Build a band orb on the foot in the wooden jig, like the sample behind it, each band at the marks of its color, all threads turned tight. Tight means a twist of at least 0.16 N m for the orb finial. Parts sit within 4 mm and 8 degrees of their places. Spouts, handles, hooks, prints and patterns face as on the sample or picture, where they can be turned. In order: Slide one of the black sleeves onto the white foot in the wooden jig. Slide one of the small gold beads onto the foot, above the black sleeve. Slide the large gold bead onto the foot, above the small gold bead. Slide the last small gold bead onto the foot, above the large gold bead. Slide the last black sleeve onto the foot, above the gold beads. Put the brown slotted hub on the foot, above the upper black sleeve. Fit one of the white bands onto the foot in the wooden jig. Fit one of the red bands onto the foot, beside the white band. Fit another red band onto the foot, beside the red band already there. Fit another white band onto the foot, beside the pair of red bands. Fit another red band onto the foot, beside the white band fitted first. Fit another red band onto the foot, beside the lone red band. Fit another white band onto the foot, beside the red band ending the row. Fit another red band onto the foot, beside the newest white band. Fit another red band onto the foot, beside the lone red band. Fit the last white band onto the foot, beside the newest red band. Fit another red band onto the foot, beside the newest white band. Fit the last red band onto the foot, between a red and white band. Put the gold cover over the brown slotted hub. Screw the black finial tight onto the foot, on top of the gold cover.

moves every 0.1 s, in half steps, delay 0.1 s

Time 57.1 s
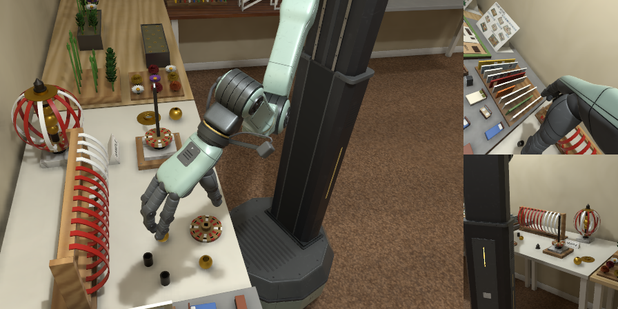C541 R489649373500600500420500440115t519487648i527625649m505626650r484626645e535644458

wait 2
Ri501500500m501500500r500488501
Ri502500500m502500500r500451492
Ri503500500m502500500r502430465
Rm502500500r503442438
Rr503474446
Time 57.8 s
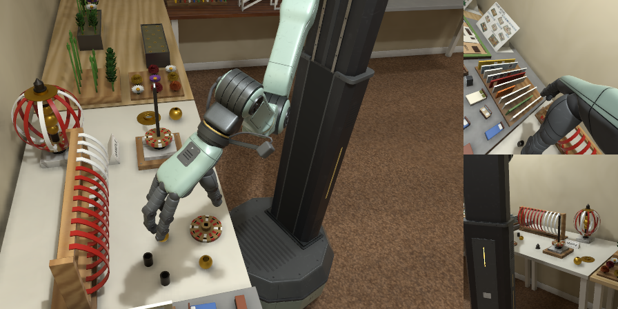C541 R489649373500600500420500440115t519487647i530625649m507626650r486553609e535644458

hold
hold
R499502502i500499500
R493514507497502498500t500504501i500494501m500496500
R484530516493504496500t500507501i500491501m500493500
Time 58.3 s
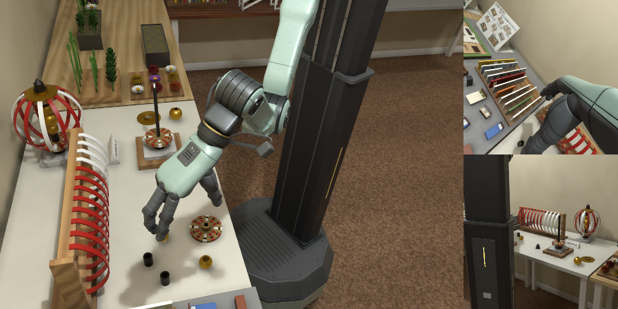C541 R489650373501600499420500441115t520488648i530622650m508625650r486548580e535645459

R476550529488506492500t500509501i500489500m500490500
R467568538485510490500t500510500i500490500m500490500
R460584545480512487500t500510500i500490500m500489500
R455592552478512486500t500511500i500490500m500489500
R453598555476512486500t500510500i500489500m500489500
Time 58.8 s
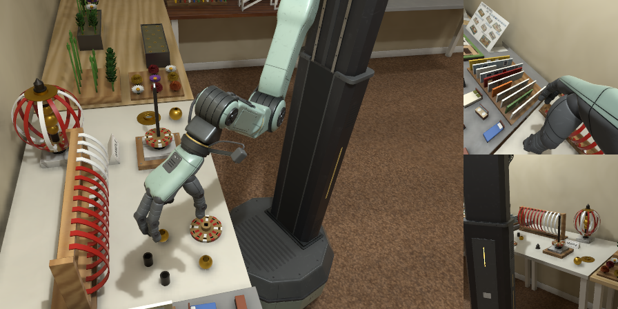C541 R479670383510598484415500448083t520504649i530605650m508608650r486548580e534656477

R453600555473510487500t500511500i500490500m500490500
R455600556473508487500t500511500i500490500m500490500
R455600556475506488500t500510500i500495500m500490500
R453602555476508489500t500503500i500496500m500495500
R454602554476508489500t500502500m500496500
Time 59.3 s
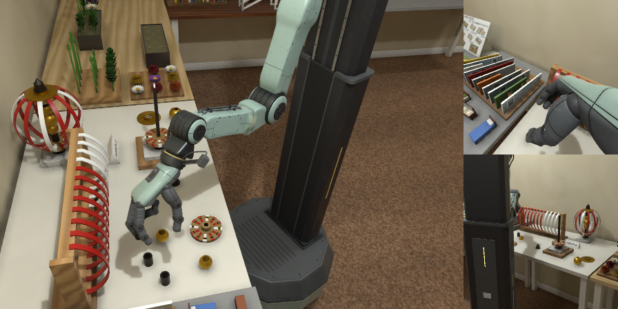C541 R466699398522588458411500455055t520518649i530592650m508593650r486548580e539663498

R455600552478508490500t500499500i500499500m500499500
R457598550480510491500t500505499i500497499m500497499r500501498
R461588544483510493500t500501500i501500500m500499500r500501499
R468576534486508496500t500501500i500499500
R479556520489506498500t500501500i500501500
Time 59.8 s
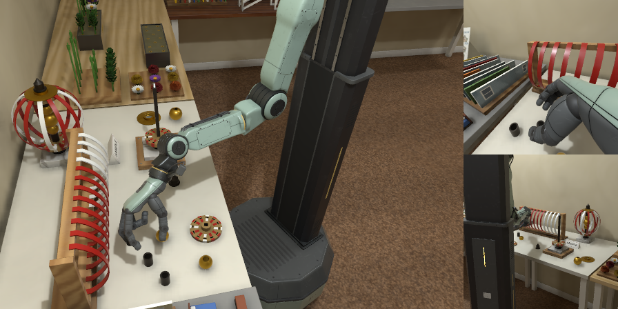C541 R457721409525578443408501461051t520520649i531590650m508590650r486549579e539664505

R489538509494504498500t500501500
R495518504
R499506502
hold
hold
R502510494t500501500i500499500m500498500
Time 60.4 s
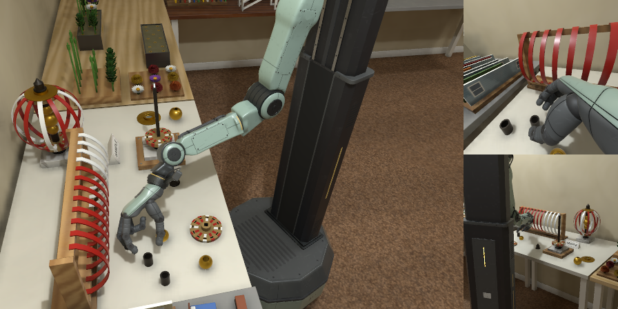C541 R455726410524576440407500463050t520521649i531591650m508590650r486549579e537664505

R502524489t500505500i500496500m500495500
R503534488m500495500
R503536488t500504500i500496500m500495500
R503530488t500504500i500496500m500496500
R503522492i500496500
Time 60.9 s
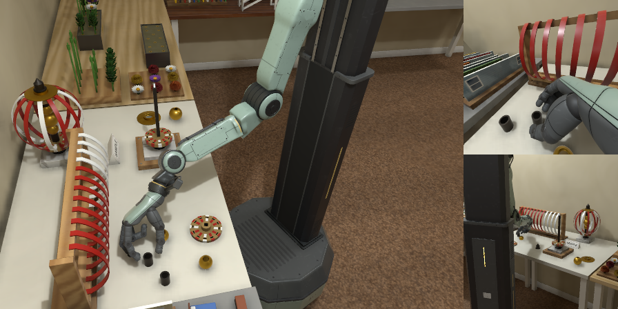C541 R456734407524576440407500462039t520527649i530585650m508584650r486549579e534663502

R502512497t499500500i500501500m500499500
Rt500505499i500498500m500497499r500500499
Rt500501500i500499500m501500500r500500501
Rt500502500i500499500m500499500
Rt500499500
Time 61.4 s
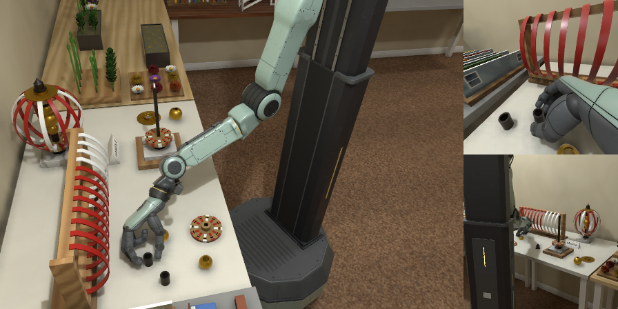C541 R456735406524577440407500463033t520530648i530583650m508581650r486549580e534663501

Rt500503500i500496500m500496500
Rt500504500m500496500
Ri500496500m500495500
Rt500503500i500496500m500495500
Rt499503500i500496500m500495500
Rt499503500i500496500m500498500
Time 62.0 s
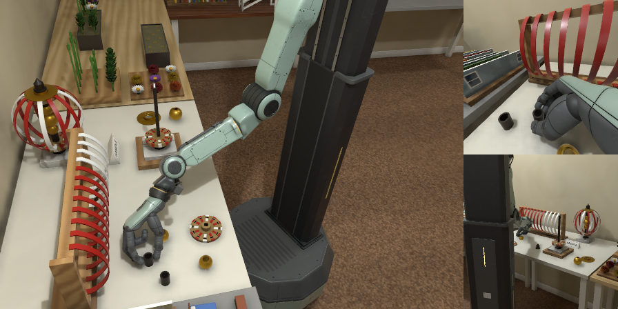C541 R456735406524577440407500463023t520534648i530577650m508575650r486549580e534663501

Rt500499500i500496500m500501500
Ri500496500
Rt500504499i500499500m500497499r500500499
Rt501510498i500499499m500495498r500500497
Rr500500496
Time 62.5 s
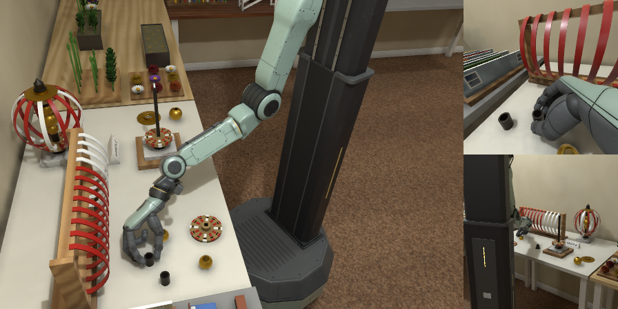C541 R456735406524577440407500463021t520534649i531574650m508574650r486549580e534663501

Ri499497499
Rt500508498i499496499m500495499r500500497
R500498500r500500497
R500484500t500509498r500500497
R501468503m499495498r500501497
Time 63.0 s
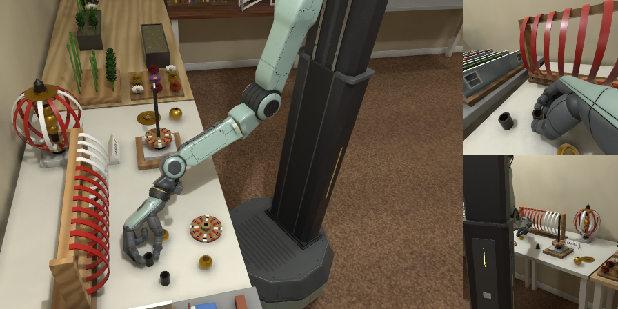C541 R456734406524577440407500463020t520536648i531574650m509574650r486549574e535663502

R501462510499502502500r500501497
R502462523499504502500t500510498i499495499r500501497
R504454541500508500500t501511497m500494497r500501497
R503444560500510500500t501512497i499494498r500501497
R504434577500512500500r500501498
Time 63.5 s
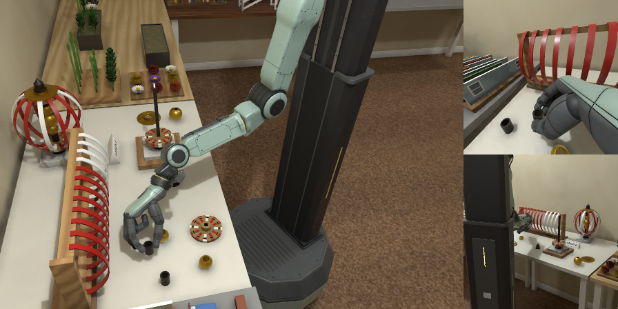C541 R456724413521577439406499467019t520536648i530574650m508573650r486551569e543666509

R504428587500514500500
R504424592500514500500
R501424592500514500500
R498422590500514500500
R496420589501514498500
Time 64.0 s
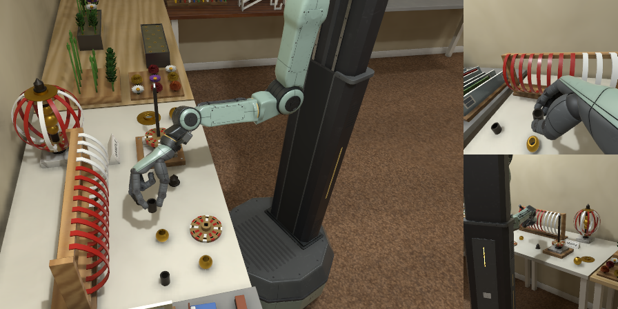C541 R456701440511577437402499482019t520536648i530574650m508573650r486551568e558667518

R493418587503514499500
R488418586504512501500
R485422586504512498500
R483424590504512498500
R484430595504510498500
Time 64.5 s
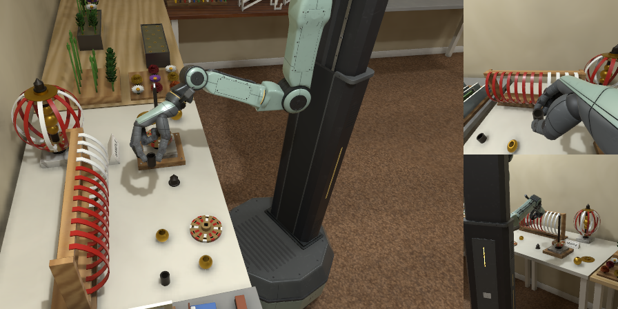C541 R453681461504578438400499493019t520536648i530574650m508573650r486551568e561667519

R487438602504510498500
R489446606503510499500
R490452609503510499500
R492458613503510499500
R492462615503508499500
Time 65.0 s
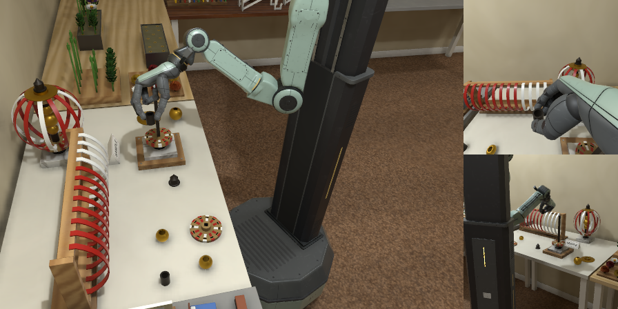C541 R450666490498580440400500504019t520536648i530574650m508573650r486551568e554667519

R494466614503508499500
R495470612500510500500
R498478600500508500500
R498484583503506499500
R496492560503504499500
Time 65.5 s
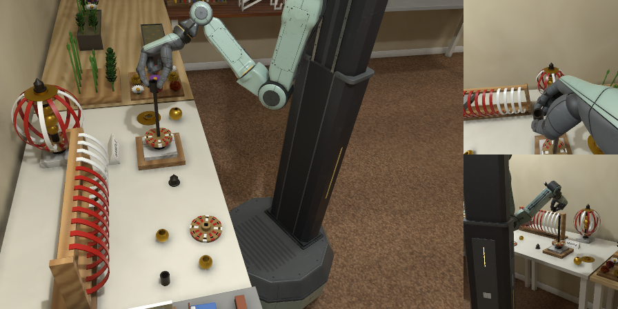C541 R449658519492580440401500512019t520536648i530574650m508573650r486551568e546666524

R498500539500502500500
R499502519
hold
hold
hold
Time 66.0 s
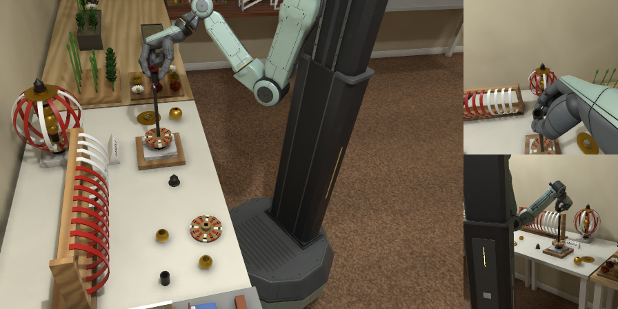C541 R449658526491580441401500514019t520536648i530574650m508573650r486551568e544666526

R494506501t500512497i500495499
R491512503
R493518503
R499522502
R501522498502502501500
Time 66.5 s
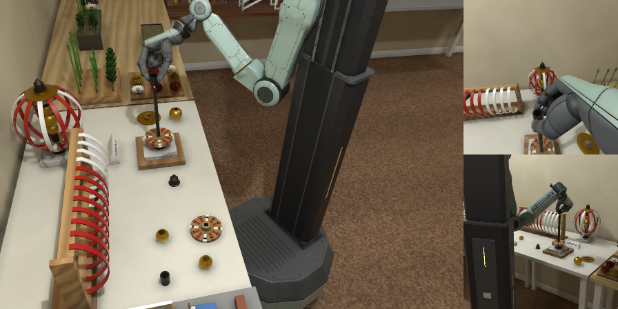C541 R447662527492580441401500514019t519536648i531574650m508574650r486551568e545666525

R501522498
R500524500
R500530500
R500546500
R500564500
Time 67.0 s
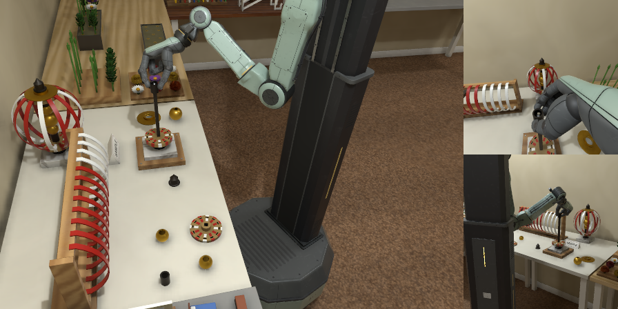C541 R447670526491580441401499514019t519536648i531574650m508574650r486551568e550667523

R500578500
R500588500
R500592500
R500590500
R502590501
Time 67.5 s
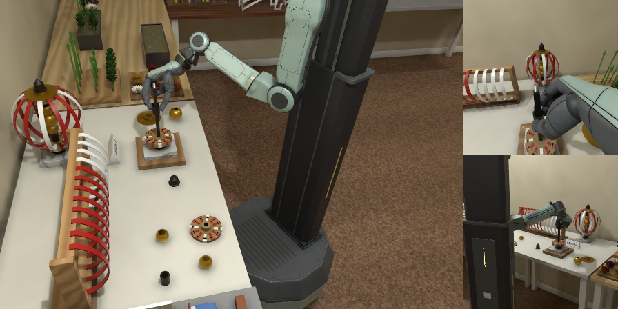C541 R447697526491580441401500514019t519536648i531574650m508574650r486551568e556667519

R502588501
R500576500
R500560500
R500542500
R503528499
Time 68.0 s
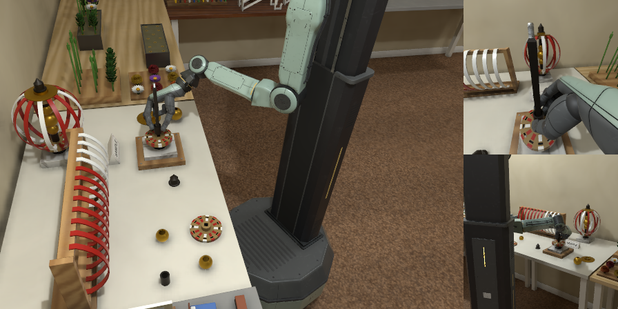C541 R447713527491580441401499514019t519536648i531574650m508574650r486551568e558667518

R503514499
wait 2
Rt501509498i499496499m500495499
Rt500503499i500499499m500498499
R499498502t500499500i500501500m500500499
Rm500501500
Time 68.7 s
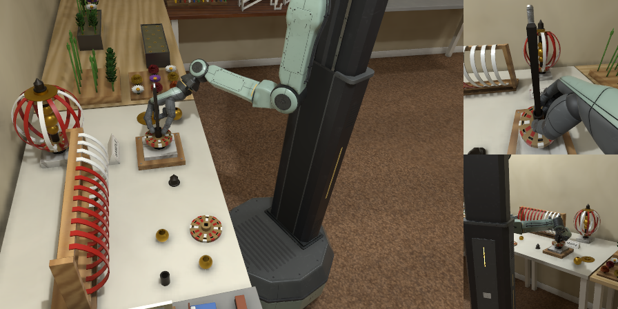C541 R447715527491580441401499515020t520535649i531574650m508574650r486551568e558667518

Ri500501500m500501500
Rt500499500i500501500m500501500
Rt500497500i500503500m500503500
Rt500493500i500507500m500508500r500499503
Rt500491500i500510500m500510500r500498507
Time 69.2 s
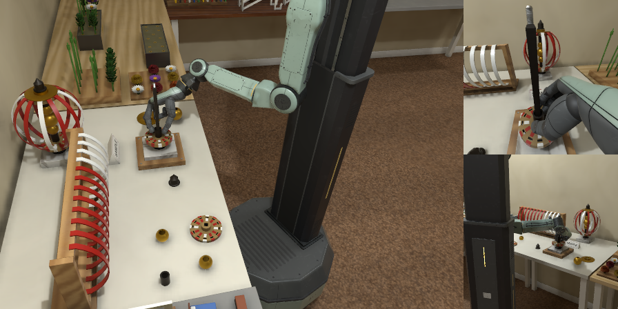C541 R447715527491580441401499515026t519532649i531577650m508577650r486551568e558667518

Rt500490500i500511500m500511500r500497508
Rt500490500i500511500m500511500r500499507
Rt500489500i500511500m500511500r500500505
Rm500508500r500500503
Rt500496500
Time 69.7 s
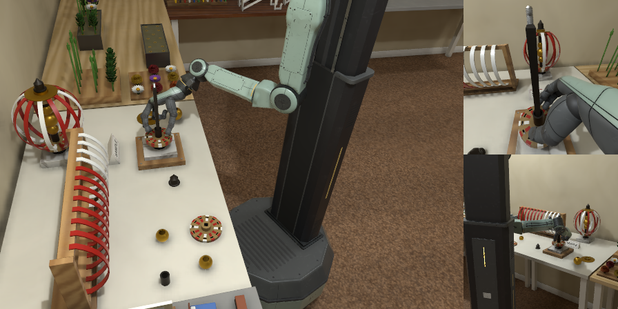C541 R447715527491580441401499515060t519517649i531595650m508595650r486549578e558667518

hold
hold
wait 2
R501496503
R502484511
R503470521
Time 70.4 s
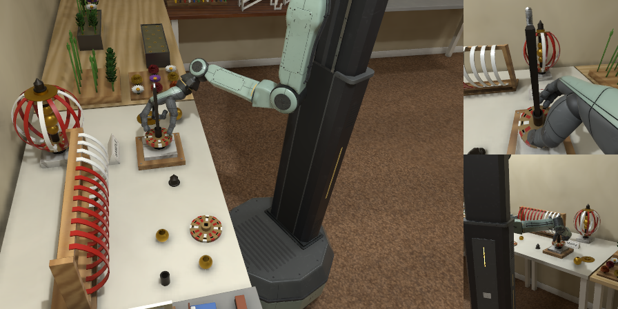C541 R447713528491580441401499515064t519514649i531597650m508598650r486548579e558667518

R503458531
R500448536499500497500
R484438538
R465432537501500496500
R441434523501500491500
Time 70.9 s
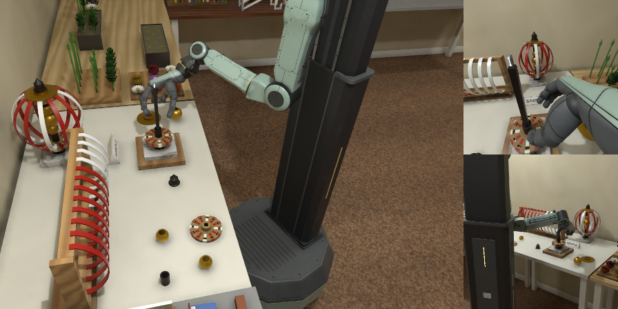C541 R444698537492581441401501515064t519514649i531597650m508598650r486548579e550667523

R421440503499500490500
R416448478499500490500
R424454456498500492500
R445458434499498494500
R471462418498496496500
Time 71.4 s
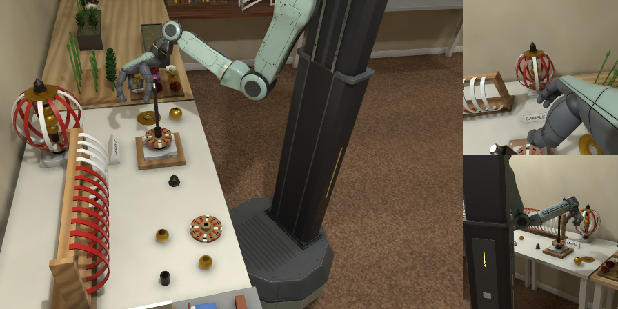C541 R425684529500581441402510514064t519514649i531597650m508598650r486548579e531663530

R500468403498496499500
R521470394497494501500
R537480388498492503500
R544488388497492505500
R550500389497492505500
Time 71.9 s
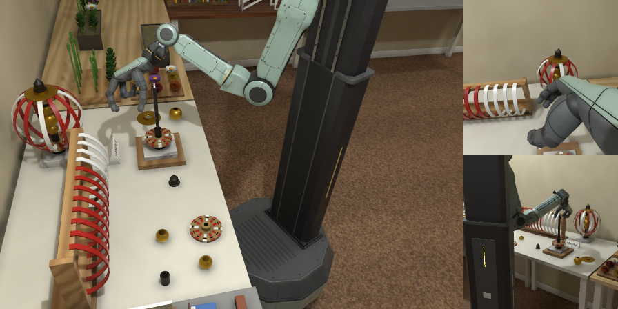C541 R431678500502580440401509508064t519514649i531597650m508598650r486548579e538665522

R552508393498492503500
R555520397498492503500
R554530399498492503500
R551542399498492503500
R546552403499492504500
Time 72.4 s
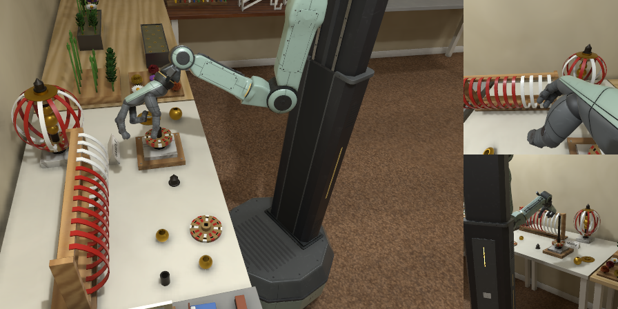C541 R445684472504580440400506501064t519514649i531597650m508598650r486548579e554667518

R542564408499492504500
R540572411499492504500
R537578416501492503500
R535582420502492504500
R531586422502492504500
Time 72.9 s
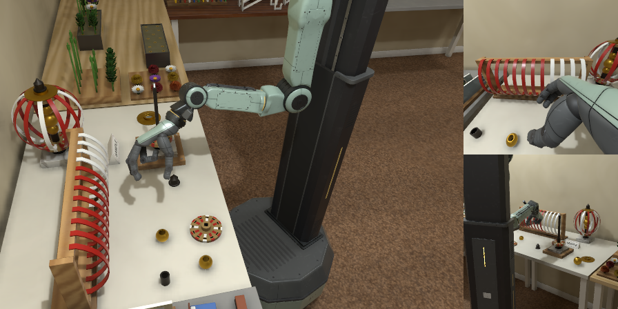C541 R458706445506581442400502492064t519514649i531597650m508598650r486548579e562667520

R527588427501494503500
R521580440501496503500
R516570451501496503500
R511554466502496501500
R506536480
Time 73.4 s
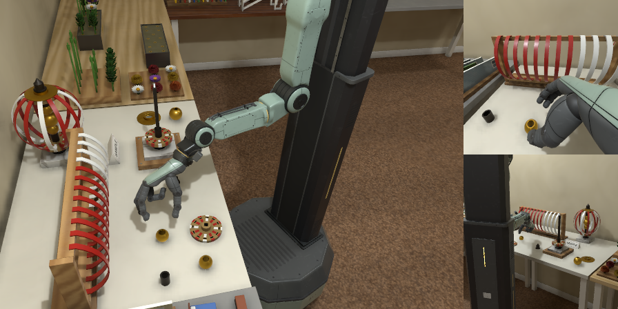C541 R463724432507582443401501488064t519514649i531597650m508598650r486548579e559667519

R501518491
hold
hold
R500500500
R500502500t500503500i499498500m500498500
R501512496t500507500i499495500m500495500
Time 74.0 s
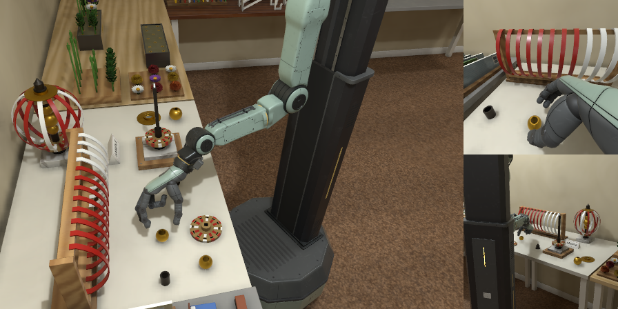C541 R463726431507582443401501488062t519516649i531596650m508597650r486548579e558667519

R500524493i500495500
R501532488499500502500t500505500i500495500m500495500
R501536488t500499500i500499500m500499500
R502532489t501504500i500498500m500498500
R500524493t500501500
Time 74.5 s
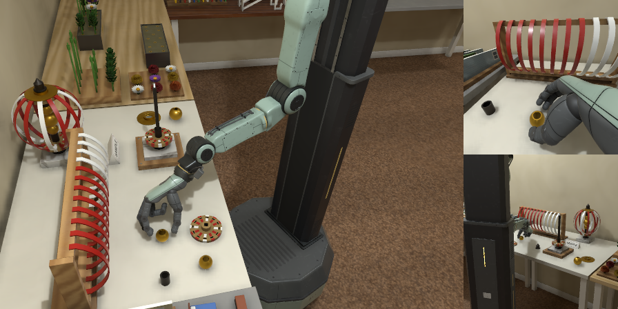C541 R463735428507582443401500488050t519522649i531591650m508591650r486548579e556667517

R499512497i500499500m500499500
Rt500505499i500496499m500497499r500500499
Rt500501500i500499500m500499500r500500501
Rt500503500i500499500m500499500r501500500
Rt500500501r500500501
Rt500504500i500496500m500496500
Rt500505500
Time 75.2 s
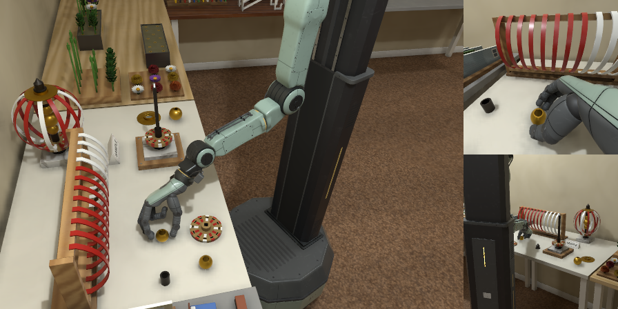C541 R463736428507582443401500488045t520525649i531588650m508589650r487548580e555667516

Rt500505500i500496500m500496500
Rt500504500i500496500m500496500
Rt500504500i500496500m500496500
Rt500499500i500496500m500501500
Rt500504499i500499500m500499500
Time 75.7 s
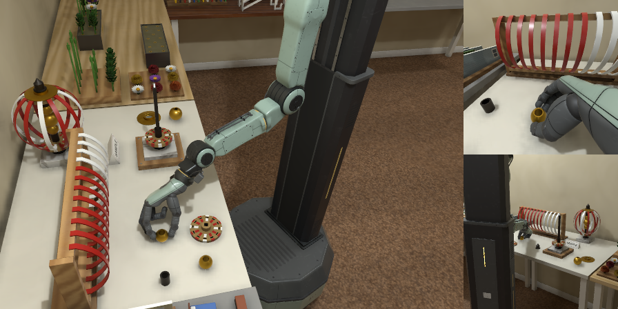C541 R463736428507582443401500488034t520530649i531582650m508584650r486548580e555667516

Rt500509498i499498499m500497499r500500497
Rt501510498m500496499r500500496
Rt501507498
Rt501508498i500496499r500500497
R500498500r500500497
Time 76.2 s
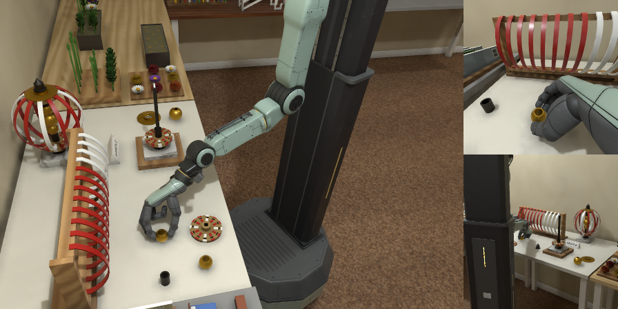C541 R463736428507582443401500488033t520532648i530583650m508584650r486548576e555667516

R500484500r500500497
R500468500r500501497
R499462509i499496499m500495498r500501497
R497458519t501509498i499495499r500501497
R491448535503500499500t501510498r500501497
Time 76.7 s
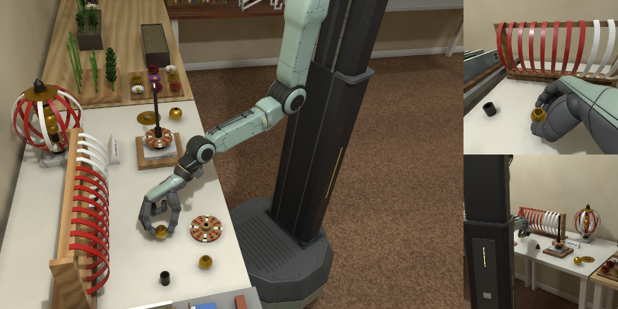C541 R463729429507582443401500488032t520532648i531582649m508583649r486549571e558667518

R488438550503502499500t501512498i499494499m499494499
R485426565503502499500r500501498
R484420574r500502499
R482416577503500499500m500494498r500501499
R481414579503500499500
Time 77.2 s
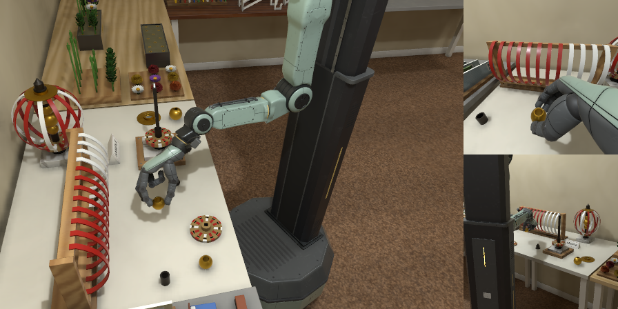C541 R459710445506583445401500489031t520532649i530582650m508583650r486552568e564667521

R482414577503502499500
R485416577503502499500
R486414578504502498500
R485414579504502498500
R486420585501504498500
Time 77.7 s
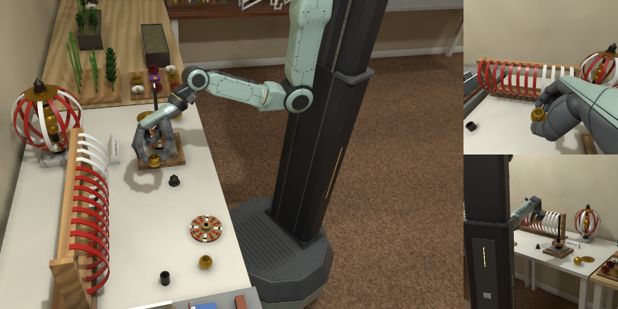C541 R455687467506584446400501491031t520532649i530582650m508583650r486552567e561667519

R486430592500508500500
R487438598498510499500
R489444603498512499500
R489452606498512499500
R488456608497512501500
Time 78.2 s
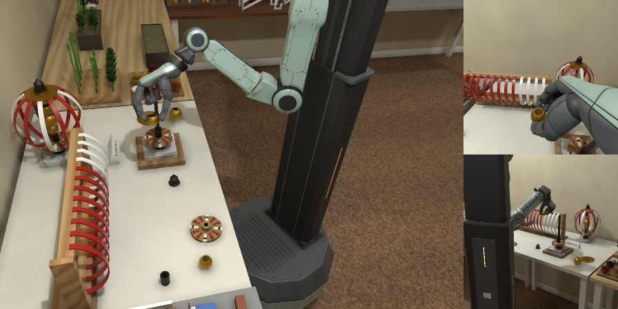C541 R452669493501584445400501500031t520532649i530582650m508583650r486552567e554667519

R487460609497512501500
R489462606499512502500
R491470593500512500500
R490478575500510500500
R492488555500508500500
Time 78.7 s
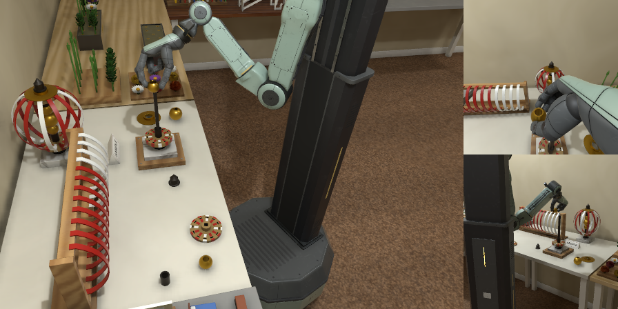C541 R449659520494582443401500511031t520532649i530582650m508583650r486552567e545666524

R495498535
R498502518500502500500t500511497
hold
hold
hold
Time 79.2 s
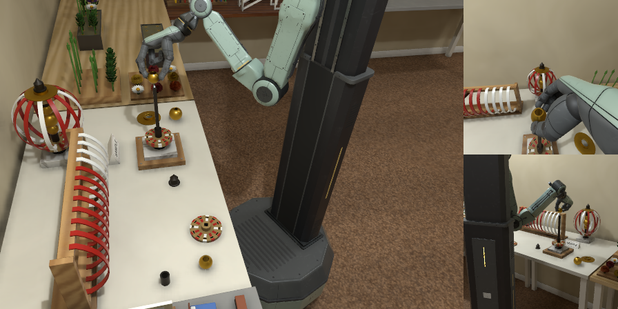C541 R448659527492582443401500514031t519532648i530582650m508583650r486552567e544666526

R501508498501500503500
R501516498
R501522498
R500522500
R500522500
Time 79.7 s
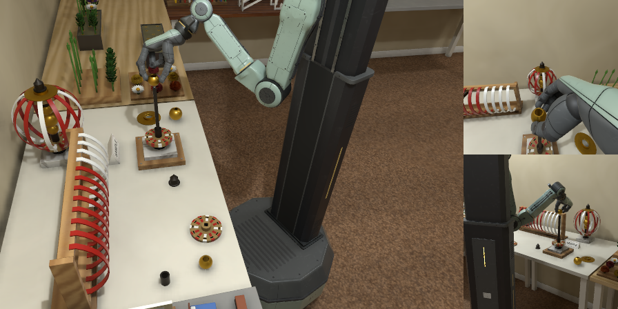C541 R448662526491582443401499514031t519532648i530582650m508583650r486552567e547666524

R500522500
R500528500
R500536500
R500554500
R500572500
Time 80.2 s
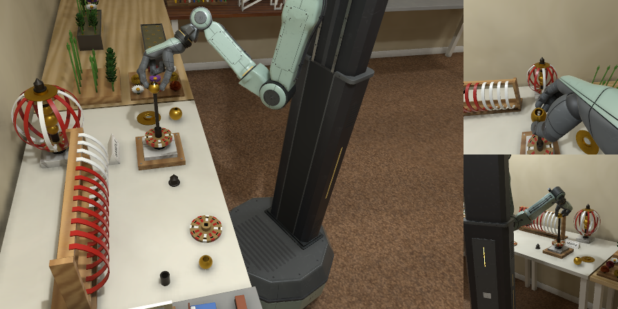C541 R448673526491582443401499514031t519532648i530582650m508583650r486552567e551667522

R500582500
R501588498
R501588498
R500586500
R500572500
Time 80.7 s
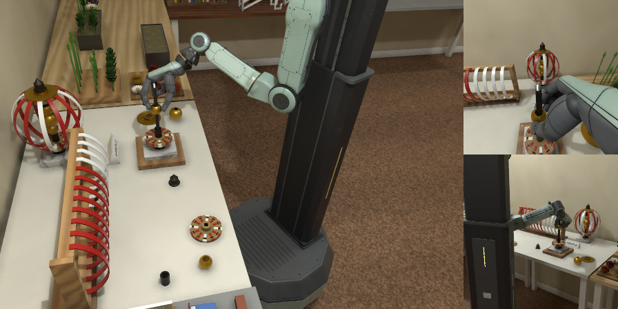C541 R448696526491582443401499514031t519532648i530581650m508583650r486552567e558667518

R501558498
R500540500
R500528500
R500514500
hold
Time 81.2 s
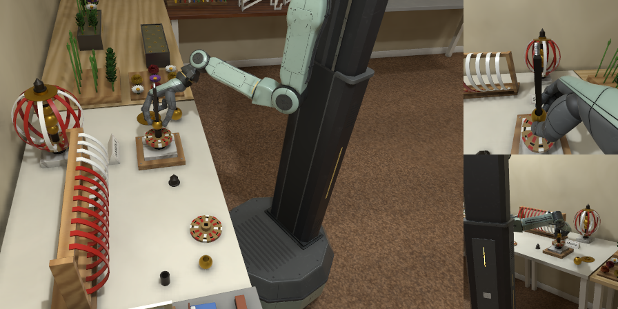C541 R448707526491582443401499514031t519532648i530581650m508583650r486552567e559667518

hold
Rt501506499i500498500m500497499
R500498500t500499500i500499500m500499500
Ri500501500m500501500
R501496503
R502482511t500500499i500502500m500501500
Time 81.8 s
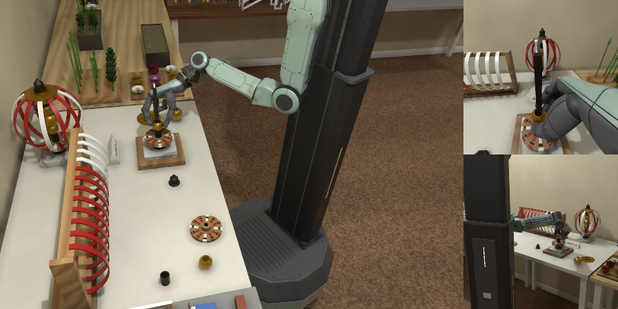C541 R448706526491582443401499514035t518530649i531583650m508584650r486552567e559667517

R504470522t500499500m500501500
R505466528t500494500i500505500m500505500r500499502
R505468532500502500500t501491501i500508500m500508500r500498506
R509480547497508501500t501489500i500511500m500510500r500497508
R514494565496514499500t501488500i500511500m500511500r500498508
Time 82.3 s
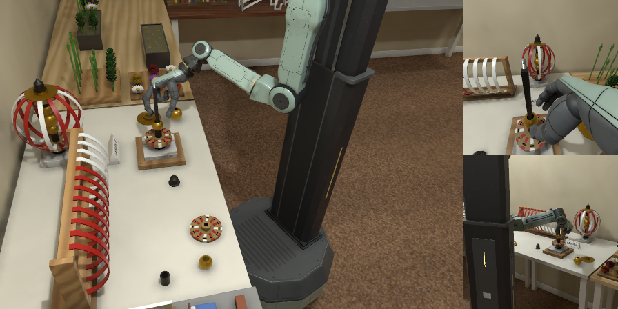C541 R449699535489582443402498517051t519522649i531592650m508593650r486549573e557667519

R520508585496520499500t500488500i500511500m500511500r500499506
R524518605494526501500t500489500i500511500m500511500
R526534612494530501500i500507500m500506500r500500502
R527548610494532501500t500496500
R526558604497532501500
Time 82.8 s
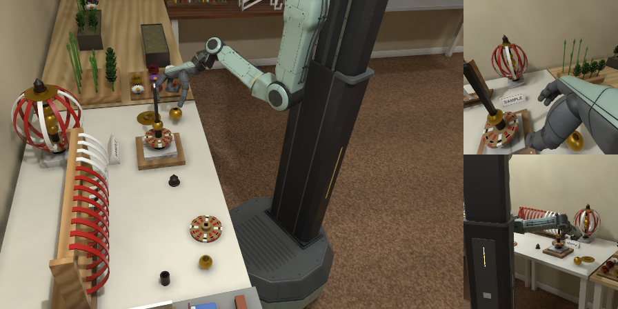C541 R455705563474578443409499541079t519507649i531605650m508606650r486548579e555667521

R525562599497530501500
R521560587500526500500
R517554572500522500500
R510544550501516498500
R504532529501510498500
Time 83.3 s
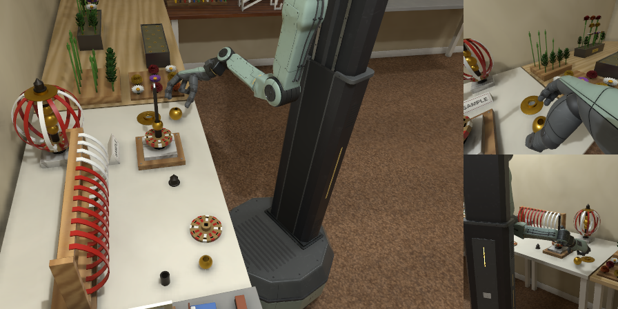C541 R459720584461576448420500560080t519506649i531606650m508606650r486548579e553667527

R502518511
R500506500503502499500
hold
hold
R497516498t500502500i500498500m500498500
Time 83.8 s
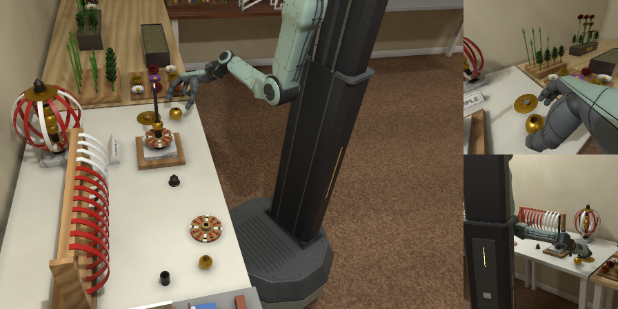C541 R460722586460577450421499562080t519506649i531606650m508606650r486548579e553667527

R493532493t500506500i500495500m500495500
R491542489i500495500
R491542489500502500500t500505500i500495500m500495500
R492538490t500504500i500496500m500495500
R494528491i500498500m500498500
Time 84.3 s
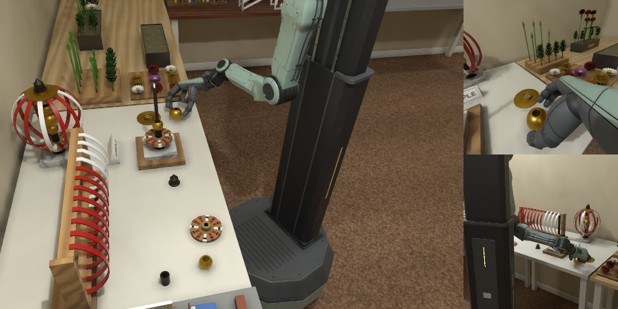C541 R457732583460577450422500562067t519513649i531599650m508599650r486548579e552666528

R496514495500500500500t501500500i500499500m500499500
R498504499t500501500i500499500m500499500
Rt500505500i500497500m500496499r500500499
Rt500501500i500499500m500499500r501500500
Rt500501500i500499500m500499500r500500501
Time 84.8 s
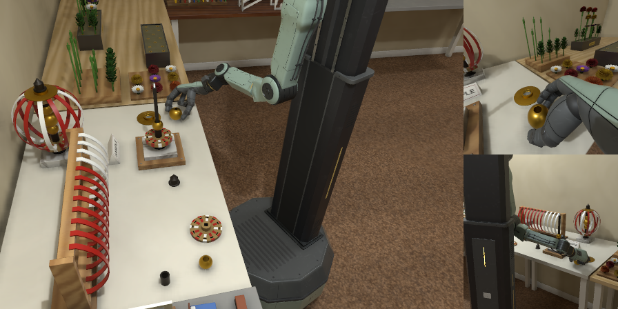C541 R457734583460577450422500562061t520516649i531596650m508596650r487548579e551666528

Rt500503500i500496500m500496500r500500501
Rt500504500i500495500
Rt500504500i500495500m500495500
Rt500504500i500495500m500495500
Rt500504500i500495500m500495500
Rt500499500i500499500m501500500
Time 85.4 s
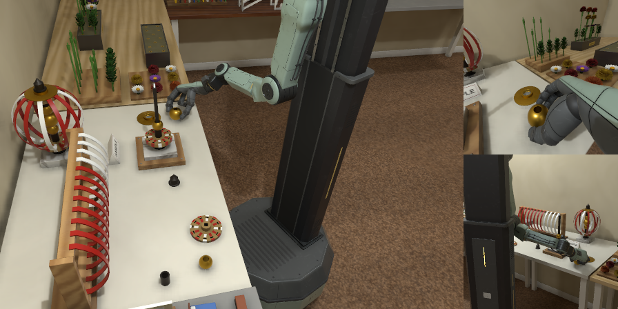C541 R457734583460577450422500562050t520520649i531589650m508590650r487548580e551666528

Rt500505499i500499499m500499499r500500499
Rt500510498i500497499m500496498r500500496
Rt501514498i499494499m500494498
Rt501512499m500494499r500500496
Ri499493500m500493499r500500497
R500496500r500500497
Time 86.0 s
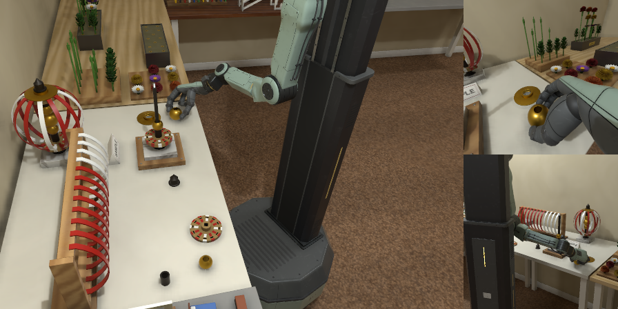C541 R457734583460577450422500562049t520522649i531589650m508590650r487548575e551666528

R500484500t501512498r500501497
R501466498i500494499r500501497
R499444490500494500500
R499426480499484502500r500501497
R497414464497474501500
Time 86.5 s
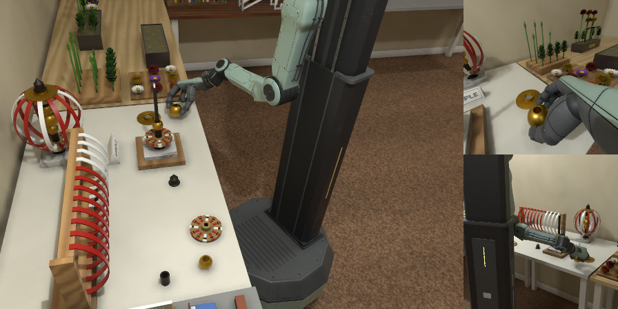C541 R457725581462577448420500560048t520522649i531588650m508589650r487549571e553667526

R495404453496468499500
R493396452496466499500r500501498
R495392453496470499500
R493394450496476499500
R489396444497480501500
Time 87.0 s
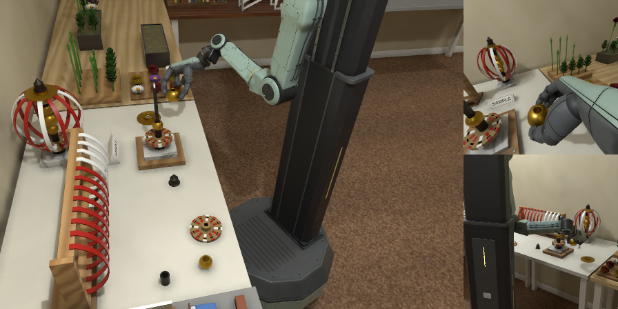C541 R456696567478576438406502535048t520522649i531588650m508589650r487551567e550666528

R486402435498484499500
R482410426500486500500
R480416419499486502500
R480418415499488502500
R480422415499488502500
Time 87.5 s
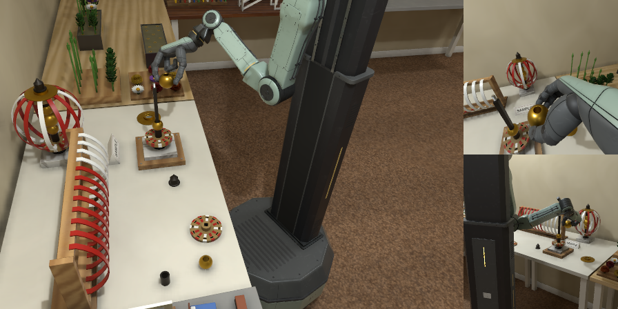C541 R452671547486576437403501523048t520522649i531588650m508589650r487551567e548666527

R481428417499490502500
R481442427501492503500
R484454441501492503500
R488472456499494502500
R493486471
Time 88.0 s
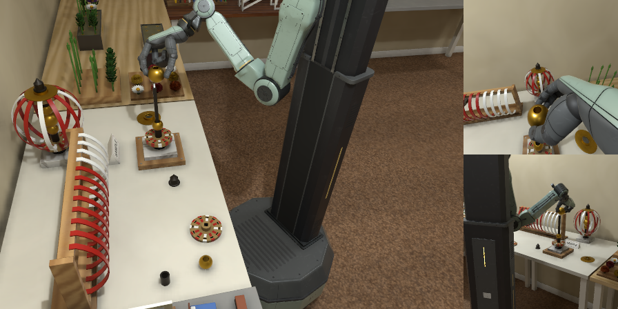C541 R448657528490577437401500515048t520522649i531588650m508589650r487551567e544666527

hold
hold
hold
R500508500497498501500
R501518498496498502500
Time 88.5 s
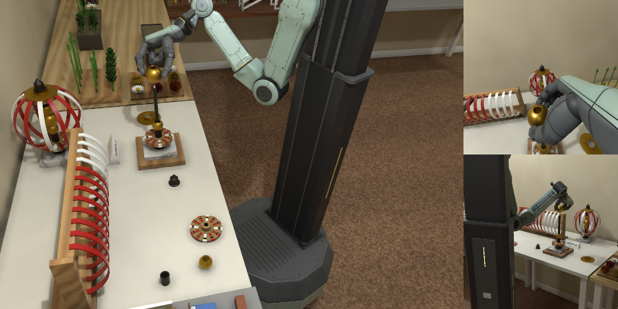C541 R448657527490576436401500515048t520522649i531588650m508589650r487551567e544666526

R501522498t503513498r500501500
R500522500
R500522500
R500522500
R500530500
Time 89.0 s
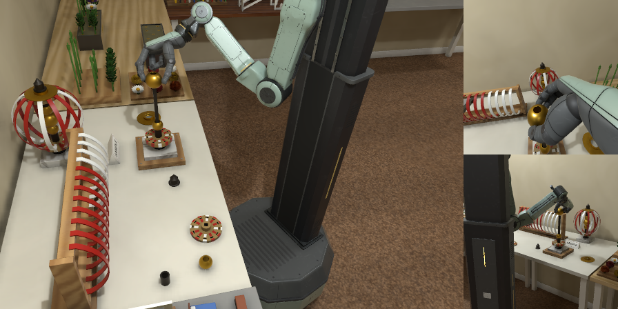C541 R448663526490575435401499514048t521522649i531589650m508589650r487552567e548666524

R500540500
R501558498
R500574500
R500584500
R500586500500502500500
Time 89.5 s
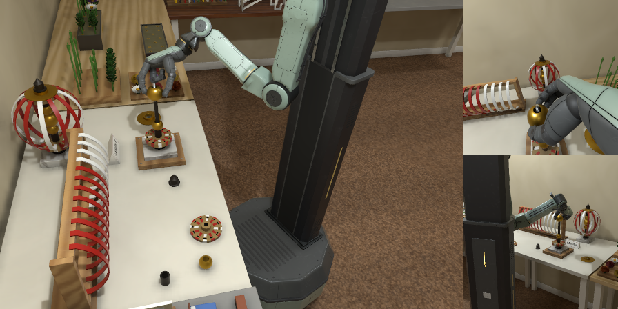C541 R447679526490575435401499514048t521522649i531589650m508589650r487552567e554667521

R501576498
R503560499t500513498
R500542500
R500528500
R500514500
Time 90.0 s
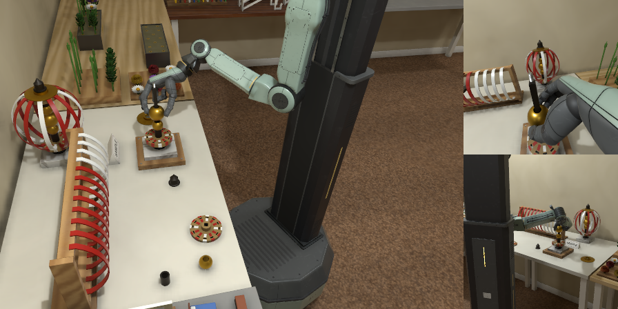C541 R447696526490575435401499514048t520522649i531589650m508589650r487552567e557667519

hold
hold
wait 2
Rt501506499i499497499m500497499
R502498501t501500500i500499500m500499500
Rt500499500i500501500m500501500
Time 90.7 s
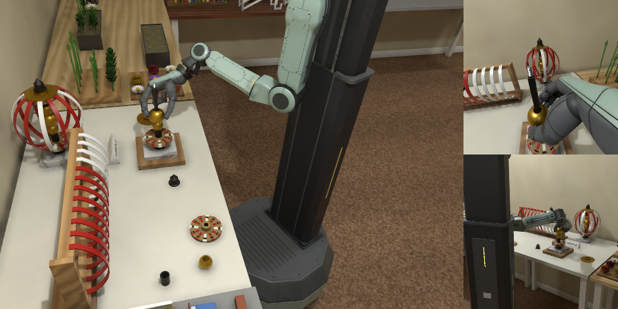C541 R447697526490575435401499515049t520521649i531589650m508590650r487552567e557667519

R501494503
R503484514t500499500i500501500m500501500
R503472524i500502500m500501500
R505458532t500495500i500505500m500505500r500500501
R505446535t500494500i500508500m500507500r500498505
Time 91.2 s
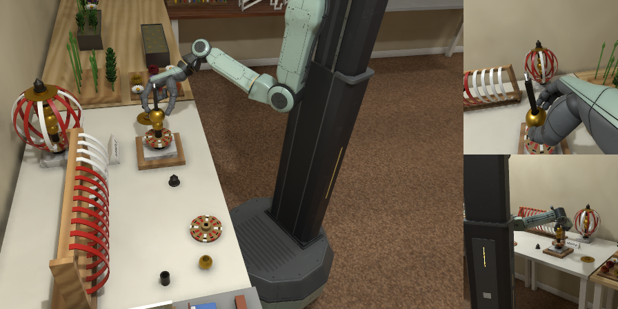C541 R448691531490575435401499515055t520519649i531592650m508593650r486552567e555667520

R503424524499504502500t499496500i500506500m500505500r500499506
R500402507499510502500r500499506
R499392483499510502500r500499506
R501394460501506503500r500498505
R504410437501500503500r500499504
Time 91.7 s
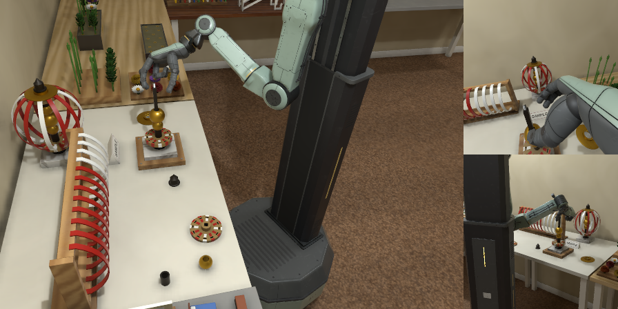C541 R448668532484575436402498521064t519514649i531598650m508598650r487549576e551667522

R507432421499494502500
R516458405501484498500
R522480392502478497500
R526500385502474497500
R529516385504470498500
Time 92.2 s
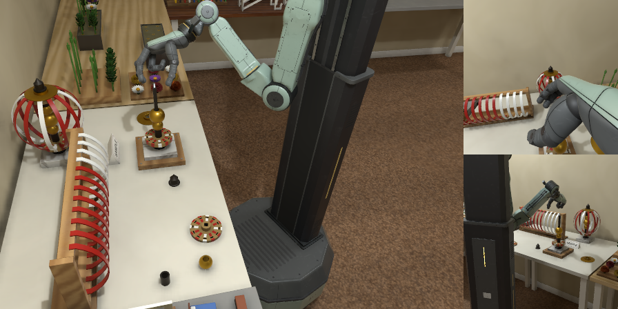C541 R453655507492577436401498510064t519514649i531598650m508598650r487549579e552667520

R530528387505470496500
R531536389505470496500
R534546392504472498500
R535550394504474498500
R536554396504474498500
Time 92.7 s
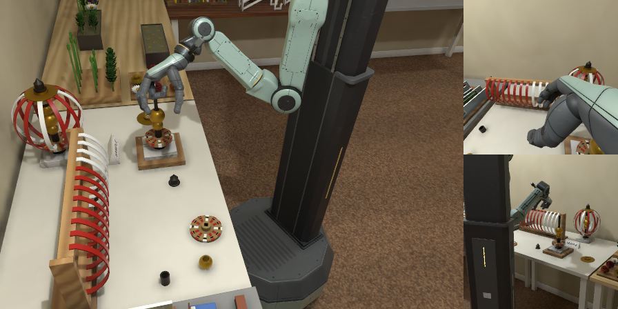C541 R462664477511580441401501483064t519514649i531598650m508598650r487549579e558667518

R536558399504476498500
R538562400503480499500
R540566404502484501500
R542570408502486501500
R543572411500490500500
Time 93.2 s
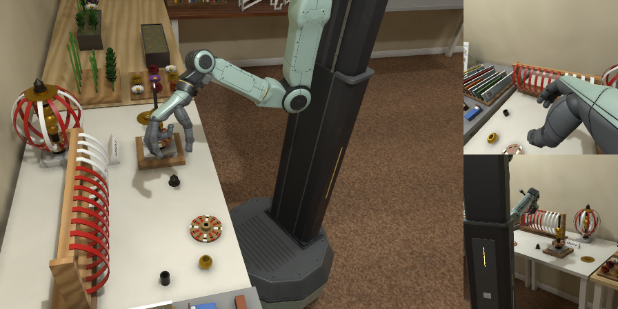C541 R473680450523582448407503464064t519515649i531598650m508598650r487549579e563667520

R542576412499494502500
R542578415499496502500
R545582419499498502500
R545584422498500503500
R545588426
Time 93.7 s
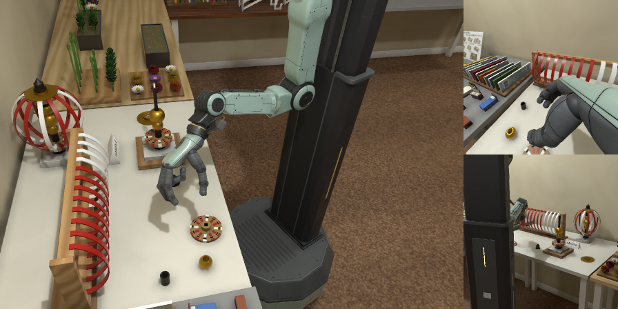C541 R485701426525583449409503460064t519515649i531598650m508598650r487549579e565667524

R543588432496504502500
R535582444
R527574456499504502500
R517556471499504502500
R511540483
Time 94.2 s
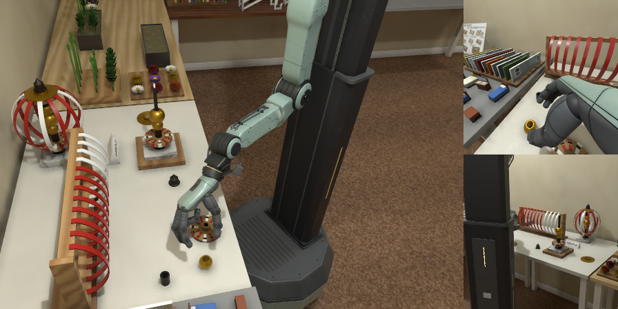C541 R495723410522582447407500462064t519515649i531598650m508598650r487549579e561667523

R504522493
hold
R499502502
hold
hold
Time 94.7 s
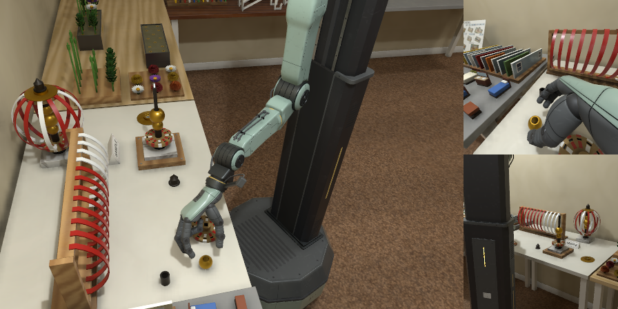C541 R496726409522582447407500462064t519515649i531598650m508598650r487549579e561667522

hold
R501512496t500504500i500497500m500496500
R503526492t500505500i500495500m500495500
R504534491t500505500i500495500m500495500
R502536489t500504500i500495500m500495500
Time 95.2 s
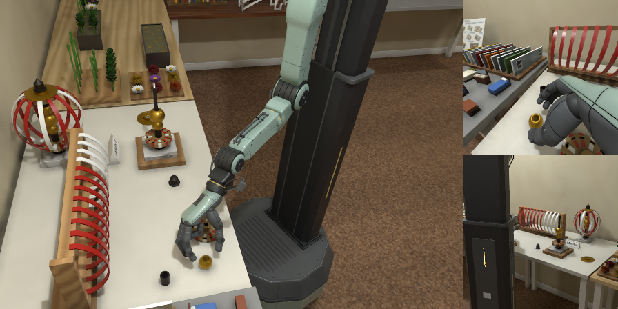C541 R496731407522582447407500462054t519519649i531593650m508592650r487549579e560667521

R504532491t500504500i500496500
R504524493t500501500i500498500
R502512497t500506499i499496499m500497499r500500499
Rt500501500i500499500m500499500r500499501
hold
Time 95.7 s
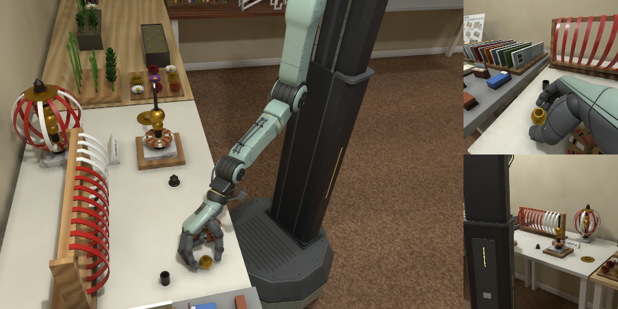C541 R497736406522582447407500462047t519523649i531589650m508589650r487548580e558667519

Rm500501500r500500501
Rt500501500i500498500m500498500
Rt500505500i500494500m500495500
hold
Rt500505500i500494500m500495500
Rt500504500i500494500m500495500
Rt500504500i500494500m500495500
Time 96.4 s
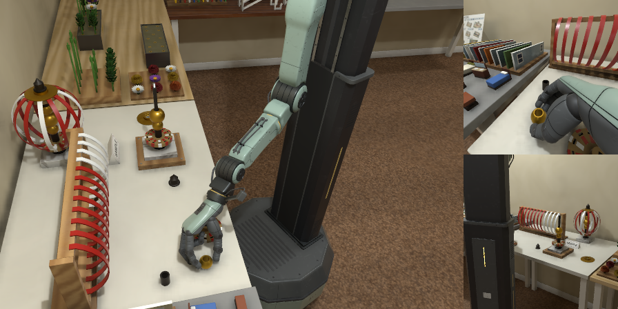C541 R497736406522582447407500462034t520528649i531581650m508582650r487549580e558667519

Rt500501500i500499500m500499500
Rt500506499i499498499m500498499r500500499
Rt501511497i499496498m500496498r500500496
Rt501514497i499494498m500494498
Rr500500496
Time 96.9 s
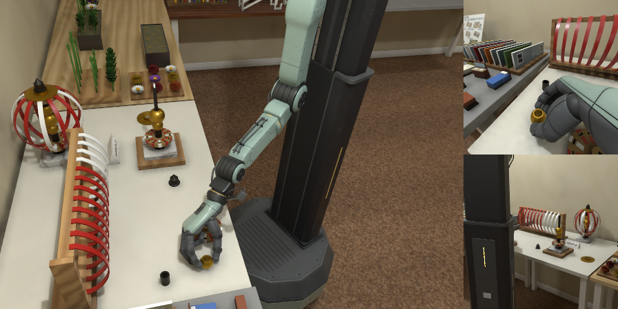C541 R497736406522582447407500462032t520530649i531580650m508581650r487549577e558667519

Ri499493499m500493498r500500497
R498498499r500500497
R498484499r500500497
R499470502r500501497
R496466509
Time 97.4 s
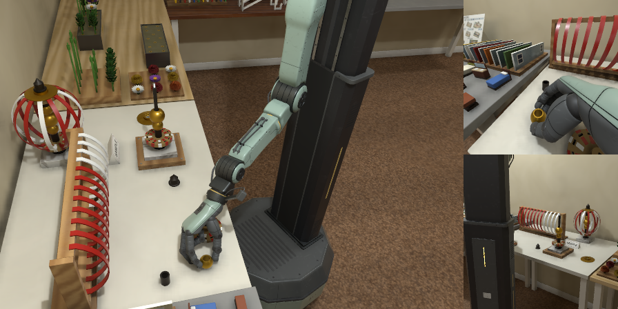C541 R497733406522582447407500462031t520530649i531579650m508581650r487549572e559667520

R489464519r500501497
R479458534
R470452552
R462444568r500501498
R456438576499502497500
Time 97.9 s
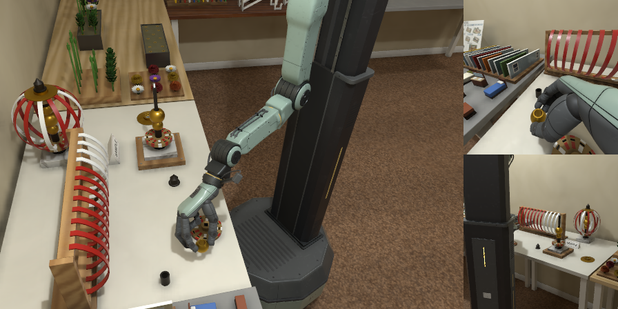C541 R491722415522582447407500463031t520530649i531579650m508581650r487550569e564667524

R454434580
R453434584501502498500
R453432584
R454432583501504498500
R454432583501506498500
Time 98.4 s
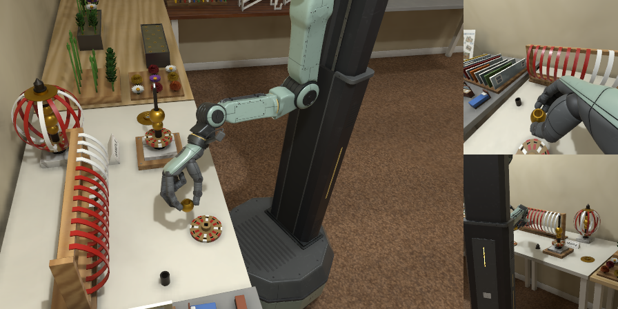C541 R479703438522581446407501464031t520530649i531579650m508581650r487551567e569666524

R456430584503506499500
R459428583503508499500
R463426584501510498500
R468426584501514498500
R471428586503518499500
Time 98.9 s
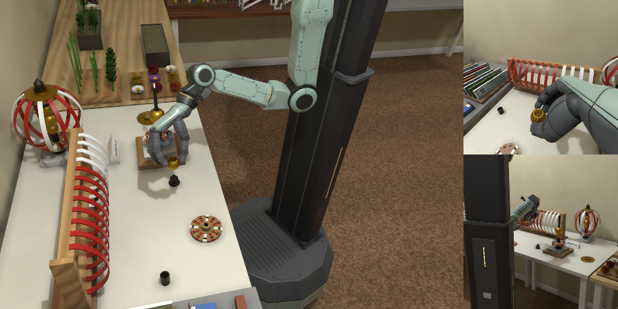C541 R468684461518581445404502472031t520530649i531579650m508581650r487551567e565667519

R472434592502522501500
R473442598500522500500
R473450602500522500500
R470456605502522501500
R469462607502520501500
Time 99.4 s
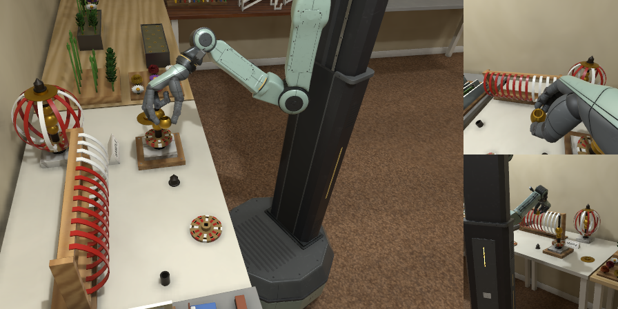C541 R460667487505582442400501492031t520530649i531579650m508581650r487551567e559667518

R468468609502518501500
R468472609500518500500
R468476606501516498500
R471480594501514498500
R475486577500512500500
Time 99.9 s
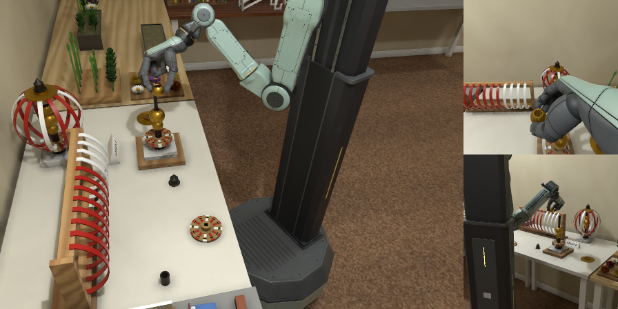C541 R451659518495582442400500509031t520530649i531579650m508581650r487551567e546666523

R482496555502510501500
R488502535502506501500
R493502517
hold
hold
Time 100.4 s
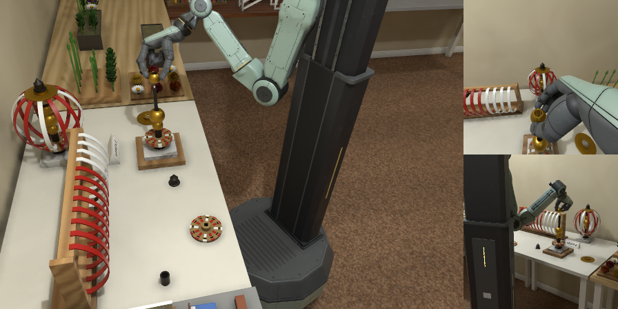C541 R448658527492582443401500513031t520530649i531579650m508581650r487551567e543666526

hold
R498508499500502500500
R498518499499502502500
R498522499t500513497r500501500
R500522500
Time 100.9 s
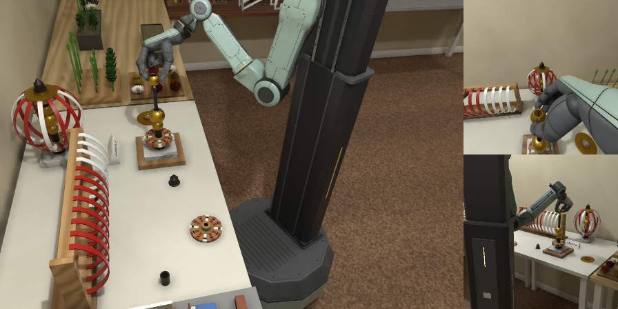C541 R447662526491581442401499514031t520530649i531579650m508581650r487551567e545666525

R500522500
R500522500
R501526498
R500534500
R500550500
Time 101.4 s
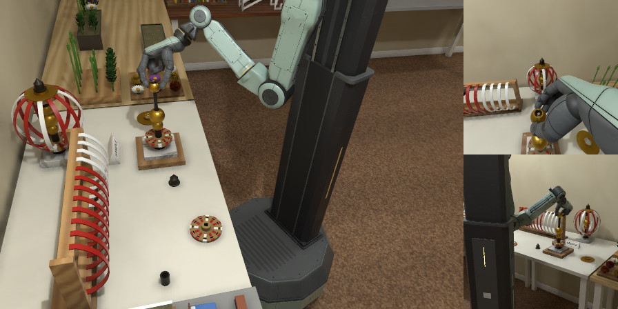C541 R447670526491581442401499514031t519530649i531579650m508581650r487552567e549667523

R502566501
R502566501
R500554500
R500540500
R500526500
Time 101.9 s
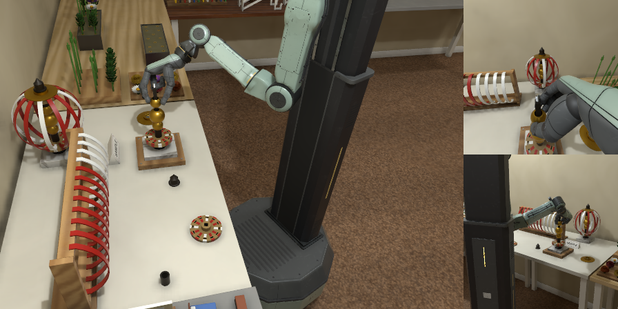C541 R447684526491581442401499514031t519530649i531579650m508581650r487552567e555667520

R501514498
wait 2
R500500500
Rt500510498i500496499m500495498
Rt500503500i500498500m500498500
R501498503t500499500i500501500m500501500
hold
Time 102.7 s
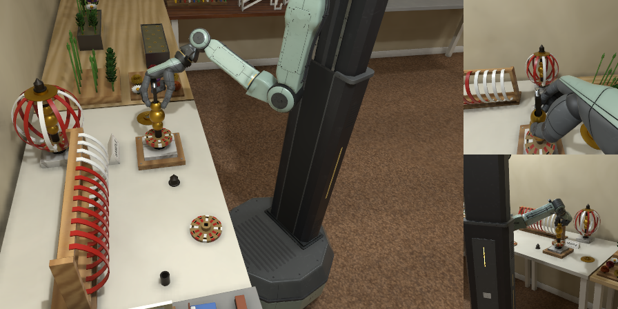C541 R447686527491581443401499514033t519529649i531580650m508582650r487552567e555667520

R500500500i500501500m500501500
Rt500499500i500501500m500501500
Rt500497500i500503500m500503500
Rt500493500i499508500m500507500r500499503
Rt500493500i500509500m500508500r500499506
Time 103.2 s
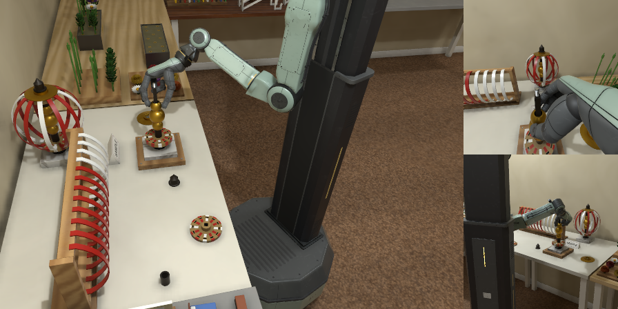C541 R447686527491581443401499514041t519525649i531584650m508586650r487551568e555667520

Rt500496500m500505500r500499506
Rt500499500r500499507
Rr500499506
Rr500498505
R500498500
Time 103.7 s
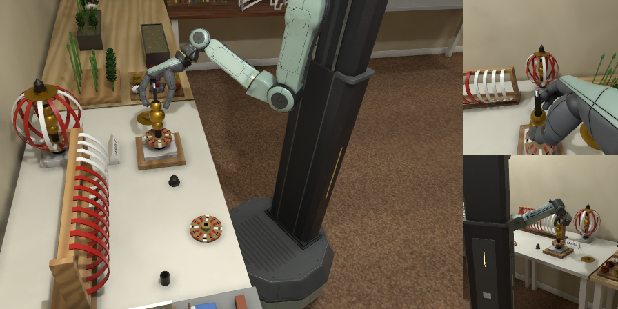C541 R447686527491581443401499514051t519521649i531590650m508591650r487549578e555667520

R501496503
R502484511
R503470521
R503456531
R505444535
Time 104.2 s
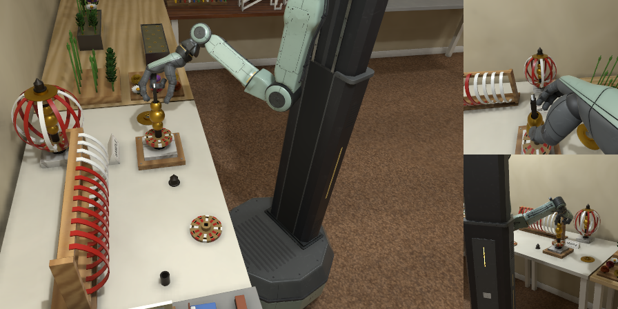C541 R448680531491581443401499515051t519521649i531591650m508591650r487548579e552667521

R503430531
R501424520500504500500
R497428493502506501500
R494438462502508501500
R490452428502510501500
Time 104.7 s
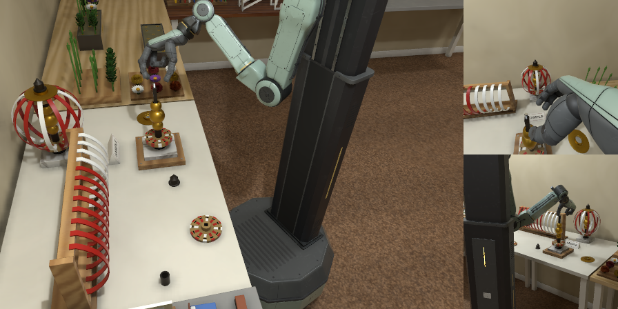C541 R448661532487582444402498519051t519521649i531591650m508591650r487548579e546666525

R489468406502510501500
R490486397502508501500
R493498399502508501500
R496508401500506500500
R501518402500504500500
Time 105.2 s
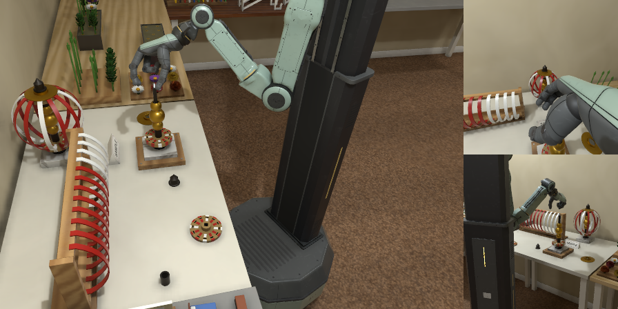C541 R445658505483583447404497527051t519521649i531591650m508591650r487548579e551667519

R504528401500504500500
R509536400499502497500
R514544401
R518552401499502497500
R524560400499502494500
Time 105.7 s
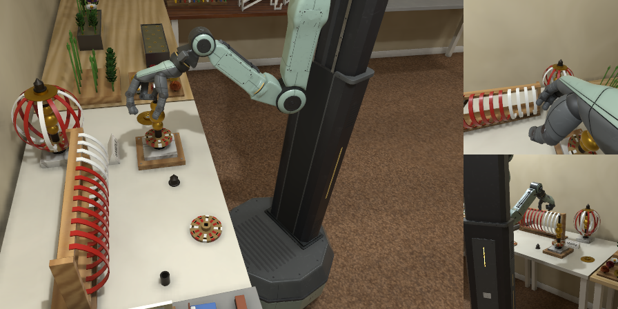C541 R448668478483584448404499530051t519521649i531591650m508591650r487548579e560667519

R527566398498502496500
R528568401497504498500
R530568402497506498500
R531568403497506498500
R531568403496508499500
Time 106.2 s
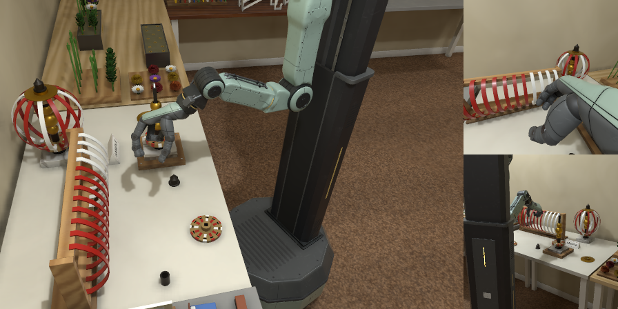C541 R456687450483584448406503534051t519521649i531591650m508591650r487548579e562667521

R531568403494512501500
R531566403494514501500
R531566403494514501500
R532566401493514503500
R534566402495516504500
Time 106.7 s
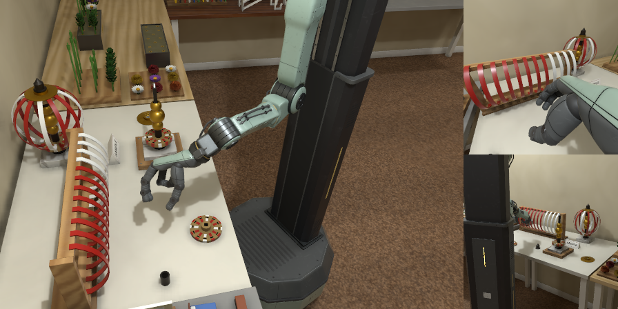C541 R466707421473580447412502547051t519521649i531591650m508591650r487548579e555667515

R531562407495516504500
R527558412495516504500
R526554421496516502500
R525552427496514502500
R517544442498510503500
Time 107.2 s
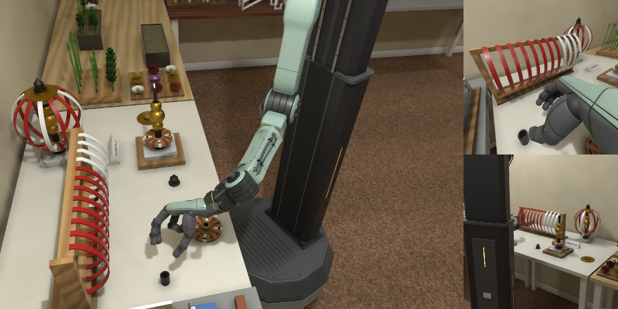C541 R472721400463577449419500559051t519521649i531591650m508591650r487548579e549664494

R511532462499508502500
R505518482
R502506494
hold
hold
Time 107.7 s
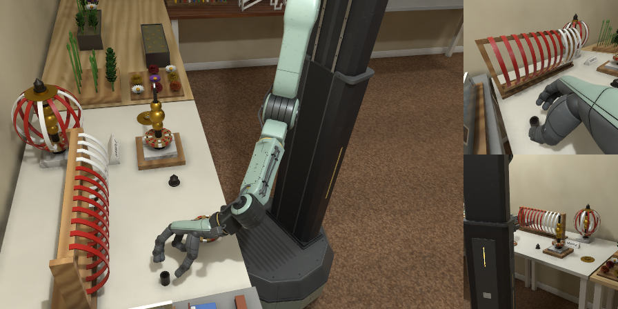C541 R474725395460577450421500562051t519521649i531591650m508591650r487548579e548661486

R499502502t500501500i500498500m500499500
R497514498t500504500i500495500m500495500
R493526493t500505500i500493500m500494500
R492532490t500505500i500494500m500494500
R493536488t500505500m500496500
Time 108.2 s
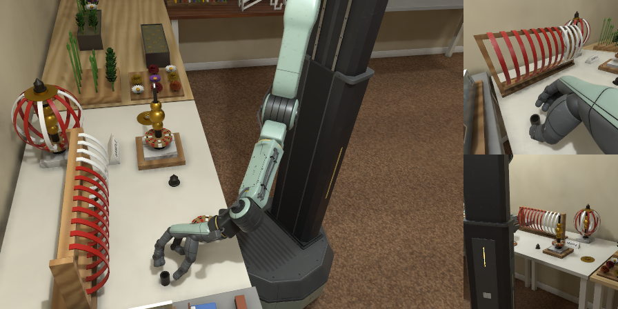C541 R472730393460577449421500562040t519526649i531584650m508585650r487548579e546660483

R494532491t500504500
R494522494t500503499i499497499m500497499
R497512498t500502500i500500499m500499500
hold
Ri500501500m500501500
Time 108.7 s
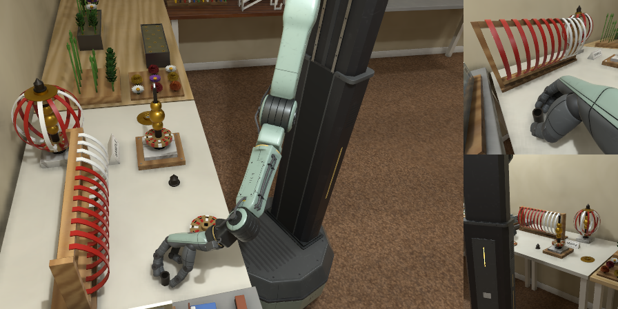C541 R471736392460577449421500562033t519530649i531582649m508582650r487548579e545658478

hold
Rt500502500m500497500
Rt500505500i500496501m500495500
Rt500505500m500495500
Rt500505500i500495500m500494500
Rt500505500i500494500m500495500
Rt500500499i500493500m500498500
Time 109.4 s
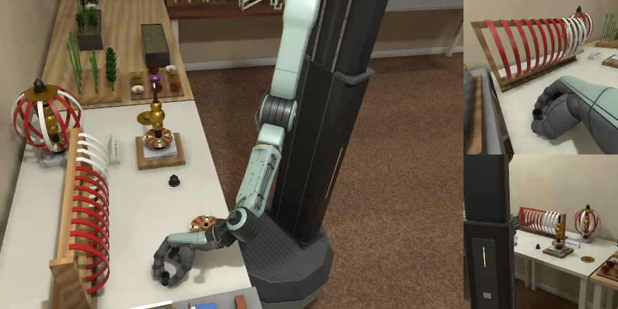C541 R471735392460577450421500562021t520535649i531576650m508575650r487548579e545658478

Rt500501499i500499499m500498499
Rt500507498i499498498m500496498r500500499
Rt501513497i499497498m500495498r500500497
Rt501515497i499494499m499494498r500500496
Rr500500496
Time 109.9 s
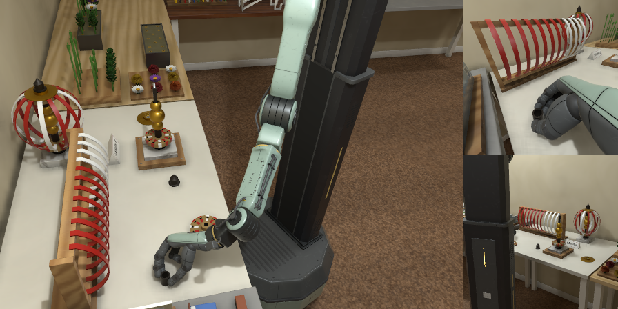C541 R471736392460577450421500562019t520536648i531575650m508574650r487548577e545658478

Rr500500497
R500498500i499493498r500500497
R500484500r500501497
R499468502
R496464509r500501497
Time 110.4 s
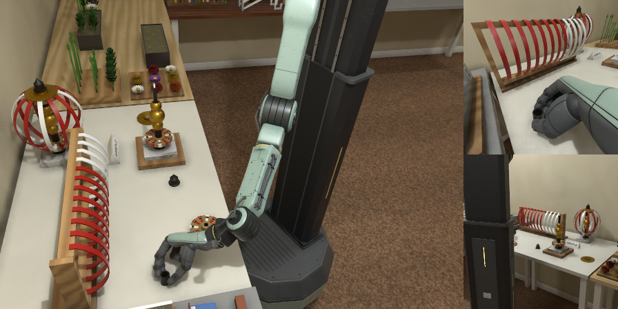C541 R471732392461577450421500562018t520537649i531575650m508574650r487549572e545659480

R494466523500498500500
R489460541498496499500r500501497
R483456558501496498500
R478450572501494498500
R478446576500492500500r500502499
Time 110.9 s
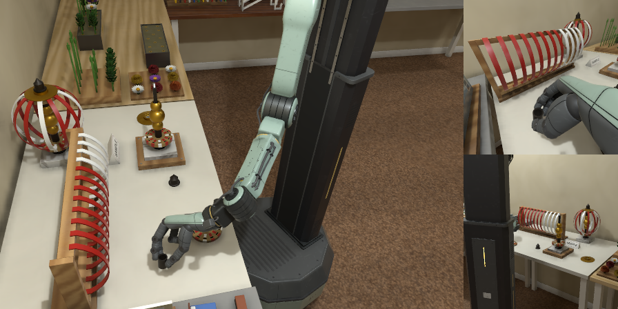C541 R468720404464578449419501559018t519537649i531575650m507574650r487550568e548664496

R476442585500492500500
R475438591501492498500
R474434596501492498500
R474432596503490499500
R475430594503490499500
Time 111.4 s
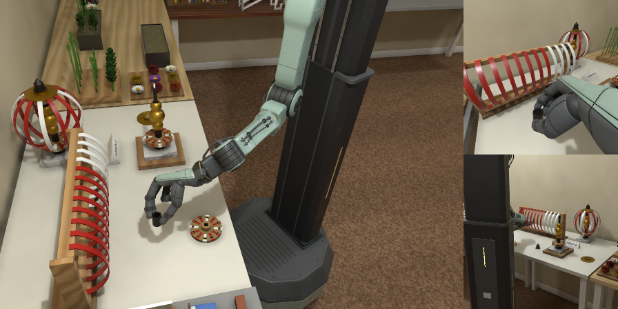C541 R462705427469579447415502552018t519537649i531575650m507574650r487552567e557667517

R476428593503488499500
R478426591503488499500
R479426592502488501500
R483430590502486501500
R486438585502486501500
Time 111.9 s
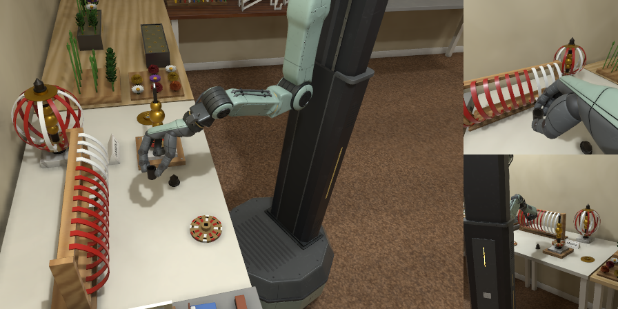C541 R456685452477580445409502541018t519537649i531575650m507574650r487552567e565667523

R489444582502488501500
R489452582502490501500
R490458580502490501500
R490462580502490501500
R490468583502490501500
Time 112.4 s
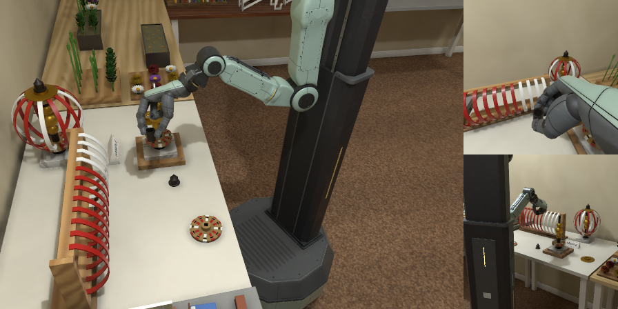C541 R453671475483580443405501530018t519537649i531575650m507574650r487552567e567667520

R490470583502492501500
R489472584500492500500
R490474587500492500500
R489476589500492500500
R488476593500492500500
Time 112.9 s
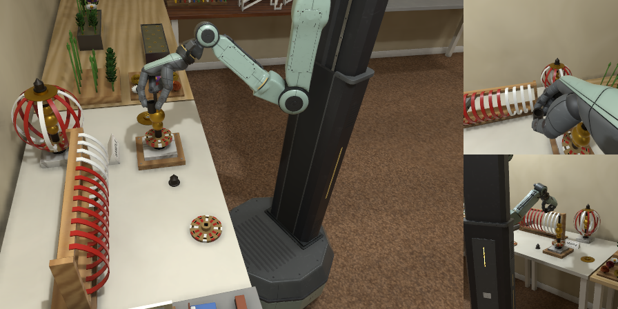C541 R451663498487580441402500522018t519537649i531575650m507574650r487552567e558667518

R487478598502492501500
R488480593503492499500
R490486583501494498500
R493494565500496500500
R495500543500496500500
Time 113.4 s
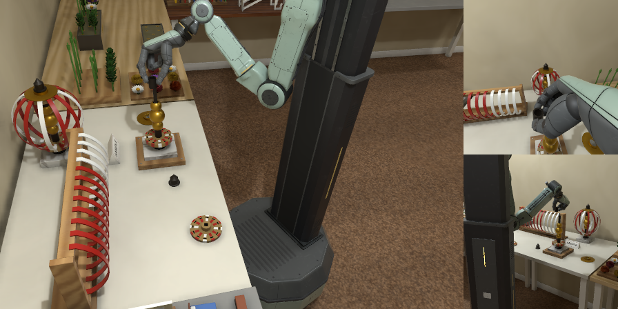C541 R448658523491580440401500515018t519537649i531575650m507574650r487552567e545666525

R498502521
hold
R500500500
hold
hold
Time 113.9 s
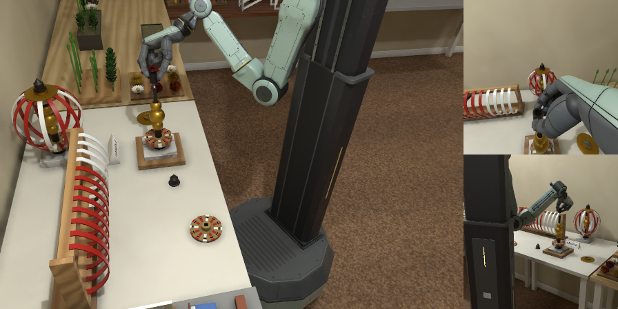C541 R447658527492580440401500514018t519537649i531575650m507574650r487552567e543666526

R501502498506500499500
R501504498510500499500
R501510498507500500500
R501518498
R501520498
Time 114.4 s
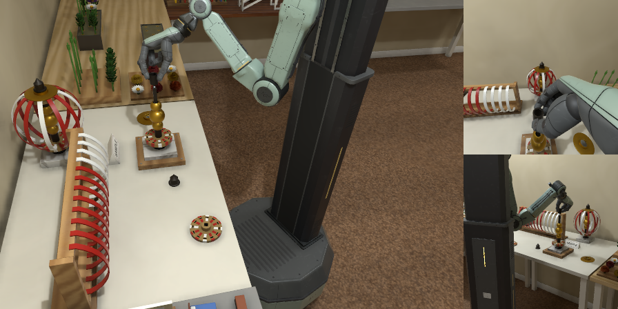C541 R448662527492583444401500514018t519537649i531575650m507574650r487552567e545666525

R500520500
R500520500
R500520500
R500526500
R500536500
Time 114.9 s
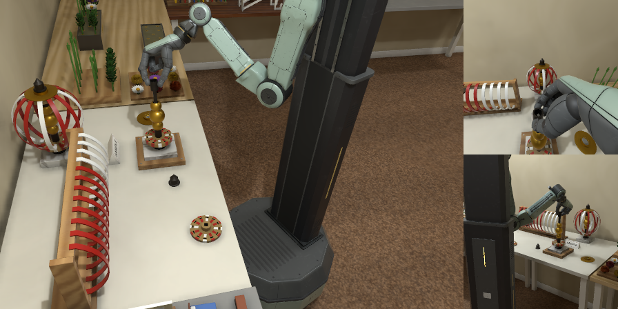C541 R448667527492583444401500514018t519537649i531575650m507574650r487552567e548666524

R500542500
R500542500
R500534500
R500526500
R502514501
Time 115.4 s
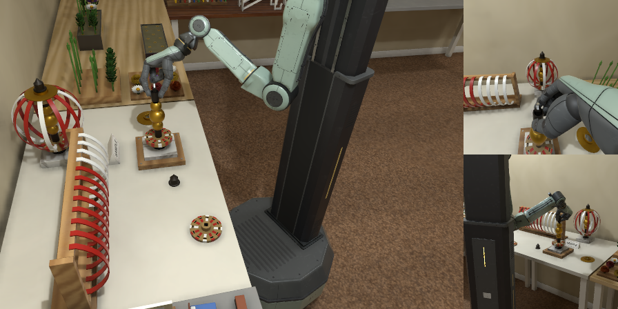C541 R447678527492583444401500514018t519537649i531575650m507574650r487552567e552667521

Rt500512496i499492497m501495498
hold
hold
Rt501511497i499494498m500496498
Rt500505499i499498499m500498499
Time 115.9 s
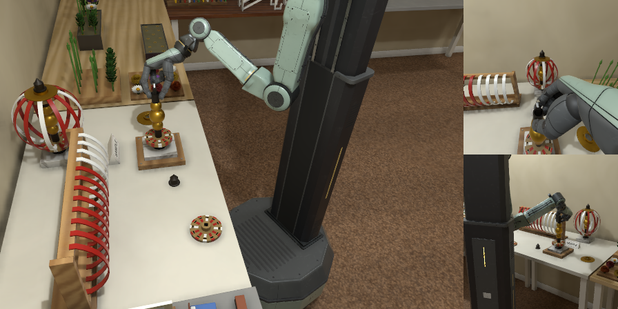C541 R448678527492583444401500514018t519537648i531574650m509574650r487552567e552667521

Rt501500500i500501500m499500500
R500498500t500499500
Rt500499500m500501500
Rt500499500i500501500
Rt500498500i500502500m501503500
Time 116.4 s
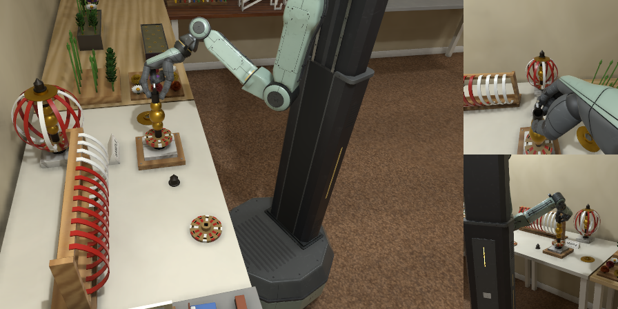C541 R448678527492583444401500514022t519535649i531576650m508575650r487552567e552667521

Rt500494500i500506500m500507500r500499502
Rt500492500i500509500m500510500r500497507
Rt501490500i500511500m500511500r500497508
Rt501490500i500511500m500511500r500498508
Rr500499505
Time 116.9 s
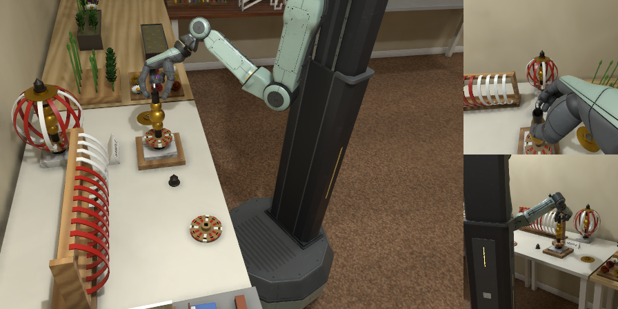C541 R448677527492583444401500514047t519523649i531590650m509589650r487549576e552667521

Rr500500503
Rr500500502
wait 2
R501498503
R502488508
R503474517
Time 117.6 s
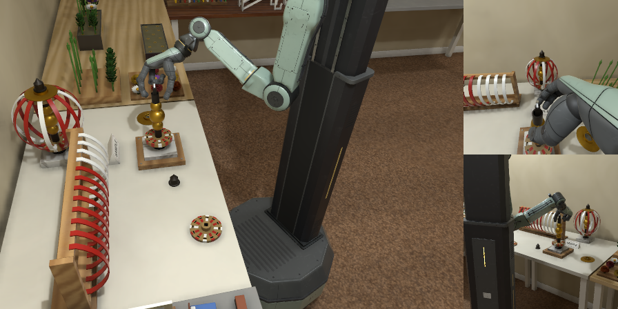C541 R448676528492583444401500514055t520520649i531593650m508593650r487548580e552667522

R503460524
R503452528
R501452513503500499500
R497452491507500497500
R490458457509498497500
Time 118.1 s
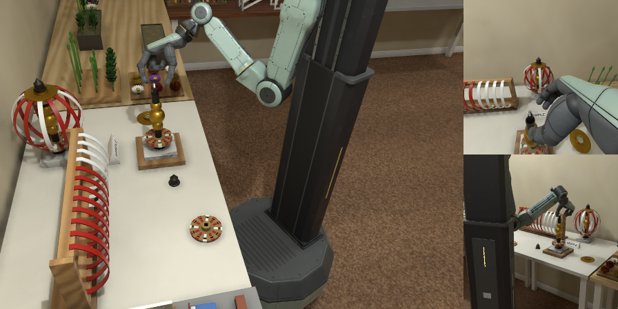C541 R448664531492584446401500514055t520520649i531593650m508593650r487548580e545666525

R485464430512498496500
R487476412512498496500
R490486407512498496500
R495496407512500496500
R501506409512502496500
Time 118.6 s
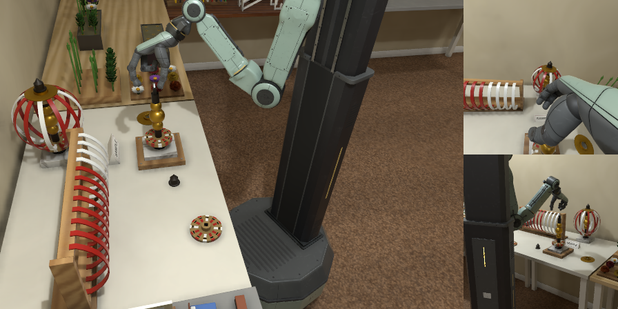C541 R445659509496590457401502513055t520520649i531593650m508593650r487548580e541666521

R507514411511502498500
R516522415511504498500
R526532421513506499500
R533540426512506501500
R541550431510508499500
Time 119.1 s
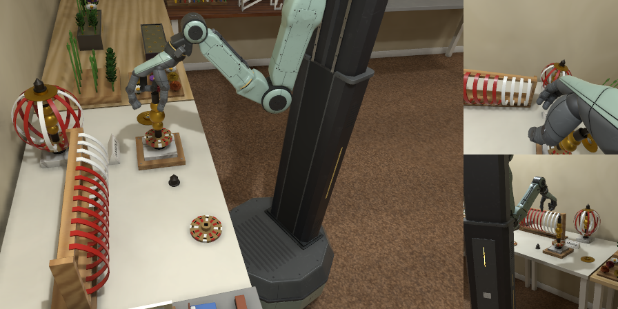C541 R451667487496595469402502518055t520520649i531593650m508593650r487548580e549667517

R549558434508508498500
R554564437508506498500
R559570441511506498500
R562574440511504498500
R563576439511502498500
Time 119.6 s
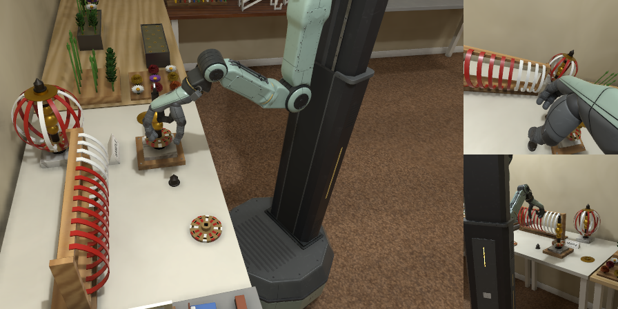C541 R466685470495598479403501525055t520520649i531593650m508593650r487548580e563667522

R561576438509500497500
R560576436509498497500
R559578434511494498500
R557578433512492496500
R556576431511492495500
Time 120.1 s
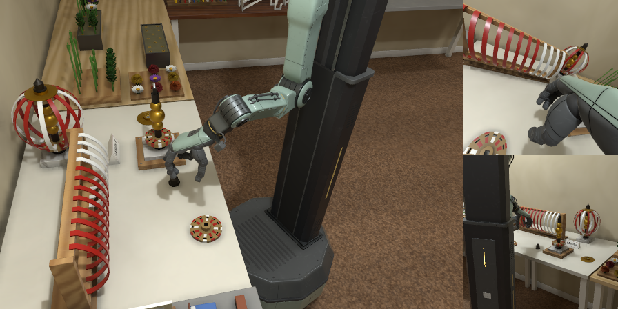C541 R482706453497600491403499522055t520520649i531593650m508593650r487548580e562667525

R553574432511492495500
R546568439509492497500
R537558448507492497500
R527546463504492498500
R517532475504494498500
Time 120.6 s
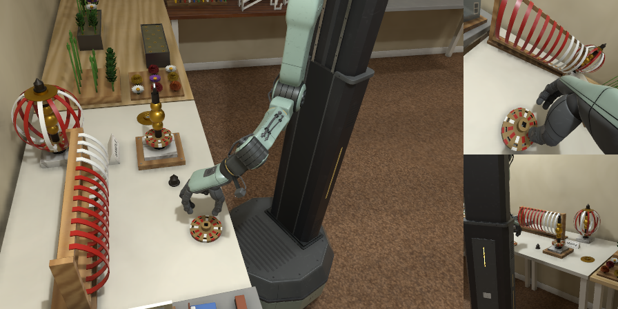C541 R494724438499600499401499515055t520520649i531593650m508593650r487548580e558667518

R508518488
R502506497
hold
hold
R501518498t500501500m500499500
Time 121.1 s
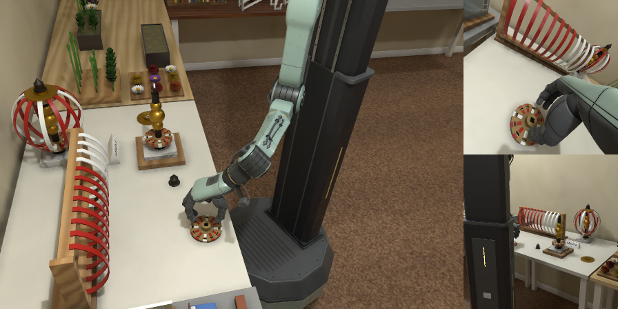C541 R495726437500600500401500514055t520520649i531593650m508593650r487548580e557667517

R501536498t500505500i500496500m500495500
R501540498i500495500
R500536500t500505500i500495500m500495500
R500522500t500504500i500495500m500495500
Rt500504500i500496500
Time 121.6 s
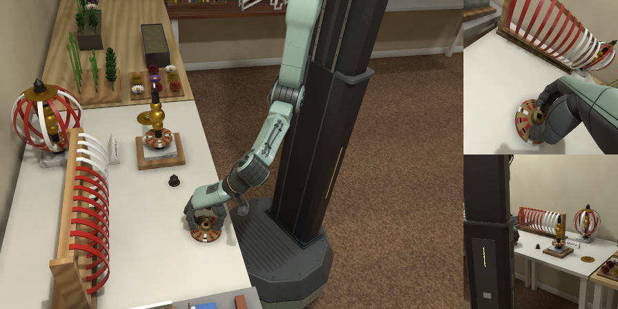C541 R496735436500600500401500514042t520525649i531587650m508586650r487548580e557667516

Ri499498500
Rt500508499i499496500m500496499r500500497
Rt500510498i499495499m500495498r500500496
Rt501513497i500493499m499493498
Rt501511498i500494499m499494499r500500497
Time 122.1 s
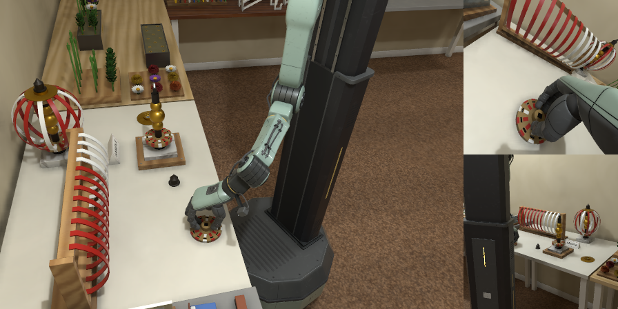C541 R496735436500600500401500514024t520536647i530579649m508579648r487548576e557667516

Rt501509498i500495499m500495499r500500497
Rt500509498i499495499m500494499r500500497
Rt500510497m500493498r500501497
R500496500i499495499r500501497
R502484501r500501497
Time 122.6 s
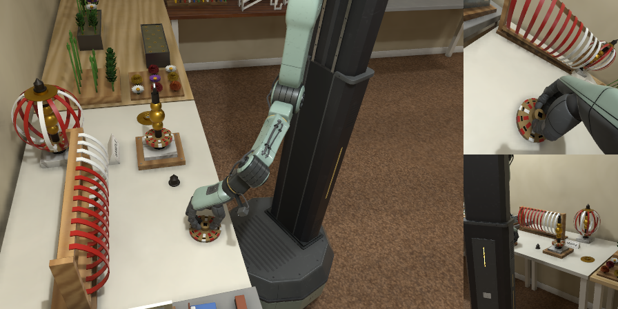C541 R496735436500600500401500514022t520537647i530578649m508578649r487549571e557667516

R499468502m500493498r500501497
R494458508499504497500
R491454518499508494500
R482446534500514493500t500511498r500502499
R473436552501520488500
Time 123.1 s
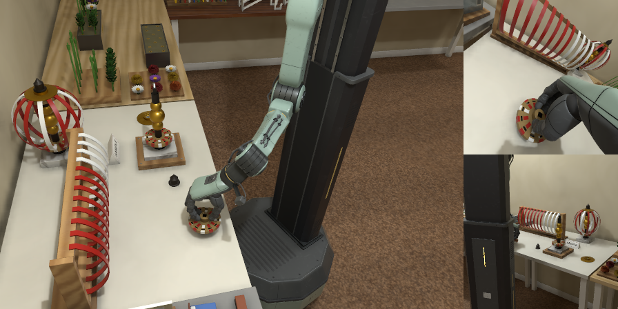C541 R493722442505600499403505522022t520537648i530577649m508578649r487551568e557667517

R469432568500524486500
R465430580500524486500
R466432590502522487500
R467436596502520487500
R471444601501514488500
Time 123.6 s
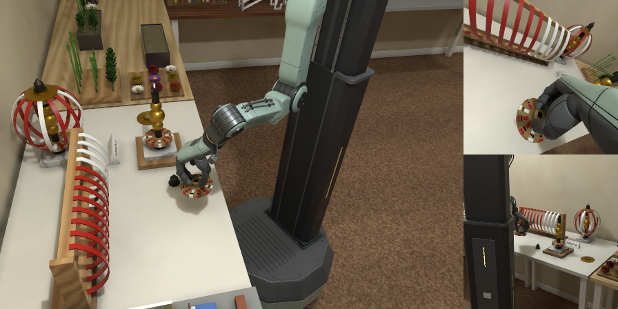C541 R485705462517599496410517540022t520537648i530578649m508578649r487552568e559667519

R471452604499510490500
R476462604500506493500
R480468602501504496500
R484474603499502497500
R488478600501498498500
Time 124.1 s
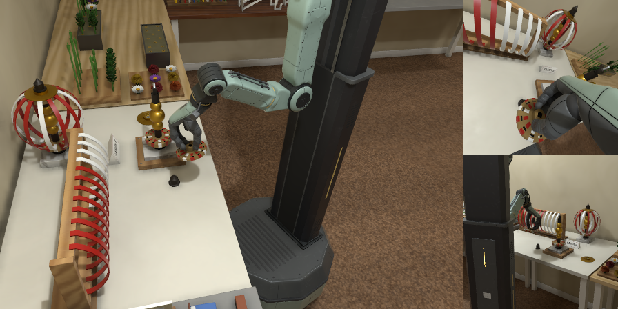C541 R479695493523597493413524544022t520537648i530578649m508578649r487552568e564667521

R491482600503496499500
R494484595502496501500
R498486593502496501500
R502488593502496504500
R506490591502494504500
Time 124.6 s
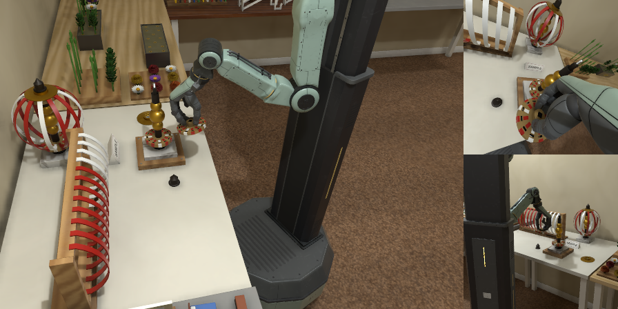C541 R478691519522597494411523540022t520537648i530578649m508578649r487552568e570666519

R509490588502494504500
R514490584503496507500
R515488582504498508500
R519488580503498507500
R525488577503498507500
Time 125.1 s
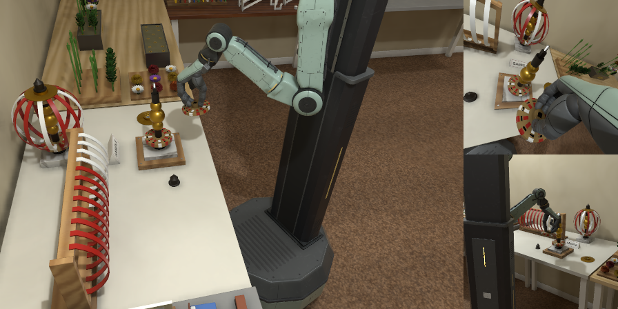C541 R481688539518598495409518537022t520537648i530578649m508578649r487552568e574666513

R526488576504500508500
R528486574504500508500
R530486571504502508500
R533486570503502509500
R535484569503502509500
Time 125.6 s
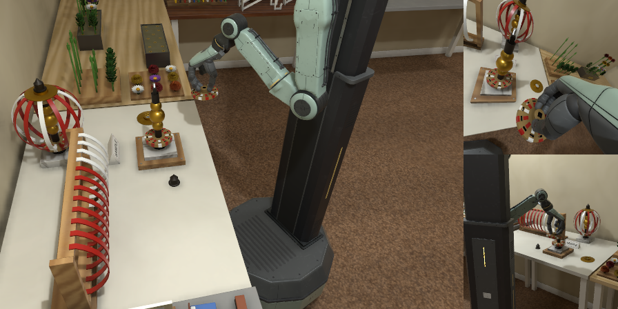C541 R489685559509600497408510538022t520537648i530578649m508578649r487552568e572665506

R534482571504502508500
R534482571504502508500
R531482572503504507500
R529482568503504507500
R518482556502504504500
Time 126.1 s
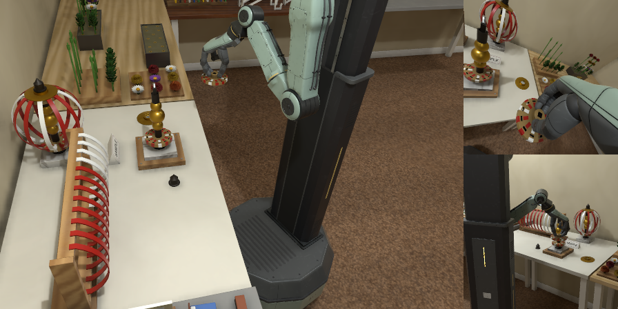C541 R497680579501600499408501540022t520537648i530578649m508578649r487552568e564666508

R510486538
R504492519
hold
hold
hold
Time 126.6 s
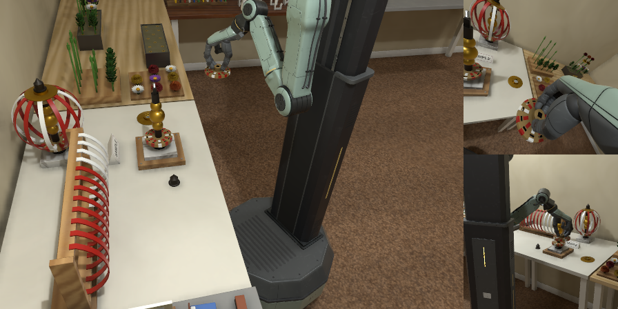C541 R499679584501600499409501541022t520537648i530578649m508578649r487552568e561667512

hold
B500500503
B499500508
B499500515
B499500522
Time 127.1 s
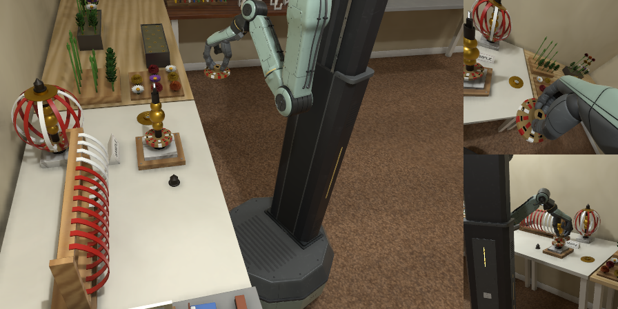C541 R498679583501600500408501539022t520537648i530578649m508578649r487552568e562667512

B498500528
Rt499511497m500492497 B497500533
R500498500 B497500539
B497500544
B497500549
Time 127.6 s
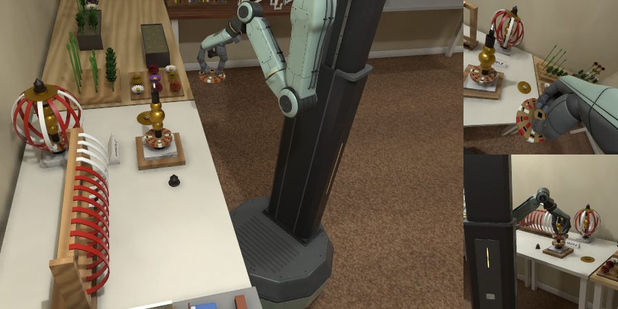C541 R492679573501600500404501527022t520537648i530577649m508578649r487552568e565667511

R499498497 B497500553
B496500557
B496500560
B495500563
B495500565
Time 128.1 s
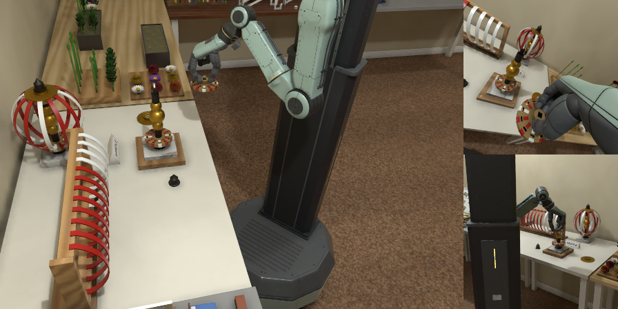C541 R487679555501600500400501505022t520537648i530577649m508578649r487552568e571667511

B495500567
B496500568
R500498500499500502500 B495500569
B495500568
B495500568
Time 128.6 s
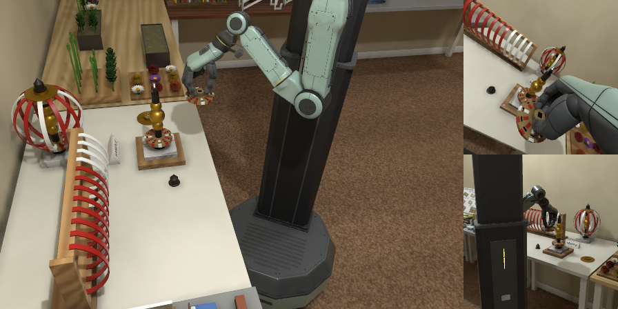C541 R485679534500600500402500479022t520537648i530577649m508578649r487552568e578667513

B495500567
B495500565
B496500562
B496500559
B496500556
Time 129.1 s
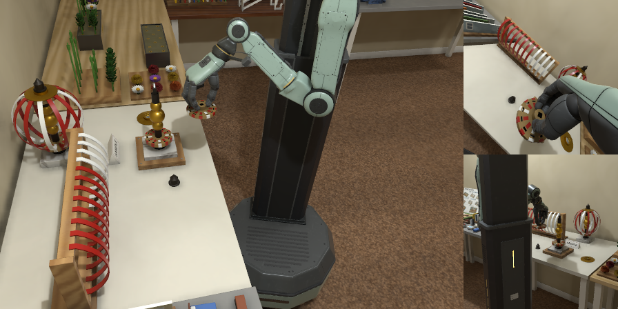C541 R489679512500600500411500454022t520537648i530577649m508578649r487552568e584667516

B496500552
Ri500497500 B497500548
B497500542
B497500537
B497500531
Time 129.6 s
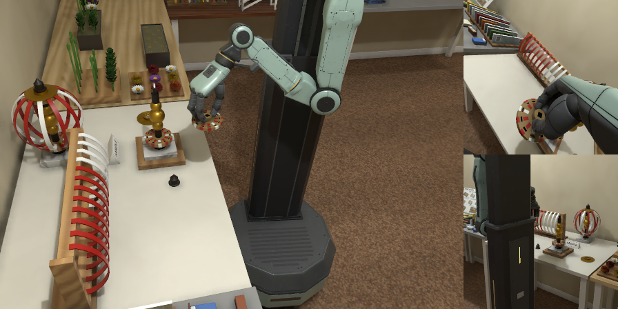C541 R494679500500600500419500441022t520537648i531577650m508578649r487552568e588667519

B498500526
B499500520
B499500513
R499500502 B499500507
B502500499
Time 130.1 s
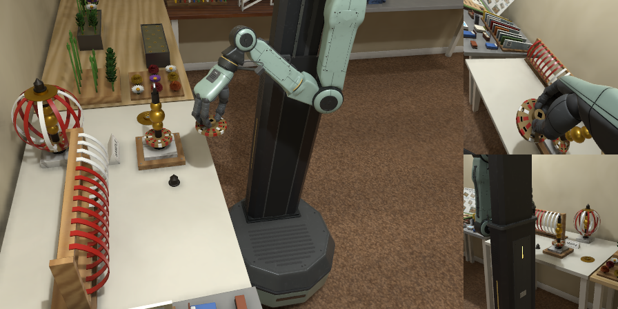C541 R497679496500600500424500436022t520537648i531577650m508578649r487552568e589667521

R499498502 B510500489
B520499476
B531499464
B539498455
B546498447
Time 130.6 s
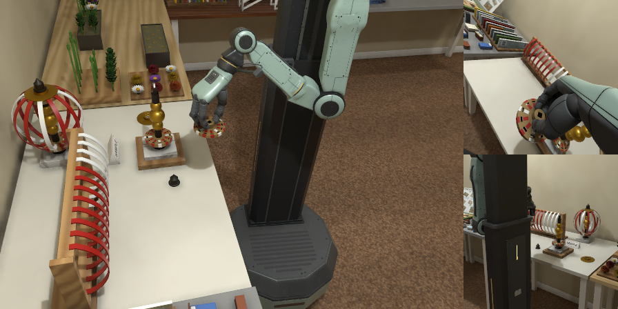C541 R495679492500600499418500443022t520537648i531577650m508578649r487552568e589667507

B550497442
R499498502 B553497440
B553497440
B552497443
B548497447
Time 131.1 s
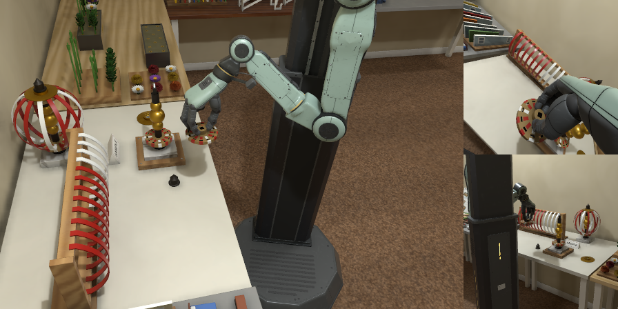C541 R488679482500600500406500465022t520537648i531577650m508578649r487552568e584667477

B541498455
B532498465
B523499475
Rt501511497i499496499 B513499487
R502498501
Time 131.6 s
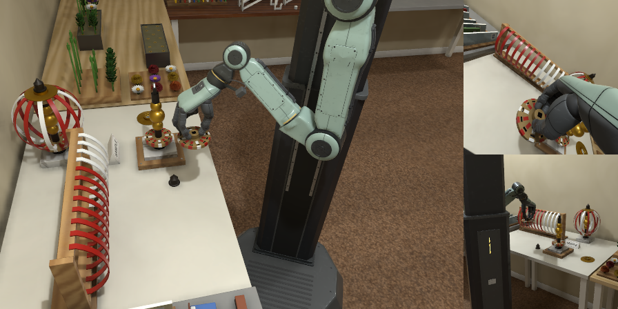C541 R484679478500600500403500475022t520537648i531577650m508578649r487552568e578667461

hold
hold
hold
hold
hold
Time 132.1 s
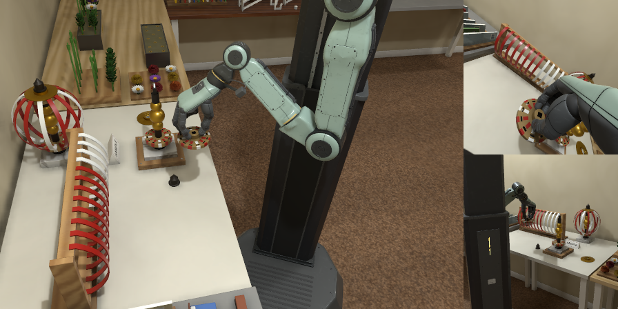C541 R484679478500600500403500475022t520537648i530577650m508578649r487552568e578667461

hold
hold
R491492513500502500500 B500500500
R479484527500504500500
R464472543502506501500
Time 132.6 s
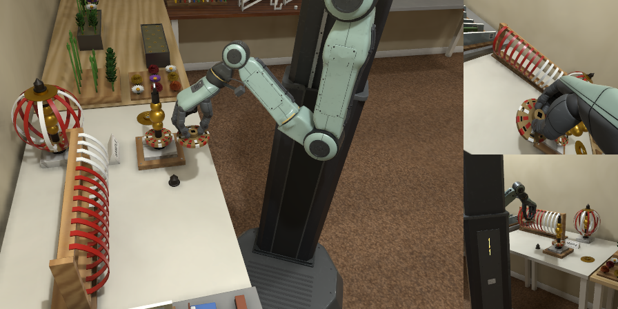C541 R482677481500600499403500476022t520537648i530577650m508578649r487552568e575667463

R452462557502510501500
R444450569502512501500
R439442577501510503500
R438436579499508504500
R438436581499506504500
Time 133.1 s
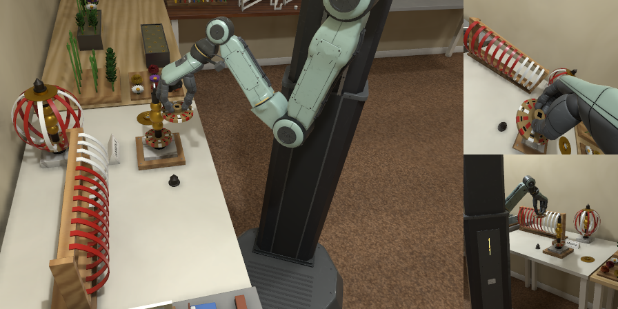C541 R465662502498600499401498486022t520537648i530577650m508578649r487552568e551664477

R437448583498504503500
R436464585
R442482579501502498500
R453494567502500497500
R467506545504500498500
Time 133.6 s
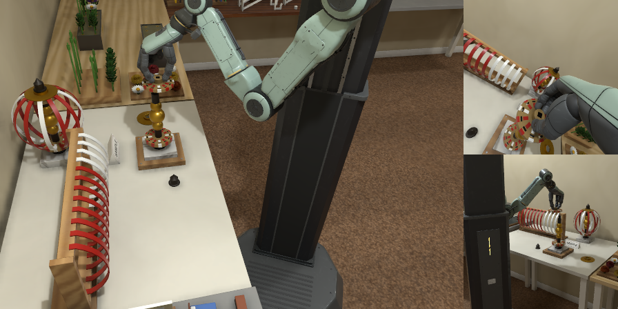C541 R450656522499600498401499487022t520537648i530577650m508578649r487552568e532655493

R479512527504500498500
R492510512
hold
hold
R501498498
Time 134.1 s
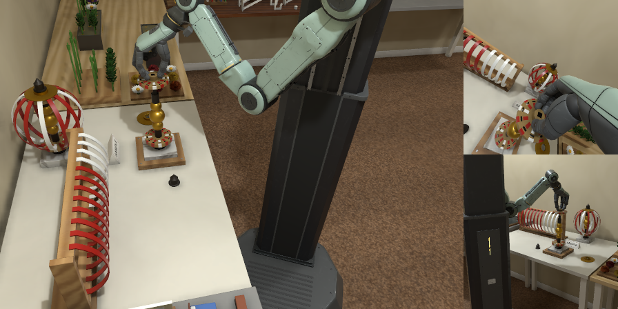C541 R447658526500600500401500487022t520537648i530577650m508578649r487552568e531653495

Rt499511497
hold
R501502498499500502500
R502506497498498503500
R504510498498498503500
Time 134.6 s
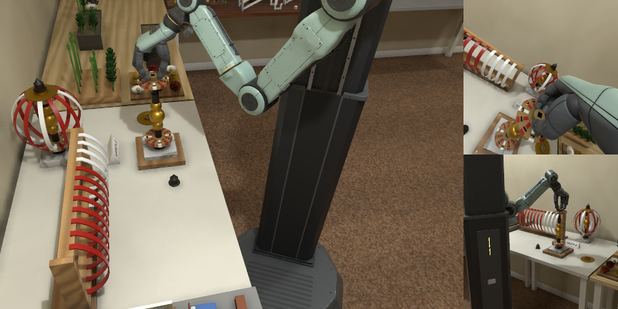C541 R448659525499600499401499486022t520537648i530577650m508578649r487552568e532654494

R503512499
R501514498
R500514500
R500514500
R500512500
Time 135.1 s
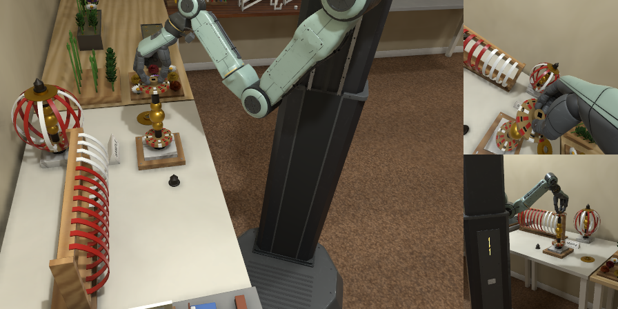C541 R448663525499600498401498486022t520537648i530577650m508578649r487552568e534655493

R501508498
hold
R500500500
hold
hold
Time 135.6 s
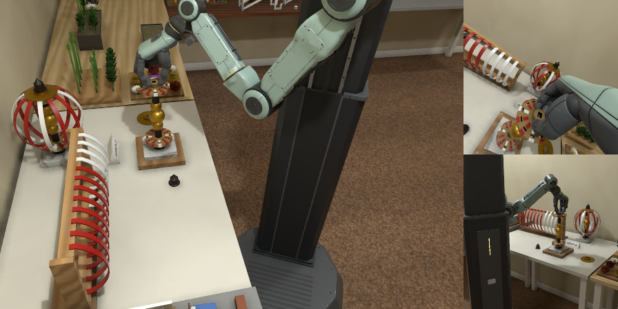C541 R448664525499600499401498486022t520537648i530577650m508578649r487552568e534656493

R500508500
R500518500
R500522500
R500518500
R500510500
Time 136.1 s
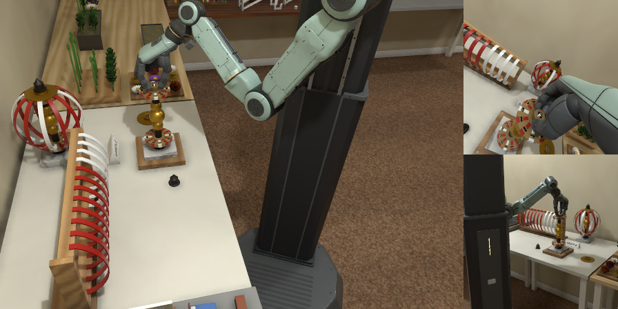C541 R448668525499600498401499486022t520537648i530577650m508578649r487552568e536657491

hold
hold
R500500500t500508498i499497499m500493497
Rt500503499i500499500m500498499
R500498500t500499500i500501500m500501500
hold
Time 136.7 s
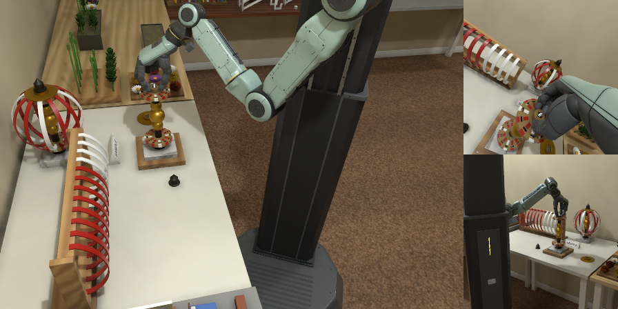C541 R448669525499600498401498486024t520535648i530578650m508579649r487552568e536657491

Ri500501500m500501500
Rt500499500i500501500m500501500
Rt500497500i500503500m500503500
Rt500492500i500506500m500506500r500498503
Rr500497507
Rr500497508
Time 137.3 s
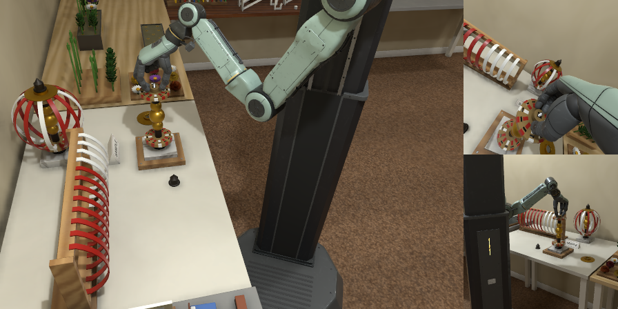C541 R448669525498600499401498486035t520530648i530583650m508584650r487551569e536657491

Rr500499507
Ri500501500r500499505
Rr500500503
R501498498r500500502
R501496498
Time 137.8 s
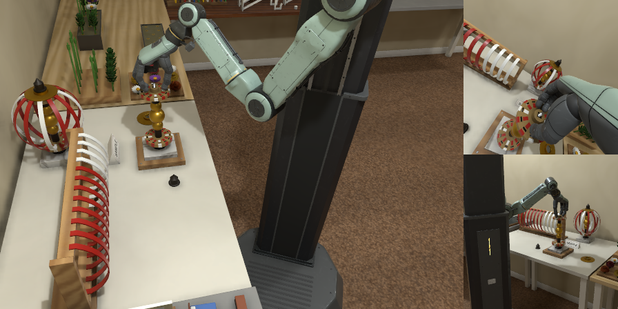C541 R448668525498600499401498486040t520527648i530586650m508586650r487549579e536657491

R500484500
R500470500
R500466500
R500472500
R500484500
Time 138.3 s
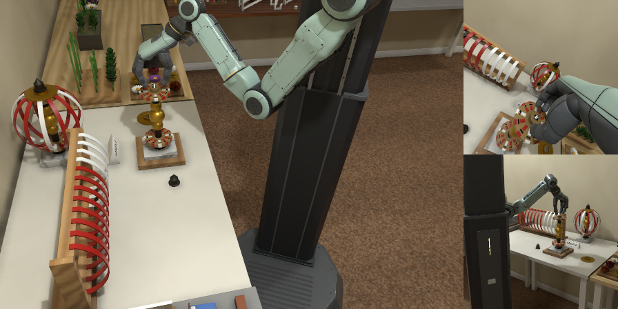C541 R448662525498600499401498486040t520527648i530586650m508586650r487549580e534655493

hold
hold
hold
R496490488502492501500t500502500i500496500m500497500
R491482470506482502500t500506500i500493500m500494500
R482480447512470503500t500509500i500490500m500491500
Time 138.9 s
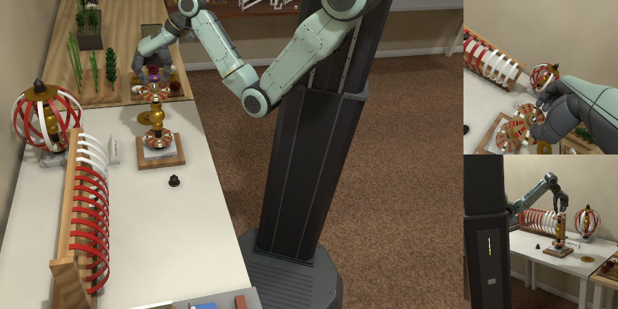C541 R447659522498600500402498480034t520529648i530582650m508583650r487549580e532655493

R477484427517458507500t499509500i500495500m500495500
R475488416519452508500t499503500i500496500m500495500
R474492410519448511500t500502500
R475498408517446514500t501500500m500499500
R476506410515446517500t501506499i500496499m500498499r500500498
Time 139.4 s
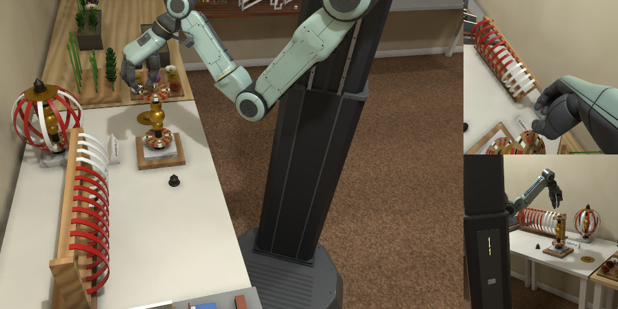C541 R440656503487598514418497442020t519536648i531575650m508575650r487549580e528655485

R475516411514448519500t500501500i500499500m500499500r500500501
R474524413511448519500t500502500i500498500m500498500r500499500
R476532414510448521500t500505499i500497499m500497499r500500498
R477540419507448522500t499499500i500501500m500501500r500501500
R475544426504446522500t499498501r500500501
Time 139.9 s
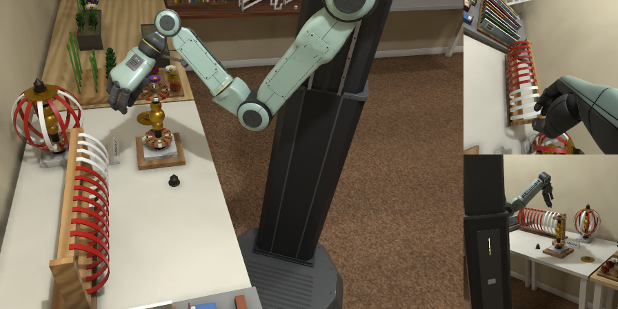C541 R432662478462592514457496410011t520541648i531571649m508572649r487548578e531658477

R473546429503446524500m500502501
R470546434502448523500
R469546436500448522500
R467544442498450521500
R470542448497456519500
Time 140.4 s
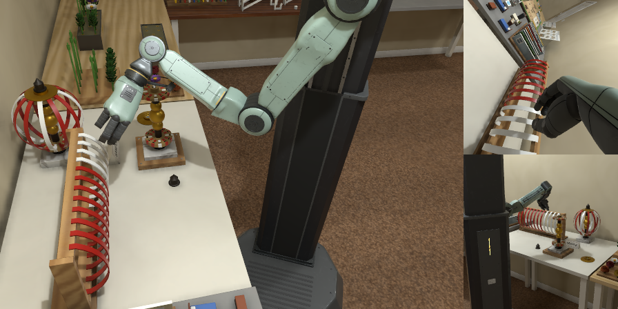C541 R424674458442581491507495400017t519538649i531574650m508575650r487548580e527656475

R474534463497468515500
R481524478497480508500
R491512492
R498504499
hold
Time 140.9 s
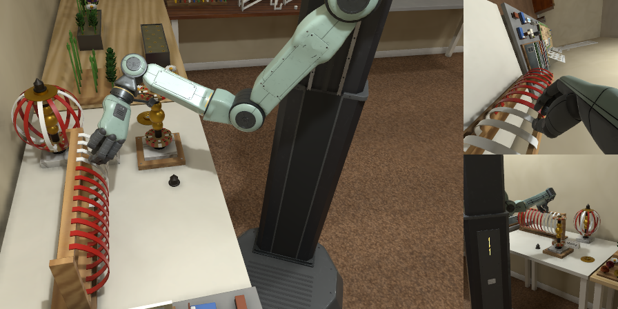C541 R418681450439575477529494404017t519538649i531574650m508575650r487548580e523654475

hold
R493506500502500501500
R487516498
R485518497
R487516498
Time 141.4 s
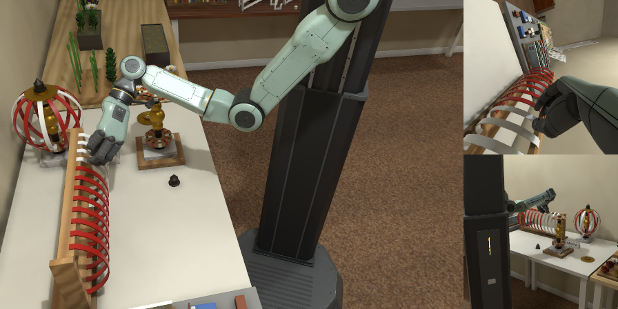C541 R416683450438575477529495404017t519538649i531574650m508575650r487548580e521653475

R489512498
R492508497
R496504499
hold
R500500500
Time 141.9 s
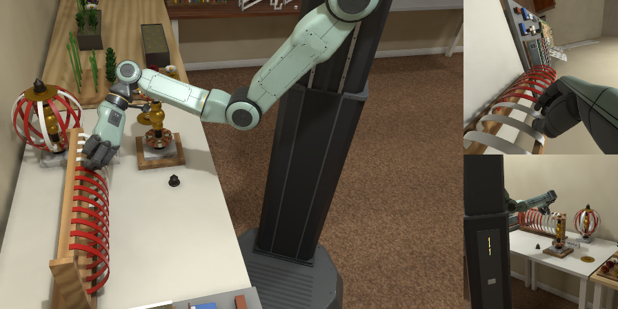C541 R414685450438575477529495404017t519538649i531574650m508575650r487548580e520653475

hold
hold
R500502500t500503500i500499500m500498500
Rt500506500i500495500m500495500
Rt500506500
Rt500501500i500495500m500495500
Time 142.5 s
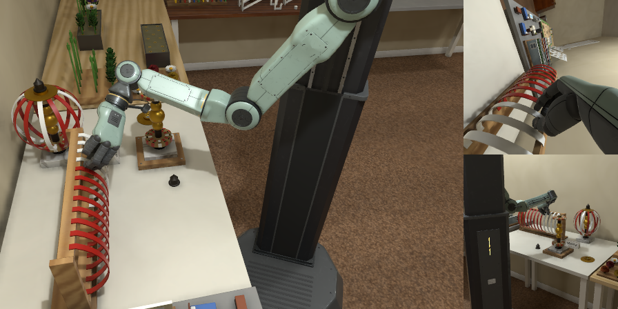C541 R414686450438575477529495404011t519541649i531571650m508572650r487548580e520653475

Rt501505498i500499499m500499499
Rt501509497i499498499m500498498r500500497
Rt501510497r500500496
Ri499496499m500496499
R501490498r500500496
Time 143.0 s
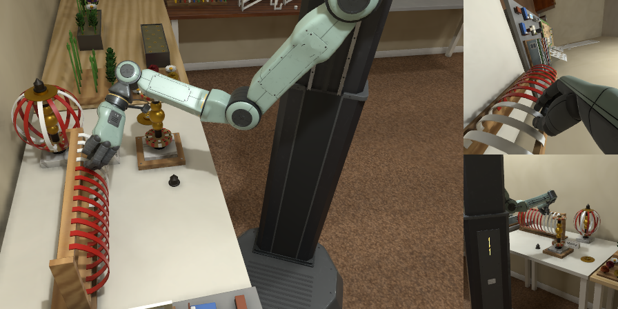C541 R414686450438575477529495404010t519542649i530572650m508572650r487548576e520653475

R503480499
R504476501m499496498r500500497
R509480504r500501497
R518486505
R527492506r500501497
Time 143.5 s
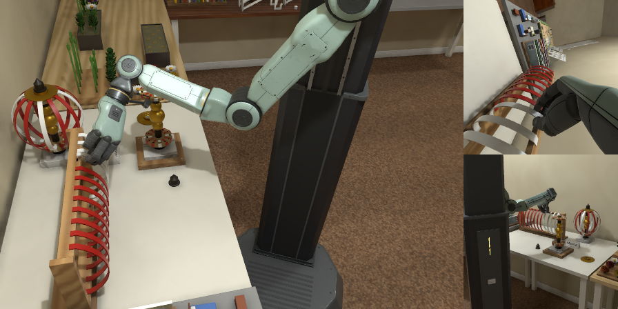C541 R416681450438575478529495404010t519542649i530571650m508571650r487549571e521653475

R530496506
R524496507r500501498
R515498503
Rr500502498
hold
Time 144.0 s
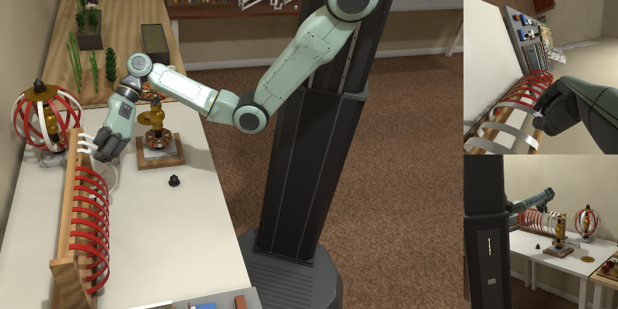C541 R421680451438575478529495404010t519542649i530571650m508571650r487551568e526656475

hold
Rr499499500
hold
hold
Rr500499501
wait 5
R516498506500510500500
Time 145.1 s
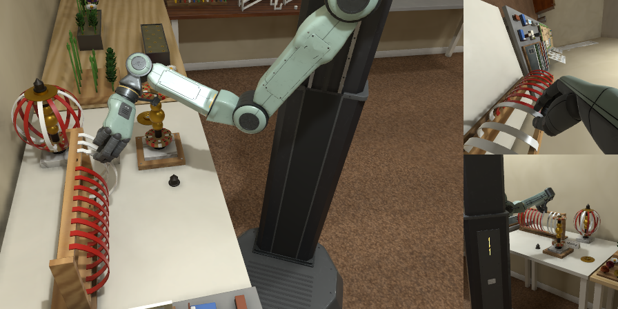C541 R421680451438575477529495404010t519542649i530571650m508571650r486550568e525655475

R530498513500520500500
R538498518503536499500
R538496523503548499500
R535494526501556498500
R528494526501558498500
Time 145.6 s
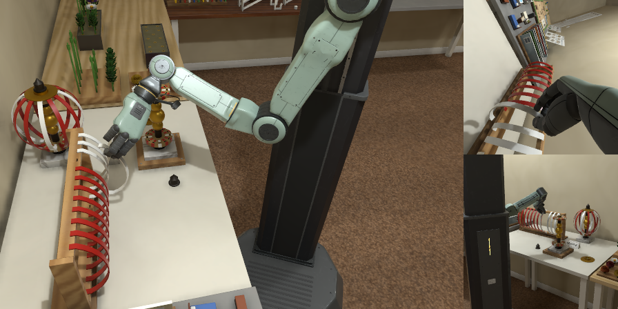C541 R431679459436577506487496401010t519542649i530571650m508571650r486550568e544663470

R521492526501558498500
R514492529501558498500
R509492533501558498500
R504490534503560499500
R496488538503560499500
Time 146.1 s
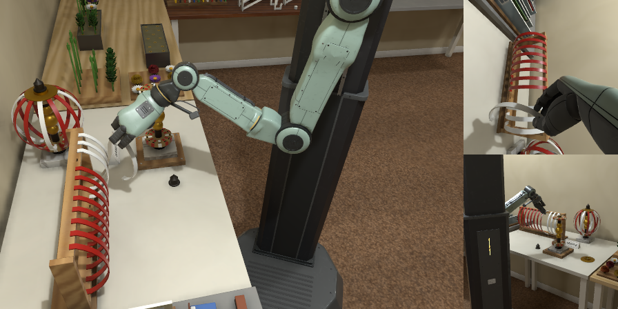C541 R434677468448577536441497420010t519542649i530571650m508571650r486550568e557666466

R487488542503558499500
R476486547503558499500
R467486553503560499500
R460484555502560501500
R457484558503558502500
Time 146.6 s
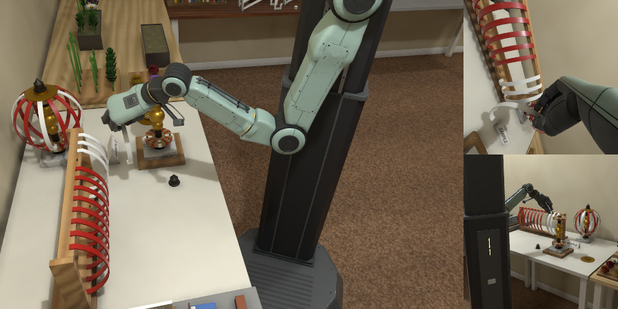C541 R429673483475577559407498464010t519542649i530571650m508571650r486550568e547664464

R455484559504558501500
R455486559503560499500
R462488554503558499500
R468490551502558501500
R475494548500558500500
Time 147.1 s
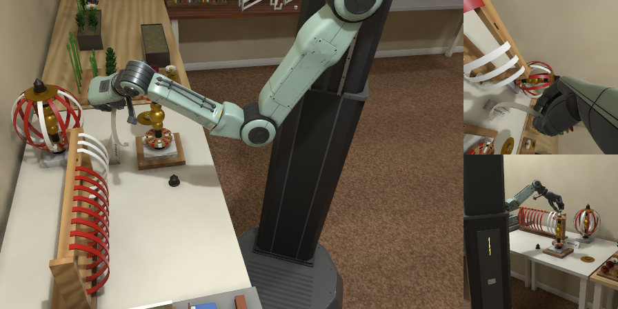C541 R419670498510576564402497518010t519542649i530571650m508571650r486550568e524655462

R483496547500560500500
R489496545500560500500
R493498543500558500500
R497498541500558500500
R502498540499558502500
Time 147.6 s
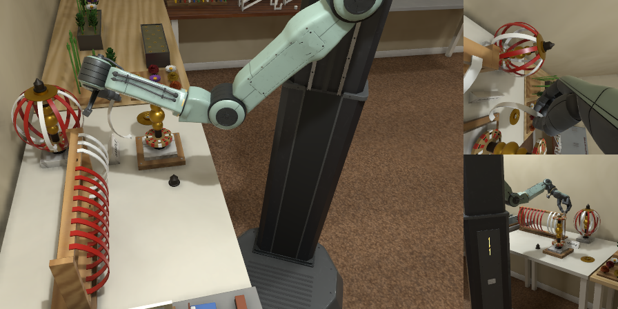C541 R418669510542576549427497568010t519542649i530571650m508571650r486550568e503641464

R506498538501554503500
R507500536501552503500
R510500531499546502500
R514500526499538502500
R522502522499526502500
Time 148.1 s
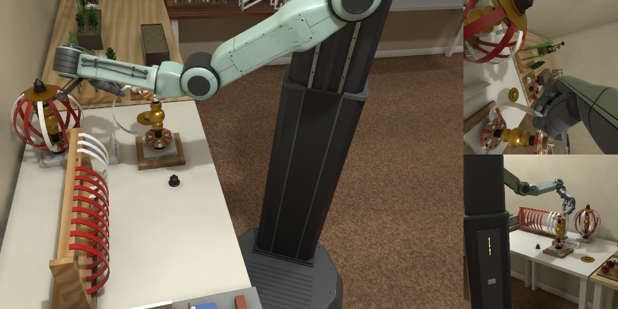C541 R422670519559577524467496594010t519542649i530571650m508571650r486550568e488623470

R527504513500512500500
R532508507
R530506506
R521504505
R508502503500500500500
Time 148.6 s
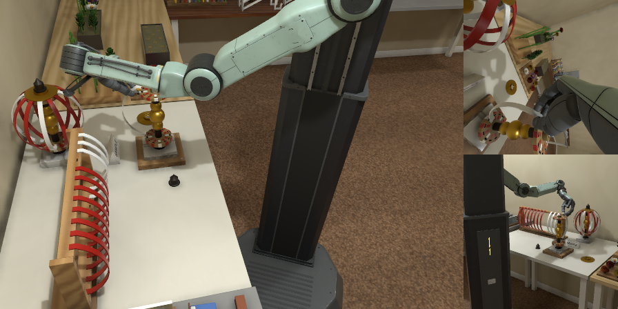C541 R428671520559578522470496595010t519542649i530571650m508571650r486550568e492629472

hold
hold
R498502496
R499504494
hold
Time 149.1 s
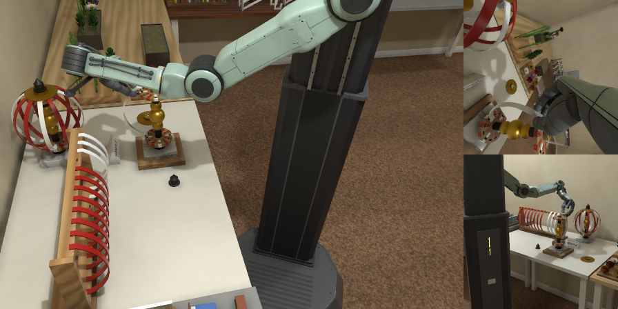C541 R428672520559577522470496595010t519542649i530571650m508571650r486550568e492629472

R498500499
hold
hold
R502500501
R502502501
R501504503
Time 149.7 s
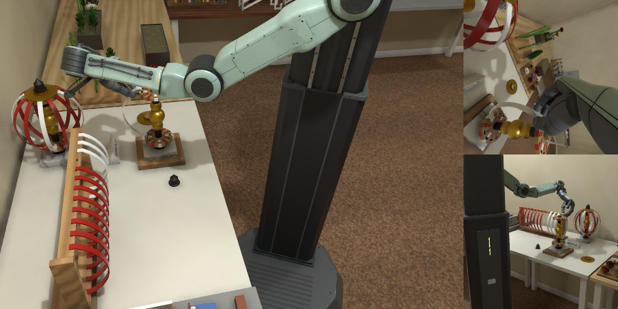C541 R428672520559577522470496595010t519542649i530571650m508571650r486550568e492629472

R501504503
R502502501
R503504499
hold
hold
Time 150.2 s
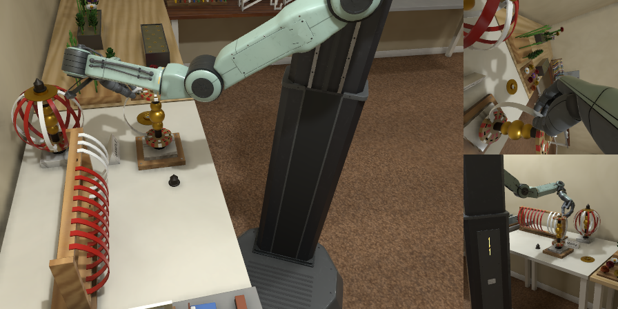C541 R428673520559577522470496595010t519542649i530571650m508571650r486550568e492629472

hold
hold
hold
R500502500
R500506500
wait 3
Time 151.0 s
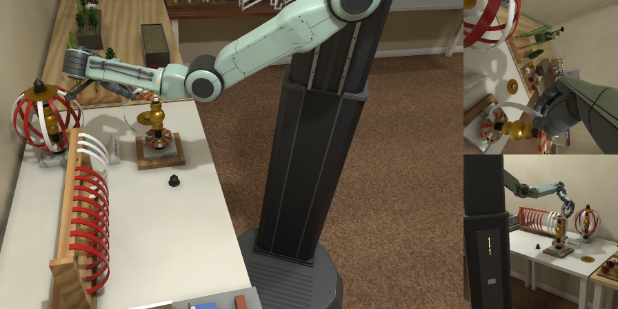C541 R428674520559577522470496595010t519542649i530571650m508571650r486550568e492629472

R501504498
R501506498
R500506500
R500506500
hold
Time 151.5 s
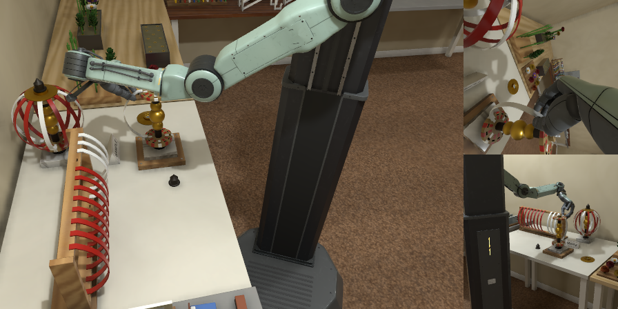C541 R428675520559577522470496595010t519542649i530571650m508571650r486550568e492629472

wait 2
Rt500504499i500498499m500498499
R500498500t499500500i500499500m500499500
R498496499t500499500i500501500m500501500
R496494499
R488486497t500499500i500502500m500501500
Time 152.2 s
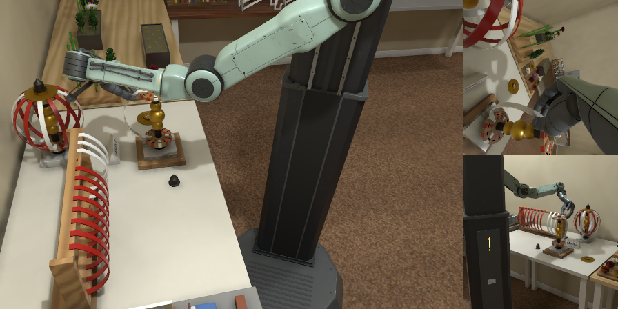C541 R428675520559577522470496595013t519540649i531572650m508572650r486550568e492628472

R480476494m500502500
R480476487500496500500t500497500i500503500m500503500r500499503
R486480478500490500500r501499506
R493486459500478500500i500501500r501499507
R500488440500466500500r500499507
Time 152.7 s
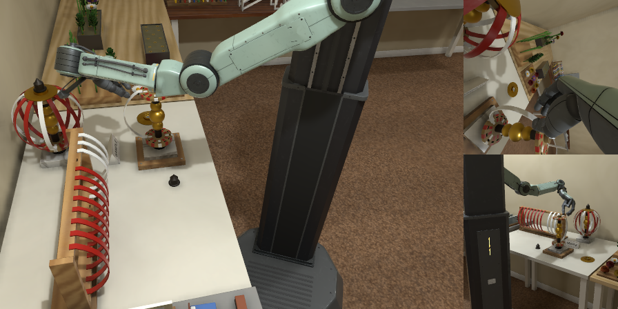C541 R423670517558577525465496594018t519538649i531575650m508575650r486549573e491628468

R504490426500460500500r500500505
R509490419501456498500r500500503
R509492415501452498500
R511494409499446497500r500500501
R514494401499442497500
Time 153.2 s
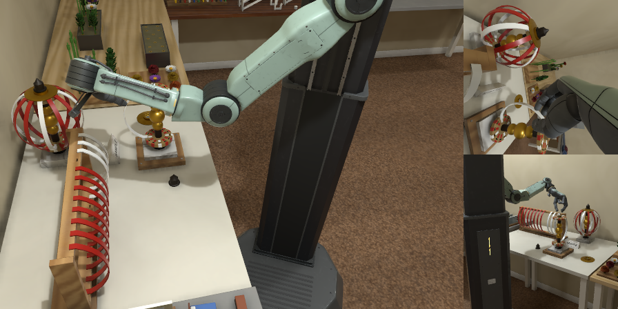C541 R424667496543577547430496571018t519538649i531575650m508575650r487548579e508645457

R518496399498440499500
R520496398498440499500
R522498399501442498500
R522500402501442498500
R524504403499442497500
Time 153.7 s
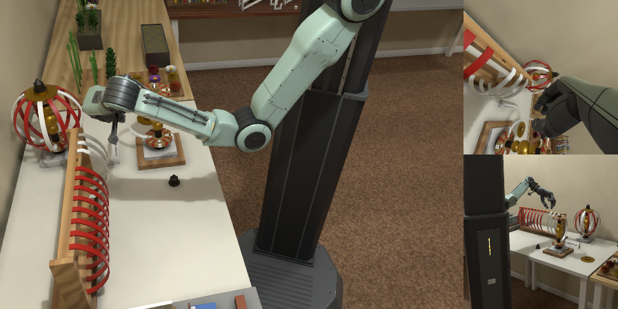C541 R428666469511576563402497522018t519538649i531575650m508575650r487548580e528657451

R527504402498442499500
R528506401498440499500
R529510404499440497500
R527514405499440497500
R525516406499440497500
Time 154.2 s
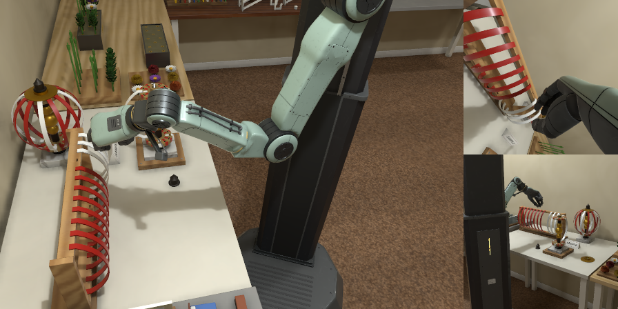C541 R435667439473576559408499460019t519538649i531575650m508575650r487548580e545663452

R522518406499440497500
R519518404498440499500
R515520406498440499500
R510520406498440499500
R505522407498440499500
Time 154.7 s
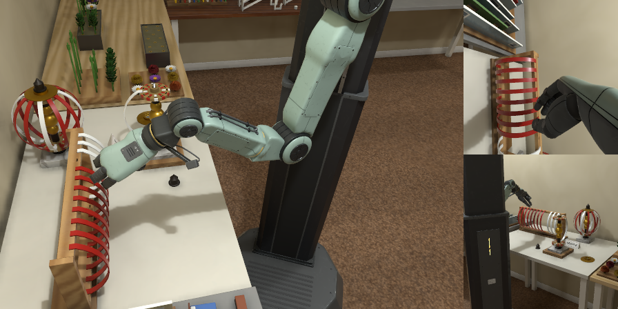C541 R439672412446576536444500417019t519538649i531575650m508575650r487548580e551664454

R502524407498440499500
R498524407498440499500
R494524409498440499500
R491524417498444499500
R490522428497452501500
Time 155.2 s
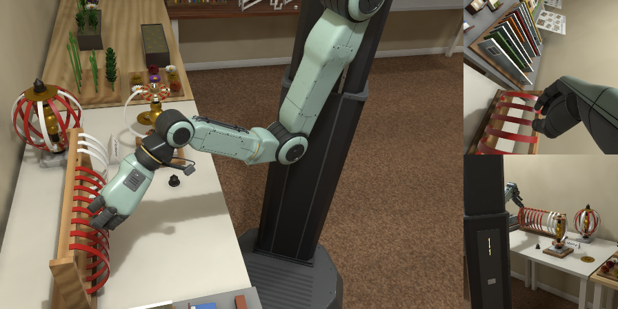C541 R438677388435575506491501400019t519538649i531575650m508575650r487548580e544662451

R489520449498466499500
R490516469498480499500
R493508486498490499500
hold
hold
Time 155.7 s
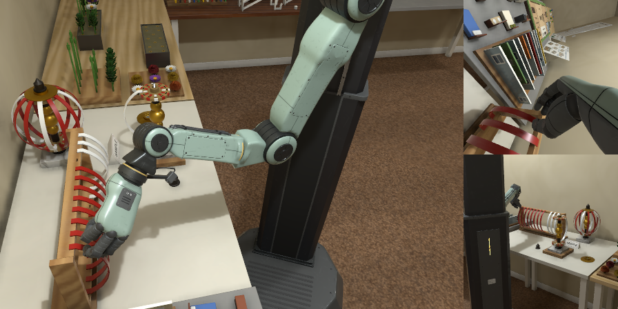C541 R436681377435575491514500401019t519538649i531575650m508575650r487548580e539660448

hold
R493508500
R486516500
R484518499
R485516497
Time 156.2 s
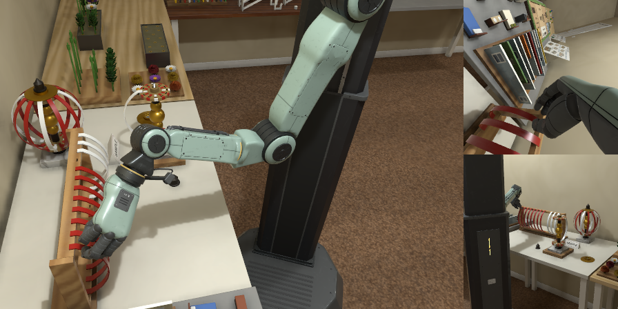C541 R434683378435575491514500401019t519538649i531575650m508575650r487548580e538660448

R489514498
R492510497
hold
hold
hold
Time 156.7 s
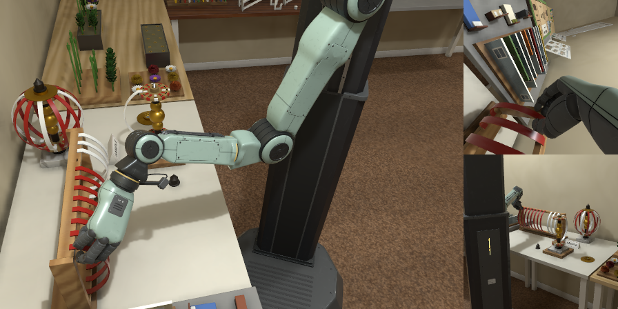C541 R432686377435575491514500401019t519538649i531575650m508575650r487548580e536659448

Rt500504500i500495500m500497500
Rt500505500i500494500m500495500
Rt500505500i500494500m500495500
Rt501500500i500496500m500495500
R499500497t501504499i500497499m500499499
Rt501509497i499496498m500498498r500500497
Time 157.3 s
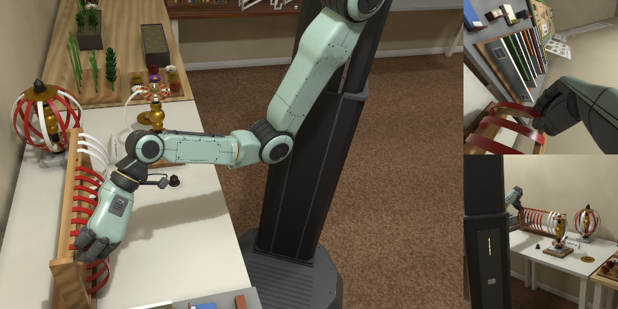C541 R432686377435575491514500401011t519539649i531569651m508570650r487548580e536659448

R500500500t501511497r500500496
R500498500i499496499m500497499
R500490500r500500497
R502480501i499494498r500500497
R504476501r500500497
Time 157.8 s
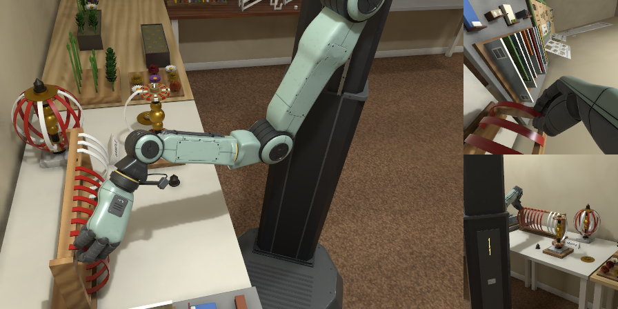C541 R432684377435575491514500401010t520542649i531570651m508571650r487548574e536659447

R509478501r500501497
R521486502r500501497
R529492503
R528496505r500501497
R524498504
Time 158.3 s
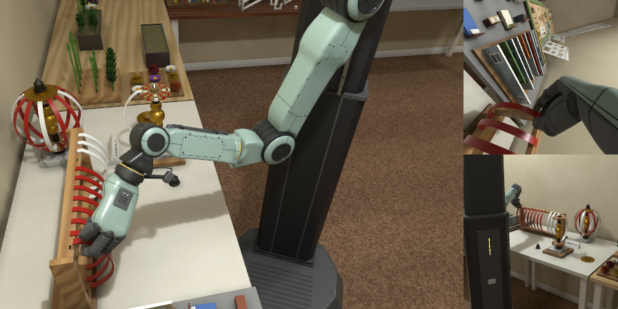C541 R437680377435575491514500401010t519542649i531570650m508571650r487549570e540661449

R515498503
Ri499495499r500502499
hold
hold
Ri499496498m500496498r499499500
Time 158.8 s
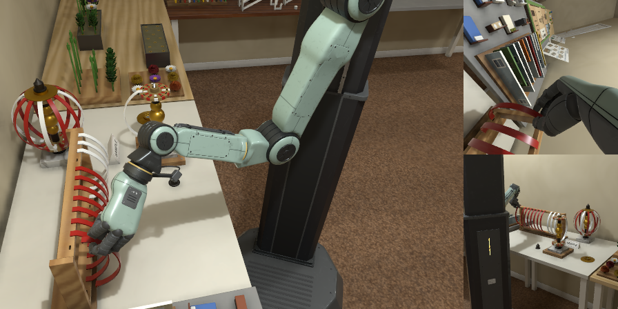C541 R439680378435575491514500401010t519542649i531570651m508571650r487552568e541661449

hold
hold
Rr500499500
hold
hold
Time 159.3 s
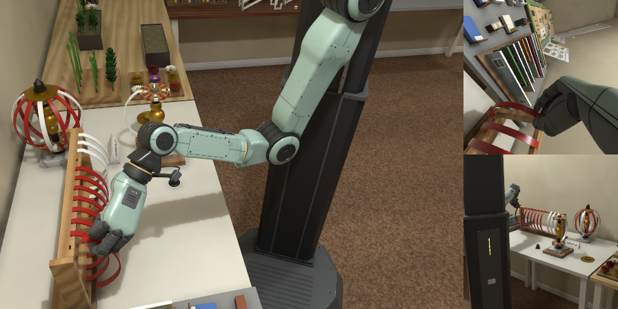C541 R439680378435575491514500401010t519542649i530570650m508571650r486550568e541661449

hold
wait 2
R513500509501506498500
R525500524501514498500
R531500547500528500500
R530500566503540499500
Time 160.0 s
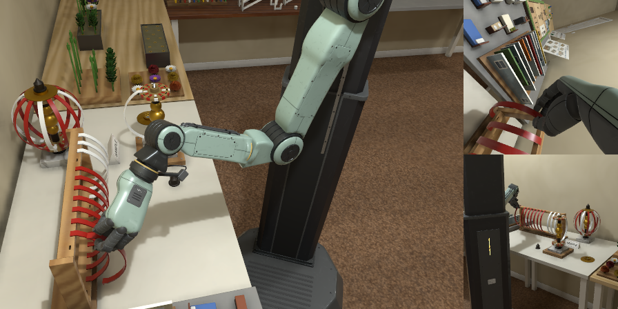C541 R443680384435576499502500400010t519542649i530570650m508571650r486550568e548663452

R525498582503550499500
R515498592503556499500
R507500597503558499500
R502500598503560499500
R496500599503560499500
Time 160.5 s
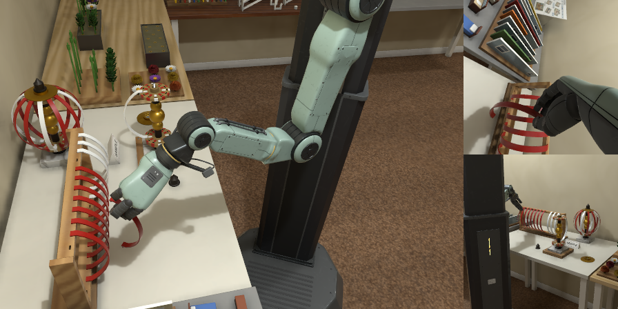C541 R448680410444576531453502412010t519542649i530570650m508571650r486550568e560666458

R489498599503560499500
R484496600503560499500
R478494601503560502500
R475494601503560502500
R474494603503560502500
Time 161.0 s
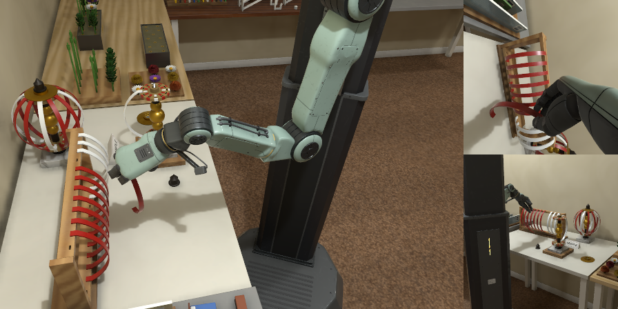C541 R444679438469576557414502450010t519542649i530570650m508571650r486550568e558666458

R471490604503560502500
R467490603502560501500
R465488602502560501500
R467486603502558501500
R467484603502558501500
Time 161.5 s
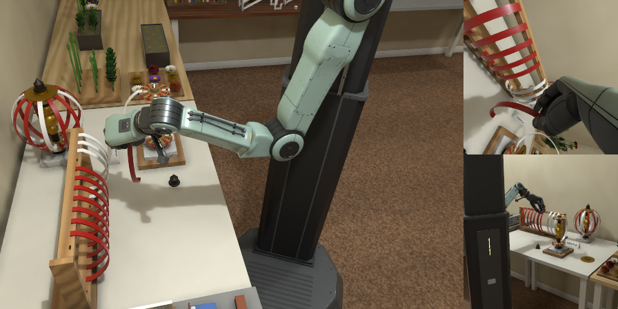C541 R437676467503576565400501503010t519542649i530570650m508571650r486550568e542662455

R467482603502560501500
R467482603502560501500
R469482604502558501500
R473480602502556501500
R476480597502552504500
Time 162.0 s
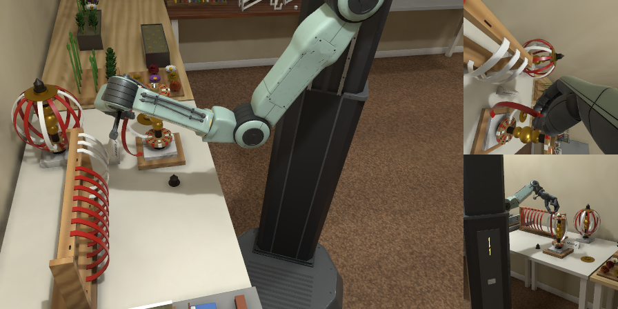C541 R430672494536575555417500555010t519542649i530570650m508571650r486550568e518652458

R484484581502540504500
R495488562502528501500
R508496542500516500500
R517502528
R522506522
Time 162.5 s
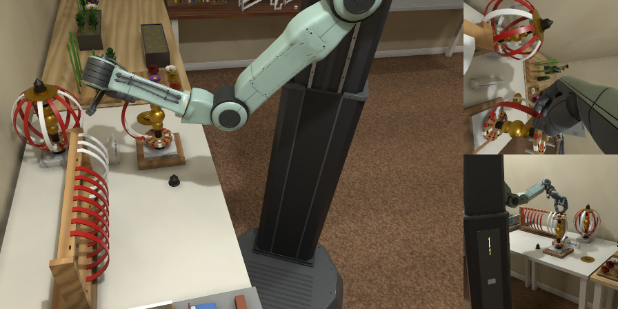C541 R431670510547576545432499573010t519542649i530570650m508571650r486550568e510646464

R521506519
R512504511
hold
hold
hold
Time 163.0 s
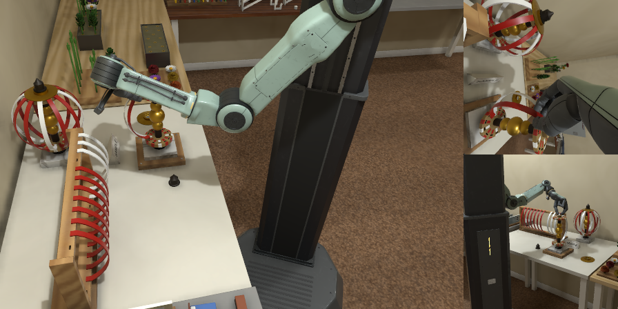C541 R433671512547576545432498573010t519542649i530570650m508571650r486550568e512648465

R498502499
R498506499
hold
hold
hold
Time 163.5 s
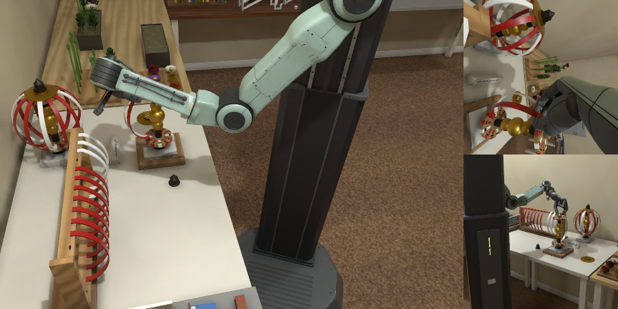C541 R433672511547576545432498573010t519542649i530570650m508571650r486550568e512648465

R501500498
R501502498
hold
R502504501
R502504501
R502504501
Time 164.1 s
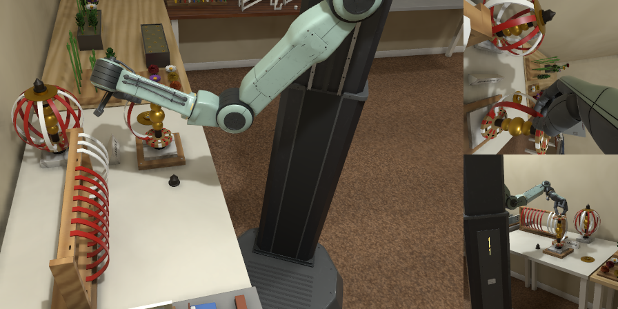C541 R433673511547576545432498573010t519542649i530570650m508571650r486550568e513648465

hold
R500500500
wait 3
R500500500
R501504503
R502506501
R500504500
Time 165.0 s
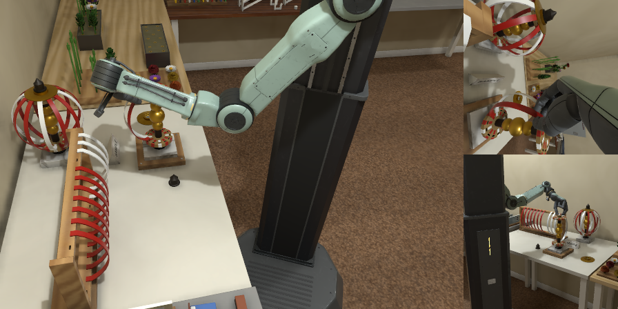C541 R433674512547576545432498573010t519542649i530570650m508571650r486550568e513649465

hold
hold
hold
R501502498500498500500
R503506499500494500500
R504508498
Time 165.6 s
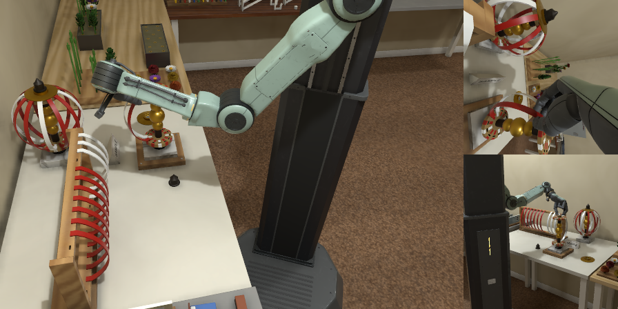C541 R433675512546576547430498571010t519542649i530570650m508571650r486550568e514649465

R501506498500496500500
R501504498
hold
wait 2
Rt500504499i500498499m500498499
R498498499t499500500i500499500m500499500
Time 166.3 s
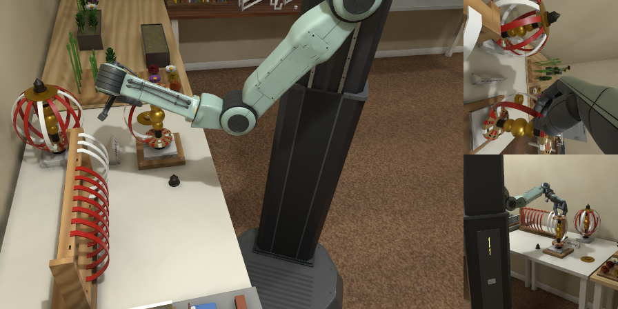C541 R433676511545576547429498570010t519542649i531570650m509571650r486550568e515650465

Rt500499500i500501500m500501500
hold
Rt500499500i500501500m500501500
Ri500502500m500502500
Rt500497500i500503500m500503500
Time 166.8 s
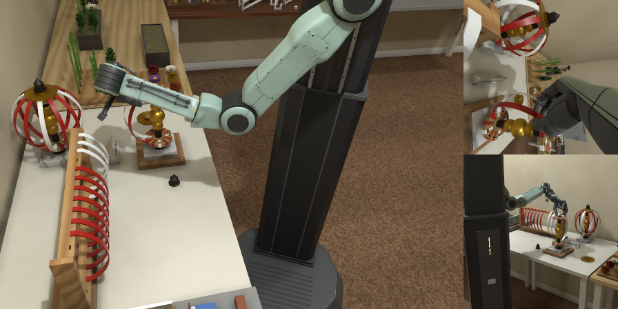C541 R433675511545576547429498570014t519539649i531572650m509573650r486550568e515650465

Ri500503500r500499502
Rr501499506
Rr501499507
Rr500499507
R501498498r500500506
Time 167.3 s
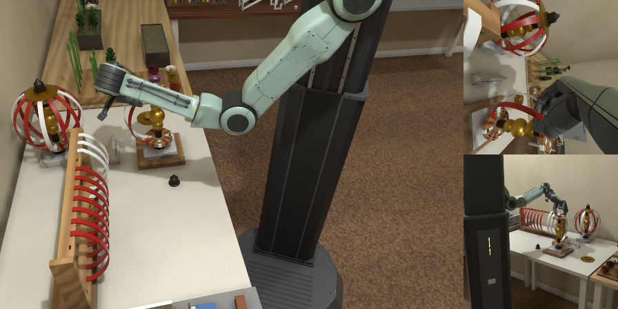C541 R433675511545576547429498570019t519537649i531575650m509575650r487549575e515650465

R497490493r500500504
R488480485
R486474478500498500500r500500501
R488476471500492500500
R494482455500480500500
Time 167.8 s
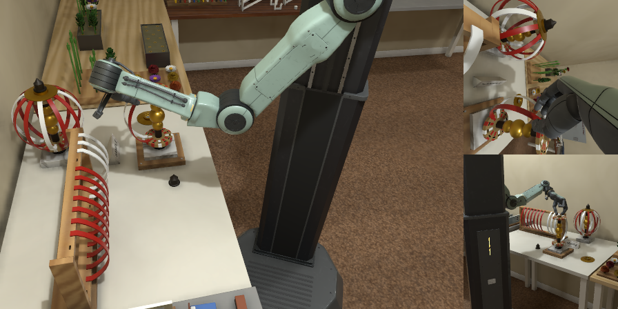C541 R431670507544576548427498568019t519537649i531575650m509575650r487549579e513648463

R501486433500466500500
R505490417500454500500
R510494406500446500500
R511496401500442500500
R511498401500442500500
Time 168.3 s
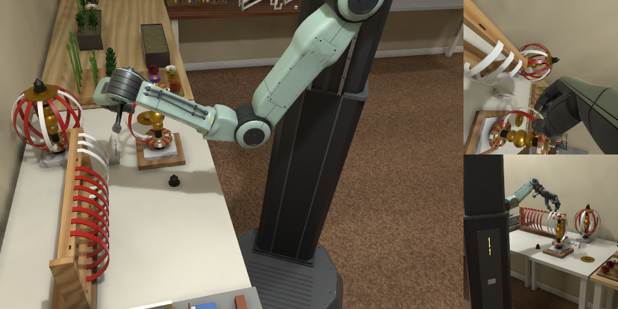C541 R431668484519576563405498530019t519537649i531575650m509575650r487549580e527657456

R514500401500442500500
R515500402500442500500
R514500401498442499500
R514502401498442499500
R514506401498442499500
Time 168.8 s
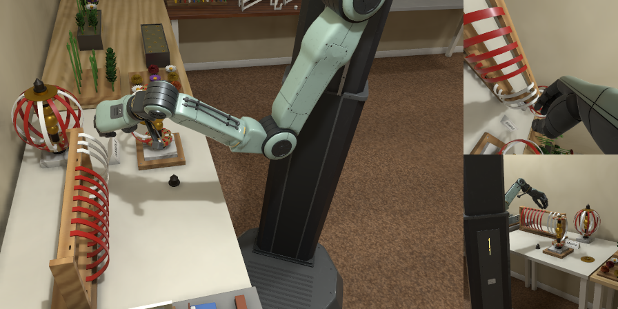C541 R433668454479575563405499470019t519537649i531575650m509575650r487549580e543663455

R514508401498440499500
R513510402498440499500
R511512401498440499500
R508514402498440499500
R507516404498440499500
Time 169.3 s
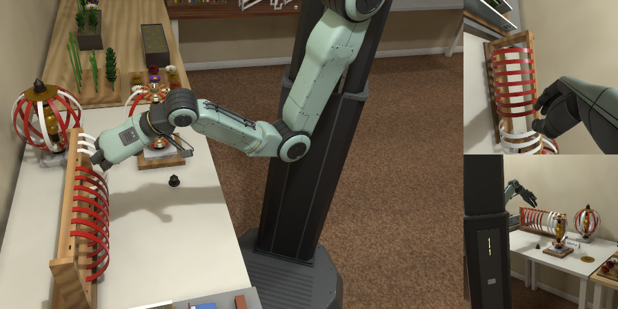C541 R435670429452575545431499427019t519537649i531575650m509575650r487549580e551665456

R505520407498440499500
R504520408498440499500
R501522409498440499500
R498524410498440499500
R495524415498444499500
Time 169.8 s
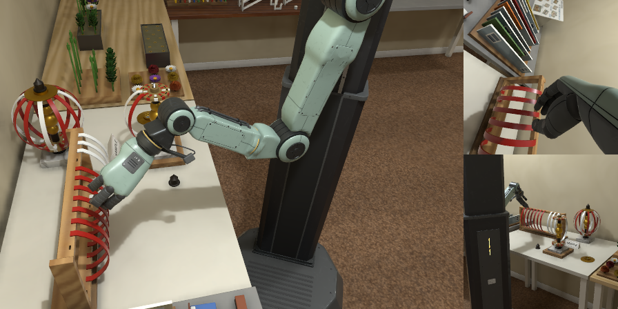C541 R436676399435575510486500401019t519537649i531575650m509575650r487549580e548664455

R492524425498448499500
R490524440498458499500
R488522461498472499500
R484522477498484499500
R479524488
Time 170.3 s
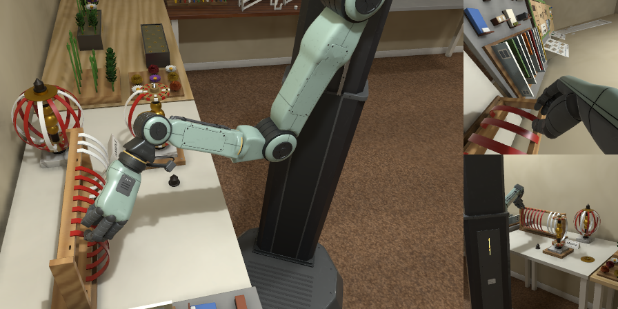C541 R433682387435575491513500401019t519537649i531575650m509575650r487549580e539661451

R479524495
R485518497
R491510499
hold
hold
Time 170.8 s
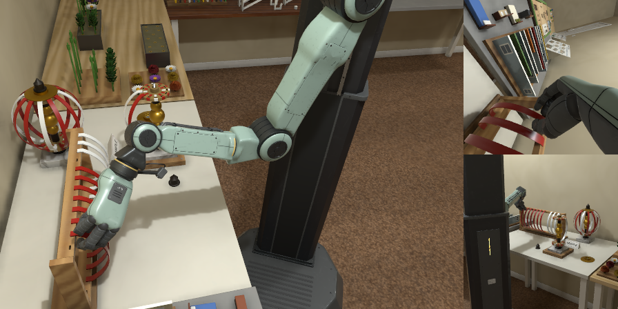C541 R429686386435575491514500401019t519537649i531575650m509575650r487549580e536660451

hold
R503502499501500498500t500504500i500495500m500496500
Rt500506500i500494500m500495500
Ri500494500m500495500
Rt500501500i500493500m500495500
Rt501504499i500497499m499499499
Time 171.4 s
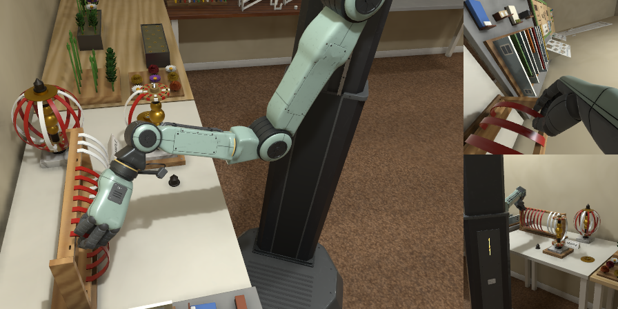C541 R430686386435576491514500401011t519540649i531569651m509571650r487549580e536660451

Rt501509497i499497498m499498498r500500497
Rt502511496r500500496
R500498500t501510497i499496499m500496499
R500490500i499494498r500500497
R502480501r500500497
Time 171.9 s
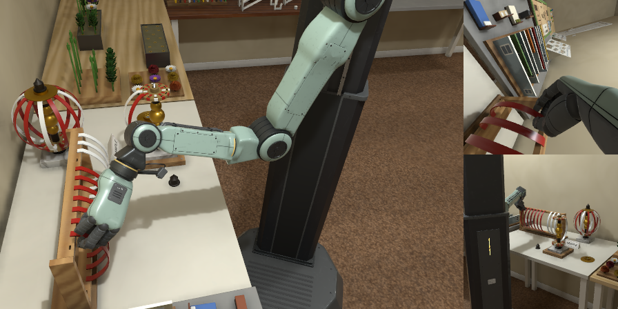C541 R430686386435576491514500401010t519542648i531570651m508571650r487549576e536660451

R504476501
R509478501r500501497
R521486502
R529494503i499496499r500501497
R531496504
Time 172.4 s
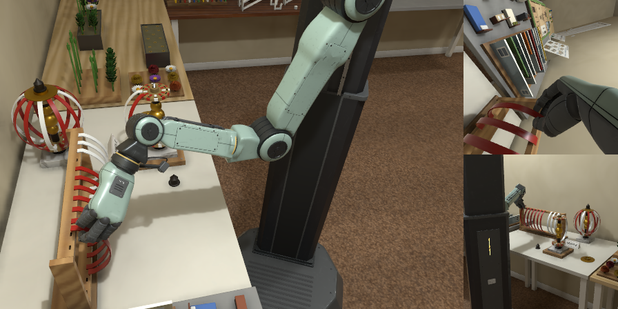C541 R434681386435576491514500401010t519541649i531569650m508571650r486550571e539661451

R524494504r500501497
R513498502
hold
R500500500
hold
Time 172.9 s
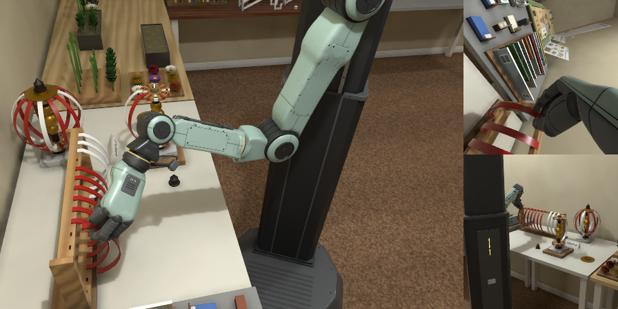C541 R437680387435576491514500401010t519541649i531570650m508571650r486551568e541662452

Ri499495498r500499500
hold
R500500500
Rr500499500
Ri500496499
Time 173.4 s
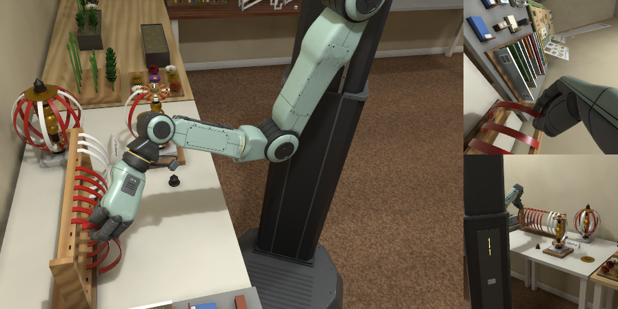C541 R437680387435576491514500401010t519541649i531570650m508571650r486550568e541662452

Rr500499501
hold
hold
hold
hold
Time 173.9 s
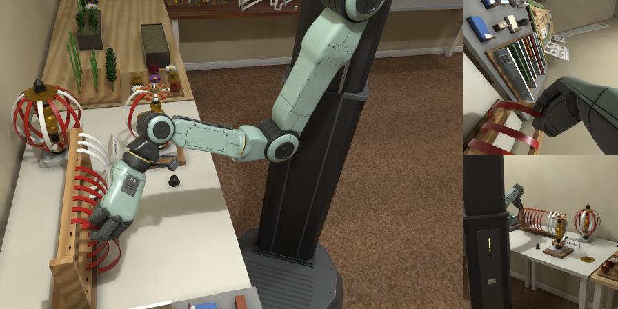C541 R437680387435576491514500401010t519541648i531570650m508571650r487549569e541662452

R516500506500502500500
R533500515500508500500
R545502537500520500500
R548502558500532500500
R541502578500546500500
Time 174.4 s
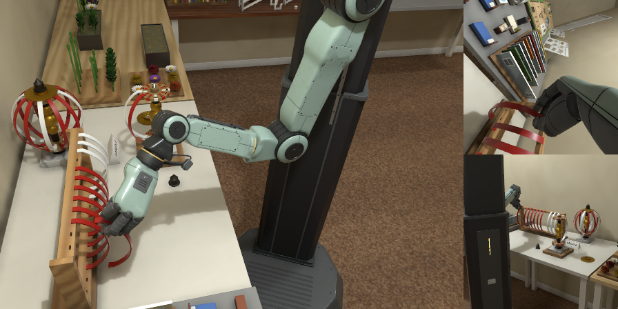C541 R446680395435576500500500400010t519541648i531570650m508571650r487549569e553665456

R530502595500554500500
R515498604500558500500
R501496607502558501500
R490492609502558501500
R482490609502558501500
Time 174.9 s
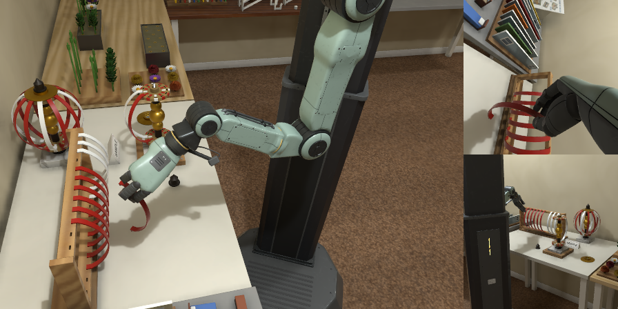C541 R449680427446576535445499417010t519541648i531570650m508571650r487549569e567667463

R475486609503558499500
R471484611503558499500
R471482611502558501500
R473484612503558502500
R474482610503558502500
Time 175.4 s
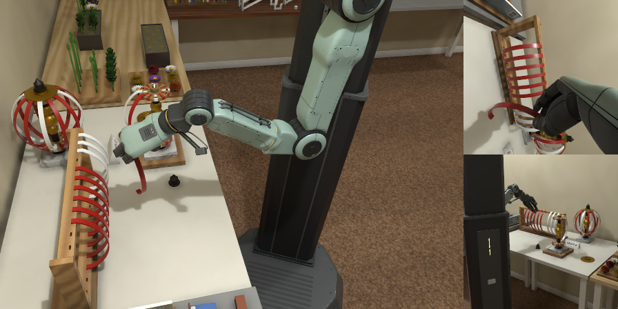C541 R443676455468576557412499452010t519541648i531570650m508571650r487549569e561666461

R476482607502560501500
R479480606502560501500
R481482608503558502500
R484482607502556504500
R489482603502554504500
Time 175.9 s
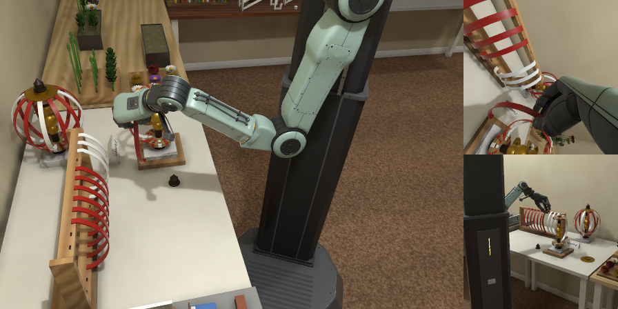C541 R440671485501576565400497504010t519541648i531570650m508571650r487549569e546664461

R494486588503544502500
R499492569502530501500
R504498551502516501500
R508502539
R508506532
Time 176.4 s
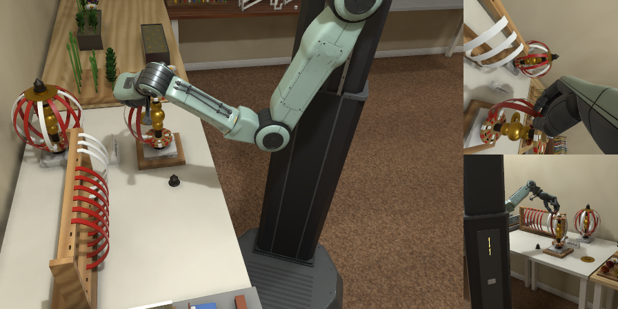C541 R441670504516575564404496529010t519541648i531570650m508571650r487549569e539662463

R508506527
R506504516
hold
hold
hold
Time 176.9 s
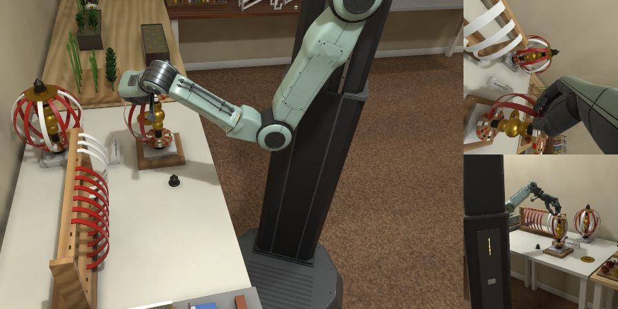C541 R442671507516575564404496528010t519541648i531570650m508571650r487549569e541662464

hold
R499504497
R501508496
R501506496
hold
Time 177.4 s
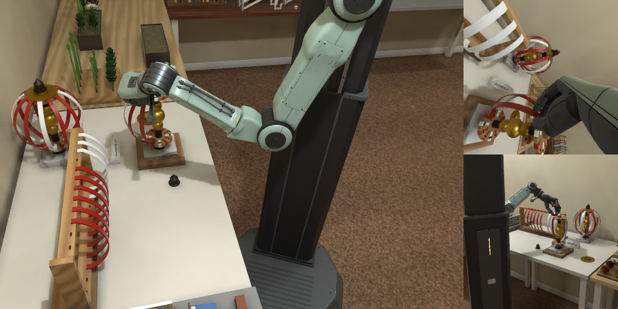C541 R442672506516575564404496528010t519541648i531570650m508571650r487549569e541662464

R500500500
hold
hold
R501502503
hold
R501502503
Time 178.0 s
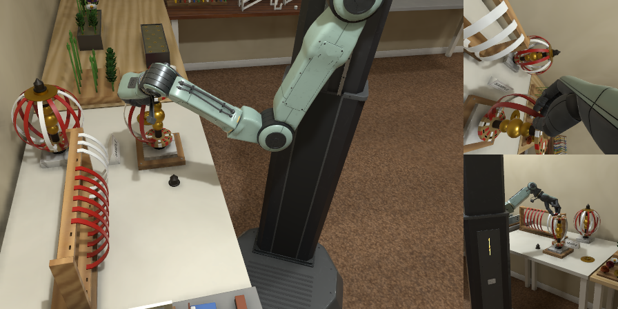C541 R442672506516575564404496528010t519541648i531570650m508571650r487549569e541662464

R499504502
hold
R500504500
hold
hold
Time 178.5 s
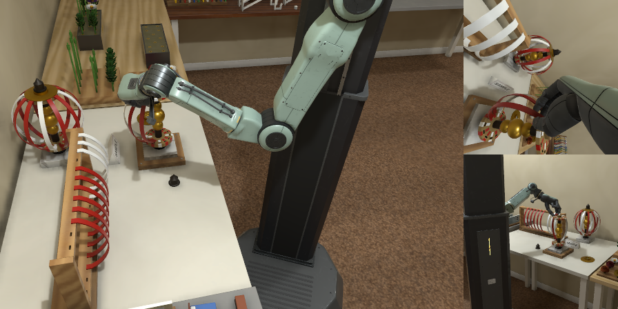C541 R441673507516575564404496528010t519541648i531570650m508571650r487549569e542663464

hold
hold
R502500501
R502504501
R500506500
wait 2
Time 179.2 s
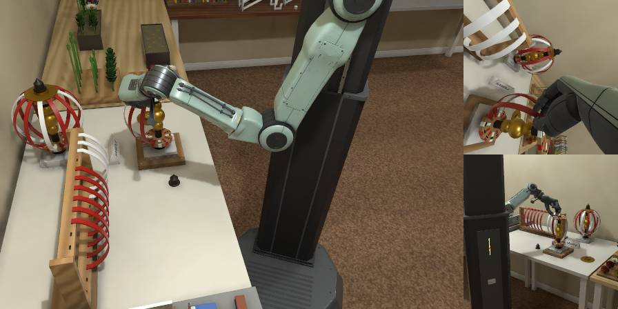C541 R441674507516575564404496528010t519541648i531570650m508571650r487549569e542663464

hold
R503504499500498500500
R503506499500494500500
R503506499500494500500
R503506499500496500500
hold
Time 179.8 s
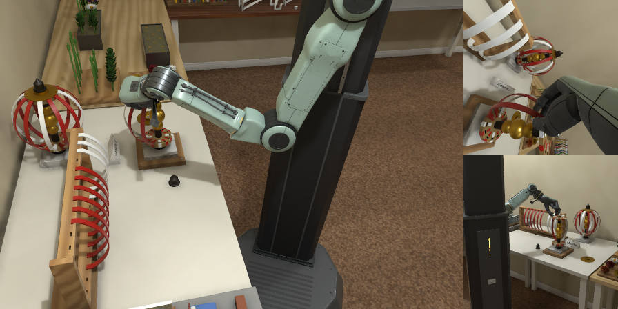C541 R442676506513575565403496525010t519541648i531570650m508571650r487549569e544663465

hold
hold
Rt500504499i500498499m500498499
R501498498t501500500i500499500m500499500
Rt500499500i500501500m500501500
R501496496
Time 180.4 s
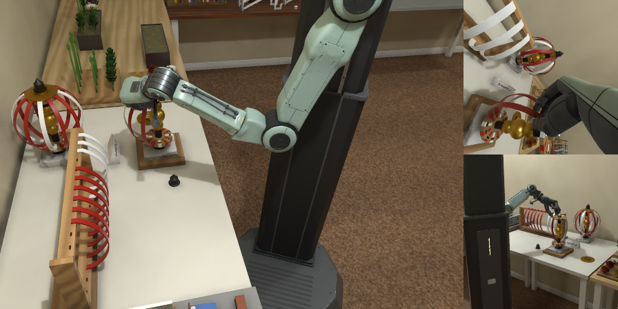C541 R442675506513575565403496525013t519540649i532571650m508572650r487549569e544663464

R499484487t500499500i500501500m500501500
R497474476500498500500i500502500m500502500
R495472468500488500500t500497500i500505500m500504500r500500503
R495474461500478500500t500498500i499504500r500499506
R494478455499462497500r500499507
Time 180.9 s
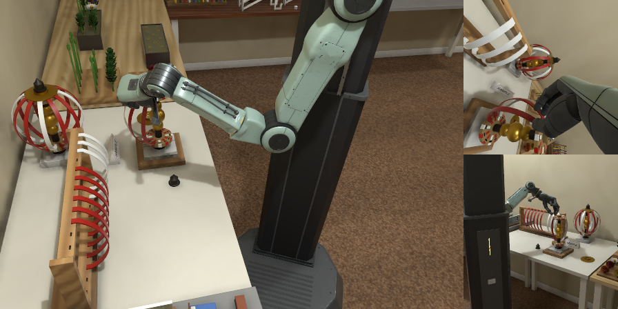C541 R440669498505575566401496512019t519537649i531575650m508576650r487548573e544663463

R492482451499448497500r500500506
R491486448500444500500r500501504
R490492447500442500500r500501503
R485496444498440499500m500499500
R480500441498440499500
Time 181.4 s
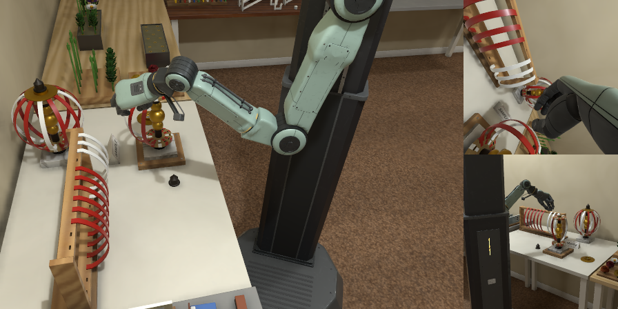C541 R436666484474575561407497464019t519537649i531575650m508576650r487549579e552665464

R474508439498442499500
R470518437498442499500
R467524444498440499500
R466526453498440499500
R470524466498442499500
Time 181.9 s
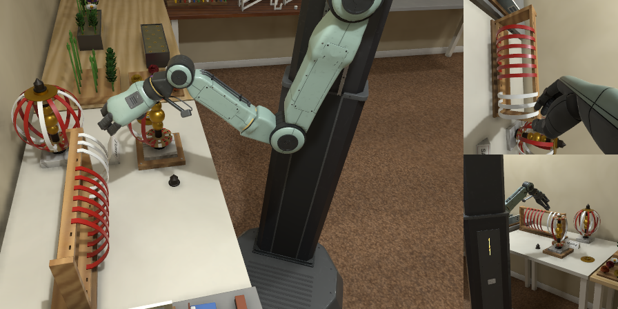C541 R427671468447575539439499421019t519537649i531576650m508575650r487549579e549665466

R475524473501442498500
R475524481500440500500
R474524485498440499500
R473522489498442499500
R475522490500446500500
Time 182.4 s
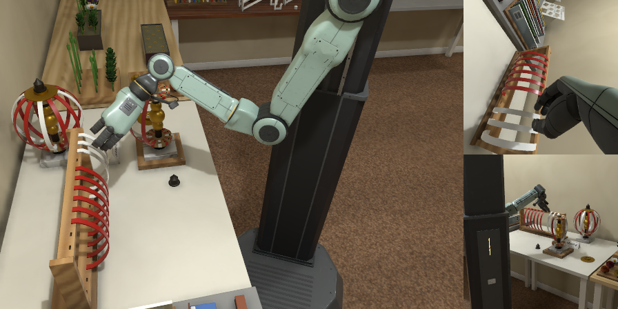C541 R420677460434575506490500400019t519537649i531576650m508575650r487549579e536660472

R476524493500458500500
R477524494499470497500
R477524494499484497500
R479524495
R483520496
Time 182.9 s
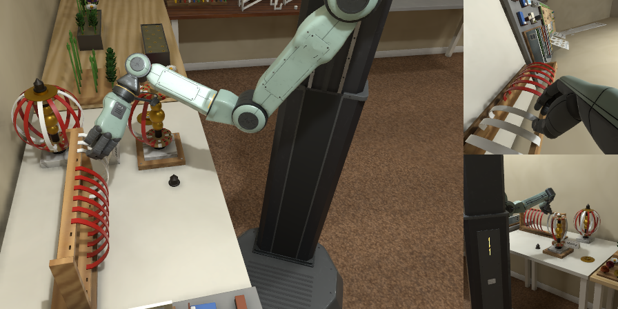C541 R413684458435576490514500401019t519537649i531576650m508575650r487549579e524655475

R488512497
R495506497
hold
hold
hold
Rt500504500i500495500m500495500
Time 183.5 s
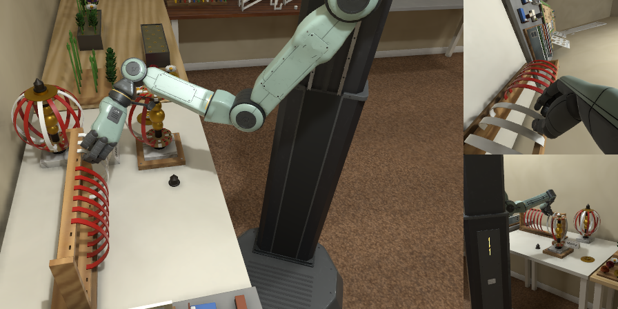C541 R412686457435576491514500401019t519537649i531576650m508575650r487549579e523654475

R502502501502500501500t500505500i500493500m500494500
Rt500505500i500493499m500494499
Rt501500500i500493499m500499499
R500500500t501504499i500498499m500497499
Rt501509497i499497499m499496498r500500497
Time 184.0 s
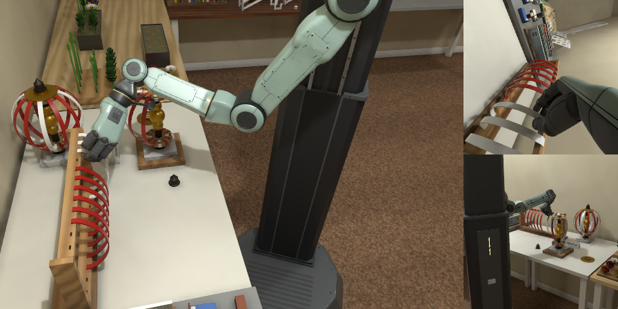C541 R412686458435575491514500401012t519539649i531568650m509570650r487549579e524655475

Rt501511497
R500498500i499496499m500496498r500500496
R500490500r500500497
R502480501t501508498r500500497
R504476501r500500497
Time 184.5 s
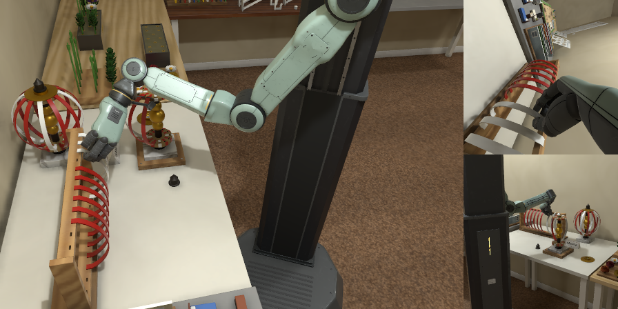C541 R412684458435575491514500401010t519541649i531569650m509570650r487549574e523654475

R511478502r500501497
R521486502
R529492503r500501497
R529496503
R525498502m499496499r500501497
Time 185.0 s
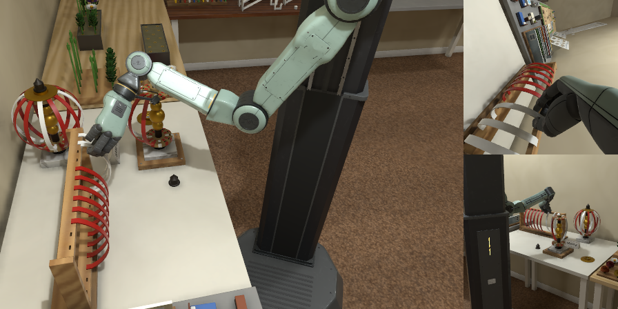C541 R417680458435575491514501401010t519541649i531569650m509570650r487550570e527656475

R513498502
hold
hold
hold
Rr500499500
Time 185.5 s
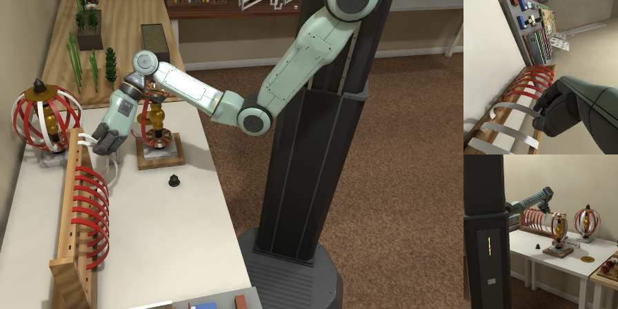C541 R419680459435575491514500401010t519541649i531569650m508570650r487551568e529657475

hold
hold
Rr500499501
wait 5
R517498504500508500500
R536498507500518500500
R551496510500532500500
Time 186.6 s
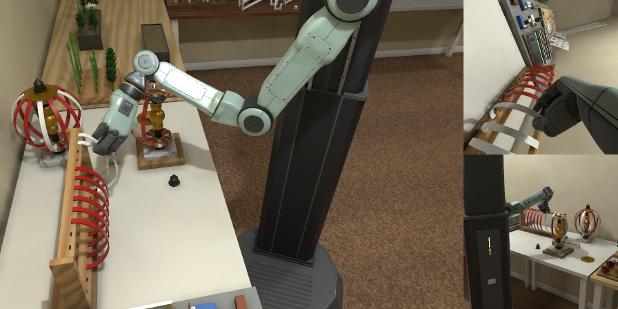C541 R422680459435576494510500400010t519541649i531569650m508570650r487549569e534659473

R558490515500546500500
R559488520500554500500
R558488525500556500500
R557488533500556500500
R556486542498556499500
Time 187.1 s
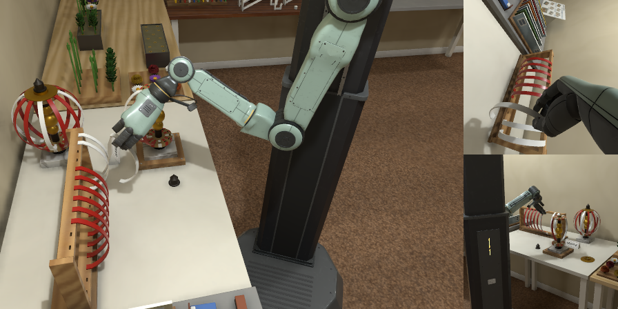C541 R437677466439576523465500407010t519541649i531569650m508570650r487549569e558666467

R554482556497556501500
R552480566497556501500
R540482570500556500500
R525484570500556500500
R513486564500556500500
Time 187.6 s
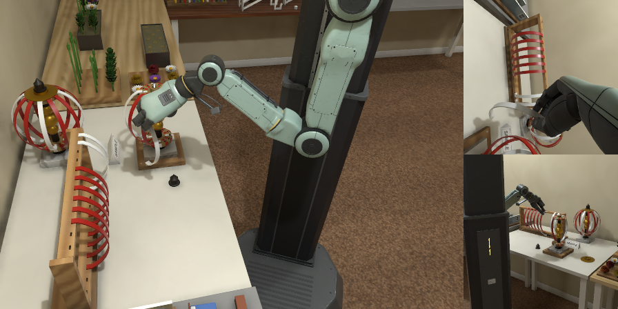C541 R452672486461577551419498442010t519541649i531569650m508570650r487549569e570667464

R506488559503556499500
R499490555503548499500
R497492548501538498500
R494498542501522498500
R491506535
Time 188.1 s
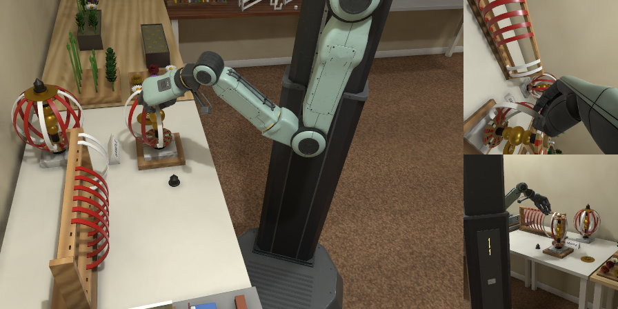C541 R453669500483577562403498476010t519541649i531569650m508570650r487549569e564667465

R492508530
R493506524
R497504515
hold
hold
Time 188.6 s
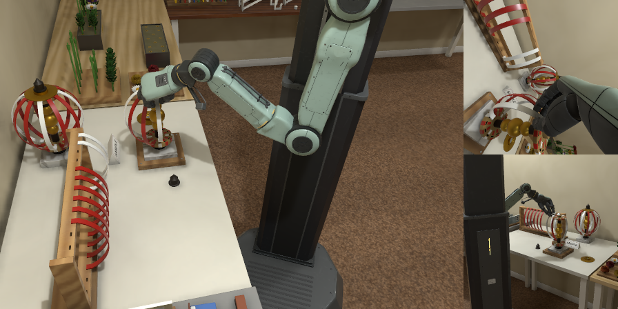C541 R452671506484577562403498477010t519541649i531569650m508570650r487549569e563667466

hold
R499502497
R499504497
hold
hold
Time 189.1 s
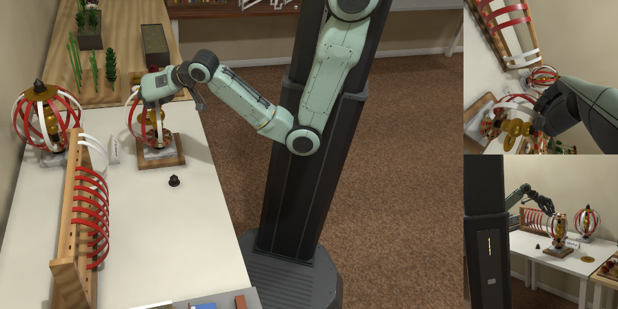C541 R452672506484577562403498477010t519541649i531569650m508570650r487549569e563667466

hold
R500500500
R500502500
R500504500
R499504502
R499504502
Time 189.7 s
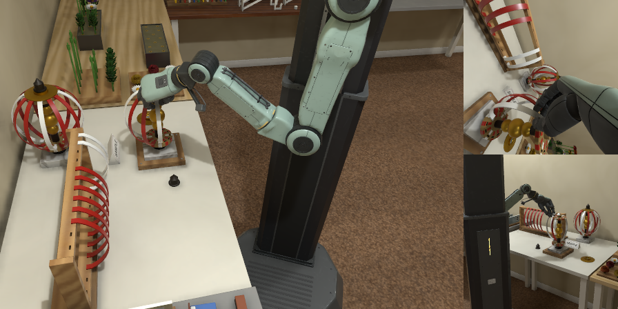C541 R452672506484577562403498477010t519541649i531569650m508570650r487549569e563667466

hold
R500502500
hold
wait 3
R503500499
R503504499
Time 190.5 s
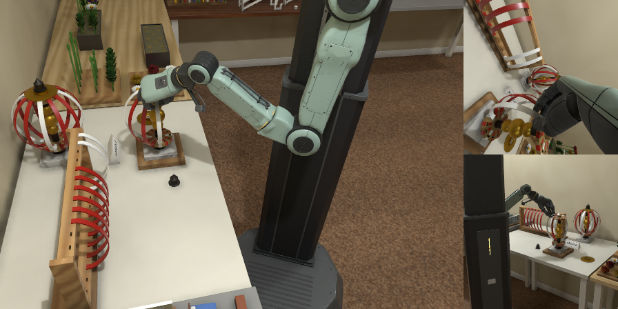C541 R451673506484577562403498477010t519541649i531569650m508570650r487549569e564667466

R500506500
R500504500
hold
hold
R502504501500498500500
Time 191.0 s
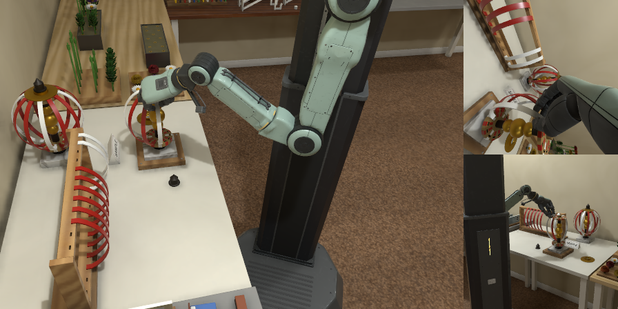C541 R452674506484577562403498477010t519541649i531569650m508570650r487549569e564667466

R502506501500496500500
R502506501500496500500
R503506499500496500500
hold
hold
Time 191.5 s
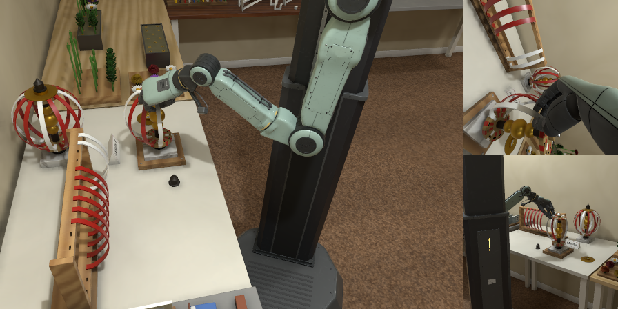C541 R452675506482577562403498474010t519541649i531569650m508570650r487549569e566667466

R500500500
hold
Rt501506499i499497499m500497499r500499500
Rt500502500i500499500m500499500
R501498498t500499500i500501500m500501500r500501500
Rr500501500
Ri500501500m500501500
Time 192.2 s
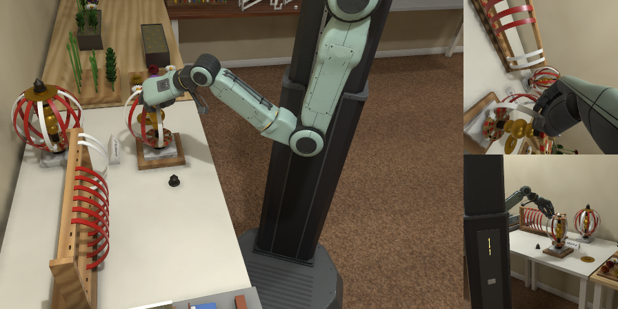C541 R452675506482577562403498474013t519539649i531571651m508571651r487549569e566667466

Rt500499500i500501500m500501500
Rt500497500i500503500m500503500
Rt500496500i500504500m500504500
Rt500498500i500505500r500499504
Rt500501499i500502499m500502499r500499507
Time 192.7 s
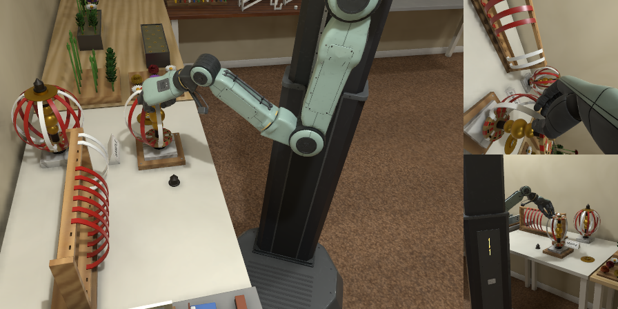C541 R452675506482577562403498474021t519536649i531575651m508575651r487548571e566667466

Rr500499507
R500498500t500501500r500500506
R502496497r500500504
R506486487m500499500
R508474477
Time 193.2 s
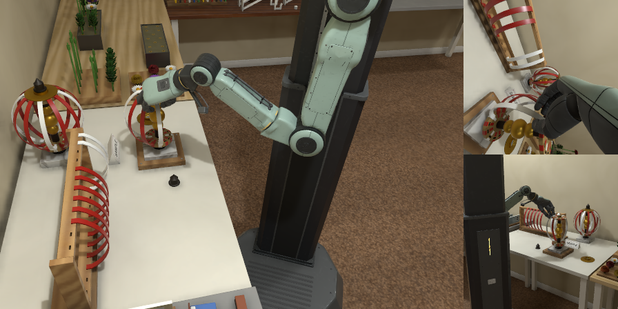C541 R453673504482577562404498474019t519537649i531575650m508575650r487548579e566667465

R505468467494508498500r500500501
R500468461485518497500
R489470452474528495500
R481474442465538495500
R477478437461544498500
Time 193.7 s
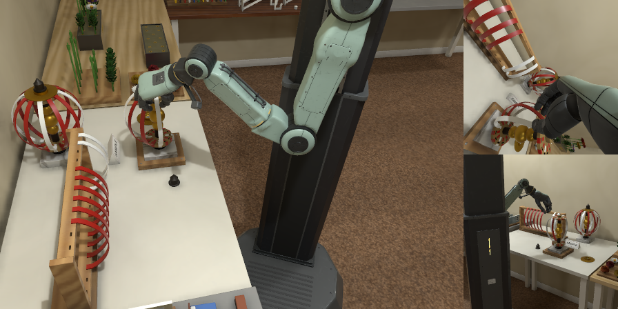C541 R452666492495587549400498494019t519537649i531575650m508575650r487548580e554666465

R476482436458544501500
R472486433458542505500
R469492431458542508500
R466500429459542511500
R463510427460542517500
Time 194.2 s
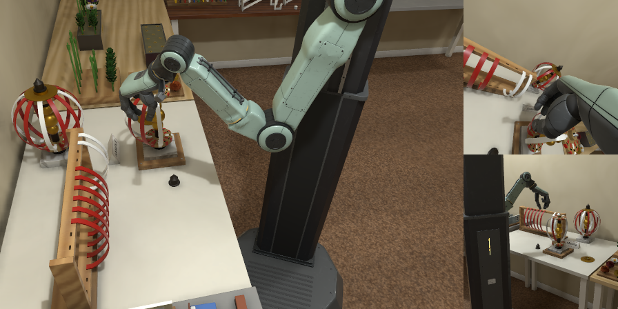C541 R445664472503599512406498535019t519537649i531575650m508575650r487548580e539662462

R459518429462542520500
R458522433463542523500
R461526440463542526500
R462530448467542528500
R464532457470542530500
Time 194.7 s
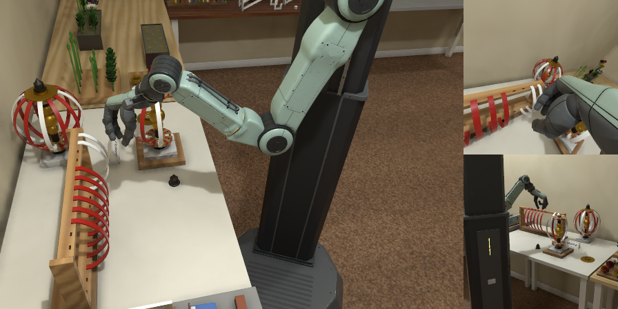C541 R432670453480596481428498570019t519537649i531575650m508575650r487548580e541662459

R466534461470542533500
R469534467475542534500
R473534472479540534500
R472534477484534530500
R472534481487526523500
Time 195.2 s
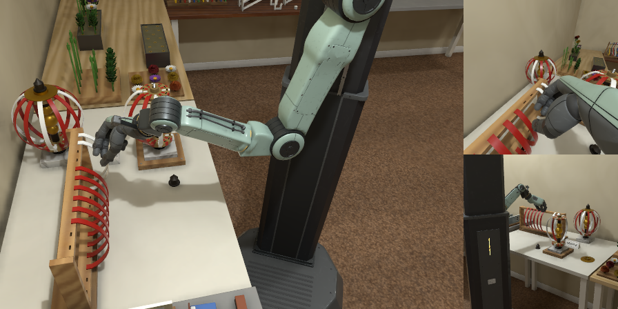C541 R421680443442578477461499592019t519537649i531575650m508575650r487548580e547664456

R473530487494516513500
R475528490
R480522494
R487514498
R494508501499500502500
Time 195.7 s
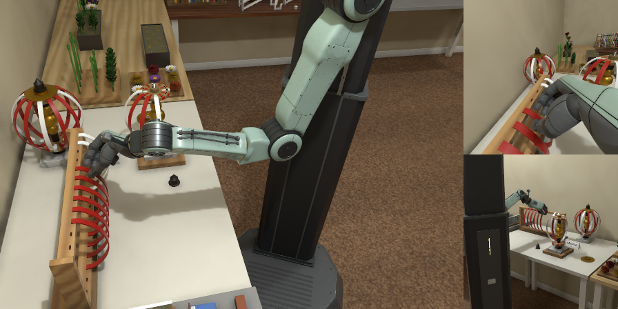C541 R416686442439576478466500594019t519537649i531575650m508575650r487548580e544663455

hold
hold
hold
R501498498t500501500m500499500
Rt500505500i500496500m500496500
Rm500495500
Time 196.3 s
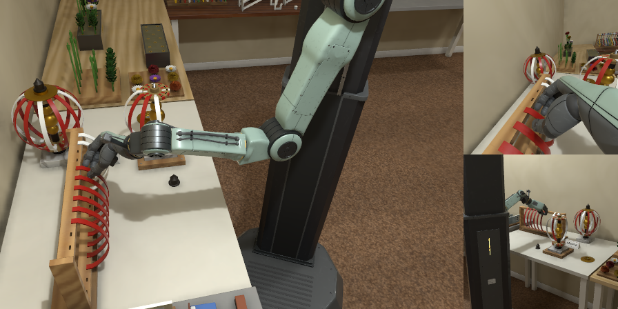C541 R416686442438575478466500594014t519540649i531573650m508572650r487548580e544663455

Rt500505500i500496500m500495500
Rt501500500i500496500m500499500
R499500497t500502499i499500500
Rt501506498i499499499m500498499r500500499
R500498500t501510497i499498499m500496498r500500496
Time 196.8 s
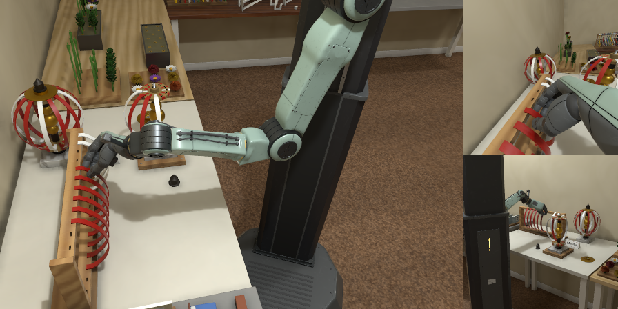C541 R416686441438575478466500594012t519541649i530572650m508571650r487548580e544663455

R500490500i500497499m500495498
R502480501r500500496
R504476501498500499500r500500497
R509478504r500500497
R519486508t500507498r500501497
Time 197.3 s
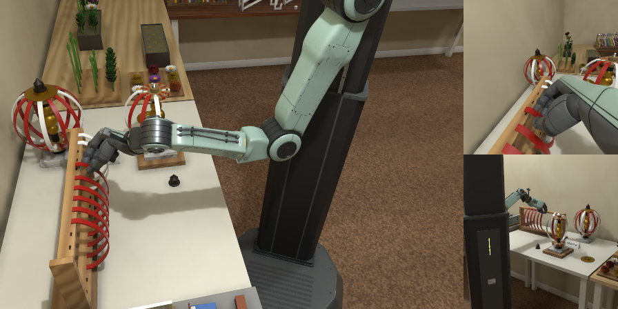C541 R417681442438575477466501594010t520542648i531572650m509571650r487548573e544663455

R527492511r500501497
R528496509
R523496508r500501497
R514498504
hold
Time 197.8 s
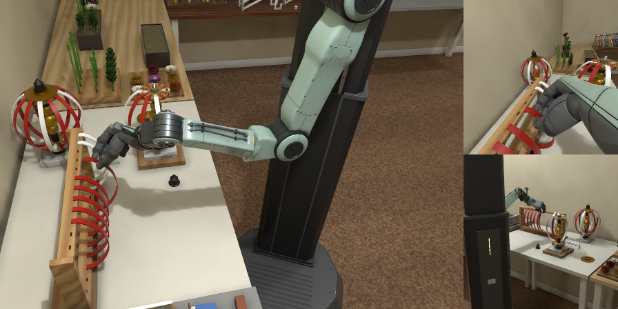C541 R423680444438576477466501594010t519542648i531572650m509571650r487550569e549664456

Rr500502498
hold
R500500500r500499500
Rr499499500
hold
Rr500499500
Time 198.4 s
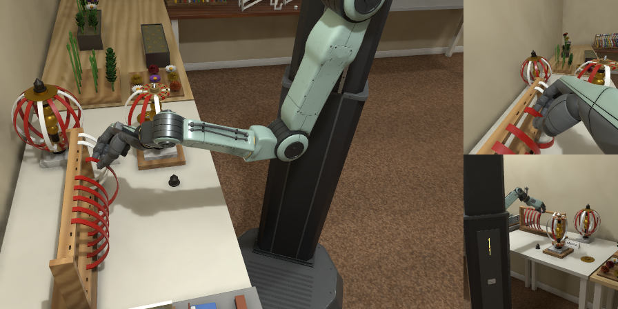C541 R423680444439576477466501594010t519542648i531572650m509571650r486549568e549664456

hold
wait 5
R518500502500492500500
R537502506501482498500
R559506509501470498500
R575506507501458498500
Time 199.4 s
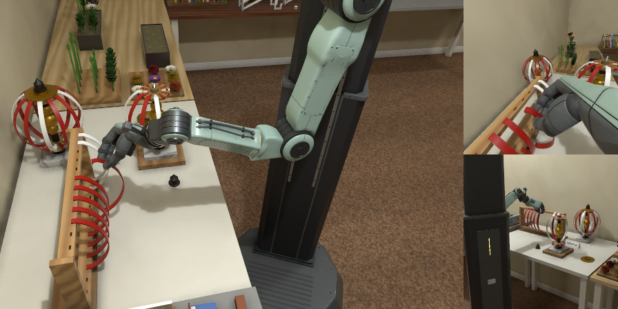C541 R430681444443576470454500589010t519542648i531571650m509571650r486549568e558666460

R584504504500450500500
R585500502500448500500
R588498501500450500500
R589496500502452501500
R592496499502452501500
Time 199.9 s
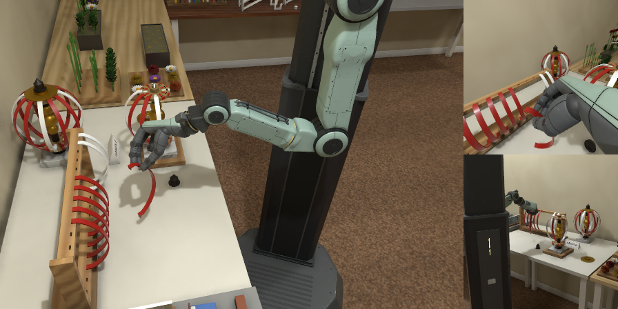C541 R455681444462577448419500558010t519542648i531571650m509571650r486549568e585666465

R595494499500454500500
R593492498500454500500
R592494496498452499500
R587496496498450499500
R580498496498448499500
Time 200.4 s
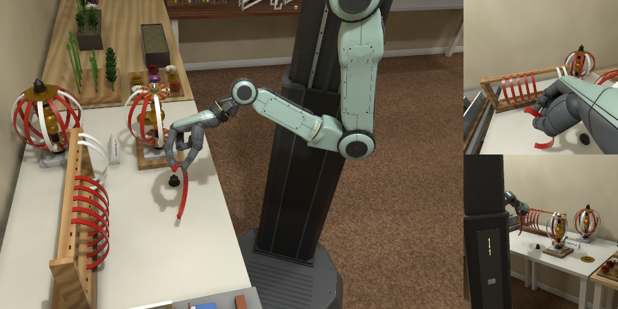C541 R484678443490577437401498513010t519542648i531571650m509571650r486549568e599663457

R574502497497450498500
R560502497497460498500
R542502499498472496500
R522502500499484497500
hold
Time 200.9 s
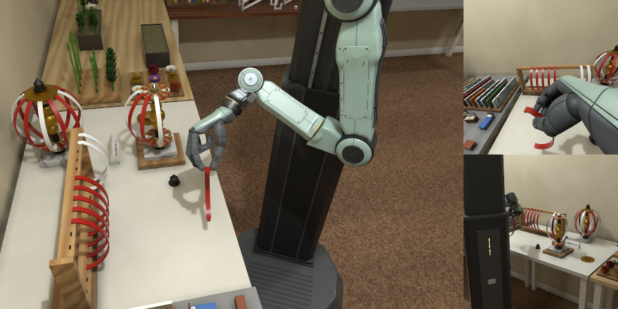C541 R496678442507576435401498487010t519542648i531572650m509571650r486549568e597663453

R500502500
R500502500499498497500
hold
hold
hold
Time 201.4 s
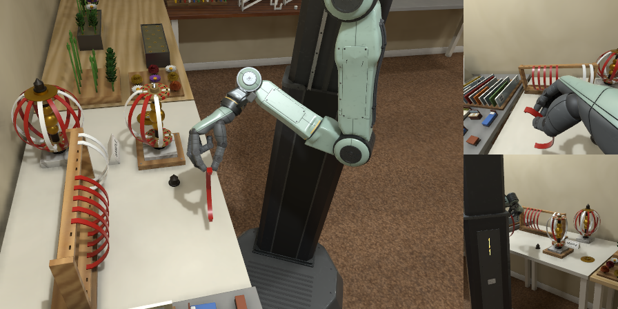C541 R496679442509576435401499486010t519542648i531572650m509571650r486549568e596663453

B499500498
B498500494
B496500488
B494500482
B493500477
B491500472
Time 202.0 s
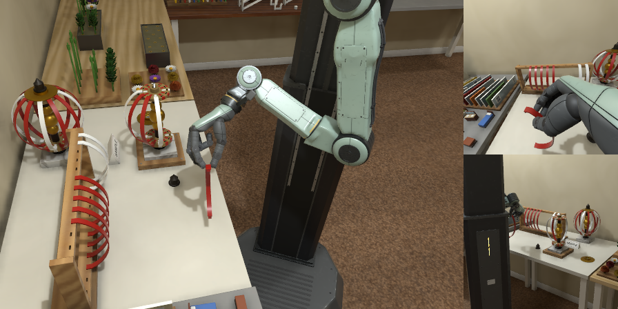C541 R495679447506576435400499490010t519542648i531572650m509571650r486549568e595663455

B489500467
R501500503 B488500462
B487501458
B485501454
B483501451
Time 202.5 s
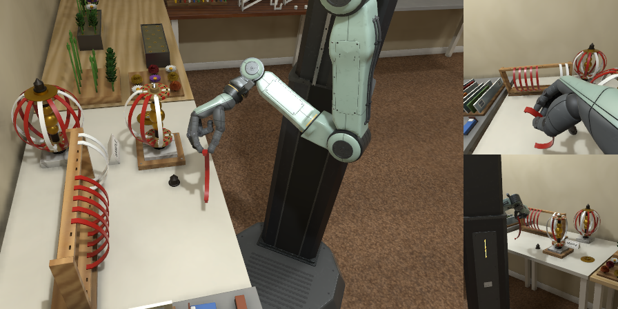C541 R493679466497576435400499504010t519542648i531572650m509571650r486549568e592663459

B482501447
R500498500500502500500 B481501443
B480501440
R500500500 B480501438
B479501435
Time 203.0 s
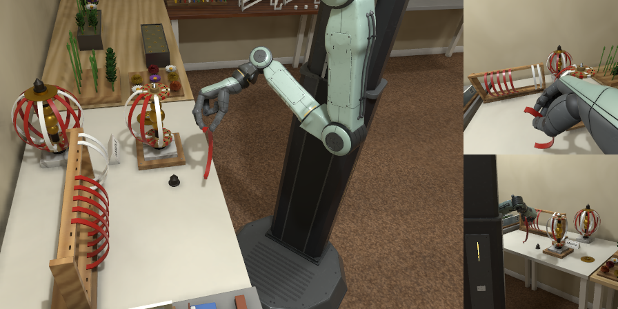C541 R494679493482576437403499526010t519542648i531572650m509571650r486549568e590663465

B478502433
B477502432
B477502432
B477502432
B478502431
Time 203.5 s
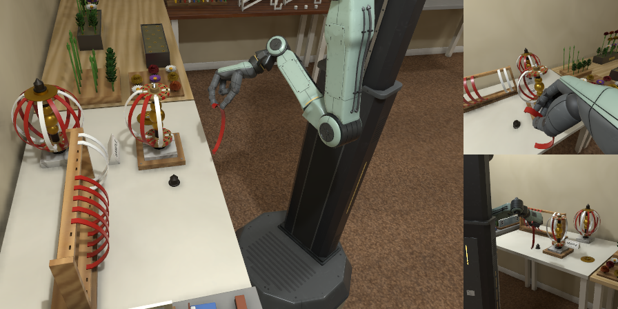C541 R506679529465576445415499553010t519542648i531572650m509571650r486549568e590663474

B478502432
B477502432
B477502433
B478502435
B479502437
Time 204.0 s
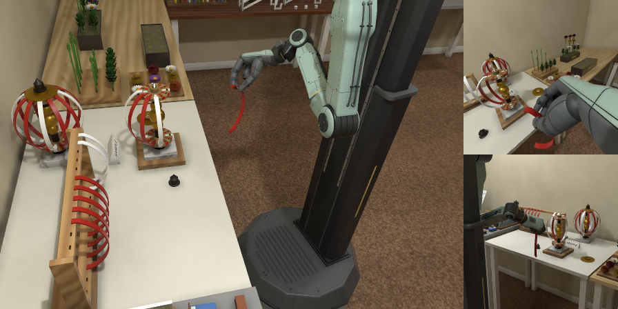C541 R523679555453575454430499571010t519542648i531571650m509571650r486549568e591663483

B480502439
B481502441
B482502444
B483501448
B484501451
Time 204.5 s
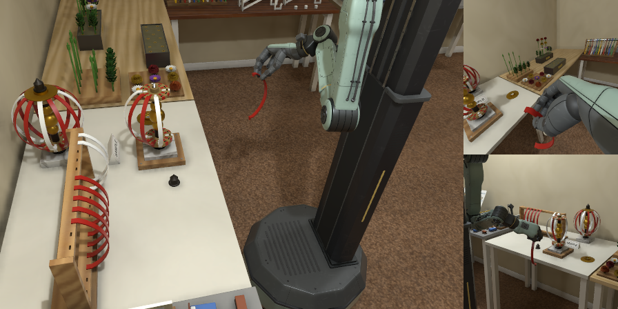C541 R546679577443575467449499586010t519542648i531571650m509571650r486549568e594663489

B485501454
B486501458
B488501463
B490501468
R498500499 B491501472
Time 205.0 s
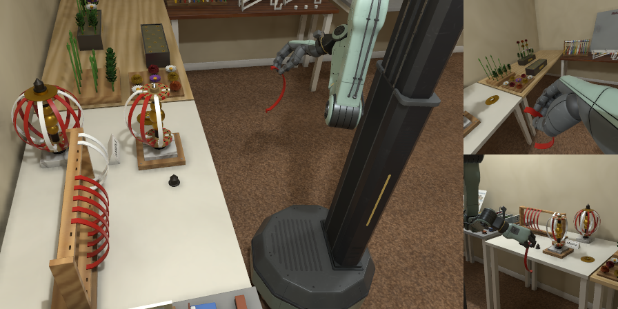C541 R562679587439575476462499593010t519542648i531571650m509571650r486549568e597663493

B493501477
B495501482
R498500499 B497501487
R498500499 B498501492
hold
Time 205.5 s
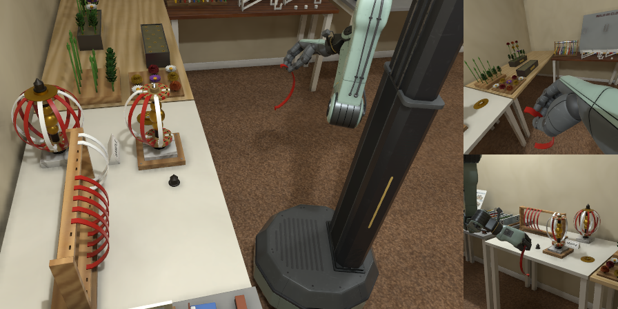C541 R569679590438576480469499595010t519542648i531572650m509571650r486549568e598663494

B502501494
B505501489
B508501481
B511501474
B514500468
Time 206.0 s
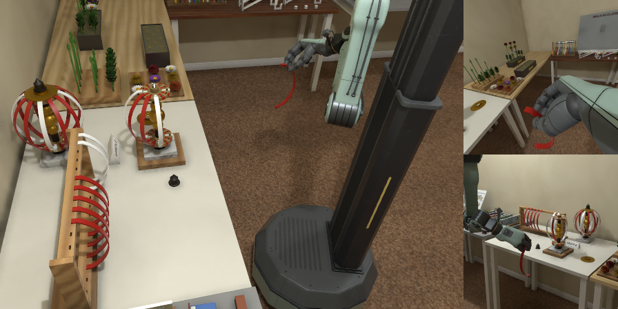C541 R569679592437576482472499596010t519542648i531571650m509571650r486549568e594663496

B516500462
B519500457
R502500501 B521500451
B523499445
B525499439
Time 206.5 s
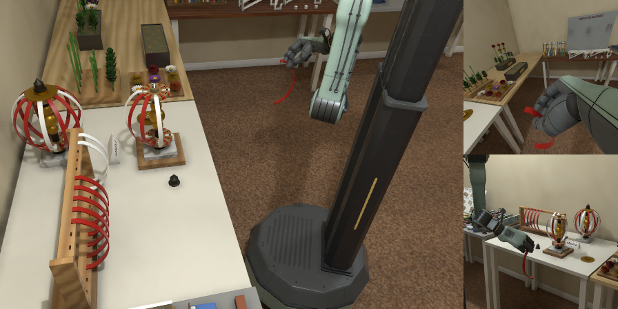C541 R570679601435576492487499599010t519542648i531572650m509571650r486549568e581663502

B528499435
B529498431
B530498428
B531497427
B533497425
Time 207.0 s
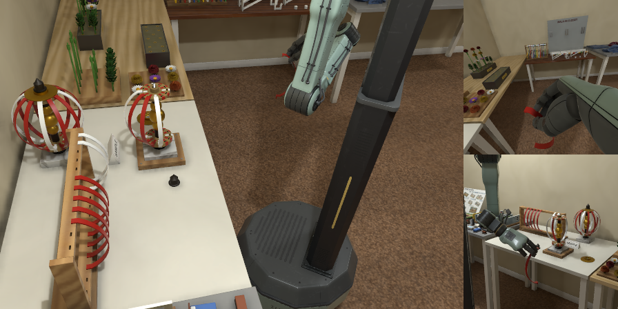C541 R574679613435576505507499600010t519542648i531572650m509571650r486549568e562663515

B534497425
B534497425
B534496424
B534496425
B534496429
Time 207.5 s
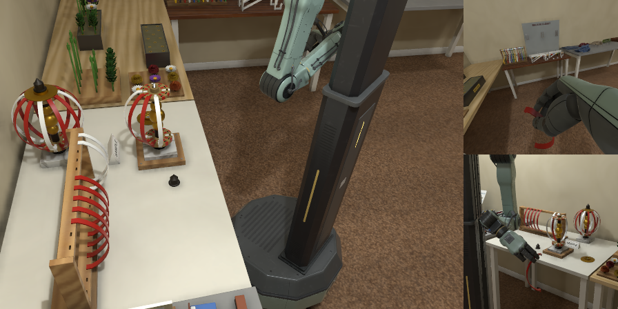C541 R584679627439576525537499593010t519542648i531572650m509571650r486549568e545663535

B533496432
B532496434
B532497437
B531497441
B529497443
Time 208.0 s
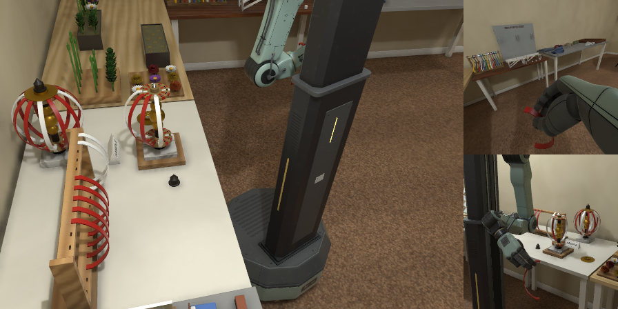C541 R596679637447576539559499581010t519542648i531571650m509571650r486549568e535663558

B527497446
B525497452
B523498456
B521498460
B518498463
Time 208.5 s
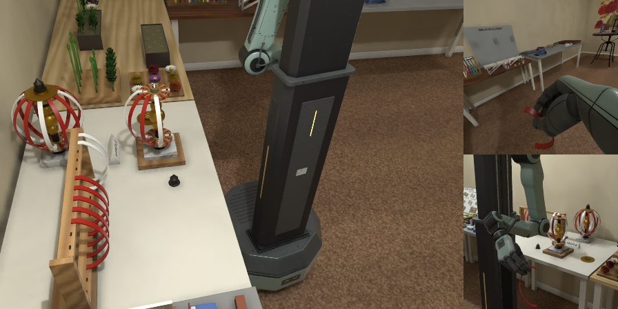C541 R605679643455576548572499569010t519542648i531571650m509571650r486549568e531663577

B515498468
B513498473
B511498478
B508498484
R499500502 B505498489
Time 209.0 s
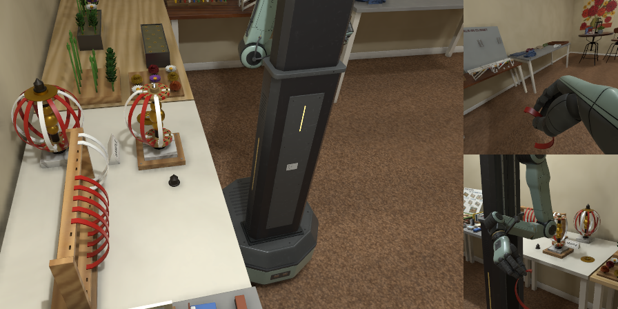C541 R611679645461576552579499561010t519542648i531571650m509571650r486549568e530663587

hold
hold
hold
hold
hold
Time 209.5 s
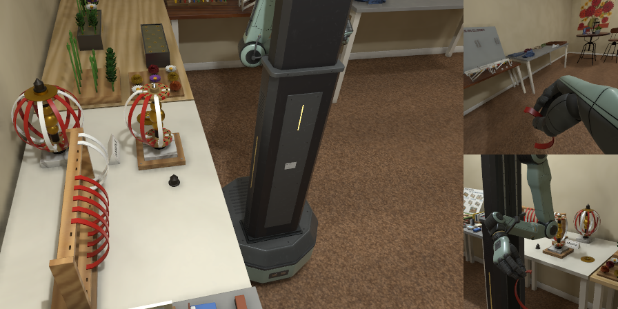C541 R612679646461576553580499560010t519542648i531571650m509571650r486549568e530663587

hold
R498500499500498500500
hold
hold
hold
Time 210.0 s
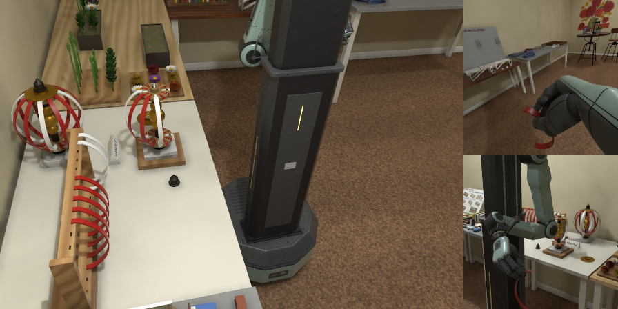C541 R612679645461576553580499560010t519542648i531572650m509571650r486549568e530663588

R483500496500490500500 B500500500
R465500495500478500500
R442500507500464500500
R425500522498454499500
R416500535498448499500
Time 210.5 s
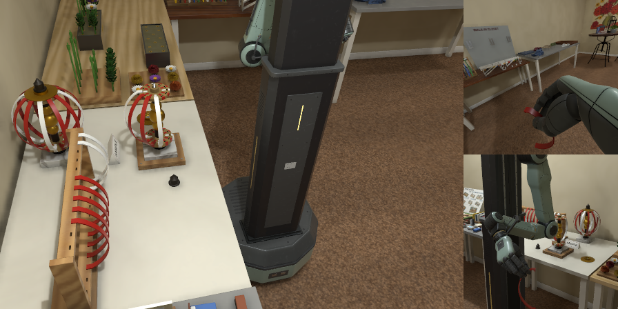C541 R602679646452576544566499575010t519542648i531571650m509571650r486549568e531664586

R413502543501448498500
R415502544501450498500
R419502542500452500500
R423500540502456501500
R422500537502456501500
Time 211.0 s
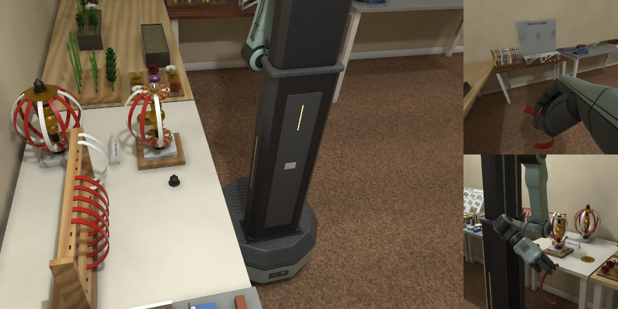C541 R578680656439577516525499597010t519542648i531572650m509571650r486549568e537665579

R419500535502456501500
R417500531502456501500
R414498524502456501500
R411498517502456501500
R408496508502456501500
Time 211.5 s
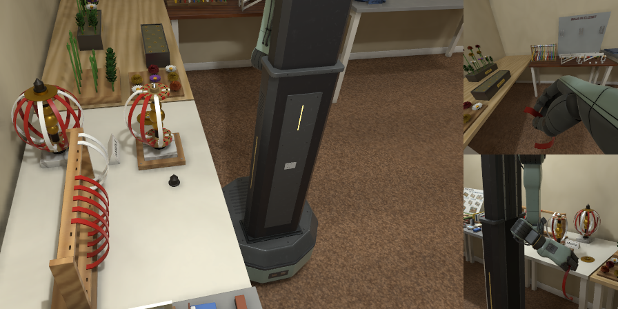C541 R555680662437577490482499598010t519542648i531571650m509571650r486549568e547666578

R403496497501456503500
R402494487501456503500
R401492475501456503500
R401492465499456504500
R404492457499460504500
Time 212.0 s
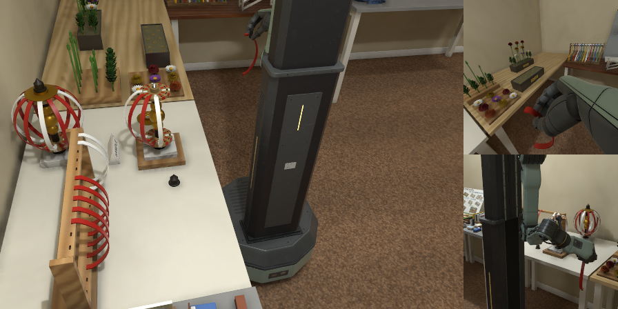C541 R529678657447577464443499582010t519542648i531572650m509571650r486549568e554666579

R406492449499462504500
R411490443498462503500
R413490439498464503500
R415490436498466503500
R419490434498468503500
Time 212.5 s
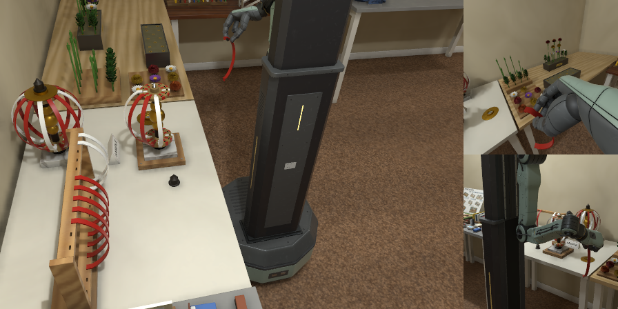C541 R503676640464575445416499553010t519542648i531572650m509571650r486549568e558666578

R422490433498468503500
R423490432498468503500
R424492430498470503500
R425492428498470503500
R426492427496468502500
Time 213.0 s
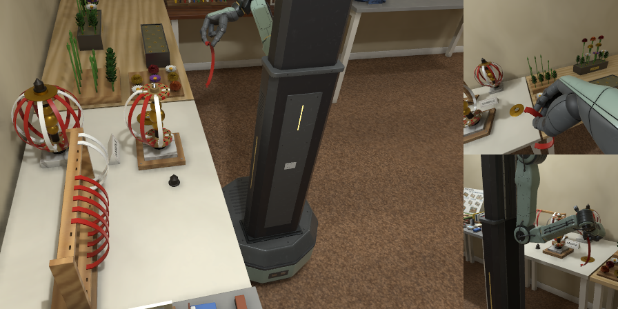C541 R485674622480574436404498528010t519542648i531572650m509571650r486549568e561667582

R426492427496468502500
R426492424498468503500
R424492423498466503500
R425492418499464502500
R421492416499462502500
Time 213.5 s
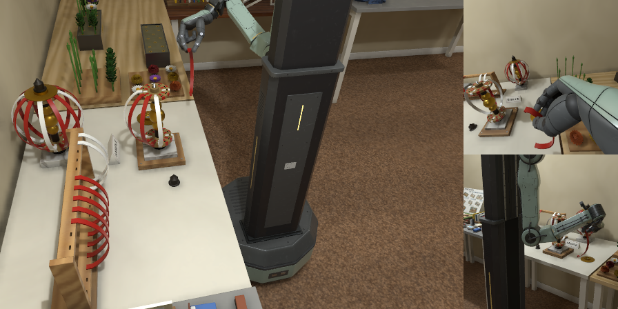C541 R466672601502573432400498495010t519542648i531572650m509571650r486549568e553667593

R419492412498460503500
R417492408498458503500
R418494404499454502500
R417494401499452502500
R419494405501454503500
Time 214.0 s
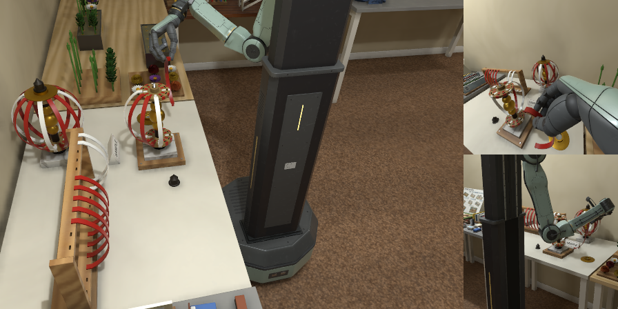C541 R446670576530573438411498455010t519542648i531572650m509571650r486549568e526662600

R426496409501456503500
R434496415499458504500
R445496424499462504500
R450496431501464503500
R454498433501466503500
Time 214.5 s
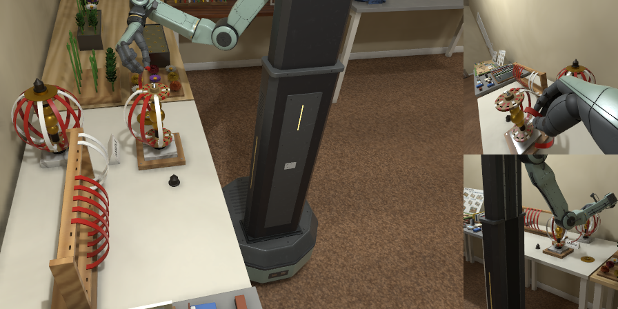C541 R429670554551573455437496423010t519542648i531572650m509571650r486549568e497648596

R462498438499468504500
R470498444501472506500
R475498447502474504500
R486498449501474503500
R499498451501476503500
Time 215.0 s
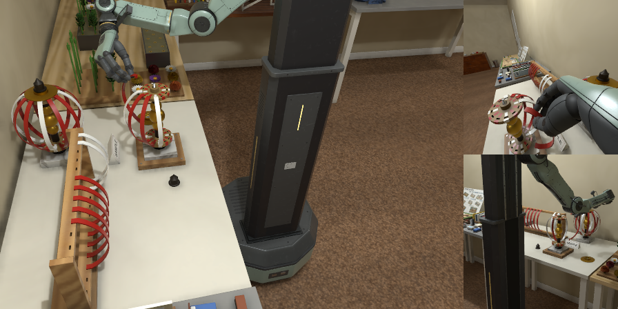C541 R421670539560575472462496407010t519542648i531572650m509571650r486549568e479631586

R514500461501486503500
R524504478499494502500
R531506490
R531506494
R521504495
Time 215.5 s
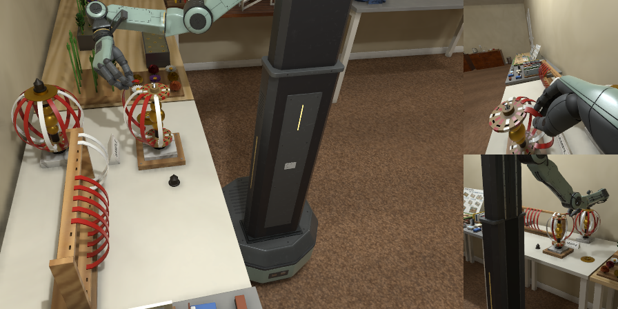C541 R426670532562575478472495404010t519542648i531572650m509571650r486549568e482634583

R509502497
hold
hold
hold
R500502500
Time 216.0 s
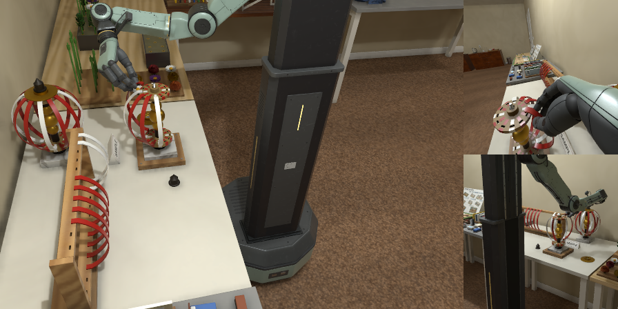C541 R428671531562575477472495404010t519542648i531572650m509571650r486549568e483635583

R500504500501498503500
hold
hold
hold
R503502499
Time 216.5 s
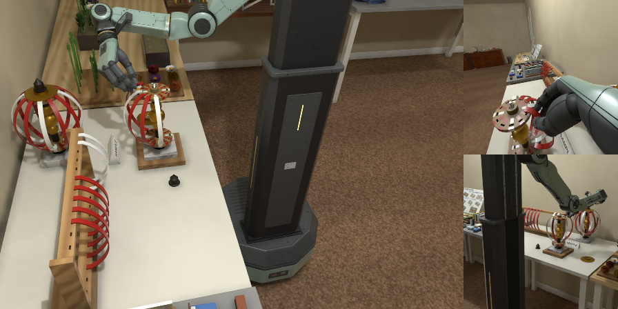C541 R428672531561576478473495404010t519542648i531572650m509571650r486549568e483635582

R504504501
hold
R500502500
R500504500
R500504500
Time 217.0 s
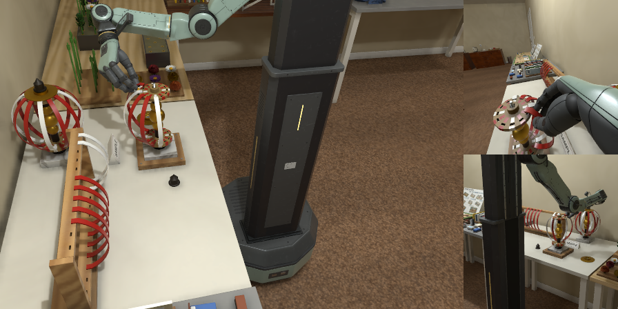C541 R429673531561576478473495404010t519542648i531572650m509571650r486549568e483635582

hold
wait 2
R498500499
R498502499
R500506500
hold
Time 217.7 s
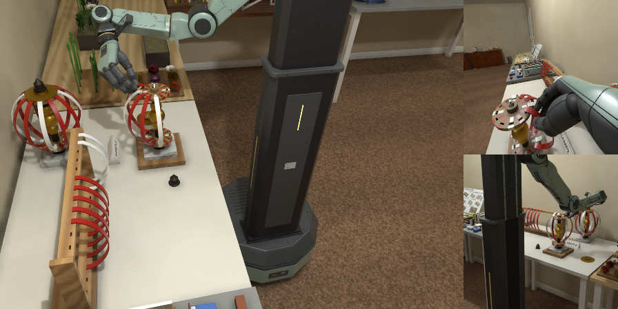C541 R428674531561576478473495404010t519542648i531572650m509571650r486549568e483635582

hold
hold
R500502500500504500500
R502506501500506500500
R502508501500504500500
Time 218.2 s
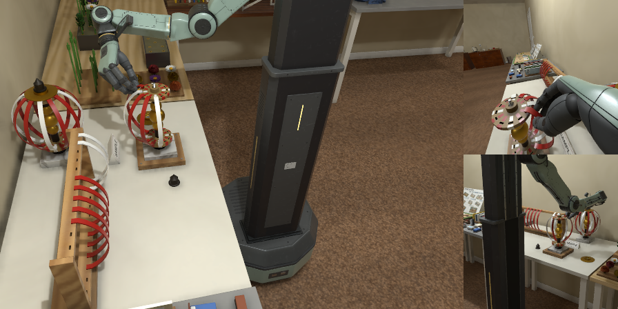C541 R428674531561576477471495405010t519542648i531572650m509571650r486549568e484636583

R501506503500502500500
R501502503500502500500
hold
hold
Rt500505499m500497499r500499501
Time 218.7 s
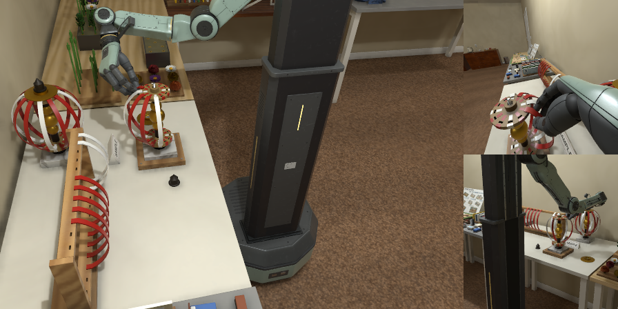C541 R428675531560576476469495405010t519542648i531572650m509571650r486549568e485637583

Rt500502500i500499500m500499500r500500501
R499498502t500499500i500501500m500501500r500501500
R496496502r500501499
R489486505i500501500m500501500
R480476508t500499500i500501500m500501500
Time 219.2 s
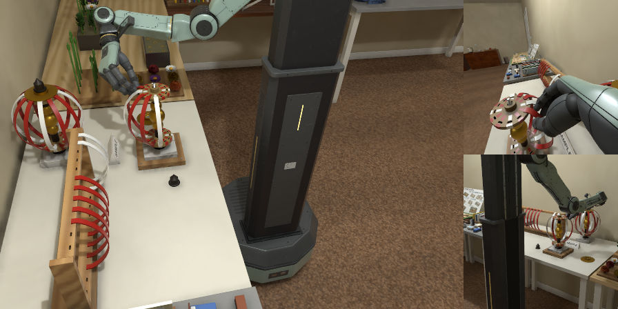C541 R427674532561576476469495405013t519541649i531573650m509572650r486550568e484636583

R476472510500506500500t500497500i500503500m500504500r500499503
R478476512500514500500i500502500r500499506
R484484513500528500500r500500508
R488490511500540500500t500499500r500499507
R489496512500550500500r500500505
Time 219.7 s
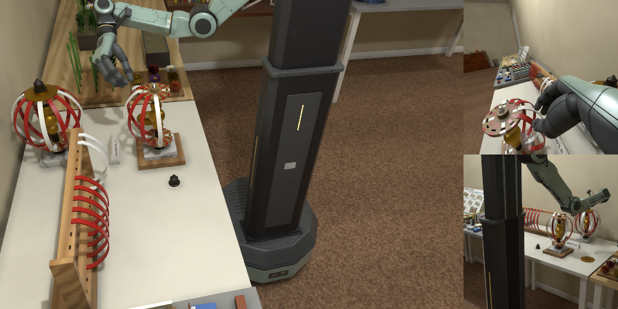C541 R421669534555576465451495413019t519538649i531575650m509576650r486549576e487639587

R488496511501556498500m499500500r500500503
R486498510499558497500r500500502
R486500510498558499500
R483504510500556500500
R481506511501556498500
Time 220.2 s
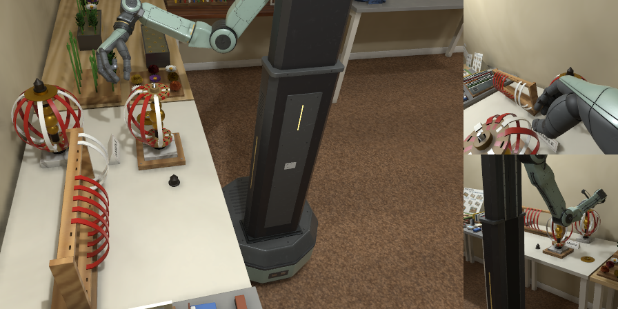C541 R416668537530576442413496451019t519538649i531575650m508576650r486548579e506653589

R476506510501556498500
R472508510500556500500
R472510510500554500500
R474510509501550498500
R481506507500540500500
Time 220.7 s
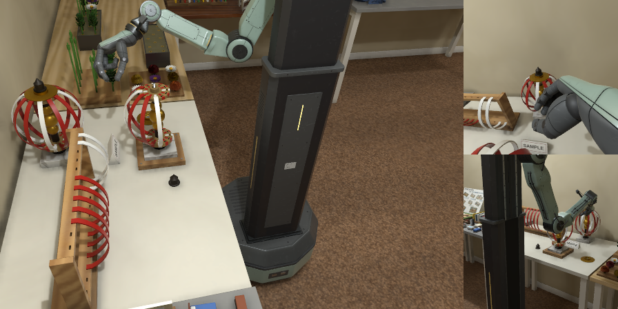C541 R407670540496575434400498504019t519538649i531575650m508576650r486548579e519660587

R486504503502526501500
R494504501502514501500
R498502499
hold
hold
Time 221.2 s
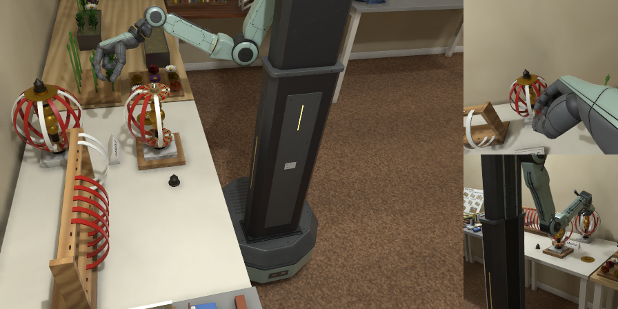C541 R405671540489575435401497513019t519537649i531575650m508576650r486548579e522661586

R500500500 B499500500
B493500498
B481500494
B467500489
B456501485
B450501483
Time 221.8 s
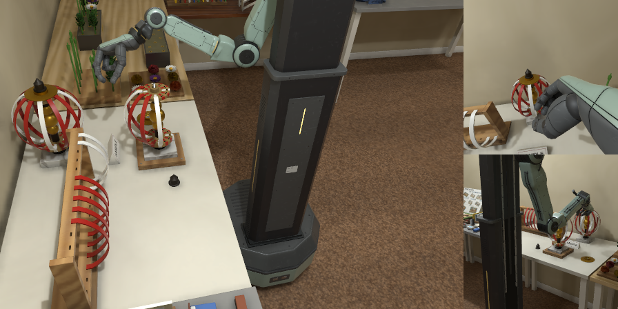C541 R407671534488575435401497515019t519537649i531575650m508576650r486548579e526661574

B448501484
B451501485
B457501487
B466500490
B478500494
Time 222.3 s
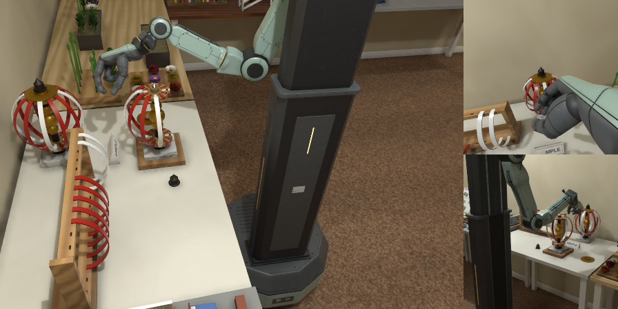C541 R411671516484576436402497521019t519537649i531575650m508576650r486548579e532661552

B490500498
B492500508
B484500522
B472499536
R503500485 B462499546
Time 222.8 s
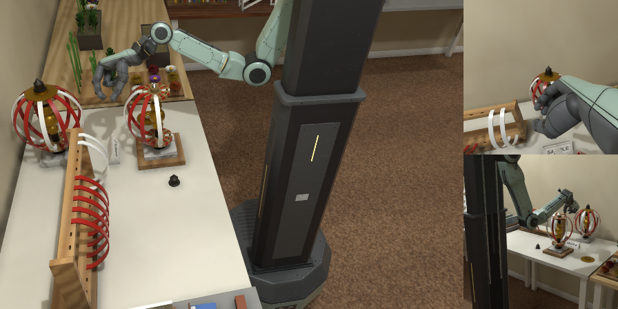C541 R414671500488575435401497515019t519538649i531575650m508576650r486548579e532661541

R504500483 B456498553
B453498557
R501498503500500500500 B454498555
B458498549
R501498503 B465498543
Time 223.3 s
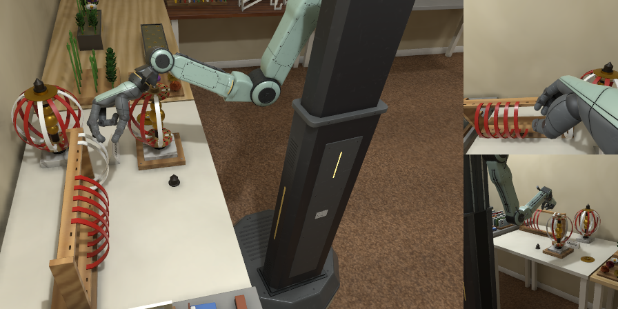C541 R429671448500576435400497497019t519537649i531575650m508576650r486548579e538661509

B474499531
R498500506 B485499516
hold
hold
hold
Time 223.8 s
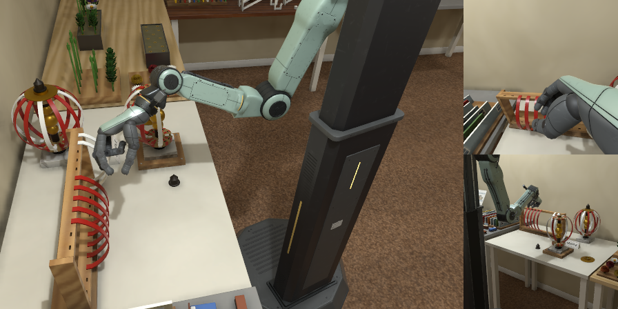C541 R439671428505576435401497489019t519537649i531575650m508576650r486548579e541661500

R500500500
hold
hold
hold
hold
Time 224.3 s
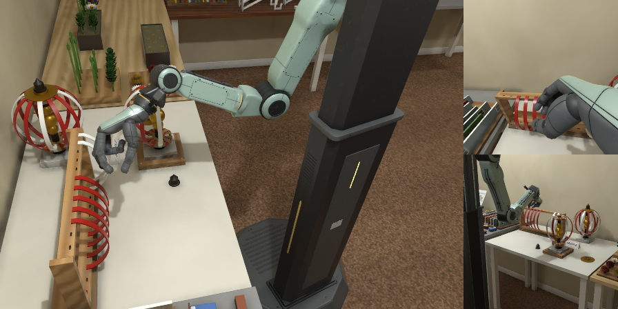C541 R438671428505576435401497489019t519537649i531575650m508576650r486548579e541661500

R496502502500512500500 B500500500
R492506504500526500500
R490510508500542500500
R487512513500552500500
R481514514499558497500
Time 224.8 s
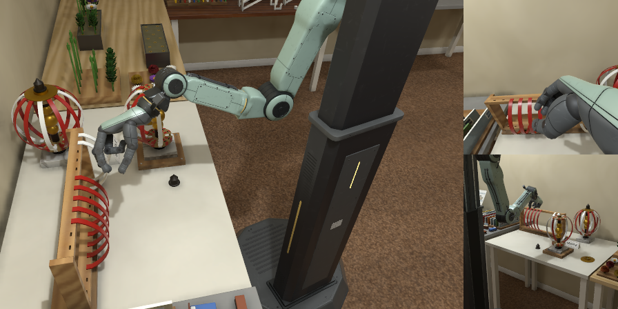C541 R435673431487576436402498518019t519537649i531575650m508576650r486548579e546662500

R477514513499558497500
R476514510500558500500
R478516507500558500500
R481514504500560500500
R483512501500562500500
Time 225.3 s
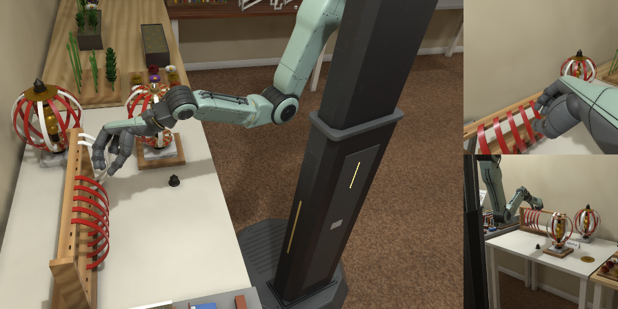C541 R428677434456575451425500567019t519537649i531575650m508576650r486548579e545661492

R483512496500560500500
R483512493501558498500
R484514492501548498500
R484516492501534498500
R480522494501518498500
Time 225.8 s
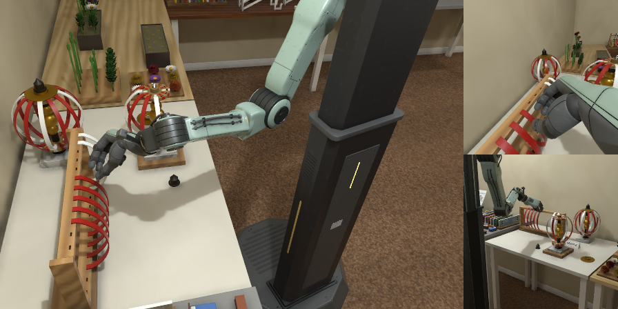C541 R423680434439575474461500592019t519537649i531575650m508576650r486548579e535652477

R479524495
R481522497
R487516498
R492506497
R498502499
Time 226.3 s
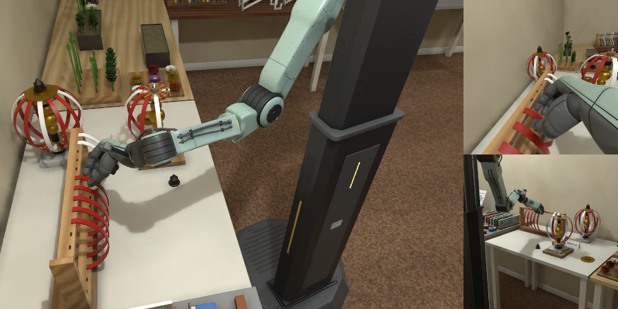C541 R418686433438576478466500594019t519537649i531575650m508576650r486548579e531649474

hold
hold
Rt500501500i500499500m500498500
R502500501499500502500t500504500i500496500m500495500
Rt500505500i500495500m500494500
Ri500495500m500494499
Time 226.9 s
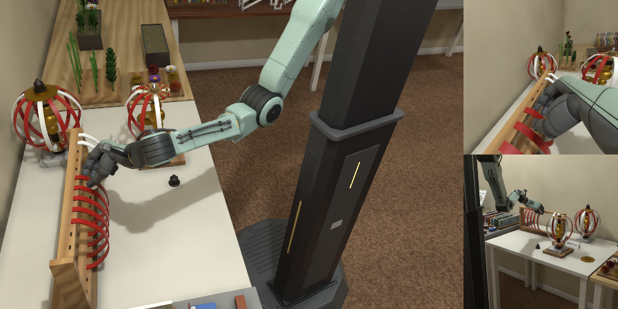C541 R418686433438575477466500594014t519540649i531572650m508572650r486548579e531650475

Rt500499500i500497500m500499499
Rt501504499i499499500m500498499
Rt501509498i499498499m500497499r500500497
R500498500m500497499r500500496
R500490500t501509498i500496499m500496499
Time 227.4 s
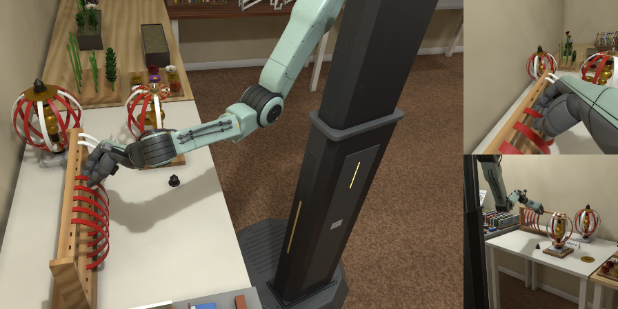C541 R418686433438575477466500594011t520541649i530571650m508570650r486548578e531650475

R500480500m500495498r500500497
R504476501r500500497
R509478504i499496498r500500497
R519486508r500501497
R527492511r500501497
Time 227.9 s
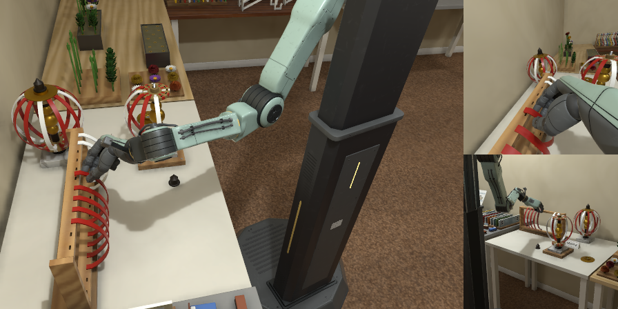C541 R420681433438575477466500594010t520541649i531570650m508570650r486548573e533651476

R529496510
R525498510r500501497
R514498504
hold
Rr500502499
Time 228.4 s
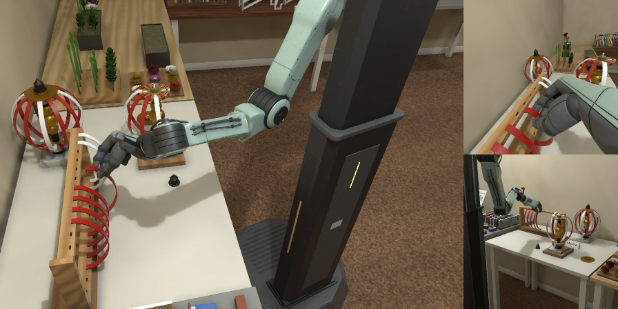C541 R425680435438575477466500594010t520541649i531570650m508570650r486550568e537654478

hold
Rr500499500
Rr500499500
Rr500499500
Rr500499500
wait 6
R511498512501490498500
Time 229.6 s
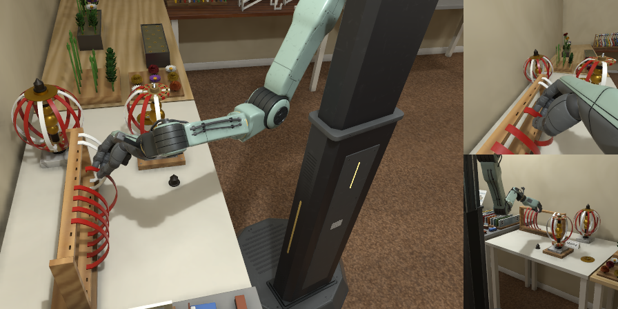C541 R425680435438575477466500594010t520541649i531570650m508570650r486550568e537654478

R523494527499480497500
R528492545501468496500
R524488554502456494500
R517486557502452494500
R509486559503450495500
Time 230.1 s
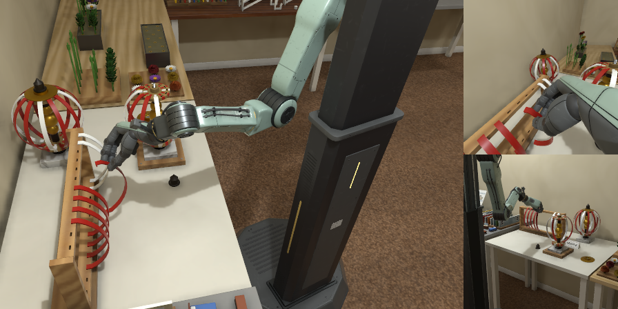C541 R432678446452578460438502578010t520541649i531570650m508570650r486550568e548662494

R504488558503450495500
R501488559505452496500
R498488561505452496500
R491490564505454496500
R484492567507456497500
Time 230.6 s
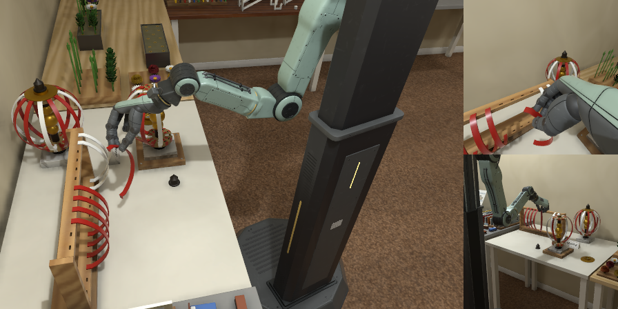C541 R433675460475581448411502546010t520541649i531570650m508570650r486550568e550664505

R475494573507456500500
R459498586509456501500
R445500600509462501500
R435504604508472503500
R430510600507482504500
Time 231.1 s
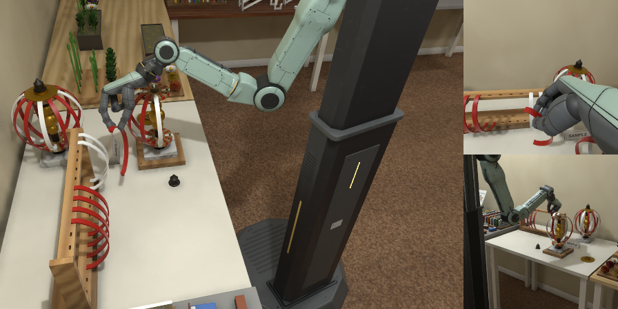C541 R423674484495585448400500509010t520541649i531570650m508570650r486550568e534659514

R431512599506490506500
R438510600503492507500
R450508604501488506500
R468504606498480503500
R493498604494470501500
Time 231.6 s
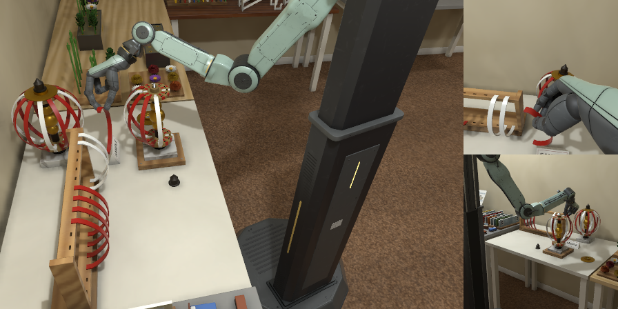C541 R406677512499586449400496495010t520541649i531570650m508570650r486550568e517648528

R516490598494462498500
R535484584493456496500
R545482569493454496500
R551482561493452493500
R556482552494452491500
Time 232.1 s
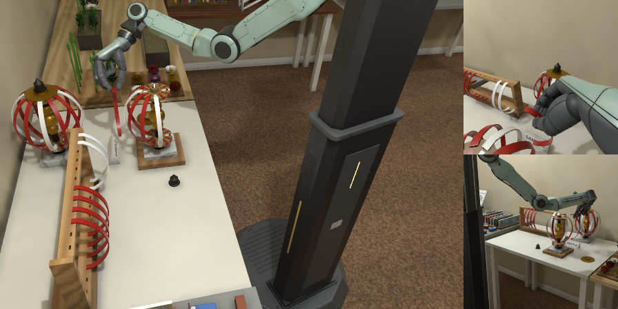C541 R414674535521582447409496458010t520541649i531570650m508570650r486550568e504631547

R558480543496456492500
R552482530498464492500
R544488513500474493500
R534498492501486496500
R526506479
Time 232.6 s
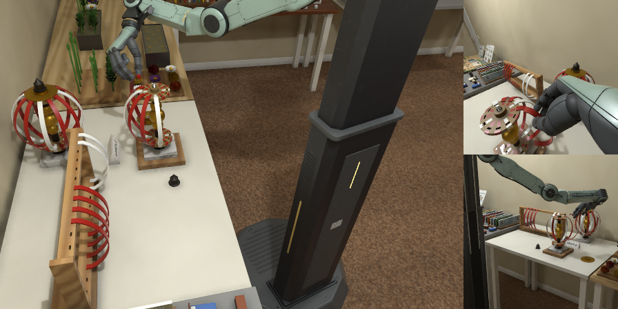C541 R430670543543578455428499431010t520541649i531570650m508570650r486550568e500623553

R521508476
R518506481
R509504489
hold
R500500500
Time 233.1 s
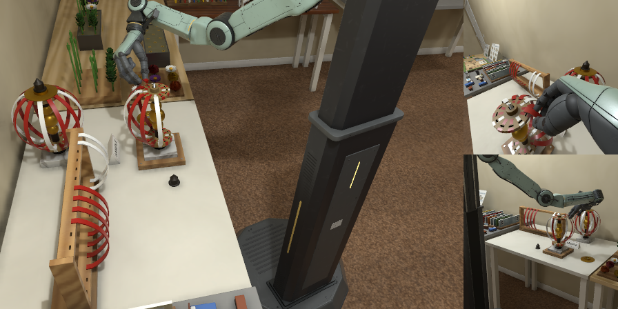C541 R433671539543578455428500431010t520541649i531570650m508570650r486550568e504629549

hold
hold
R502504501498498499500
hold
hold
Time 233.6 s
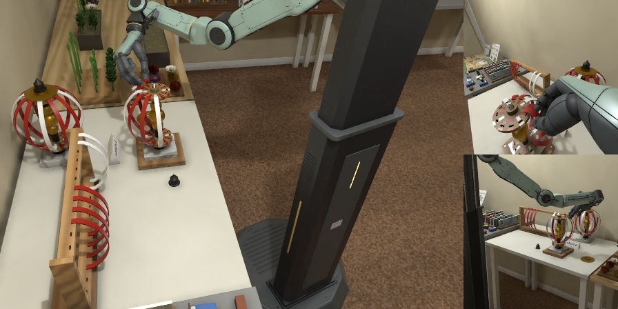C541 R434672539544577455429500430010t520541649i531570650m508570650r486550568e503628550

R500500500
hold
hold
R499502502
hold
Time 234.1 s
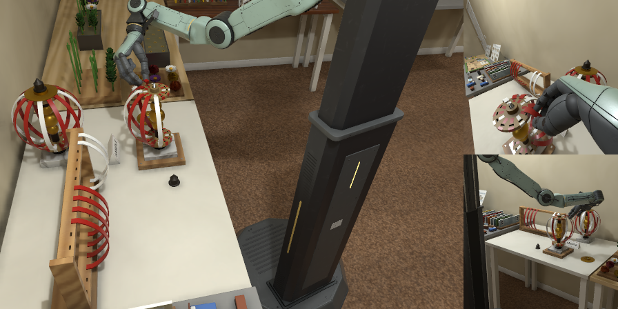C541 R433672540544578455429500430010t520541649i531570650m508570650r486550568e503628550

R499504502
R500504500
R500504500
R501504498
hold
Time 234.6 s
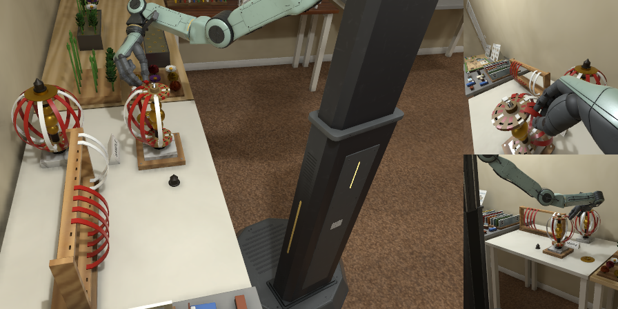C541 R433673540544578455429500430010t520541649i531570650m508570650r486550568e503628550

R500500500
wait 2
R501500498
hold
R503504499
R503506499
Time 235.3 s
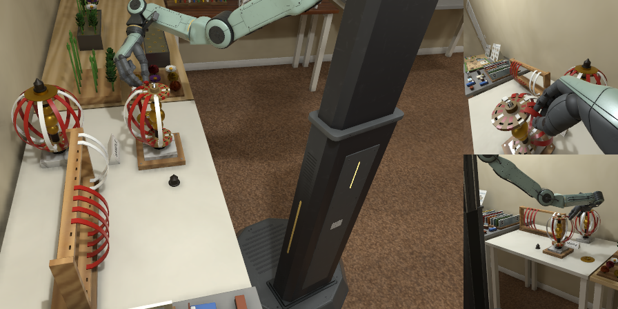C541 R433673539544578455429500430010t520541649i531570650m508570650r486550568e503628550

hold
hold
hold
R502502501500502500500
R502506501500506500500
R502508501500506500500
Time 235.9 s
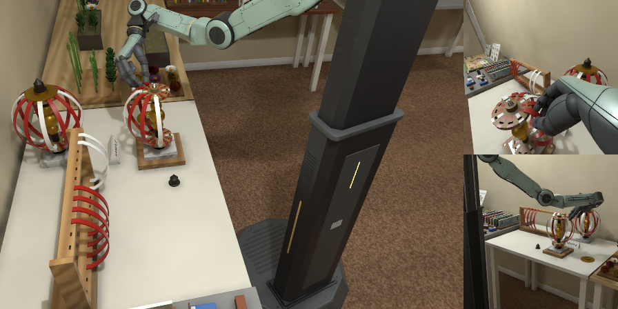C541 R434675540543578454427500431010t520541649i531570650m508570650r486550568e504630550

R502506501500504500500
hold
hold
hold
Rt500504499i500498499m500498499
R501498503t500501500i500500501m500499500
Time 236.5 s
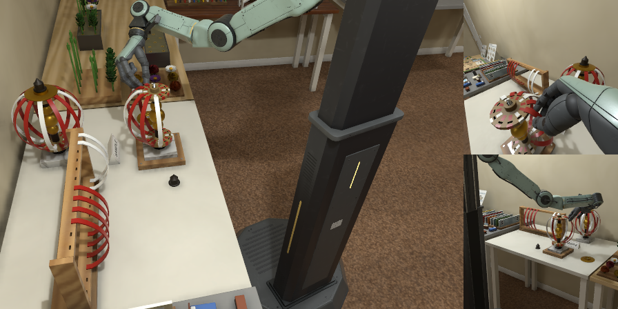C541 R434675540542578453426500433010t520541649i531570650m508570650r486550568e505631550

Rt500499500i500501500m500501500
R498496503
R493486510t500499500i500501500m500501500
R486474517t500499500i500502500m500502500
R482470517500506500500t500497500i500503500m500504500r500499503
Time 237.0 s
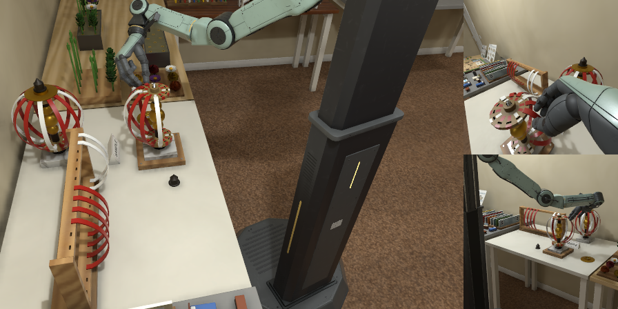C541 R431671542542577453426500433015t519539649i531573650m508573650r486549568e503627551

R478470507500512500500r500499507
R473468487500526500500r500500508
R467464470500538500500r500500507
R467466459500544500500r500500505
R469470453498546499500
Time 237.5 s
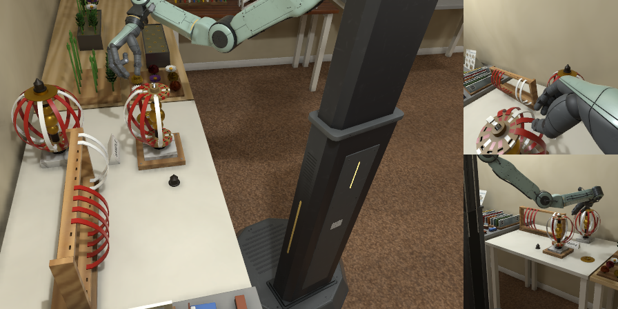C541 R422662536526578443409500459019t519537649i531575650m508575650r486548579e508635547

R472474448498548499500
R477478441498548499500r500500501
R481482434497550501500
R488488425499552502500
R495496415499554502500
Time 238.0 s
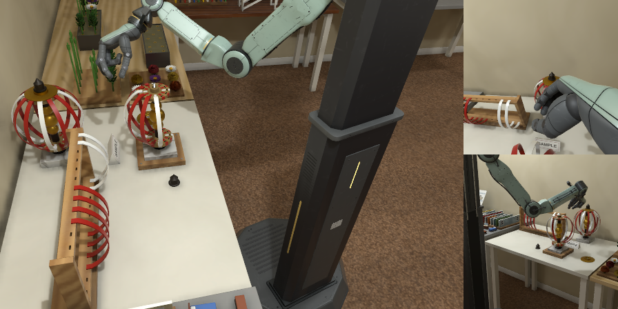C541 R416658520500577436400500500019t519537649i531575650m508575650r486548580e521650533

R498506410499556502500
R501514412499554502500
R503520420499550502500
R504526430497548501500
R504530437497548501500
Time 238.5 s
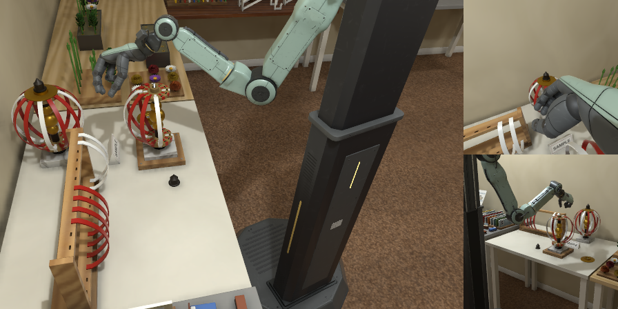C541 R415662497466576445415500552019t519537649i531575650m508575650r486548580e538660515

R501534441500546500500
R501538445500546500500
R497542450499548502500
R495546453500550500500
R491548456500550500500
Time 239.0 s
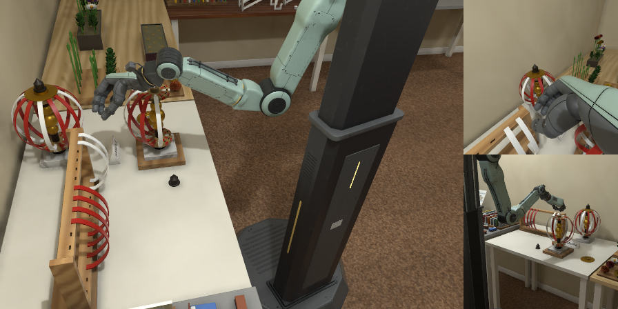C541 R414673483445576465446500584019t519537649i531575650m508575650r486548580e543662504

R487548462499544502500
R483546472499534502500
R479538481500520500500
R478530490
R482522495498502499500
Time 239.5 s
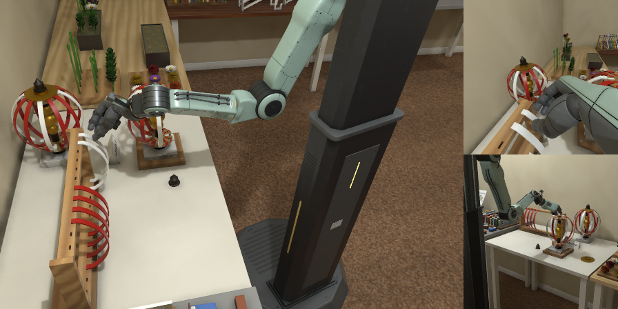C541 R409683477438575478466499594019t519537649i531575650m508575650r486548580e536658496

R488516499
R493506500
hold
R500500500
hold
Rt500503499i500499500m500498499
Rt500506499i500496500m500494499
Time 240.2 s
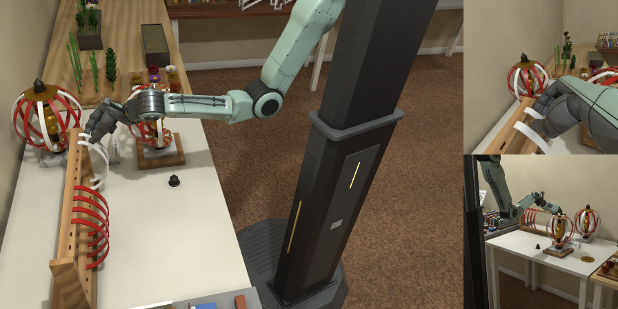C541 R407686477438575477466500594019t519537649i531575650m508575650r486548580e534658496

Rt500506500i500495500
Ri500495500m500495500
R500500500502500501500t500501500i500499500m499500500
Rt501505498i499498499m499499499r500500498
Rt501508497i499497498m500498498r500500496
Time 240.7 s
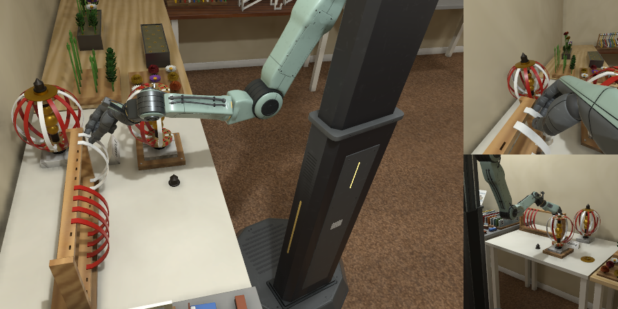C541 R407686477438575478466500594012t519540649i531571650m508571650r486548580e534658496

hold
Rt500507498i499496499m500495499r500500496
R502492501r500500497
R502482501r500500497
R503476502r500501497
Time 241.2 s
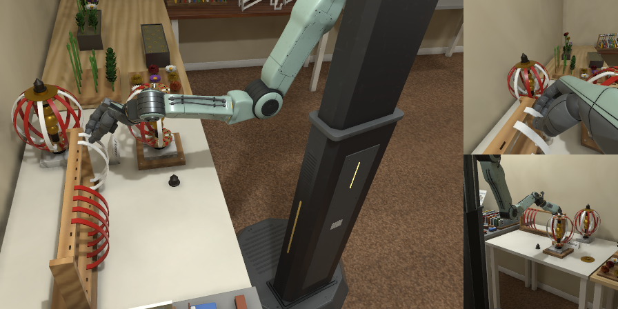C541 R407685477438575478466500594010t519541648i530571650m508570650r486549574e534658496

R508478503
R517484507i500496499r500501497
R525492510
R528494509r500501497
R526496508
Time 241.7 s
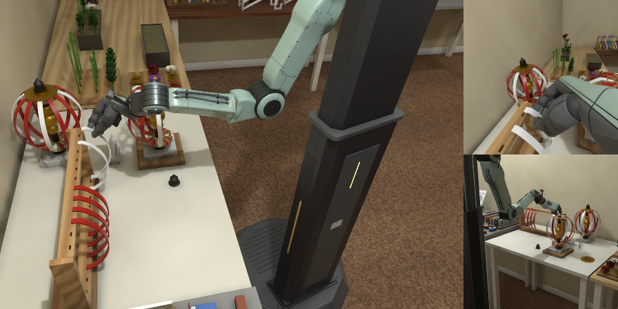C541 R411680479438575478466500594010t519541648i531571650m508570650r486550569e538659497

R516498506
hold
Rr500501499
hold
Rr500499500
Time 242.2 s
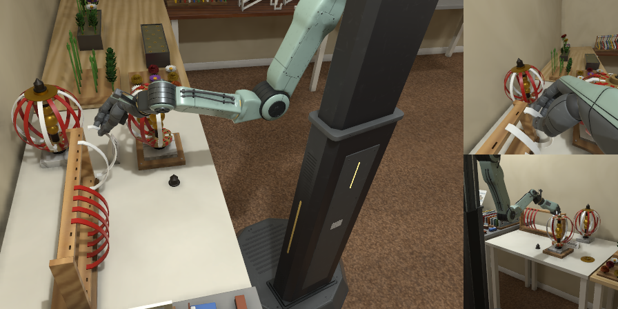C541 R414680480438575478466500594010t519541648i531571650m508570650r486551567e540660498

R502498501
hold
Rr500499501
hold
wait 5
R511498509501496498500
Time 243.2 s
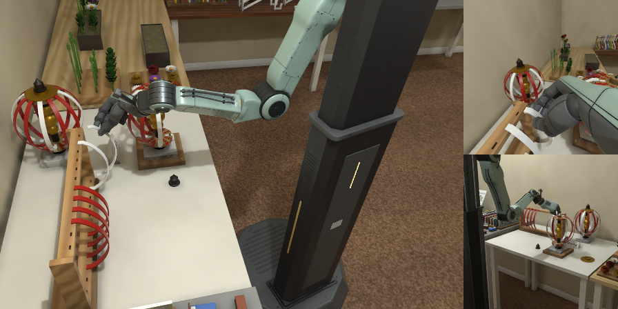C541 R414680480438575478466500594010t519541648i531571650m508570650r486549568e540660498

R519496522501494498500
R510490543502486497500
R491484559503476495500
R467478574506468494500
R449478584509464494500
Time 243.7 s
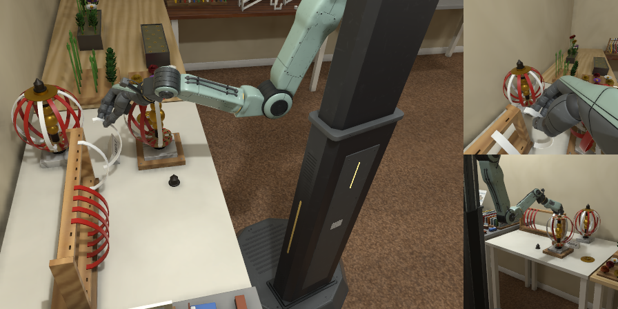C541 R412676495447579469447498585010t519541648i531571650m508570650r486549568e542662505

R437476590511462495500
R435476594509462497500
R439480599508464496500
R446486606509468497500
R466496608507474497500
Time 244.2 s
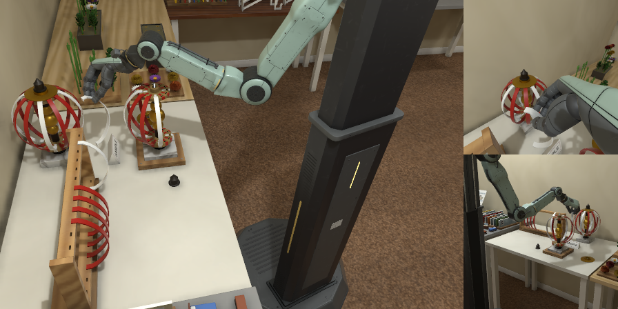C541 R397672521463584461422494562010t519541648i531571650m508570650r486549568e526655517

R490506604504480498500
R521510601501482498500
R549512600500480500500
R569510595497472501500
R579504587494464501500
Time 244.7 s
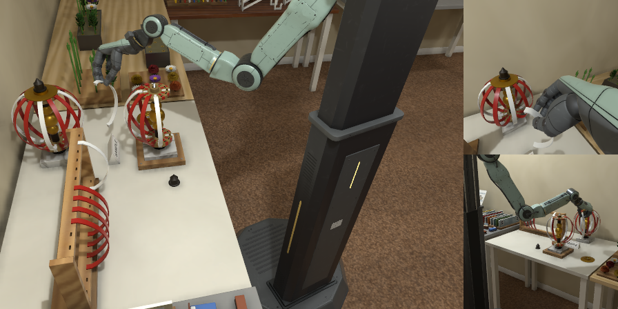C541 R405675545472584454411495545010t519541648i531571650m508570650r486549568e527654531

R581496576493454500500
R581490566491446499500
R580484549489444498500
R580482532489444498500
R572484505492450497500
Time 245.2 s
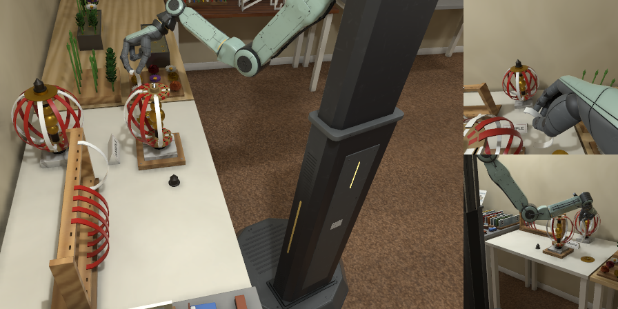C541 R429672560497580440400496500010t519541648i531571650m508570650r486549568e527649548

R561486478494460498500
R545492458495472497500
R531496446498482496500
R520500446
R512504457
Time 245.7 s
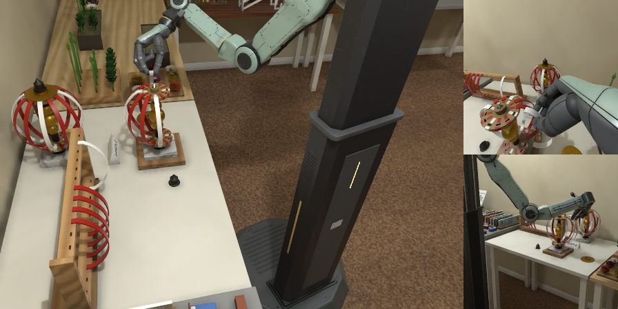C541 R441670550511578439403497477010t519541648i531571650m508570650r486549568e529650546

R508506467
R507506471
R505506482498498499500
R502502494
hold
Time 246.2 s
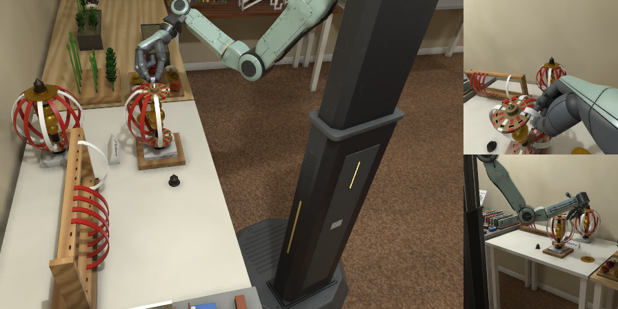C541 R442671544513578439403497477010t519541648i531571650m508570650r486549568e531653543

hold
R502502501499502502500
R502504501
R503504499
R502502501
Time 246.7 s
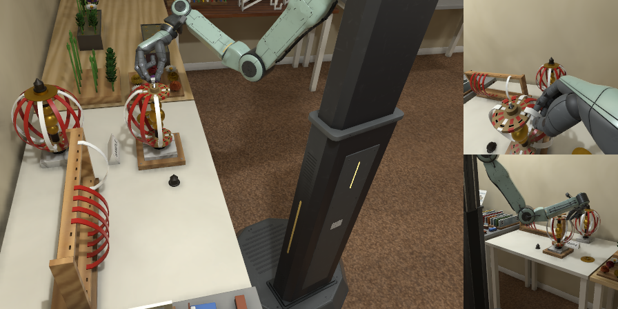C541 R443672544512578438403497477010t519541648i531571650m508570650r486549568e532653542

hold
hold
R500500500
hold
R500502500
R500504500
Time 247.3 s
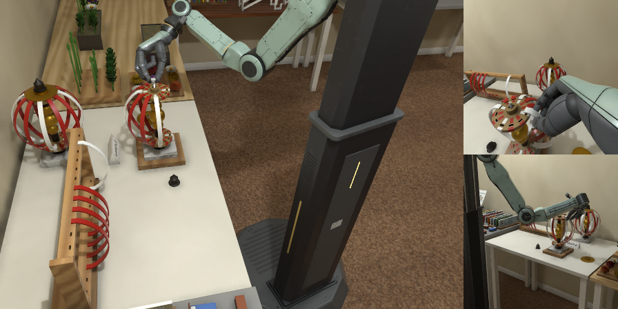C541 R443672545512578438403497477010t519541648i531571650m508570650r486549568e532653542

R500504500
R500504500
hold
hold
hold
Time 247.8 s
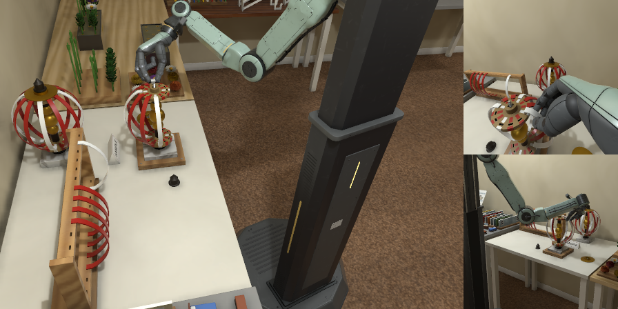C541 R443673545512578438403497477010t519541648i531571650m508570650r486549568e532653542

hold
R501500498
R501504498
R500506500
R500504500
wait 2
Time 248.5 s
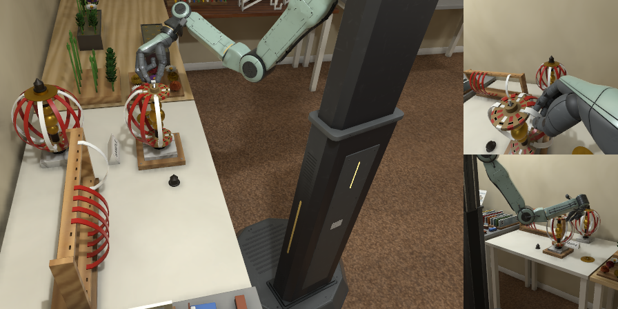C541 R443674544512578438403497477010t519541648i531571650m508570650r486549568e532653542

R500502500500504500500
R502506501500506500500
R503508499500506500500
R503506499
hold
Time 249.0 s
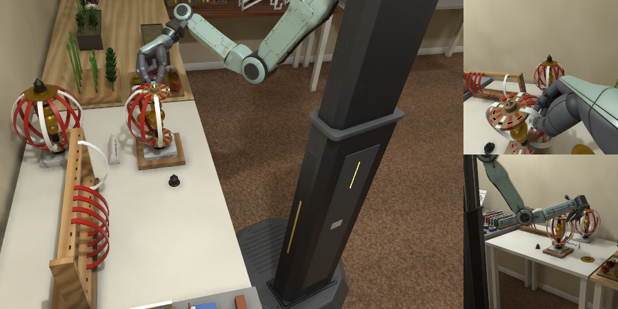C541 R443675544509578438402497481010t519541648i531571650m508570650r486549568e534655541

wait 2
Rt500504499i500498499m500498499
R499498502t499500500i500499500m500499500
R501498503t500499500i500501500m500501500
R501496506
R499486512t500499500i500502500m500501500
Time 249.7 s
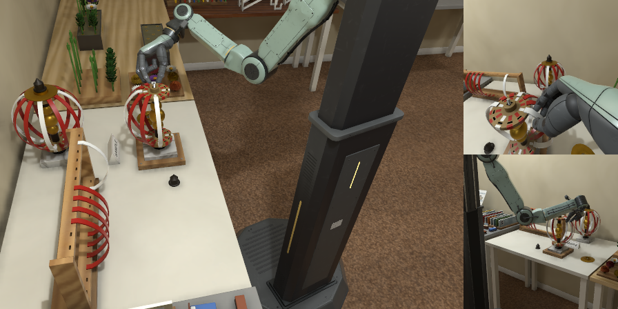C541 R443675545509578438402497481013t519540649i531572650m508571650r486549568e534654541

R498474521m500502500
R495472518500502500500t500497500i500503500m500504500r500499503
R492470509500506500500t500498500r500499507
R489464488499512497500r500499507
R483458464499520497500r500500506
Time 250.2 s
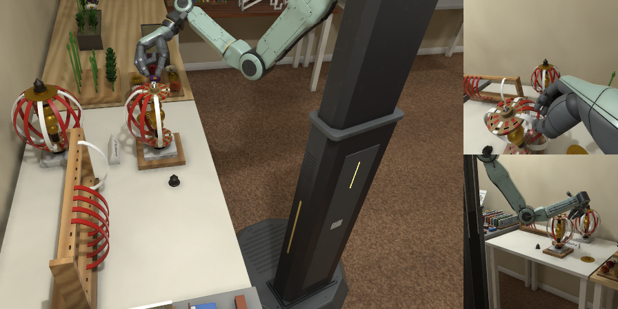C541 R440666546506577437401498488019t519538649i531575650m508575650r486548575e532653543

R476452438499530497500r500500504
R474448420499538497500r500500503
R476456402497542498500
R480468393496544499500
R487486390497542501500
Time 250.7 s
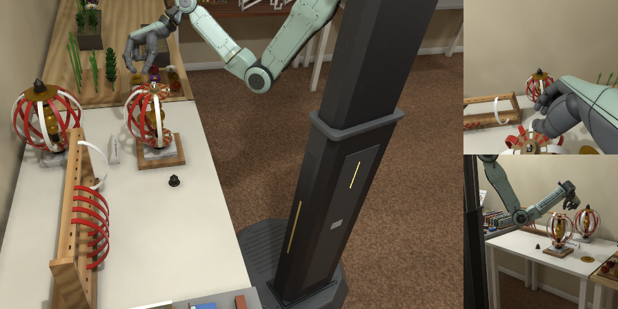C541 R434655525486577437402500521019t519537649i531575650m508575650r486548579e539660528

R492502393496538502500
R496512398496534502500
R499518405498530503500
R499522408499530502500
R499526408499528502500
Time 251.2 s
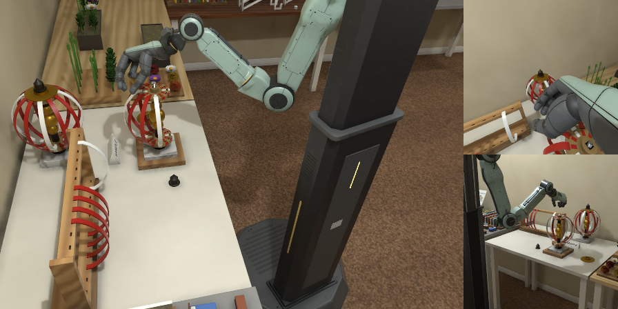C541 R432659495464575445416499554019t519537649i531575650m508575650r486548579e551665513

R499528408499526502500
R499528408499526502500
R498528410499526502500
R496530408499526502500
R493530403500526500500
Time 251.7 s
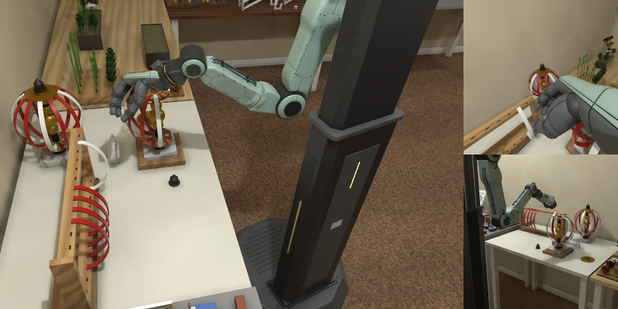C541 R431667470450575455432498573019t519537649i531575650m508575650r486548579e555665505

R491528398500526500500
R490530390498528499500
R489532387498530499500
R489530394499528497500
R489528401499524497500
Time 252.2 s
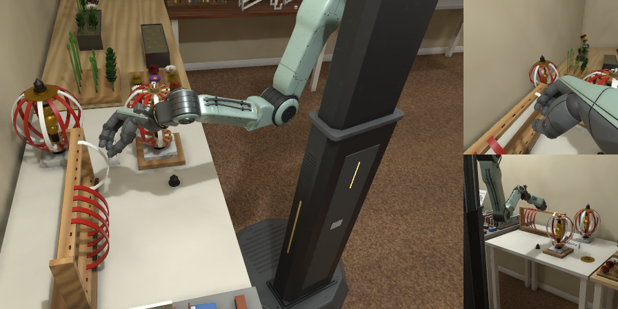C541 R427675441441575470453499589019t519537649i531575650m508575650r486548579e543659488

R487526412498522499500
R486524423498520499500
R487522441499514497500
R487520462499508497500
R483522482
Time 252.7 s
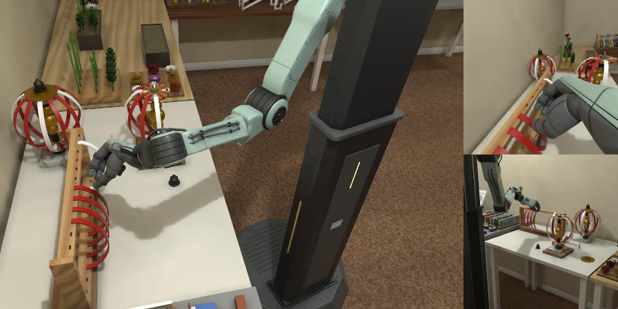C541 R424681425438575478466499594019t519537649i531575650m508575650r486548579e533649471

R481522492
R482518498
R487514498
R492508497
hold
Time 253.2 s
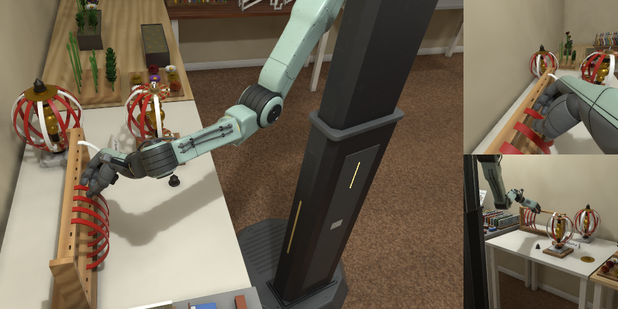C541 R420686423438575478466500594019t519537649i531575650m508575650r486548579e530646469

hold
R503500502t501501500i500499500m500498500
Rt501505500i500495500m500494500
Ri500495500
R500498500t500505500i500494500m500494499
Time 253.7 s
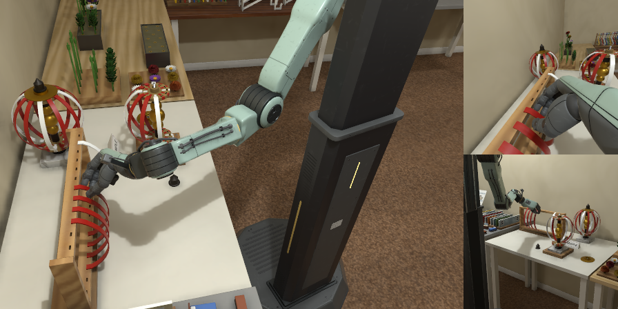C541 R420686424438575478466500594012t520540649i531571650m508571651r486548579e530646469

Rt500501500i499499500m500498499
Rt500505498i499498499m500497498r500501499
Rt501509497i499497498m499496498r500500496
R500498500
R500490500i500496499r500500496
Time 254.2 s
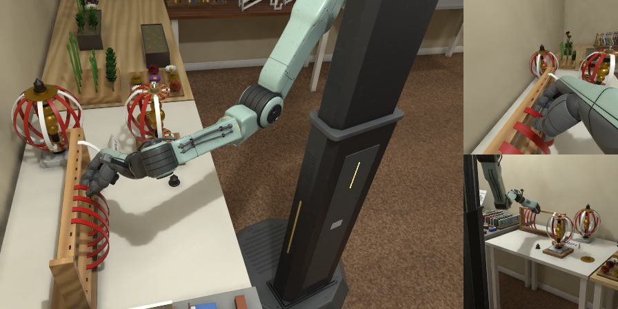C541 R420686424438575478466500594010t520541649i531570650m508570650r486548576e530646469

R502480501r500500497
R505476503r500501497
R509480504i499496499r500501497
R520486506
R528492509r500501497
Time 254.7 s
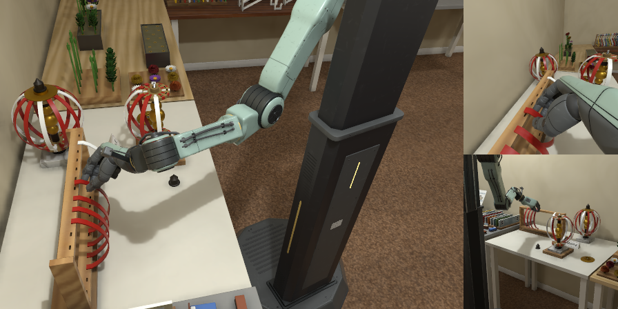C541 R423680425438576478466500594010t520541649i531570650m508570650r486549571e532648470

R528496512
R523496508
R514500504t500508498r500501498
hold
R500500500
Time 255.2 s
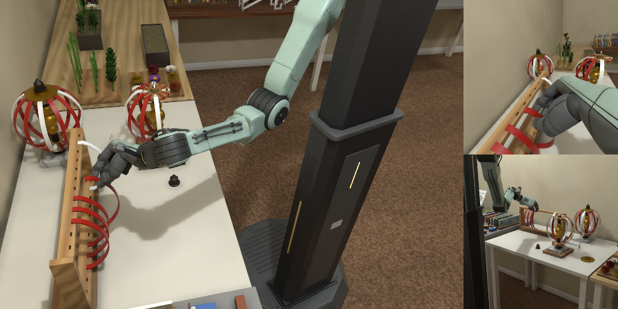C541 R427680426438575478466500594010t519541649i531570650m508570650r486551568e535651473

hold
Rr500499500
hold
hold
Rr500499501
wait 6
R512500515500494500500
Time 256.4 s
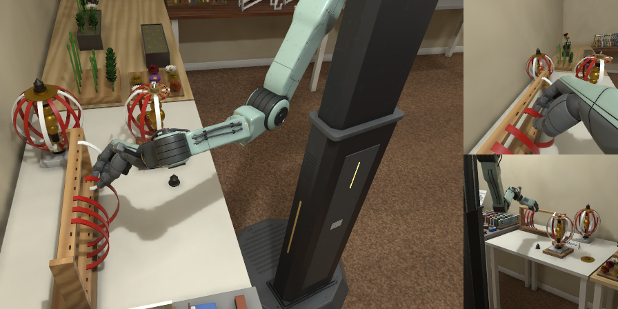C541 R427680426438575478466500594010t519541649i531570650m508570650r486549568e535651473

R523502530500490500500
R535504552498484499500
R540500570498478499500
R545500583498474499500
R547496587498474499500
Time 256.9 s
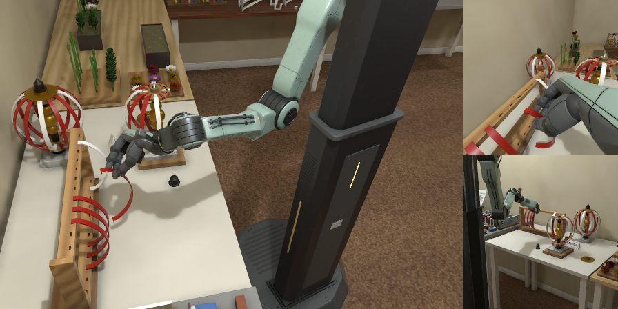C541 R437680441444576467450501587010t519541649i531570650m508570650r486549568e549661490

R551492589498474499500
R556488596499474497500
R560482601499474497500
R560476601498476499500
R558474597500478500500
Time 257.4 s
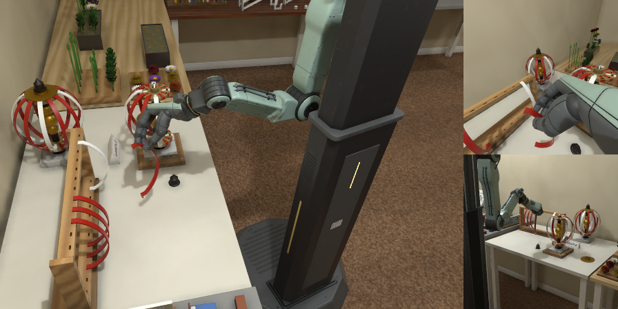C541 R453676467456576453430504572010t519541649i531570650m508570650r486549568e572667511

R554476589500482500500
R546476582499484497500
R539478574499486497500
R535480569501488498500
R533482566500488500500
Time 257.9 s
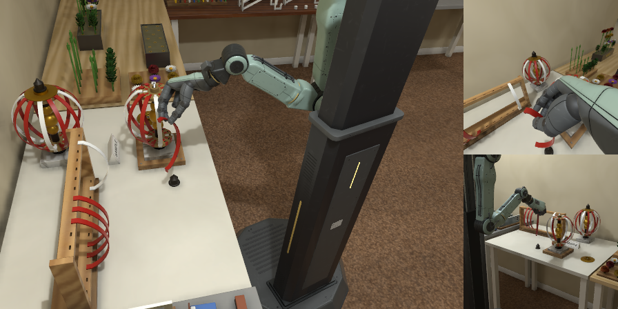C541 R466670489465577446420505560010t519541649i531570650m508570650r486549568e588666514

R529484565500488500500
R524486564501488498500
R521484565501490498500
R516486566500490500500
R510488567500488500500
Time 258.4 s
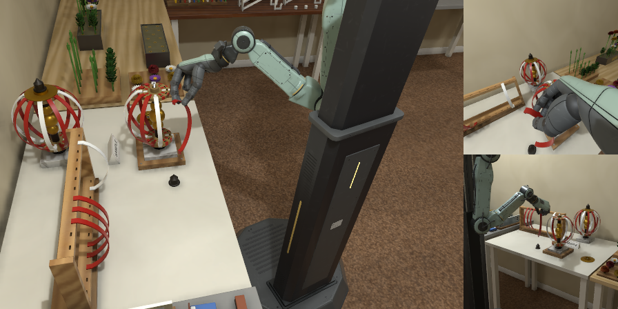C541 R473665507471576443414505551010t519541649i531570650m508570650r486549568e589666508

R508490568500488500500
R501492573502488501500
R489500589502486501500
R474504600502486501500
R457510604502486504500
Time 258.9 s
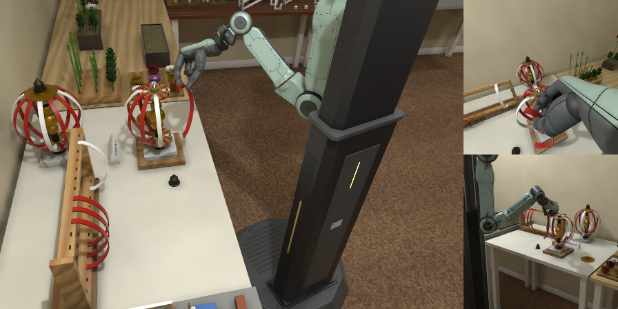C541 R471664529477576439408504539010t519541649i531570650m508570650r486549568e573667513

R443518599501486506500
R440520582501488506500
R443520563502490504500
R454516539502494504500
R465512520502496504500
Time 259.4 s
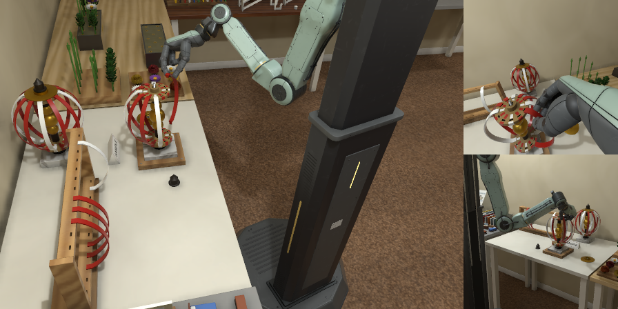C541 R456669549481575437404499528010t519541649i531570650m508570650r486549568e556664528

R477510494
R487508477
R491508470
R493506471
R497502483
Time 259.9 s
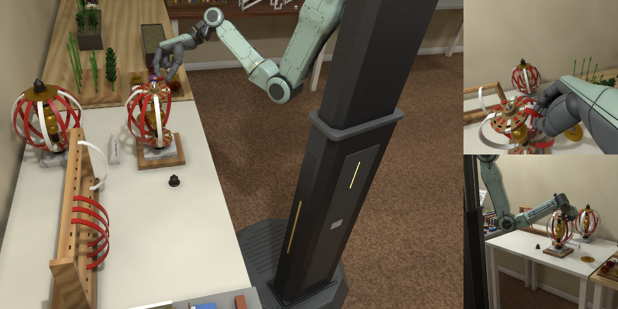C541 R452671545481576438404498528010t519541649i531570650m508570650r486549568e556664527

hold
R500500500
hold
hold
R502502501
R503504502
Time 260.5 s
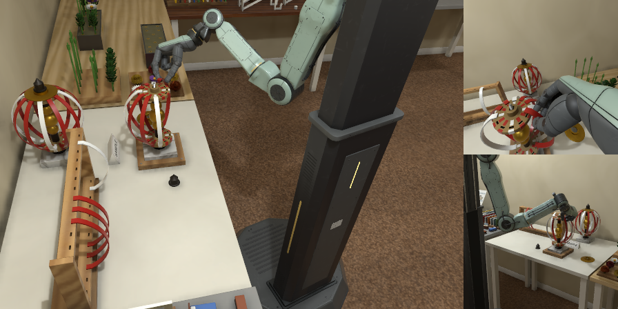C541 R452671544480576438404498528010t519541649i531570650m508570650r486549568e556665526

R503504499
hold
R500500500
hold
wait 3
R500502500
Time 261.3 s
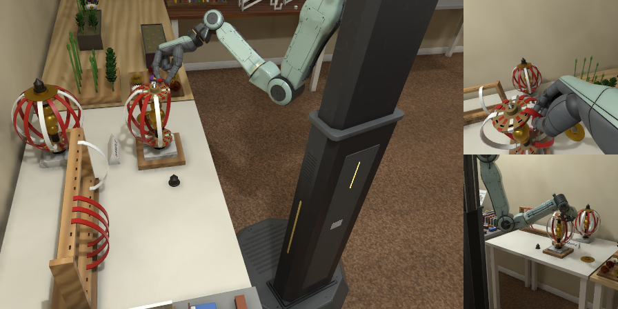C541 R452672544480576438404498528010t519541649i531570650m508570650r486549568e556665526

R500504500
R500504500
R500504500
hold
hold
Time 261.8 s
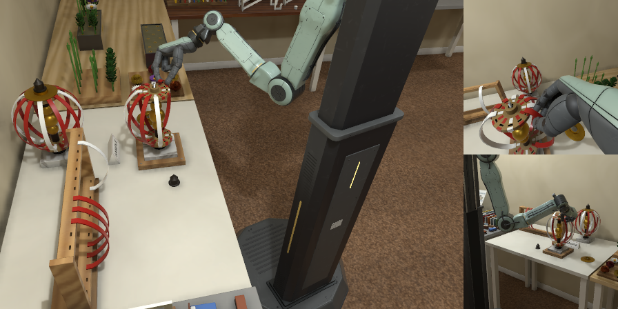C541 R452673544480576438404498528010t519541649i531570650m508570650r486549568e557665526

hold
hold
R498500499
R499504497
R501506498
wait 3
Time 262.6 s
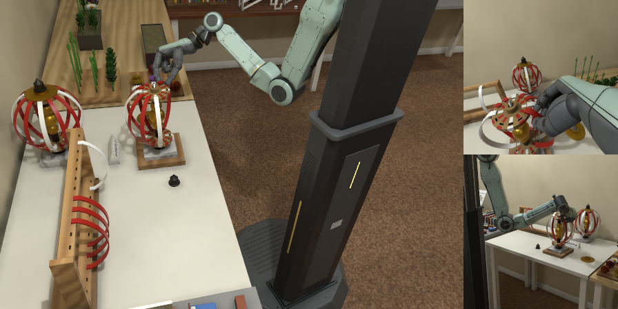C541 R452674544480576438404498528010t519541649i531570650m508570650r486549568e557665526

R502504501500504500500
R503506499500508500500
R504506498500508500500
R503506499500506500500
hold
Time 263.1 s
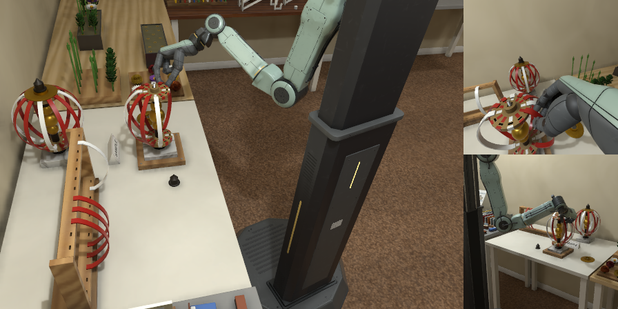C541 R453675544477576439406498533010t519541649i531570650m508570650r486549568e560665524

hold
R500500500
hold
Rt500506499i499497499m500497499r500499500
Rt500502500i500499500m500499500
Rt500499500i500501500m500501500r500501500
Rr500501500
R500500500i500501500m500501500
Rt500499500i500501500m500501500
Rt500497500i500503500m500503500
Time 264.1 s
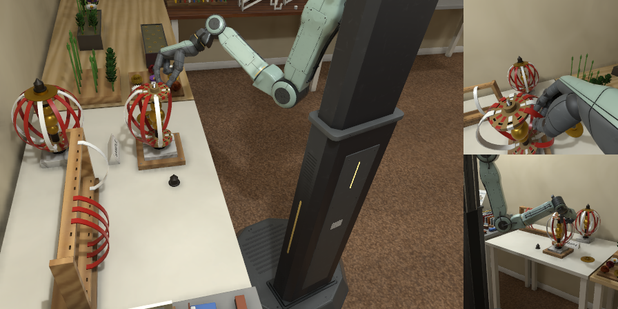C541 R453675544477576439406498533014t519539649i531572650m508572650r486549568e560665523

Ri500503500
Ri500503500m500503500r500499504
Rt501500500r500499507
Rr500499507
R502498501r500500506
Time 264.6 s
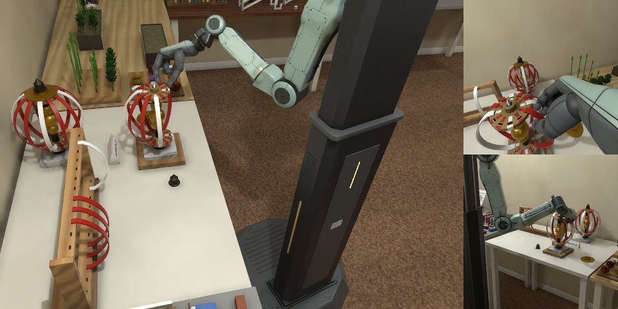C541 R453675544477576439406498533019t519537649i531575650m508575650r486548575e560665523

R502496504
R505486511r500500503
R508476517
R509472516
R507472507500502500500
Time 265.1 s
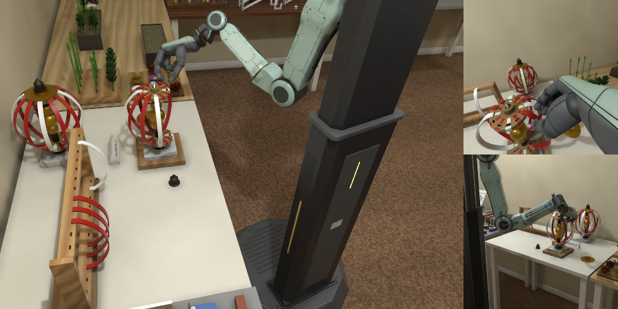C541 R454671547477576439406498533019t520537649i531575650m508575650r486548579e558665525

R502464487500508500500
R498456463500512500500
R496448437502516501500
R494444419502520501500
R491450412500520500500
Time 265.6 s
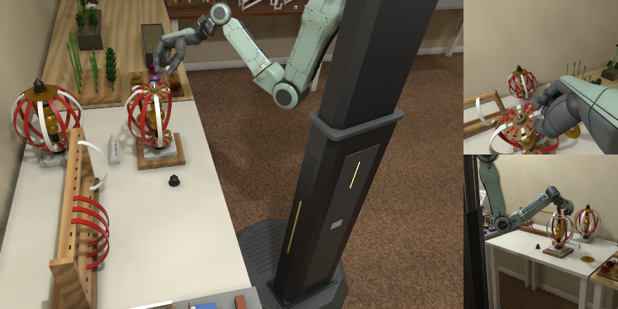C541 R453657533468576444412497547019t520537649i531575650m508575650r486548579e561666520

R491460412500520500500
R489472416500520500500
R490484418498518499500
R490490421497516501500
R489498420497516501500
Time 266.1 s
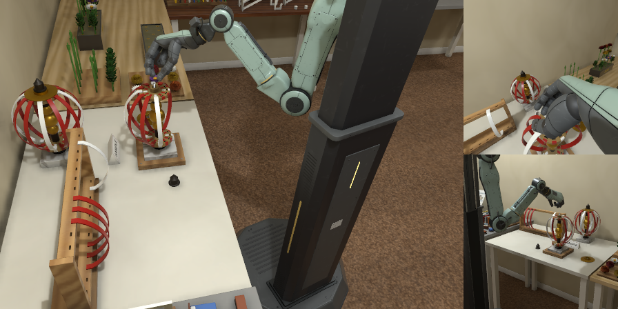C541 R451651513459576450421498561019t520537649i531575650m508575650r486548579e565667514

R488508417497516501500
R487512419497516501500
R485516418497516501500
R483522414498516499500
R484528410497516498500
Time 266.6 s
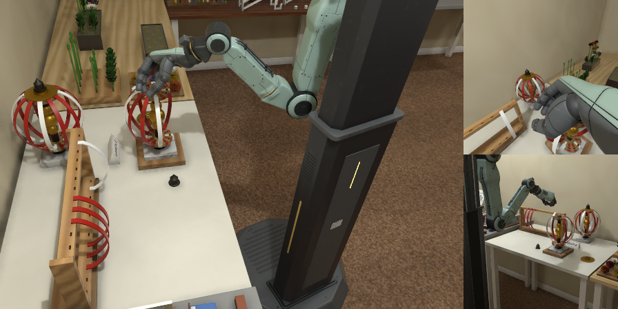C541 R447655490452576456432499573019t520537649i531575650m508575650r486548579e565667510

R481534403496518499500
R479536399497518501500
R478536393497518501500
R476538392497518501500
R474538391498516499500
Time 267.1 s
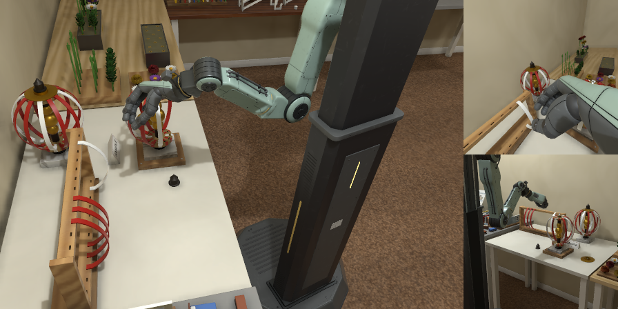C541 R440666459444574464447501585019t520537649i531575650m508575650r486548579e556665501

R473536393500514500500
R473532393500514500500
R474532396500514500500
R474530403501514498500
R475528408499512497500
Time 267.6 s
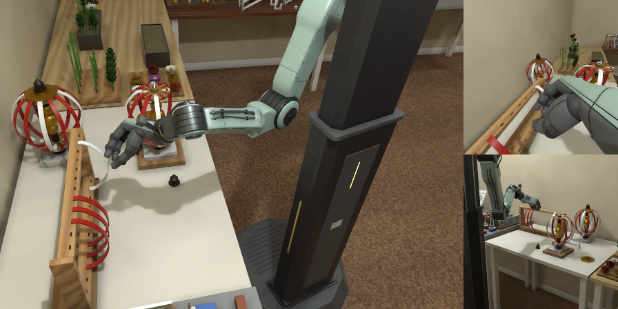C541 R433674433439575473459500591019t520537649i531575650m508575650r486548579e542657481

R476524417499510497500
R477524427501508498500
R479522445500506500500
R480522465500504500500
R481522482
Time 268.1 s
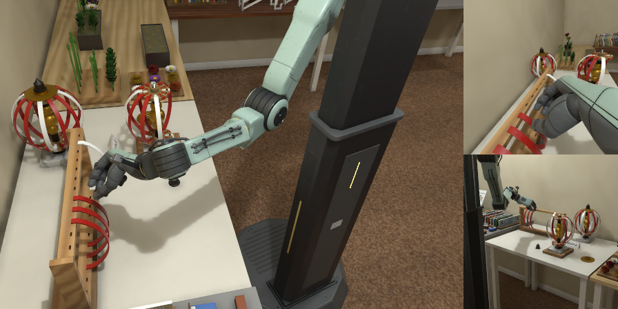C541 R427681416438575478466500594019t520537649i531575650m508575650r486548579e532645465

R481522492
R482520498
R487514498
R494508498
hold
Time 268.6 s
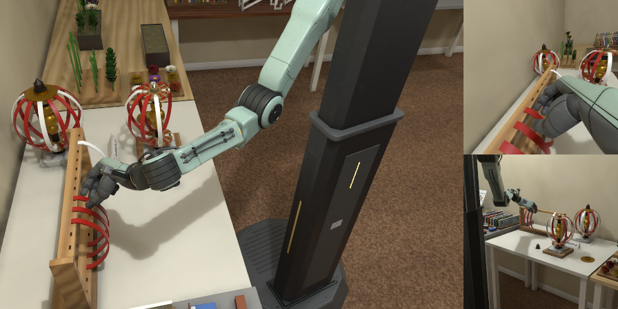C541 R422686414438575478466500594019t520537649i531575650m508575650r486548579e529642463

hold
hold
Rt500503500i500496500m500496500
Rt500506500i500494500m500494500
Ri500493500m500494500
Rt500505499i500493499m500494499
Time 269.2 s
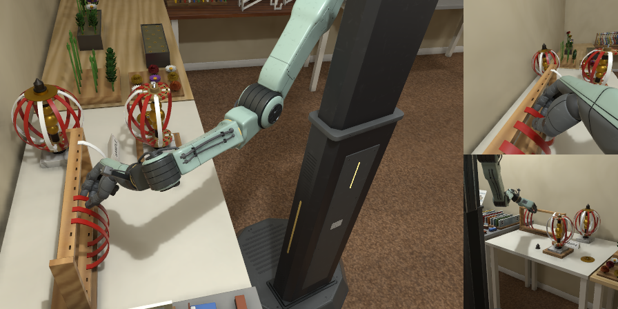C541 R423686414438575478466500594011t520540649i531571651m508570651r486548579e529642463

Rt500504499i499497499m500498499
R499500502t501508497i499497498m500497498r500501498
Rt501510497i499496498r500500496
R500498500
R502488501t501508498m500496498r500500497
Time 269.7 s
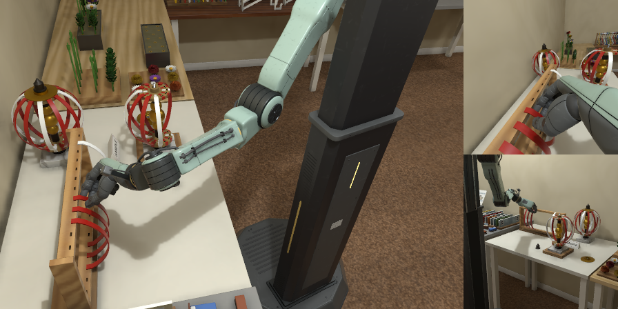C541 R422686415438575478466500594010t520541649i531570650m508570650r486548576e529642463

R502478501r500500497
R504476501
R509480504r500501497
R519486508r500501497
R528492509
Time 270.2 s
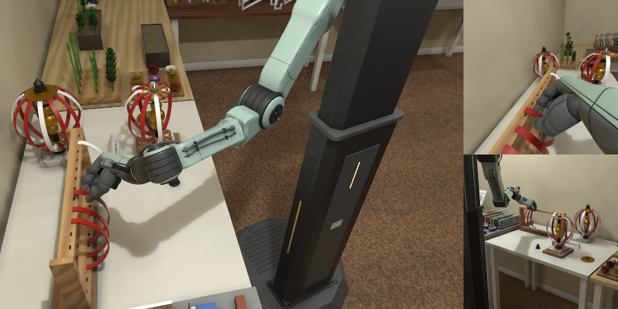C541 R425681415438575477466500594010t520541649i531570650m508570650r486549571e531644465

R529496510r500501497
R523496508
R513498506
Rr500502498
hold
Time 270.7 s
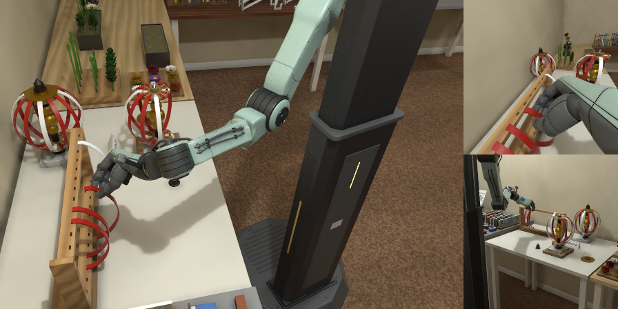C541 R430680417438575477466500594010t520541649i531570650m508570650r486551568e535648467

hold
Rr500499500
hold
hold
Rr500499501
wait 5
R512500511498498499500
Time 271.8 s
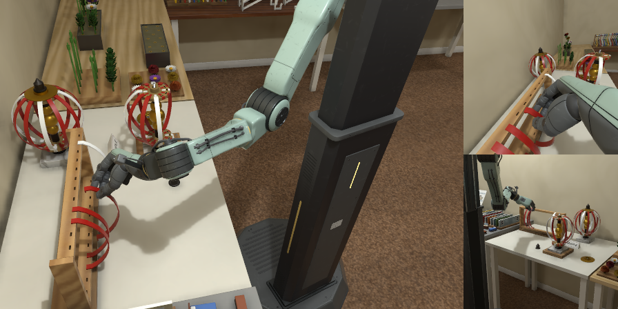C541 R430680417438575478466500594010t520541649i531570650m508570650r486550568e535648467

R525498527498496499500
R534498549498492499500
R539496564498486499500
R540494577497484501500
R539492582496482499500
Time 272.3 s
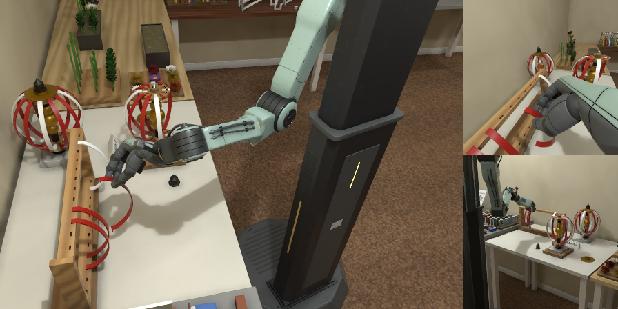C541 R439679431441575470457502590010t520541649i531570650m508570650r486550568e546658482

R540492587497480498500
R543488594497480498500
R545486602495478497500
R547482606493478496500
R546478603493478496500
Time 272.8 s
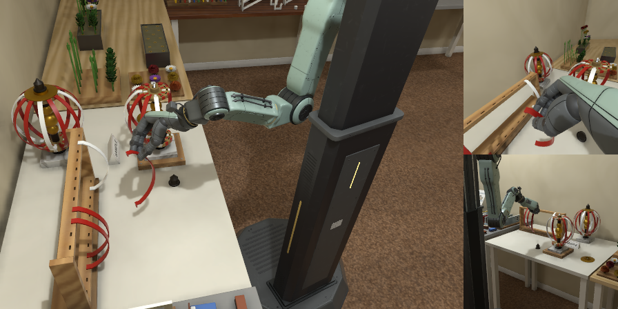C541 R452675460453575454438509578010t520541649i531570650m508570650r486550568e564666506

R545478595495478497500
R541480590496480495500
R536480582496484495500
R534480576498486496500
R532482574498486496500
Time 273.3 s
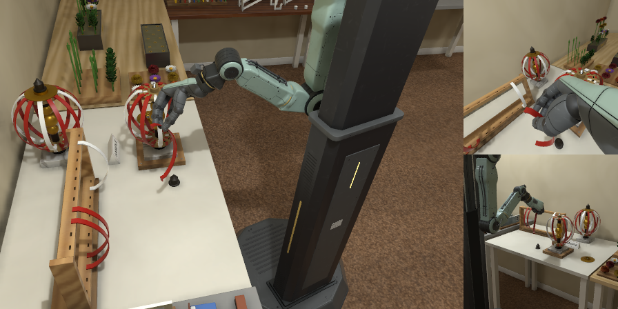C541 R463670480464575444427514566010t520541649i531570650m508570650r486550568e581667514

R529484572498488496500
R527484571499490497500
R526486573499490497500
R523486573499492497500
R521488577501494498500
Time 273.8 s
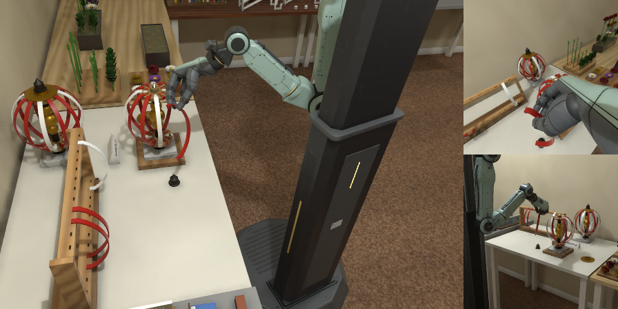C541 R470665500472575439420518558010t520541649i531570650m508570650r486550568e585666511

R519490583503496499500
R515494592503500502500
R511500599505504503500
R502510605507510507500
R490516604509516511500
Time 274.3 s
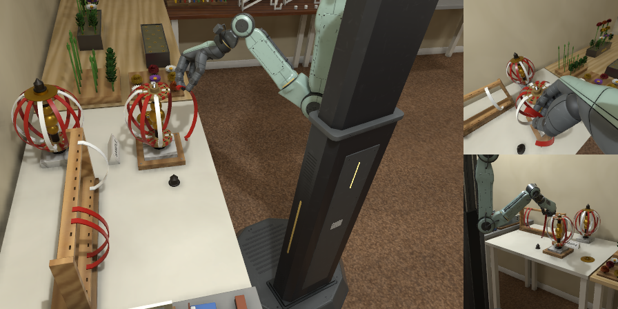C541 R473665529467575443422511561010t520541649i531570650m508570650r486550568e581667508

R483520590509520511500
R476522571509520511500
R473520544511516509500
R472514517508512506500
R472510495505508503500
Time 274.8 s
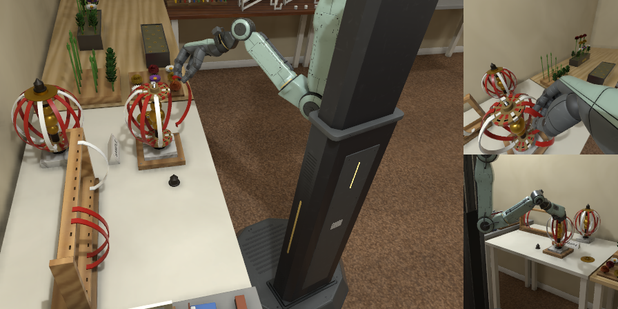C541 R467669543454576453429501571010t520541649i531570650m508570650r486550568e581667508

R473508482
R477508477
R482506481
R491502489
hold
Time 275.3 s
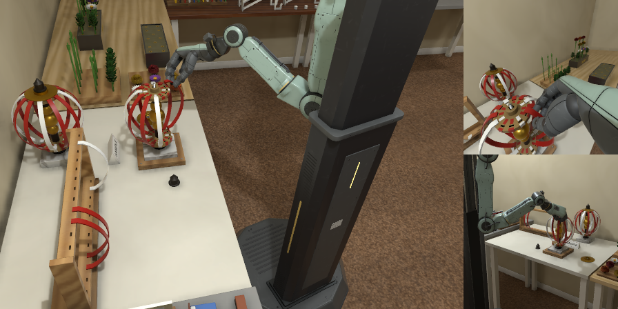C541 R461671539453576455431500572010t520541649i531570650m508570650r486550568e581667509

R500500500
hold
hold
R497504501
R497506501
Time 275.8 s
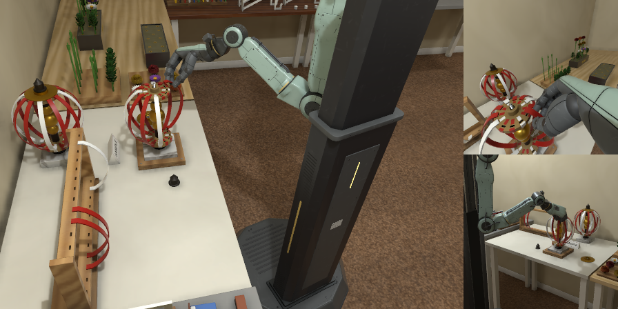C541 R461672539453576455431500572010t520541649i531570650m508570650r486550568e581667509

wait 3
R502500501
R502502501
hold
R500504500
R500504500
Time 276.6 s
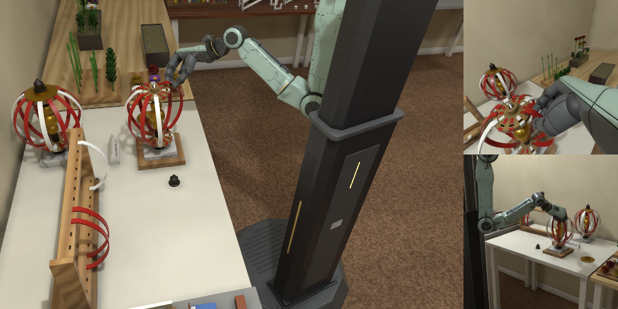C541 R461673539453576455431500572010t520541649i531570650m508570650r486550568e581667509

R500504500
hold
hold
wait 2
R498500499
R498504499
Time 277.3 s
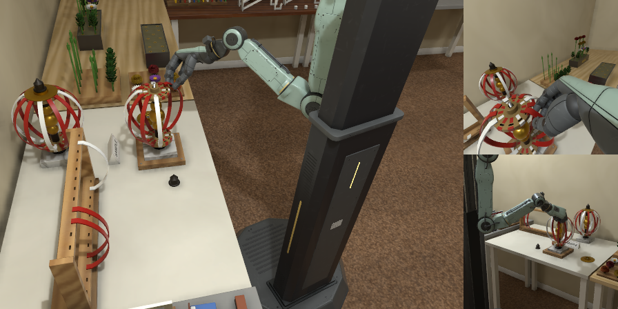C541 R461673539453576455431500572010t520541649i531570650m508570650r486550568e581667509

R500506500
hold
hold
hold
R501504498500502500500
R501506498500504500500
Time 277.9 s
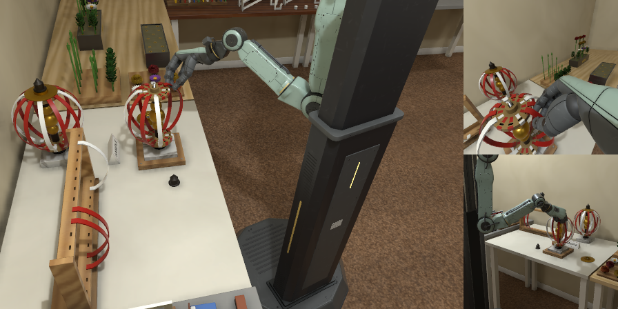C541 R461675539453576455431500573010t520541649i531570650m508570650r486550568e582667508

R501508498500504500500
R501506498500504500500
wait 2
Rt501506499i499497499m500497499r500499500
Rt500502500i500499500m500499500
R502500501t500499500i500501500m500501500r500501500
Rr500501500
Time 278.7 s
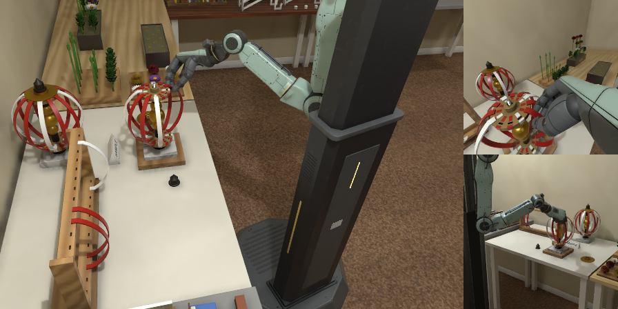C541 R461675539452576457433500574012t520540649i531571650m509571650r486550568e583666508

R500500500i500501500m500501500
Rt500499500i500501500m500501500
Rt500497500i500503500m500503500
Rt500496500i500503500
Rt500498500i500503500m500503500r500499503
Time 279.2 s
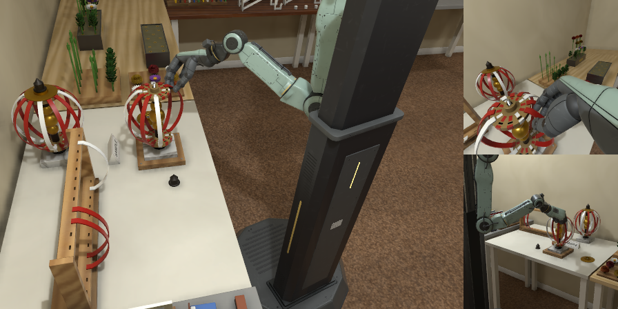C541 R461675539452576457433500574018t520537649i531574650m509574650r486550568e583666508

Rr500498506
Rt500501500r500499506
R502498501r500499505
R503496502r500500503
R510486507r500500503
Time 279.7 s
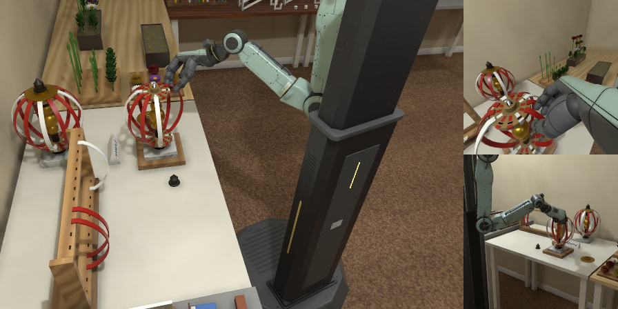C541 R462675539452576457433500574020t520537649i531576650m509575650r486548576e583666508

R517476511r500500503
R515470510
R509468504500502500500r500500502
R496458485501508498500
R482448469501512498500
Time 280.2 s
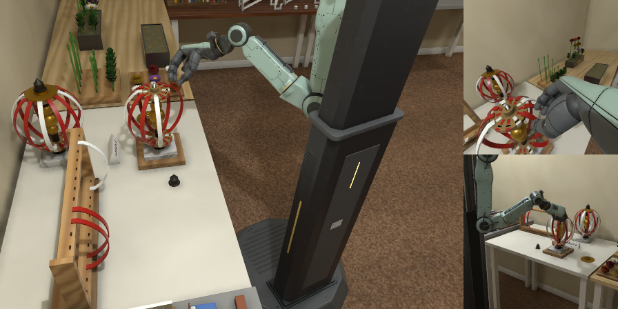C541 R464666540451576458435500576020t519537649i531576650m509575650r486548580e582667508

R472446455502514497500
R465450448502516497500
R460458442501516498500
R459472436500516500500
R458482433498516499500
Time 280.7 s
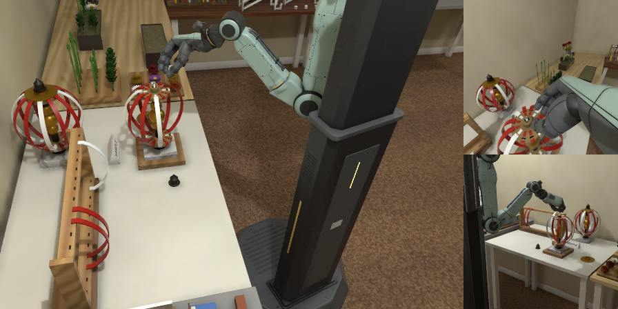C541 R454654525446578467448499585020t519537649i531576650m509575650r486549580e571667513

R456494429497516501500
R450510421499514502500
R446526416499514502500
R444538412498514503500
R442546411498514503500
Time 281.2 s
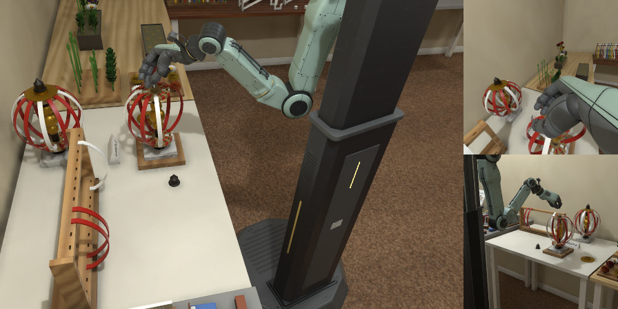C541 R442657506441577474460500592020t519537649i531576650m509575650r486549580e558666509

R442548411499514504500
R440550409498512503500
R439552411499510502500
R439550415499510502500
R441546422498508499500
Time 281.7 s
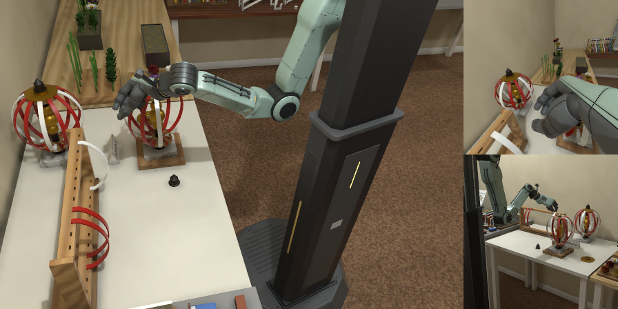C541 R425671482436575482472499596020t519537649i531576650m509575650r486549580e544661497

R447544435498506499500
R455538455498504499500
R465532474
R473528487
R479524495
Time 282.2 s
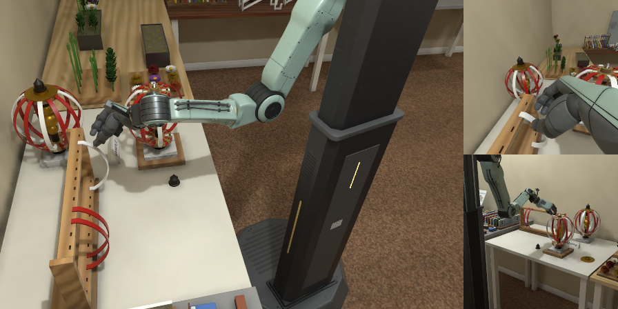C541 R412683468436575484476500597020t519537649i531576650m509575650r486549580e533656489

R484518499
R489512498
R496506499
hold
hold
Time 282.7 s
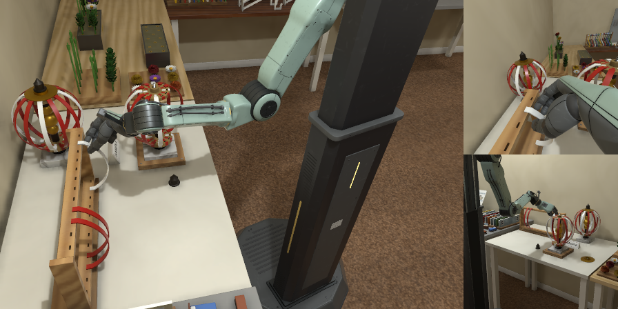C541 R409686467436575484476500597020t519537649i531576650m509575650r486549580e531655489

hold
Rt500504500i500496500m500496500
Rt500506500i500494500m500494500
Rt500506500i500494500m500494500
Rt500503500i499493500m500494500
R501500503t500504499i499498499m499498499
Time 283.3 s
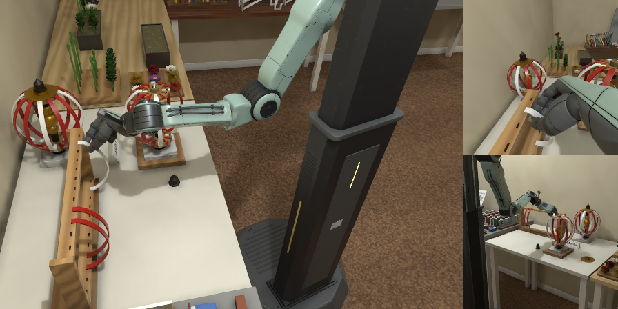C541 R409686467436575484476500597011t519540650i531570651m509570651r486549580e531655489

Rt501509497i499497498m499497498r500500497
Rt501511496i499497498r500500496
R500498500t501511497i499495499m500495498
R500490500r500500497
R500480500t501509498r500500497
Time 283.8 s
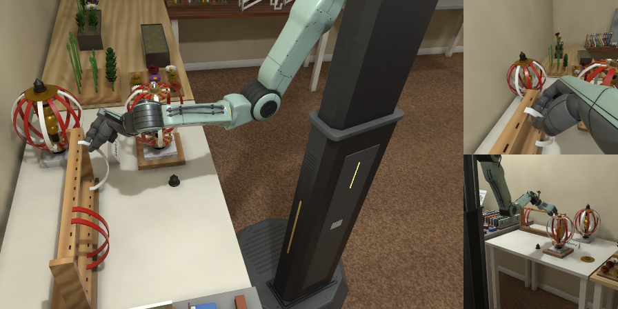C541 R409685468436575484476500597010t519542649i531570651m508570651r486549575e531655489

R504476501
R511480502r500501497
R521486505
R527492506r500501497
R529496507
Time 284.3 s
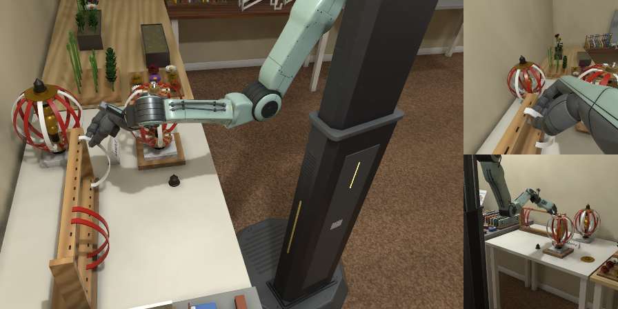C541 R413680468436575484476500597010t519541649i531570651m509570651r486550571e534656490

R524498507r500501497
R514498504
R504500501501500498500
Rr500501499
hold
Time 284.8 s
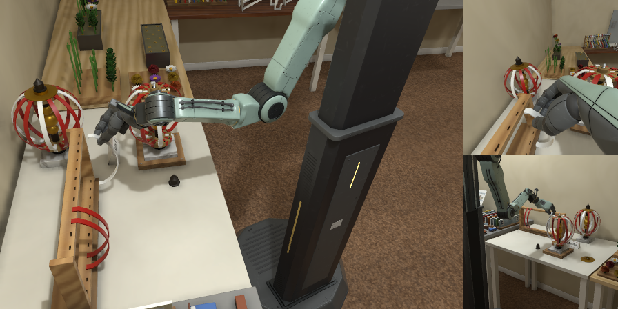C541 R417680469437576484476500597010t519541649i531570651m509570651r486551568e537658491

Rr500499500
hold
hold
Rr500499500
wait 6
R516496508
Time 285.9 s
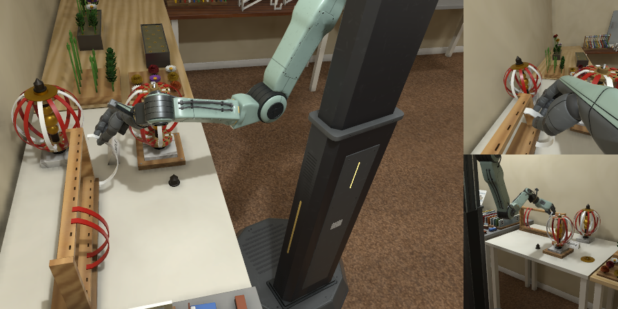C541 R417680469437576484476500597010t519541649i531570651m509570651r486549568e537658491

R534492518502498501500
R556486528
R573480539502498501500
R587476546503498499500
R598476551
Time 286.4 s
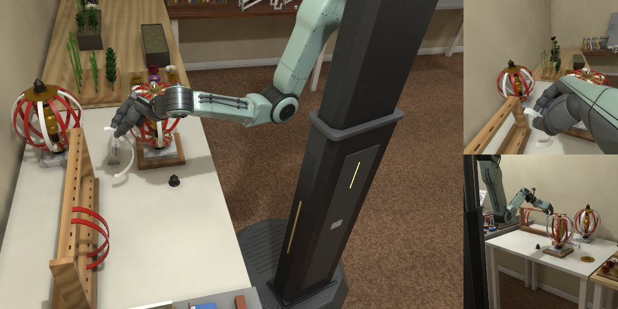C541 R433676478437576484474499597010t519541649i531570651m509570651r486549568e551663499

R605476551500502500500
R608478551497504501500
R606480554494506501500
R599484561493508500500
R586490577496506499500
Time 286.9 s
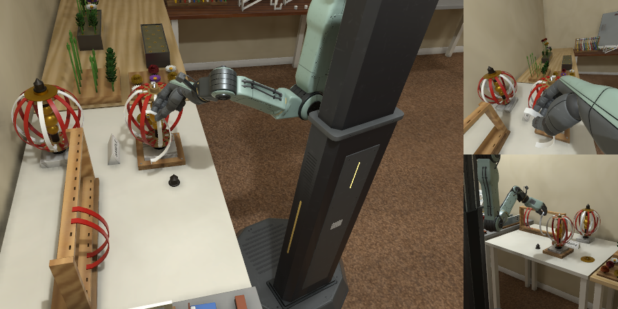C541 R461670493436575484477502597010t519541649i531570651m509570651r486549568e575667513

R569494592498504499500
R548496597
R530498595503500499500
R517502589504500501500
R508502582506498502500
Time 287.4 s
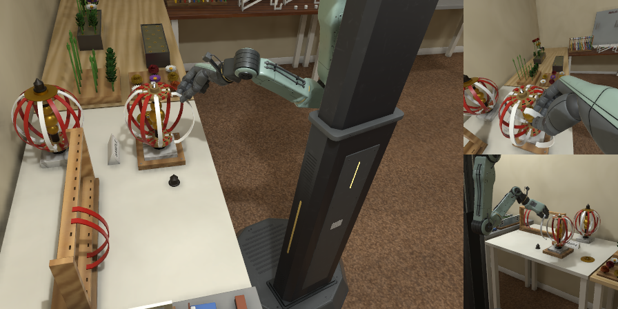C541 R473669518436575484478502598010t519541649i531570651m509570651r486549568e595665518

R500502575
R496502560504500501500
R488502540504500501500
R476504518
R471506500
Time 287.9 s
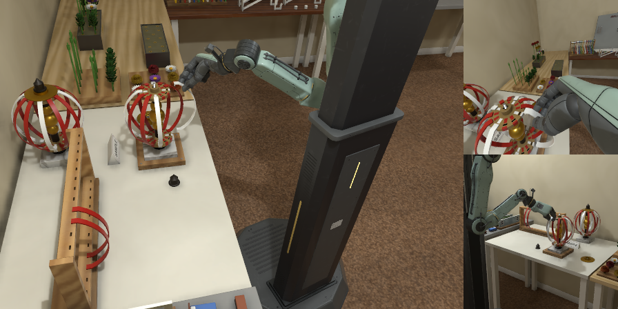C541 R471670532436575485476499597010t519541649i531570651m509570651r486549568e597664513

R468506493
R476508493
R488504497
hold
R500498500
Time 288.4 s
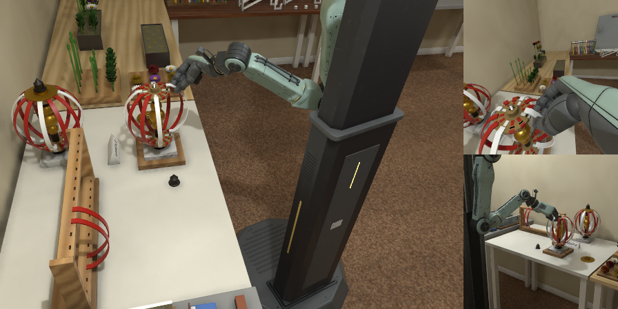C541 R466671530436575485477499597010t519541649i531570651m509570651r486549568e592665513

hold
hold
R501504498
R503506499
hold
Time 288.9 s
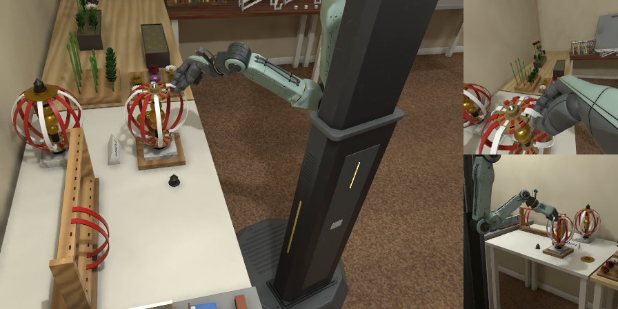C541 R466672530436575485477499597010t519541649i531570651m509570651r486549568e593665513

hold
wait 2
R500502500
hold
R500504500
R500504500
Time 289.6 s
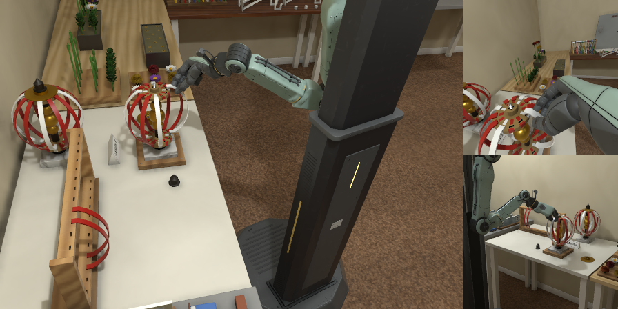C541 R466672530436575485477499597010t519541649i531570651m509570651r486549568e593665513

R500504500
hold
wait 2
R498500499
R498502499
R498504499
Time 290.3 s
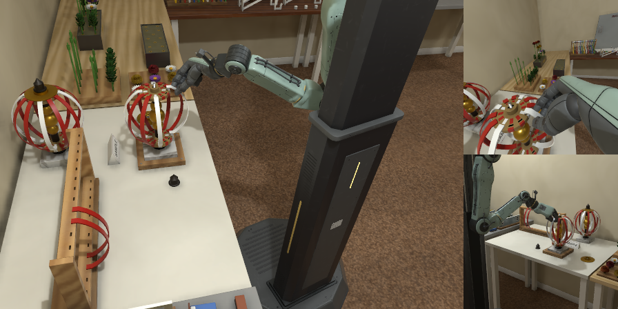C541 R466673530436575485477499597010t519541649i531570651m509570651r486549568e593665513

R500506500
hold
hold
hold
R500504500500502500500
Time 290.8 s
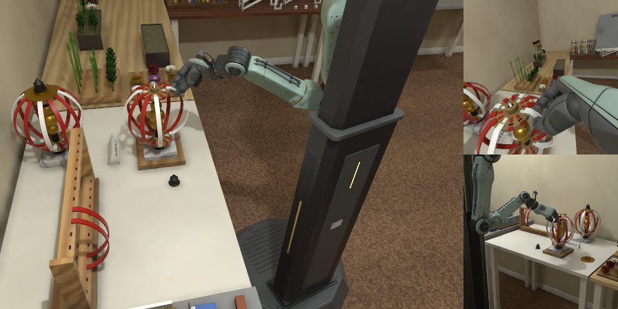C541 R466674530436575485477499597010t519541649i531570651m509570651r486549568e593665513

R501506498500504500500
R501506498500506500500
R499506497
R498504499500502500500
hold
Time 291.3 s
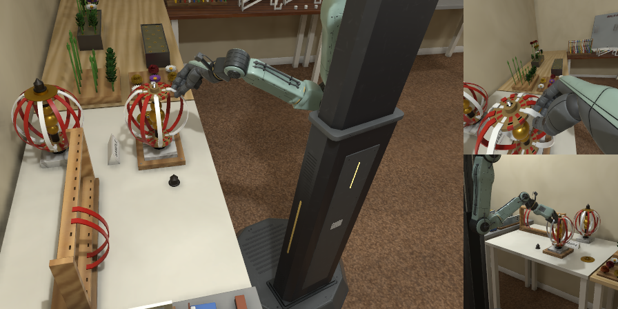C541 R466675530435575488480499598010t519541649i531570651m509570651r486549568e593665514

R500500500
hold
Rt501507498i499496499m500496499r500499501
Rt500502500i500499500m500499500r500499500
Rt500499500i500501500m500501500r500501500
R501500498r500501499
Rt500499500i500501500
R500500500i500501500m500501500
Rt500497500i500503500m500503500
Rt500496499i500505499m500505499r500499504
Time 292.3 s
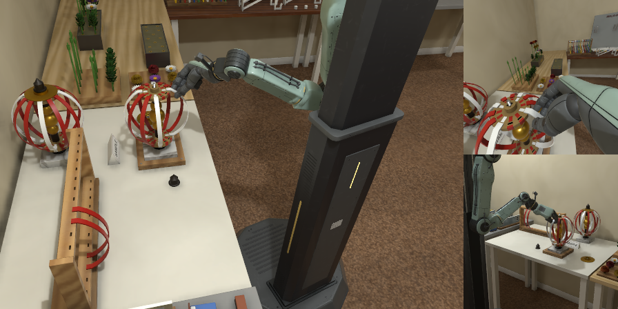C541 R466675530435575488480499598014t519539649i531572651m509572651r486550568e593665514

Rt500498499i500504499m500503499r500499506
Ri500502500r500499507
Rr500500507
R502498501i500499500r500500506
R504496501
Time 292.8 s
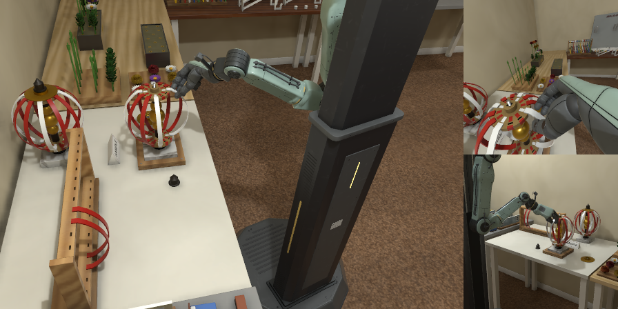C541 R466675530435575488480499598020t519537648i531576651m509576650r486548577e593665514

R512486501
R519476501
R521476497
R515480488
R506486470
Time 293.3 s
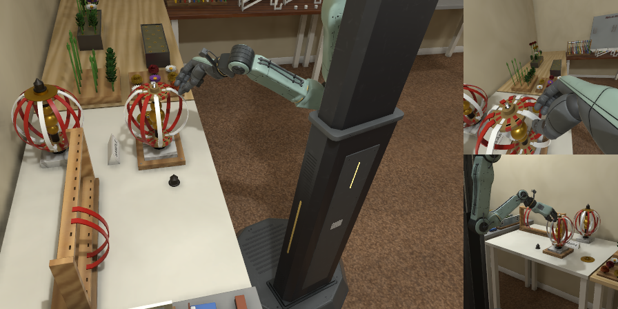C541 R471670529435575488480499598020t519537648i531575650m509576650r486548579e595665515

R495490451500498500500
R489492427
R485492411
R481492398498496499500
R478494389
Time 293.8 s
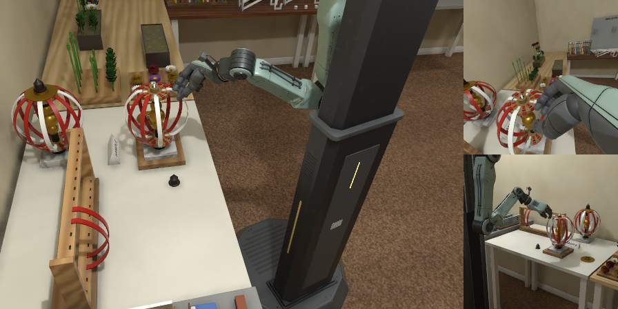C541 R468668511435575488480498598020t519537648i531575650m509576650r486548579e585666518

R475496387498496499500
R473498386498496499500
R470498386498494499500
R468500387
R464504389498494499500
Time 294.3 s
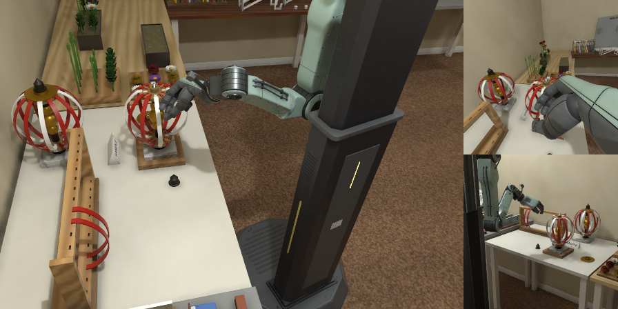C541 R462667480435575485476499597020t519537648i531575650m509576650r486548579e566667506

R461508389
R458512394500494500500
R452516396500494500500
R450520399498494499500
R448522398498494499500
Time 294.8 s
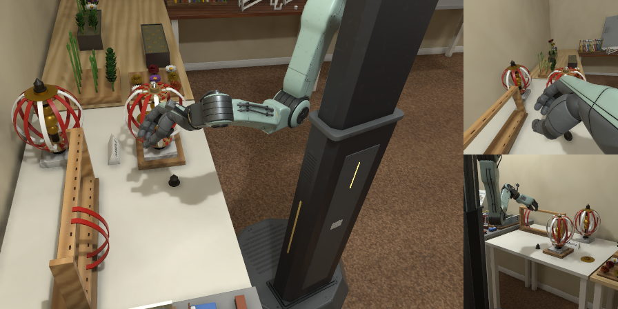C541 R450670450436575483473498596020t519537648i531575650m509576650r486548579e551661488

R450524399498494499500
R451524400498492499500
R455522402
R457520406498494499500
R460518416
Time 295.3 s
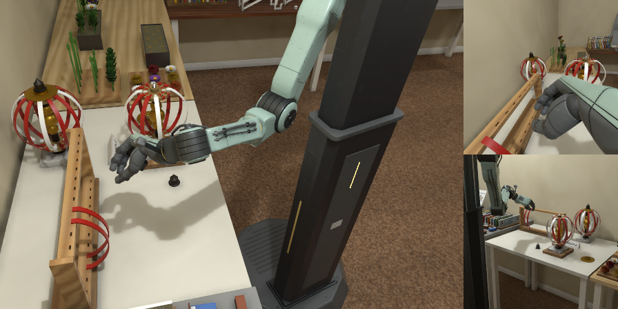C541 R437676422437575480469499595020t519537648i531575650m509576650r486548579e538650469

R463518427498496499500
R469518446
R476520464
R477522480
R478524490498498499500
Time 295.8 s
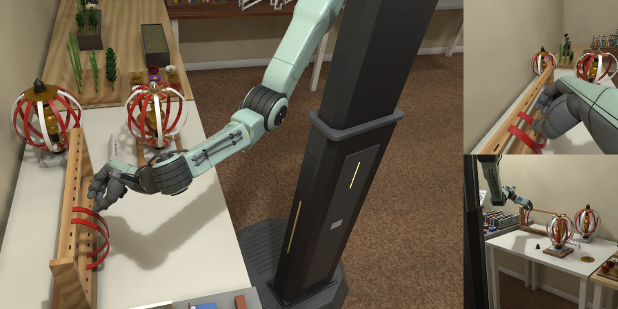C541 R429682406438576479467499594020t519537648i531575650m509576650r486548579e530639458

R481520497
R487514498
R493508500
hold
hold
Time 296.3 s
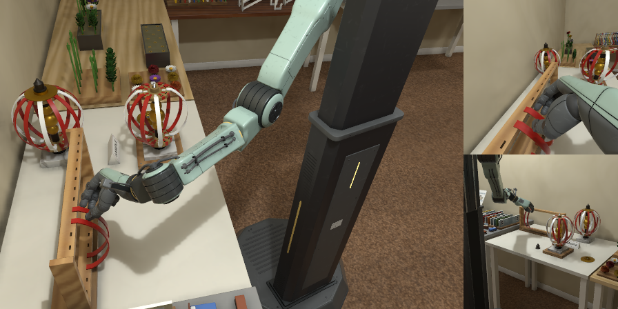C541 R425686405439576478466500594020t519537648i531575650m509576650r486548579e528637456

hold
R499500502499500502500i500499500m499499500
Rt500504500i500495500m499496500
Ri500494500m500495500
Rt500504500i500494500m500495500
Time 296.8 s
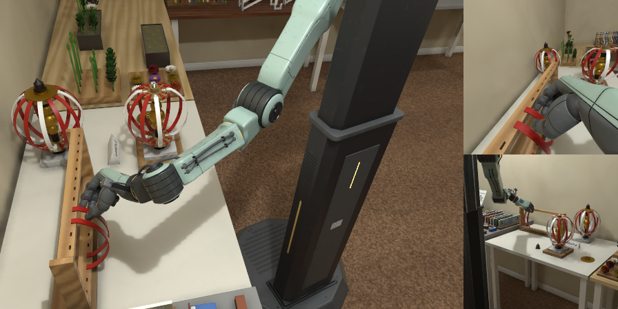C541 R425686405438575477466500594014t519539649i531571650m508572650r486548579e528637457

Rt500504500m500495500
Rt500499500i500499499m500495500
Rt501503499i499497499m500499499
R500498500t501508497i499495498m500498498r500500497
R500488500t501510497r500500496
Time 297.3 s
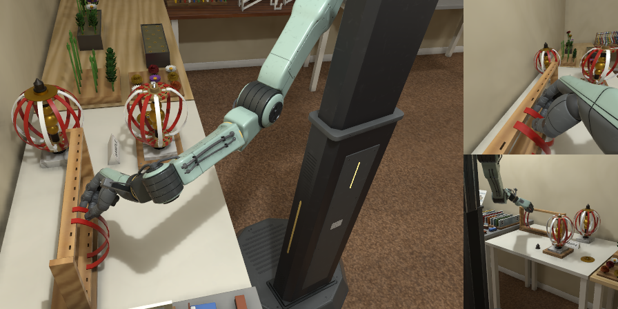C541 R425686405438575477466500594011t520539649i531569650m508569650r486548579e528637457

R502480501
R505478503i499495499m500497499r500500497
R509480504r500500497
R518484505r500500497
R526492508r500501497
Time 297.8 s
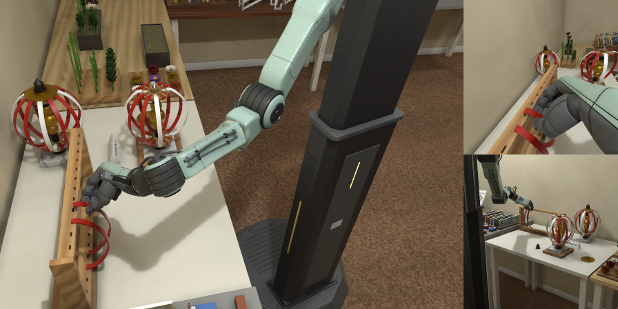C541 R428680407438575477466500594010t519540648i531569650m509570650r486548572e530640458

R528496512m499496498r500501497
R525496510
R514498504r500501497
hold
hold
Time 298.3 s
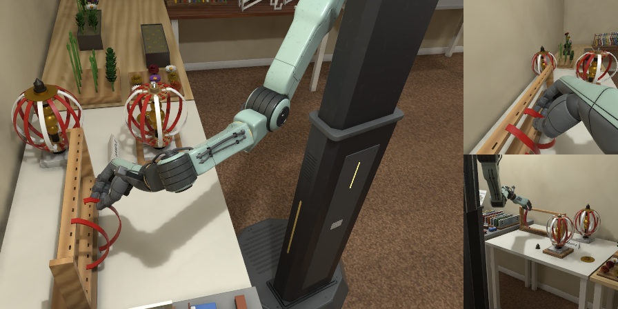C541 R432680408438575477466500594010t519540648i531569651m508569650r486550568e534643461

Rr500502499
hold
Rr500499500
Rr500499500
hold
Rr500499500
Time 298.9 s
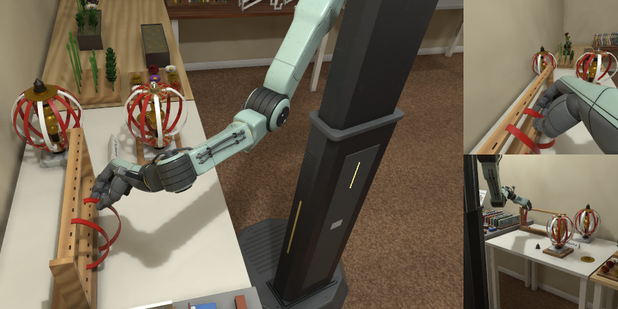C541 R432680408438575477466500594010t519540648i531569651m508569650r486550568e534643461

hold
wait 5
R513498513500502500500
R523496530500506500500
R533494551498508499500
R538490569497512498500
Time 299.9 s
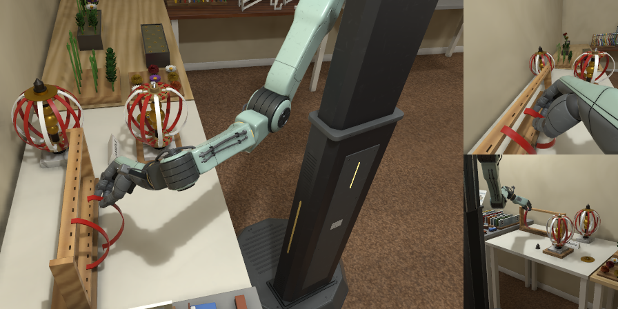C541 R436679414438575479469501595010t519540648i531569651m508569650r486550568e537648465

R545488588497514498500
R550486598498514499500
R552486605498512499500
R554486606497510501500
R553486608497506501500
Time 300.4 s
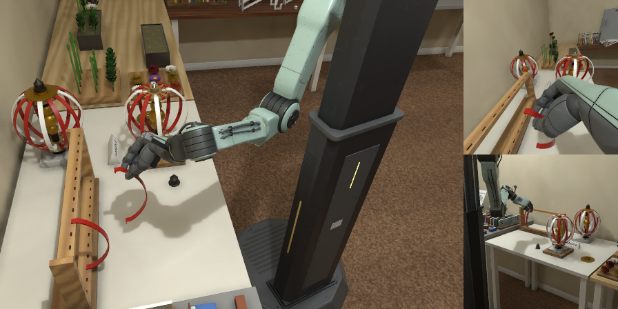C541 R448676438437576483479504598010t519540648i531569651m508569650r486550568e549659483

R551486607499502502500
R550486608499500502500
R550488608499500504500
R547490609502504504500
R542490610502510504500
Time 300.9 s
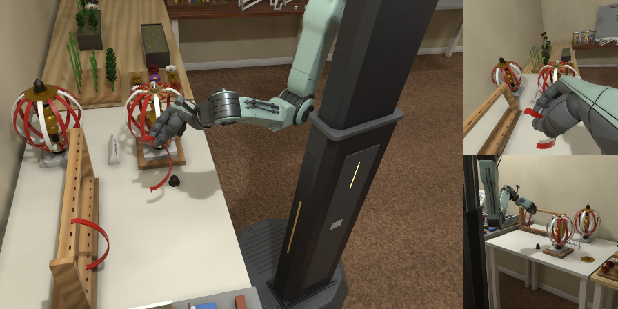C541 R462672467435574482479506598010t519540648i531569651m508569650r486550568e566666505

R536492611503520502500
R532494610504528501500
R526496609506534502500
R522496607507540500500
R515496599507542500500
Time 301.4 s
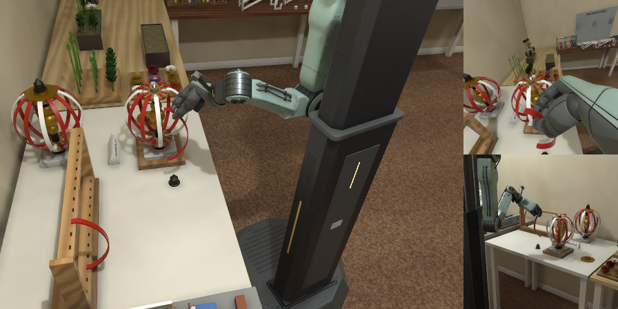C541 R471670501432573502505502600010t519540648i531569651m508569650r486550568e576667514

R509496588507538500500
R501498566506530499500
R495500547504522498500
R483502529503514499500
R473506515
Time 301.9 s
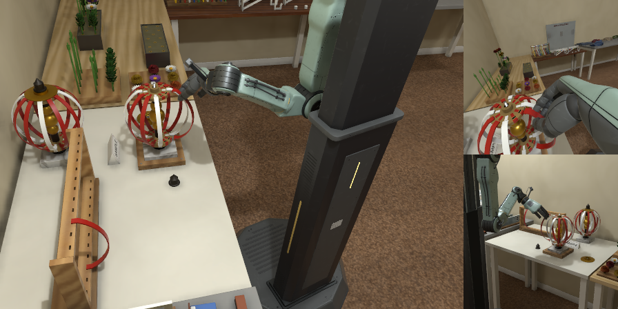C541 R472670518435574520528499596010t519540648i531569651m508569650r486550568e572667512

R470506509
R474506507
R485504504
hold
hold
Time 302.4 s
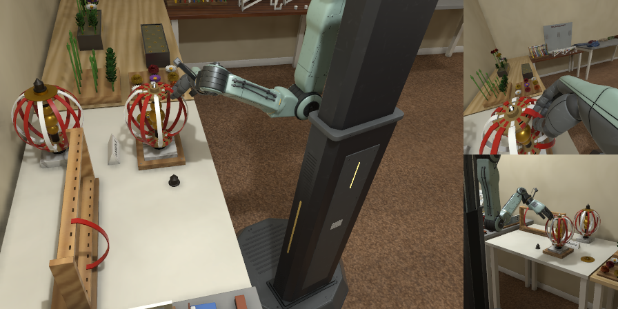C541 R466671520436573521530498595010t519540648i531569651m508569650r486550568e569667510

hold
hold
R500502500501500498500
R501502498501500496500
R501502498
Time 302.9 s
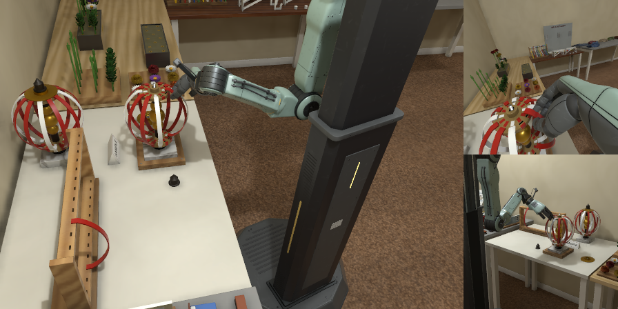C541 R466672520437574522530498595010t519540648i531569651m508569650r486550568e568667510

hold
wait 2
R500500500
R497502501
hold
R499504502
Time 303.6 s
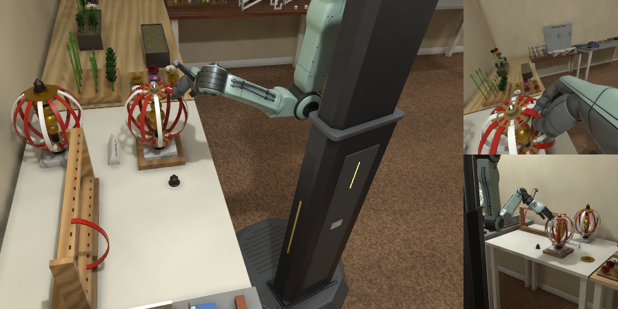C541 R466672520437575522530498595010t519540648i531569651m508569650r486550568e568667510

hold
R502504501
hold
hold
hold
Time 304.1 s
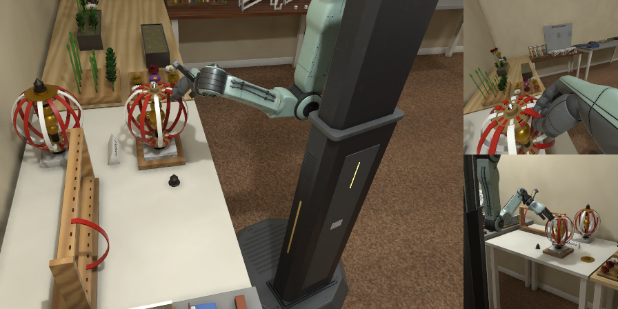C541 R466673520437575522530498595010t519540648i531569651m508569650r486550568e568667510

hold
hold
R501502498
R501506498
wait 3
R500504500500504500500
R498506499500506500500
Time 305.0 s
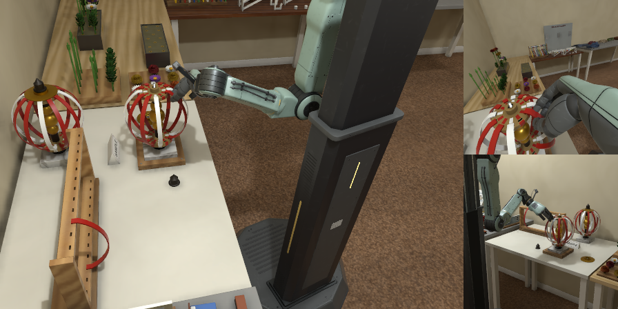C541 R466674520437574522531498595010t519540648i531569651m508569650r486550568e568667510

R499508497500506500500
hold
R500502500500502500500
hold
R500500500
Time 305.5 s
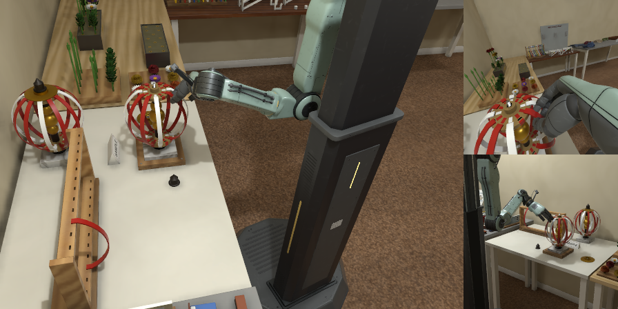C541 R466675520438574524534498594010t519540648i531569651m508569650r486550568e567667509

hold
Rt501506499i499496499m500497499r500499501
Rt500502500i500499500m500499500r500499500
Rt500499500i500501500m500501500r500501500
R501498498r500501499
R504496498i500501500m500501500
R513486494t500499500i500501500m500501500
R521476490t500497500i500503500m500503500
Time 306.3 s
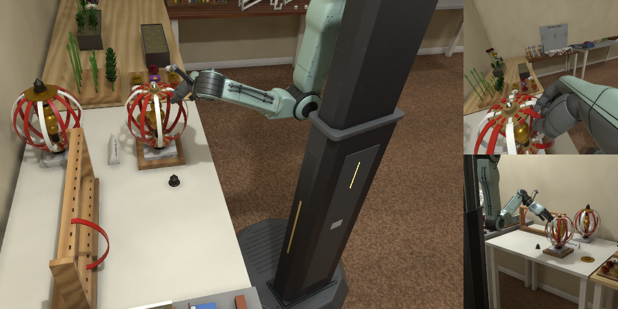C541 R468673519438574524534498594014t519538648i531571651m508571650r486550567e568667510

R520474485499494497500i500504500m500504500r500499503
R516478480499486494500t501499500i500504499r500499506
R511482466498472492500t501501500r500500508
R505486453497460486500r500499507
R500486442497450483500r500500506
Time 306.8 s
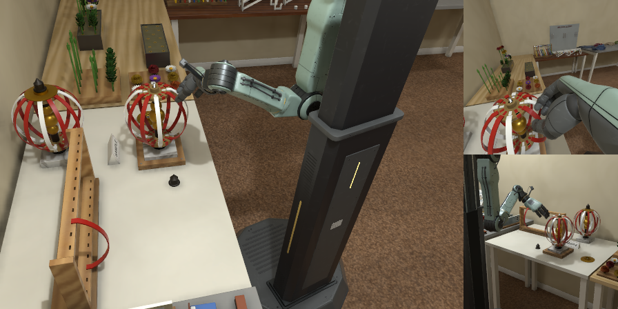C541 R471668509441580508510497600019t520537648i531575650m508575650r487548577e571667511

R498488438498444482500
R497488436501444481500r500500502
R494488433503444481500
R492490432505444482500
R492492430507444483500
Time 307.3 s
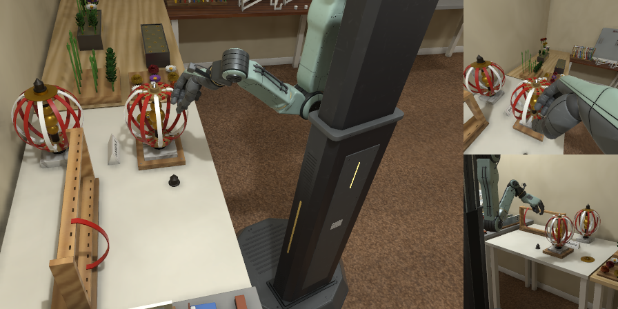C541 R471666490459590483457497590019t520537648i531575650m508575650r487548579e571667510

R490492428509444482500
R489490427511444483500
R487492426513444485500
R485494425514444486500
R484496424516446487500
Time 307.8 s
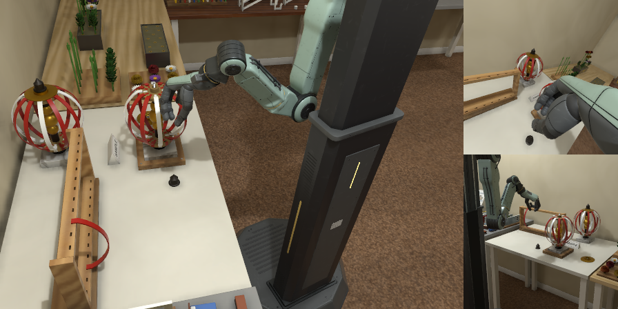C541 R469664471482596480420497560019t520537648i531575650m508575650r487548579e561666504

R481496420518446488500
R479498416518446491500
R478500415520446492500
R475502416521446495500
R473504419523446498500
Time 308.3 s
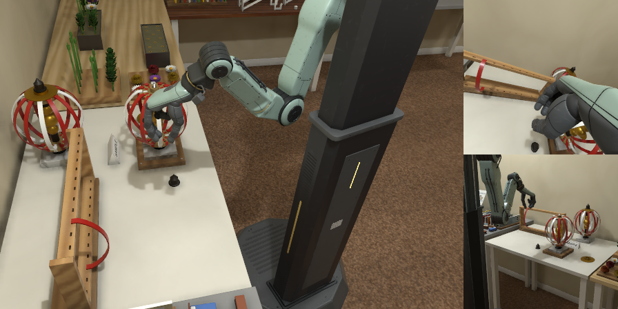C541 R463664447498600497400498507019t520537648i531575650m508575650r487548579e549662493

R471508421523446501500
R470510419522446503500
R469510424521446505500
R470512429522446507500
R469514436519446511500
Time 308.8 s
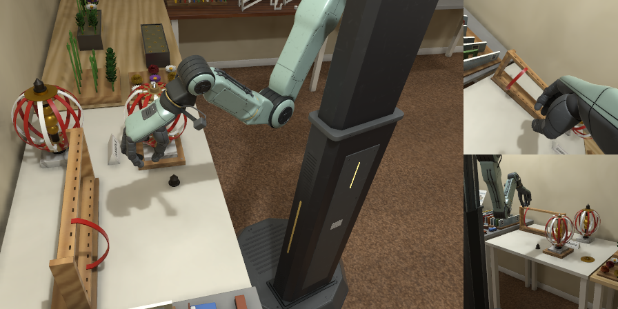C541 R456666429492598516408499461019t520537648i531575650m508575650r487548579e540657483

R471516439518446512500
R472518445517446514500
R471520449516446516500
R471520454513446516500
R473520458510444517500
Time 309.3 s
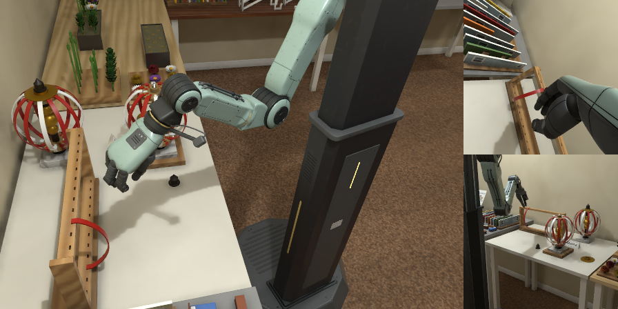C541 R447671414469592522440500420019t520537648i531575650m508575650r487548579e536654479

R472522462509444518500
R472522467508446520500
R472522467505444521500
R471524468504444519500
R470526473501446520500
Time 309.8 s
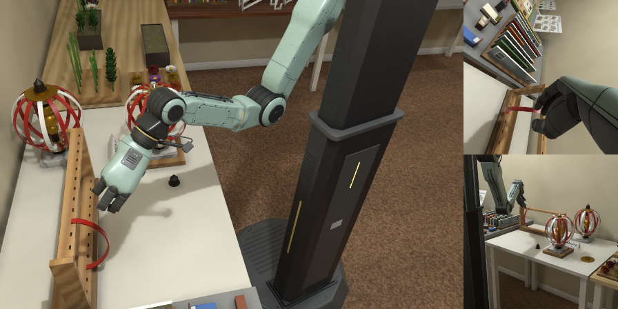C541 R439676403445583506489501401019t520537648i531575650m508575650r487548579e533653480

R471526476498450518500
R470526480497458515500
R471524485497468512500
R475526490498482506500
R477528494
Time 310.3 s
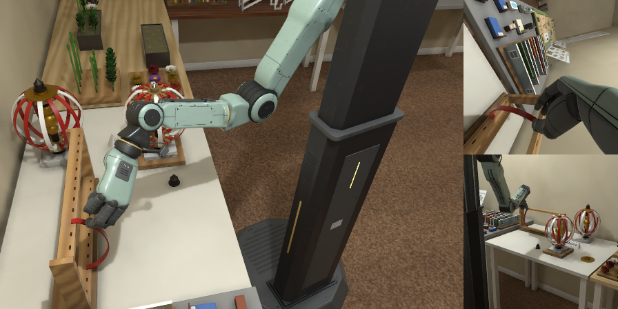C541 R430682396436575485523500403019t520537648i531575650m508575650r487548579e527650481

R482522495500498500500
R488516497
R493506500
hold
hold
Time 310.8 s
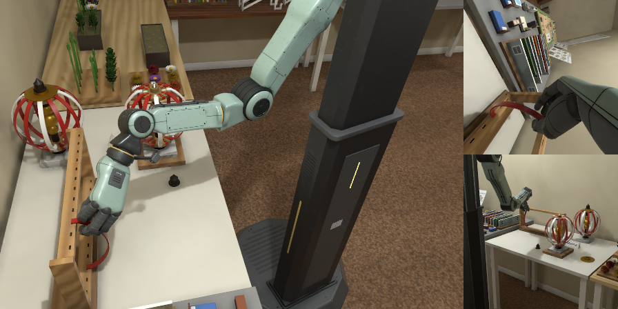C541 R427686395436575484524500403019t520537648i531575650m508575650r487548579e524648480

hold
Rt500502500i500498500m500496500
Rt500504500i500496500m500495500
R500500500500502500500t500504500i500496500m500494500
Rt500504500i500495500m500494500
R499498502t500499500i500495500m500499499
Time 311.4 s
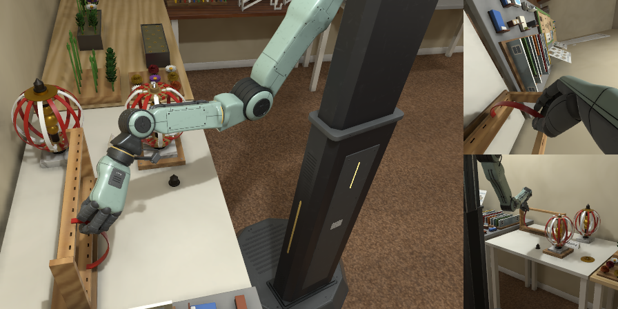C541 R427686395436575485523500403012t520540649i531571650m508570651r487548579e524648480

Ri500495500
Rt500505499i500500499m500496499
R500498500t501511497i499500499m500494498r500500497
R500490500r500500496
R502480501i499497499
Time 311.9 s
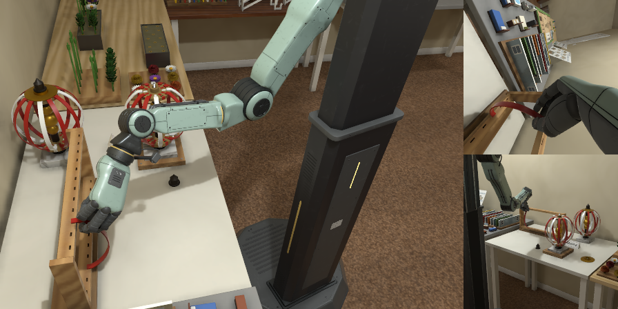C541 R427685396436575485523500403010t520541648i531570650m508570650r487548577e524648480

R505476503t500507498r500500497
R509480504r500500497
R519486503r500500497
R528492505r500501497
R530496506r500501497
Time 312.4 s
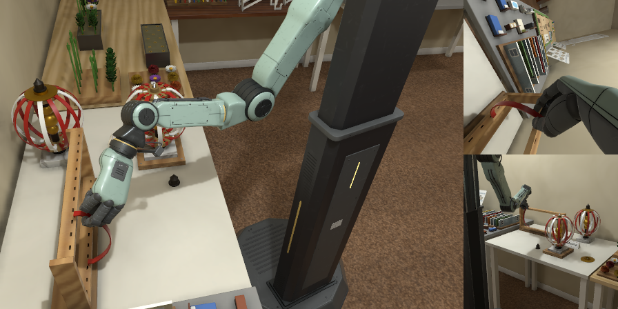C541 R432680397436575485523500403010t520541648i530570650m508569650r487549572e527650481

R524498507
R514498504r500501497
hold
hold
Rr500502499
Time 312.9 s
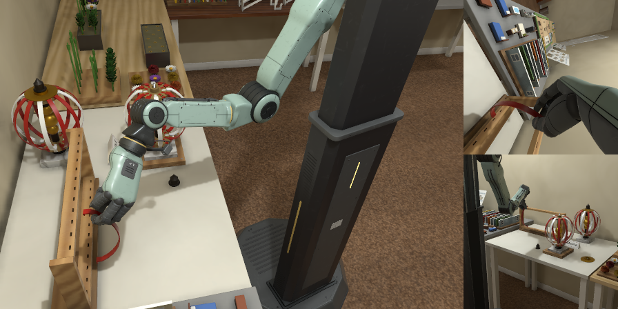C541 R435680398436575485523500403010t520541648i530570650m508569650r486550568e530652482

Rr500499500
Rm500496499
hold
hold
Rr500499501
hold
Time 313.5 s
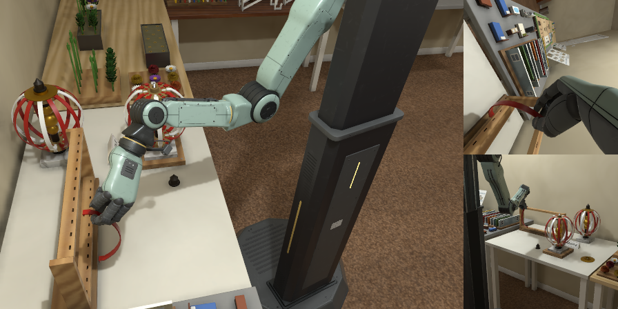C541 R434680398436575485523500403010t520541648i530570650m509570651r487549568e529652482

hold
hold
hold
hold
R513498513500502500500
R525494531500508500500
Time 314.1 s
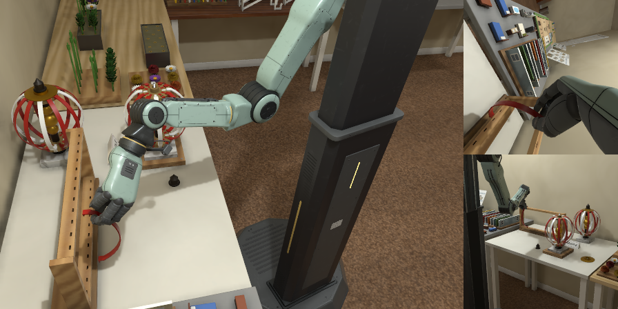C541 R435680398436575485523500403010t520541648i530570650m509570651r487548569e531653483

R534492554500514500500
R539488574500520500500
R544488592500526500500
R546486603500530500500
R546486608500532500500
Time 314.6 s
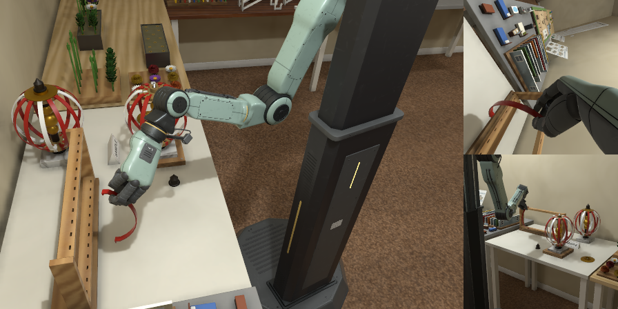C541 R445677417434575496506499400010t520541648i530570650m509570651r487548569e546662495

R543488608500532500500
R542490610503534499500
R540490613503536499500
R538490612503538499500
R535492613503536499500
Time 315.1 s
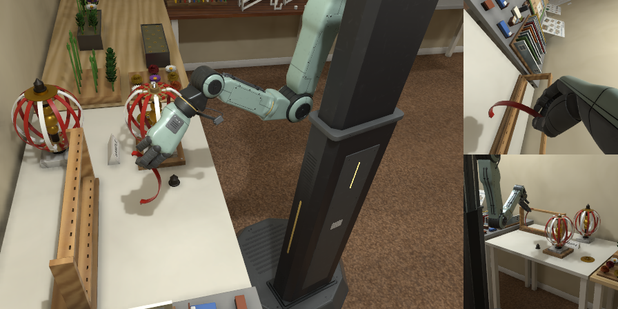C541 R457674448436576516475499403010t520541648i530570650m509570651r487548569e565667508

R534492614502536501500
R534492614502536501500
R531490615502534501500
R526488616502532501500
R517490615502530501500
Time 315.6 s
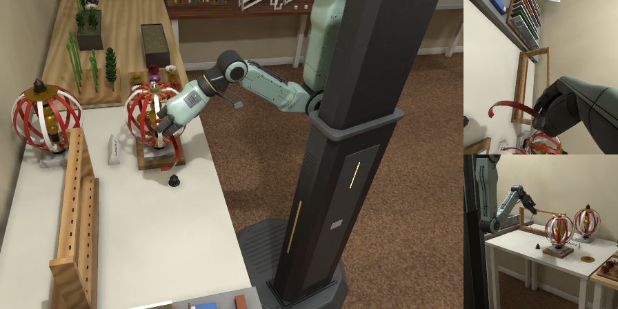C541 R466671480444575535446499416010t520541648i530570650m509570651r487548569e583667516

R507492611503526499500
R494494595503520499500
R483498573502514501500
R475502551
R474504535
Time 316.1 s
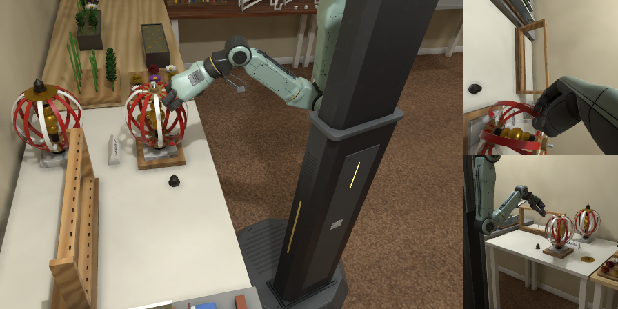C541 R465670506451575544432498427010t520541648i530570650m509570651r487548569e585666514

R476506525
R479506520
R489504512
hold
R500500500
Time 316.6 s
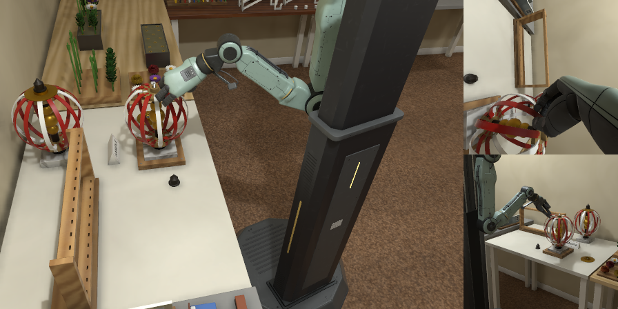C541 R461671511451575545432499427010t520541648i530570650m509570651r487548569e582667513

hold
hold
R500502500503500499500
R503506499
hold
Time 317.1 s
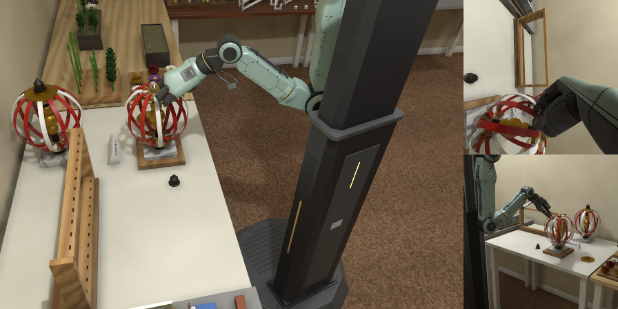C541 R461672511451574546432500427010t520541648i530570650m509570651r487548569e582667513

hold
hold
R498502499
hold
R498502499
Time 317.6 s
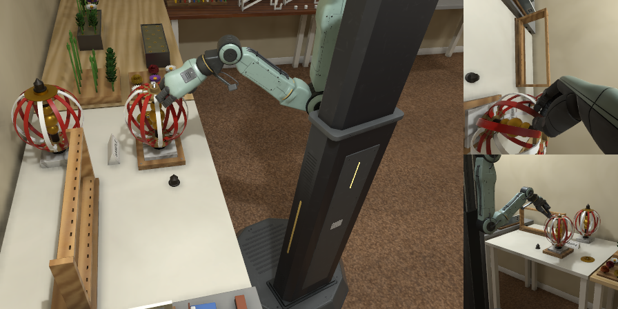C541 R461672511451574546431500427010t520541648i530570650m509570651r487548569e582667513

R498504499
hold
R500504500
hold
hold
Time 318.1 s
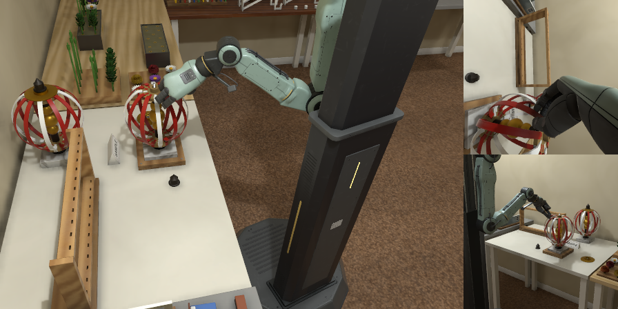C541 R460673511451574546432500427010t520541648i530570650m509570651r487548569e583667513

R500500500
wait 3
R502500501
R502504501
R502506501
hold
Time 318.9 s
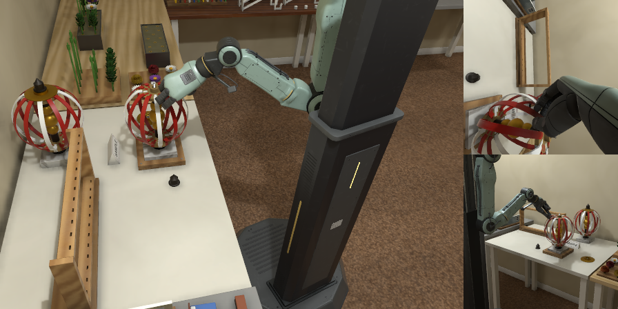C541 R461674511451574546432500427010t520541648i530570650m509570651r487548569e583667513

R500502500
hold
hold
R502502501500498500500
R503506502500494500500
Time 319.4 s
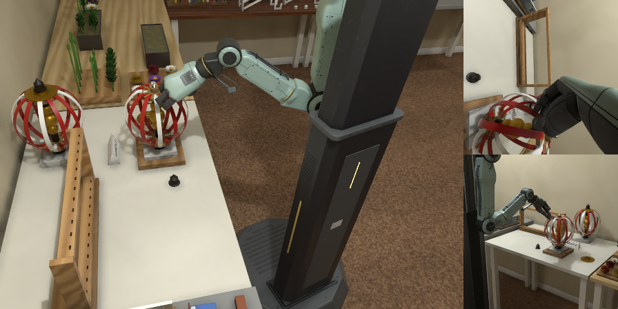C541 R461674511451574545432500427010t520541648i530570650m509569651r487548569e584667513

R502506504500494500500
R502504501500496500500
R500502500
hold
hold
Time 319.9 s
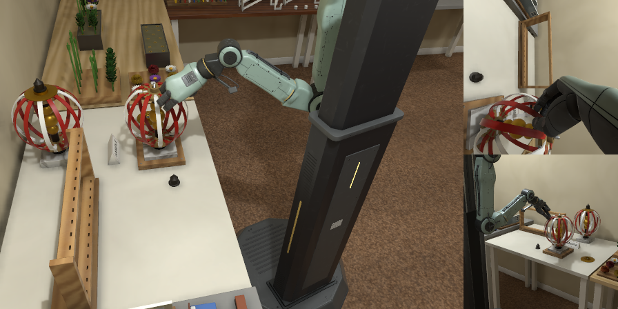C541 R461675511449574544434500425010t520541648i530570650m509569651r487548569e585666513

R500500500
Rt500505499i500497499m500497499r500499500
Rt500502500i500499500m500499500
R501498498t500499500i500501500m500501500r500501500
Rr500501500
R503496499i500501500m500501500
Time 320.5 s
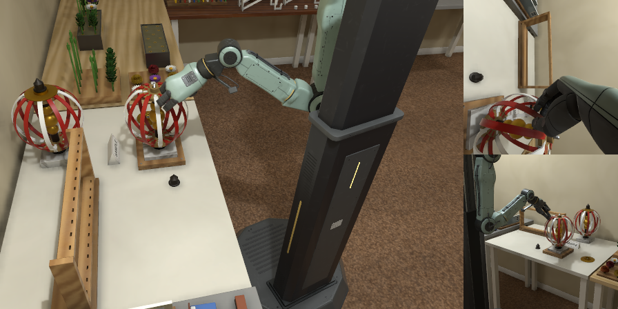C541 R461675511449574544434500425013t520539649i531571650m509571651r487549569e585666513

R508488496t500499500i500501500m500501500
R514482490t500497500i500503500m500503500
R515482488m500504499r500500503
R512482489t500499500m499504499r500499506
R506490494i500501500r500499507
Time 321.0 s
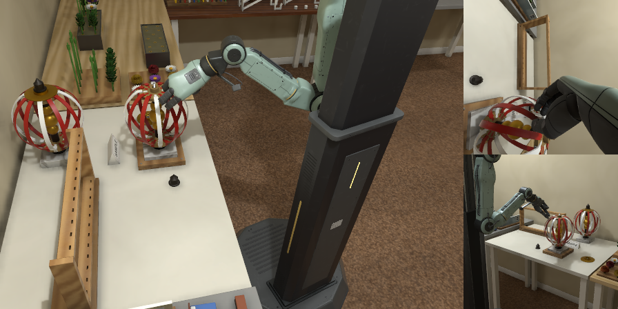C541 R464671509449574544434500425019t520537649i531574650m508575650r487548574e585666513

Rr500500506
R500500500r500501504
Rt499500500m500499500r500501503
Ri500501500
Rt499495501i499508502m500496497
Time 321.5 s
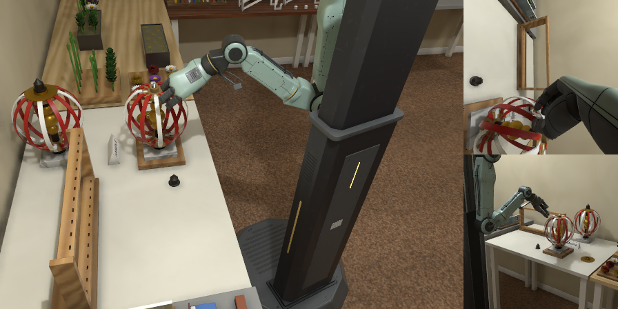C541 R464671509449574544434500425019t519537649i531575650m508575650r487549579e585666513

Rt499480503i497524504m499483483
Rt500465502i494537501m499476461
Rt501462499i492536497m499486453
Rt501470496i493525495m501496462
Ri495512496
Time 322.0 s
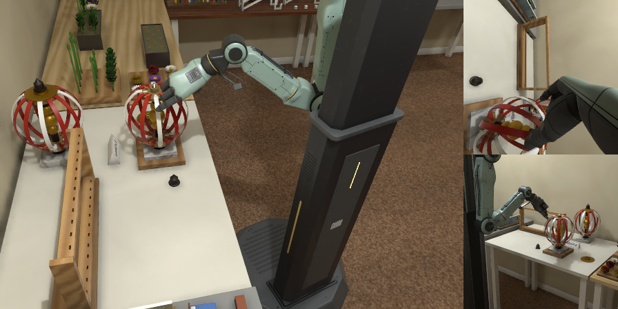C541 R464671509449574544434500425078t520491649i521623649m507553594r487549580e585666513

Rm501500492
hold
hold
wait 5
R503484499498502499500t500504501i500496501
R506466502495504497500t500508501i500489502
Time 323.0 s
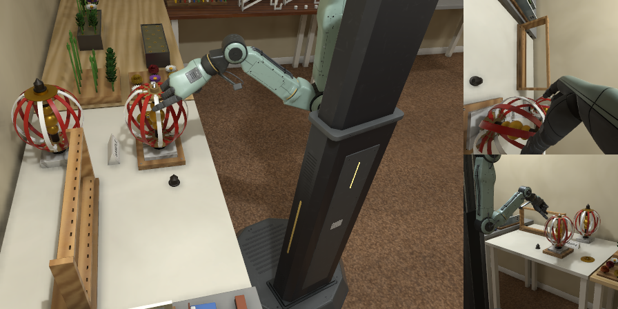C541 R465669509450575544434500425081t519488648i520624648m508553590r487549580e585666513

R494454520490510493500t500510501i500487502
R477448545485516490500t500511500i500487501
R459450569480522487500t500510500i500489500
R445458586475526483500t500510500i500489497
R435474596472530484500t500509498i500490491
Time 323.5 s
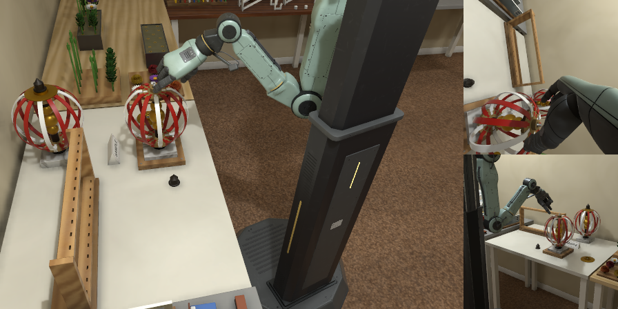C541 R459658519462584539424496435056t520504649i520605650m508553590r487549580e560666514

R434490602471532485500t500510493i501491486
R436516602473532487500t501511486i501493487
R439540594476532489500t502510482i501496492
R447566582478530493500t501507492i501497497
R453584574482526495500t499501503i501495496m500500498r500500498
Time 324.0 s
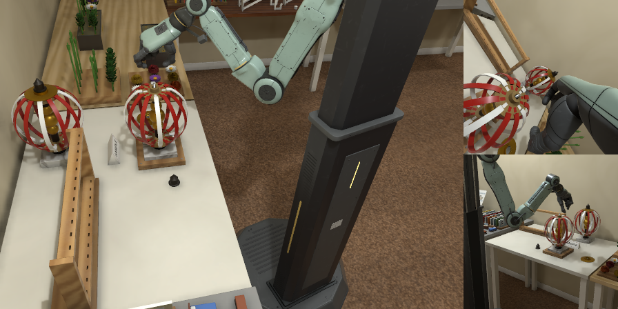C541 R442662545484596523408494461032t522521632i521591633m508553590r487549580e541661525

R463596566484524494500t500500498i501499497m500499500r500499500
R466600561488520497500t500500498i500501501r500499500
R472606556489516498500t501500496i500502500m500500501r500500501
R476608554489514498500t501500497
R479606553489512498500t500500497
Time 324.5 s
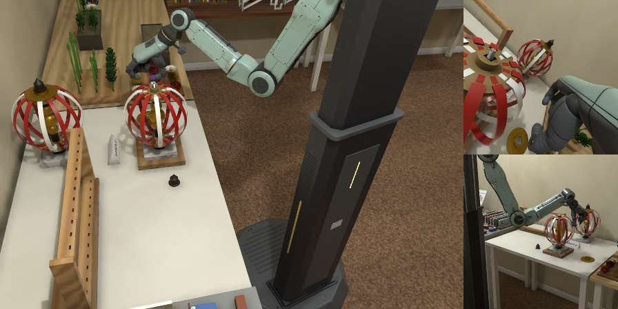C541 R433689563493599510402495480030t522522631i522590631m508552590r487548579e538659531

R482604553491508499500
R485600550494506498500
R487594544494504498500
R490588537494502501500
R494586530497502501500
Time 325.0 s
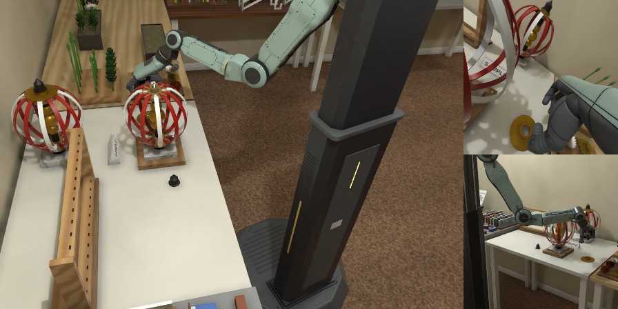C541 R428715576497600501401497487030t521522629i522590630m508552590r487548580e532654540

R495576521
R498558511500500500500
R499538502
R501520498
hold
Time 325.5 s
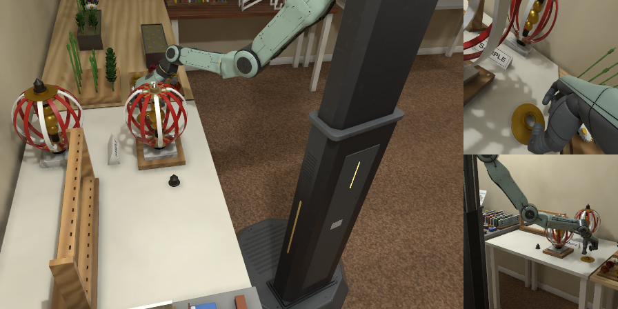C541 R427731581497600499401497488030t521522629i522590630m508552590r487548580e527650544

hold
hold
R500514500
R499530502
R499538502
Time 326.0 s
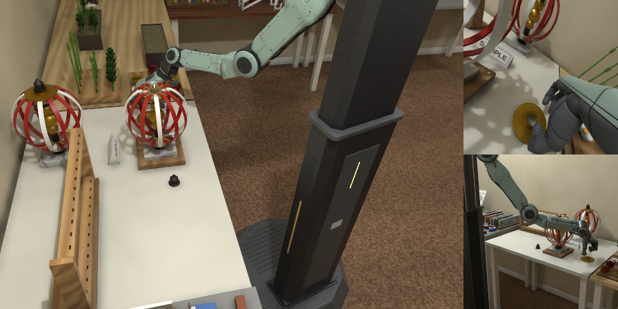C541 R428733580497600499401497488030t521522629i522590630m508552590r487548580e526649544

R500540500
R500536500501500503500
R498526499
R500514500
hold
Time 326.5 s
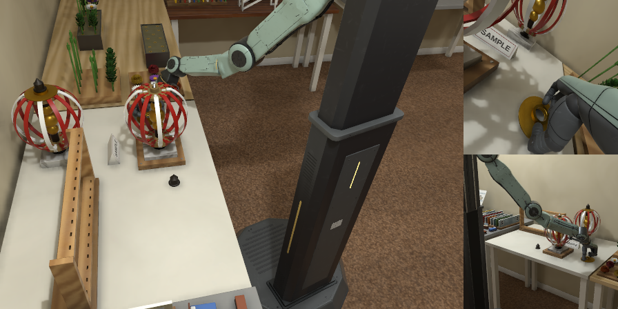C541 R427742581496600500401496488030t522522628i522590630m508552590r487548580e522646547

hold
Rt501502501i500498500
Rt500505501i500495500
Rt500505500
Rt501500500i500495500
Rt501500500i500499500
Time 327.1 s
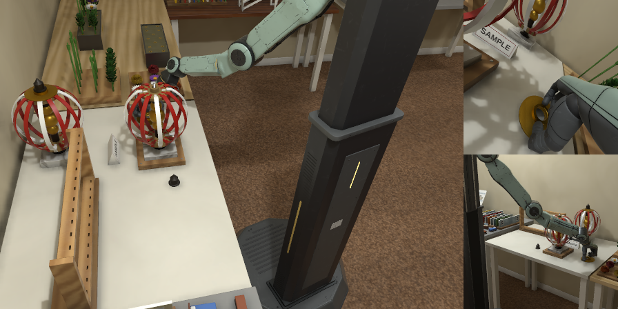C541 R427742581496600500401496488025t522525628i522586631m508552590r487548580e522646547

Rt500503500i500497499m500500498r500500499
Rt500506499i501496498m500499496r500500496
Ri501495498
Rt500506499i501494498m500500496r500500496
Rm500500496r500500497
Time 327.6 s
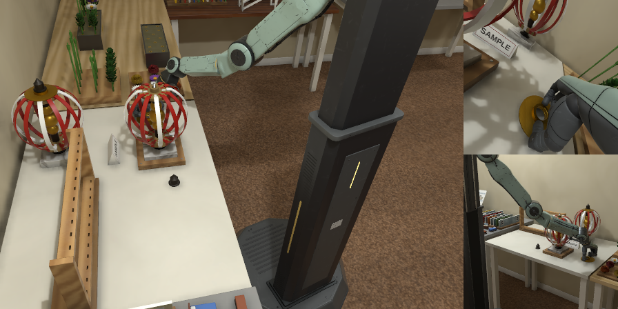C541 R427742581496600500401496488023t522527628i523585630m508552586r487548576e522646547

R501500498m500500496r500500497
R501484498m500500496r500501497
R503466499
R509454494500502500500t501506499i501494499m500500496r500501497
R519454486500504500500
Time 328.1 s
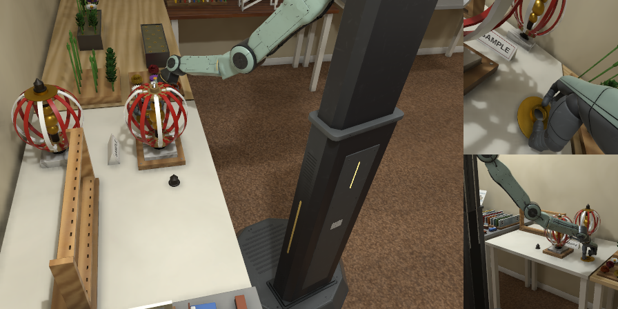C541 R427737580496600500401496488022t522527629i523584630m508552580r487549571e527650544

R524462482500506500500t501506498m500501497r500501497
R523476484500506500500
R514490490t500507498i501493498m500502499r500501498
hold
hold
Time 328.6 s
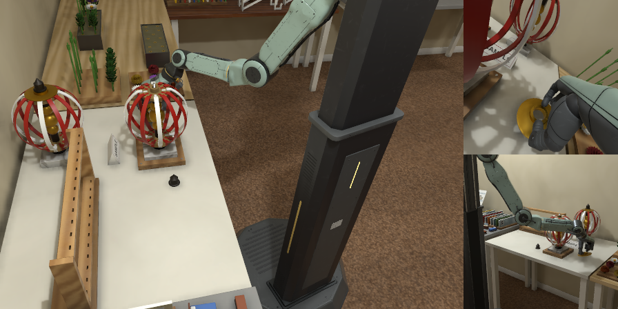C541 R432730577496600500400496492022t522528629i523584631m508554576r486551568e535656538

R500500500
hold
R501490498e499490502
R500474500e499474502
R500458500e499462502
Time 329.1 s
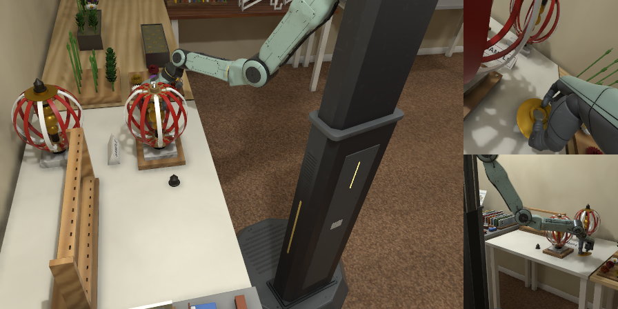C541 R432727577496600500400496492022t522528629i523583631m508554576r486551567e535653538

R500448500e500458500
R500448500e500458500
R500454500e500458500
R500458500e500458500
R500460500e499458502
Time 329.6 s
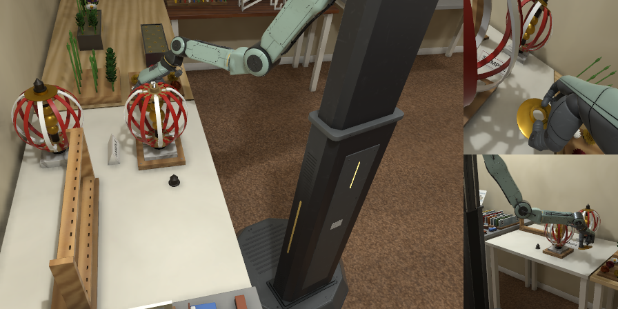C541 R432714577496600500400496492022t522528629i523583631m508554576r486551567e535642538

R500466500e497458501
R501480498e496466502
hold
hold
hold
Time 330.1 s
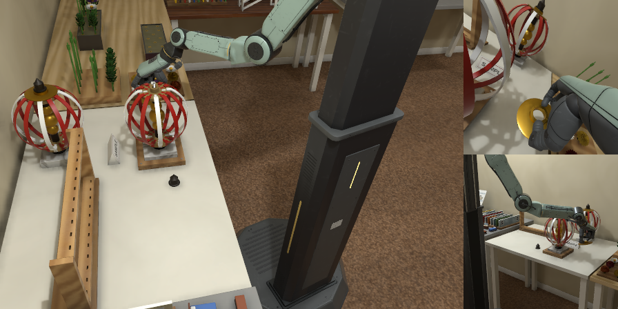C541 R432710577496600500400496492022t522528629i523583631m508554576r486551567e535635538

hold
R500496500
R503482492500506500500
R503464485500510500500
R502438479500514500500
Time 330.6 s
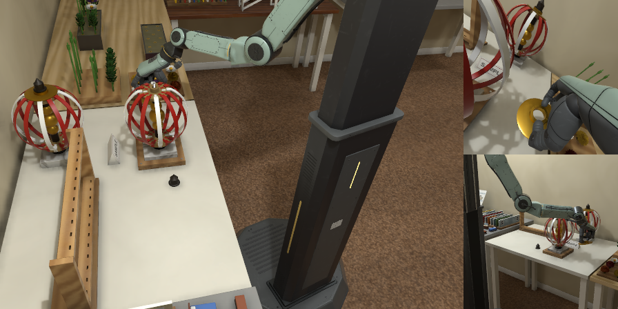C541 R433706575496600500400496496022t522528629i523583631m508554576r486551567e537637536

R499414480500518500500
R500398476501518498500
R505388467501516498500
R515388457499514497500
R523398441496514495500
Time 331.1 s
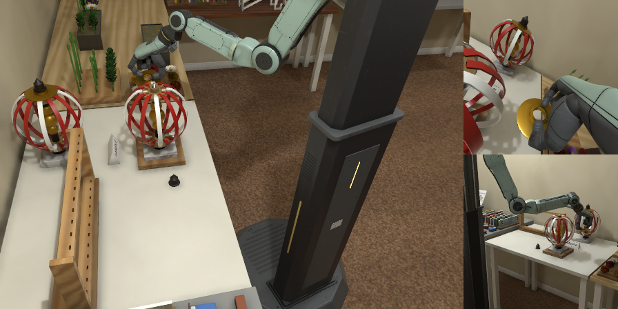C541 R434679567496600502401496512022t522528629i523583631m508554576r486551567e542640529

R531414422496520495500
R534432407498528496500
R533456397499536497500
R531474396498540499500
R528490401500542500500
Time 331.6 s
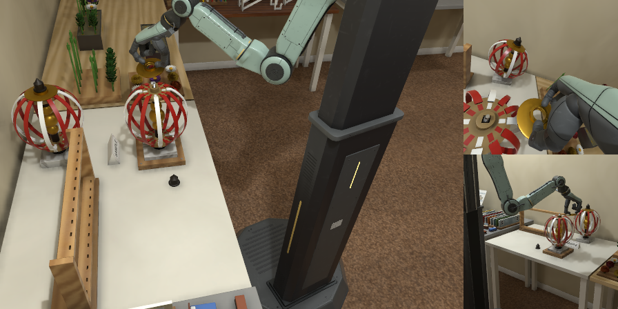C541 R442663545498600501407498536022t522528629i523583631m508554576r486551567e550643518

R522502409500540500500
R516512429500532500500
R511518452500522500500
R505512472
R502506487
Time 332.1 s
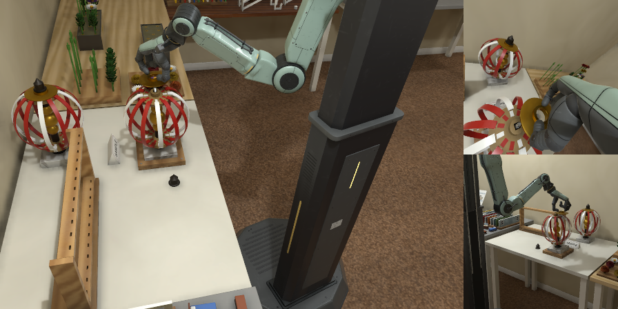C541 R447664527497600502421496562022t521529629i522585632m508554576r486551567e554644512

Rt502505498i501491496r500501500
hold
hold
hold
R499508490500500500500
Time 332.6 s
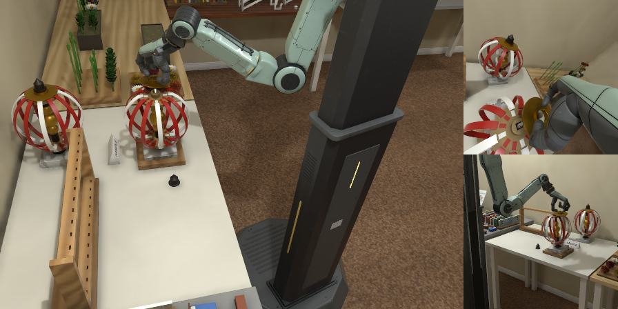C541 R447664527497600502421496562022t522529628i522585631m508554576r486552567e553644512

R497516486
R498518484
R498516489t500503500i500497500
R498512496
Rt499496502i499502503m500498513r500497513
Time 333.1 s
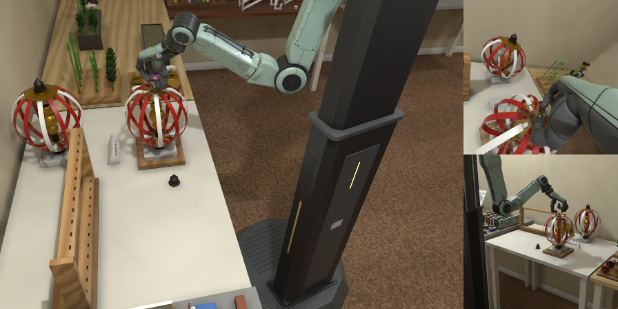C541 R446668524497600502421496562011t523535627i524576628m508554576r486552567e554645512

Rt500499501i500499502
Rt500503501i500497501
Ri501495500
Rt500504500i501495500
Rt500503500i501495500
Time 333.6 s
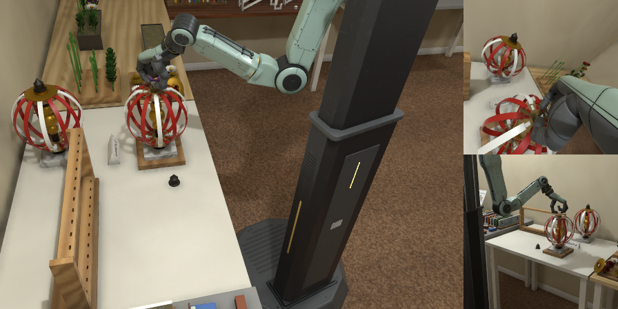C541 R447668524497600502421496562006t522537629i524572631m508552589r487549580e554645512

Ri500495500m500500501
Rt500503500i500495500
Rt499503500i500495500
Rt500504500i501495500
Rt500505500
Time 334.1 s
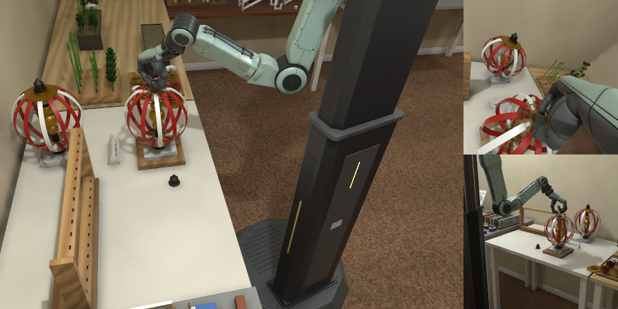C541 R447668524497600502421496562000t522541629i525565631m508552590r487549580e554645512

R499496504t500499500i499507500
R502484516500496500500t500495500i498512500
R507476533502492501500t500491500i498514500
R512480561501486503500t500489500i498512500
R514492587501480503500t500490499i499511499
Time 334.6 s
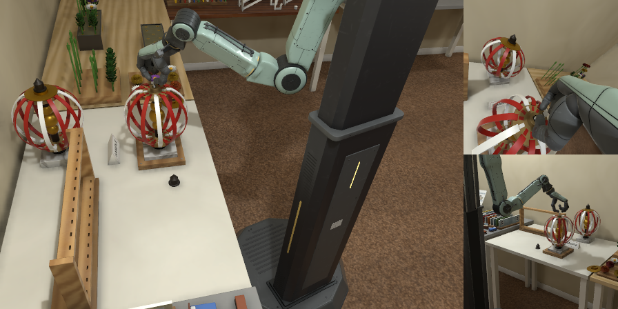C541 R447665529496600502419496558009t522537629i523577631m508552590r487549580e555645513

R514506605503480502500t500490499i499510499
R512524612506484502500t500491501i499508500
R511546606507490500500t499494501
R508564599507496500500
R504572594509500501500t500499500
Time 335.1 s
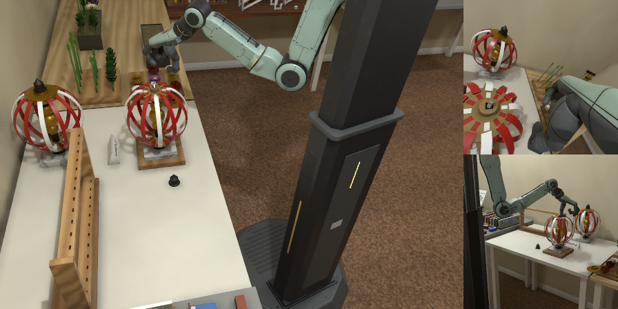C541 R450673560495600505411493545029t522523629i522590630m508552590r487549580e558645518

R501576592509500501500
R498578593507498500500
R498578593
R498576593504498501500
R496576592506496502500
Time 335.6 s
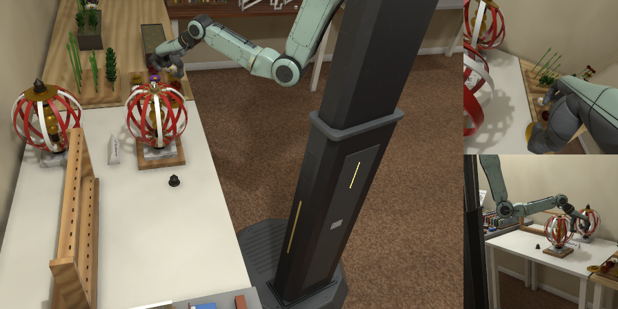C541 R450692584495599509410492544029t522523629i522590630m508552590r487549580e554644525

R496576592506496502500
R497572587504496501500
R498564575504496501500
R497554558
R499540538502498501500
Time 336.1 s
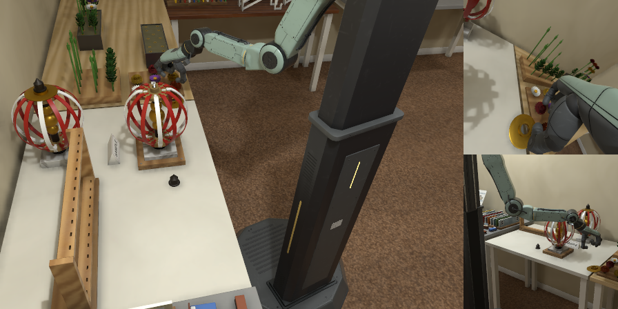C541 R450711607494599513409490540030t522523629i522590630m508552590r487549580e545639538

R498526521
R498512506
hold
hold
hold
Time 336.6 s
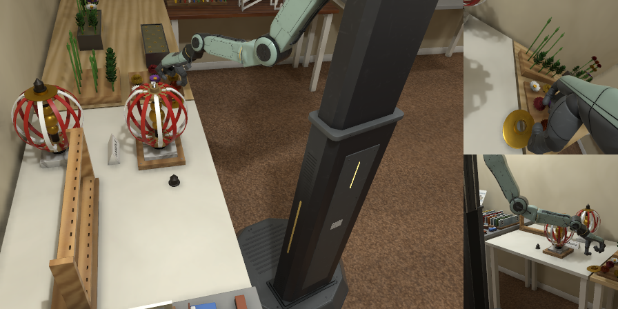C541 R449716611494599513408489539030t522523629i522590630m508552590r487549580e543638541

R500500500
hold
R500508500e500508500
R500522500e500522500
R500538500e499536502
R500546500e499540502
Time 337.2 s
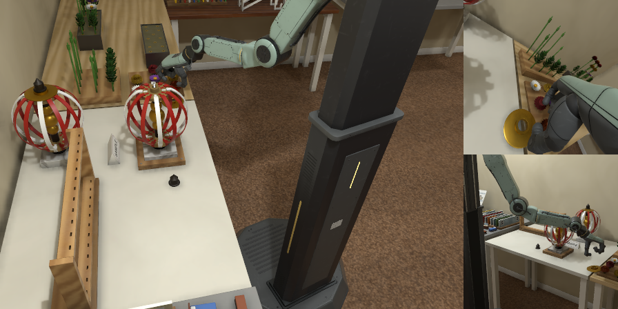C541 R449719611494599513408489539030t522523629i522590630m508552590r487549580e543642541

R500546500e499540502
R500536500e500540500
R500520500e501534498
hold
hold
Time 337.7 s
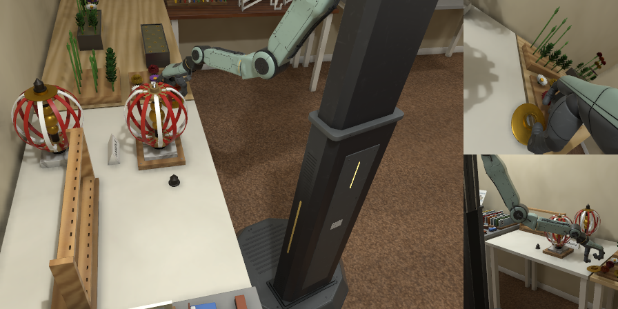C541 R449729611494599513408489539030t522523629i522590630m508552590r487549580e543651541

hold
hold
hold
R501514503
R499530504502498501500
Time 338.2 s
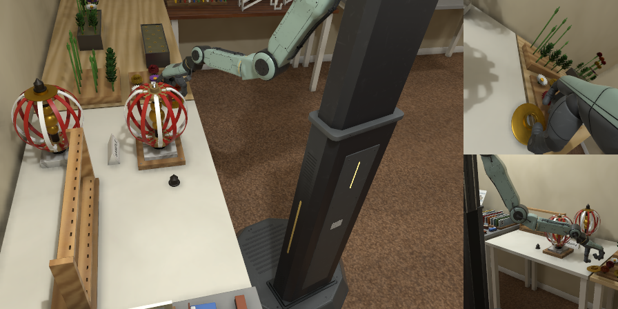C541 R449730611494599513408489539030t522523629i522590630m508552590r487549580e543650541

R499538504
R499538504
R499534504
R499524504
R501518503
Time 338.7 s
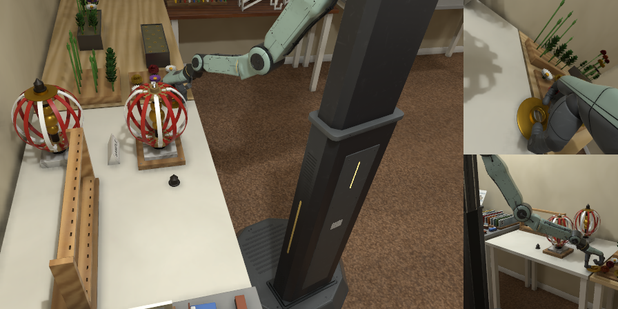C541 R449739613493599514408489538030t522523629i522590630m508552590r487549580e539647545

R499514502
R500508500
hold
hold
R501508498499500497500t500501500i500498500
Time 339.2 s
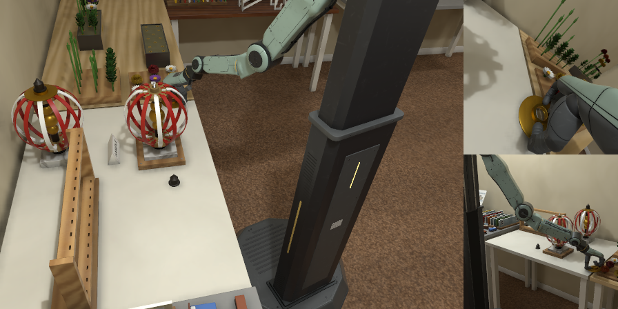C541 R449740613494599514408489538029t522523628i522590630m508552590r487549580e538646546

R499508497499500494500t500505500i500495500
hold
Rt500500501i500495500
Rt500499500i500496500
Ri500499501
Rt501503500i500499500m500500499r500500499
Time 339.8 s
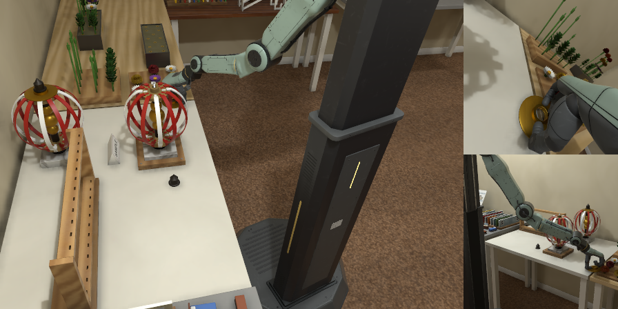C541 R449740613495599513408490538025t521524628i523584630m508552590r487549580e537646547

Rt501505499i500498499m500500497r500500496
Rt501507499i501496499m500499496
Rm500500496r500500496
R501504498i501494499m500500496r500500497
R501500498m500500496r500500497
R501496498m500500496r500500497
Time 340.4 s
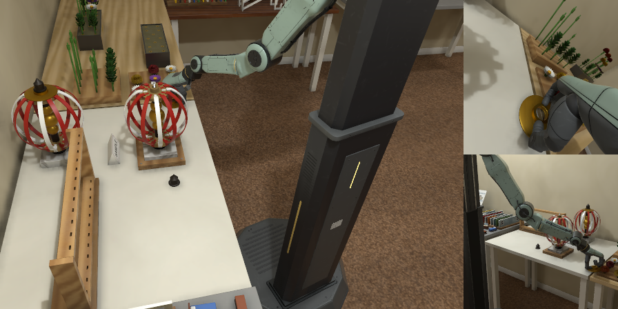C541 R449740613495599513408491538023t522527628i523585630m508552584r487549574e537646546

R499488497m500500496r500501497
R501478496
R502474497m500500496r500501497
R502476497
R501486498m500501498r500501497
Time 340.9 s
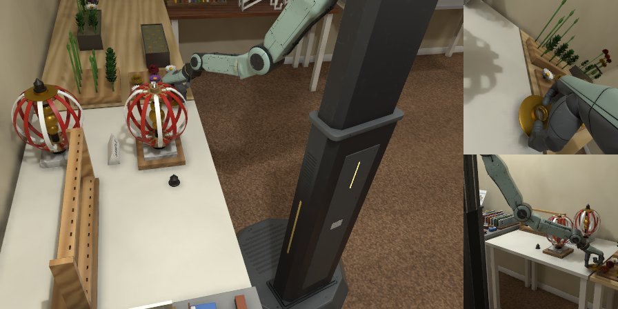C541 R449736612496599513408491538023t522527629i523585630m508552578r486550570e540648543

hold
Rm500502499r500501499
hold
R500496500
R501486496
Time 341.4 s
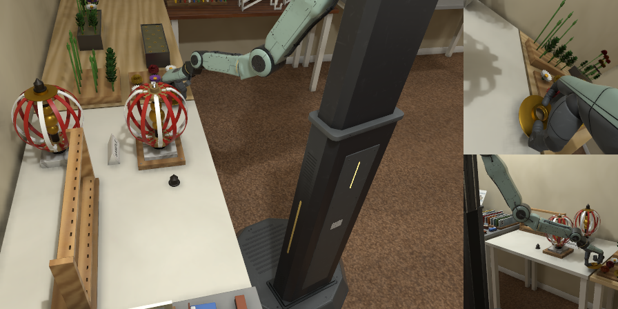C541 R449735612496599513408491538024t522527629i523585630m508554576r486551568e540649543

R501476488
R501464481498500499500
R502454472
R500444461498500499500
R501438452497502498500
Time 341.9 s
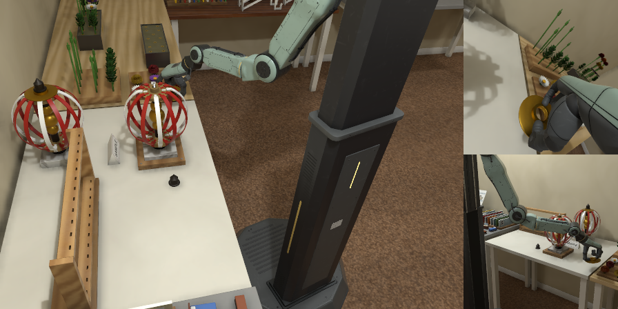C541 R450722604496599512408492538024t522527629i523585630m508554576r486551568e546652537

R498430448495502497500
R497424443493500496500
R497422443493500496500
R498420446493502496500
R497418450493502496500
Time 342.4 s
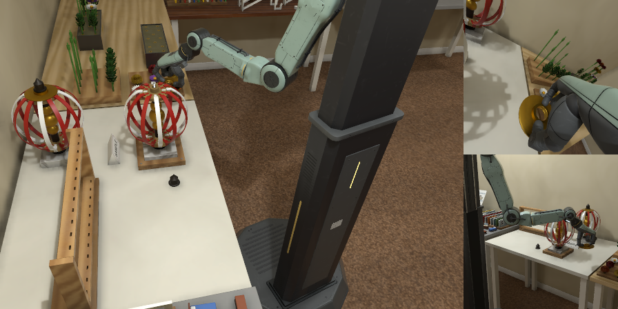C541 R449703590499600508408496540024t522527629i523585630m508554576r486551568e550655529

R496416452492502497500
R497416450492502497500
R497418450492502497500
R496422445492502497500
R495426436492502497500
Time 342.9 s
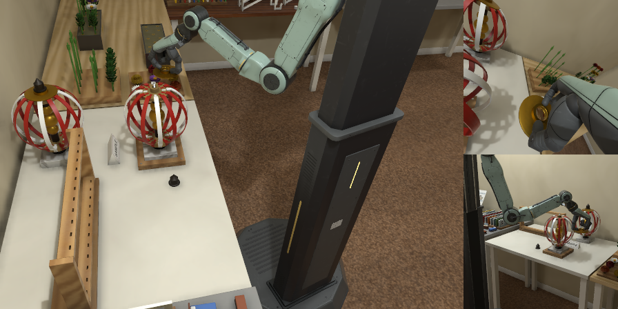C541 R449681576501600502409500542024t522527629i523585630m508554576r486551568e548655527

R495434429
R496444423496500499500
R495454415496498499500
R495462410
R495468407497496498500
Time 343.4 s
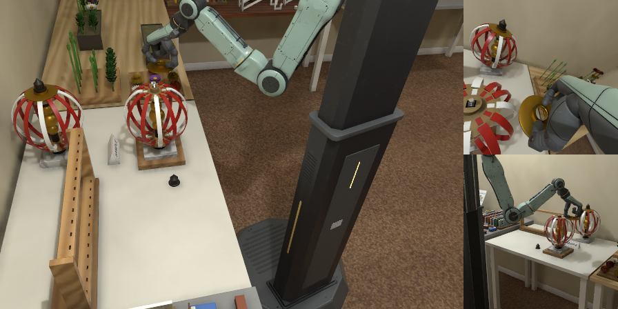C541 R448666552502600499409502542024t522527629i523585630m508554576r486551568e545655522

R496476408
R496482416
R496488423498496499500
R496492435
R497498447497498501500
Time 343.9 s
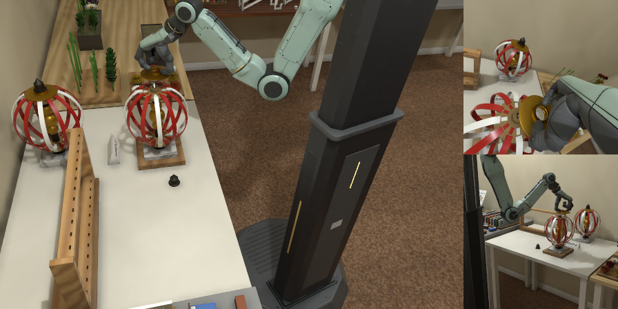C541 R448662532502600499408503540024t522527629i523585630m508554576r486551568e544655516

R498502463
R500506476
hold
hold
R500500500
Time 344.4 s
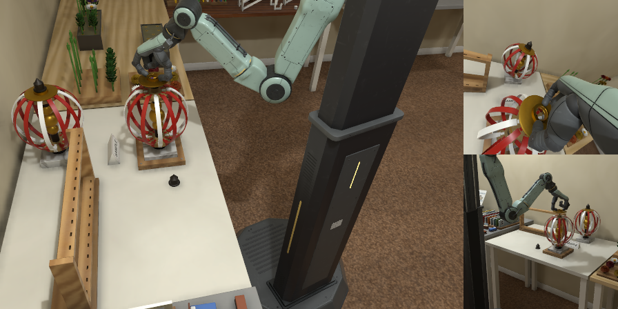C541 R447663526502600498408503540024t522527629i523585630m508554576r486551568e545655515

hold
hold
R501508498
R501518498t499504498
R500522500
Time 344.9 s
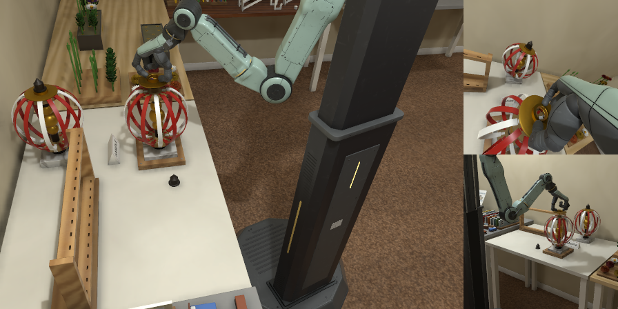C541 R447665526502600498408503540024t522527629i523585630m508554576r486551568e546655515

R500522500502498501500
R500520500
R500516500
R500514500
R500510500
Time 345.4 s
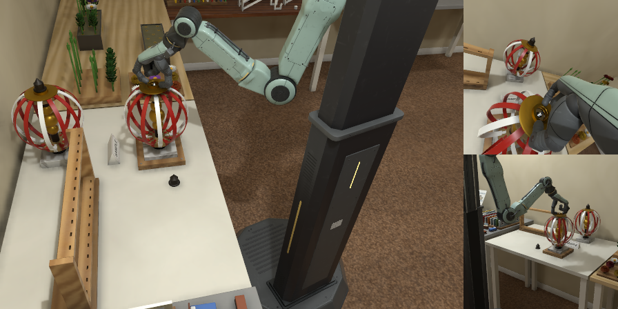C541 R447670526502600498408502539023t522527628i523585630m508554576r486551568e549656514

R500504500
hold
hold
R500506500
R500514500
hold
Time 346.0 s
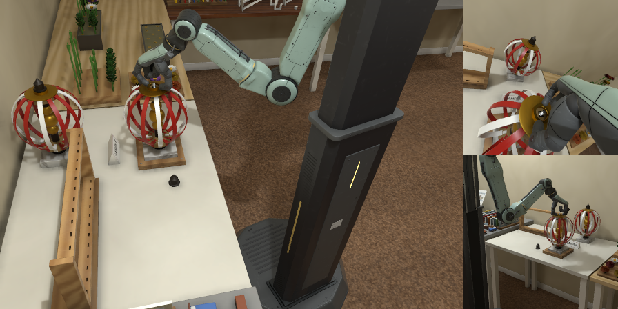C541 R447672526502600498408502539023t522527628i523585630m508554576r486551568e551657514

hold
R500502500
hold
Rt500503499i501495499
Rt500501500i500498500
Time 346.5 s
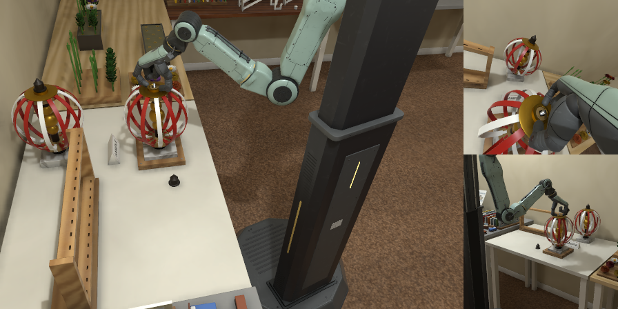C541 R447672526502600498408502539023t522527628i523585630m508554576r486551568e551657514

Rt500499500i500501500
R500500500
Rt500499500i500501500
Rt500499500i500501500
Rt500496500i500503500
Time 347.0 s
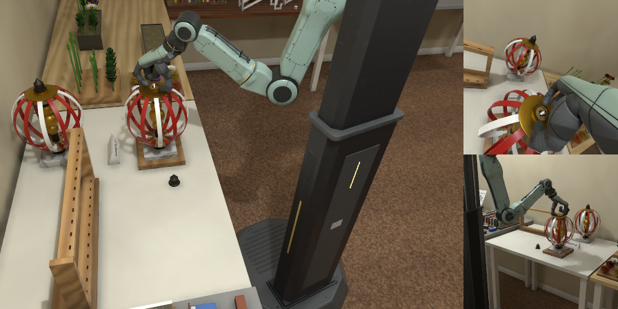C541 R447672526502600498408502539026t522526628i523587630m508554576r486551568e551657514

Rt499496500i499503500
Ri499503500
Rt499500500
Rt500501500i500502500
hold
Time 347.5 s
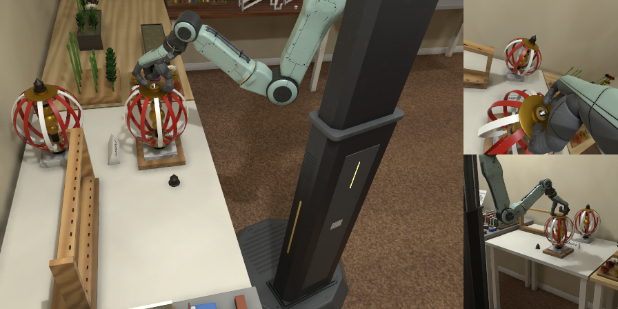C541 R447672526502600498408502539031t521523628i522590630m508554576r486551568e551657514

R500498500
R500486500
R500474500i500499500m500499502r500499502
R500464500t501500500m500499507r500498506
R500458500r500499506
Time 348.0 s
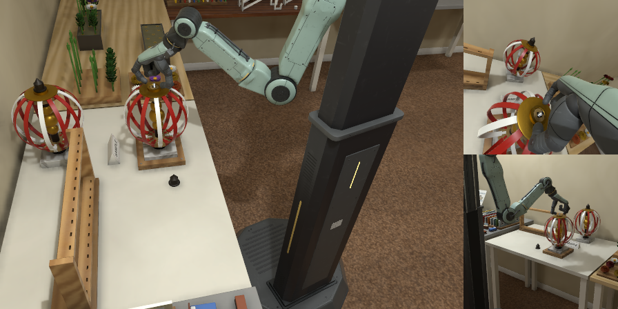C541 R447667526501600498408502539030t521523629i522590630m508553579r487550570e548656514

R500464500m500500507r500499507
R500474500m500500507r500499506
R500486500m500499506r500499505
hold
hold
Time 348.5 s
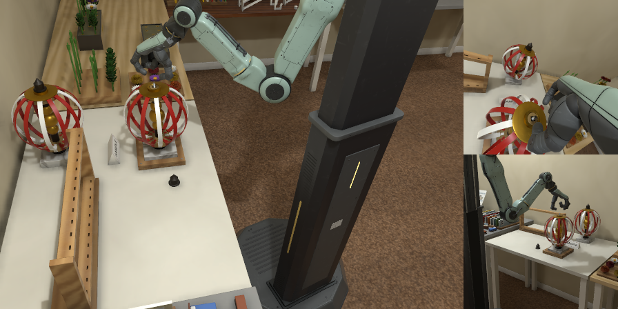C541 R447661526502600498408502539029t522523629i522590630m508552589r487549579e545655515

hold
Rt500499501i500501503m500500501
Rt501494510i500509512m499502514
Rt502482518i502522519m498514538
Rt502472517i506529515m499549555
Rt499473508m501563543
Rt497483501i506507500m502550518
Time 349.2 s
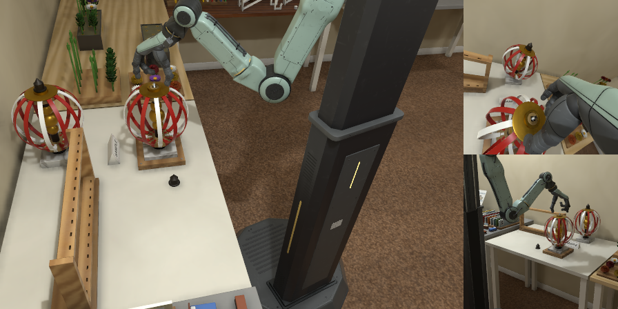C541 R447662526502600498408502539104t523492648i527622650m507606650r487549579e545655515

Rt496493499i504503499m502527501
Rt498497499m501513499
hold
hold
hold
hold
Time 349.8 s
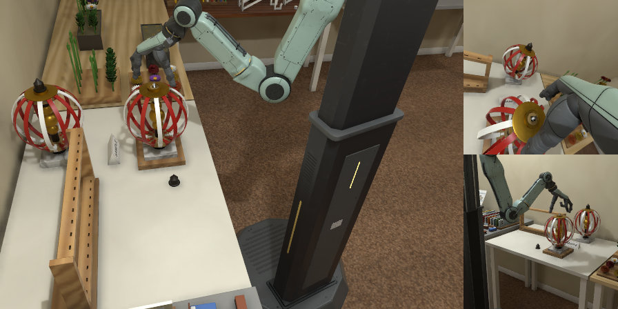C541 R447661526502600498408502539115t520487647i530621651m508625649r487549579e545655515

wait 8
R500490486499502502500t500508501i500500499m500497500
R501480467501504503500t500511501i500497499m500493500
R504478440501506506500t499513501i500494499m500490500
R506482415500508507500t499511501i500493499m500489501
R514496396497512508500t500511500i501492499m500489500
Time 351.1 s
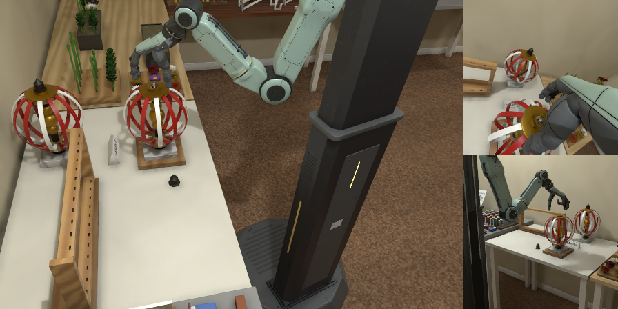C541 R448657514498600498410499543094t519501649i530613650m508615650r487549579e545655510

R521512386496516509500t500511500i501491500m500489500
R530534390496520509500t500511500i500490500m500490500
R536554399494524508500t500511500i500490500m500490500
R541574414493528507500t500509500i500489500m500490500
R542588427494530506500t500502500i500495500m500495500
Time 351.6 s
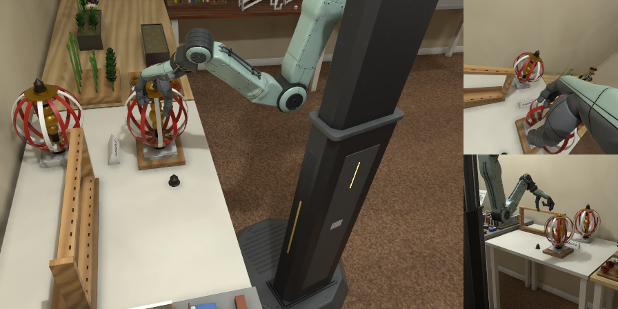C541 R457671483488599496423493564058t519519649i531596650m508596650r487549579e556657504

R542600441495534504500t500501500i500495500m500495500
R540608455493538503500t500499500i500499500m500499500
R534614475496542499500t500504500i500497500m500498500r500500499
R526614493499546494500t500501500m500498500r500500501
R513612513498548489500t500502500r500500501
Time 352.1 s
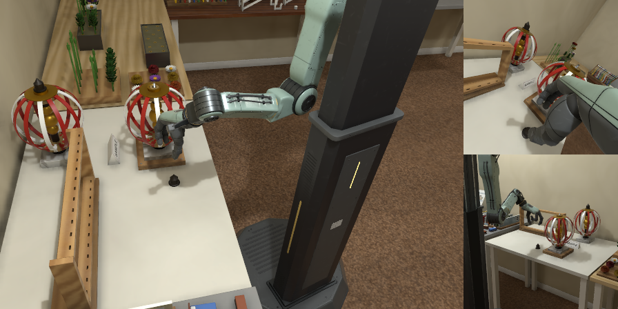C541 R466702476487599500454494588054t520520649i531592650m508593650r487548580e561658503

R502608530497550486500i500499500m500499500
R493594539497546486500m500499500
R491578542497538486500
R492556533498526489500
R495538521500514493500
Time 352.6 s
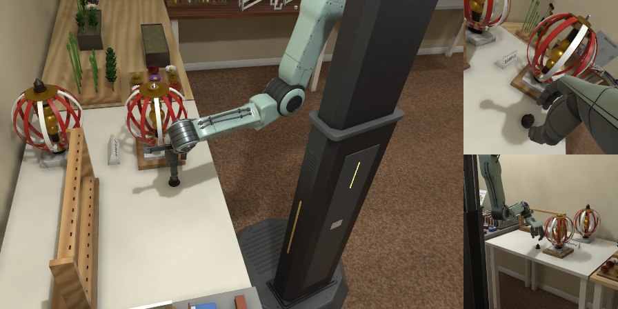C541 R465724485499600500487500599052t520521649i531592650m508592650r487549580e549655498

R498520511499506497500
hold
R500498500500500500500
hold
hold
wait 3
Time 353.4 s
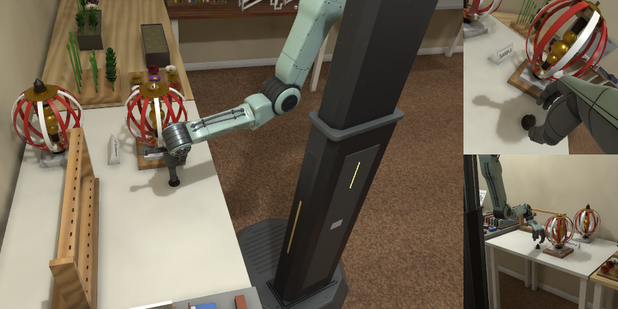C541 R465725486500600500488500599052t520521649i531592650m508592650r487549580e547655498

R502514501t500503500i500497500m500497500
R502528501t500505500i500495500m500495500
R500538500t500505500i500495500m500495500
R500540500t500505500i500495500m500495500
R500534500t500501500i500499500m500499500
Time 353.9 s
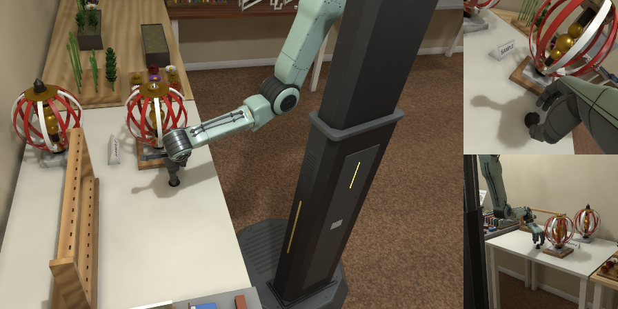C541 R465734486500600500488500599040t520527649i531585650m508585650r487549580e546654497

R500526500t500505499i500497499m500498499r500500498
Rt500502500i500498500m500499500r500500499
Rt500503500i500498500
R500500500t500499500i500500501r500500501
hold
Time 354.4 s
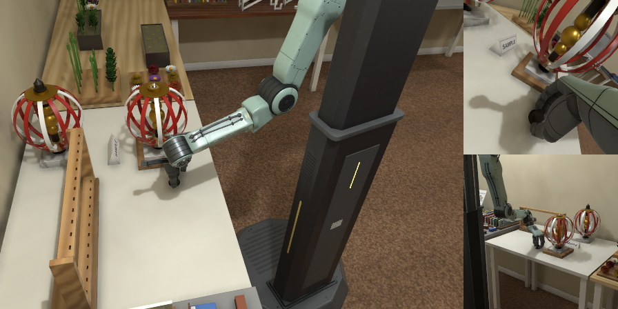C541 R465736486500600500488500599035t520530649i531583650m508584650r487549579e545654496

Rt500501500i500498500m500499500
Rt500504500i500494499m500495500
Ri500493499
Rt500504500i500495500m500495500
Rt500504500i500496500m500495500
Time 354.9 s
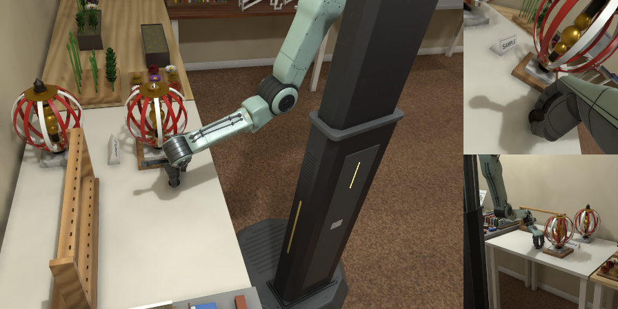C541 R465736486500600500488500599027t520533649i531577650m508579650r487549580e545654496

Ri500499500m500495500
Ri500499500m500499500
Rt500510497i499496499m500497498r500500498
Rt501517495i499493498m500494497r500500496
Ri499493498m500493497
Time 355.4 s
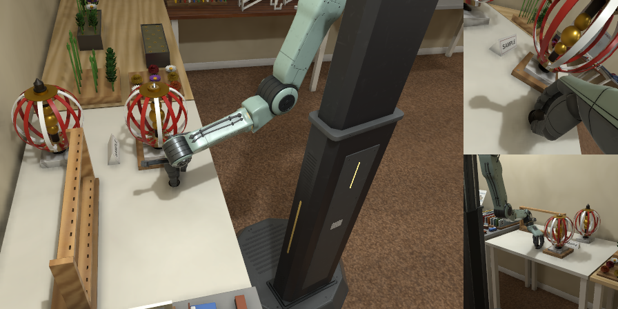C541 R465736486500600500488500599023t520535648i531576650m508578650r487549577e545654496

Ri499492498m499491497r500500496
Rt501515496m499490496r500500497
Rt501516496i499491498r500500497
Rr500501497
R502498501m500490496r500501497
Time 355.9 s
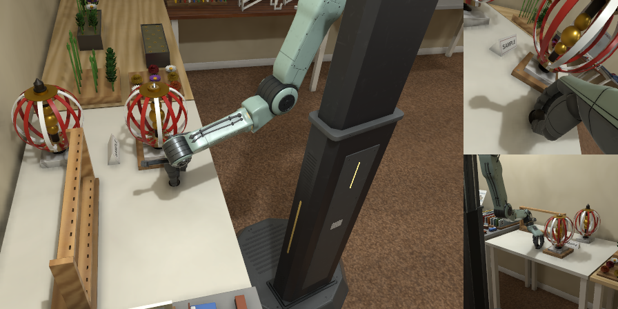C541 R465736486500600500488500599022t519535648i531575650m508578650r487549572e545654496

R502484501t502517495i498492497r500501497
R500470500500498500500t502518495m500490496r500501497
R501464491500494500500
R508464481500490500500
R512458465502476501500r500501499
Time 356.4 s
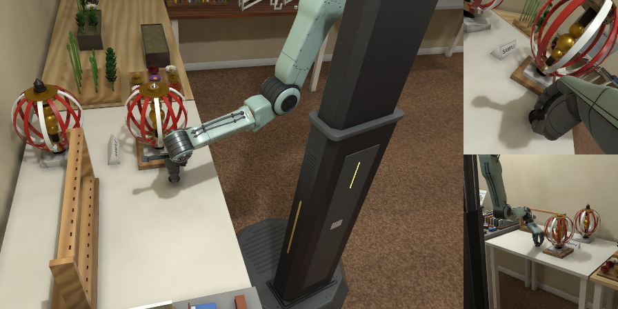C541 R466729484500600500484500599022t519535648i531575650m508577650r487551568e548655497

R512450450504462501500
R501444448504452501500
R484440456502446501500
R466440475501442498500
R451438491499442497500
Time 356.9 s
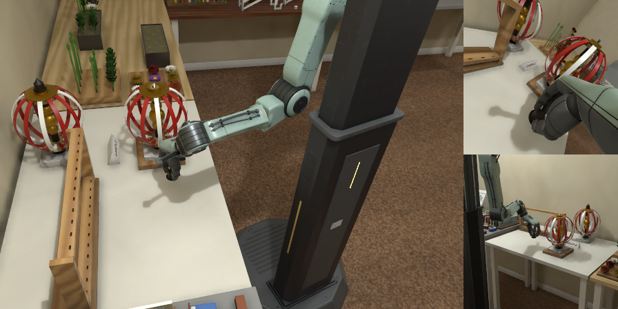C541 R464713473499600503442497581022t519535648i531575650m508577650r486551568e555657499

R442438504499442497500
R436440513499442497500
R435442521498444499500
R435442529498446499500
R441446535500446500500
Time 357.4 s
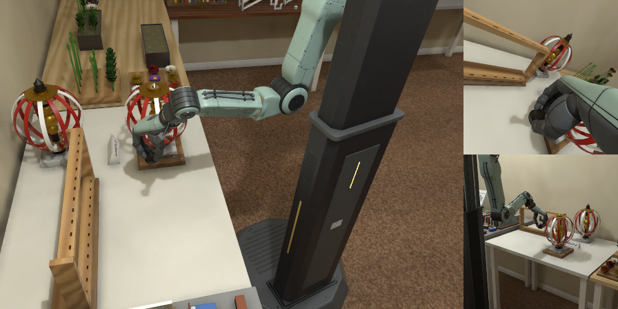C541 R445695477501600502406500535022t519535648i531575650m508577650r486551568e552656503

R447448536499446502500t503517495
R454450536497448501500
R458452537497450501500
R466458530497458501500
R478470519499468502500
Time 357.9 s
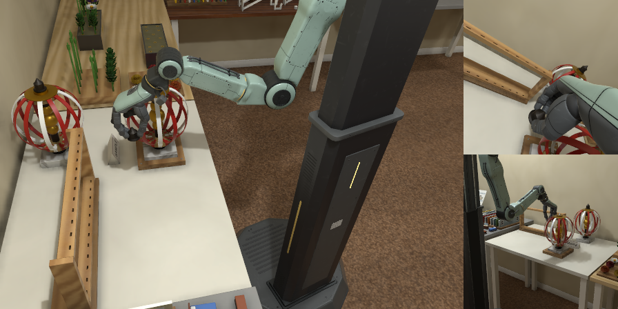C541 R434684486501600500400501494022t520535648i531575650m508577650r486551568e544654507

R487484508499482502500
hold
hold
hold
hold
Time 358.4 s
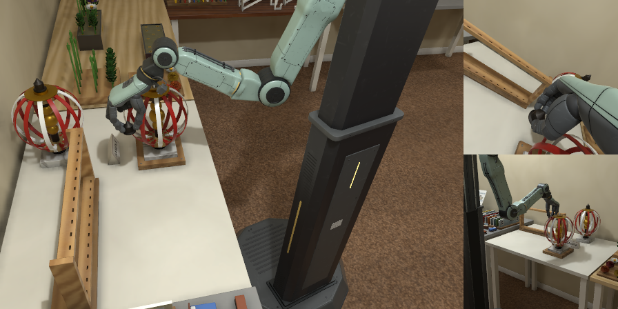C541 R432682487500600500401500486022t520535648i531575650m508577650r486551568e542654508

B496500497
B488500490
B477500481
B466501473
R503496495 B457501465
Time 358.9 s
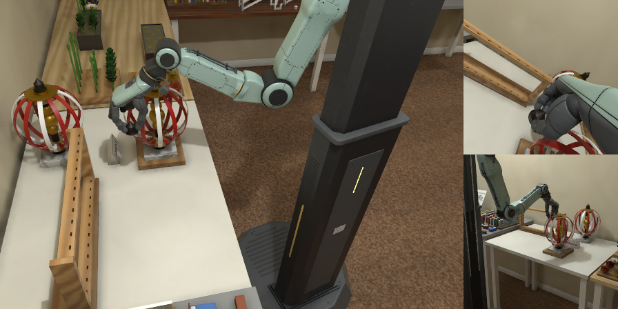C541 R436682487500600499400500491022t520535648i531575650m508577650r486551568e547654502

B450502461
B446502457
R500500500 B444502455
B443502455
B445502456
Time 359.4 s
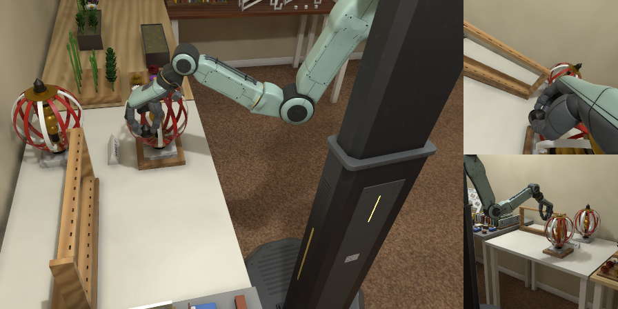C541 R449682484500600500400500507022t520535648i531575650m508577650r486551568e560654481

B450502460
B457502465
B464501473
B474501481
B485501489
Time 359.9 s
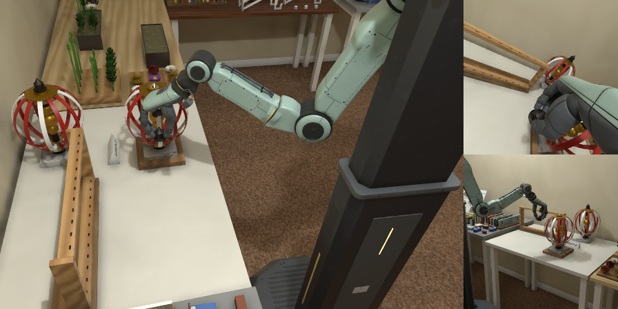C541 R458682480500600500402500520022t520535648i531575650m508577650r486551568e568654464

R499500502
hold
hold
hold
hold
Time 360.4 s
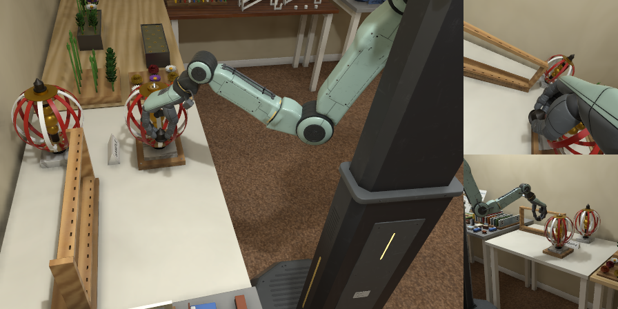C541 R458682480500600500402500520022t520535648i531575650m508577650r486551568e568654463

R498488511500488500500 B500500500
R492478526500476500500
R487462544500464500500
R483448554498454499500
R480436559498448499500
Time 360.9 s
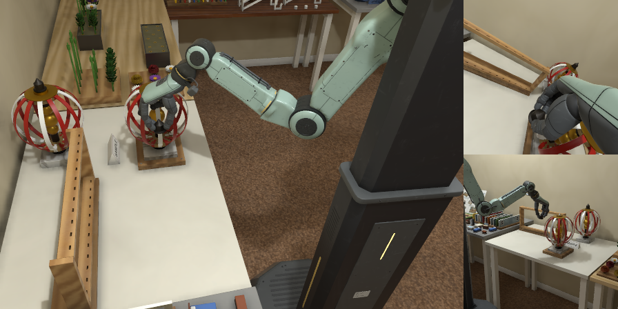C541 R455672489500600500401500489022t520535648i531575650m508577650r486551568e561650470

R478432562500444500500
R478432565499444502500
R479438568497444501500
R481448567497446498500
R484458564498446499500
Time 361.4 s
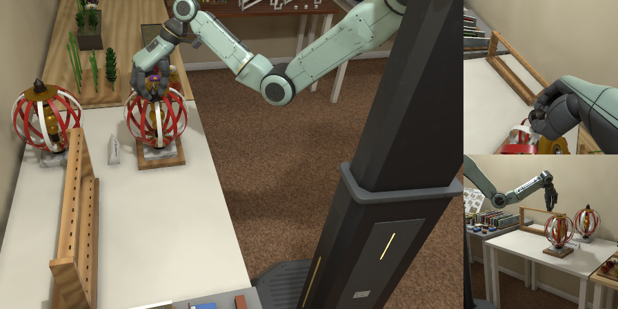C541 R450657505501600498417500444022t520535648i531575650m508577650r486551568e541634489

R488474557500450500500
R492488552500454500500
R493498546502458501500
R495506543502462501500
R499512538502466501500
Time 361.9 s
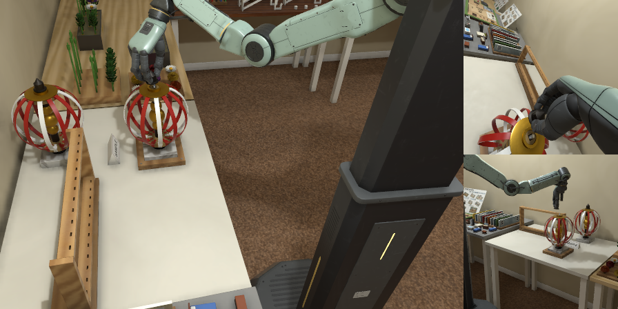C541 R447655520501600499451499413022t520535648i531575650m508577650r486551568e529613503

R500514532502470501500
R500520524503476502500
R499518516503484502500
R500508507
hold
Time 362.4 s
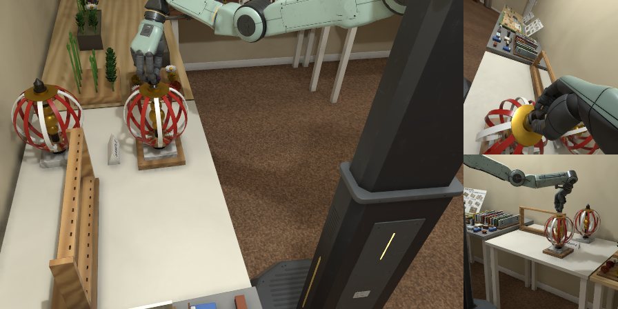C541 R447659525500600500466500406022t520535648i531575650m508577650r486551568e524602508

hold
hold
R502504501499500504500
R503510502499500509500
R503512502
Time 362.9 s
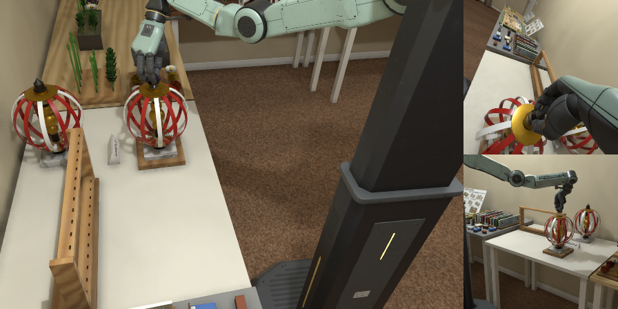C541 R447660525496600500466499406022t520535648i531575650m508577650r486551568e526605507

R500510500
R498508499499500502500
R501510498m500489495
R500506500
hold
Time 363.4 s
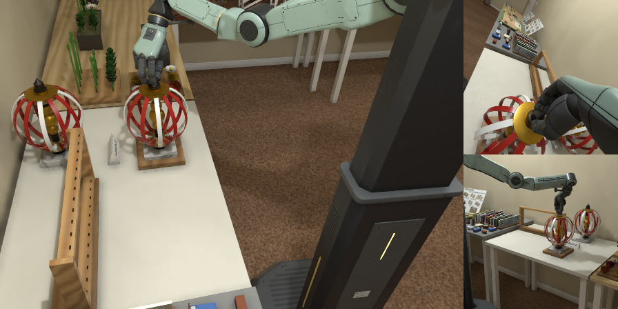C541 R447662525495600499466497406022t521535648i531574650m508577649r486551568e526605508

hold
R500502500501520498500
R501502498501538498500
R501502498500548500500
R501502498500554500500
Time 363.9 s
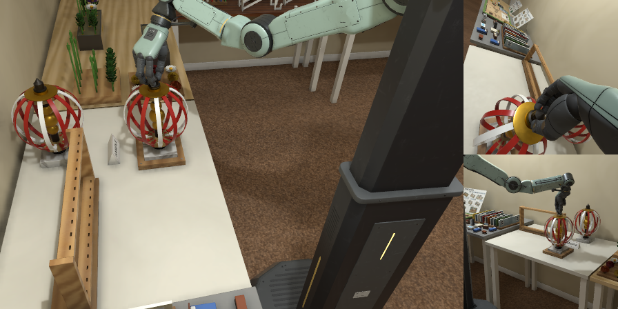C541 R447662525495600500445498417022t520534648i531574649m508576649r486551568e532616504

R501502498500558500500
R499502497500558500500
R499502497501566498500
R501502496501574498500
R501502496500578500500
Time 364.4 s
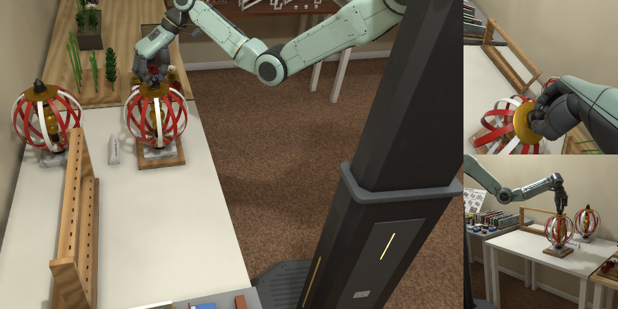C541 R447662525496600503407498462022t520534648i531574649m508577649r486551568e543633494

R501502496500578500500
R501502496501576498500
R498502496501574498500
R498502496501574498500
R498502496501574498500
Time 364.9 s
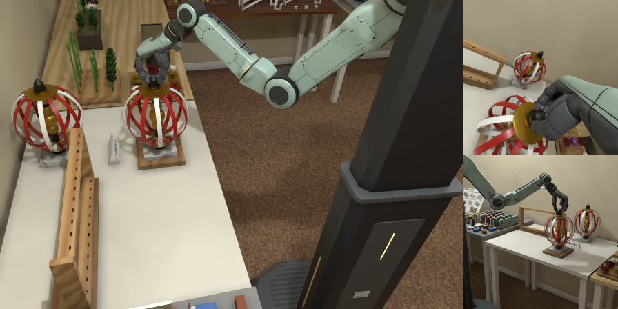C541 R447662525499600505405498532022t519535648i531574649m508577649r486551568e548641482

R498502496501574498500
R498502496501576498500
R498502496500578500500
R498502496500578500500
R498502496501578498500
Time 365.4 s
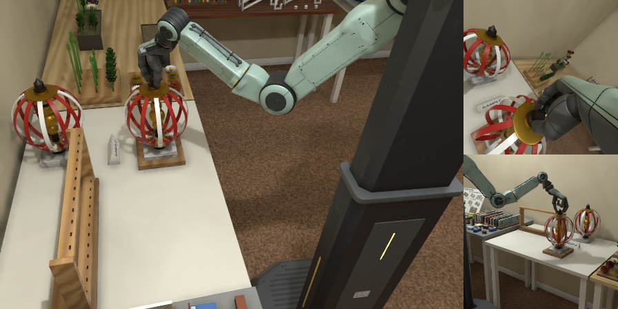C541 R447662525502600505450497587022t519535648i531574649m508577649r486551568e541638475

R498502496499578497500
R498502496498576499500
R497502498498572499500
R497502498499570497500m499490497
R498502496501564498500
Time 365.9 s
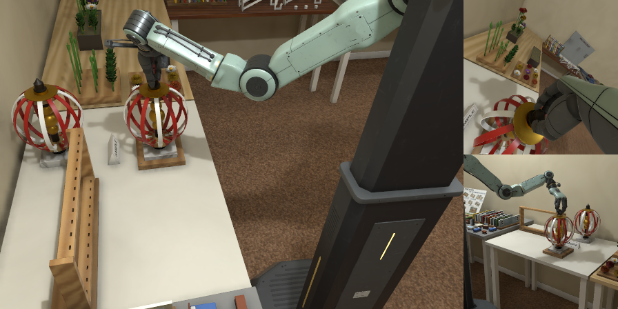C541 R447662525505600502518497598022t519535648i531574649m508577649r486551568e525623474

R498502496500556500500
R498502496497536501500
R498502496498514499500
hold
hold
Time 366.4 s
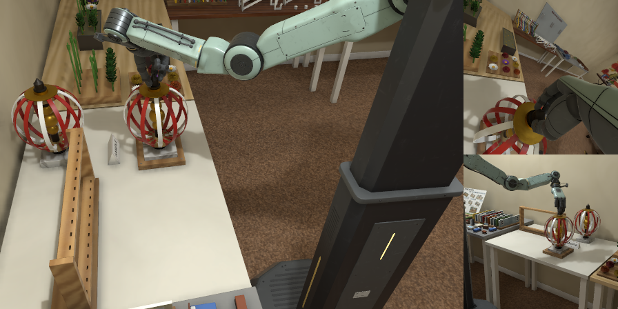C541 R447662525506600502544496590022t519536648i531575650m508578649r486551568e517613475

Rt503514497i499492498
R498502496497498501500t501506499i500497499m500496499
Rt500499500i500500499m500501500
R498502496499494502500i500501500
R498502496499476502500t500499500m500501500
R499502497498456499500t500499500i499500500m500501500
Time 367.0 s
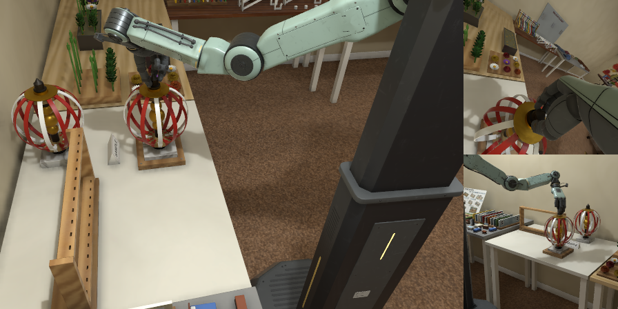C541 R446662525505600501540497592025t519535648i531578650m507580650r486551568e519617475

R501500498500440500500t500498500i499500500
R502500497500432500500
R502500497500428500500
R503500499500426500500i500500499m500500499
R503502499500424500500i500499499
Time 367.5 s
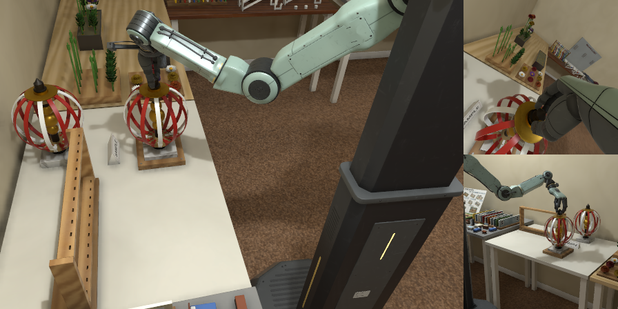C541 R446662524505600504481497598028t519533648i530579650m507581650r486551568e535634473

R503502499499422502500
R503500499499422502500
R502500501499424502500
R502500501499426502500
R503500502498428499500i500502501m500500501r500499502
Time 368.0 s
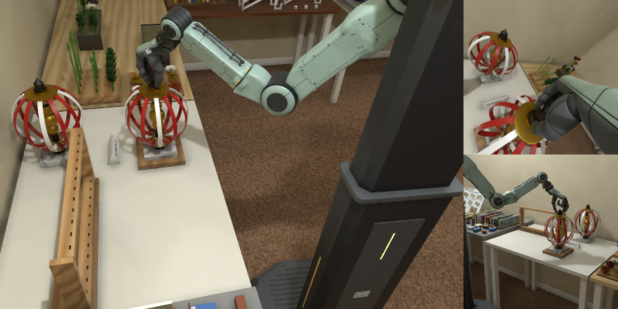C541 R447662524501600506420497560028t519533648i530578649m507581649r486551568e547641479

R503500502498428499500t500499500r500498506
R501500503497426501500r500497508
R501500503497424501500i500501500m501500500r500498508
R502500504497424501500
R503502502498424499500r500500503
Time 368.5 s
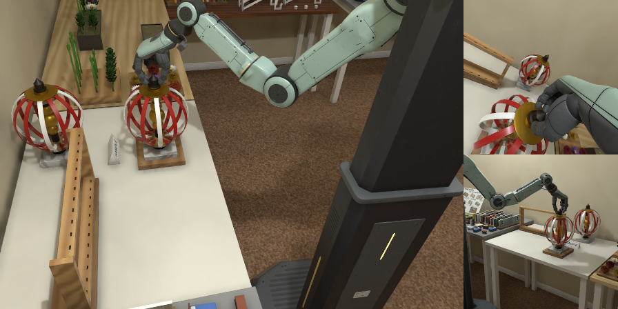C541 R447662525497600505401498487030t519532648i531580650m508581650r487548578e546637489

R501500503498424499500
R501500503497424498500
R501500503497430498500
R501498503498438499500
R502498501498440499500
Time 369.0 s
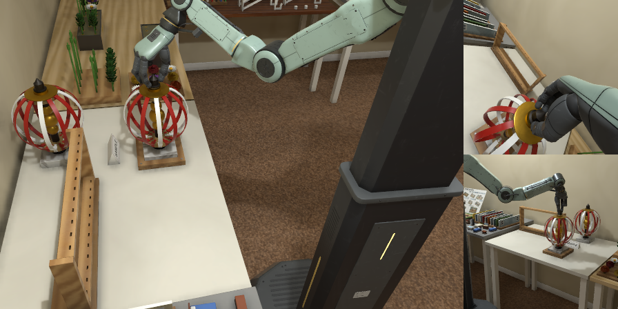C541 R447663525495600502431498428030t519531648i531581650m508581650r487548579e536623501

R500498500498444499500
R499500502498452499500
R499500502500460500500
R500498500500476500500t500500501
hold
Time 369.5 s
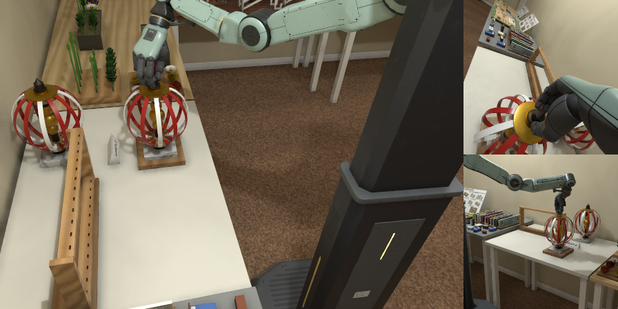C541 R447663525495600499465498406030t519531648i531581650m508581650r487548579e526605508

hold
Rt500501500
Rt500502499i500497500m500498500r500500501
R500500500500502500500i500495500m500495500
Ri500494500
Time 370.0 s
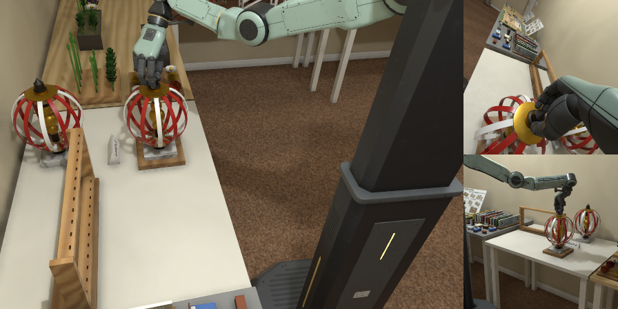C541 R447662525495600499466498406029t519531649i531579650m508580650r487548579e526605508

R500500500500502500500t500501500i500494500m500495500
Ri500499500m500495500
R502500501500502500500i500498499m500499500
R502502501500508500500t501509498i499495498m499497498r500500498
R502502501500524500500t502515497i499493498m499495497r500500496
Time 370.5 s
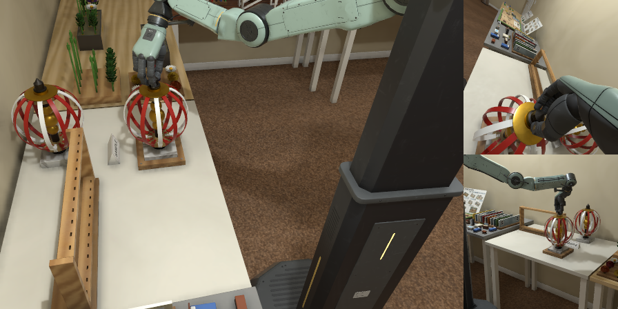C541 R447662525495600499464498407026t519531649i531575650m508576650r487548580e527607507

R502500501500538500500i499493498m499494497
R501500498500548500500t502515496i499492498m500492497r500500496
R501500498502556501500t502516496i499491498r500500497
R501500498502560501500r500500497
R501500498500562500500r500501497
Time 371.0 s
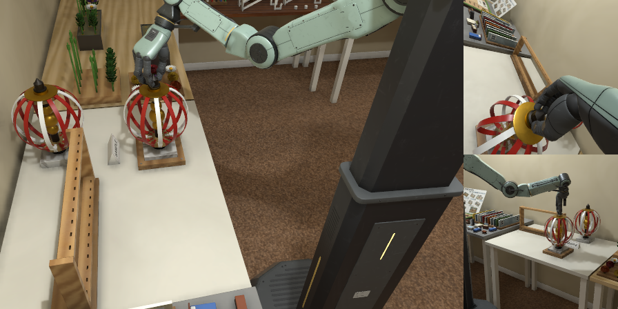C541 R447662525495600502429498430023t518533649i531574650m508576650r487548574e538625500

R501502498500568500500t504516495m499491496r500501497
R501502498500576500500
R501502496501578498500t505515496r500501497
R501502496503576499500
R499502497503576499500
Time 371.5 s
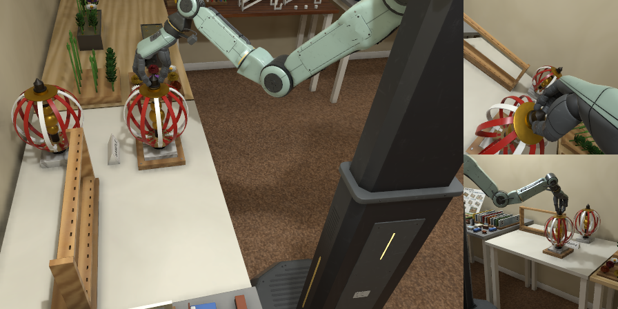C541 R447662525497600504401498490022t518534648i531573650m508577650r487550569e547638488

R499502497501576498500r500502499
R501502496501574498500
R501502496501572498500
R501502496501574498500
R499502494501576498500
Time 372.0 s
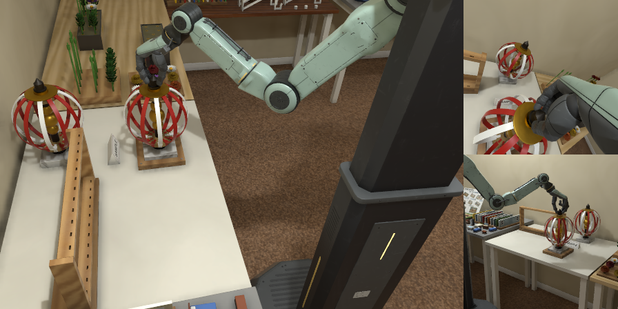C541 R447662525501600505422498563022t519534648i531574650m508577650r486552568e546641478

R498502496501576498500
R498502496501576498500
R498502496501578498500
R498502496501578498500
R498502496499574497500
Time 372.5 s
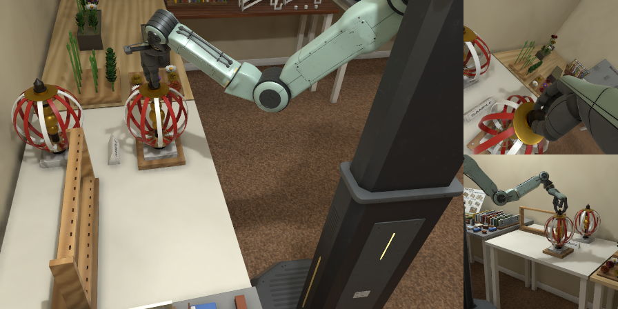C541 R447662525503600504477497597022t519534648i531574650m508577650r486552568e533632473

R496502495499570497500
R498502496499566497500
R496502495498560499500
R496502495498548499500
R498500496498526499500
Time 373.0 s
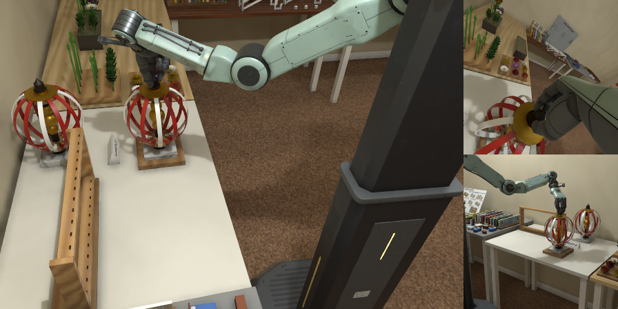C541 R447662525505600501538497593022t518534648i531574650m507577650r486552568e518615475

hold
hold
Rt503509498i498494498m500493497
R496502495498498499500t501502500i500499500m500498500
Rt500499500i500501500m500501500
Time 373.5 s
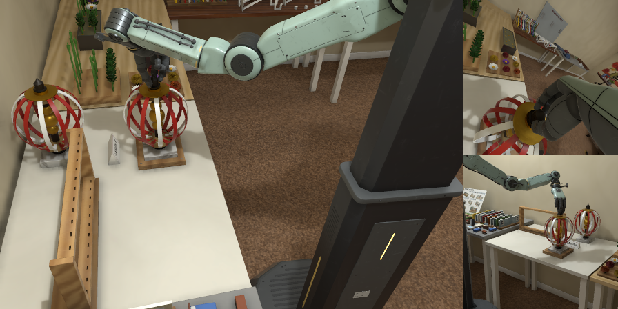C541 R447662525505600501544497590024t518534648i531575651m507577650r486552568e517614476

R496502495500494500500
R498502496500474500500t500499500m500501500
R499502497498454499500t500498500i500500499m500501500
R501500496498440499500t500497500i500502500m500502500
R501500496500432500500t500498500m500502500
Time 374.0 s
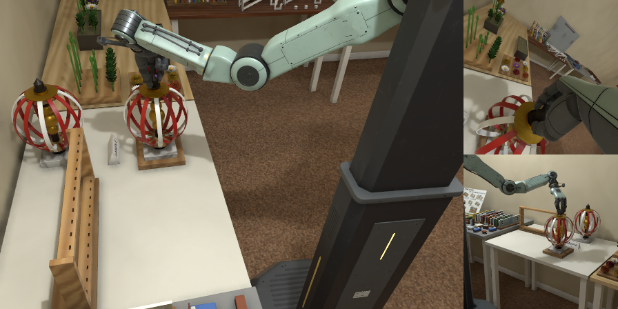C541 R446663525505600502515497599028t518532648i532578650m507580651r486552568e525624474

R502500497500428500500t500500499i500501500m500502499
R503500499500426500500t500501500
R503502499499424502500
R503502499499422502500i500501500m500499500r500499503
R503500502500424500500t501500500i499503499r500499506
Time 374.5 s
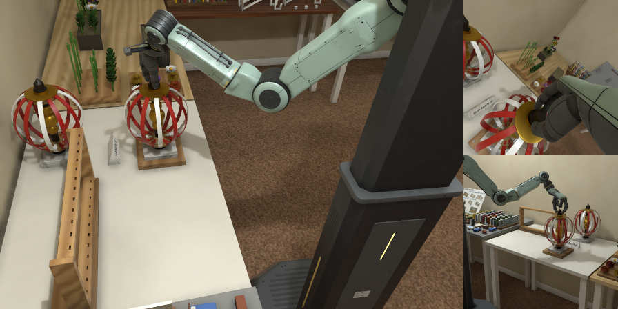C541 R447663524503600505447498585030t518532648i532579650m507582650r487552568e541638475

R502500501500424500500r500499506
R502500501497426501500i499501500m501499500r500499506
R502500501497426501500r500498505
R502500501497426501500r500498505
R502502501497426501500t500500501
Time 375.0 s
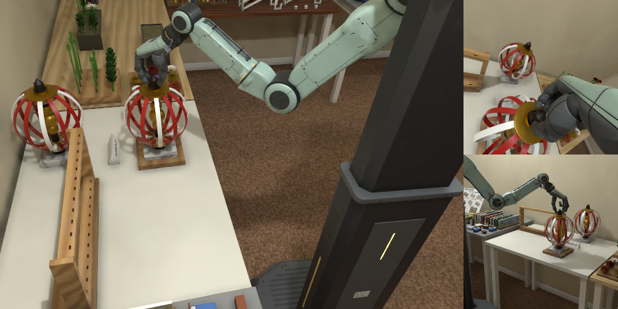C541 R447663524499600506403498522030t519532648i530581650m508581650r487548579e548641482

R503500502497426501500
R501500503497426501500
R501502503498424499500
R501500503498422499500
R501498503497424498500
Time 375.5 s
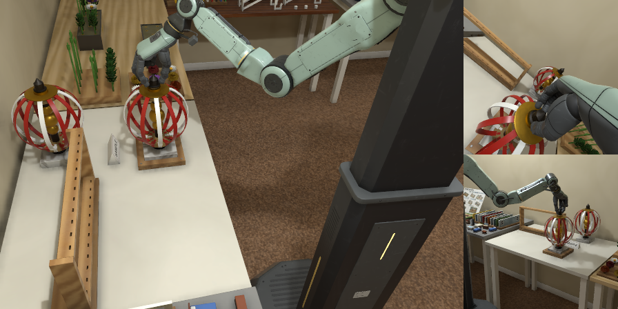C541 R447663525496600505409498459030t519531649i530581650m508581650r487548580e543633494

R501498503497430498500
R501500503498436499500t500500499
R502500501498440499500
R500498500498446499500
R499498502498452499500
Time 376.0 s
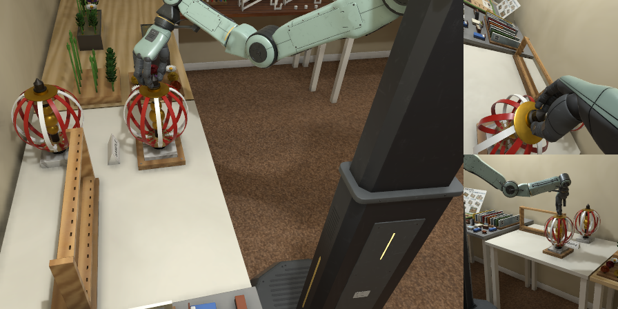C541 R447663525495600501448498414031t519531648i530581650m508581650r487548580e531615505

R502498501498460499500
R500498500500476500500
hold
hold
Rt500499501i500499500
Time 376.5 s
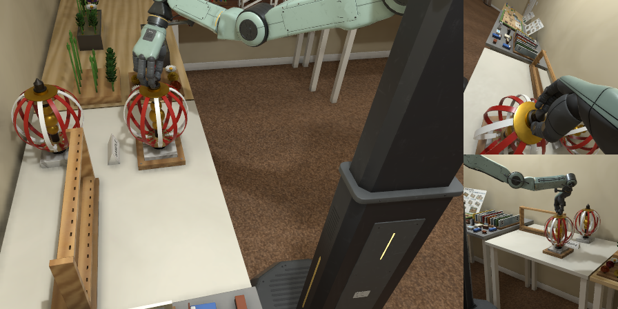C541 R447663525495600499466498406031t519531648i530581650m508581650r487548580e526605508

Rt500503501i500496500m500496500
R500500500500502500500t500504500i500494500m500495500
Rt500506500i500494500m500495500
R500500500500502500500t500501500i500499500m500495500
R502500501500502500500t500505499i500497499m500499499
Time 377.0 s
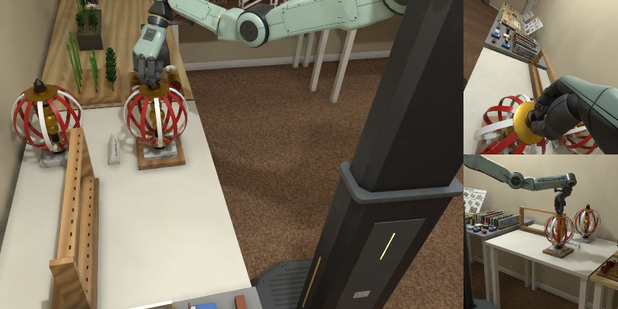C541 R447662525495600499464498407026t519532649i531576651m509576650r487548580e526606507

R502502501500506500500t501511497i499495498m499496498r500500497
R500502500500522500500t502517495i499492497m499493496r500500496
R501500498500538500500t502518495i499492498m499492497
R501500498500548500500i499492498m500491497r500500497
R501500498500556500500r500500497
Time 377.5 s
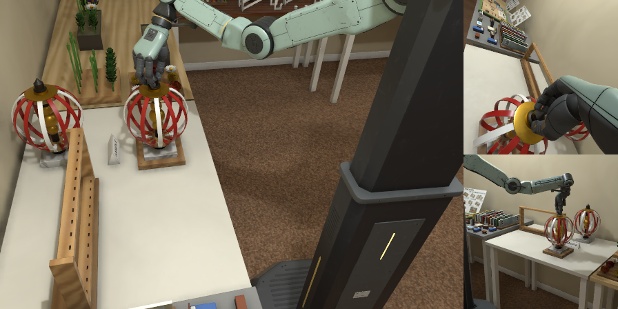C541 R447663525495600501438498422023t519534649i531575650m508577650r487548575e533617504

R501500498500558500500r500500497
R501500498502560501500r500501497
R499502497502568501500t504517495r500501497
R499502497500576500500
R501500496501578498500r500501497
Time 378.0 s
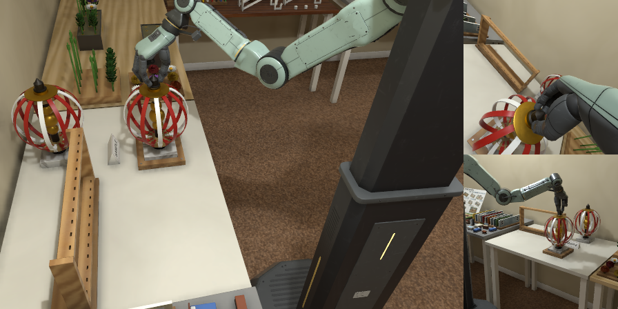C541 R447663525496600503403497475023t518534648i531575650m508577650r487549570e544634493

R501502496501576498500
R499502494501576498500
R501502496501576498500m499490496r500502499
R499502497501574498500
R498502496501572498500
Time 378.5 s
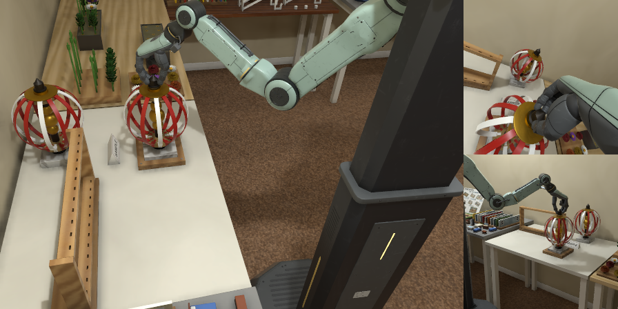C541 R447663525499600505407498538022t518535648i531575650m508577650r487552568e548641481

R498502496501574498500
R498502496501574498500
R498502496501576498500
R498502496501578498500
R498502496501578498500
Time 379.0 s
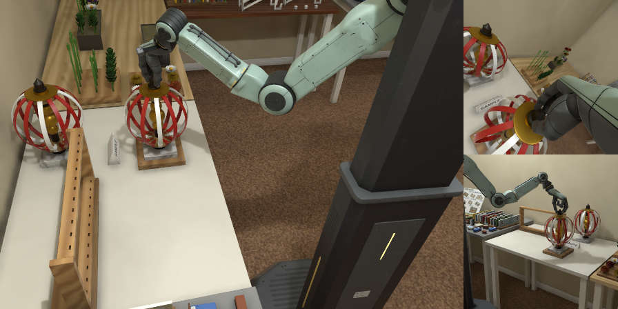C541 R447663525502600504462497592022t518535648i531575650m508577650r487552568e540638474

R497502498499576497500
R497502498499574497500
R497502498499570497500t505516496m500489495
R497502498499566497500
R497502498498562499500
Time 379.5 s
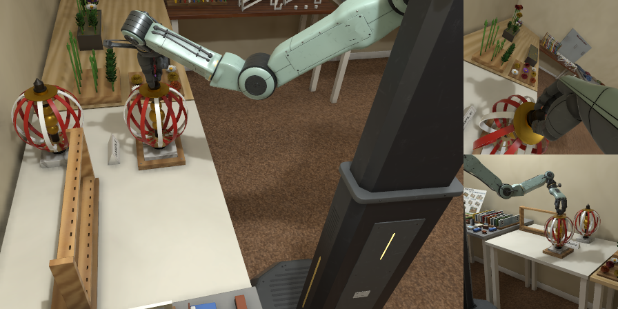C541 R447663525505600502521497598022t519535648i531575650m508577650r487552568e524623474

R497500498498550499500
R497500498498528499500
hold
hold
Rt504515497
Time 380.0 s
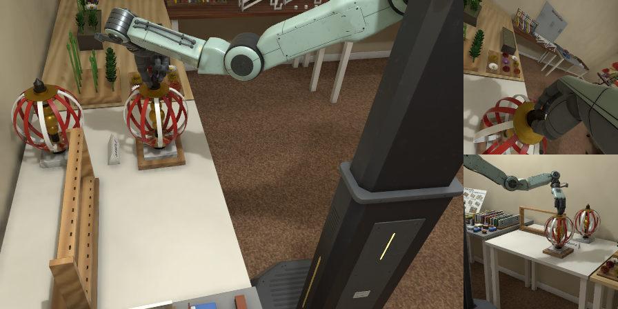C541 R447663525505600501544497590023t519535649i531575650m508577650r487552568e517614476

Rt502507499i499496499m500495498
Rt499500500i499500500m500501500
R496502495500498500500t500499500i500501500
R498502496500492500500m500501500
R499502497498474499500t501499500i500500499m500501500
R499502497498456499500t500498500i500500499m500501500
R499500497500440500500t500497500i500501500m500502500
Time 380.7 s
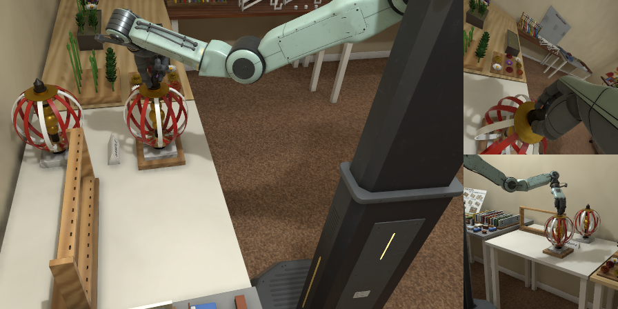C541 R446663525505600501527498596027t519533649i531578650m508580650r487552568e522620474

R502500497500432500500t500498500i500501500
R504500498500430500500m500501499
R503500499500426500500t500501500
R502502501500424500500
R502502501500422500500i500501500m500499500r500499502
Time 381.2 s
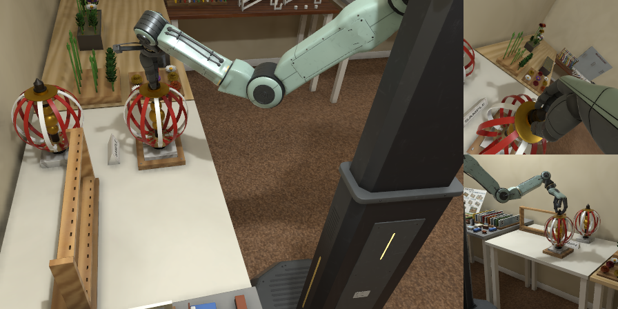C541 R447663524504600504467498594030t519532649i531579650m508582650r487552568e538636474

R503500499499422502500r500497507
R503500499499424502500r500497508
R503500502499426502500t500499500r500498508
R502500501497428501500
R502500501498428499500r500500503
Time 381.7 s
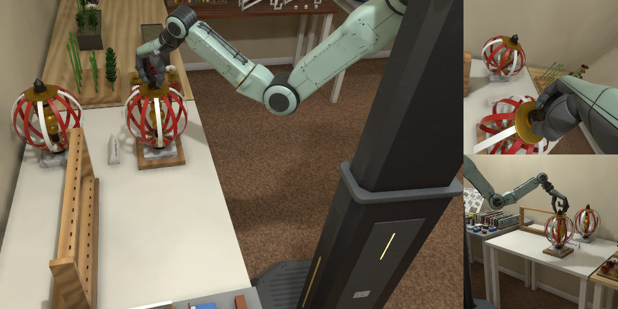C541 R447663525500600506413497549030t519532649i531580650m508581650r487548577e548641480

R501500503498426499500
R501502503497426501500r500500501
R501500503497428501500
R503500502496426499500
R501500503497424498500
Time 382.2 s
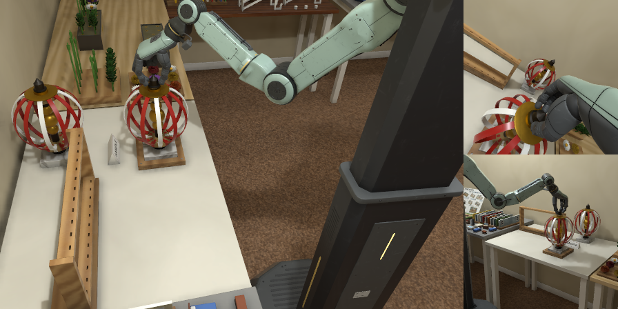C541 R447663525497600505402498481030t519531649i531580650m508581650r487548579e545636491

R501500503498422499500
R501500503498430499500
R501498503498438499500
R502498501498440499500t501501500
R501498503498444499500
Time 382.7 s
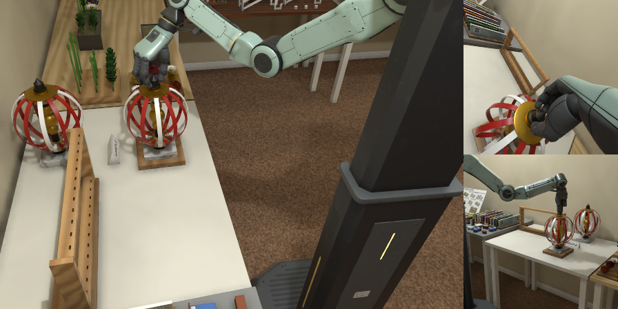C541 R447663525495600502435498424031t519531649i531580650m508581650r487548579e534620503

R501500503498450499500t500501500
R500500500498458499500
R500498500500476500500
hold
hold
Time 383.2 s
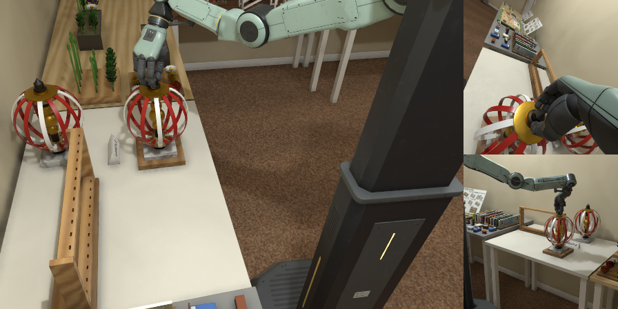C541 R447663526495600499466498406030t519532649i531580650m508581650r487548579e526606508

hold
Rt500502500i500498500m500499500
Rt500505500i500495500m500495500
R500500500500502500500t500505500
Rt500499500i500495500m500495500
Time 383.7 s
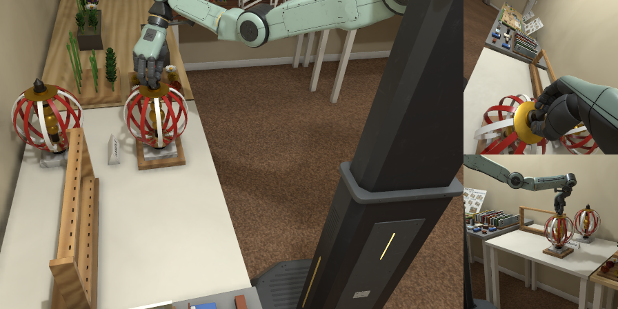C541 R447663526495600500465498406025t519533649i531577650m508577650r487548579e527606507

R501500498500502500500t500502500i500499500m501500500
R501502498500506500500t501509498i499497499m500498499r500500499
R500502500500522500500t501516496i499495498m500495498r500500496
R500500500500538500500t502520494i499492497m499493497
R501500498500548500500r500500496
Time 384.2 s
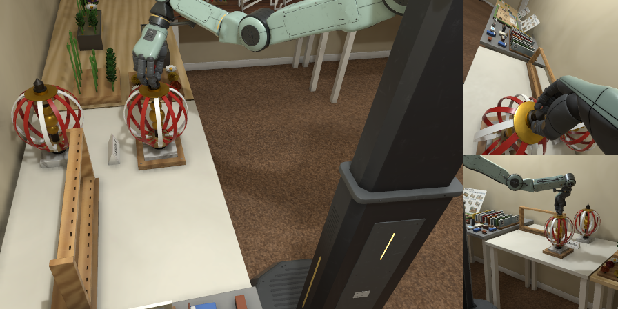C541 R447663525495600500450498413023t519534649i531575650m508577650r487549576e531614505

R499500497500554500500t503518495m500491497r500500497
R499500497500558500500r500500497
R499500497500562500500i498493498r500501497
R499500497500568500500
R501502496502574501500r500501497
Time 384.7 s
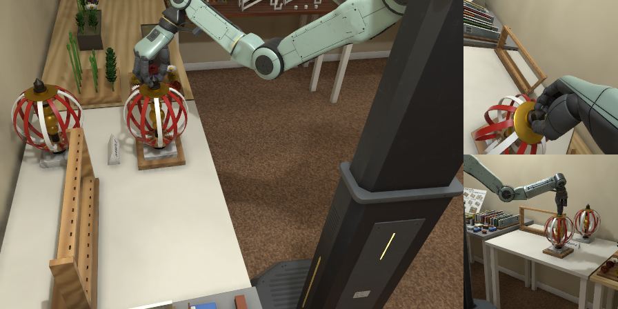C541 R447663525496600502415498448023t519535649i531575649m508577650r487549572e542631496

R499502494503578499500
R498500496501576498500t504518495m499491496r500501497
R498502496500574500500
R498502496500572500500
R498500496501572498500r500501499
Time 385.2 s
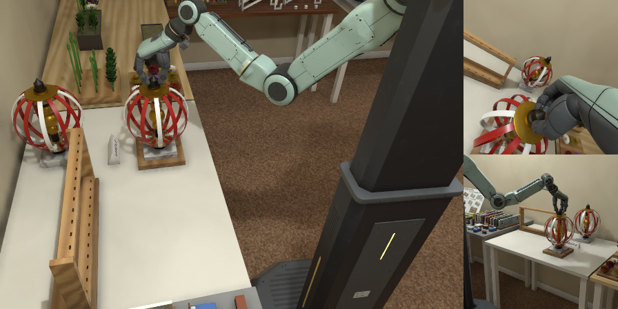C541 R447663525498600504403497523023t518535649i531575649m508577650r487551568e548641484

R498500496501574498500
R498500496501574498500
R498500496501574498500
R498500496501576498500
R497500498501578498500
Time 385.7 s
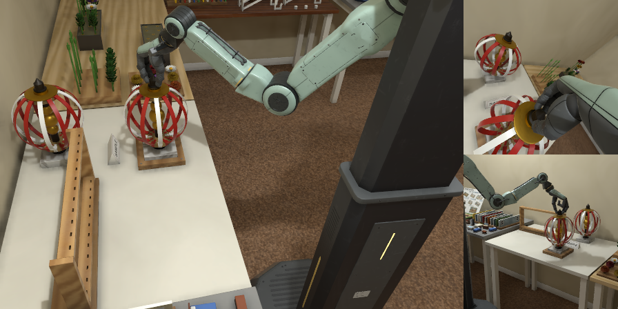C541 R447663525502600504441498581023t518535649i531576650m508578650r487551567e543639476

R497502498501578498500
R497500498501578498500
R497500498501574498500
R497500498499570497500
R497500498498568499500
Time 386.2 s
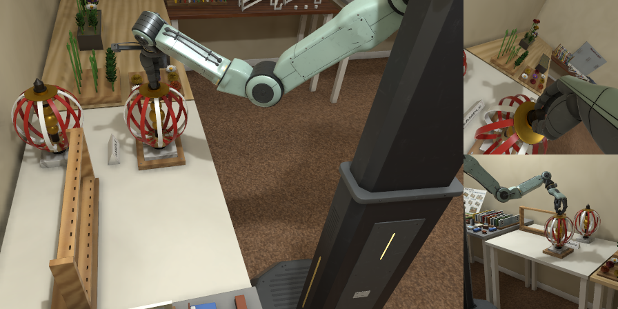C541 R447663525504600503508497600023t518535648i531576650m508578650r487551567e527627473

R497500498498562499500
R497500498499552497500
R497500498499530497500
Rt505517496m500489496
hold
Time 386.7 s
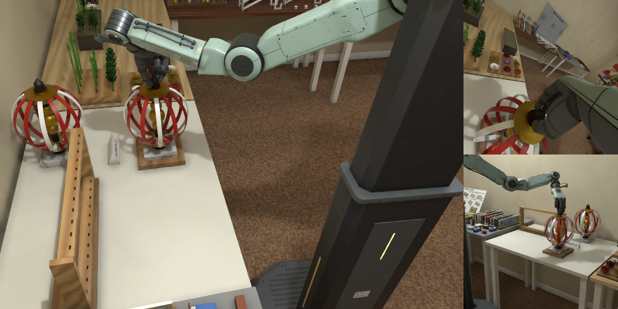C541 R447663525506600501544497590022t518536648i531576650m508578650r487551567e517613476

hold
Rt502508498i499496499m500494498
Rt499500500i500499500m499500500
R497500498500498500500t499499500i500500499m500501500
R498502499500492500500i500500499
R499502497499474502500t500499500i500501500m500501500
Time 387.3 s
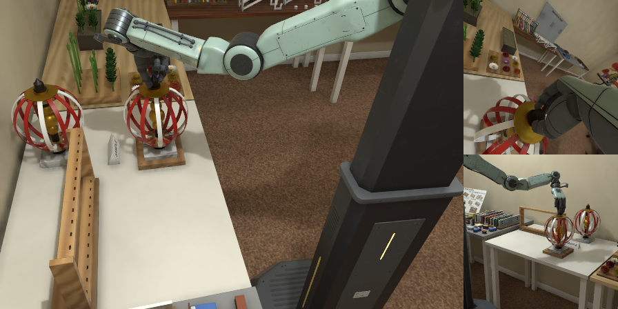C541 R446663525506600501543497590025t518534649i531578650m507579650r487551567e518614475

R499500497498456499500t500498500m500501500
R501500498498442499500t500497499i500502500m500502499
R501500498500432500500t500498500
R504500498500428500500m500502500
R503500499500426500500m500501500
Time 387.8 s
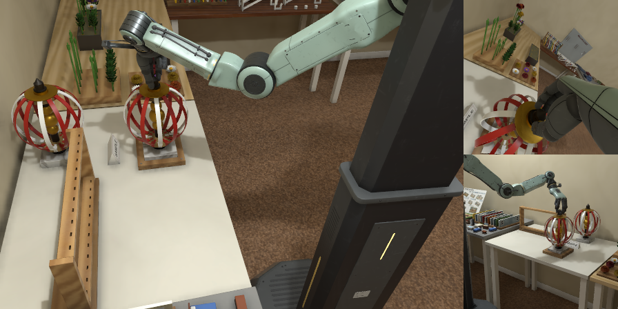C541 R446663524505600503488498599031t518532649i531580650m507582650r487551567e532631473

R503502502499424502500t501500500m500499500r500499502
R504502501499424502500r500498506
R503500499499424502500t501500500m501498500r500497508
R502500501499424502500t501500500r500498508
R502500501500424500500r500499506
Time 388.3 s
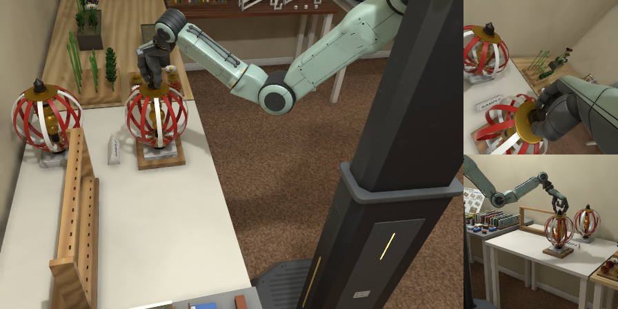C541 R447663525502600505425498566030t519532649i531580650m508581650r487548575e545641477

R502500501500426500500r500500504
R502502501497428501500
R502502501497428501500
R502500504497426501500
R502500504496426499500
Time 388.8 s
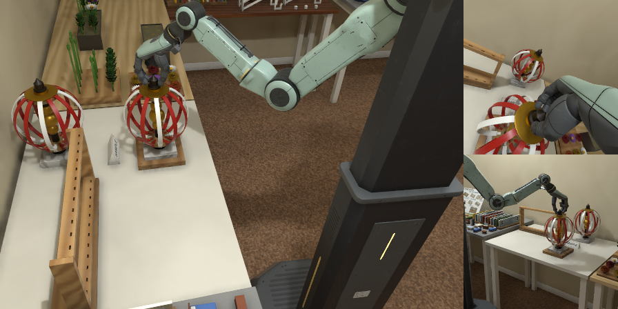C541 R447663524498600506400498509030t519532649i531580650m508581650r487548579e548639486

R501500503497426498500
R501500503498424499500
R501500503498424499500
R502500501497430498500
R502498501497436498500
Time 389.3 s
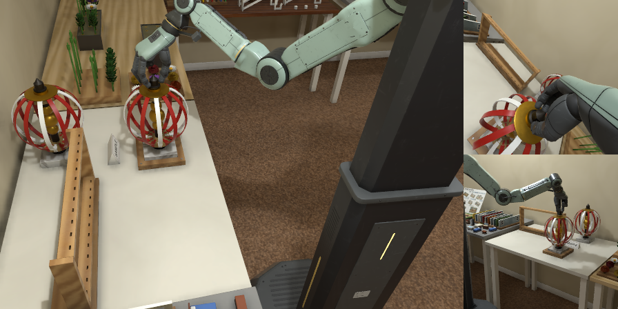C541 R447663525495600504419498442030t519532649i531580650m508580650r487548579e539627499

R501498503498440499500
R499500502498444499500
R499500502498450499500
R500498500500458500500
R500498500500476500500
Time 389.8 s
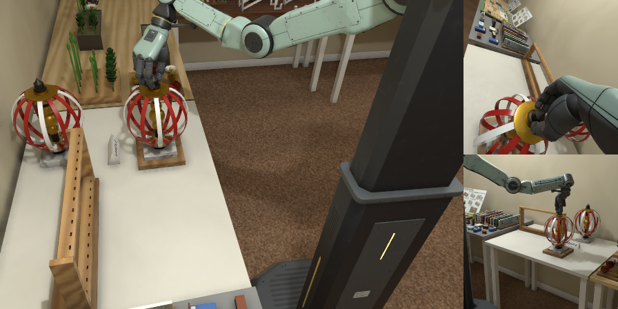C541 R447663525495600500462498407030t519531649i531580650m508580650r487548579e527607507

hold
hold
hold
Rt500504500i500498500m500497500
R500500500500502500500t500505500i500496500m500495500
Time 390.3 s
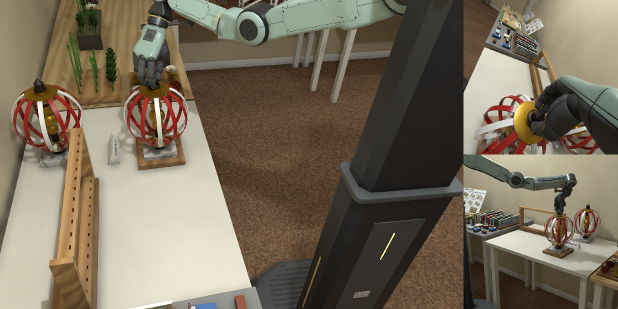C541 R447663525495600499465498406030t519532649i531580650m508580650r487548579e526605508

Rt500501500m500495500
R501500498500502500500i500496500m500495500
R501500498500502500500t500505499i499500500m500498499
R502500501500506500500t501513497i499498499m500496498r500500498
R502500501500520500500t502519495i499496498m499494497r500500496
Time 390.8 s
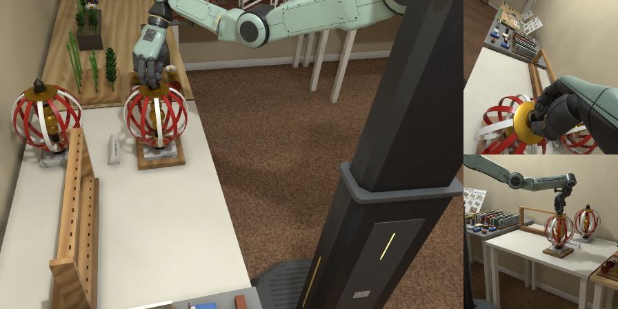C541 R447663525495600499464498407025t519532649i530577650m508576650r487548579e527607507

R501500498500538500500t502518495i499494498m499492497
R501500498500550500500r500500496
R499500497500556500500r500500497
R499500497502558501500r500500497
R499500497502560501500r500501497
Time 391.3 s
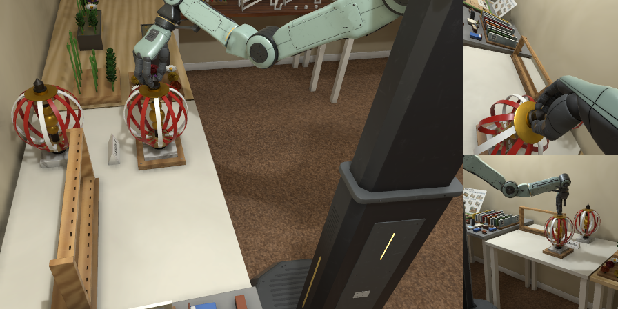C541 R447663525496600502425498433023t519535648i530576649m508577650r487548573e538625500

R499500497500566500500
R499500497500574500500r500501497
R499500494501578498500
R499500494503576499500r500501498
R498500496503574499500
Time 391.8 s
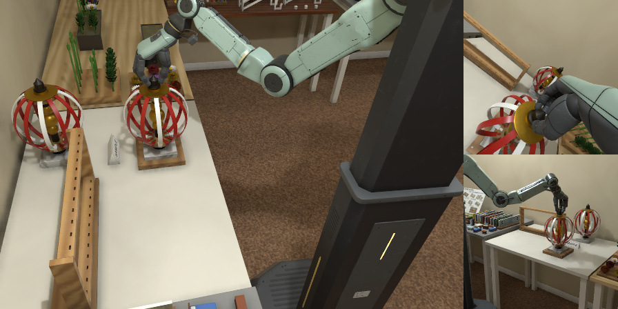C541 R447663525497600504401498489023t518535648i530576649m508577650r487550569e547638488

R498500496500572500500i500495499m500490496r500502499
R498500496500572500500
R498500496501572498500
R498500496501574498500
R498500496501574498500
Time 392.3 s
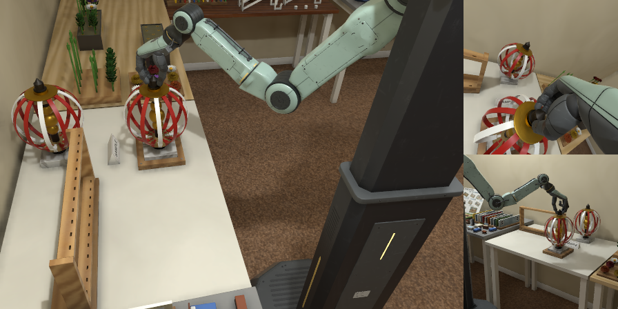C541 R447663525500600505416497555023t518535648i531576649m508578650r487552568e547641478

R495500497501576498500
R495500497502576497500
R495500497499578497500t504516496r500500499
R497500498499578497500
R497500498499574497500
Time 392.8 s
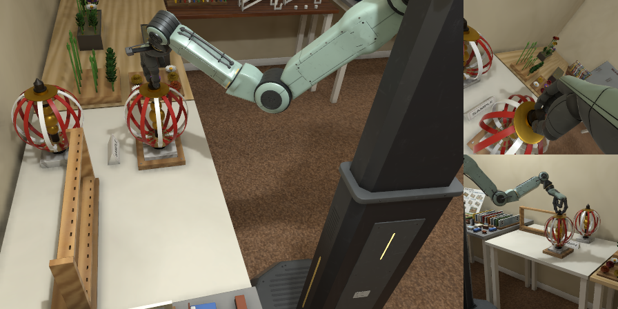C541 R447663525503600503474497597023t518535648i531576649m508578650r487552567e534633473

R497500498499570497500
R496500499499566497500
R496500499499562497500
R497500498500552500500
R497500498500530500500
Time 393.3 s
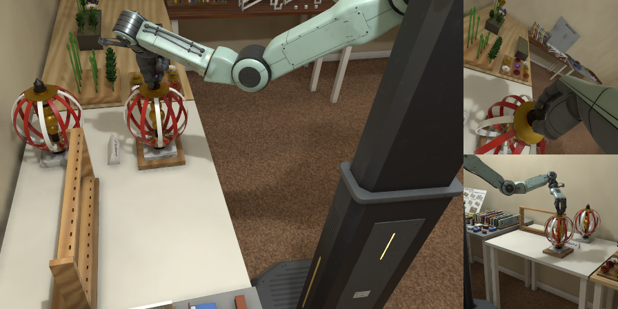C541 R447663525505600501536497593023t518535648i531576649m508578650r487552567e519616475

R497500498498510499500
hold
Rt505516496i499494498m499489495
Rt504512497i499496499m499492497
R497500498498498499500t501504499i500498500m500497499
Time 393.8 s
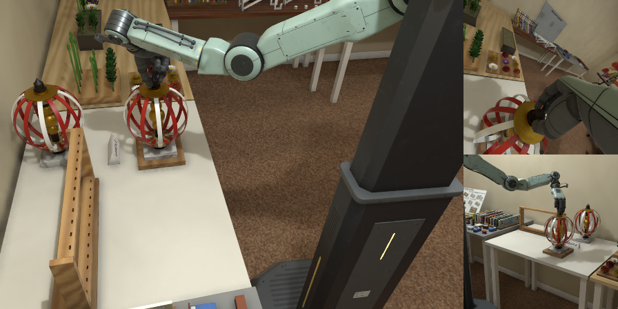C541 R447663525505600501544497590023t519536648i531576649m508578650r487552567e517614476

Rt499500500i501500500m501500500
R497500498498496499500t499499500i500501500m501501500
R498500499498492499500t500499500m500501500
R498502499498476499500t500499500i499501500m500501500
R499502497500456500500t500498500i500501500m500502500
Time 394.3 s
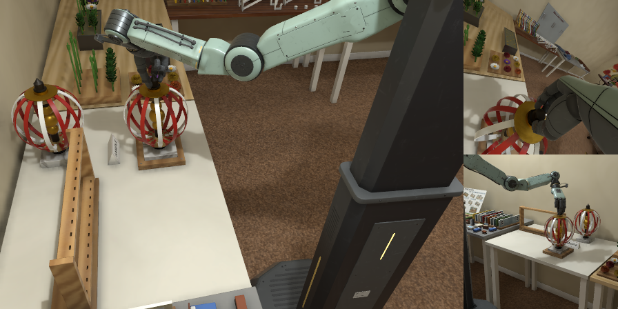C541 R446663525506600501540497592026t518534649i531579650m508580651r487552567e519617475

R502500497500440500500
R504498498500432500500
R503500499500430500500
R503502499500426500500
R502502501499424502500
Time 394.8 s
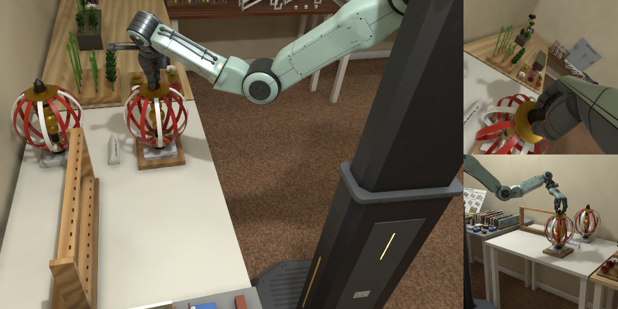C541 R447663525505600504474497596029t518532649i531580650m508582651r487552567e535634473

R502500501499422502500t500499500r500500501
R503500499500424500500t501499500r500498506
R503500499500426500500i500501500m500499499
R502500501497426501500r500499506
R502502501497426501500r500499506
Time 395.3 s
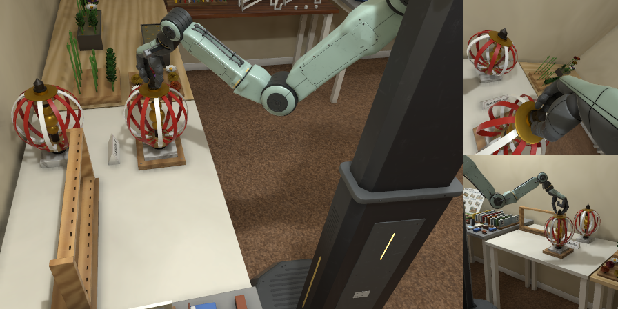C541 R447663524501600506416498555030t519531649i531580650m508581650r487550573e547641478

R503502502497426501500r500499506
R503500502497426501500
R501500503497428501500
R501500503497428501500
R502502501498424499500
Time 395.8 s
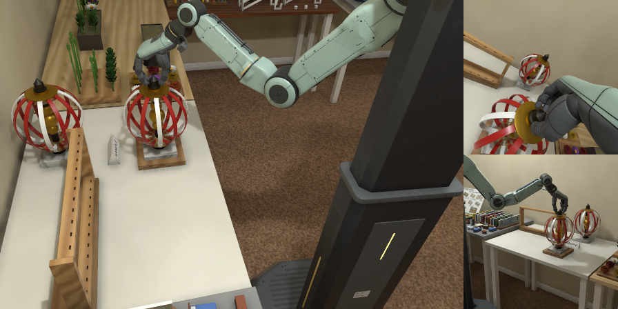C541 R447663525497600506400498495030t519531649i531580650m508581650r487549579e547638489

R501500503498422499500r500500501
R501500503497424498500
R501498503497430498500
R501498503497436498500
R501498503498442499500
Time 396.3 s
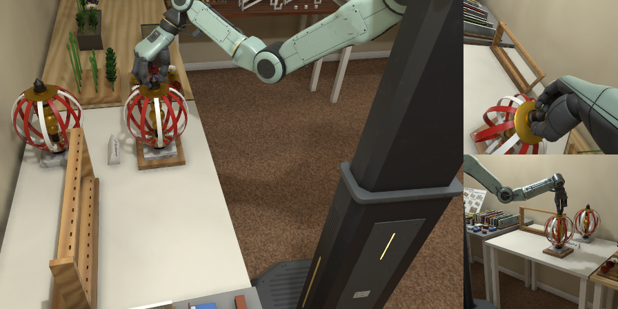C541 R447663525495600502427498432030t519531649i531580650m508581650r487549580e536623501

R502500501498446499500
R500500500498450499500
R499498502500458500500
R500498500500474500500
hold
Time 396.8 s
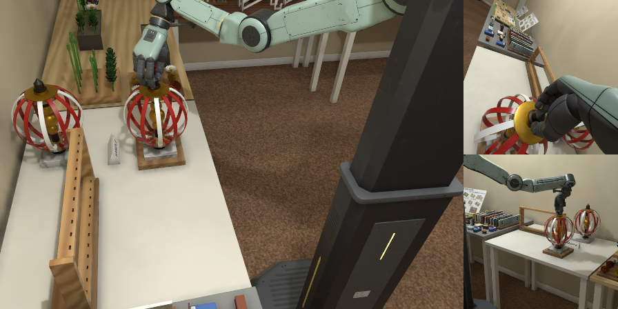C541 R447663526495600499464498407030t519531649i531580650m508581650r487549580e526605508

hold
hold
R500500500500502500500i500497500m500497500
Ri500495500m500495500
R500500500500502500500i500495500
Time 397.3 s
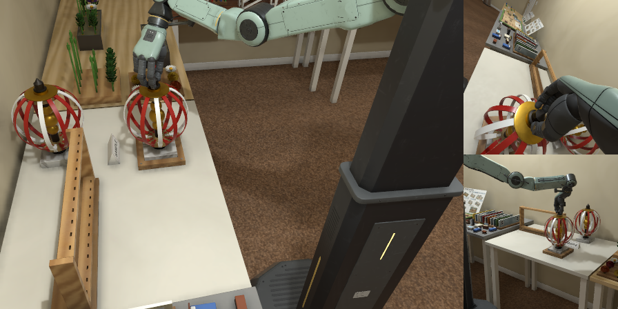C541 R447663525495600499465498406029t519531649i531579650m508579650r487549580e526605508

Ri500495500m500495500
R502500501500502500500i500499500m500500501
R502500501500506500500t501507499i499497499m500498499r500500499
R502500501500522500500t502514497i499495498m500495497r500500496
R500500500500538500500t502517495i499492497m499492496
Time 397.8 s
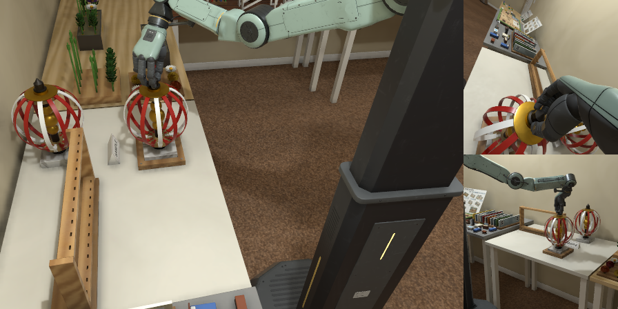C541 R447663525495600500458498409024t519533648i531575650m508576650r487549578e529610506

R501500498502548501500t502515496r500500496
R501500498502554501500t502516496i498492498m499491497r500500497
R501500498500558500500m500491497r500500497
R501500498500562500500r500500497
R501500498500568500500i499492498r500501497
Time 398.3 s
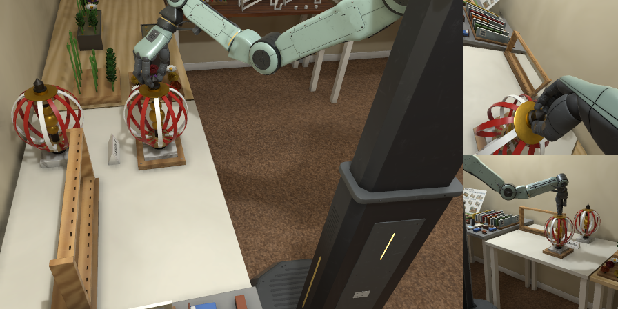C541 R447663525496600502418498443023t518534648i530575650m508576650r487549573e540628498

R501500498500574500500
R499500497501576498500r500501497
R499500497503574499500
R501502496503574499500r500501497
R501502496501574498500
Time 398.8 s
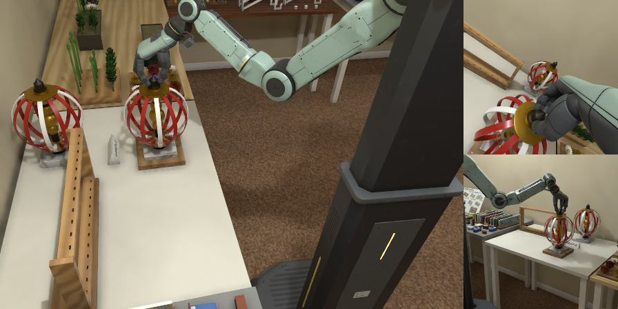C541 R447663525497600504400497502022t518534648i531574650m508576650r487550569e548640486

R499500497501572498500
R499500497501572498500
R498502496501574498500
R498502496501574498500
R498502496499576497500
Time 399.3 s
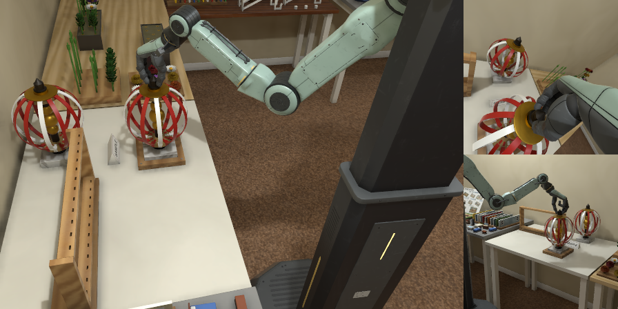C541 R447663525500600505425497566022t517534648i531574650m508577650r487551567e545641477

R498502496499576497500
R498502496499578497500t505515496r500501500
R498502496499576497500
R498502496499574497500
R496500495499570497500
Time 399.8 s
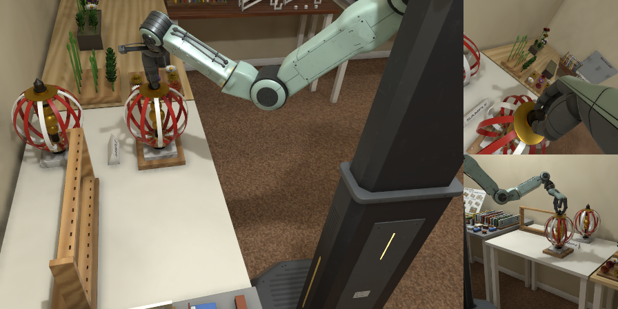C541 R447663525503600503488497599022t518534648i531575650m508577650r487552567e531630473

R495500497499566497500
R495502497499562497500
R495500497498552499500
R495500497498530499500
hold
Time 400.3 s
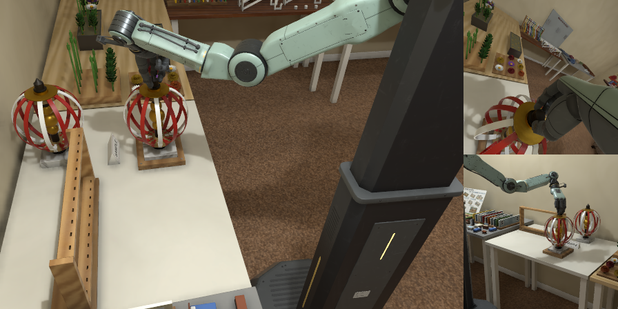C541 R447663526505600502542497590022t518534648i531575650m508577650r487552567e518614475

hold
Rt504511497i499494498m500492497
Rt501504499i500498499m500497499
R496500495498498499500t500499500i500501500m500501500
R496500495498492499500
R498502496498474499500t500499500m500501500
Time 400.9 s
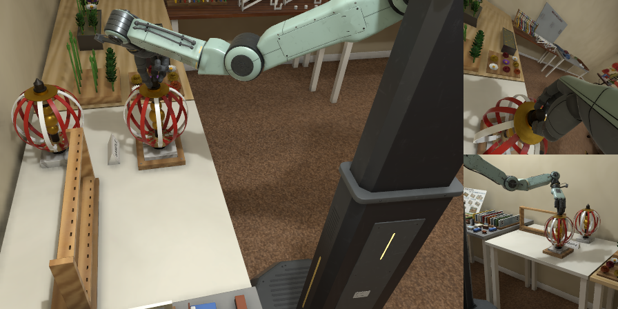C541 R446663525505600501540497592025t518533648i531577650m508579651r487552567e518615475

R499502497498454499500t500498500i499500500m500501500
R501500496498440499500t500497500i500502500m500502500
R502500497498432499500t500498500m500502499
R502502497500428500500t500499500
R503502499500426500500t500501500
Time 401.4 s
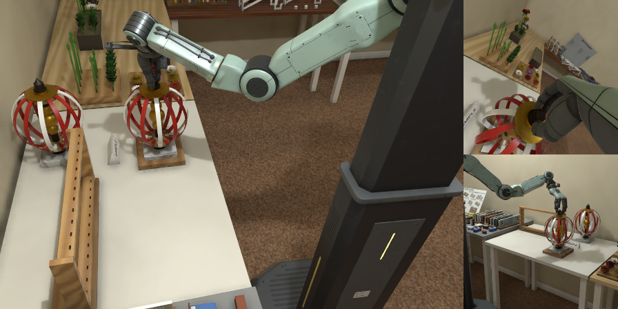C541 R446663525505600503488497599030t518531648i531579650m508581650r487552567e532631473

R503500499500424500500m500499500
R503500499500422500500r500500501
R503500499499424502500t501500500i500502499r500498505
R503502499497426501500r500499506
R502502501497428501500i500502500r500499506
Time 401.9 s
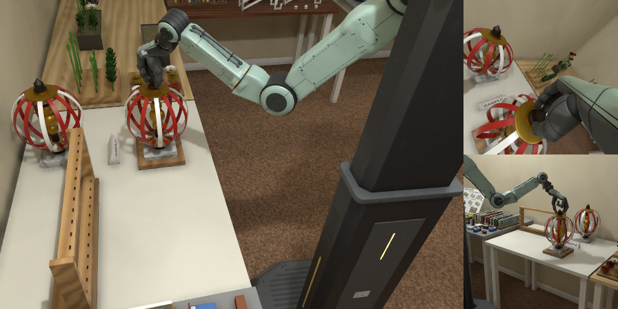C541 R447663524502600506421498561030t518532648i531580649m508581650r487550573e545641477

R501500503497428501500r500499504
R502500501497428501500r500498503
R502500501499426502500r500499503
R502502501498426499500t501500501r500499503
R501502503498428499500r500500503
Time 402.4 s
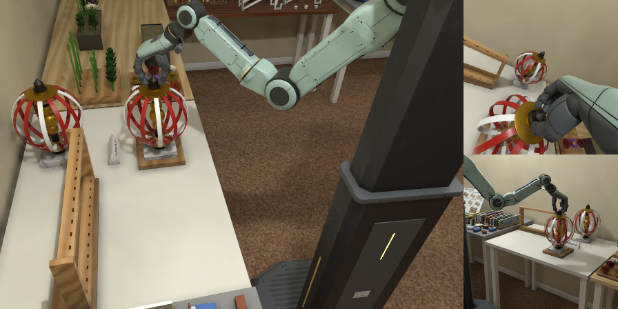C541 R447663525498600506400498503030t519532648i531581650m508580650r487549578e548639486

R501500503497426501500
R501500503497422498500
R502500504497422498500
R501500503498430499500
R502500501498436499500
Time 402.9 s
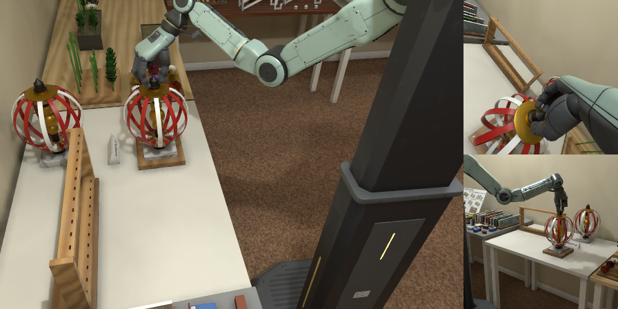C541 R447664525495600503422498438031t520531649i531581650m508580650r487549580e539627499

R500498500497440498500
R499498502498444499500
R499498502500450500500t500500499
R499500502500456500500
R502498501498472499500
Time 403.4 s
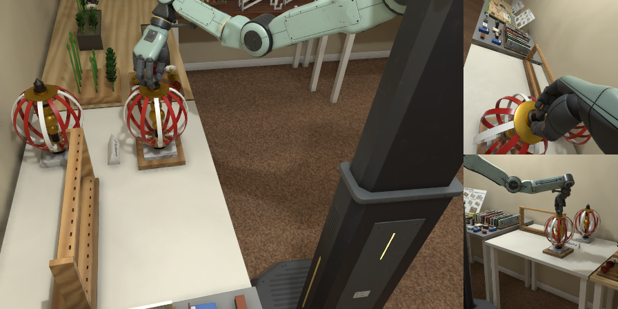C541 R447664525495600500462498408031t520531648i531581650m508580650r487549580e527608507

hold
hold
hold
hold
Ri499498500m500499500
R498500499500502500500t500503501i499495500m500495500
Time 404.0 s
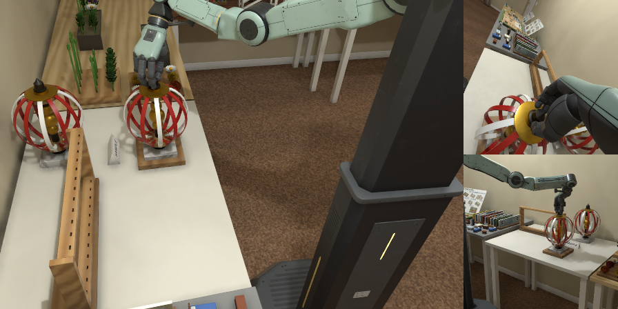C541 R447663525495600499466497406030t520531648i531581650m508580650r487549580e526605508

Ri500495500
R501500498500502500500t500504500i500495500m500495500
R502500501500504500500t500499500i500499500m500495500
R500502500500506500500t500506499i500498499m500498499
R500502500500520500500t501512497i499495498m500496497r500500497
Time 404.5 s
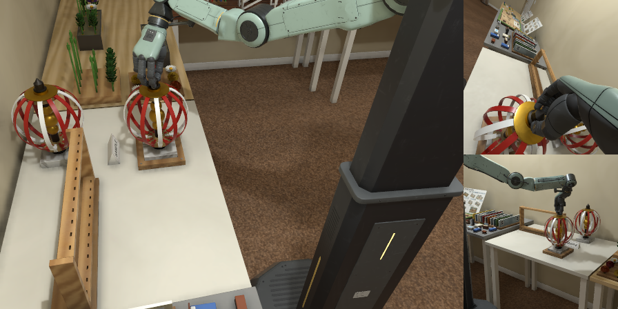C541 R447663525495600499463497407026t520532649i531577650m508576651r487549580e527607507

R502502501502538501500t502519495i499493498m500493497r500500496
R503500499502550501500i499493498m500492497
R501500498500556500500r500500497
R501502498500558500500r500500497
R501502498500560500500r500500497
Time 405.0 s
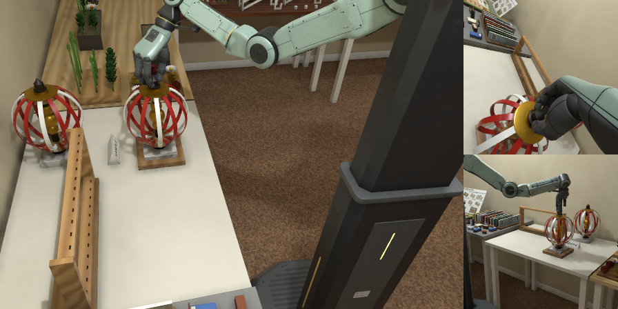C541 R447663525495600502426498433023t519534649i531575650m508577650r487549574e538625500

R501502496500568500500r500501497
R501502496501576498500r500501497
R501502496501578498500
R501502496500576500500t504517495m499490496r500501497
R501502496500574500500
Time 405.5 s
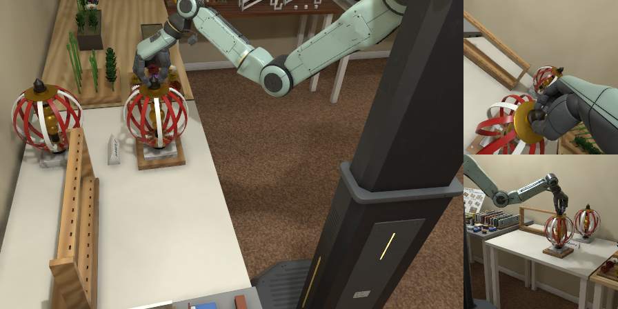C541 R447663525497600504401498488023t518534649i531575650m508577650r487550570e547638488

R498502496501574498500
R498502496501574498500t505516496r500501499
R498500496501574498500
R498502496501574498500
R498502496501574498500
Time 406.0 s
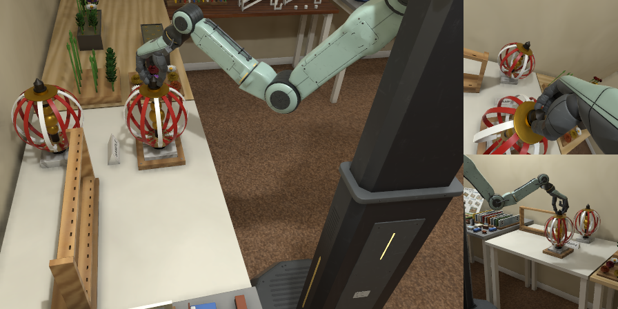C541 R447663525500600505417498555022t519534649i531575650m507576650r487551568e546641478

R498502496501576498500
R496502495501578498500
R496502495501578498500
R495502497500576500500
R495502497500574500500
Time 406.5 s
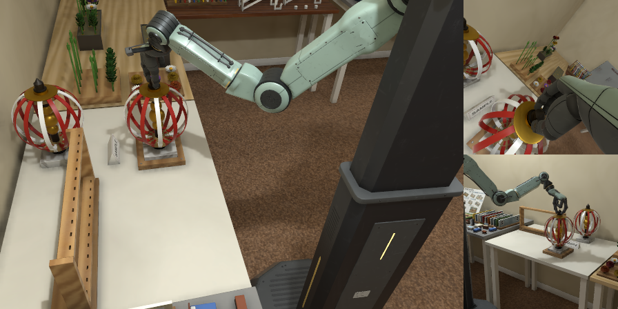C541 R447663525504600504474497596022t519535649i531576650m507577650r487551568e534633473

R495500497501570498500
R495500497499568497500
R494502498498562499500
R496500499500552500500
R497500498500532500500
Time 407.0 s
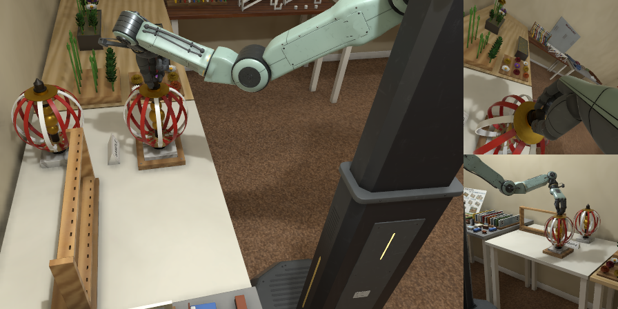C541 R447663525505600501536497593022t519535648i531576650m507577650r487551568e519616475

hold
hold
Rt503512497i499494498m500492497
Rt501504499i500498499m500497499
R497500498497498501500t500499500i500501500m500501500
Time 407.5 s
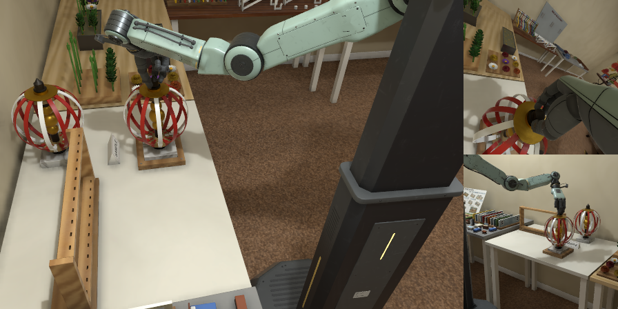C541 R447663525506600501544496590023t519535649i531576650m507577650r487551568e517614476

R497500498497494501500
R497502498500476500500t500499500m500501500
R499502497500458500500t500499500i500501500m500501500
R499500497500444500500t500497500i500502500m500502500
R499500497500436500500i500502500
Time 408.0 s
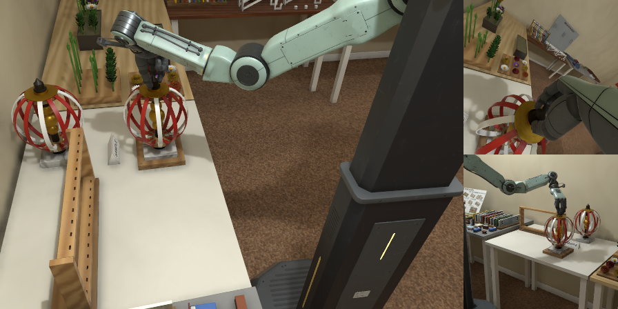C541 R446663525505600502517497598028t519533648i531579650m507580651r487551568e524623474

R501500498500432500500m500501499
R503500499499428502500
R503502499499424502500
R504502501500422500500r500499501
R504500501500424500500r500498505
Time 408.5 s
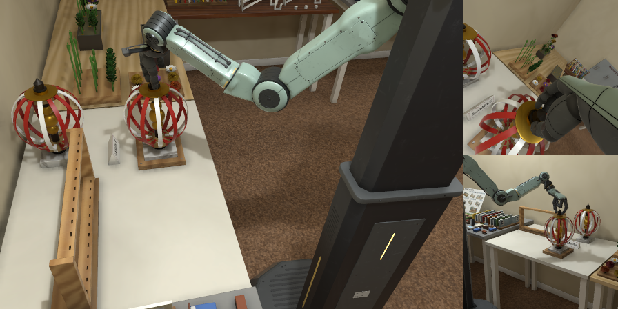C541 R447664525504600505450498586031t519531648i531580650m507581650r487551568e540638474

R503500499499426502500m501500500r500499506
R502500501499426502500r500499507
R502500501497426501500r500499506
R502500501497428501500r500499505
R501502503497428501500
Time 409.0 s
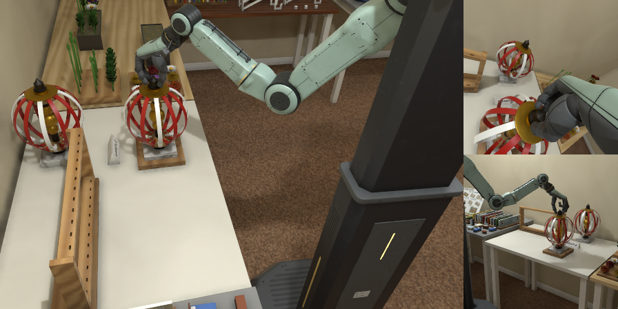C541 R447663524500600506406498533031t519531648i531580650m508581650r487549578e548641481

R502502504498428499500r500500502
R502500504498434499500
R502500501497444501500
R502500501497462501500
hold
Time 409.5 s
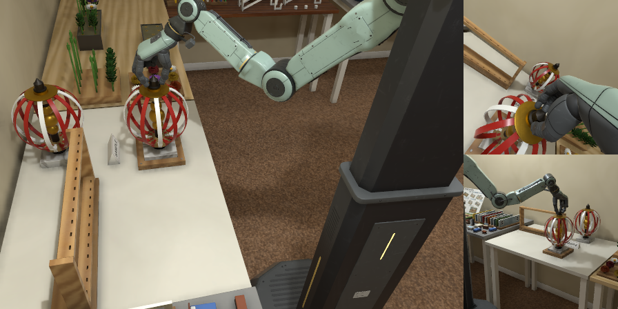C541 R447664525497600505402498479031t519531648i531580650m508581650r487549580e546637491

hold
hold
Rt500503500i500496500m500497500
Rt500505500i500495500m500496500
R500500500500502500500i499495500m500496500
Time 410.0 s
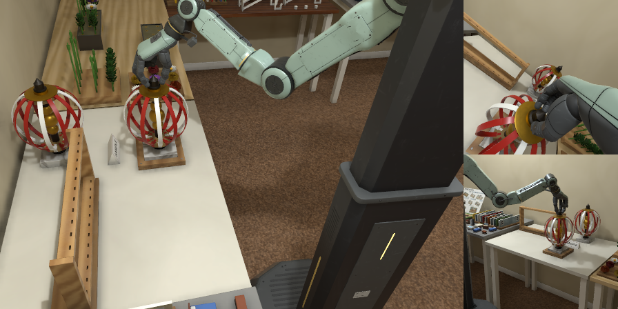C541 R447663525497600504402498478026t519533649i531577650m508579650r487549580e546636491

Rt500499500i499495500m500495500
R500500500500502500500t501505499i499497499m500498499r500500499
R500500500500506500500t501512497i499495498m500496498r500500496
R500500500500522500500t502518495i499493497m500494497
R500500500500542500500r500500496
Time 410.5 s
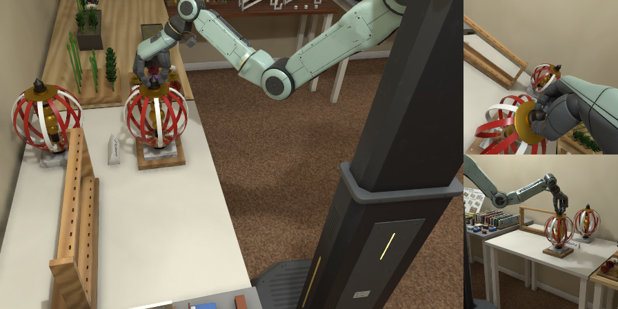C541 R447663525497600504401498486023t519534648i531575650m508577650r487549576e547637489

R498500499500558500500m499492497r500500497
R498500499500568500500i499493498r500500497
R498500499500570500500r500500497
R498500499501572498500t502516496r500501497
R498500499501572498500
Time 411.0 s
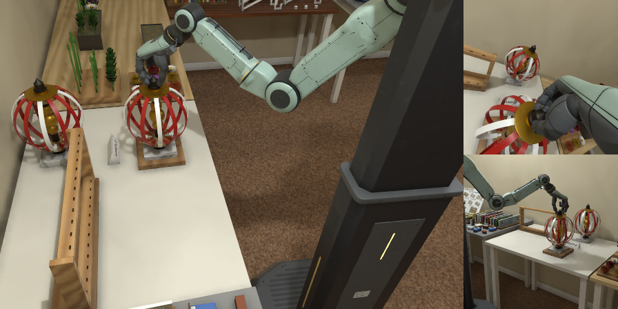C541 R447663525500600505411498546023t519535648i531575649m508578650r487549571e548641480

R498500499501574498500r500501497
R498500499501574498500
R498500499501576498500
R498502499501578498500r500501498
R498502499501580498500
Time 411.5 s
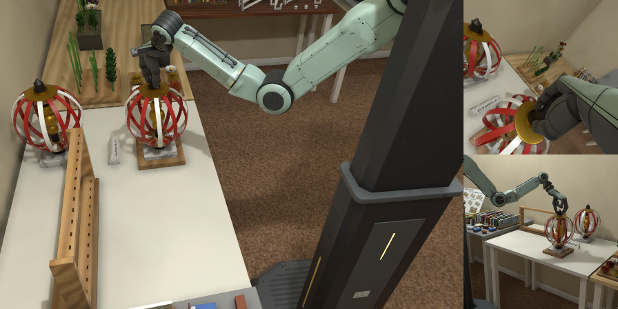C541 R447663525503600504464497593022t518535648i531575649m508578650r487550568e538636474

R498500499501578498500
R498500499499572497500
R500500500498568499500
R500500500498562499500
R499500497498554499500
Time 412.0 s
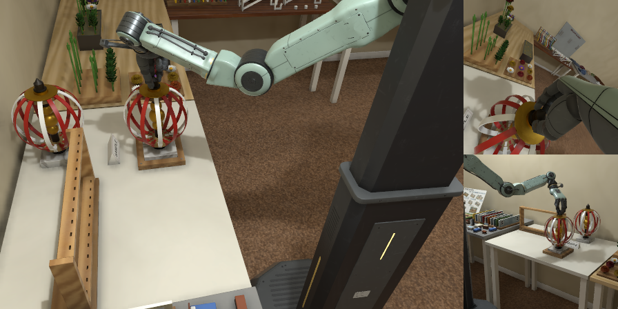C541 R446663525505600502529497596022t518535648i531575650m508578650r487551567e522620474

R499500497498534499500
R499500497498514499500
hold
hold
R499500497498498499500t502510498i499495499m500494498
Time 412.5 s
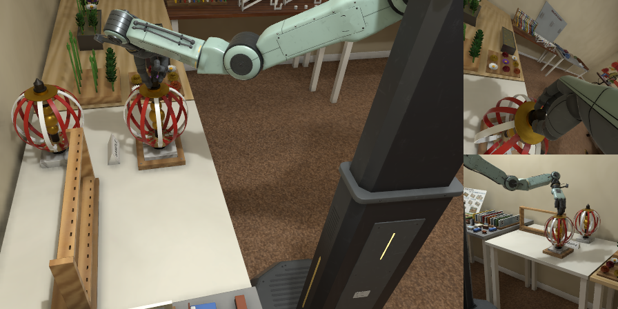C541 R446663525505600501545497589022t518536648i531575650m508578650r487551567e517613476

Rt500502500i500499500m500498500
R499500497498496499500t500499500i500501500m500501500
R501502498499494502500
R501502498499478502500t500499500m500501500
R501502498500460500500t500499500i500500499m500501500
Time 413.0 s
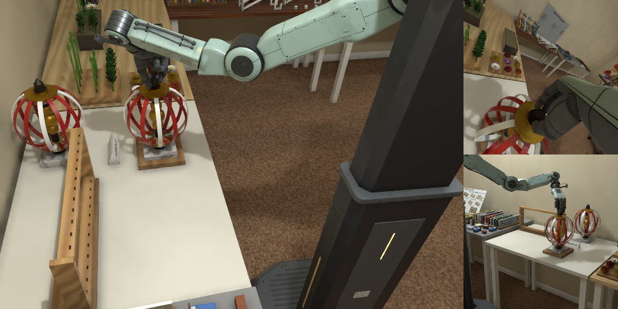C541 R446663525505600501537497593026t518534648i531577650m508580650r487551567e519617475

R502500497500444500500t500498500i500501500m500502500
R502500497500436500500i500501500
R503500499500430500500
R503502499500426500500
R503502499500424500500
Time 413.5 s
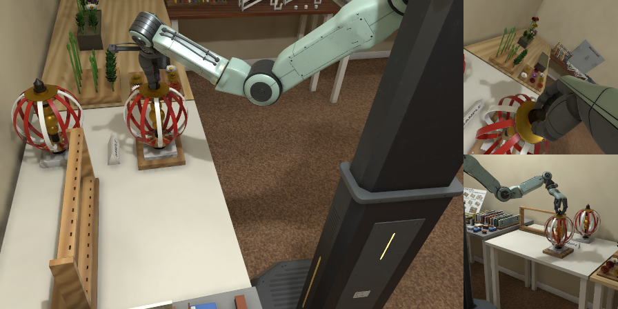C541 R447664524504600504470497595029t518532648i531579650m508582650r487551567e535633473

R503500499500422500500i500501500m500499500r500499501
R503500502499422502500
R503500502499424502500r500499503
R502500501499426502500r500499505
R502500501497426501500t501499500i499501500r500499507
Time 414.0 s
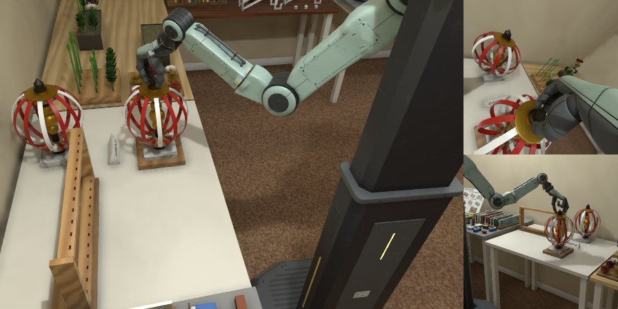C541 R447663525501600506418497557029t518532648i531579650m508581650r487550570e547641478

R502500501498426499500r500499507
R501500503497428501500r500499506
R502502504497430501500
R502500504497438501500r500500502
R502500501497452501500
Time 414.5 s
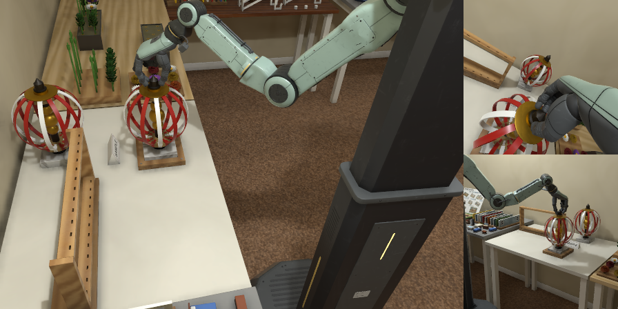C541 R447664525497600505401498490030t519531648i530580650m508581650r487548579e547639488

R502500501498474499500r500500501
hold
hold
Rt500501500i500498500m501497500
Rt500504500i500495500m501494500
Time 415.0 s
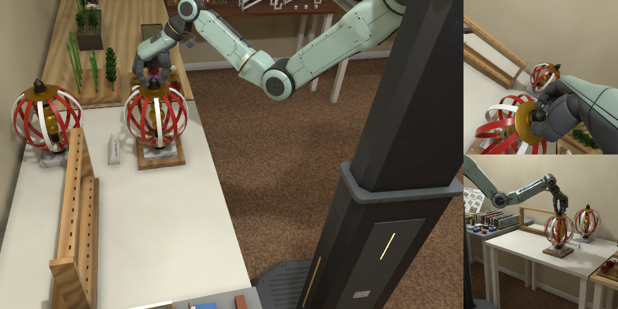C541 R447664525497600504402498483030t519532648i530580650m508580650r487548580e546637490

hold
R500500500500502500500t500501500i500495500m500499499
Rt501504499i500498499m499496498
R500500500500502500500t501514497i499494498m499492497r500501497
R500500500500510500500t502523493i499491497m499488496r500500496
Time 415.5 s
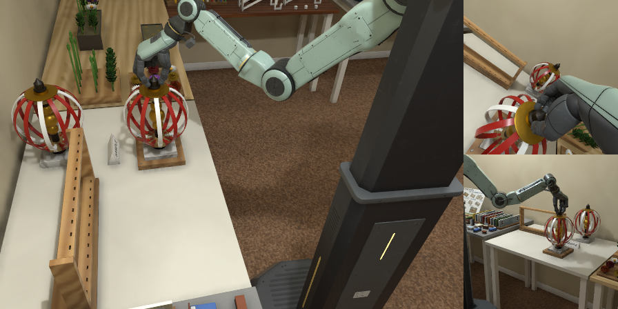C541 R447664525497600504401498484024t519533649i530575650m508577650r487548579e546637490

R500500500500522500500t503525492i499490497m499487495
R500500500500534500500t503525492i499490497m499485495r500500497
R498500499500544500500m500485494r500500497
R498500499500548500500r500500497
R500502500501550498500r500501497
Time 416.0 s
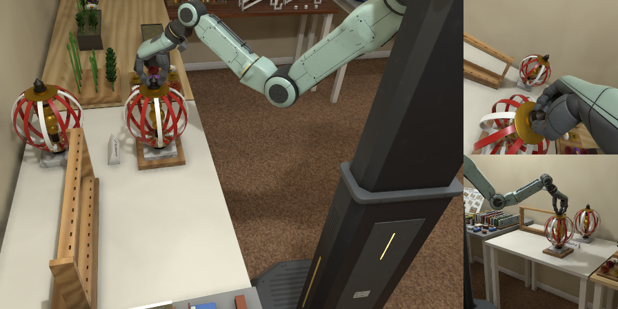C541 R447663525498600505402497522022t517535648i531573649m509578651r487548573e548641484

R500502500501560498500t505525492r500501497
R500502500501568498500
R500502500501568498500t507525492i498493498r500501497
R501502503499564497500
R501502503499556497500t510524493m498482493
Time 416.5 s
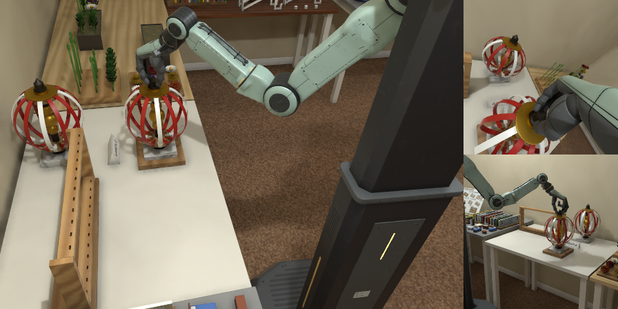C541 R446663524501600505428497569020t514536648i531571649m510579651r487550569e545641477

R502502504501546498500r499502499
R505502503501528498500
R505502503
Rt510523492
hold
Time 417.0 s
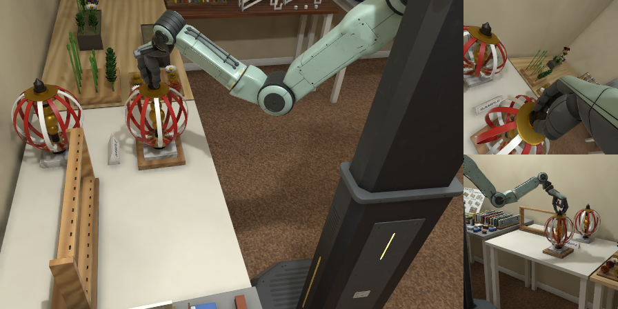C541 R446663524502600505444497583019t516537648i531571649m510579651r486552568e542639475

Rt508519494i499496498m498485494
Rt500507498i500499499m499494498
R505502503498500499500t494499500i500501500m500501500
Rt495498500
R507502504498498499500t495498500i500501500m500501500
R505502503498486499500t497499500i500501500
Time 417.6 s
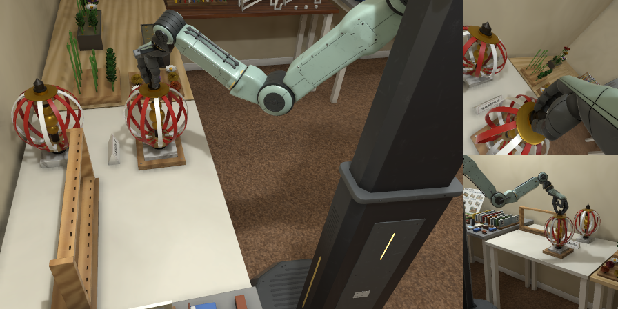C541 R446663524502600505443497582023t517535648i531573649m509581651r486552568e542639475

R505502503500472500500t499498500i500502500m500502500
R503502502500464500500t499497500i499503500m501503500
R503500502500464500500t499497500
R502500501500476500500t500499500m500501500
hold
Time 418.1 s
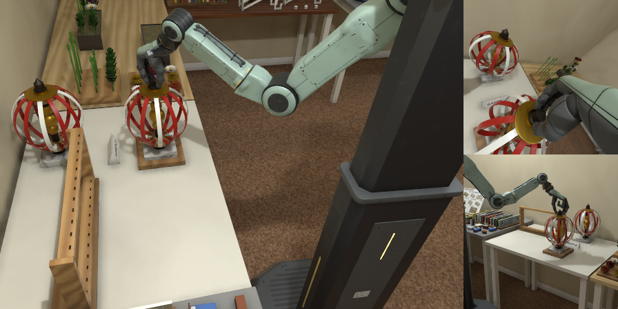C541 R447664525501600506424497565030t516531648i530577649m510584651r486552568e546641477

Rt500501500
Ri500499500
Rt503501501i500503501m498495499r501496512
Rt503504501m498492499
Rm499492499
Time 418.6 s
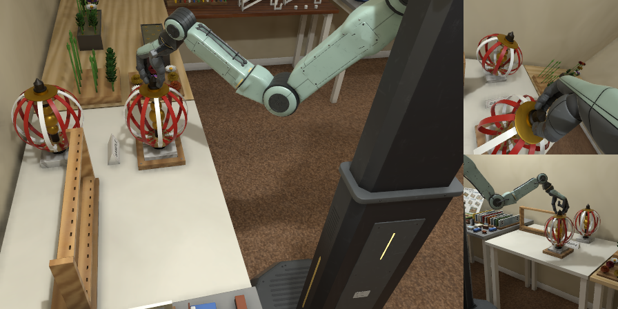C541 R447664525501600506424497564029t518532649i530578650m508581651r486549574e546641477

Rt501501500m500497499
Rt502511497i500495499m500495498r500500499
Rt503523493i499489497m499489495r500500497
Rt504532488i498485495m499484493r500500496
Rt503528490i499489497r500500496
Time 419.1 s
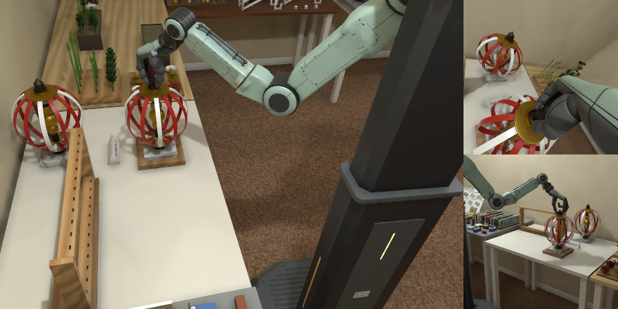C541 R447664525501600506423497564022t519536649i530576649m508579650r487548577e546641477

Rt503522493i499493498m500487495r500500497
Rr500500497
Rr500501497
Rt502522493r500501497
Rr500501497
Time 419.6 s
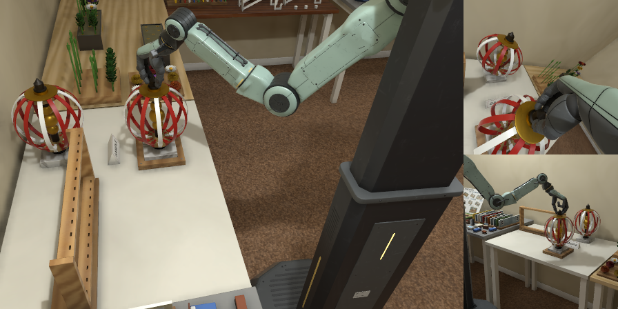C541 R447664525501600506424497564022t519536648i530575649m508579651r487549572e546641477

hold
Rr500501498
R500500500498502499500
R500500500498518499500r500501498
R499500502500534500500
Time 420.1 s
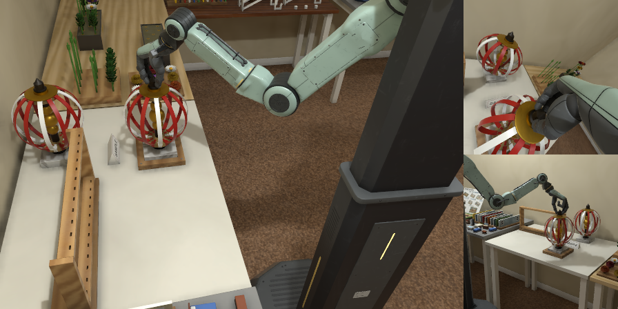C541 R447664525501600505427498569022t518536648i530575649m508579651r487550568e545641477

R500500500500526500500t504524492i499492498m499484494r499501499
Rt506528490i499491497m499483492
Rt508530489i499490497m499481492r500501500
hold
R502500501499504497500t508530489
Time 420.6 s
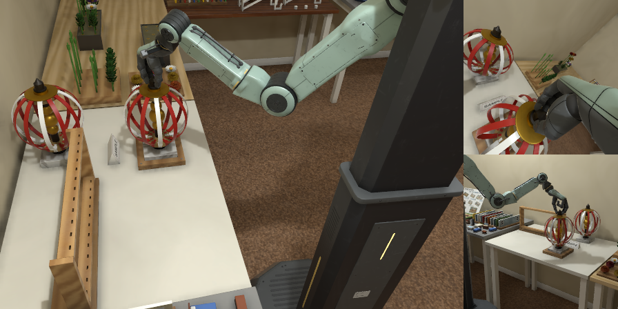C541 R447664524501600505435497576021t516537648i531574649m509580651r486552567e544640476

R502500501499514497500
R501500503500524500500
R502500501500520500500
Rt511531489m497480491
hold
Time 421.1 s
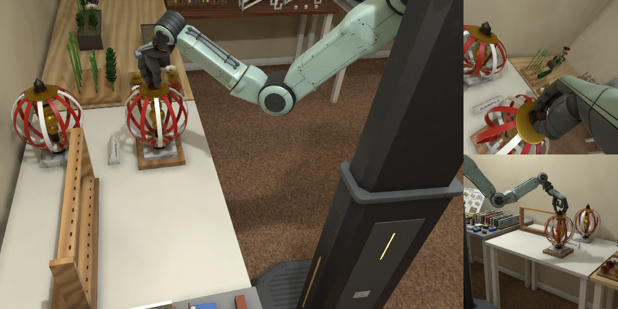C541 R446664524502600506445496583020t513537648i531573649m510580651r486552567e542639475

hold
Rt507517496i499496499m499488496
R503500502498500499500t500502500i500499500m501499500
Rt500499500i500501500m501501500
R503502502498500499500
Rt500499500i500501500m500501500
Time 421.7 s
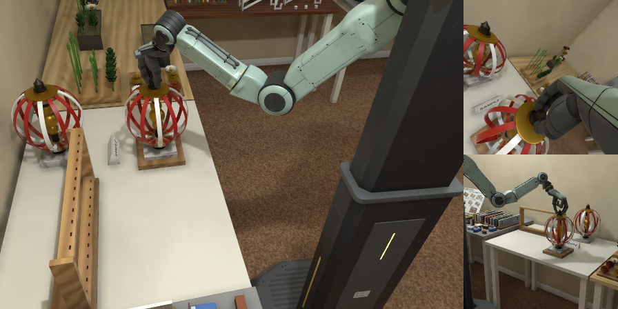C541 R447663524502600505444497583024t514535648i532574649m509581651r486552567e542639475

R502498501500498500500m500501500
R502482501t500496500i500504500m500505500
R502464501t503491499i500510500m500507499r500498505
R499442502t504489500i500515500m499508499r500499506
R500428500t504491500i499512500m499507499r500499506
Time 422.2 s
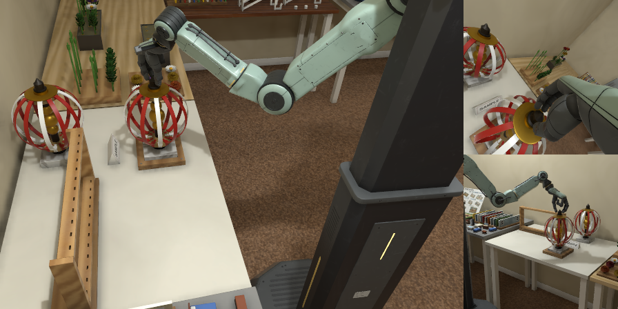C541 R447658525502600505444497583037t515528648i532582649m509587650r487550570e540637476

R500424500i499506501m499503500r500499506
R498428499t502498500r500499505
R500444500m500499500r500499504
R500460500r500499503
R500480500
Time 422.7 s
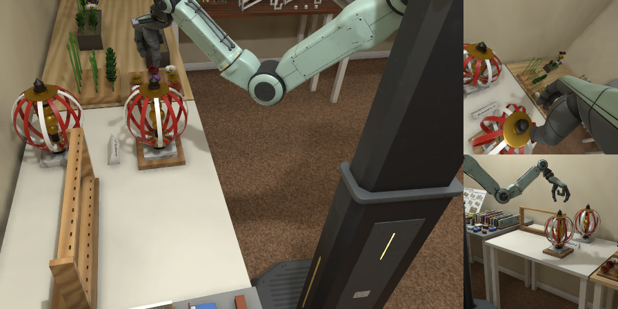C541 R447640525502600505444497582050t519522648i531591650m508591650r487549579e534632478

R500494500
hold
hold
hold
hold
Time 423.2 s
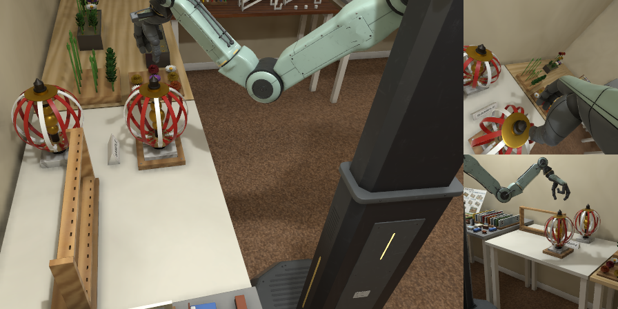C541 R447639525502600505444497582050t519522648i531591650m508591650r487548580e533631478

hold
hold
hold
hold
hold
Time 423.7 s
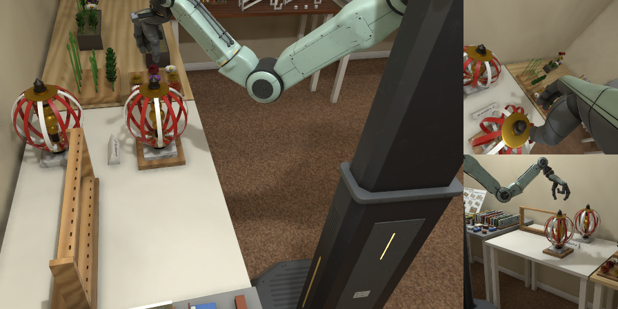C541 R447639525502600505444497582050t519522648i531591650m508591650r487548580e533631478

done
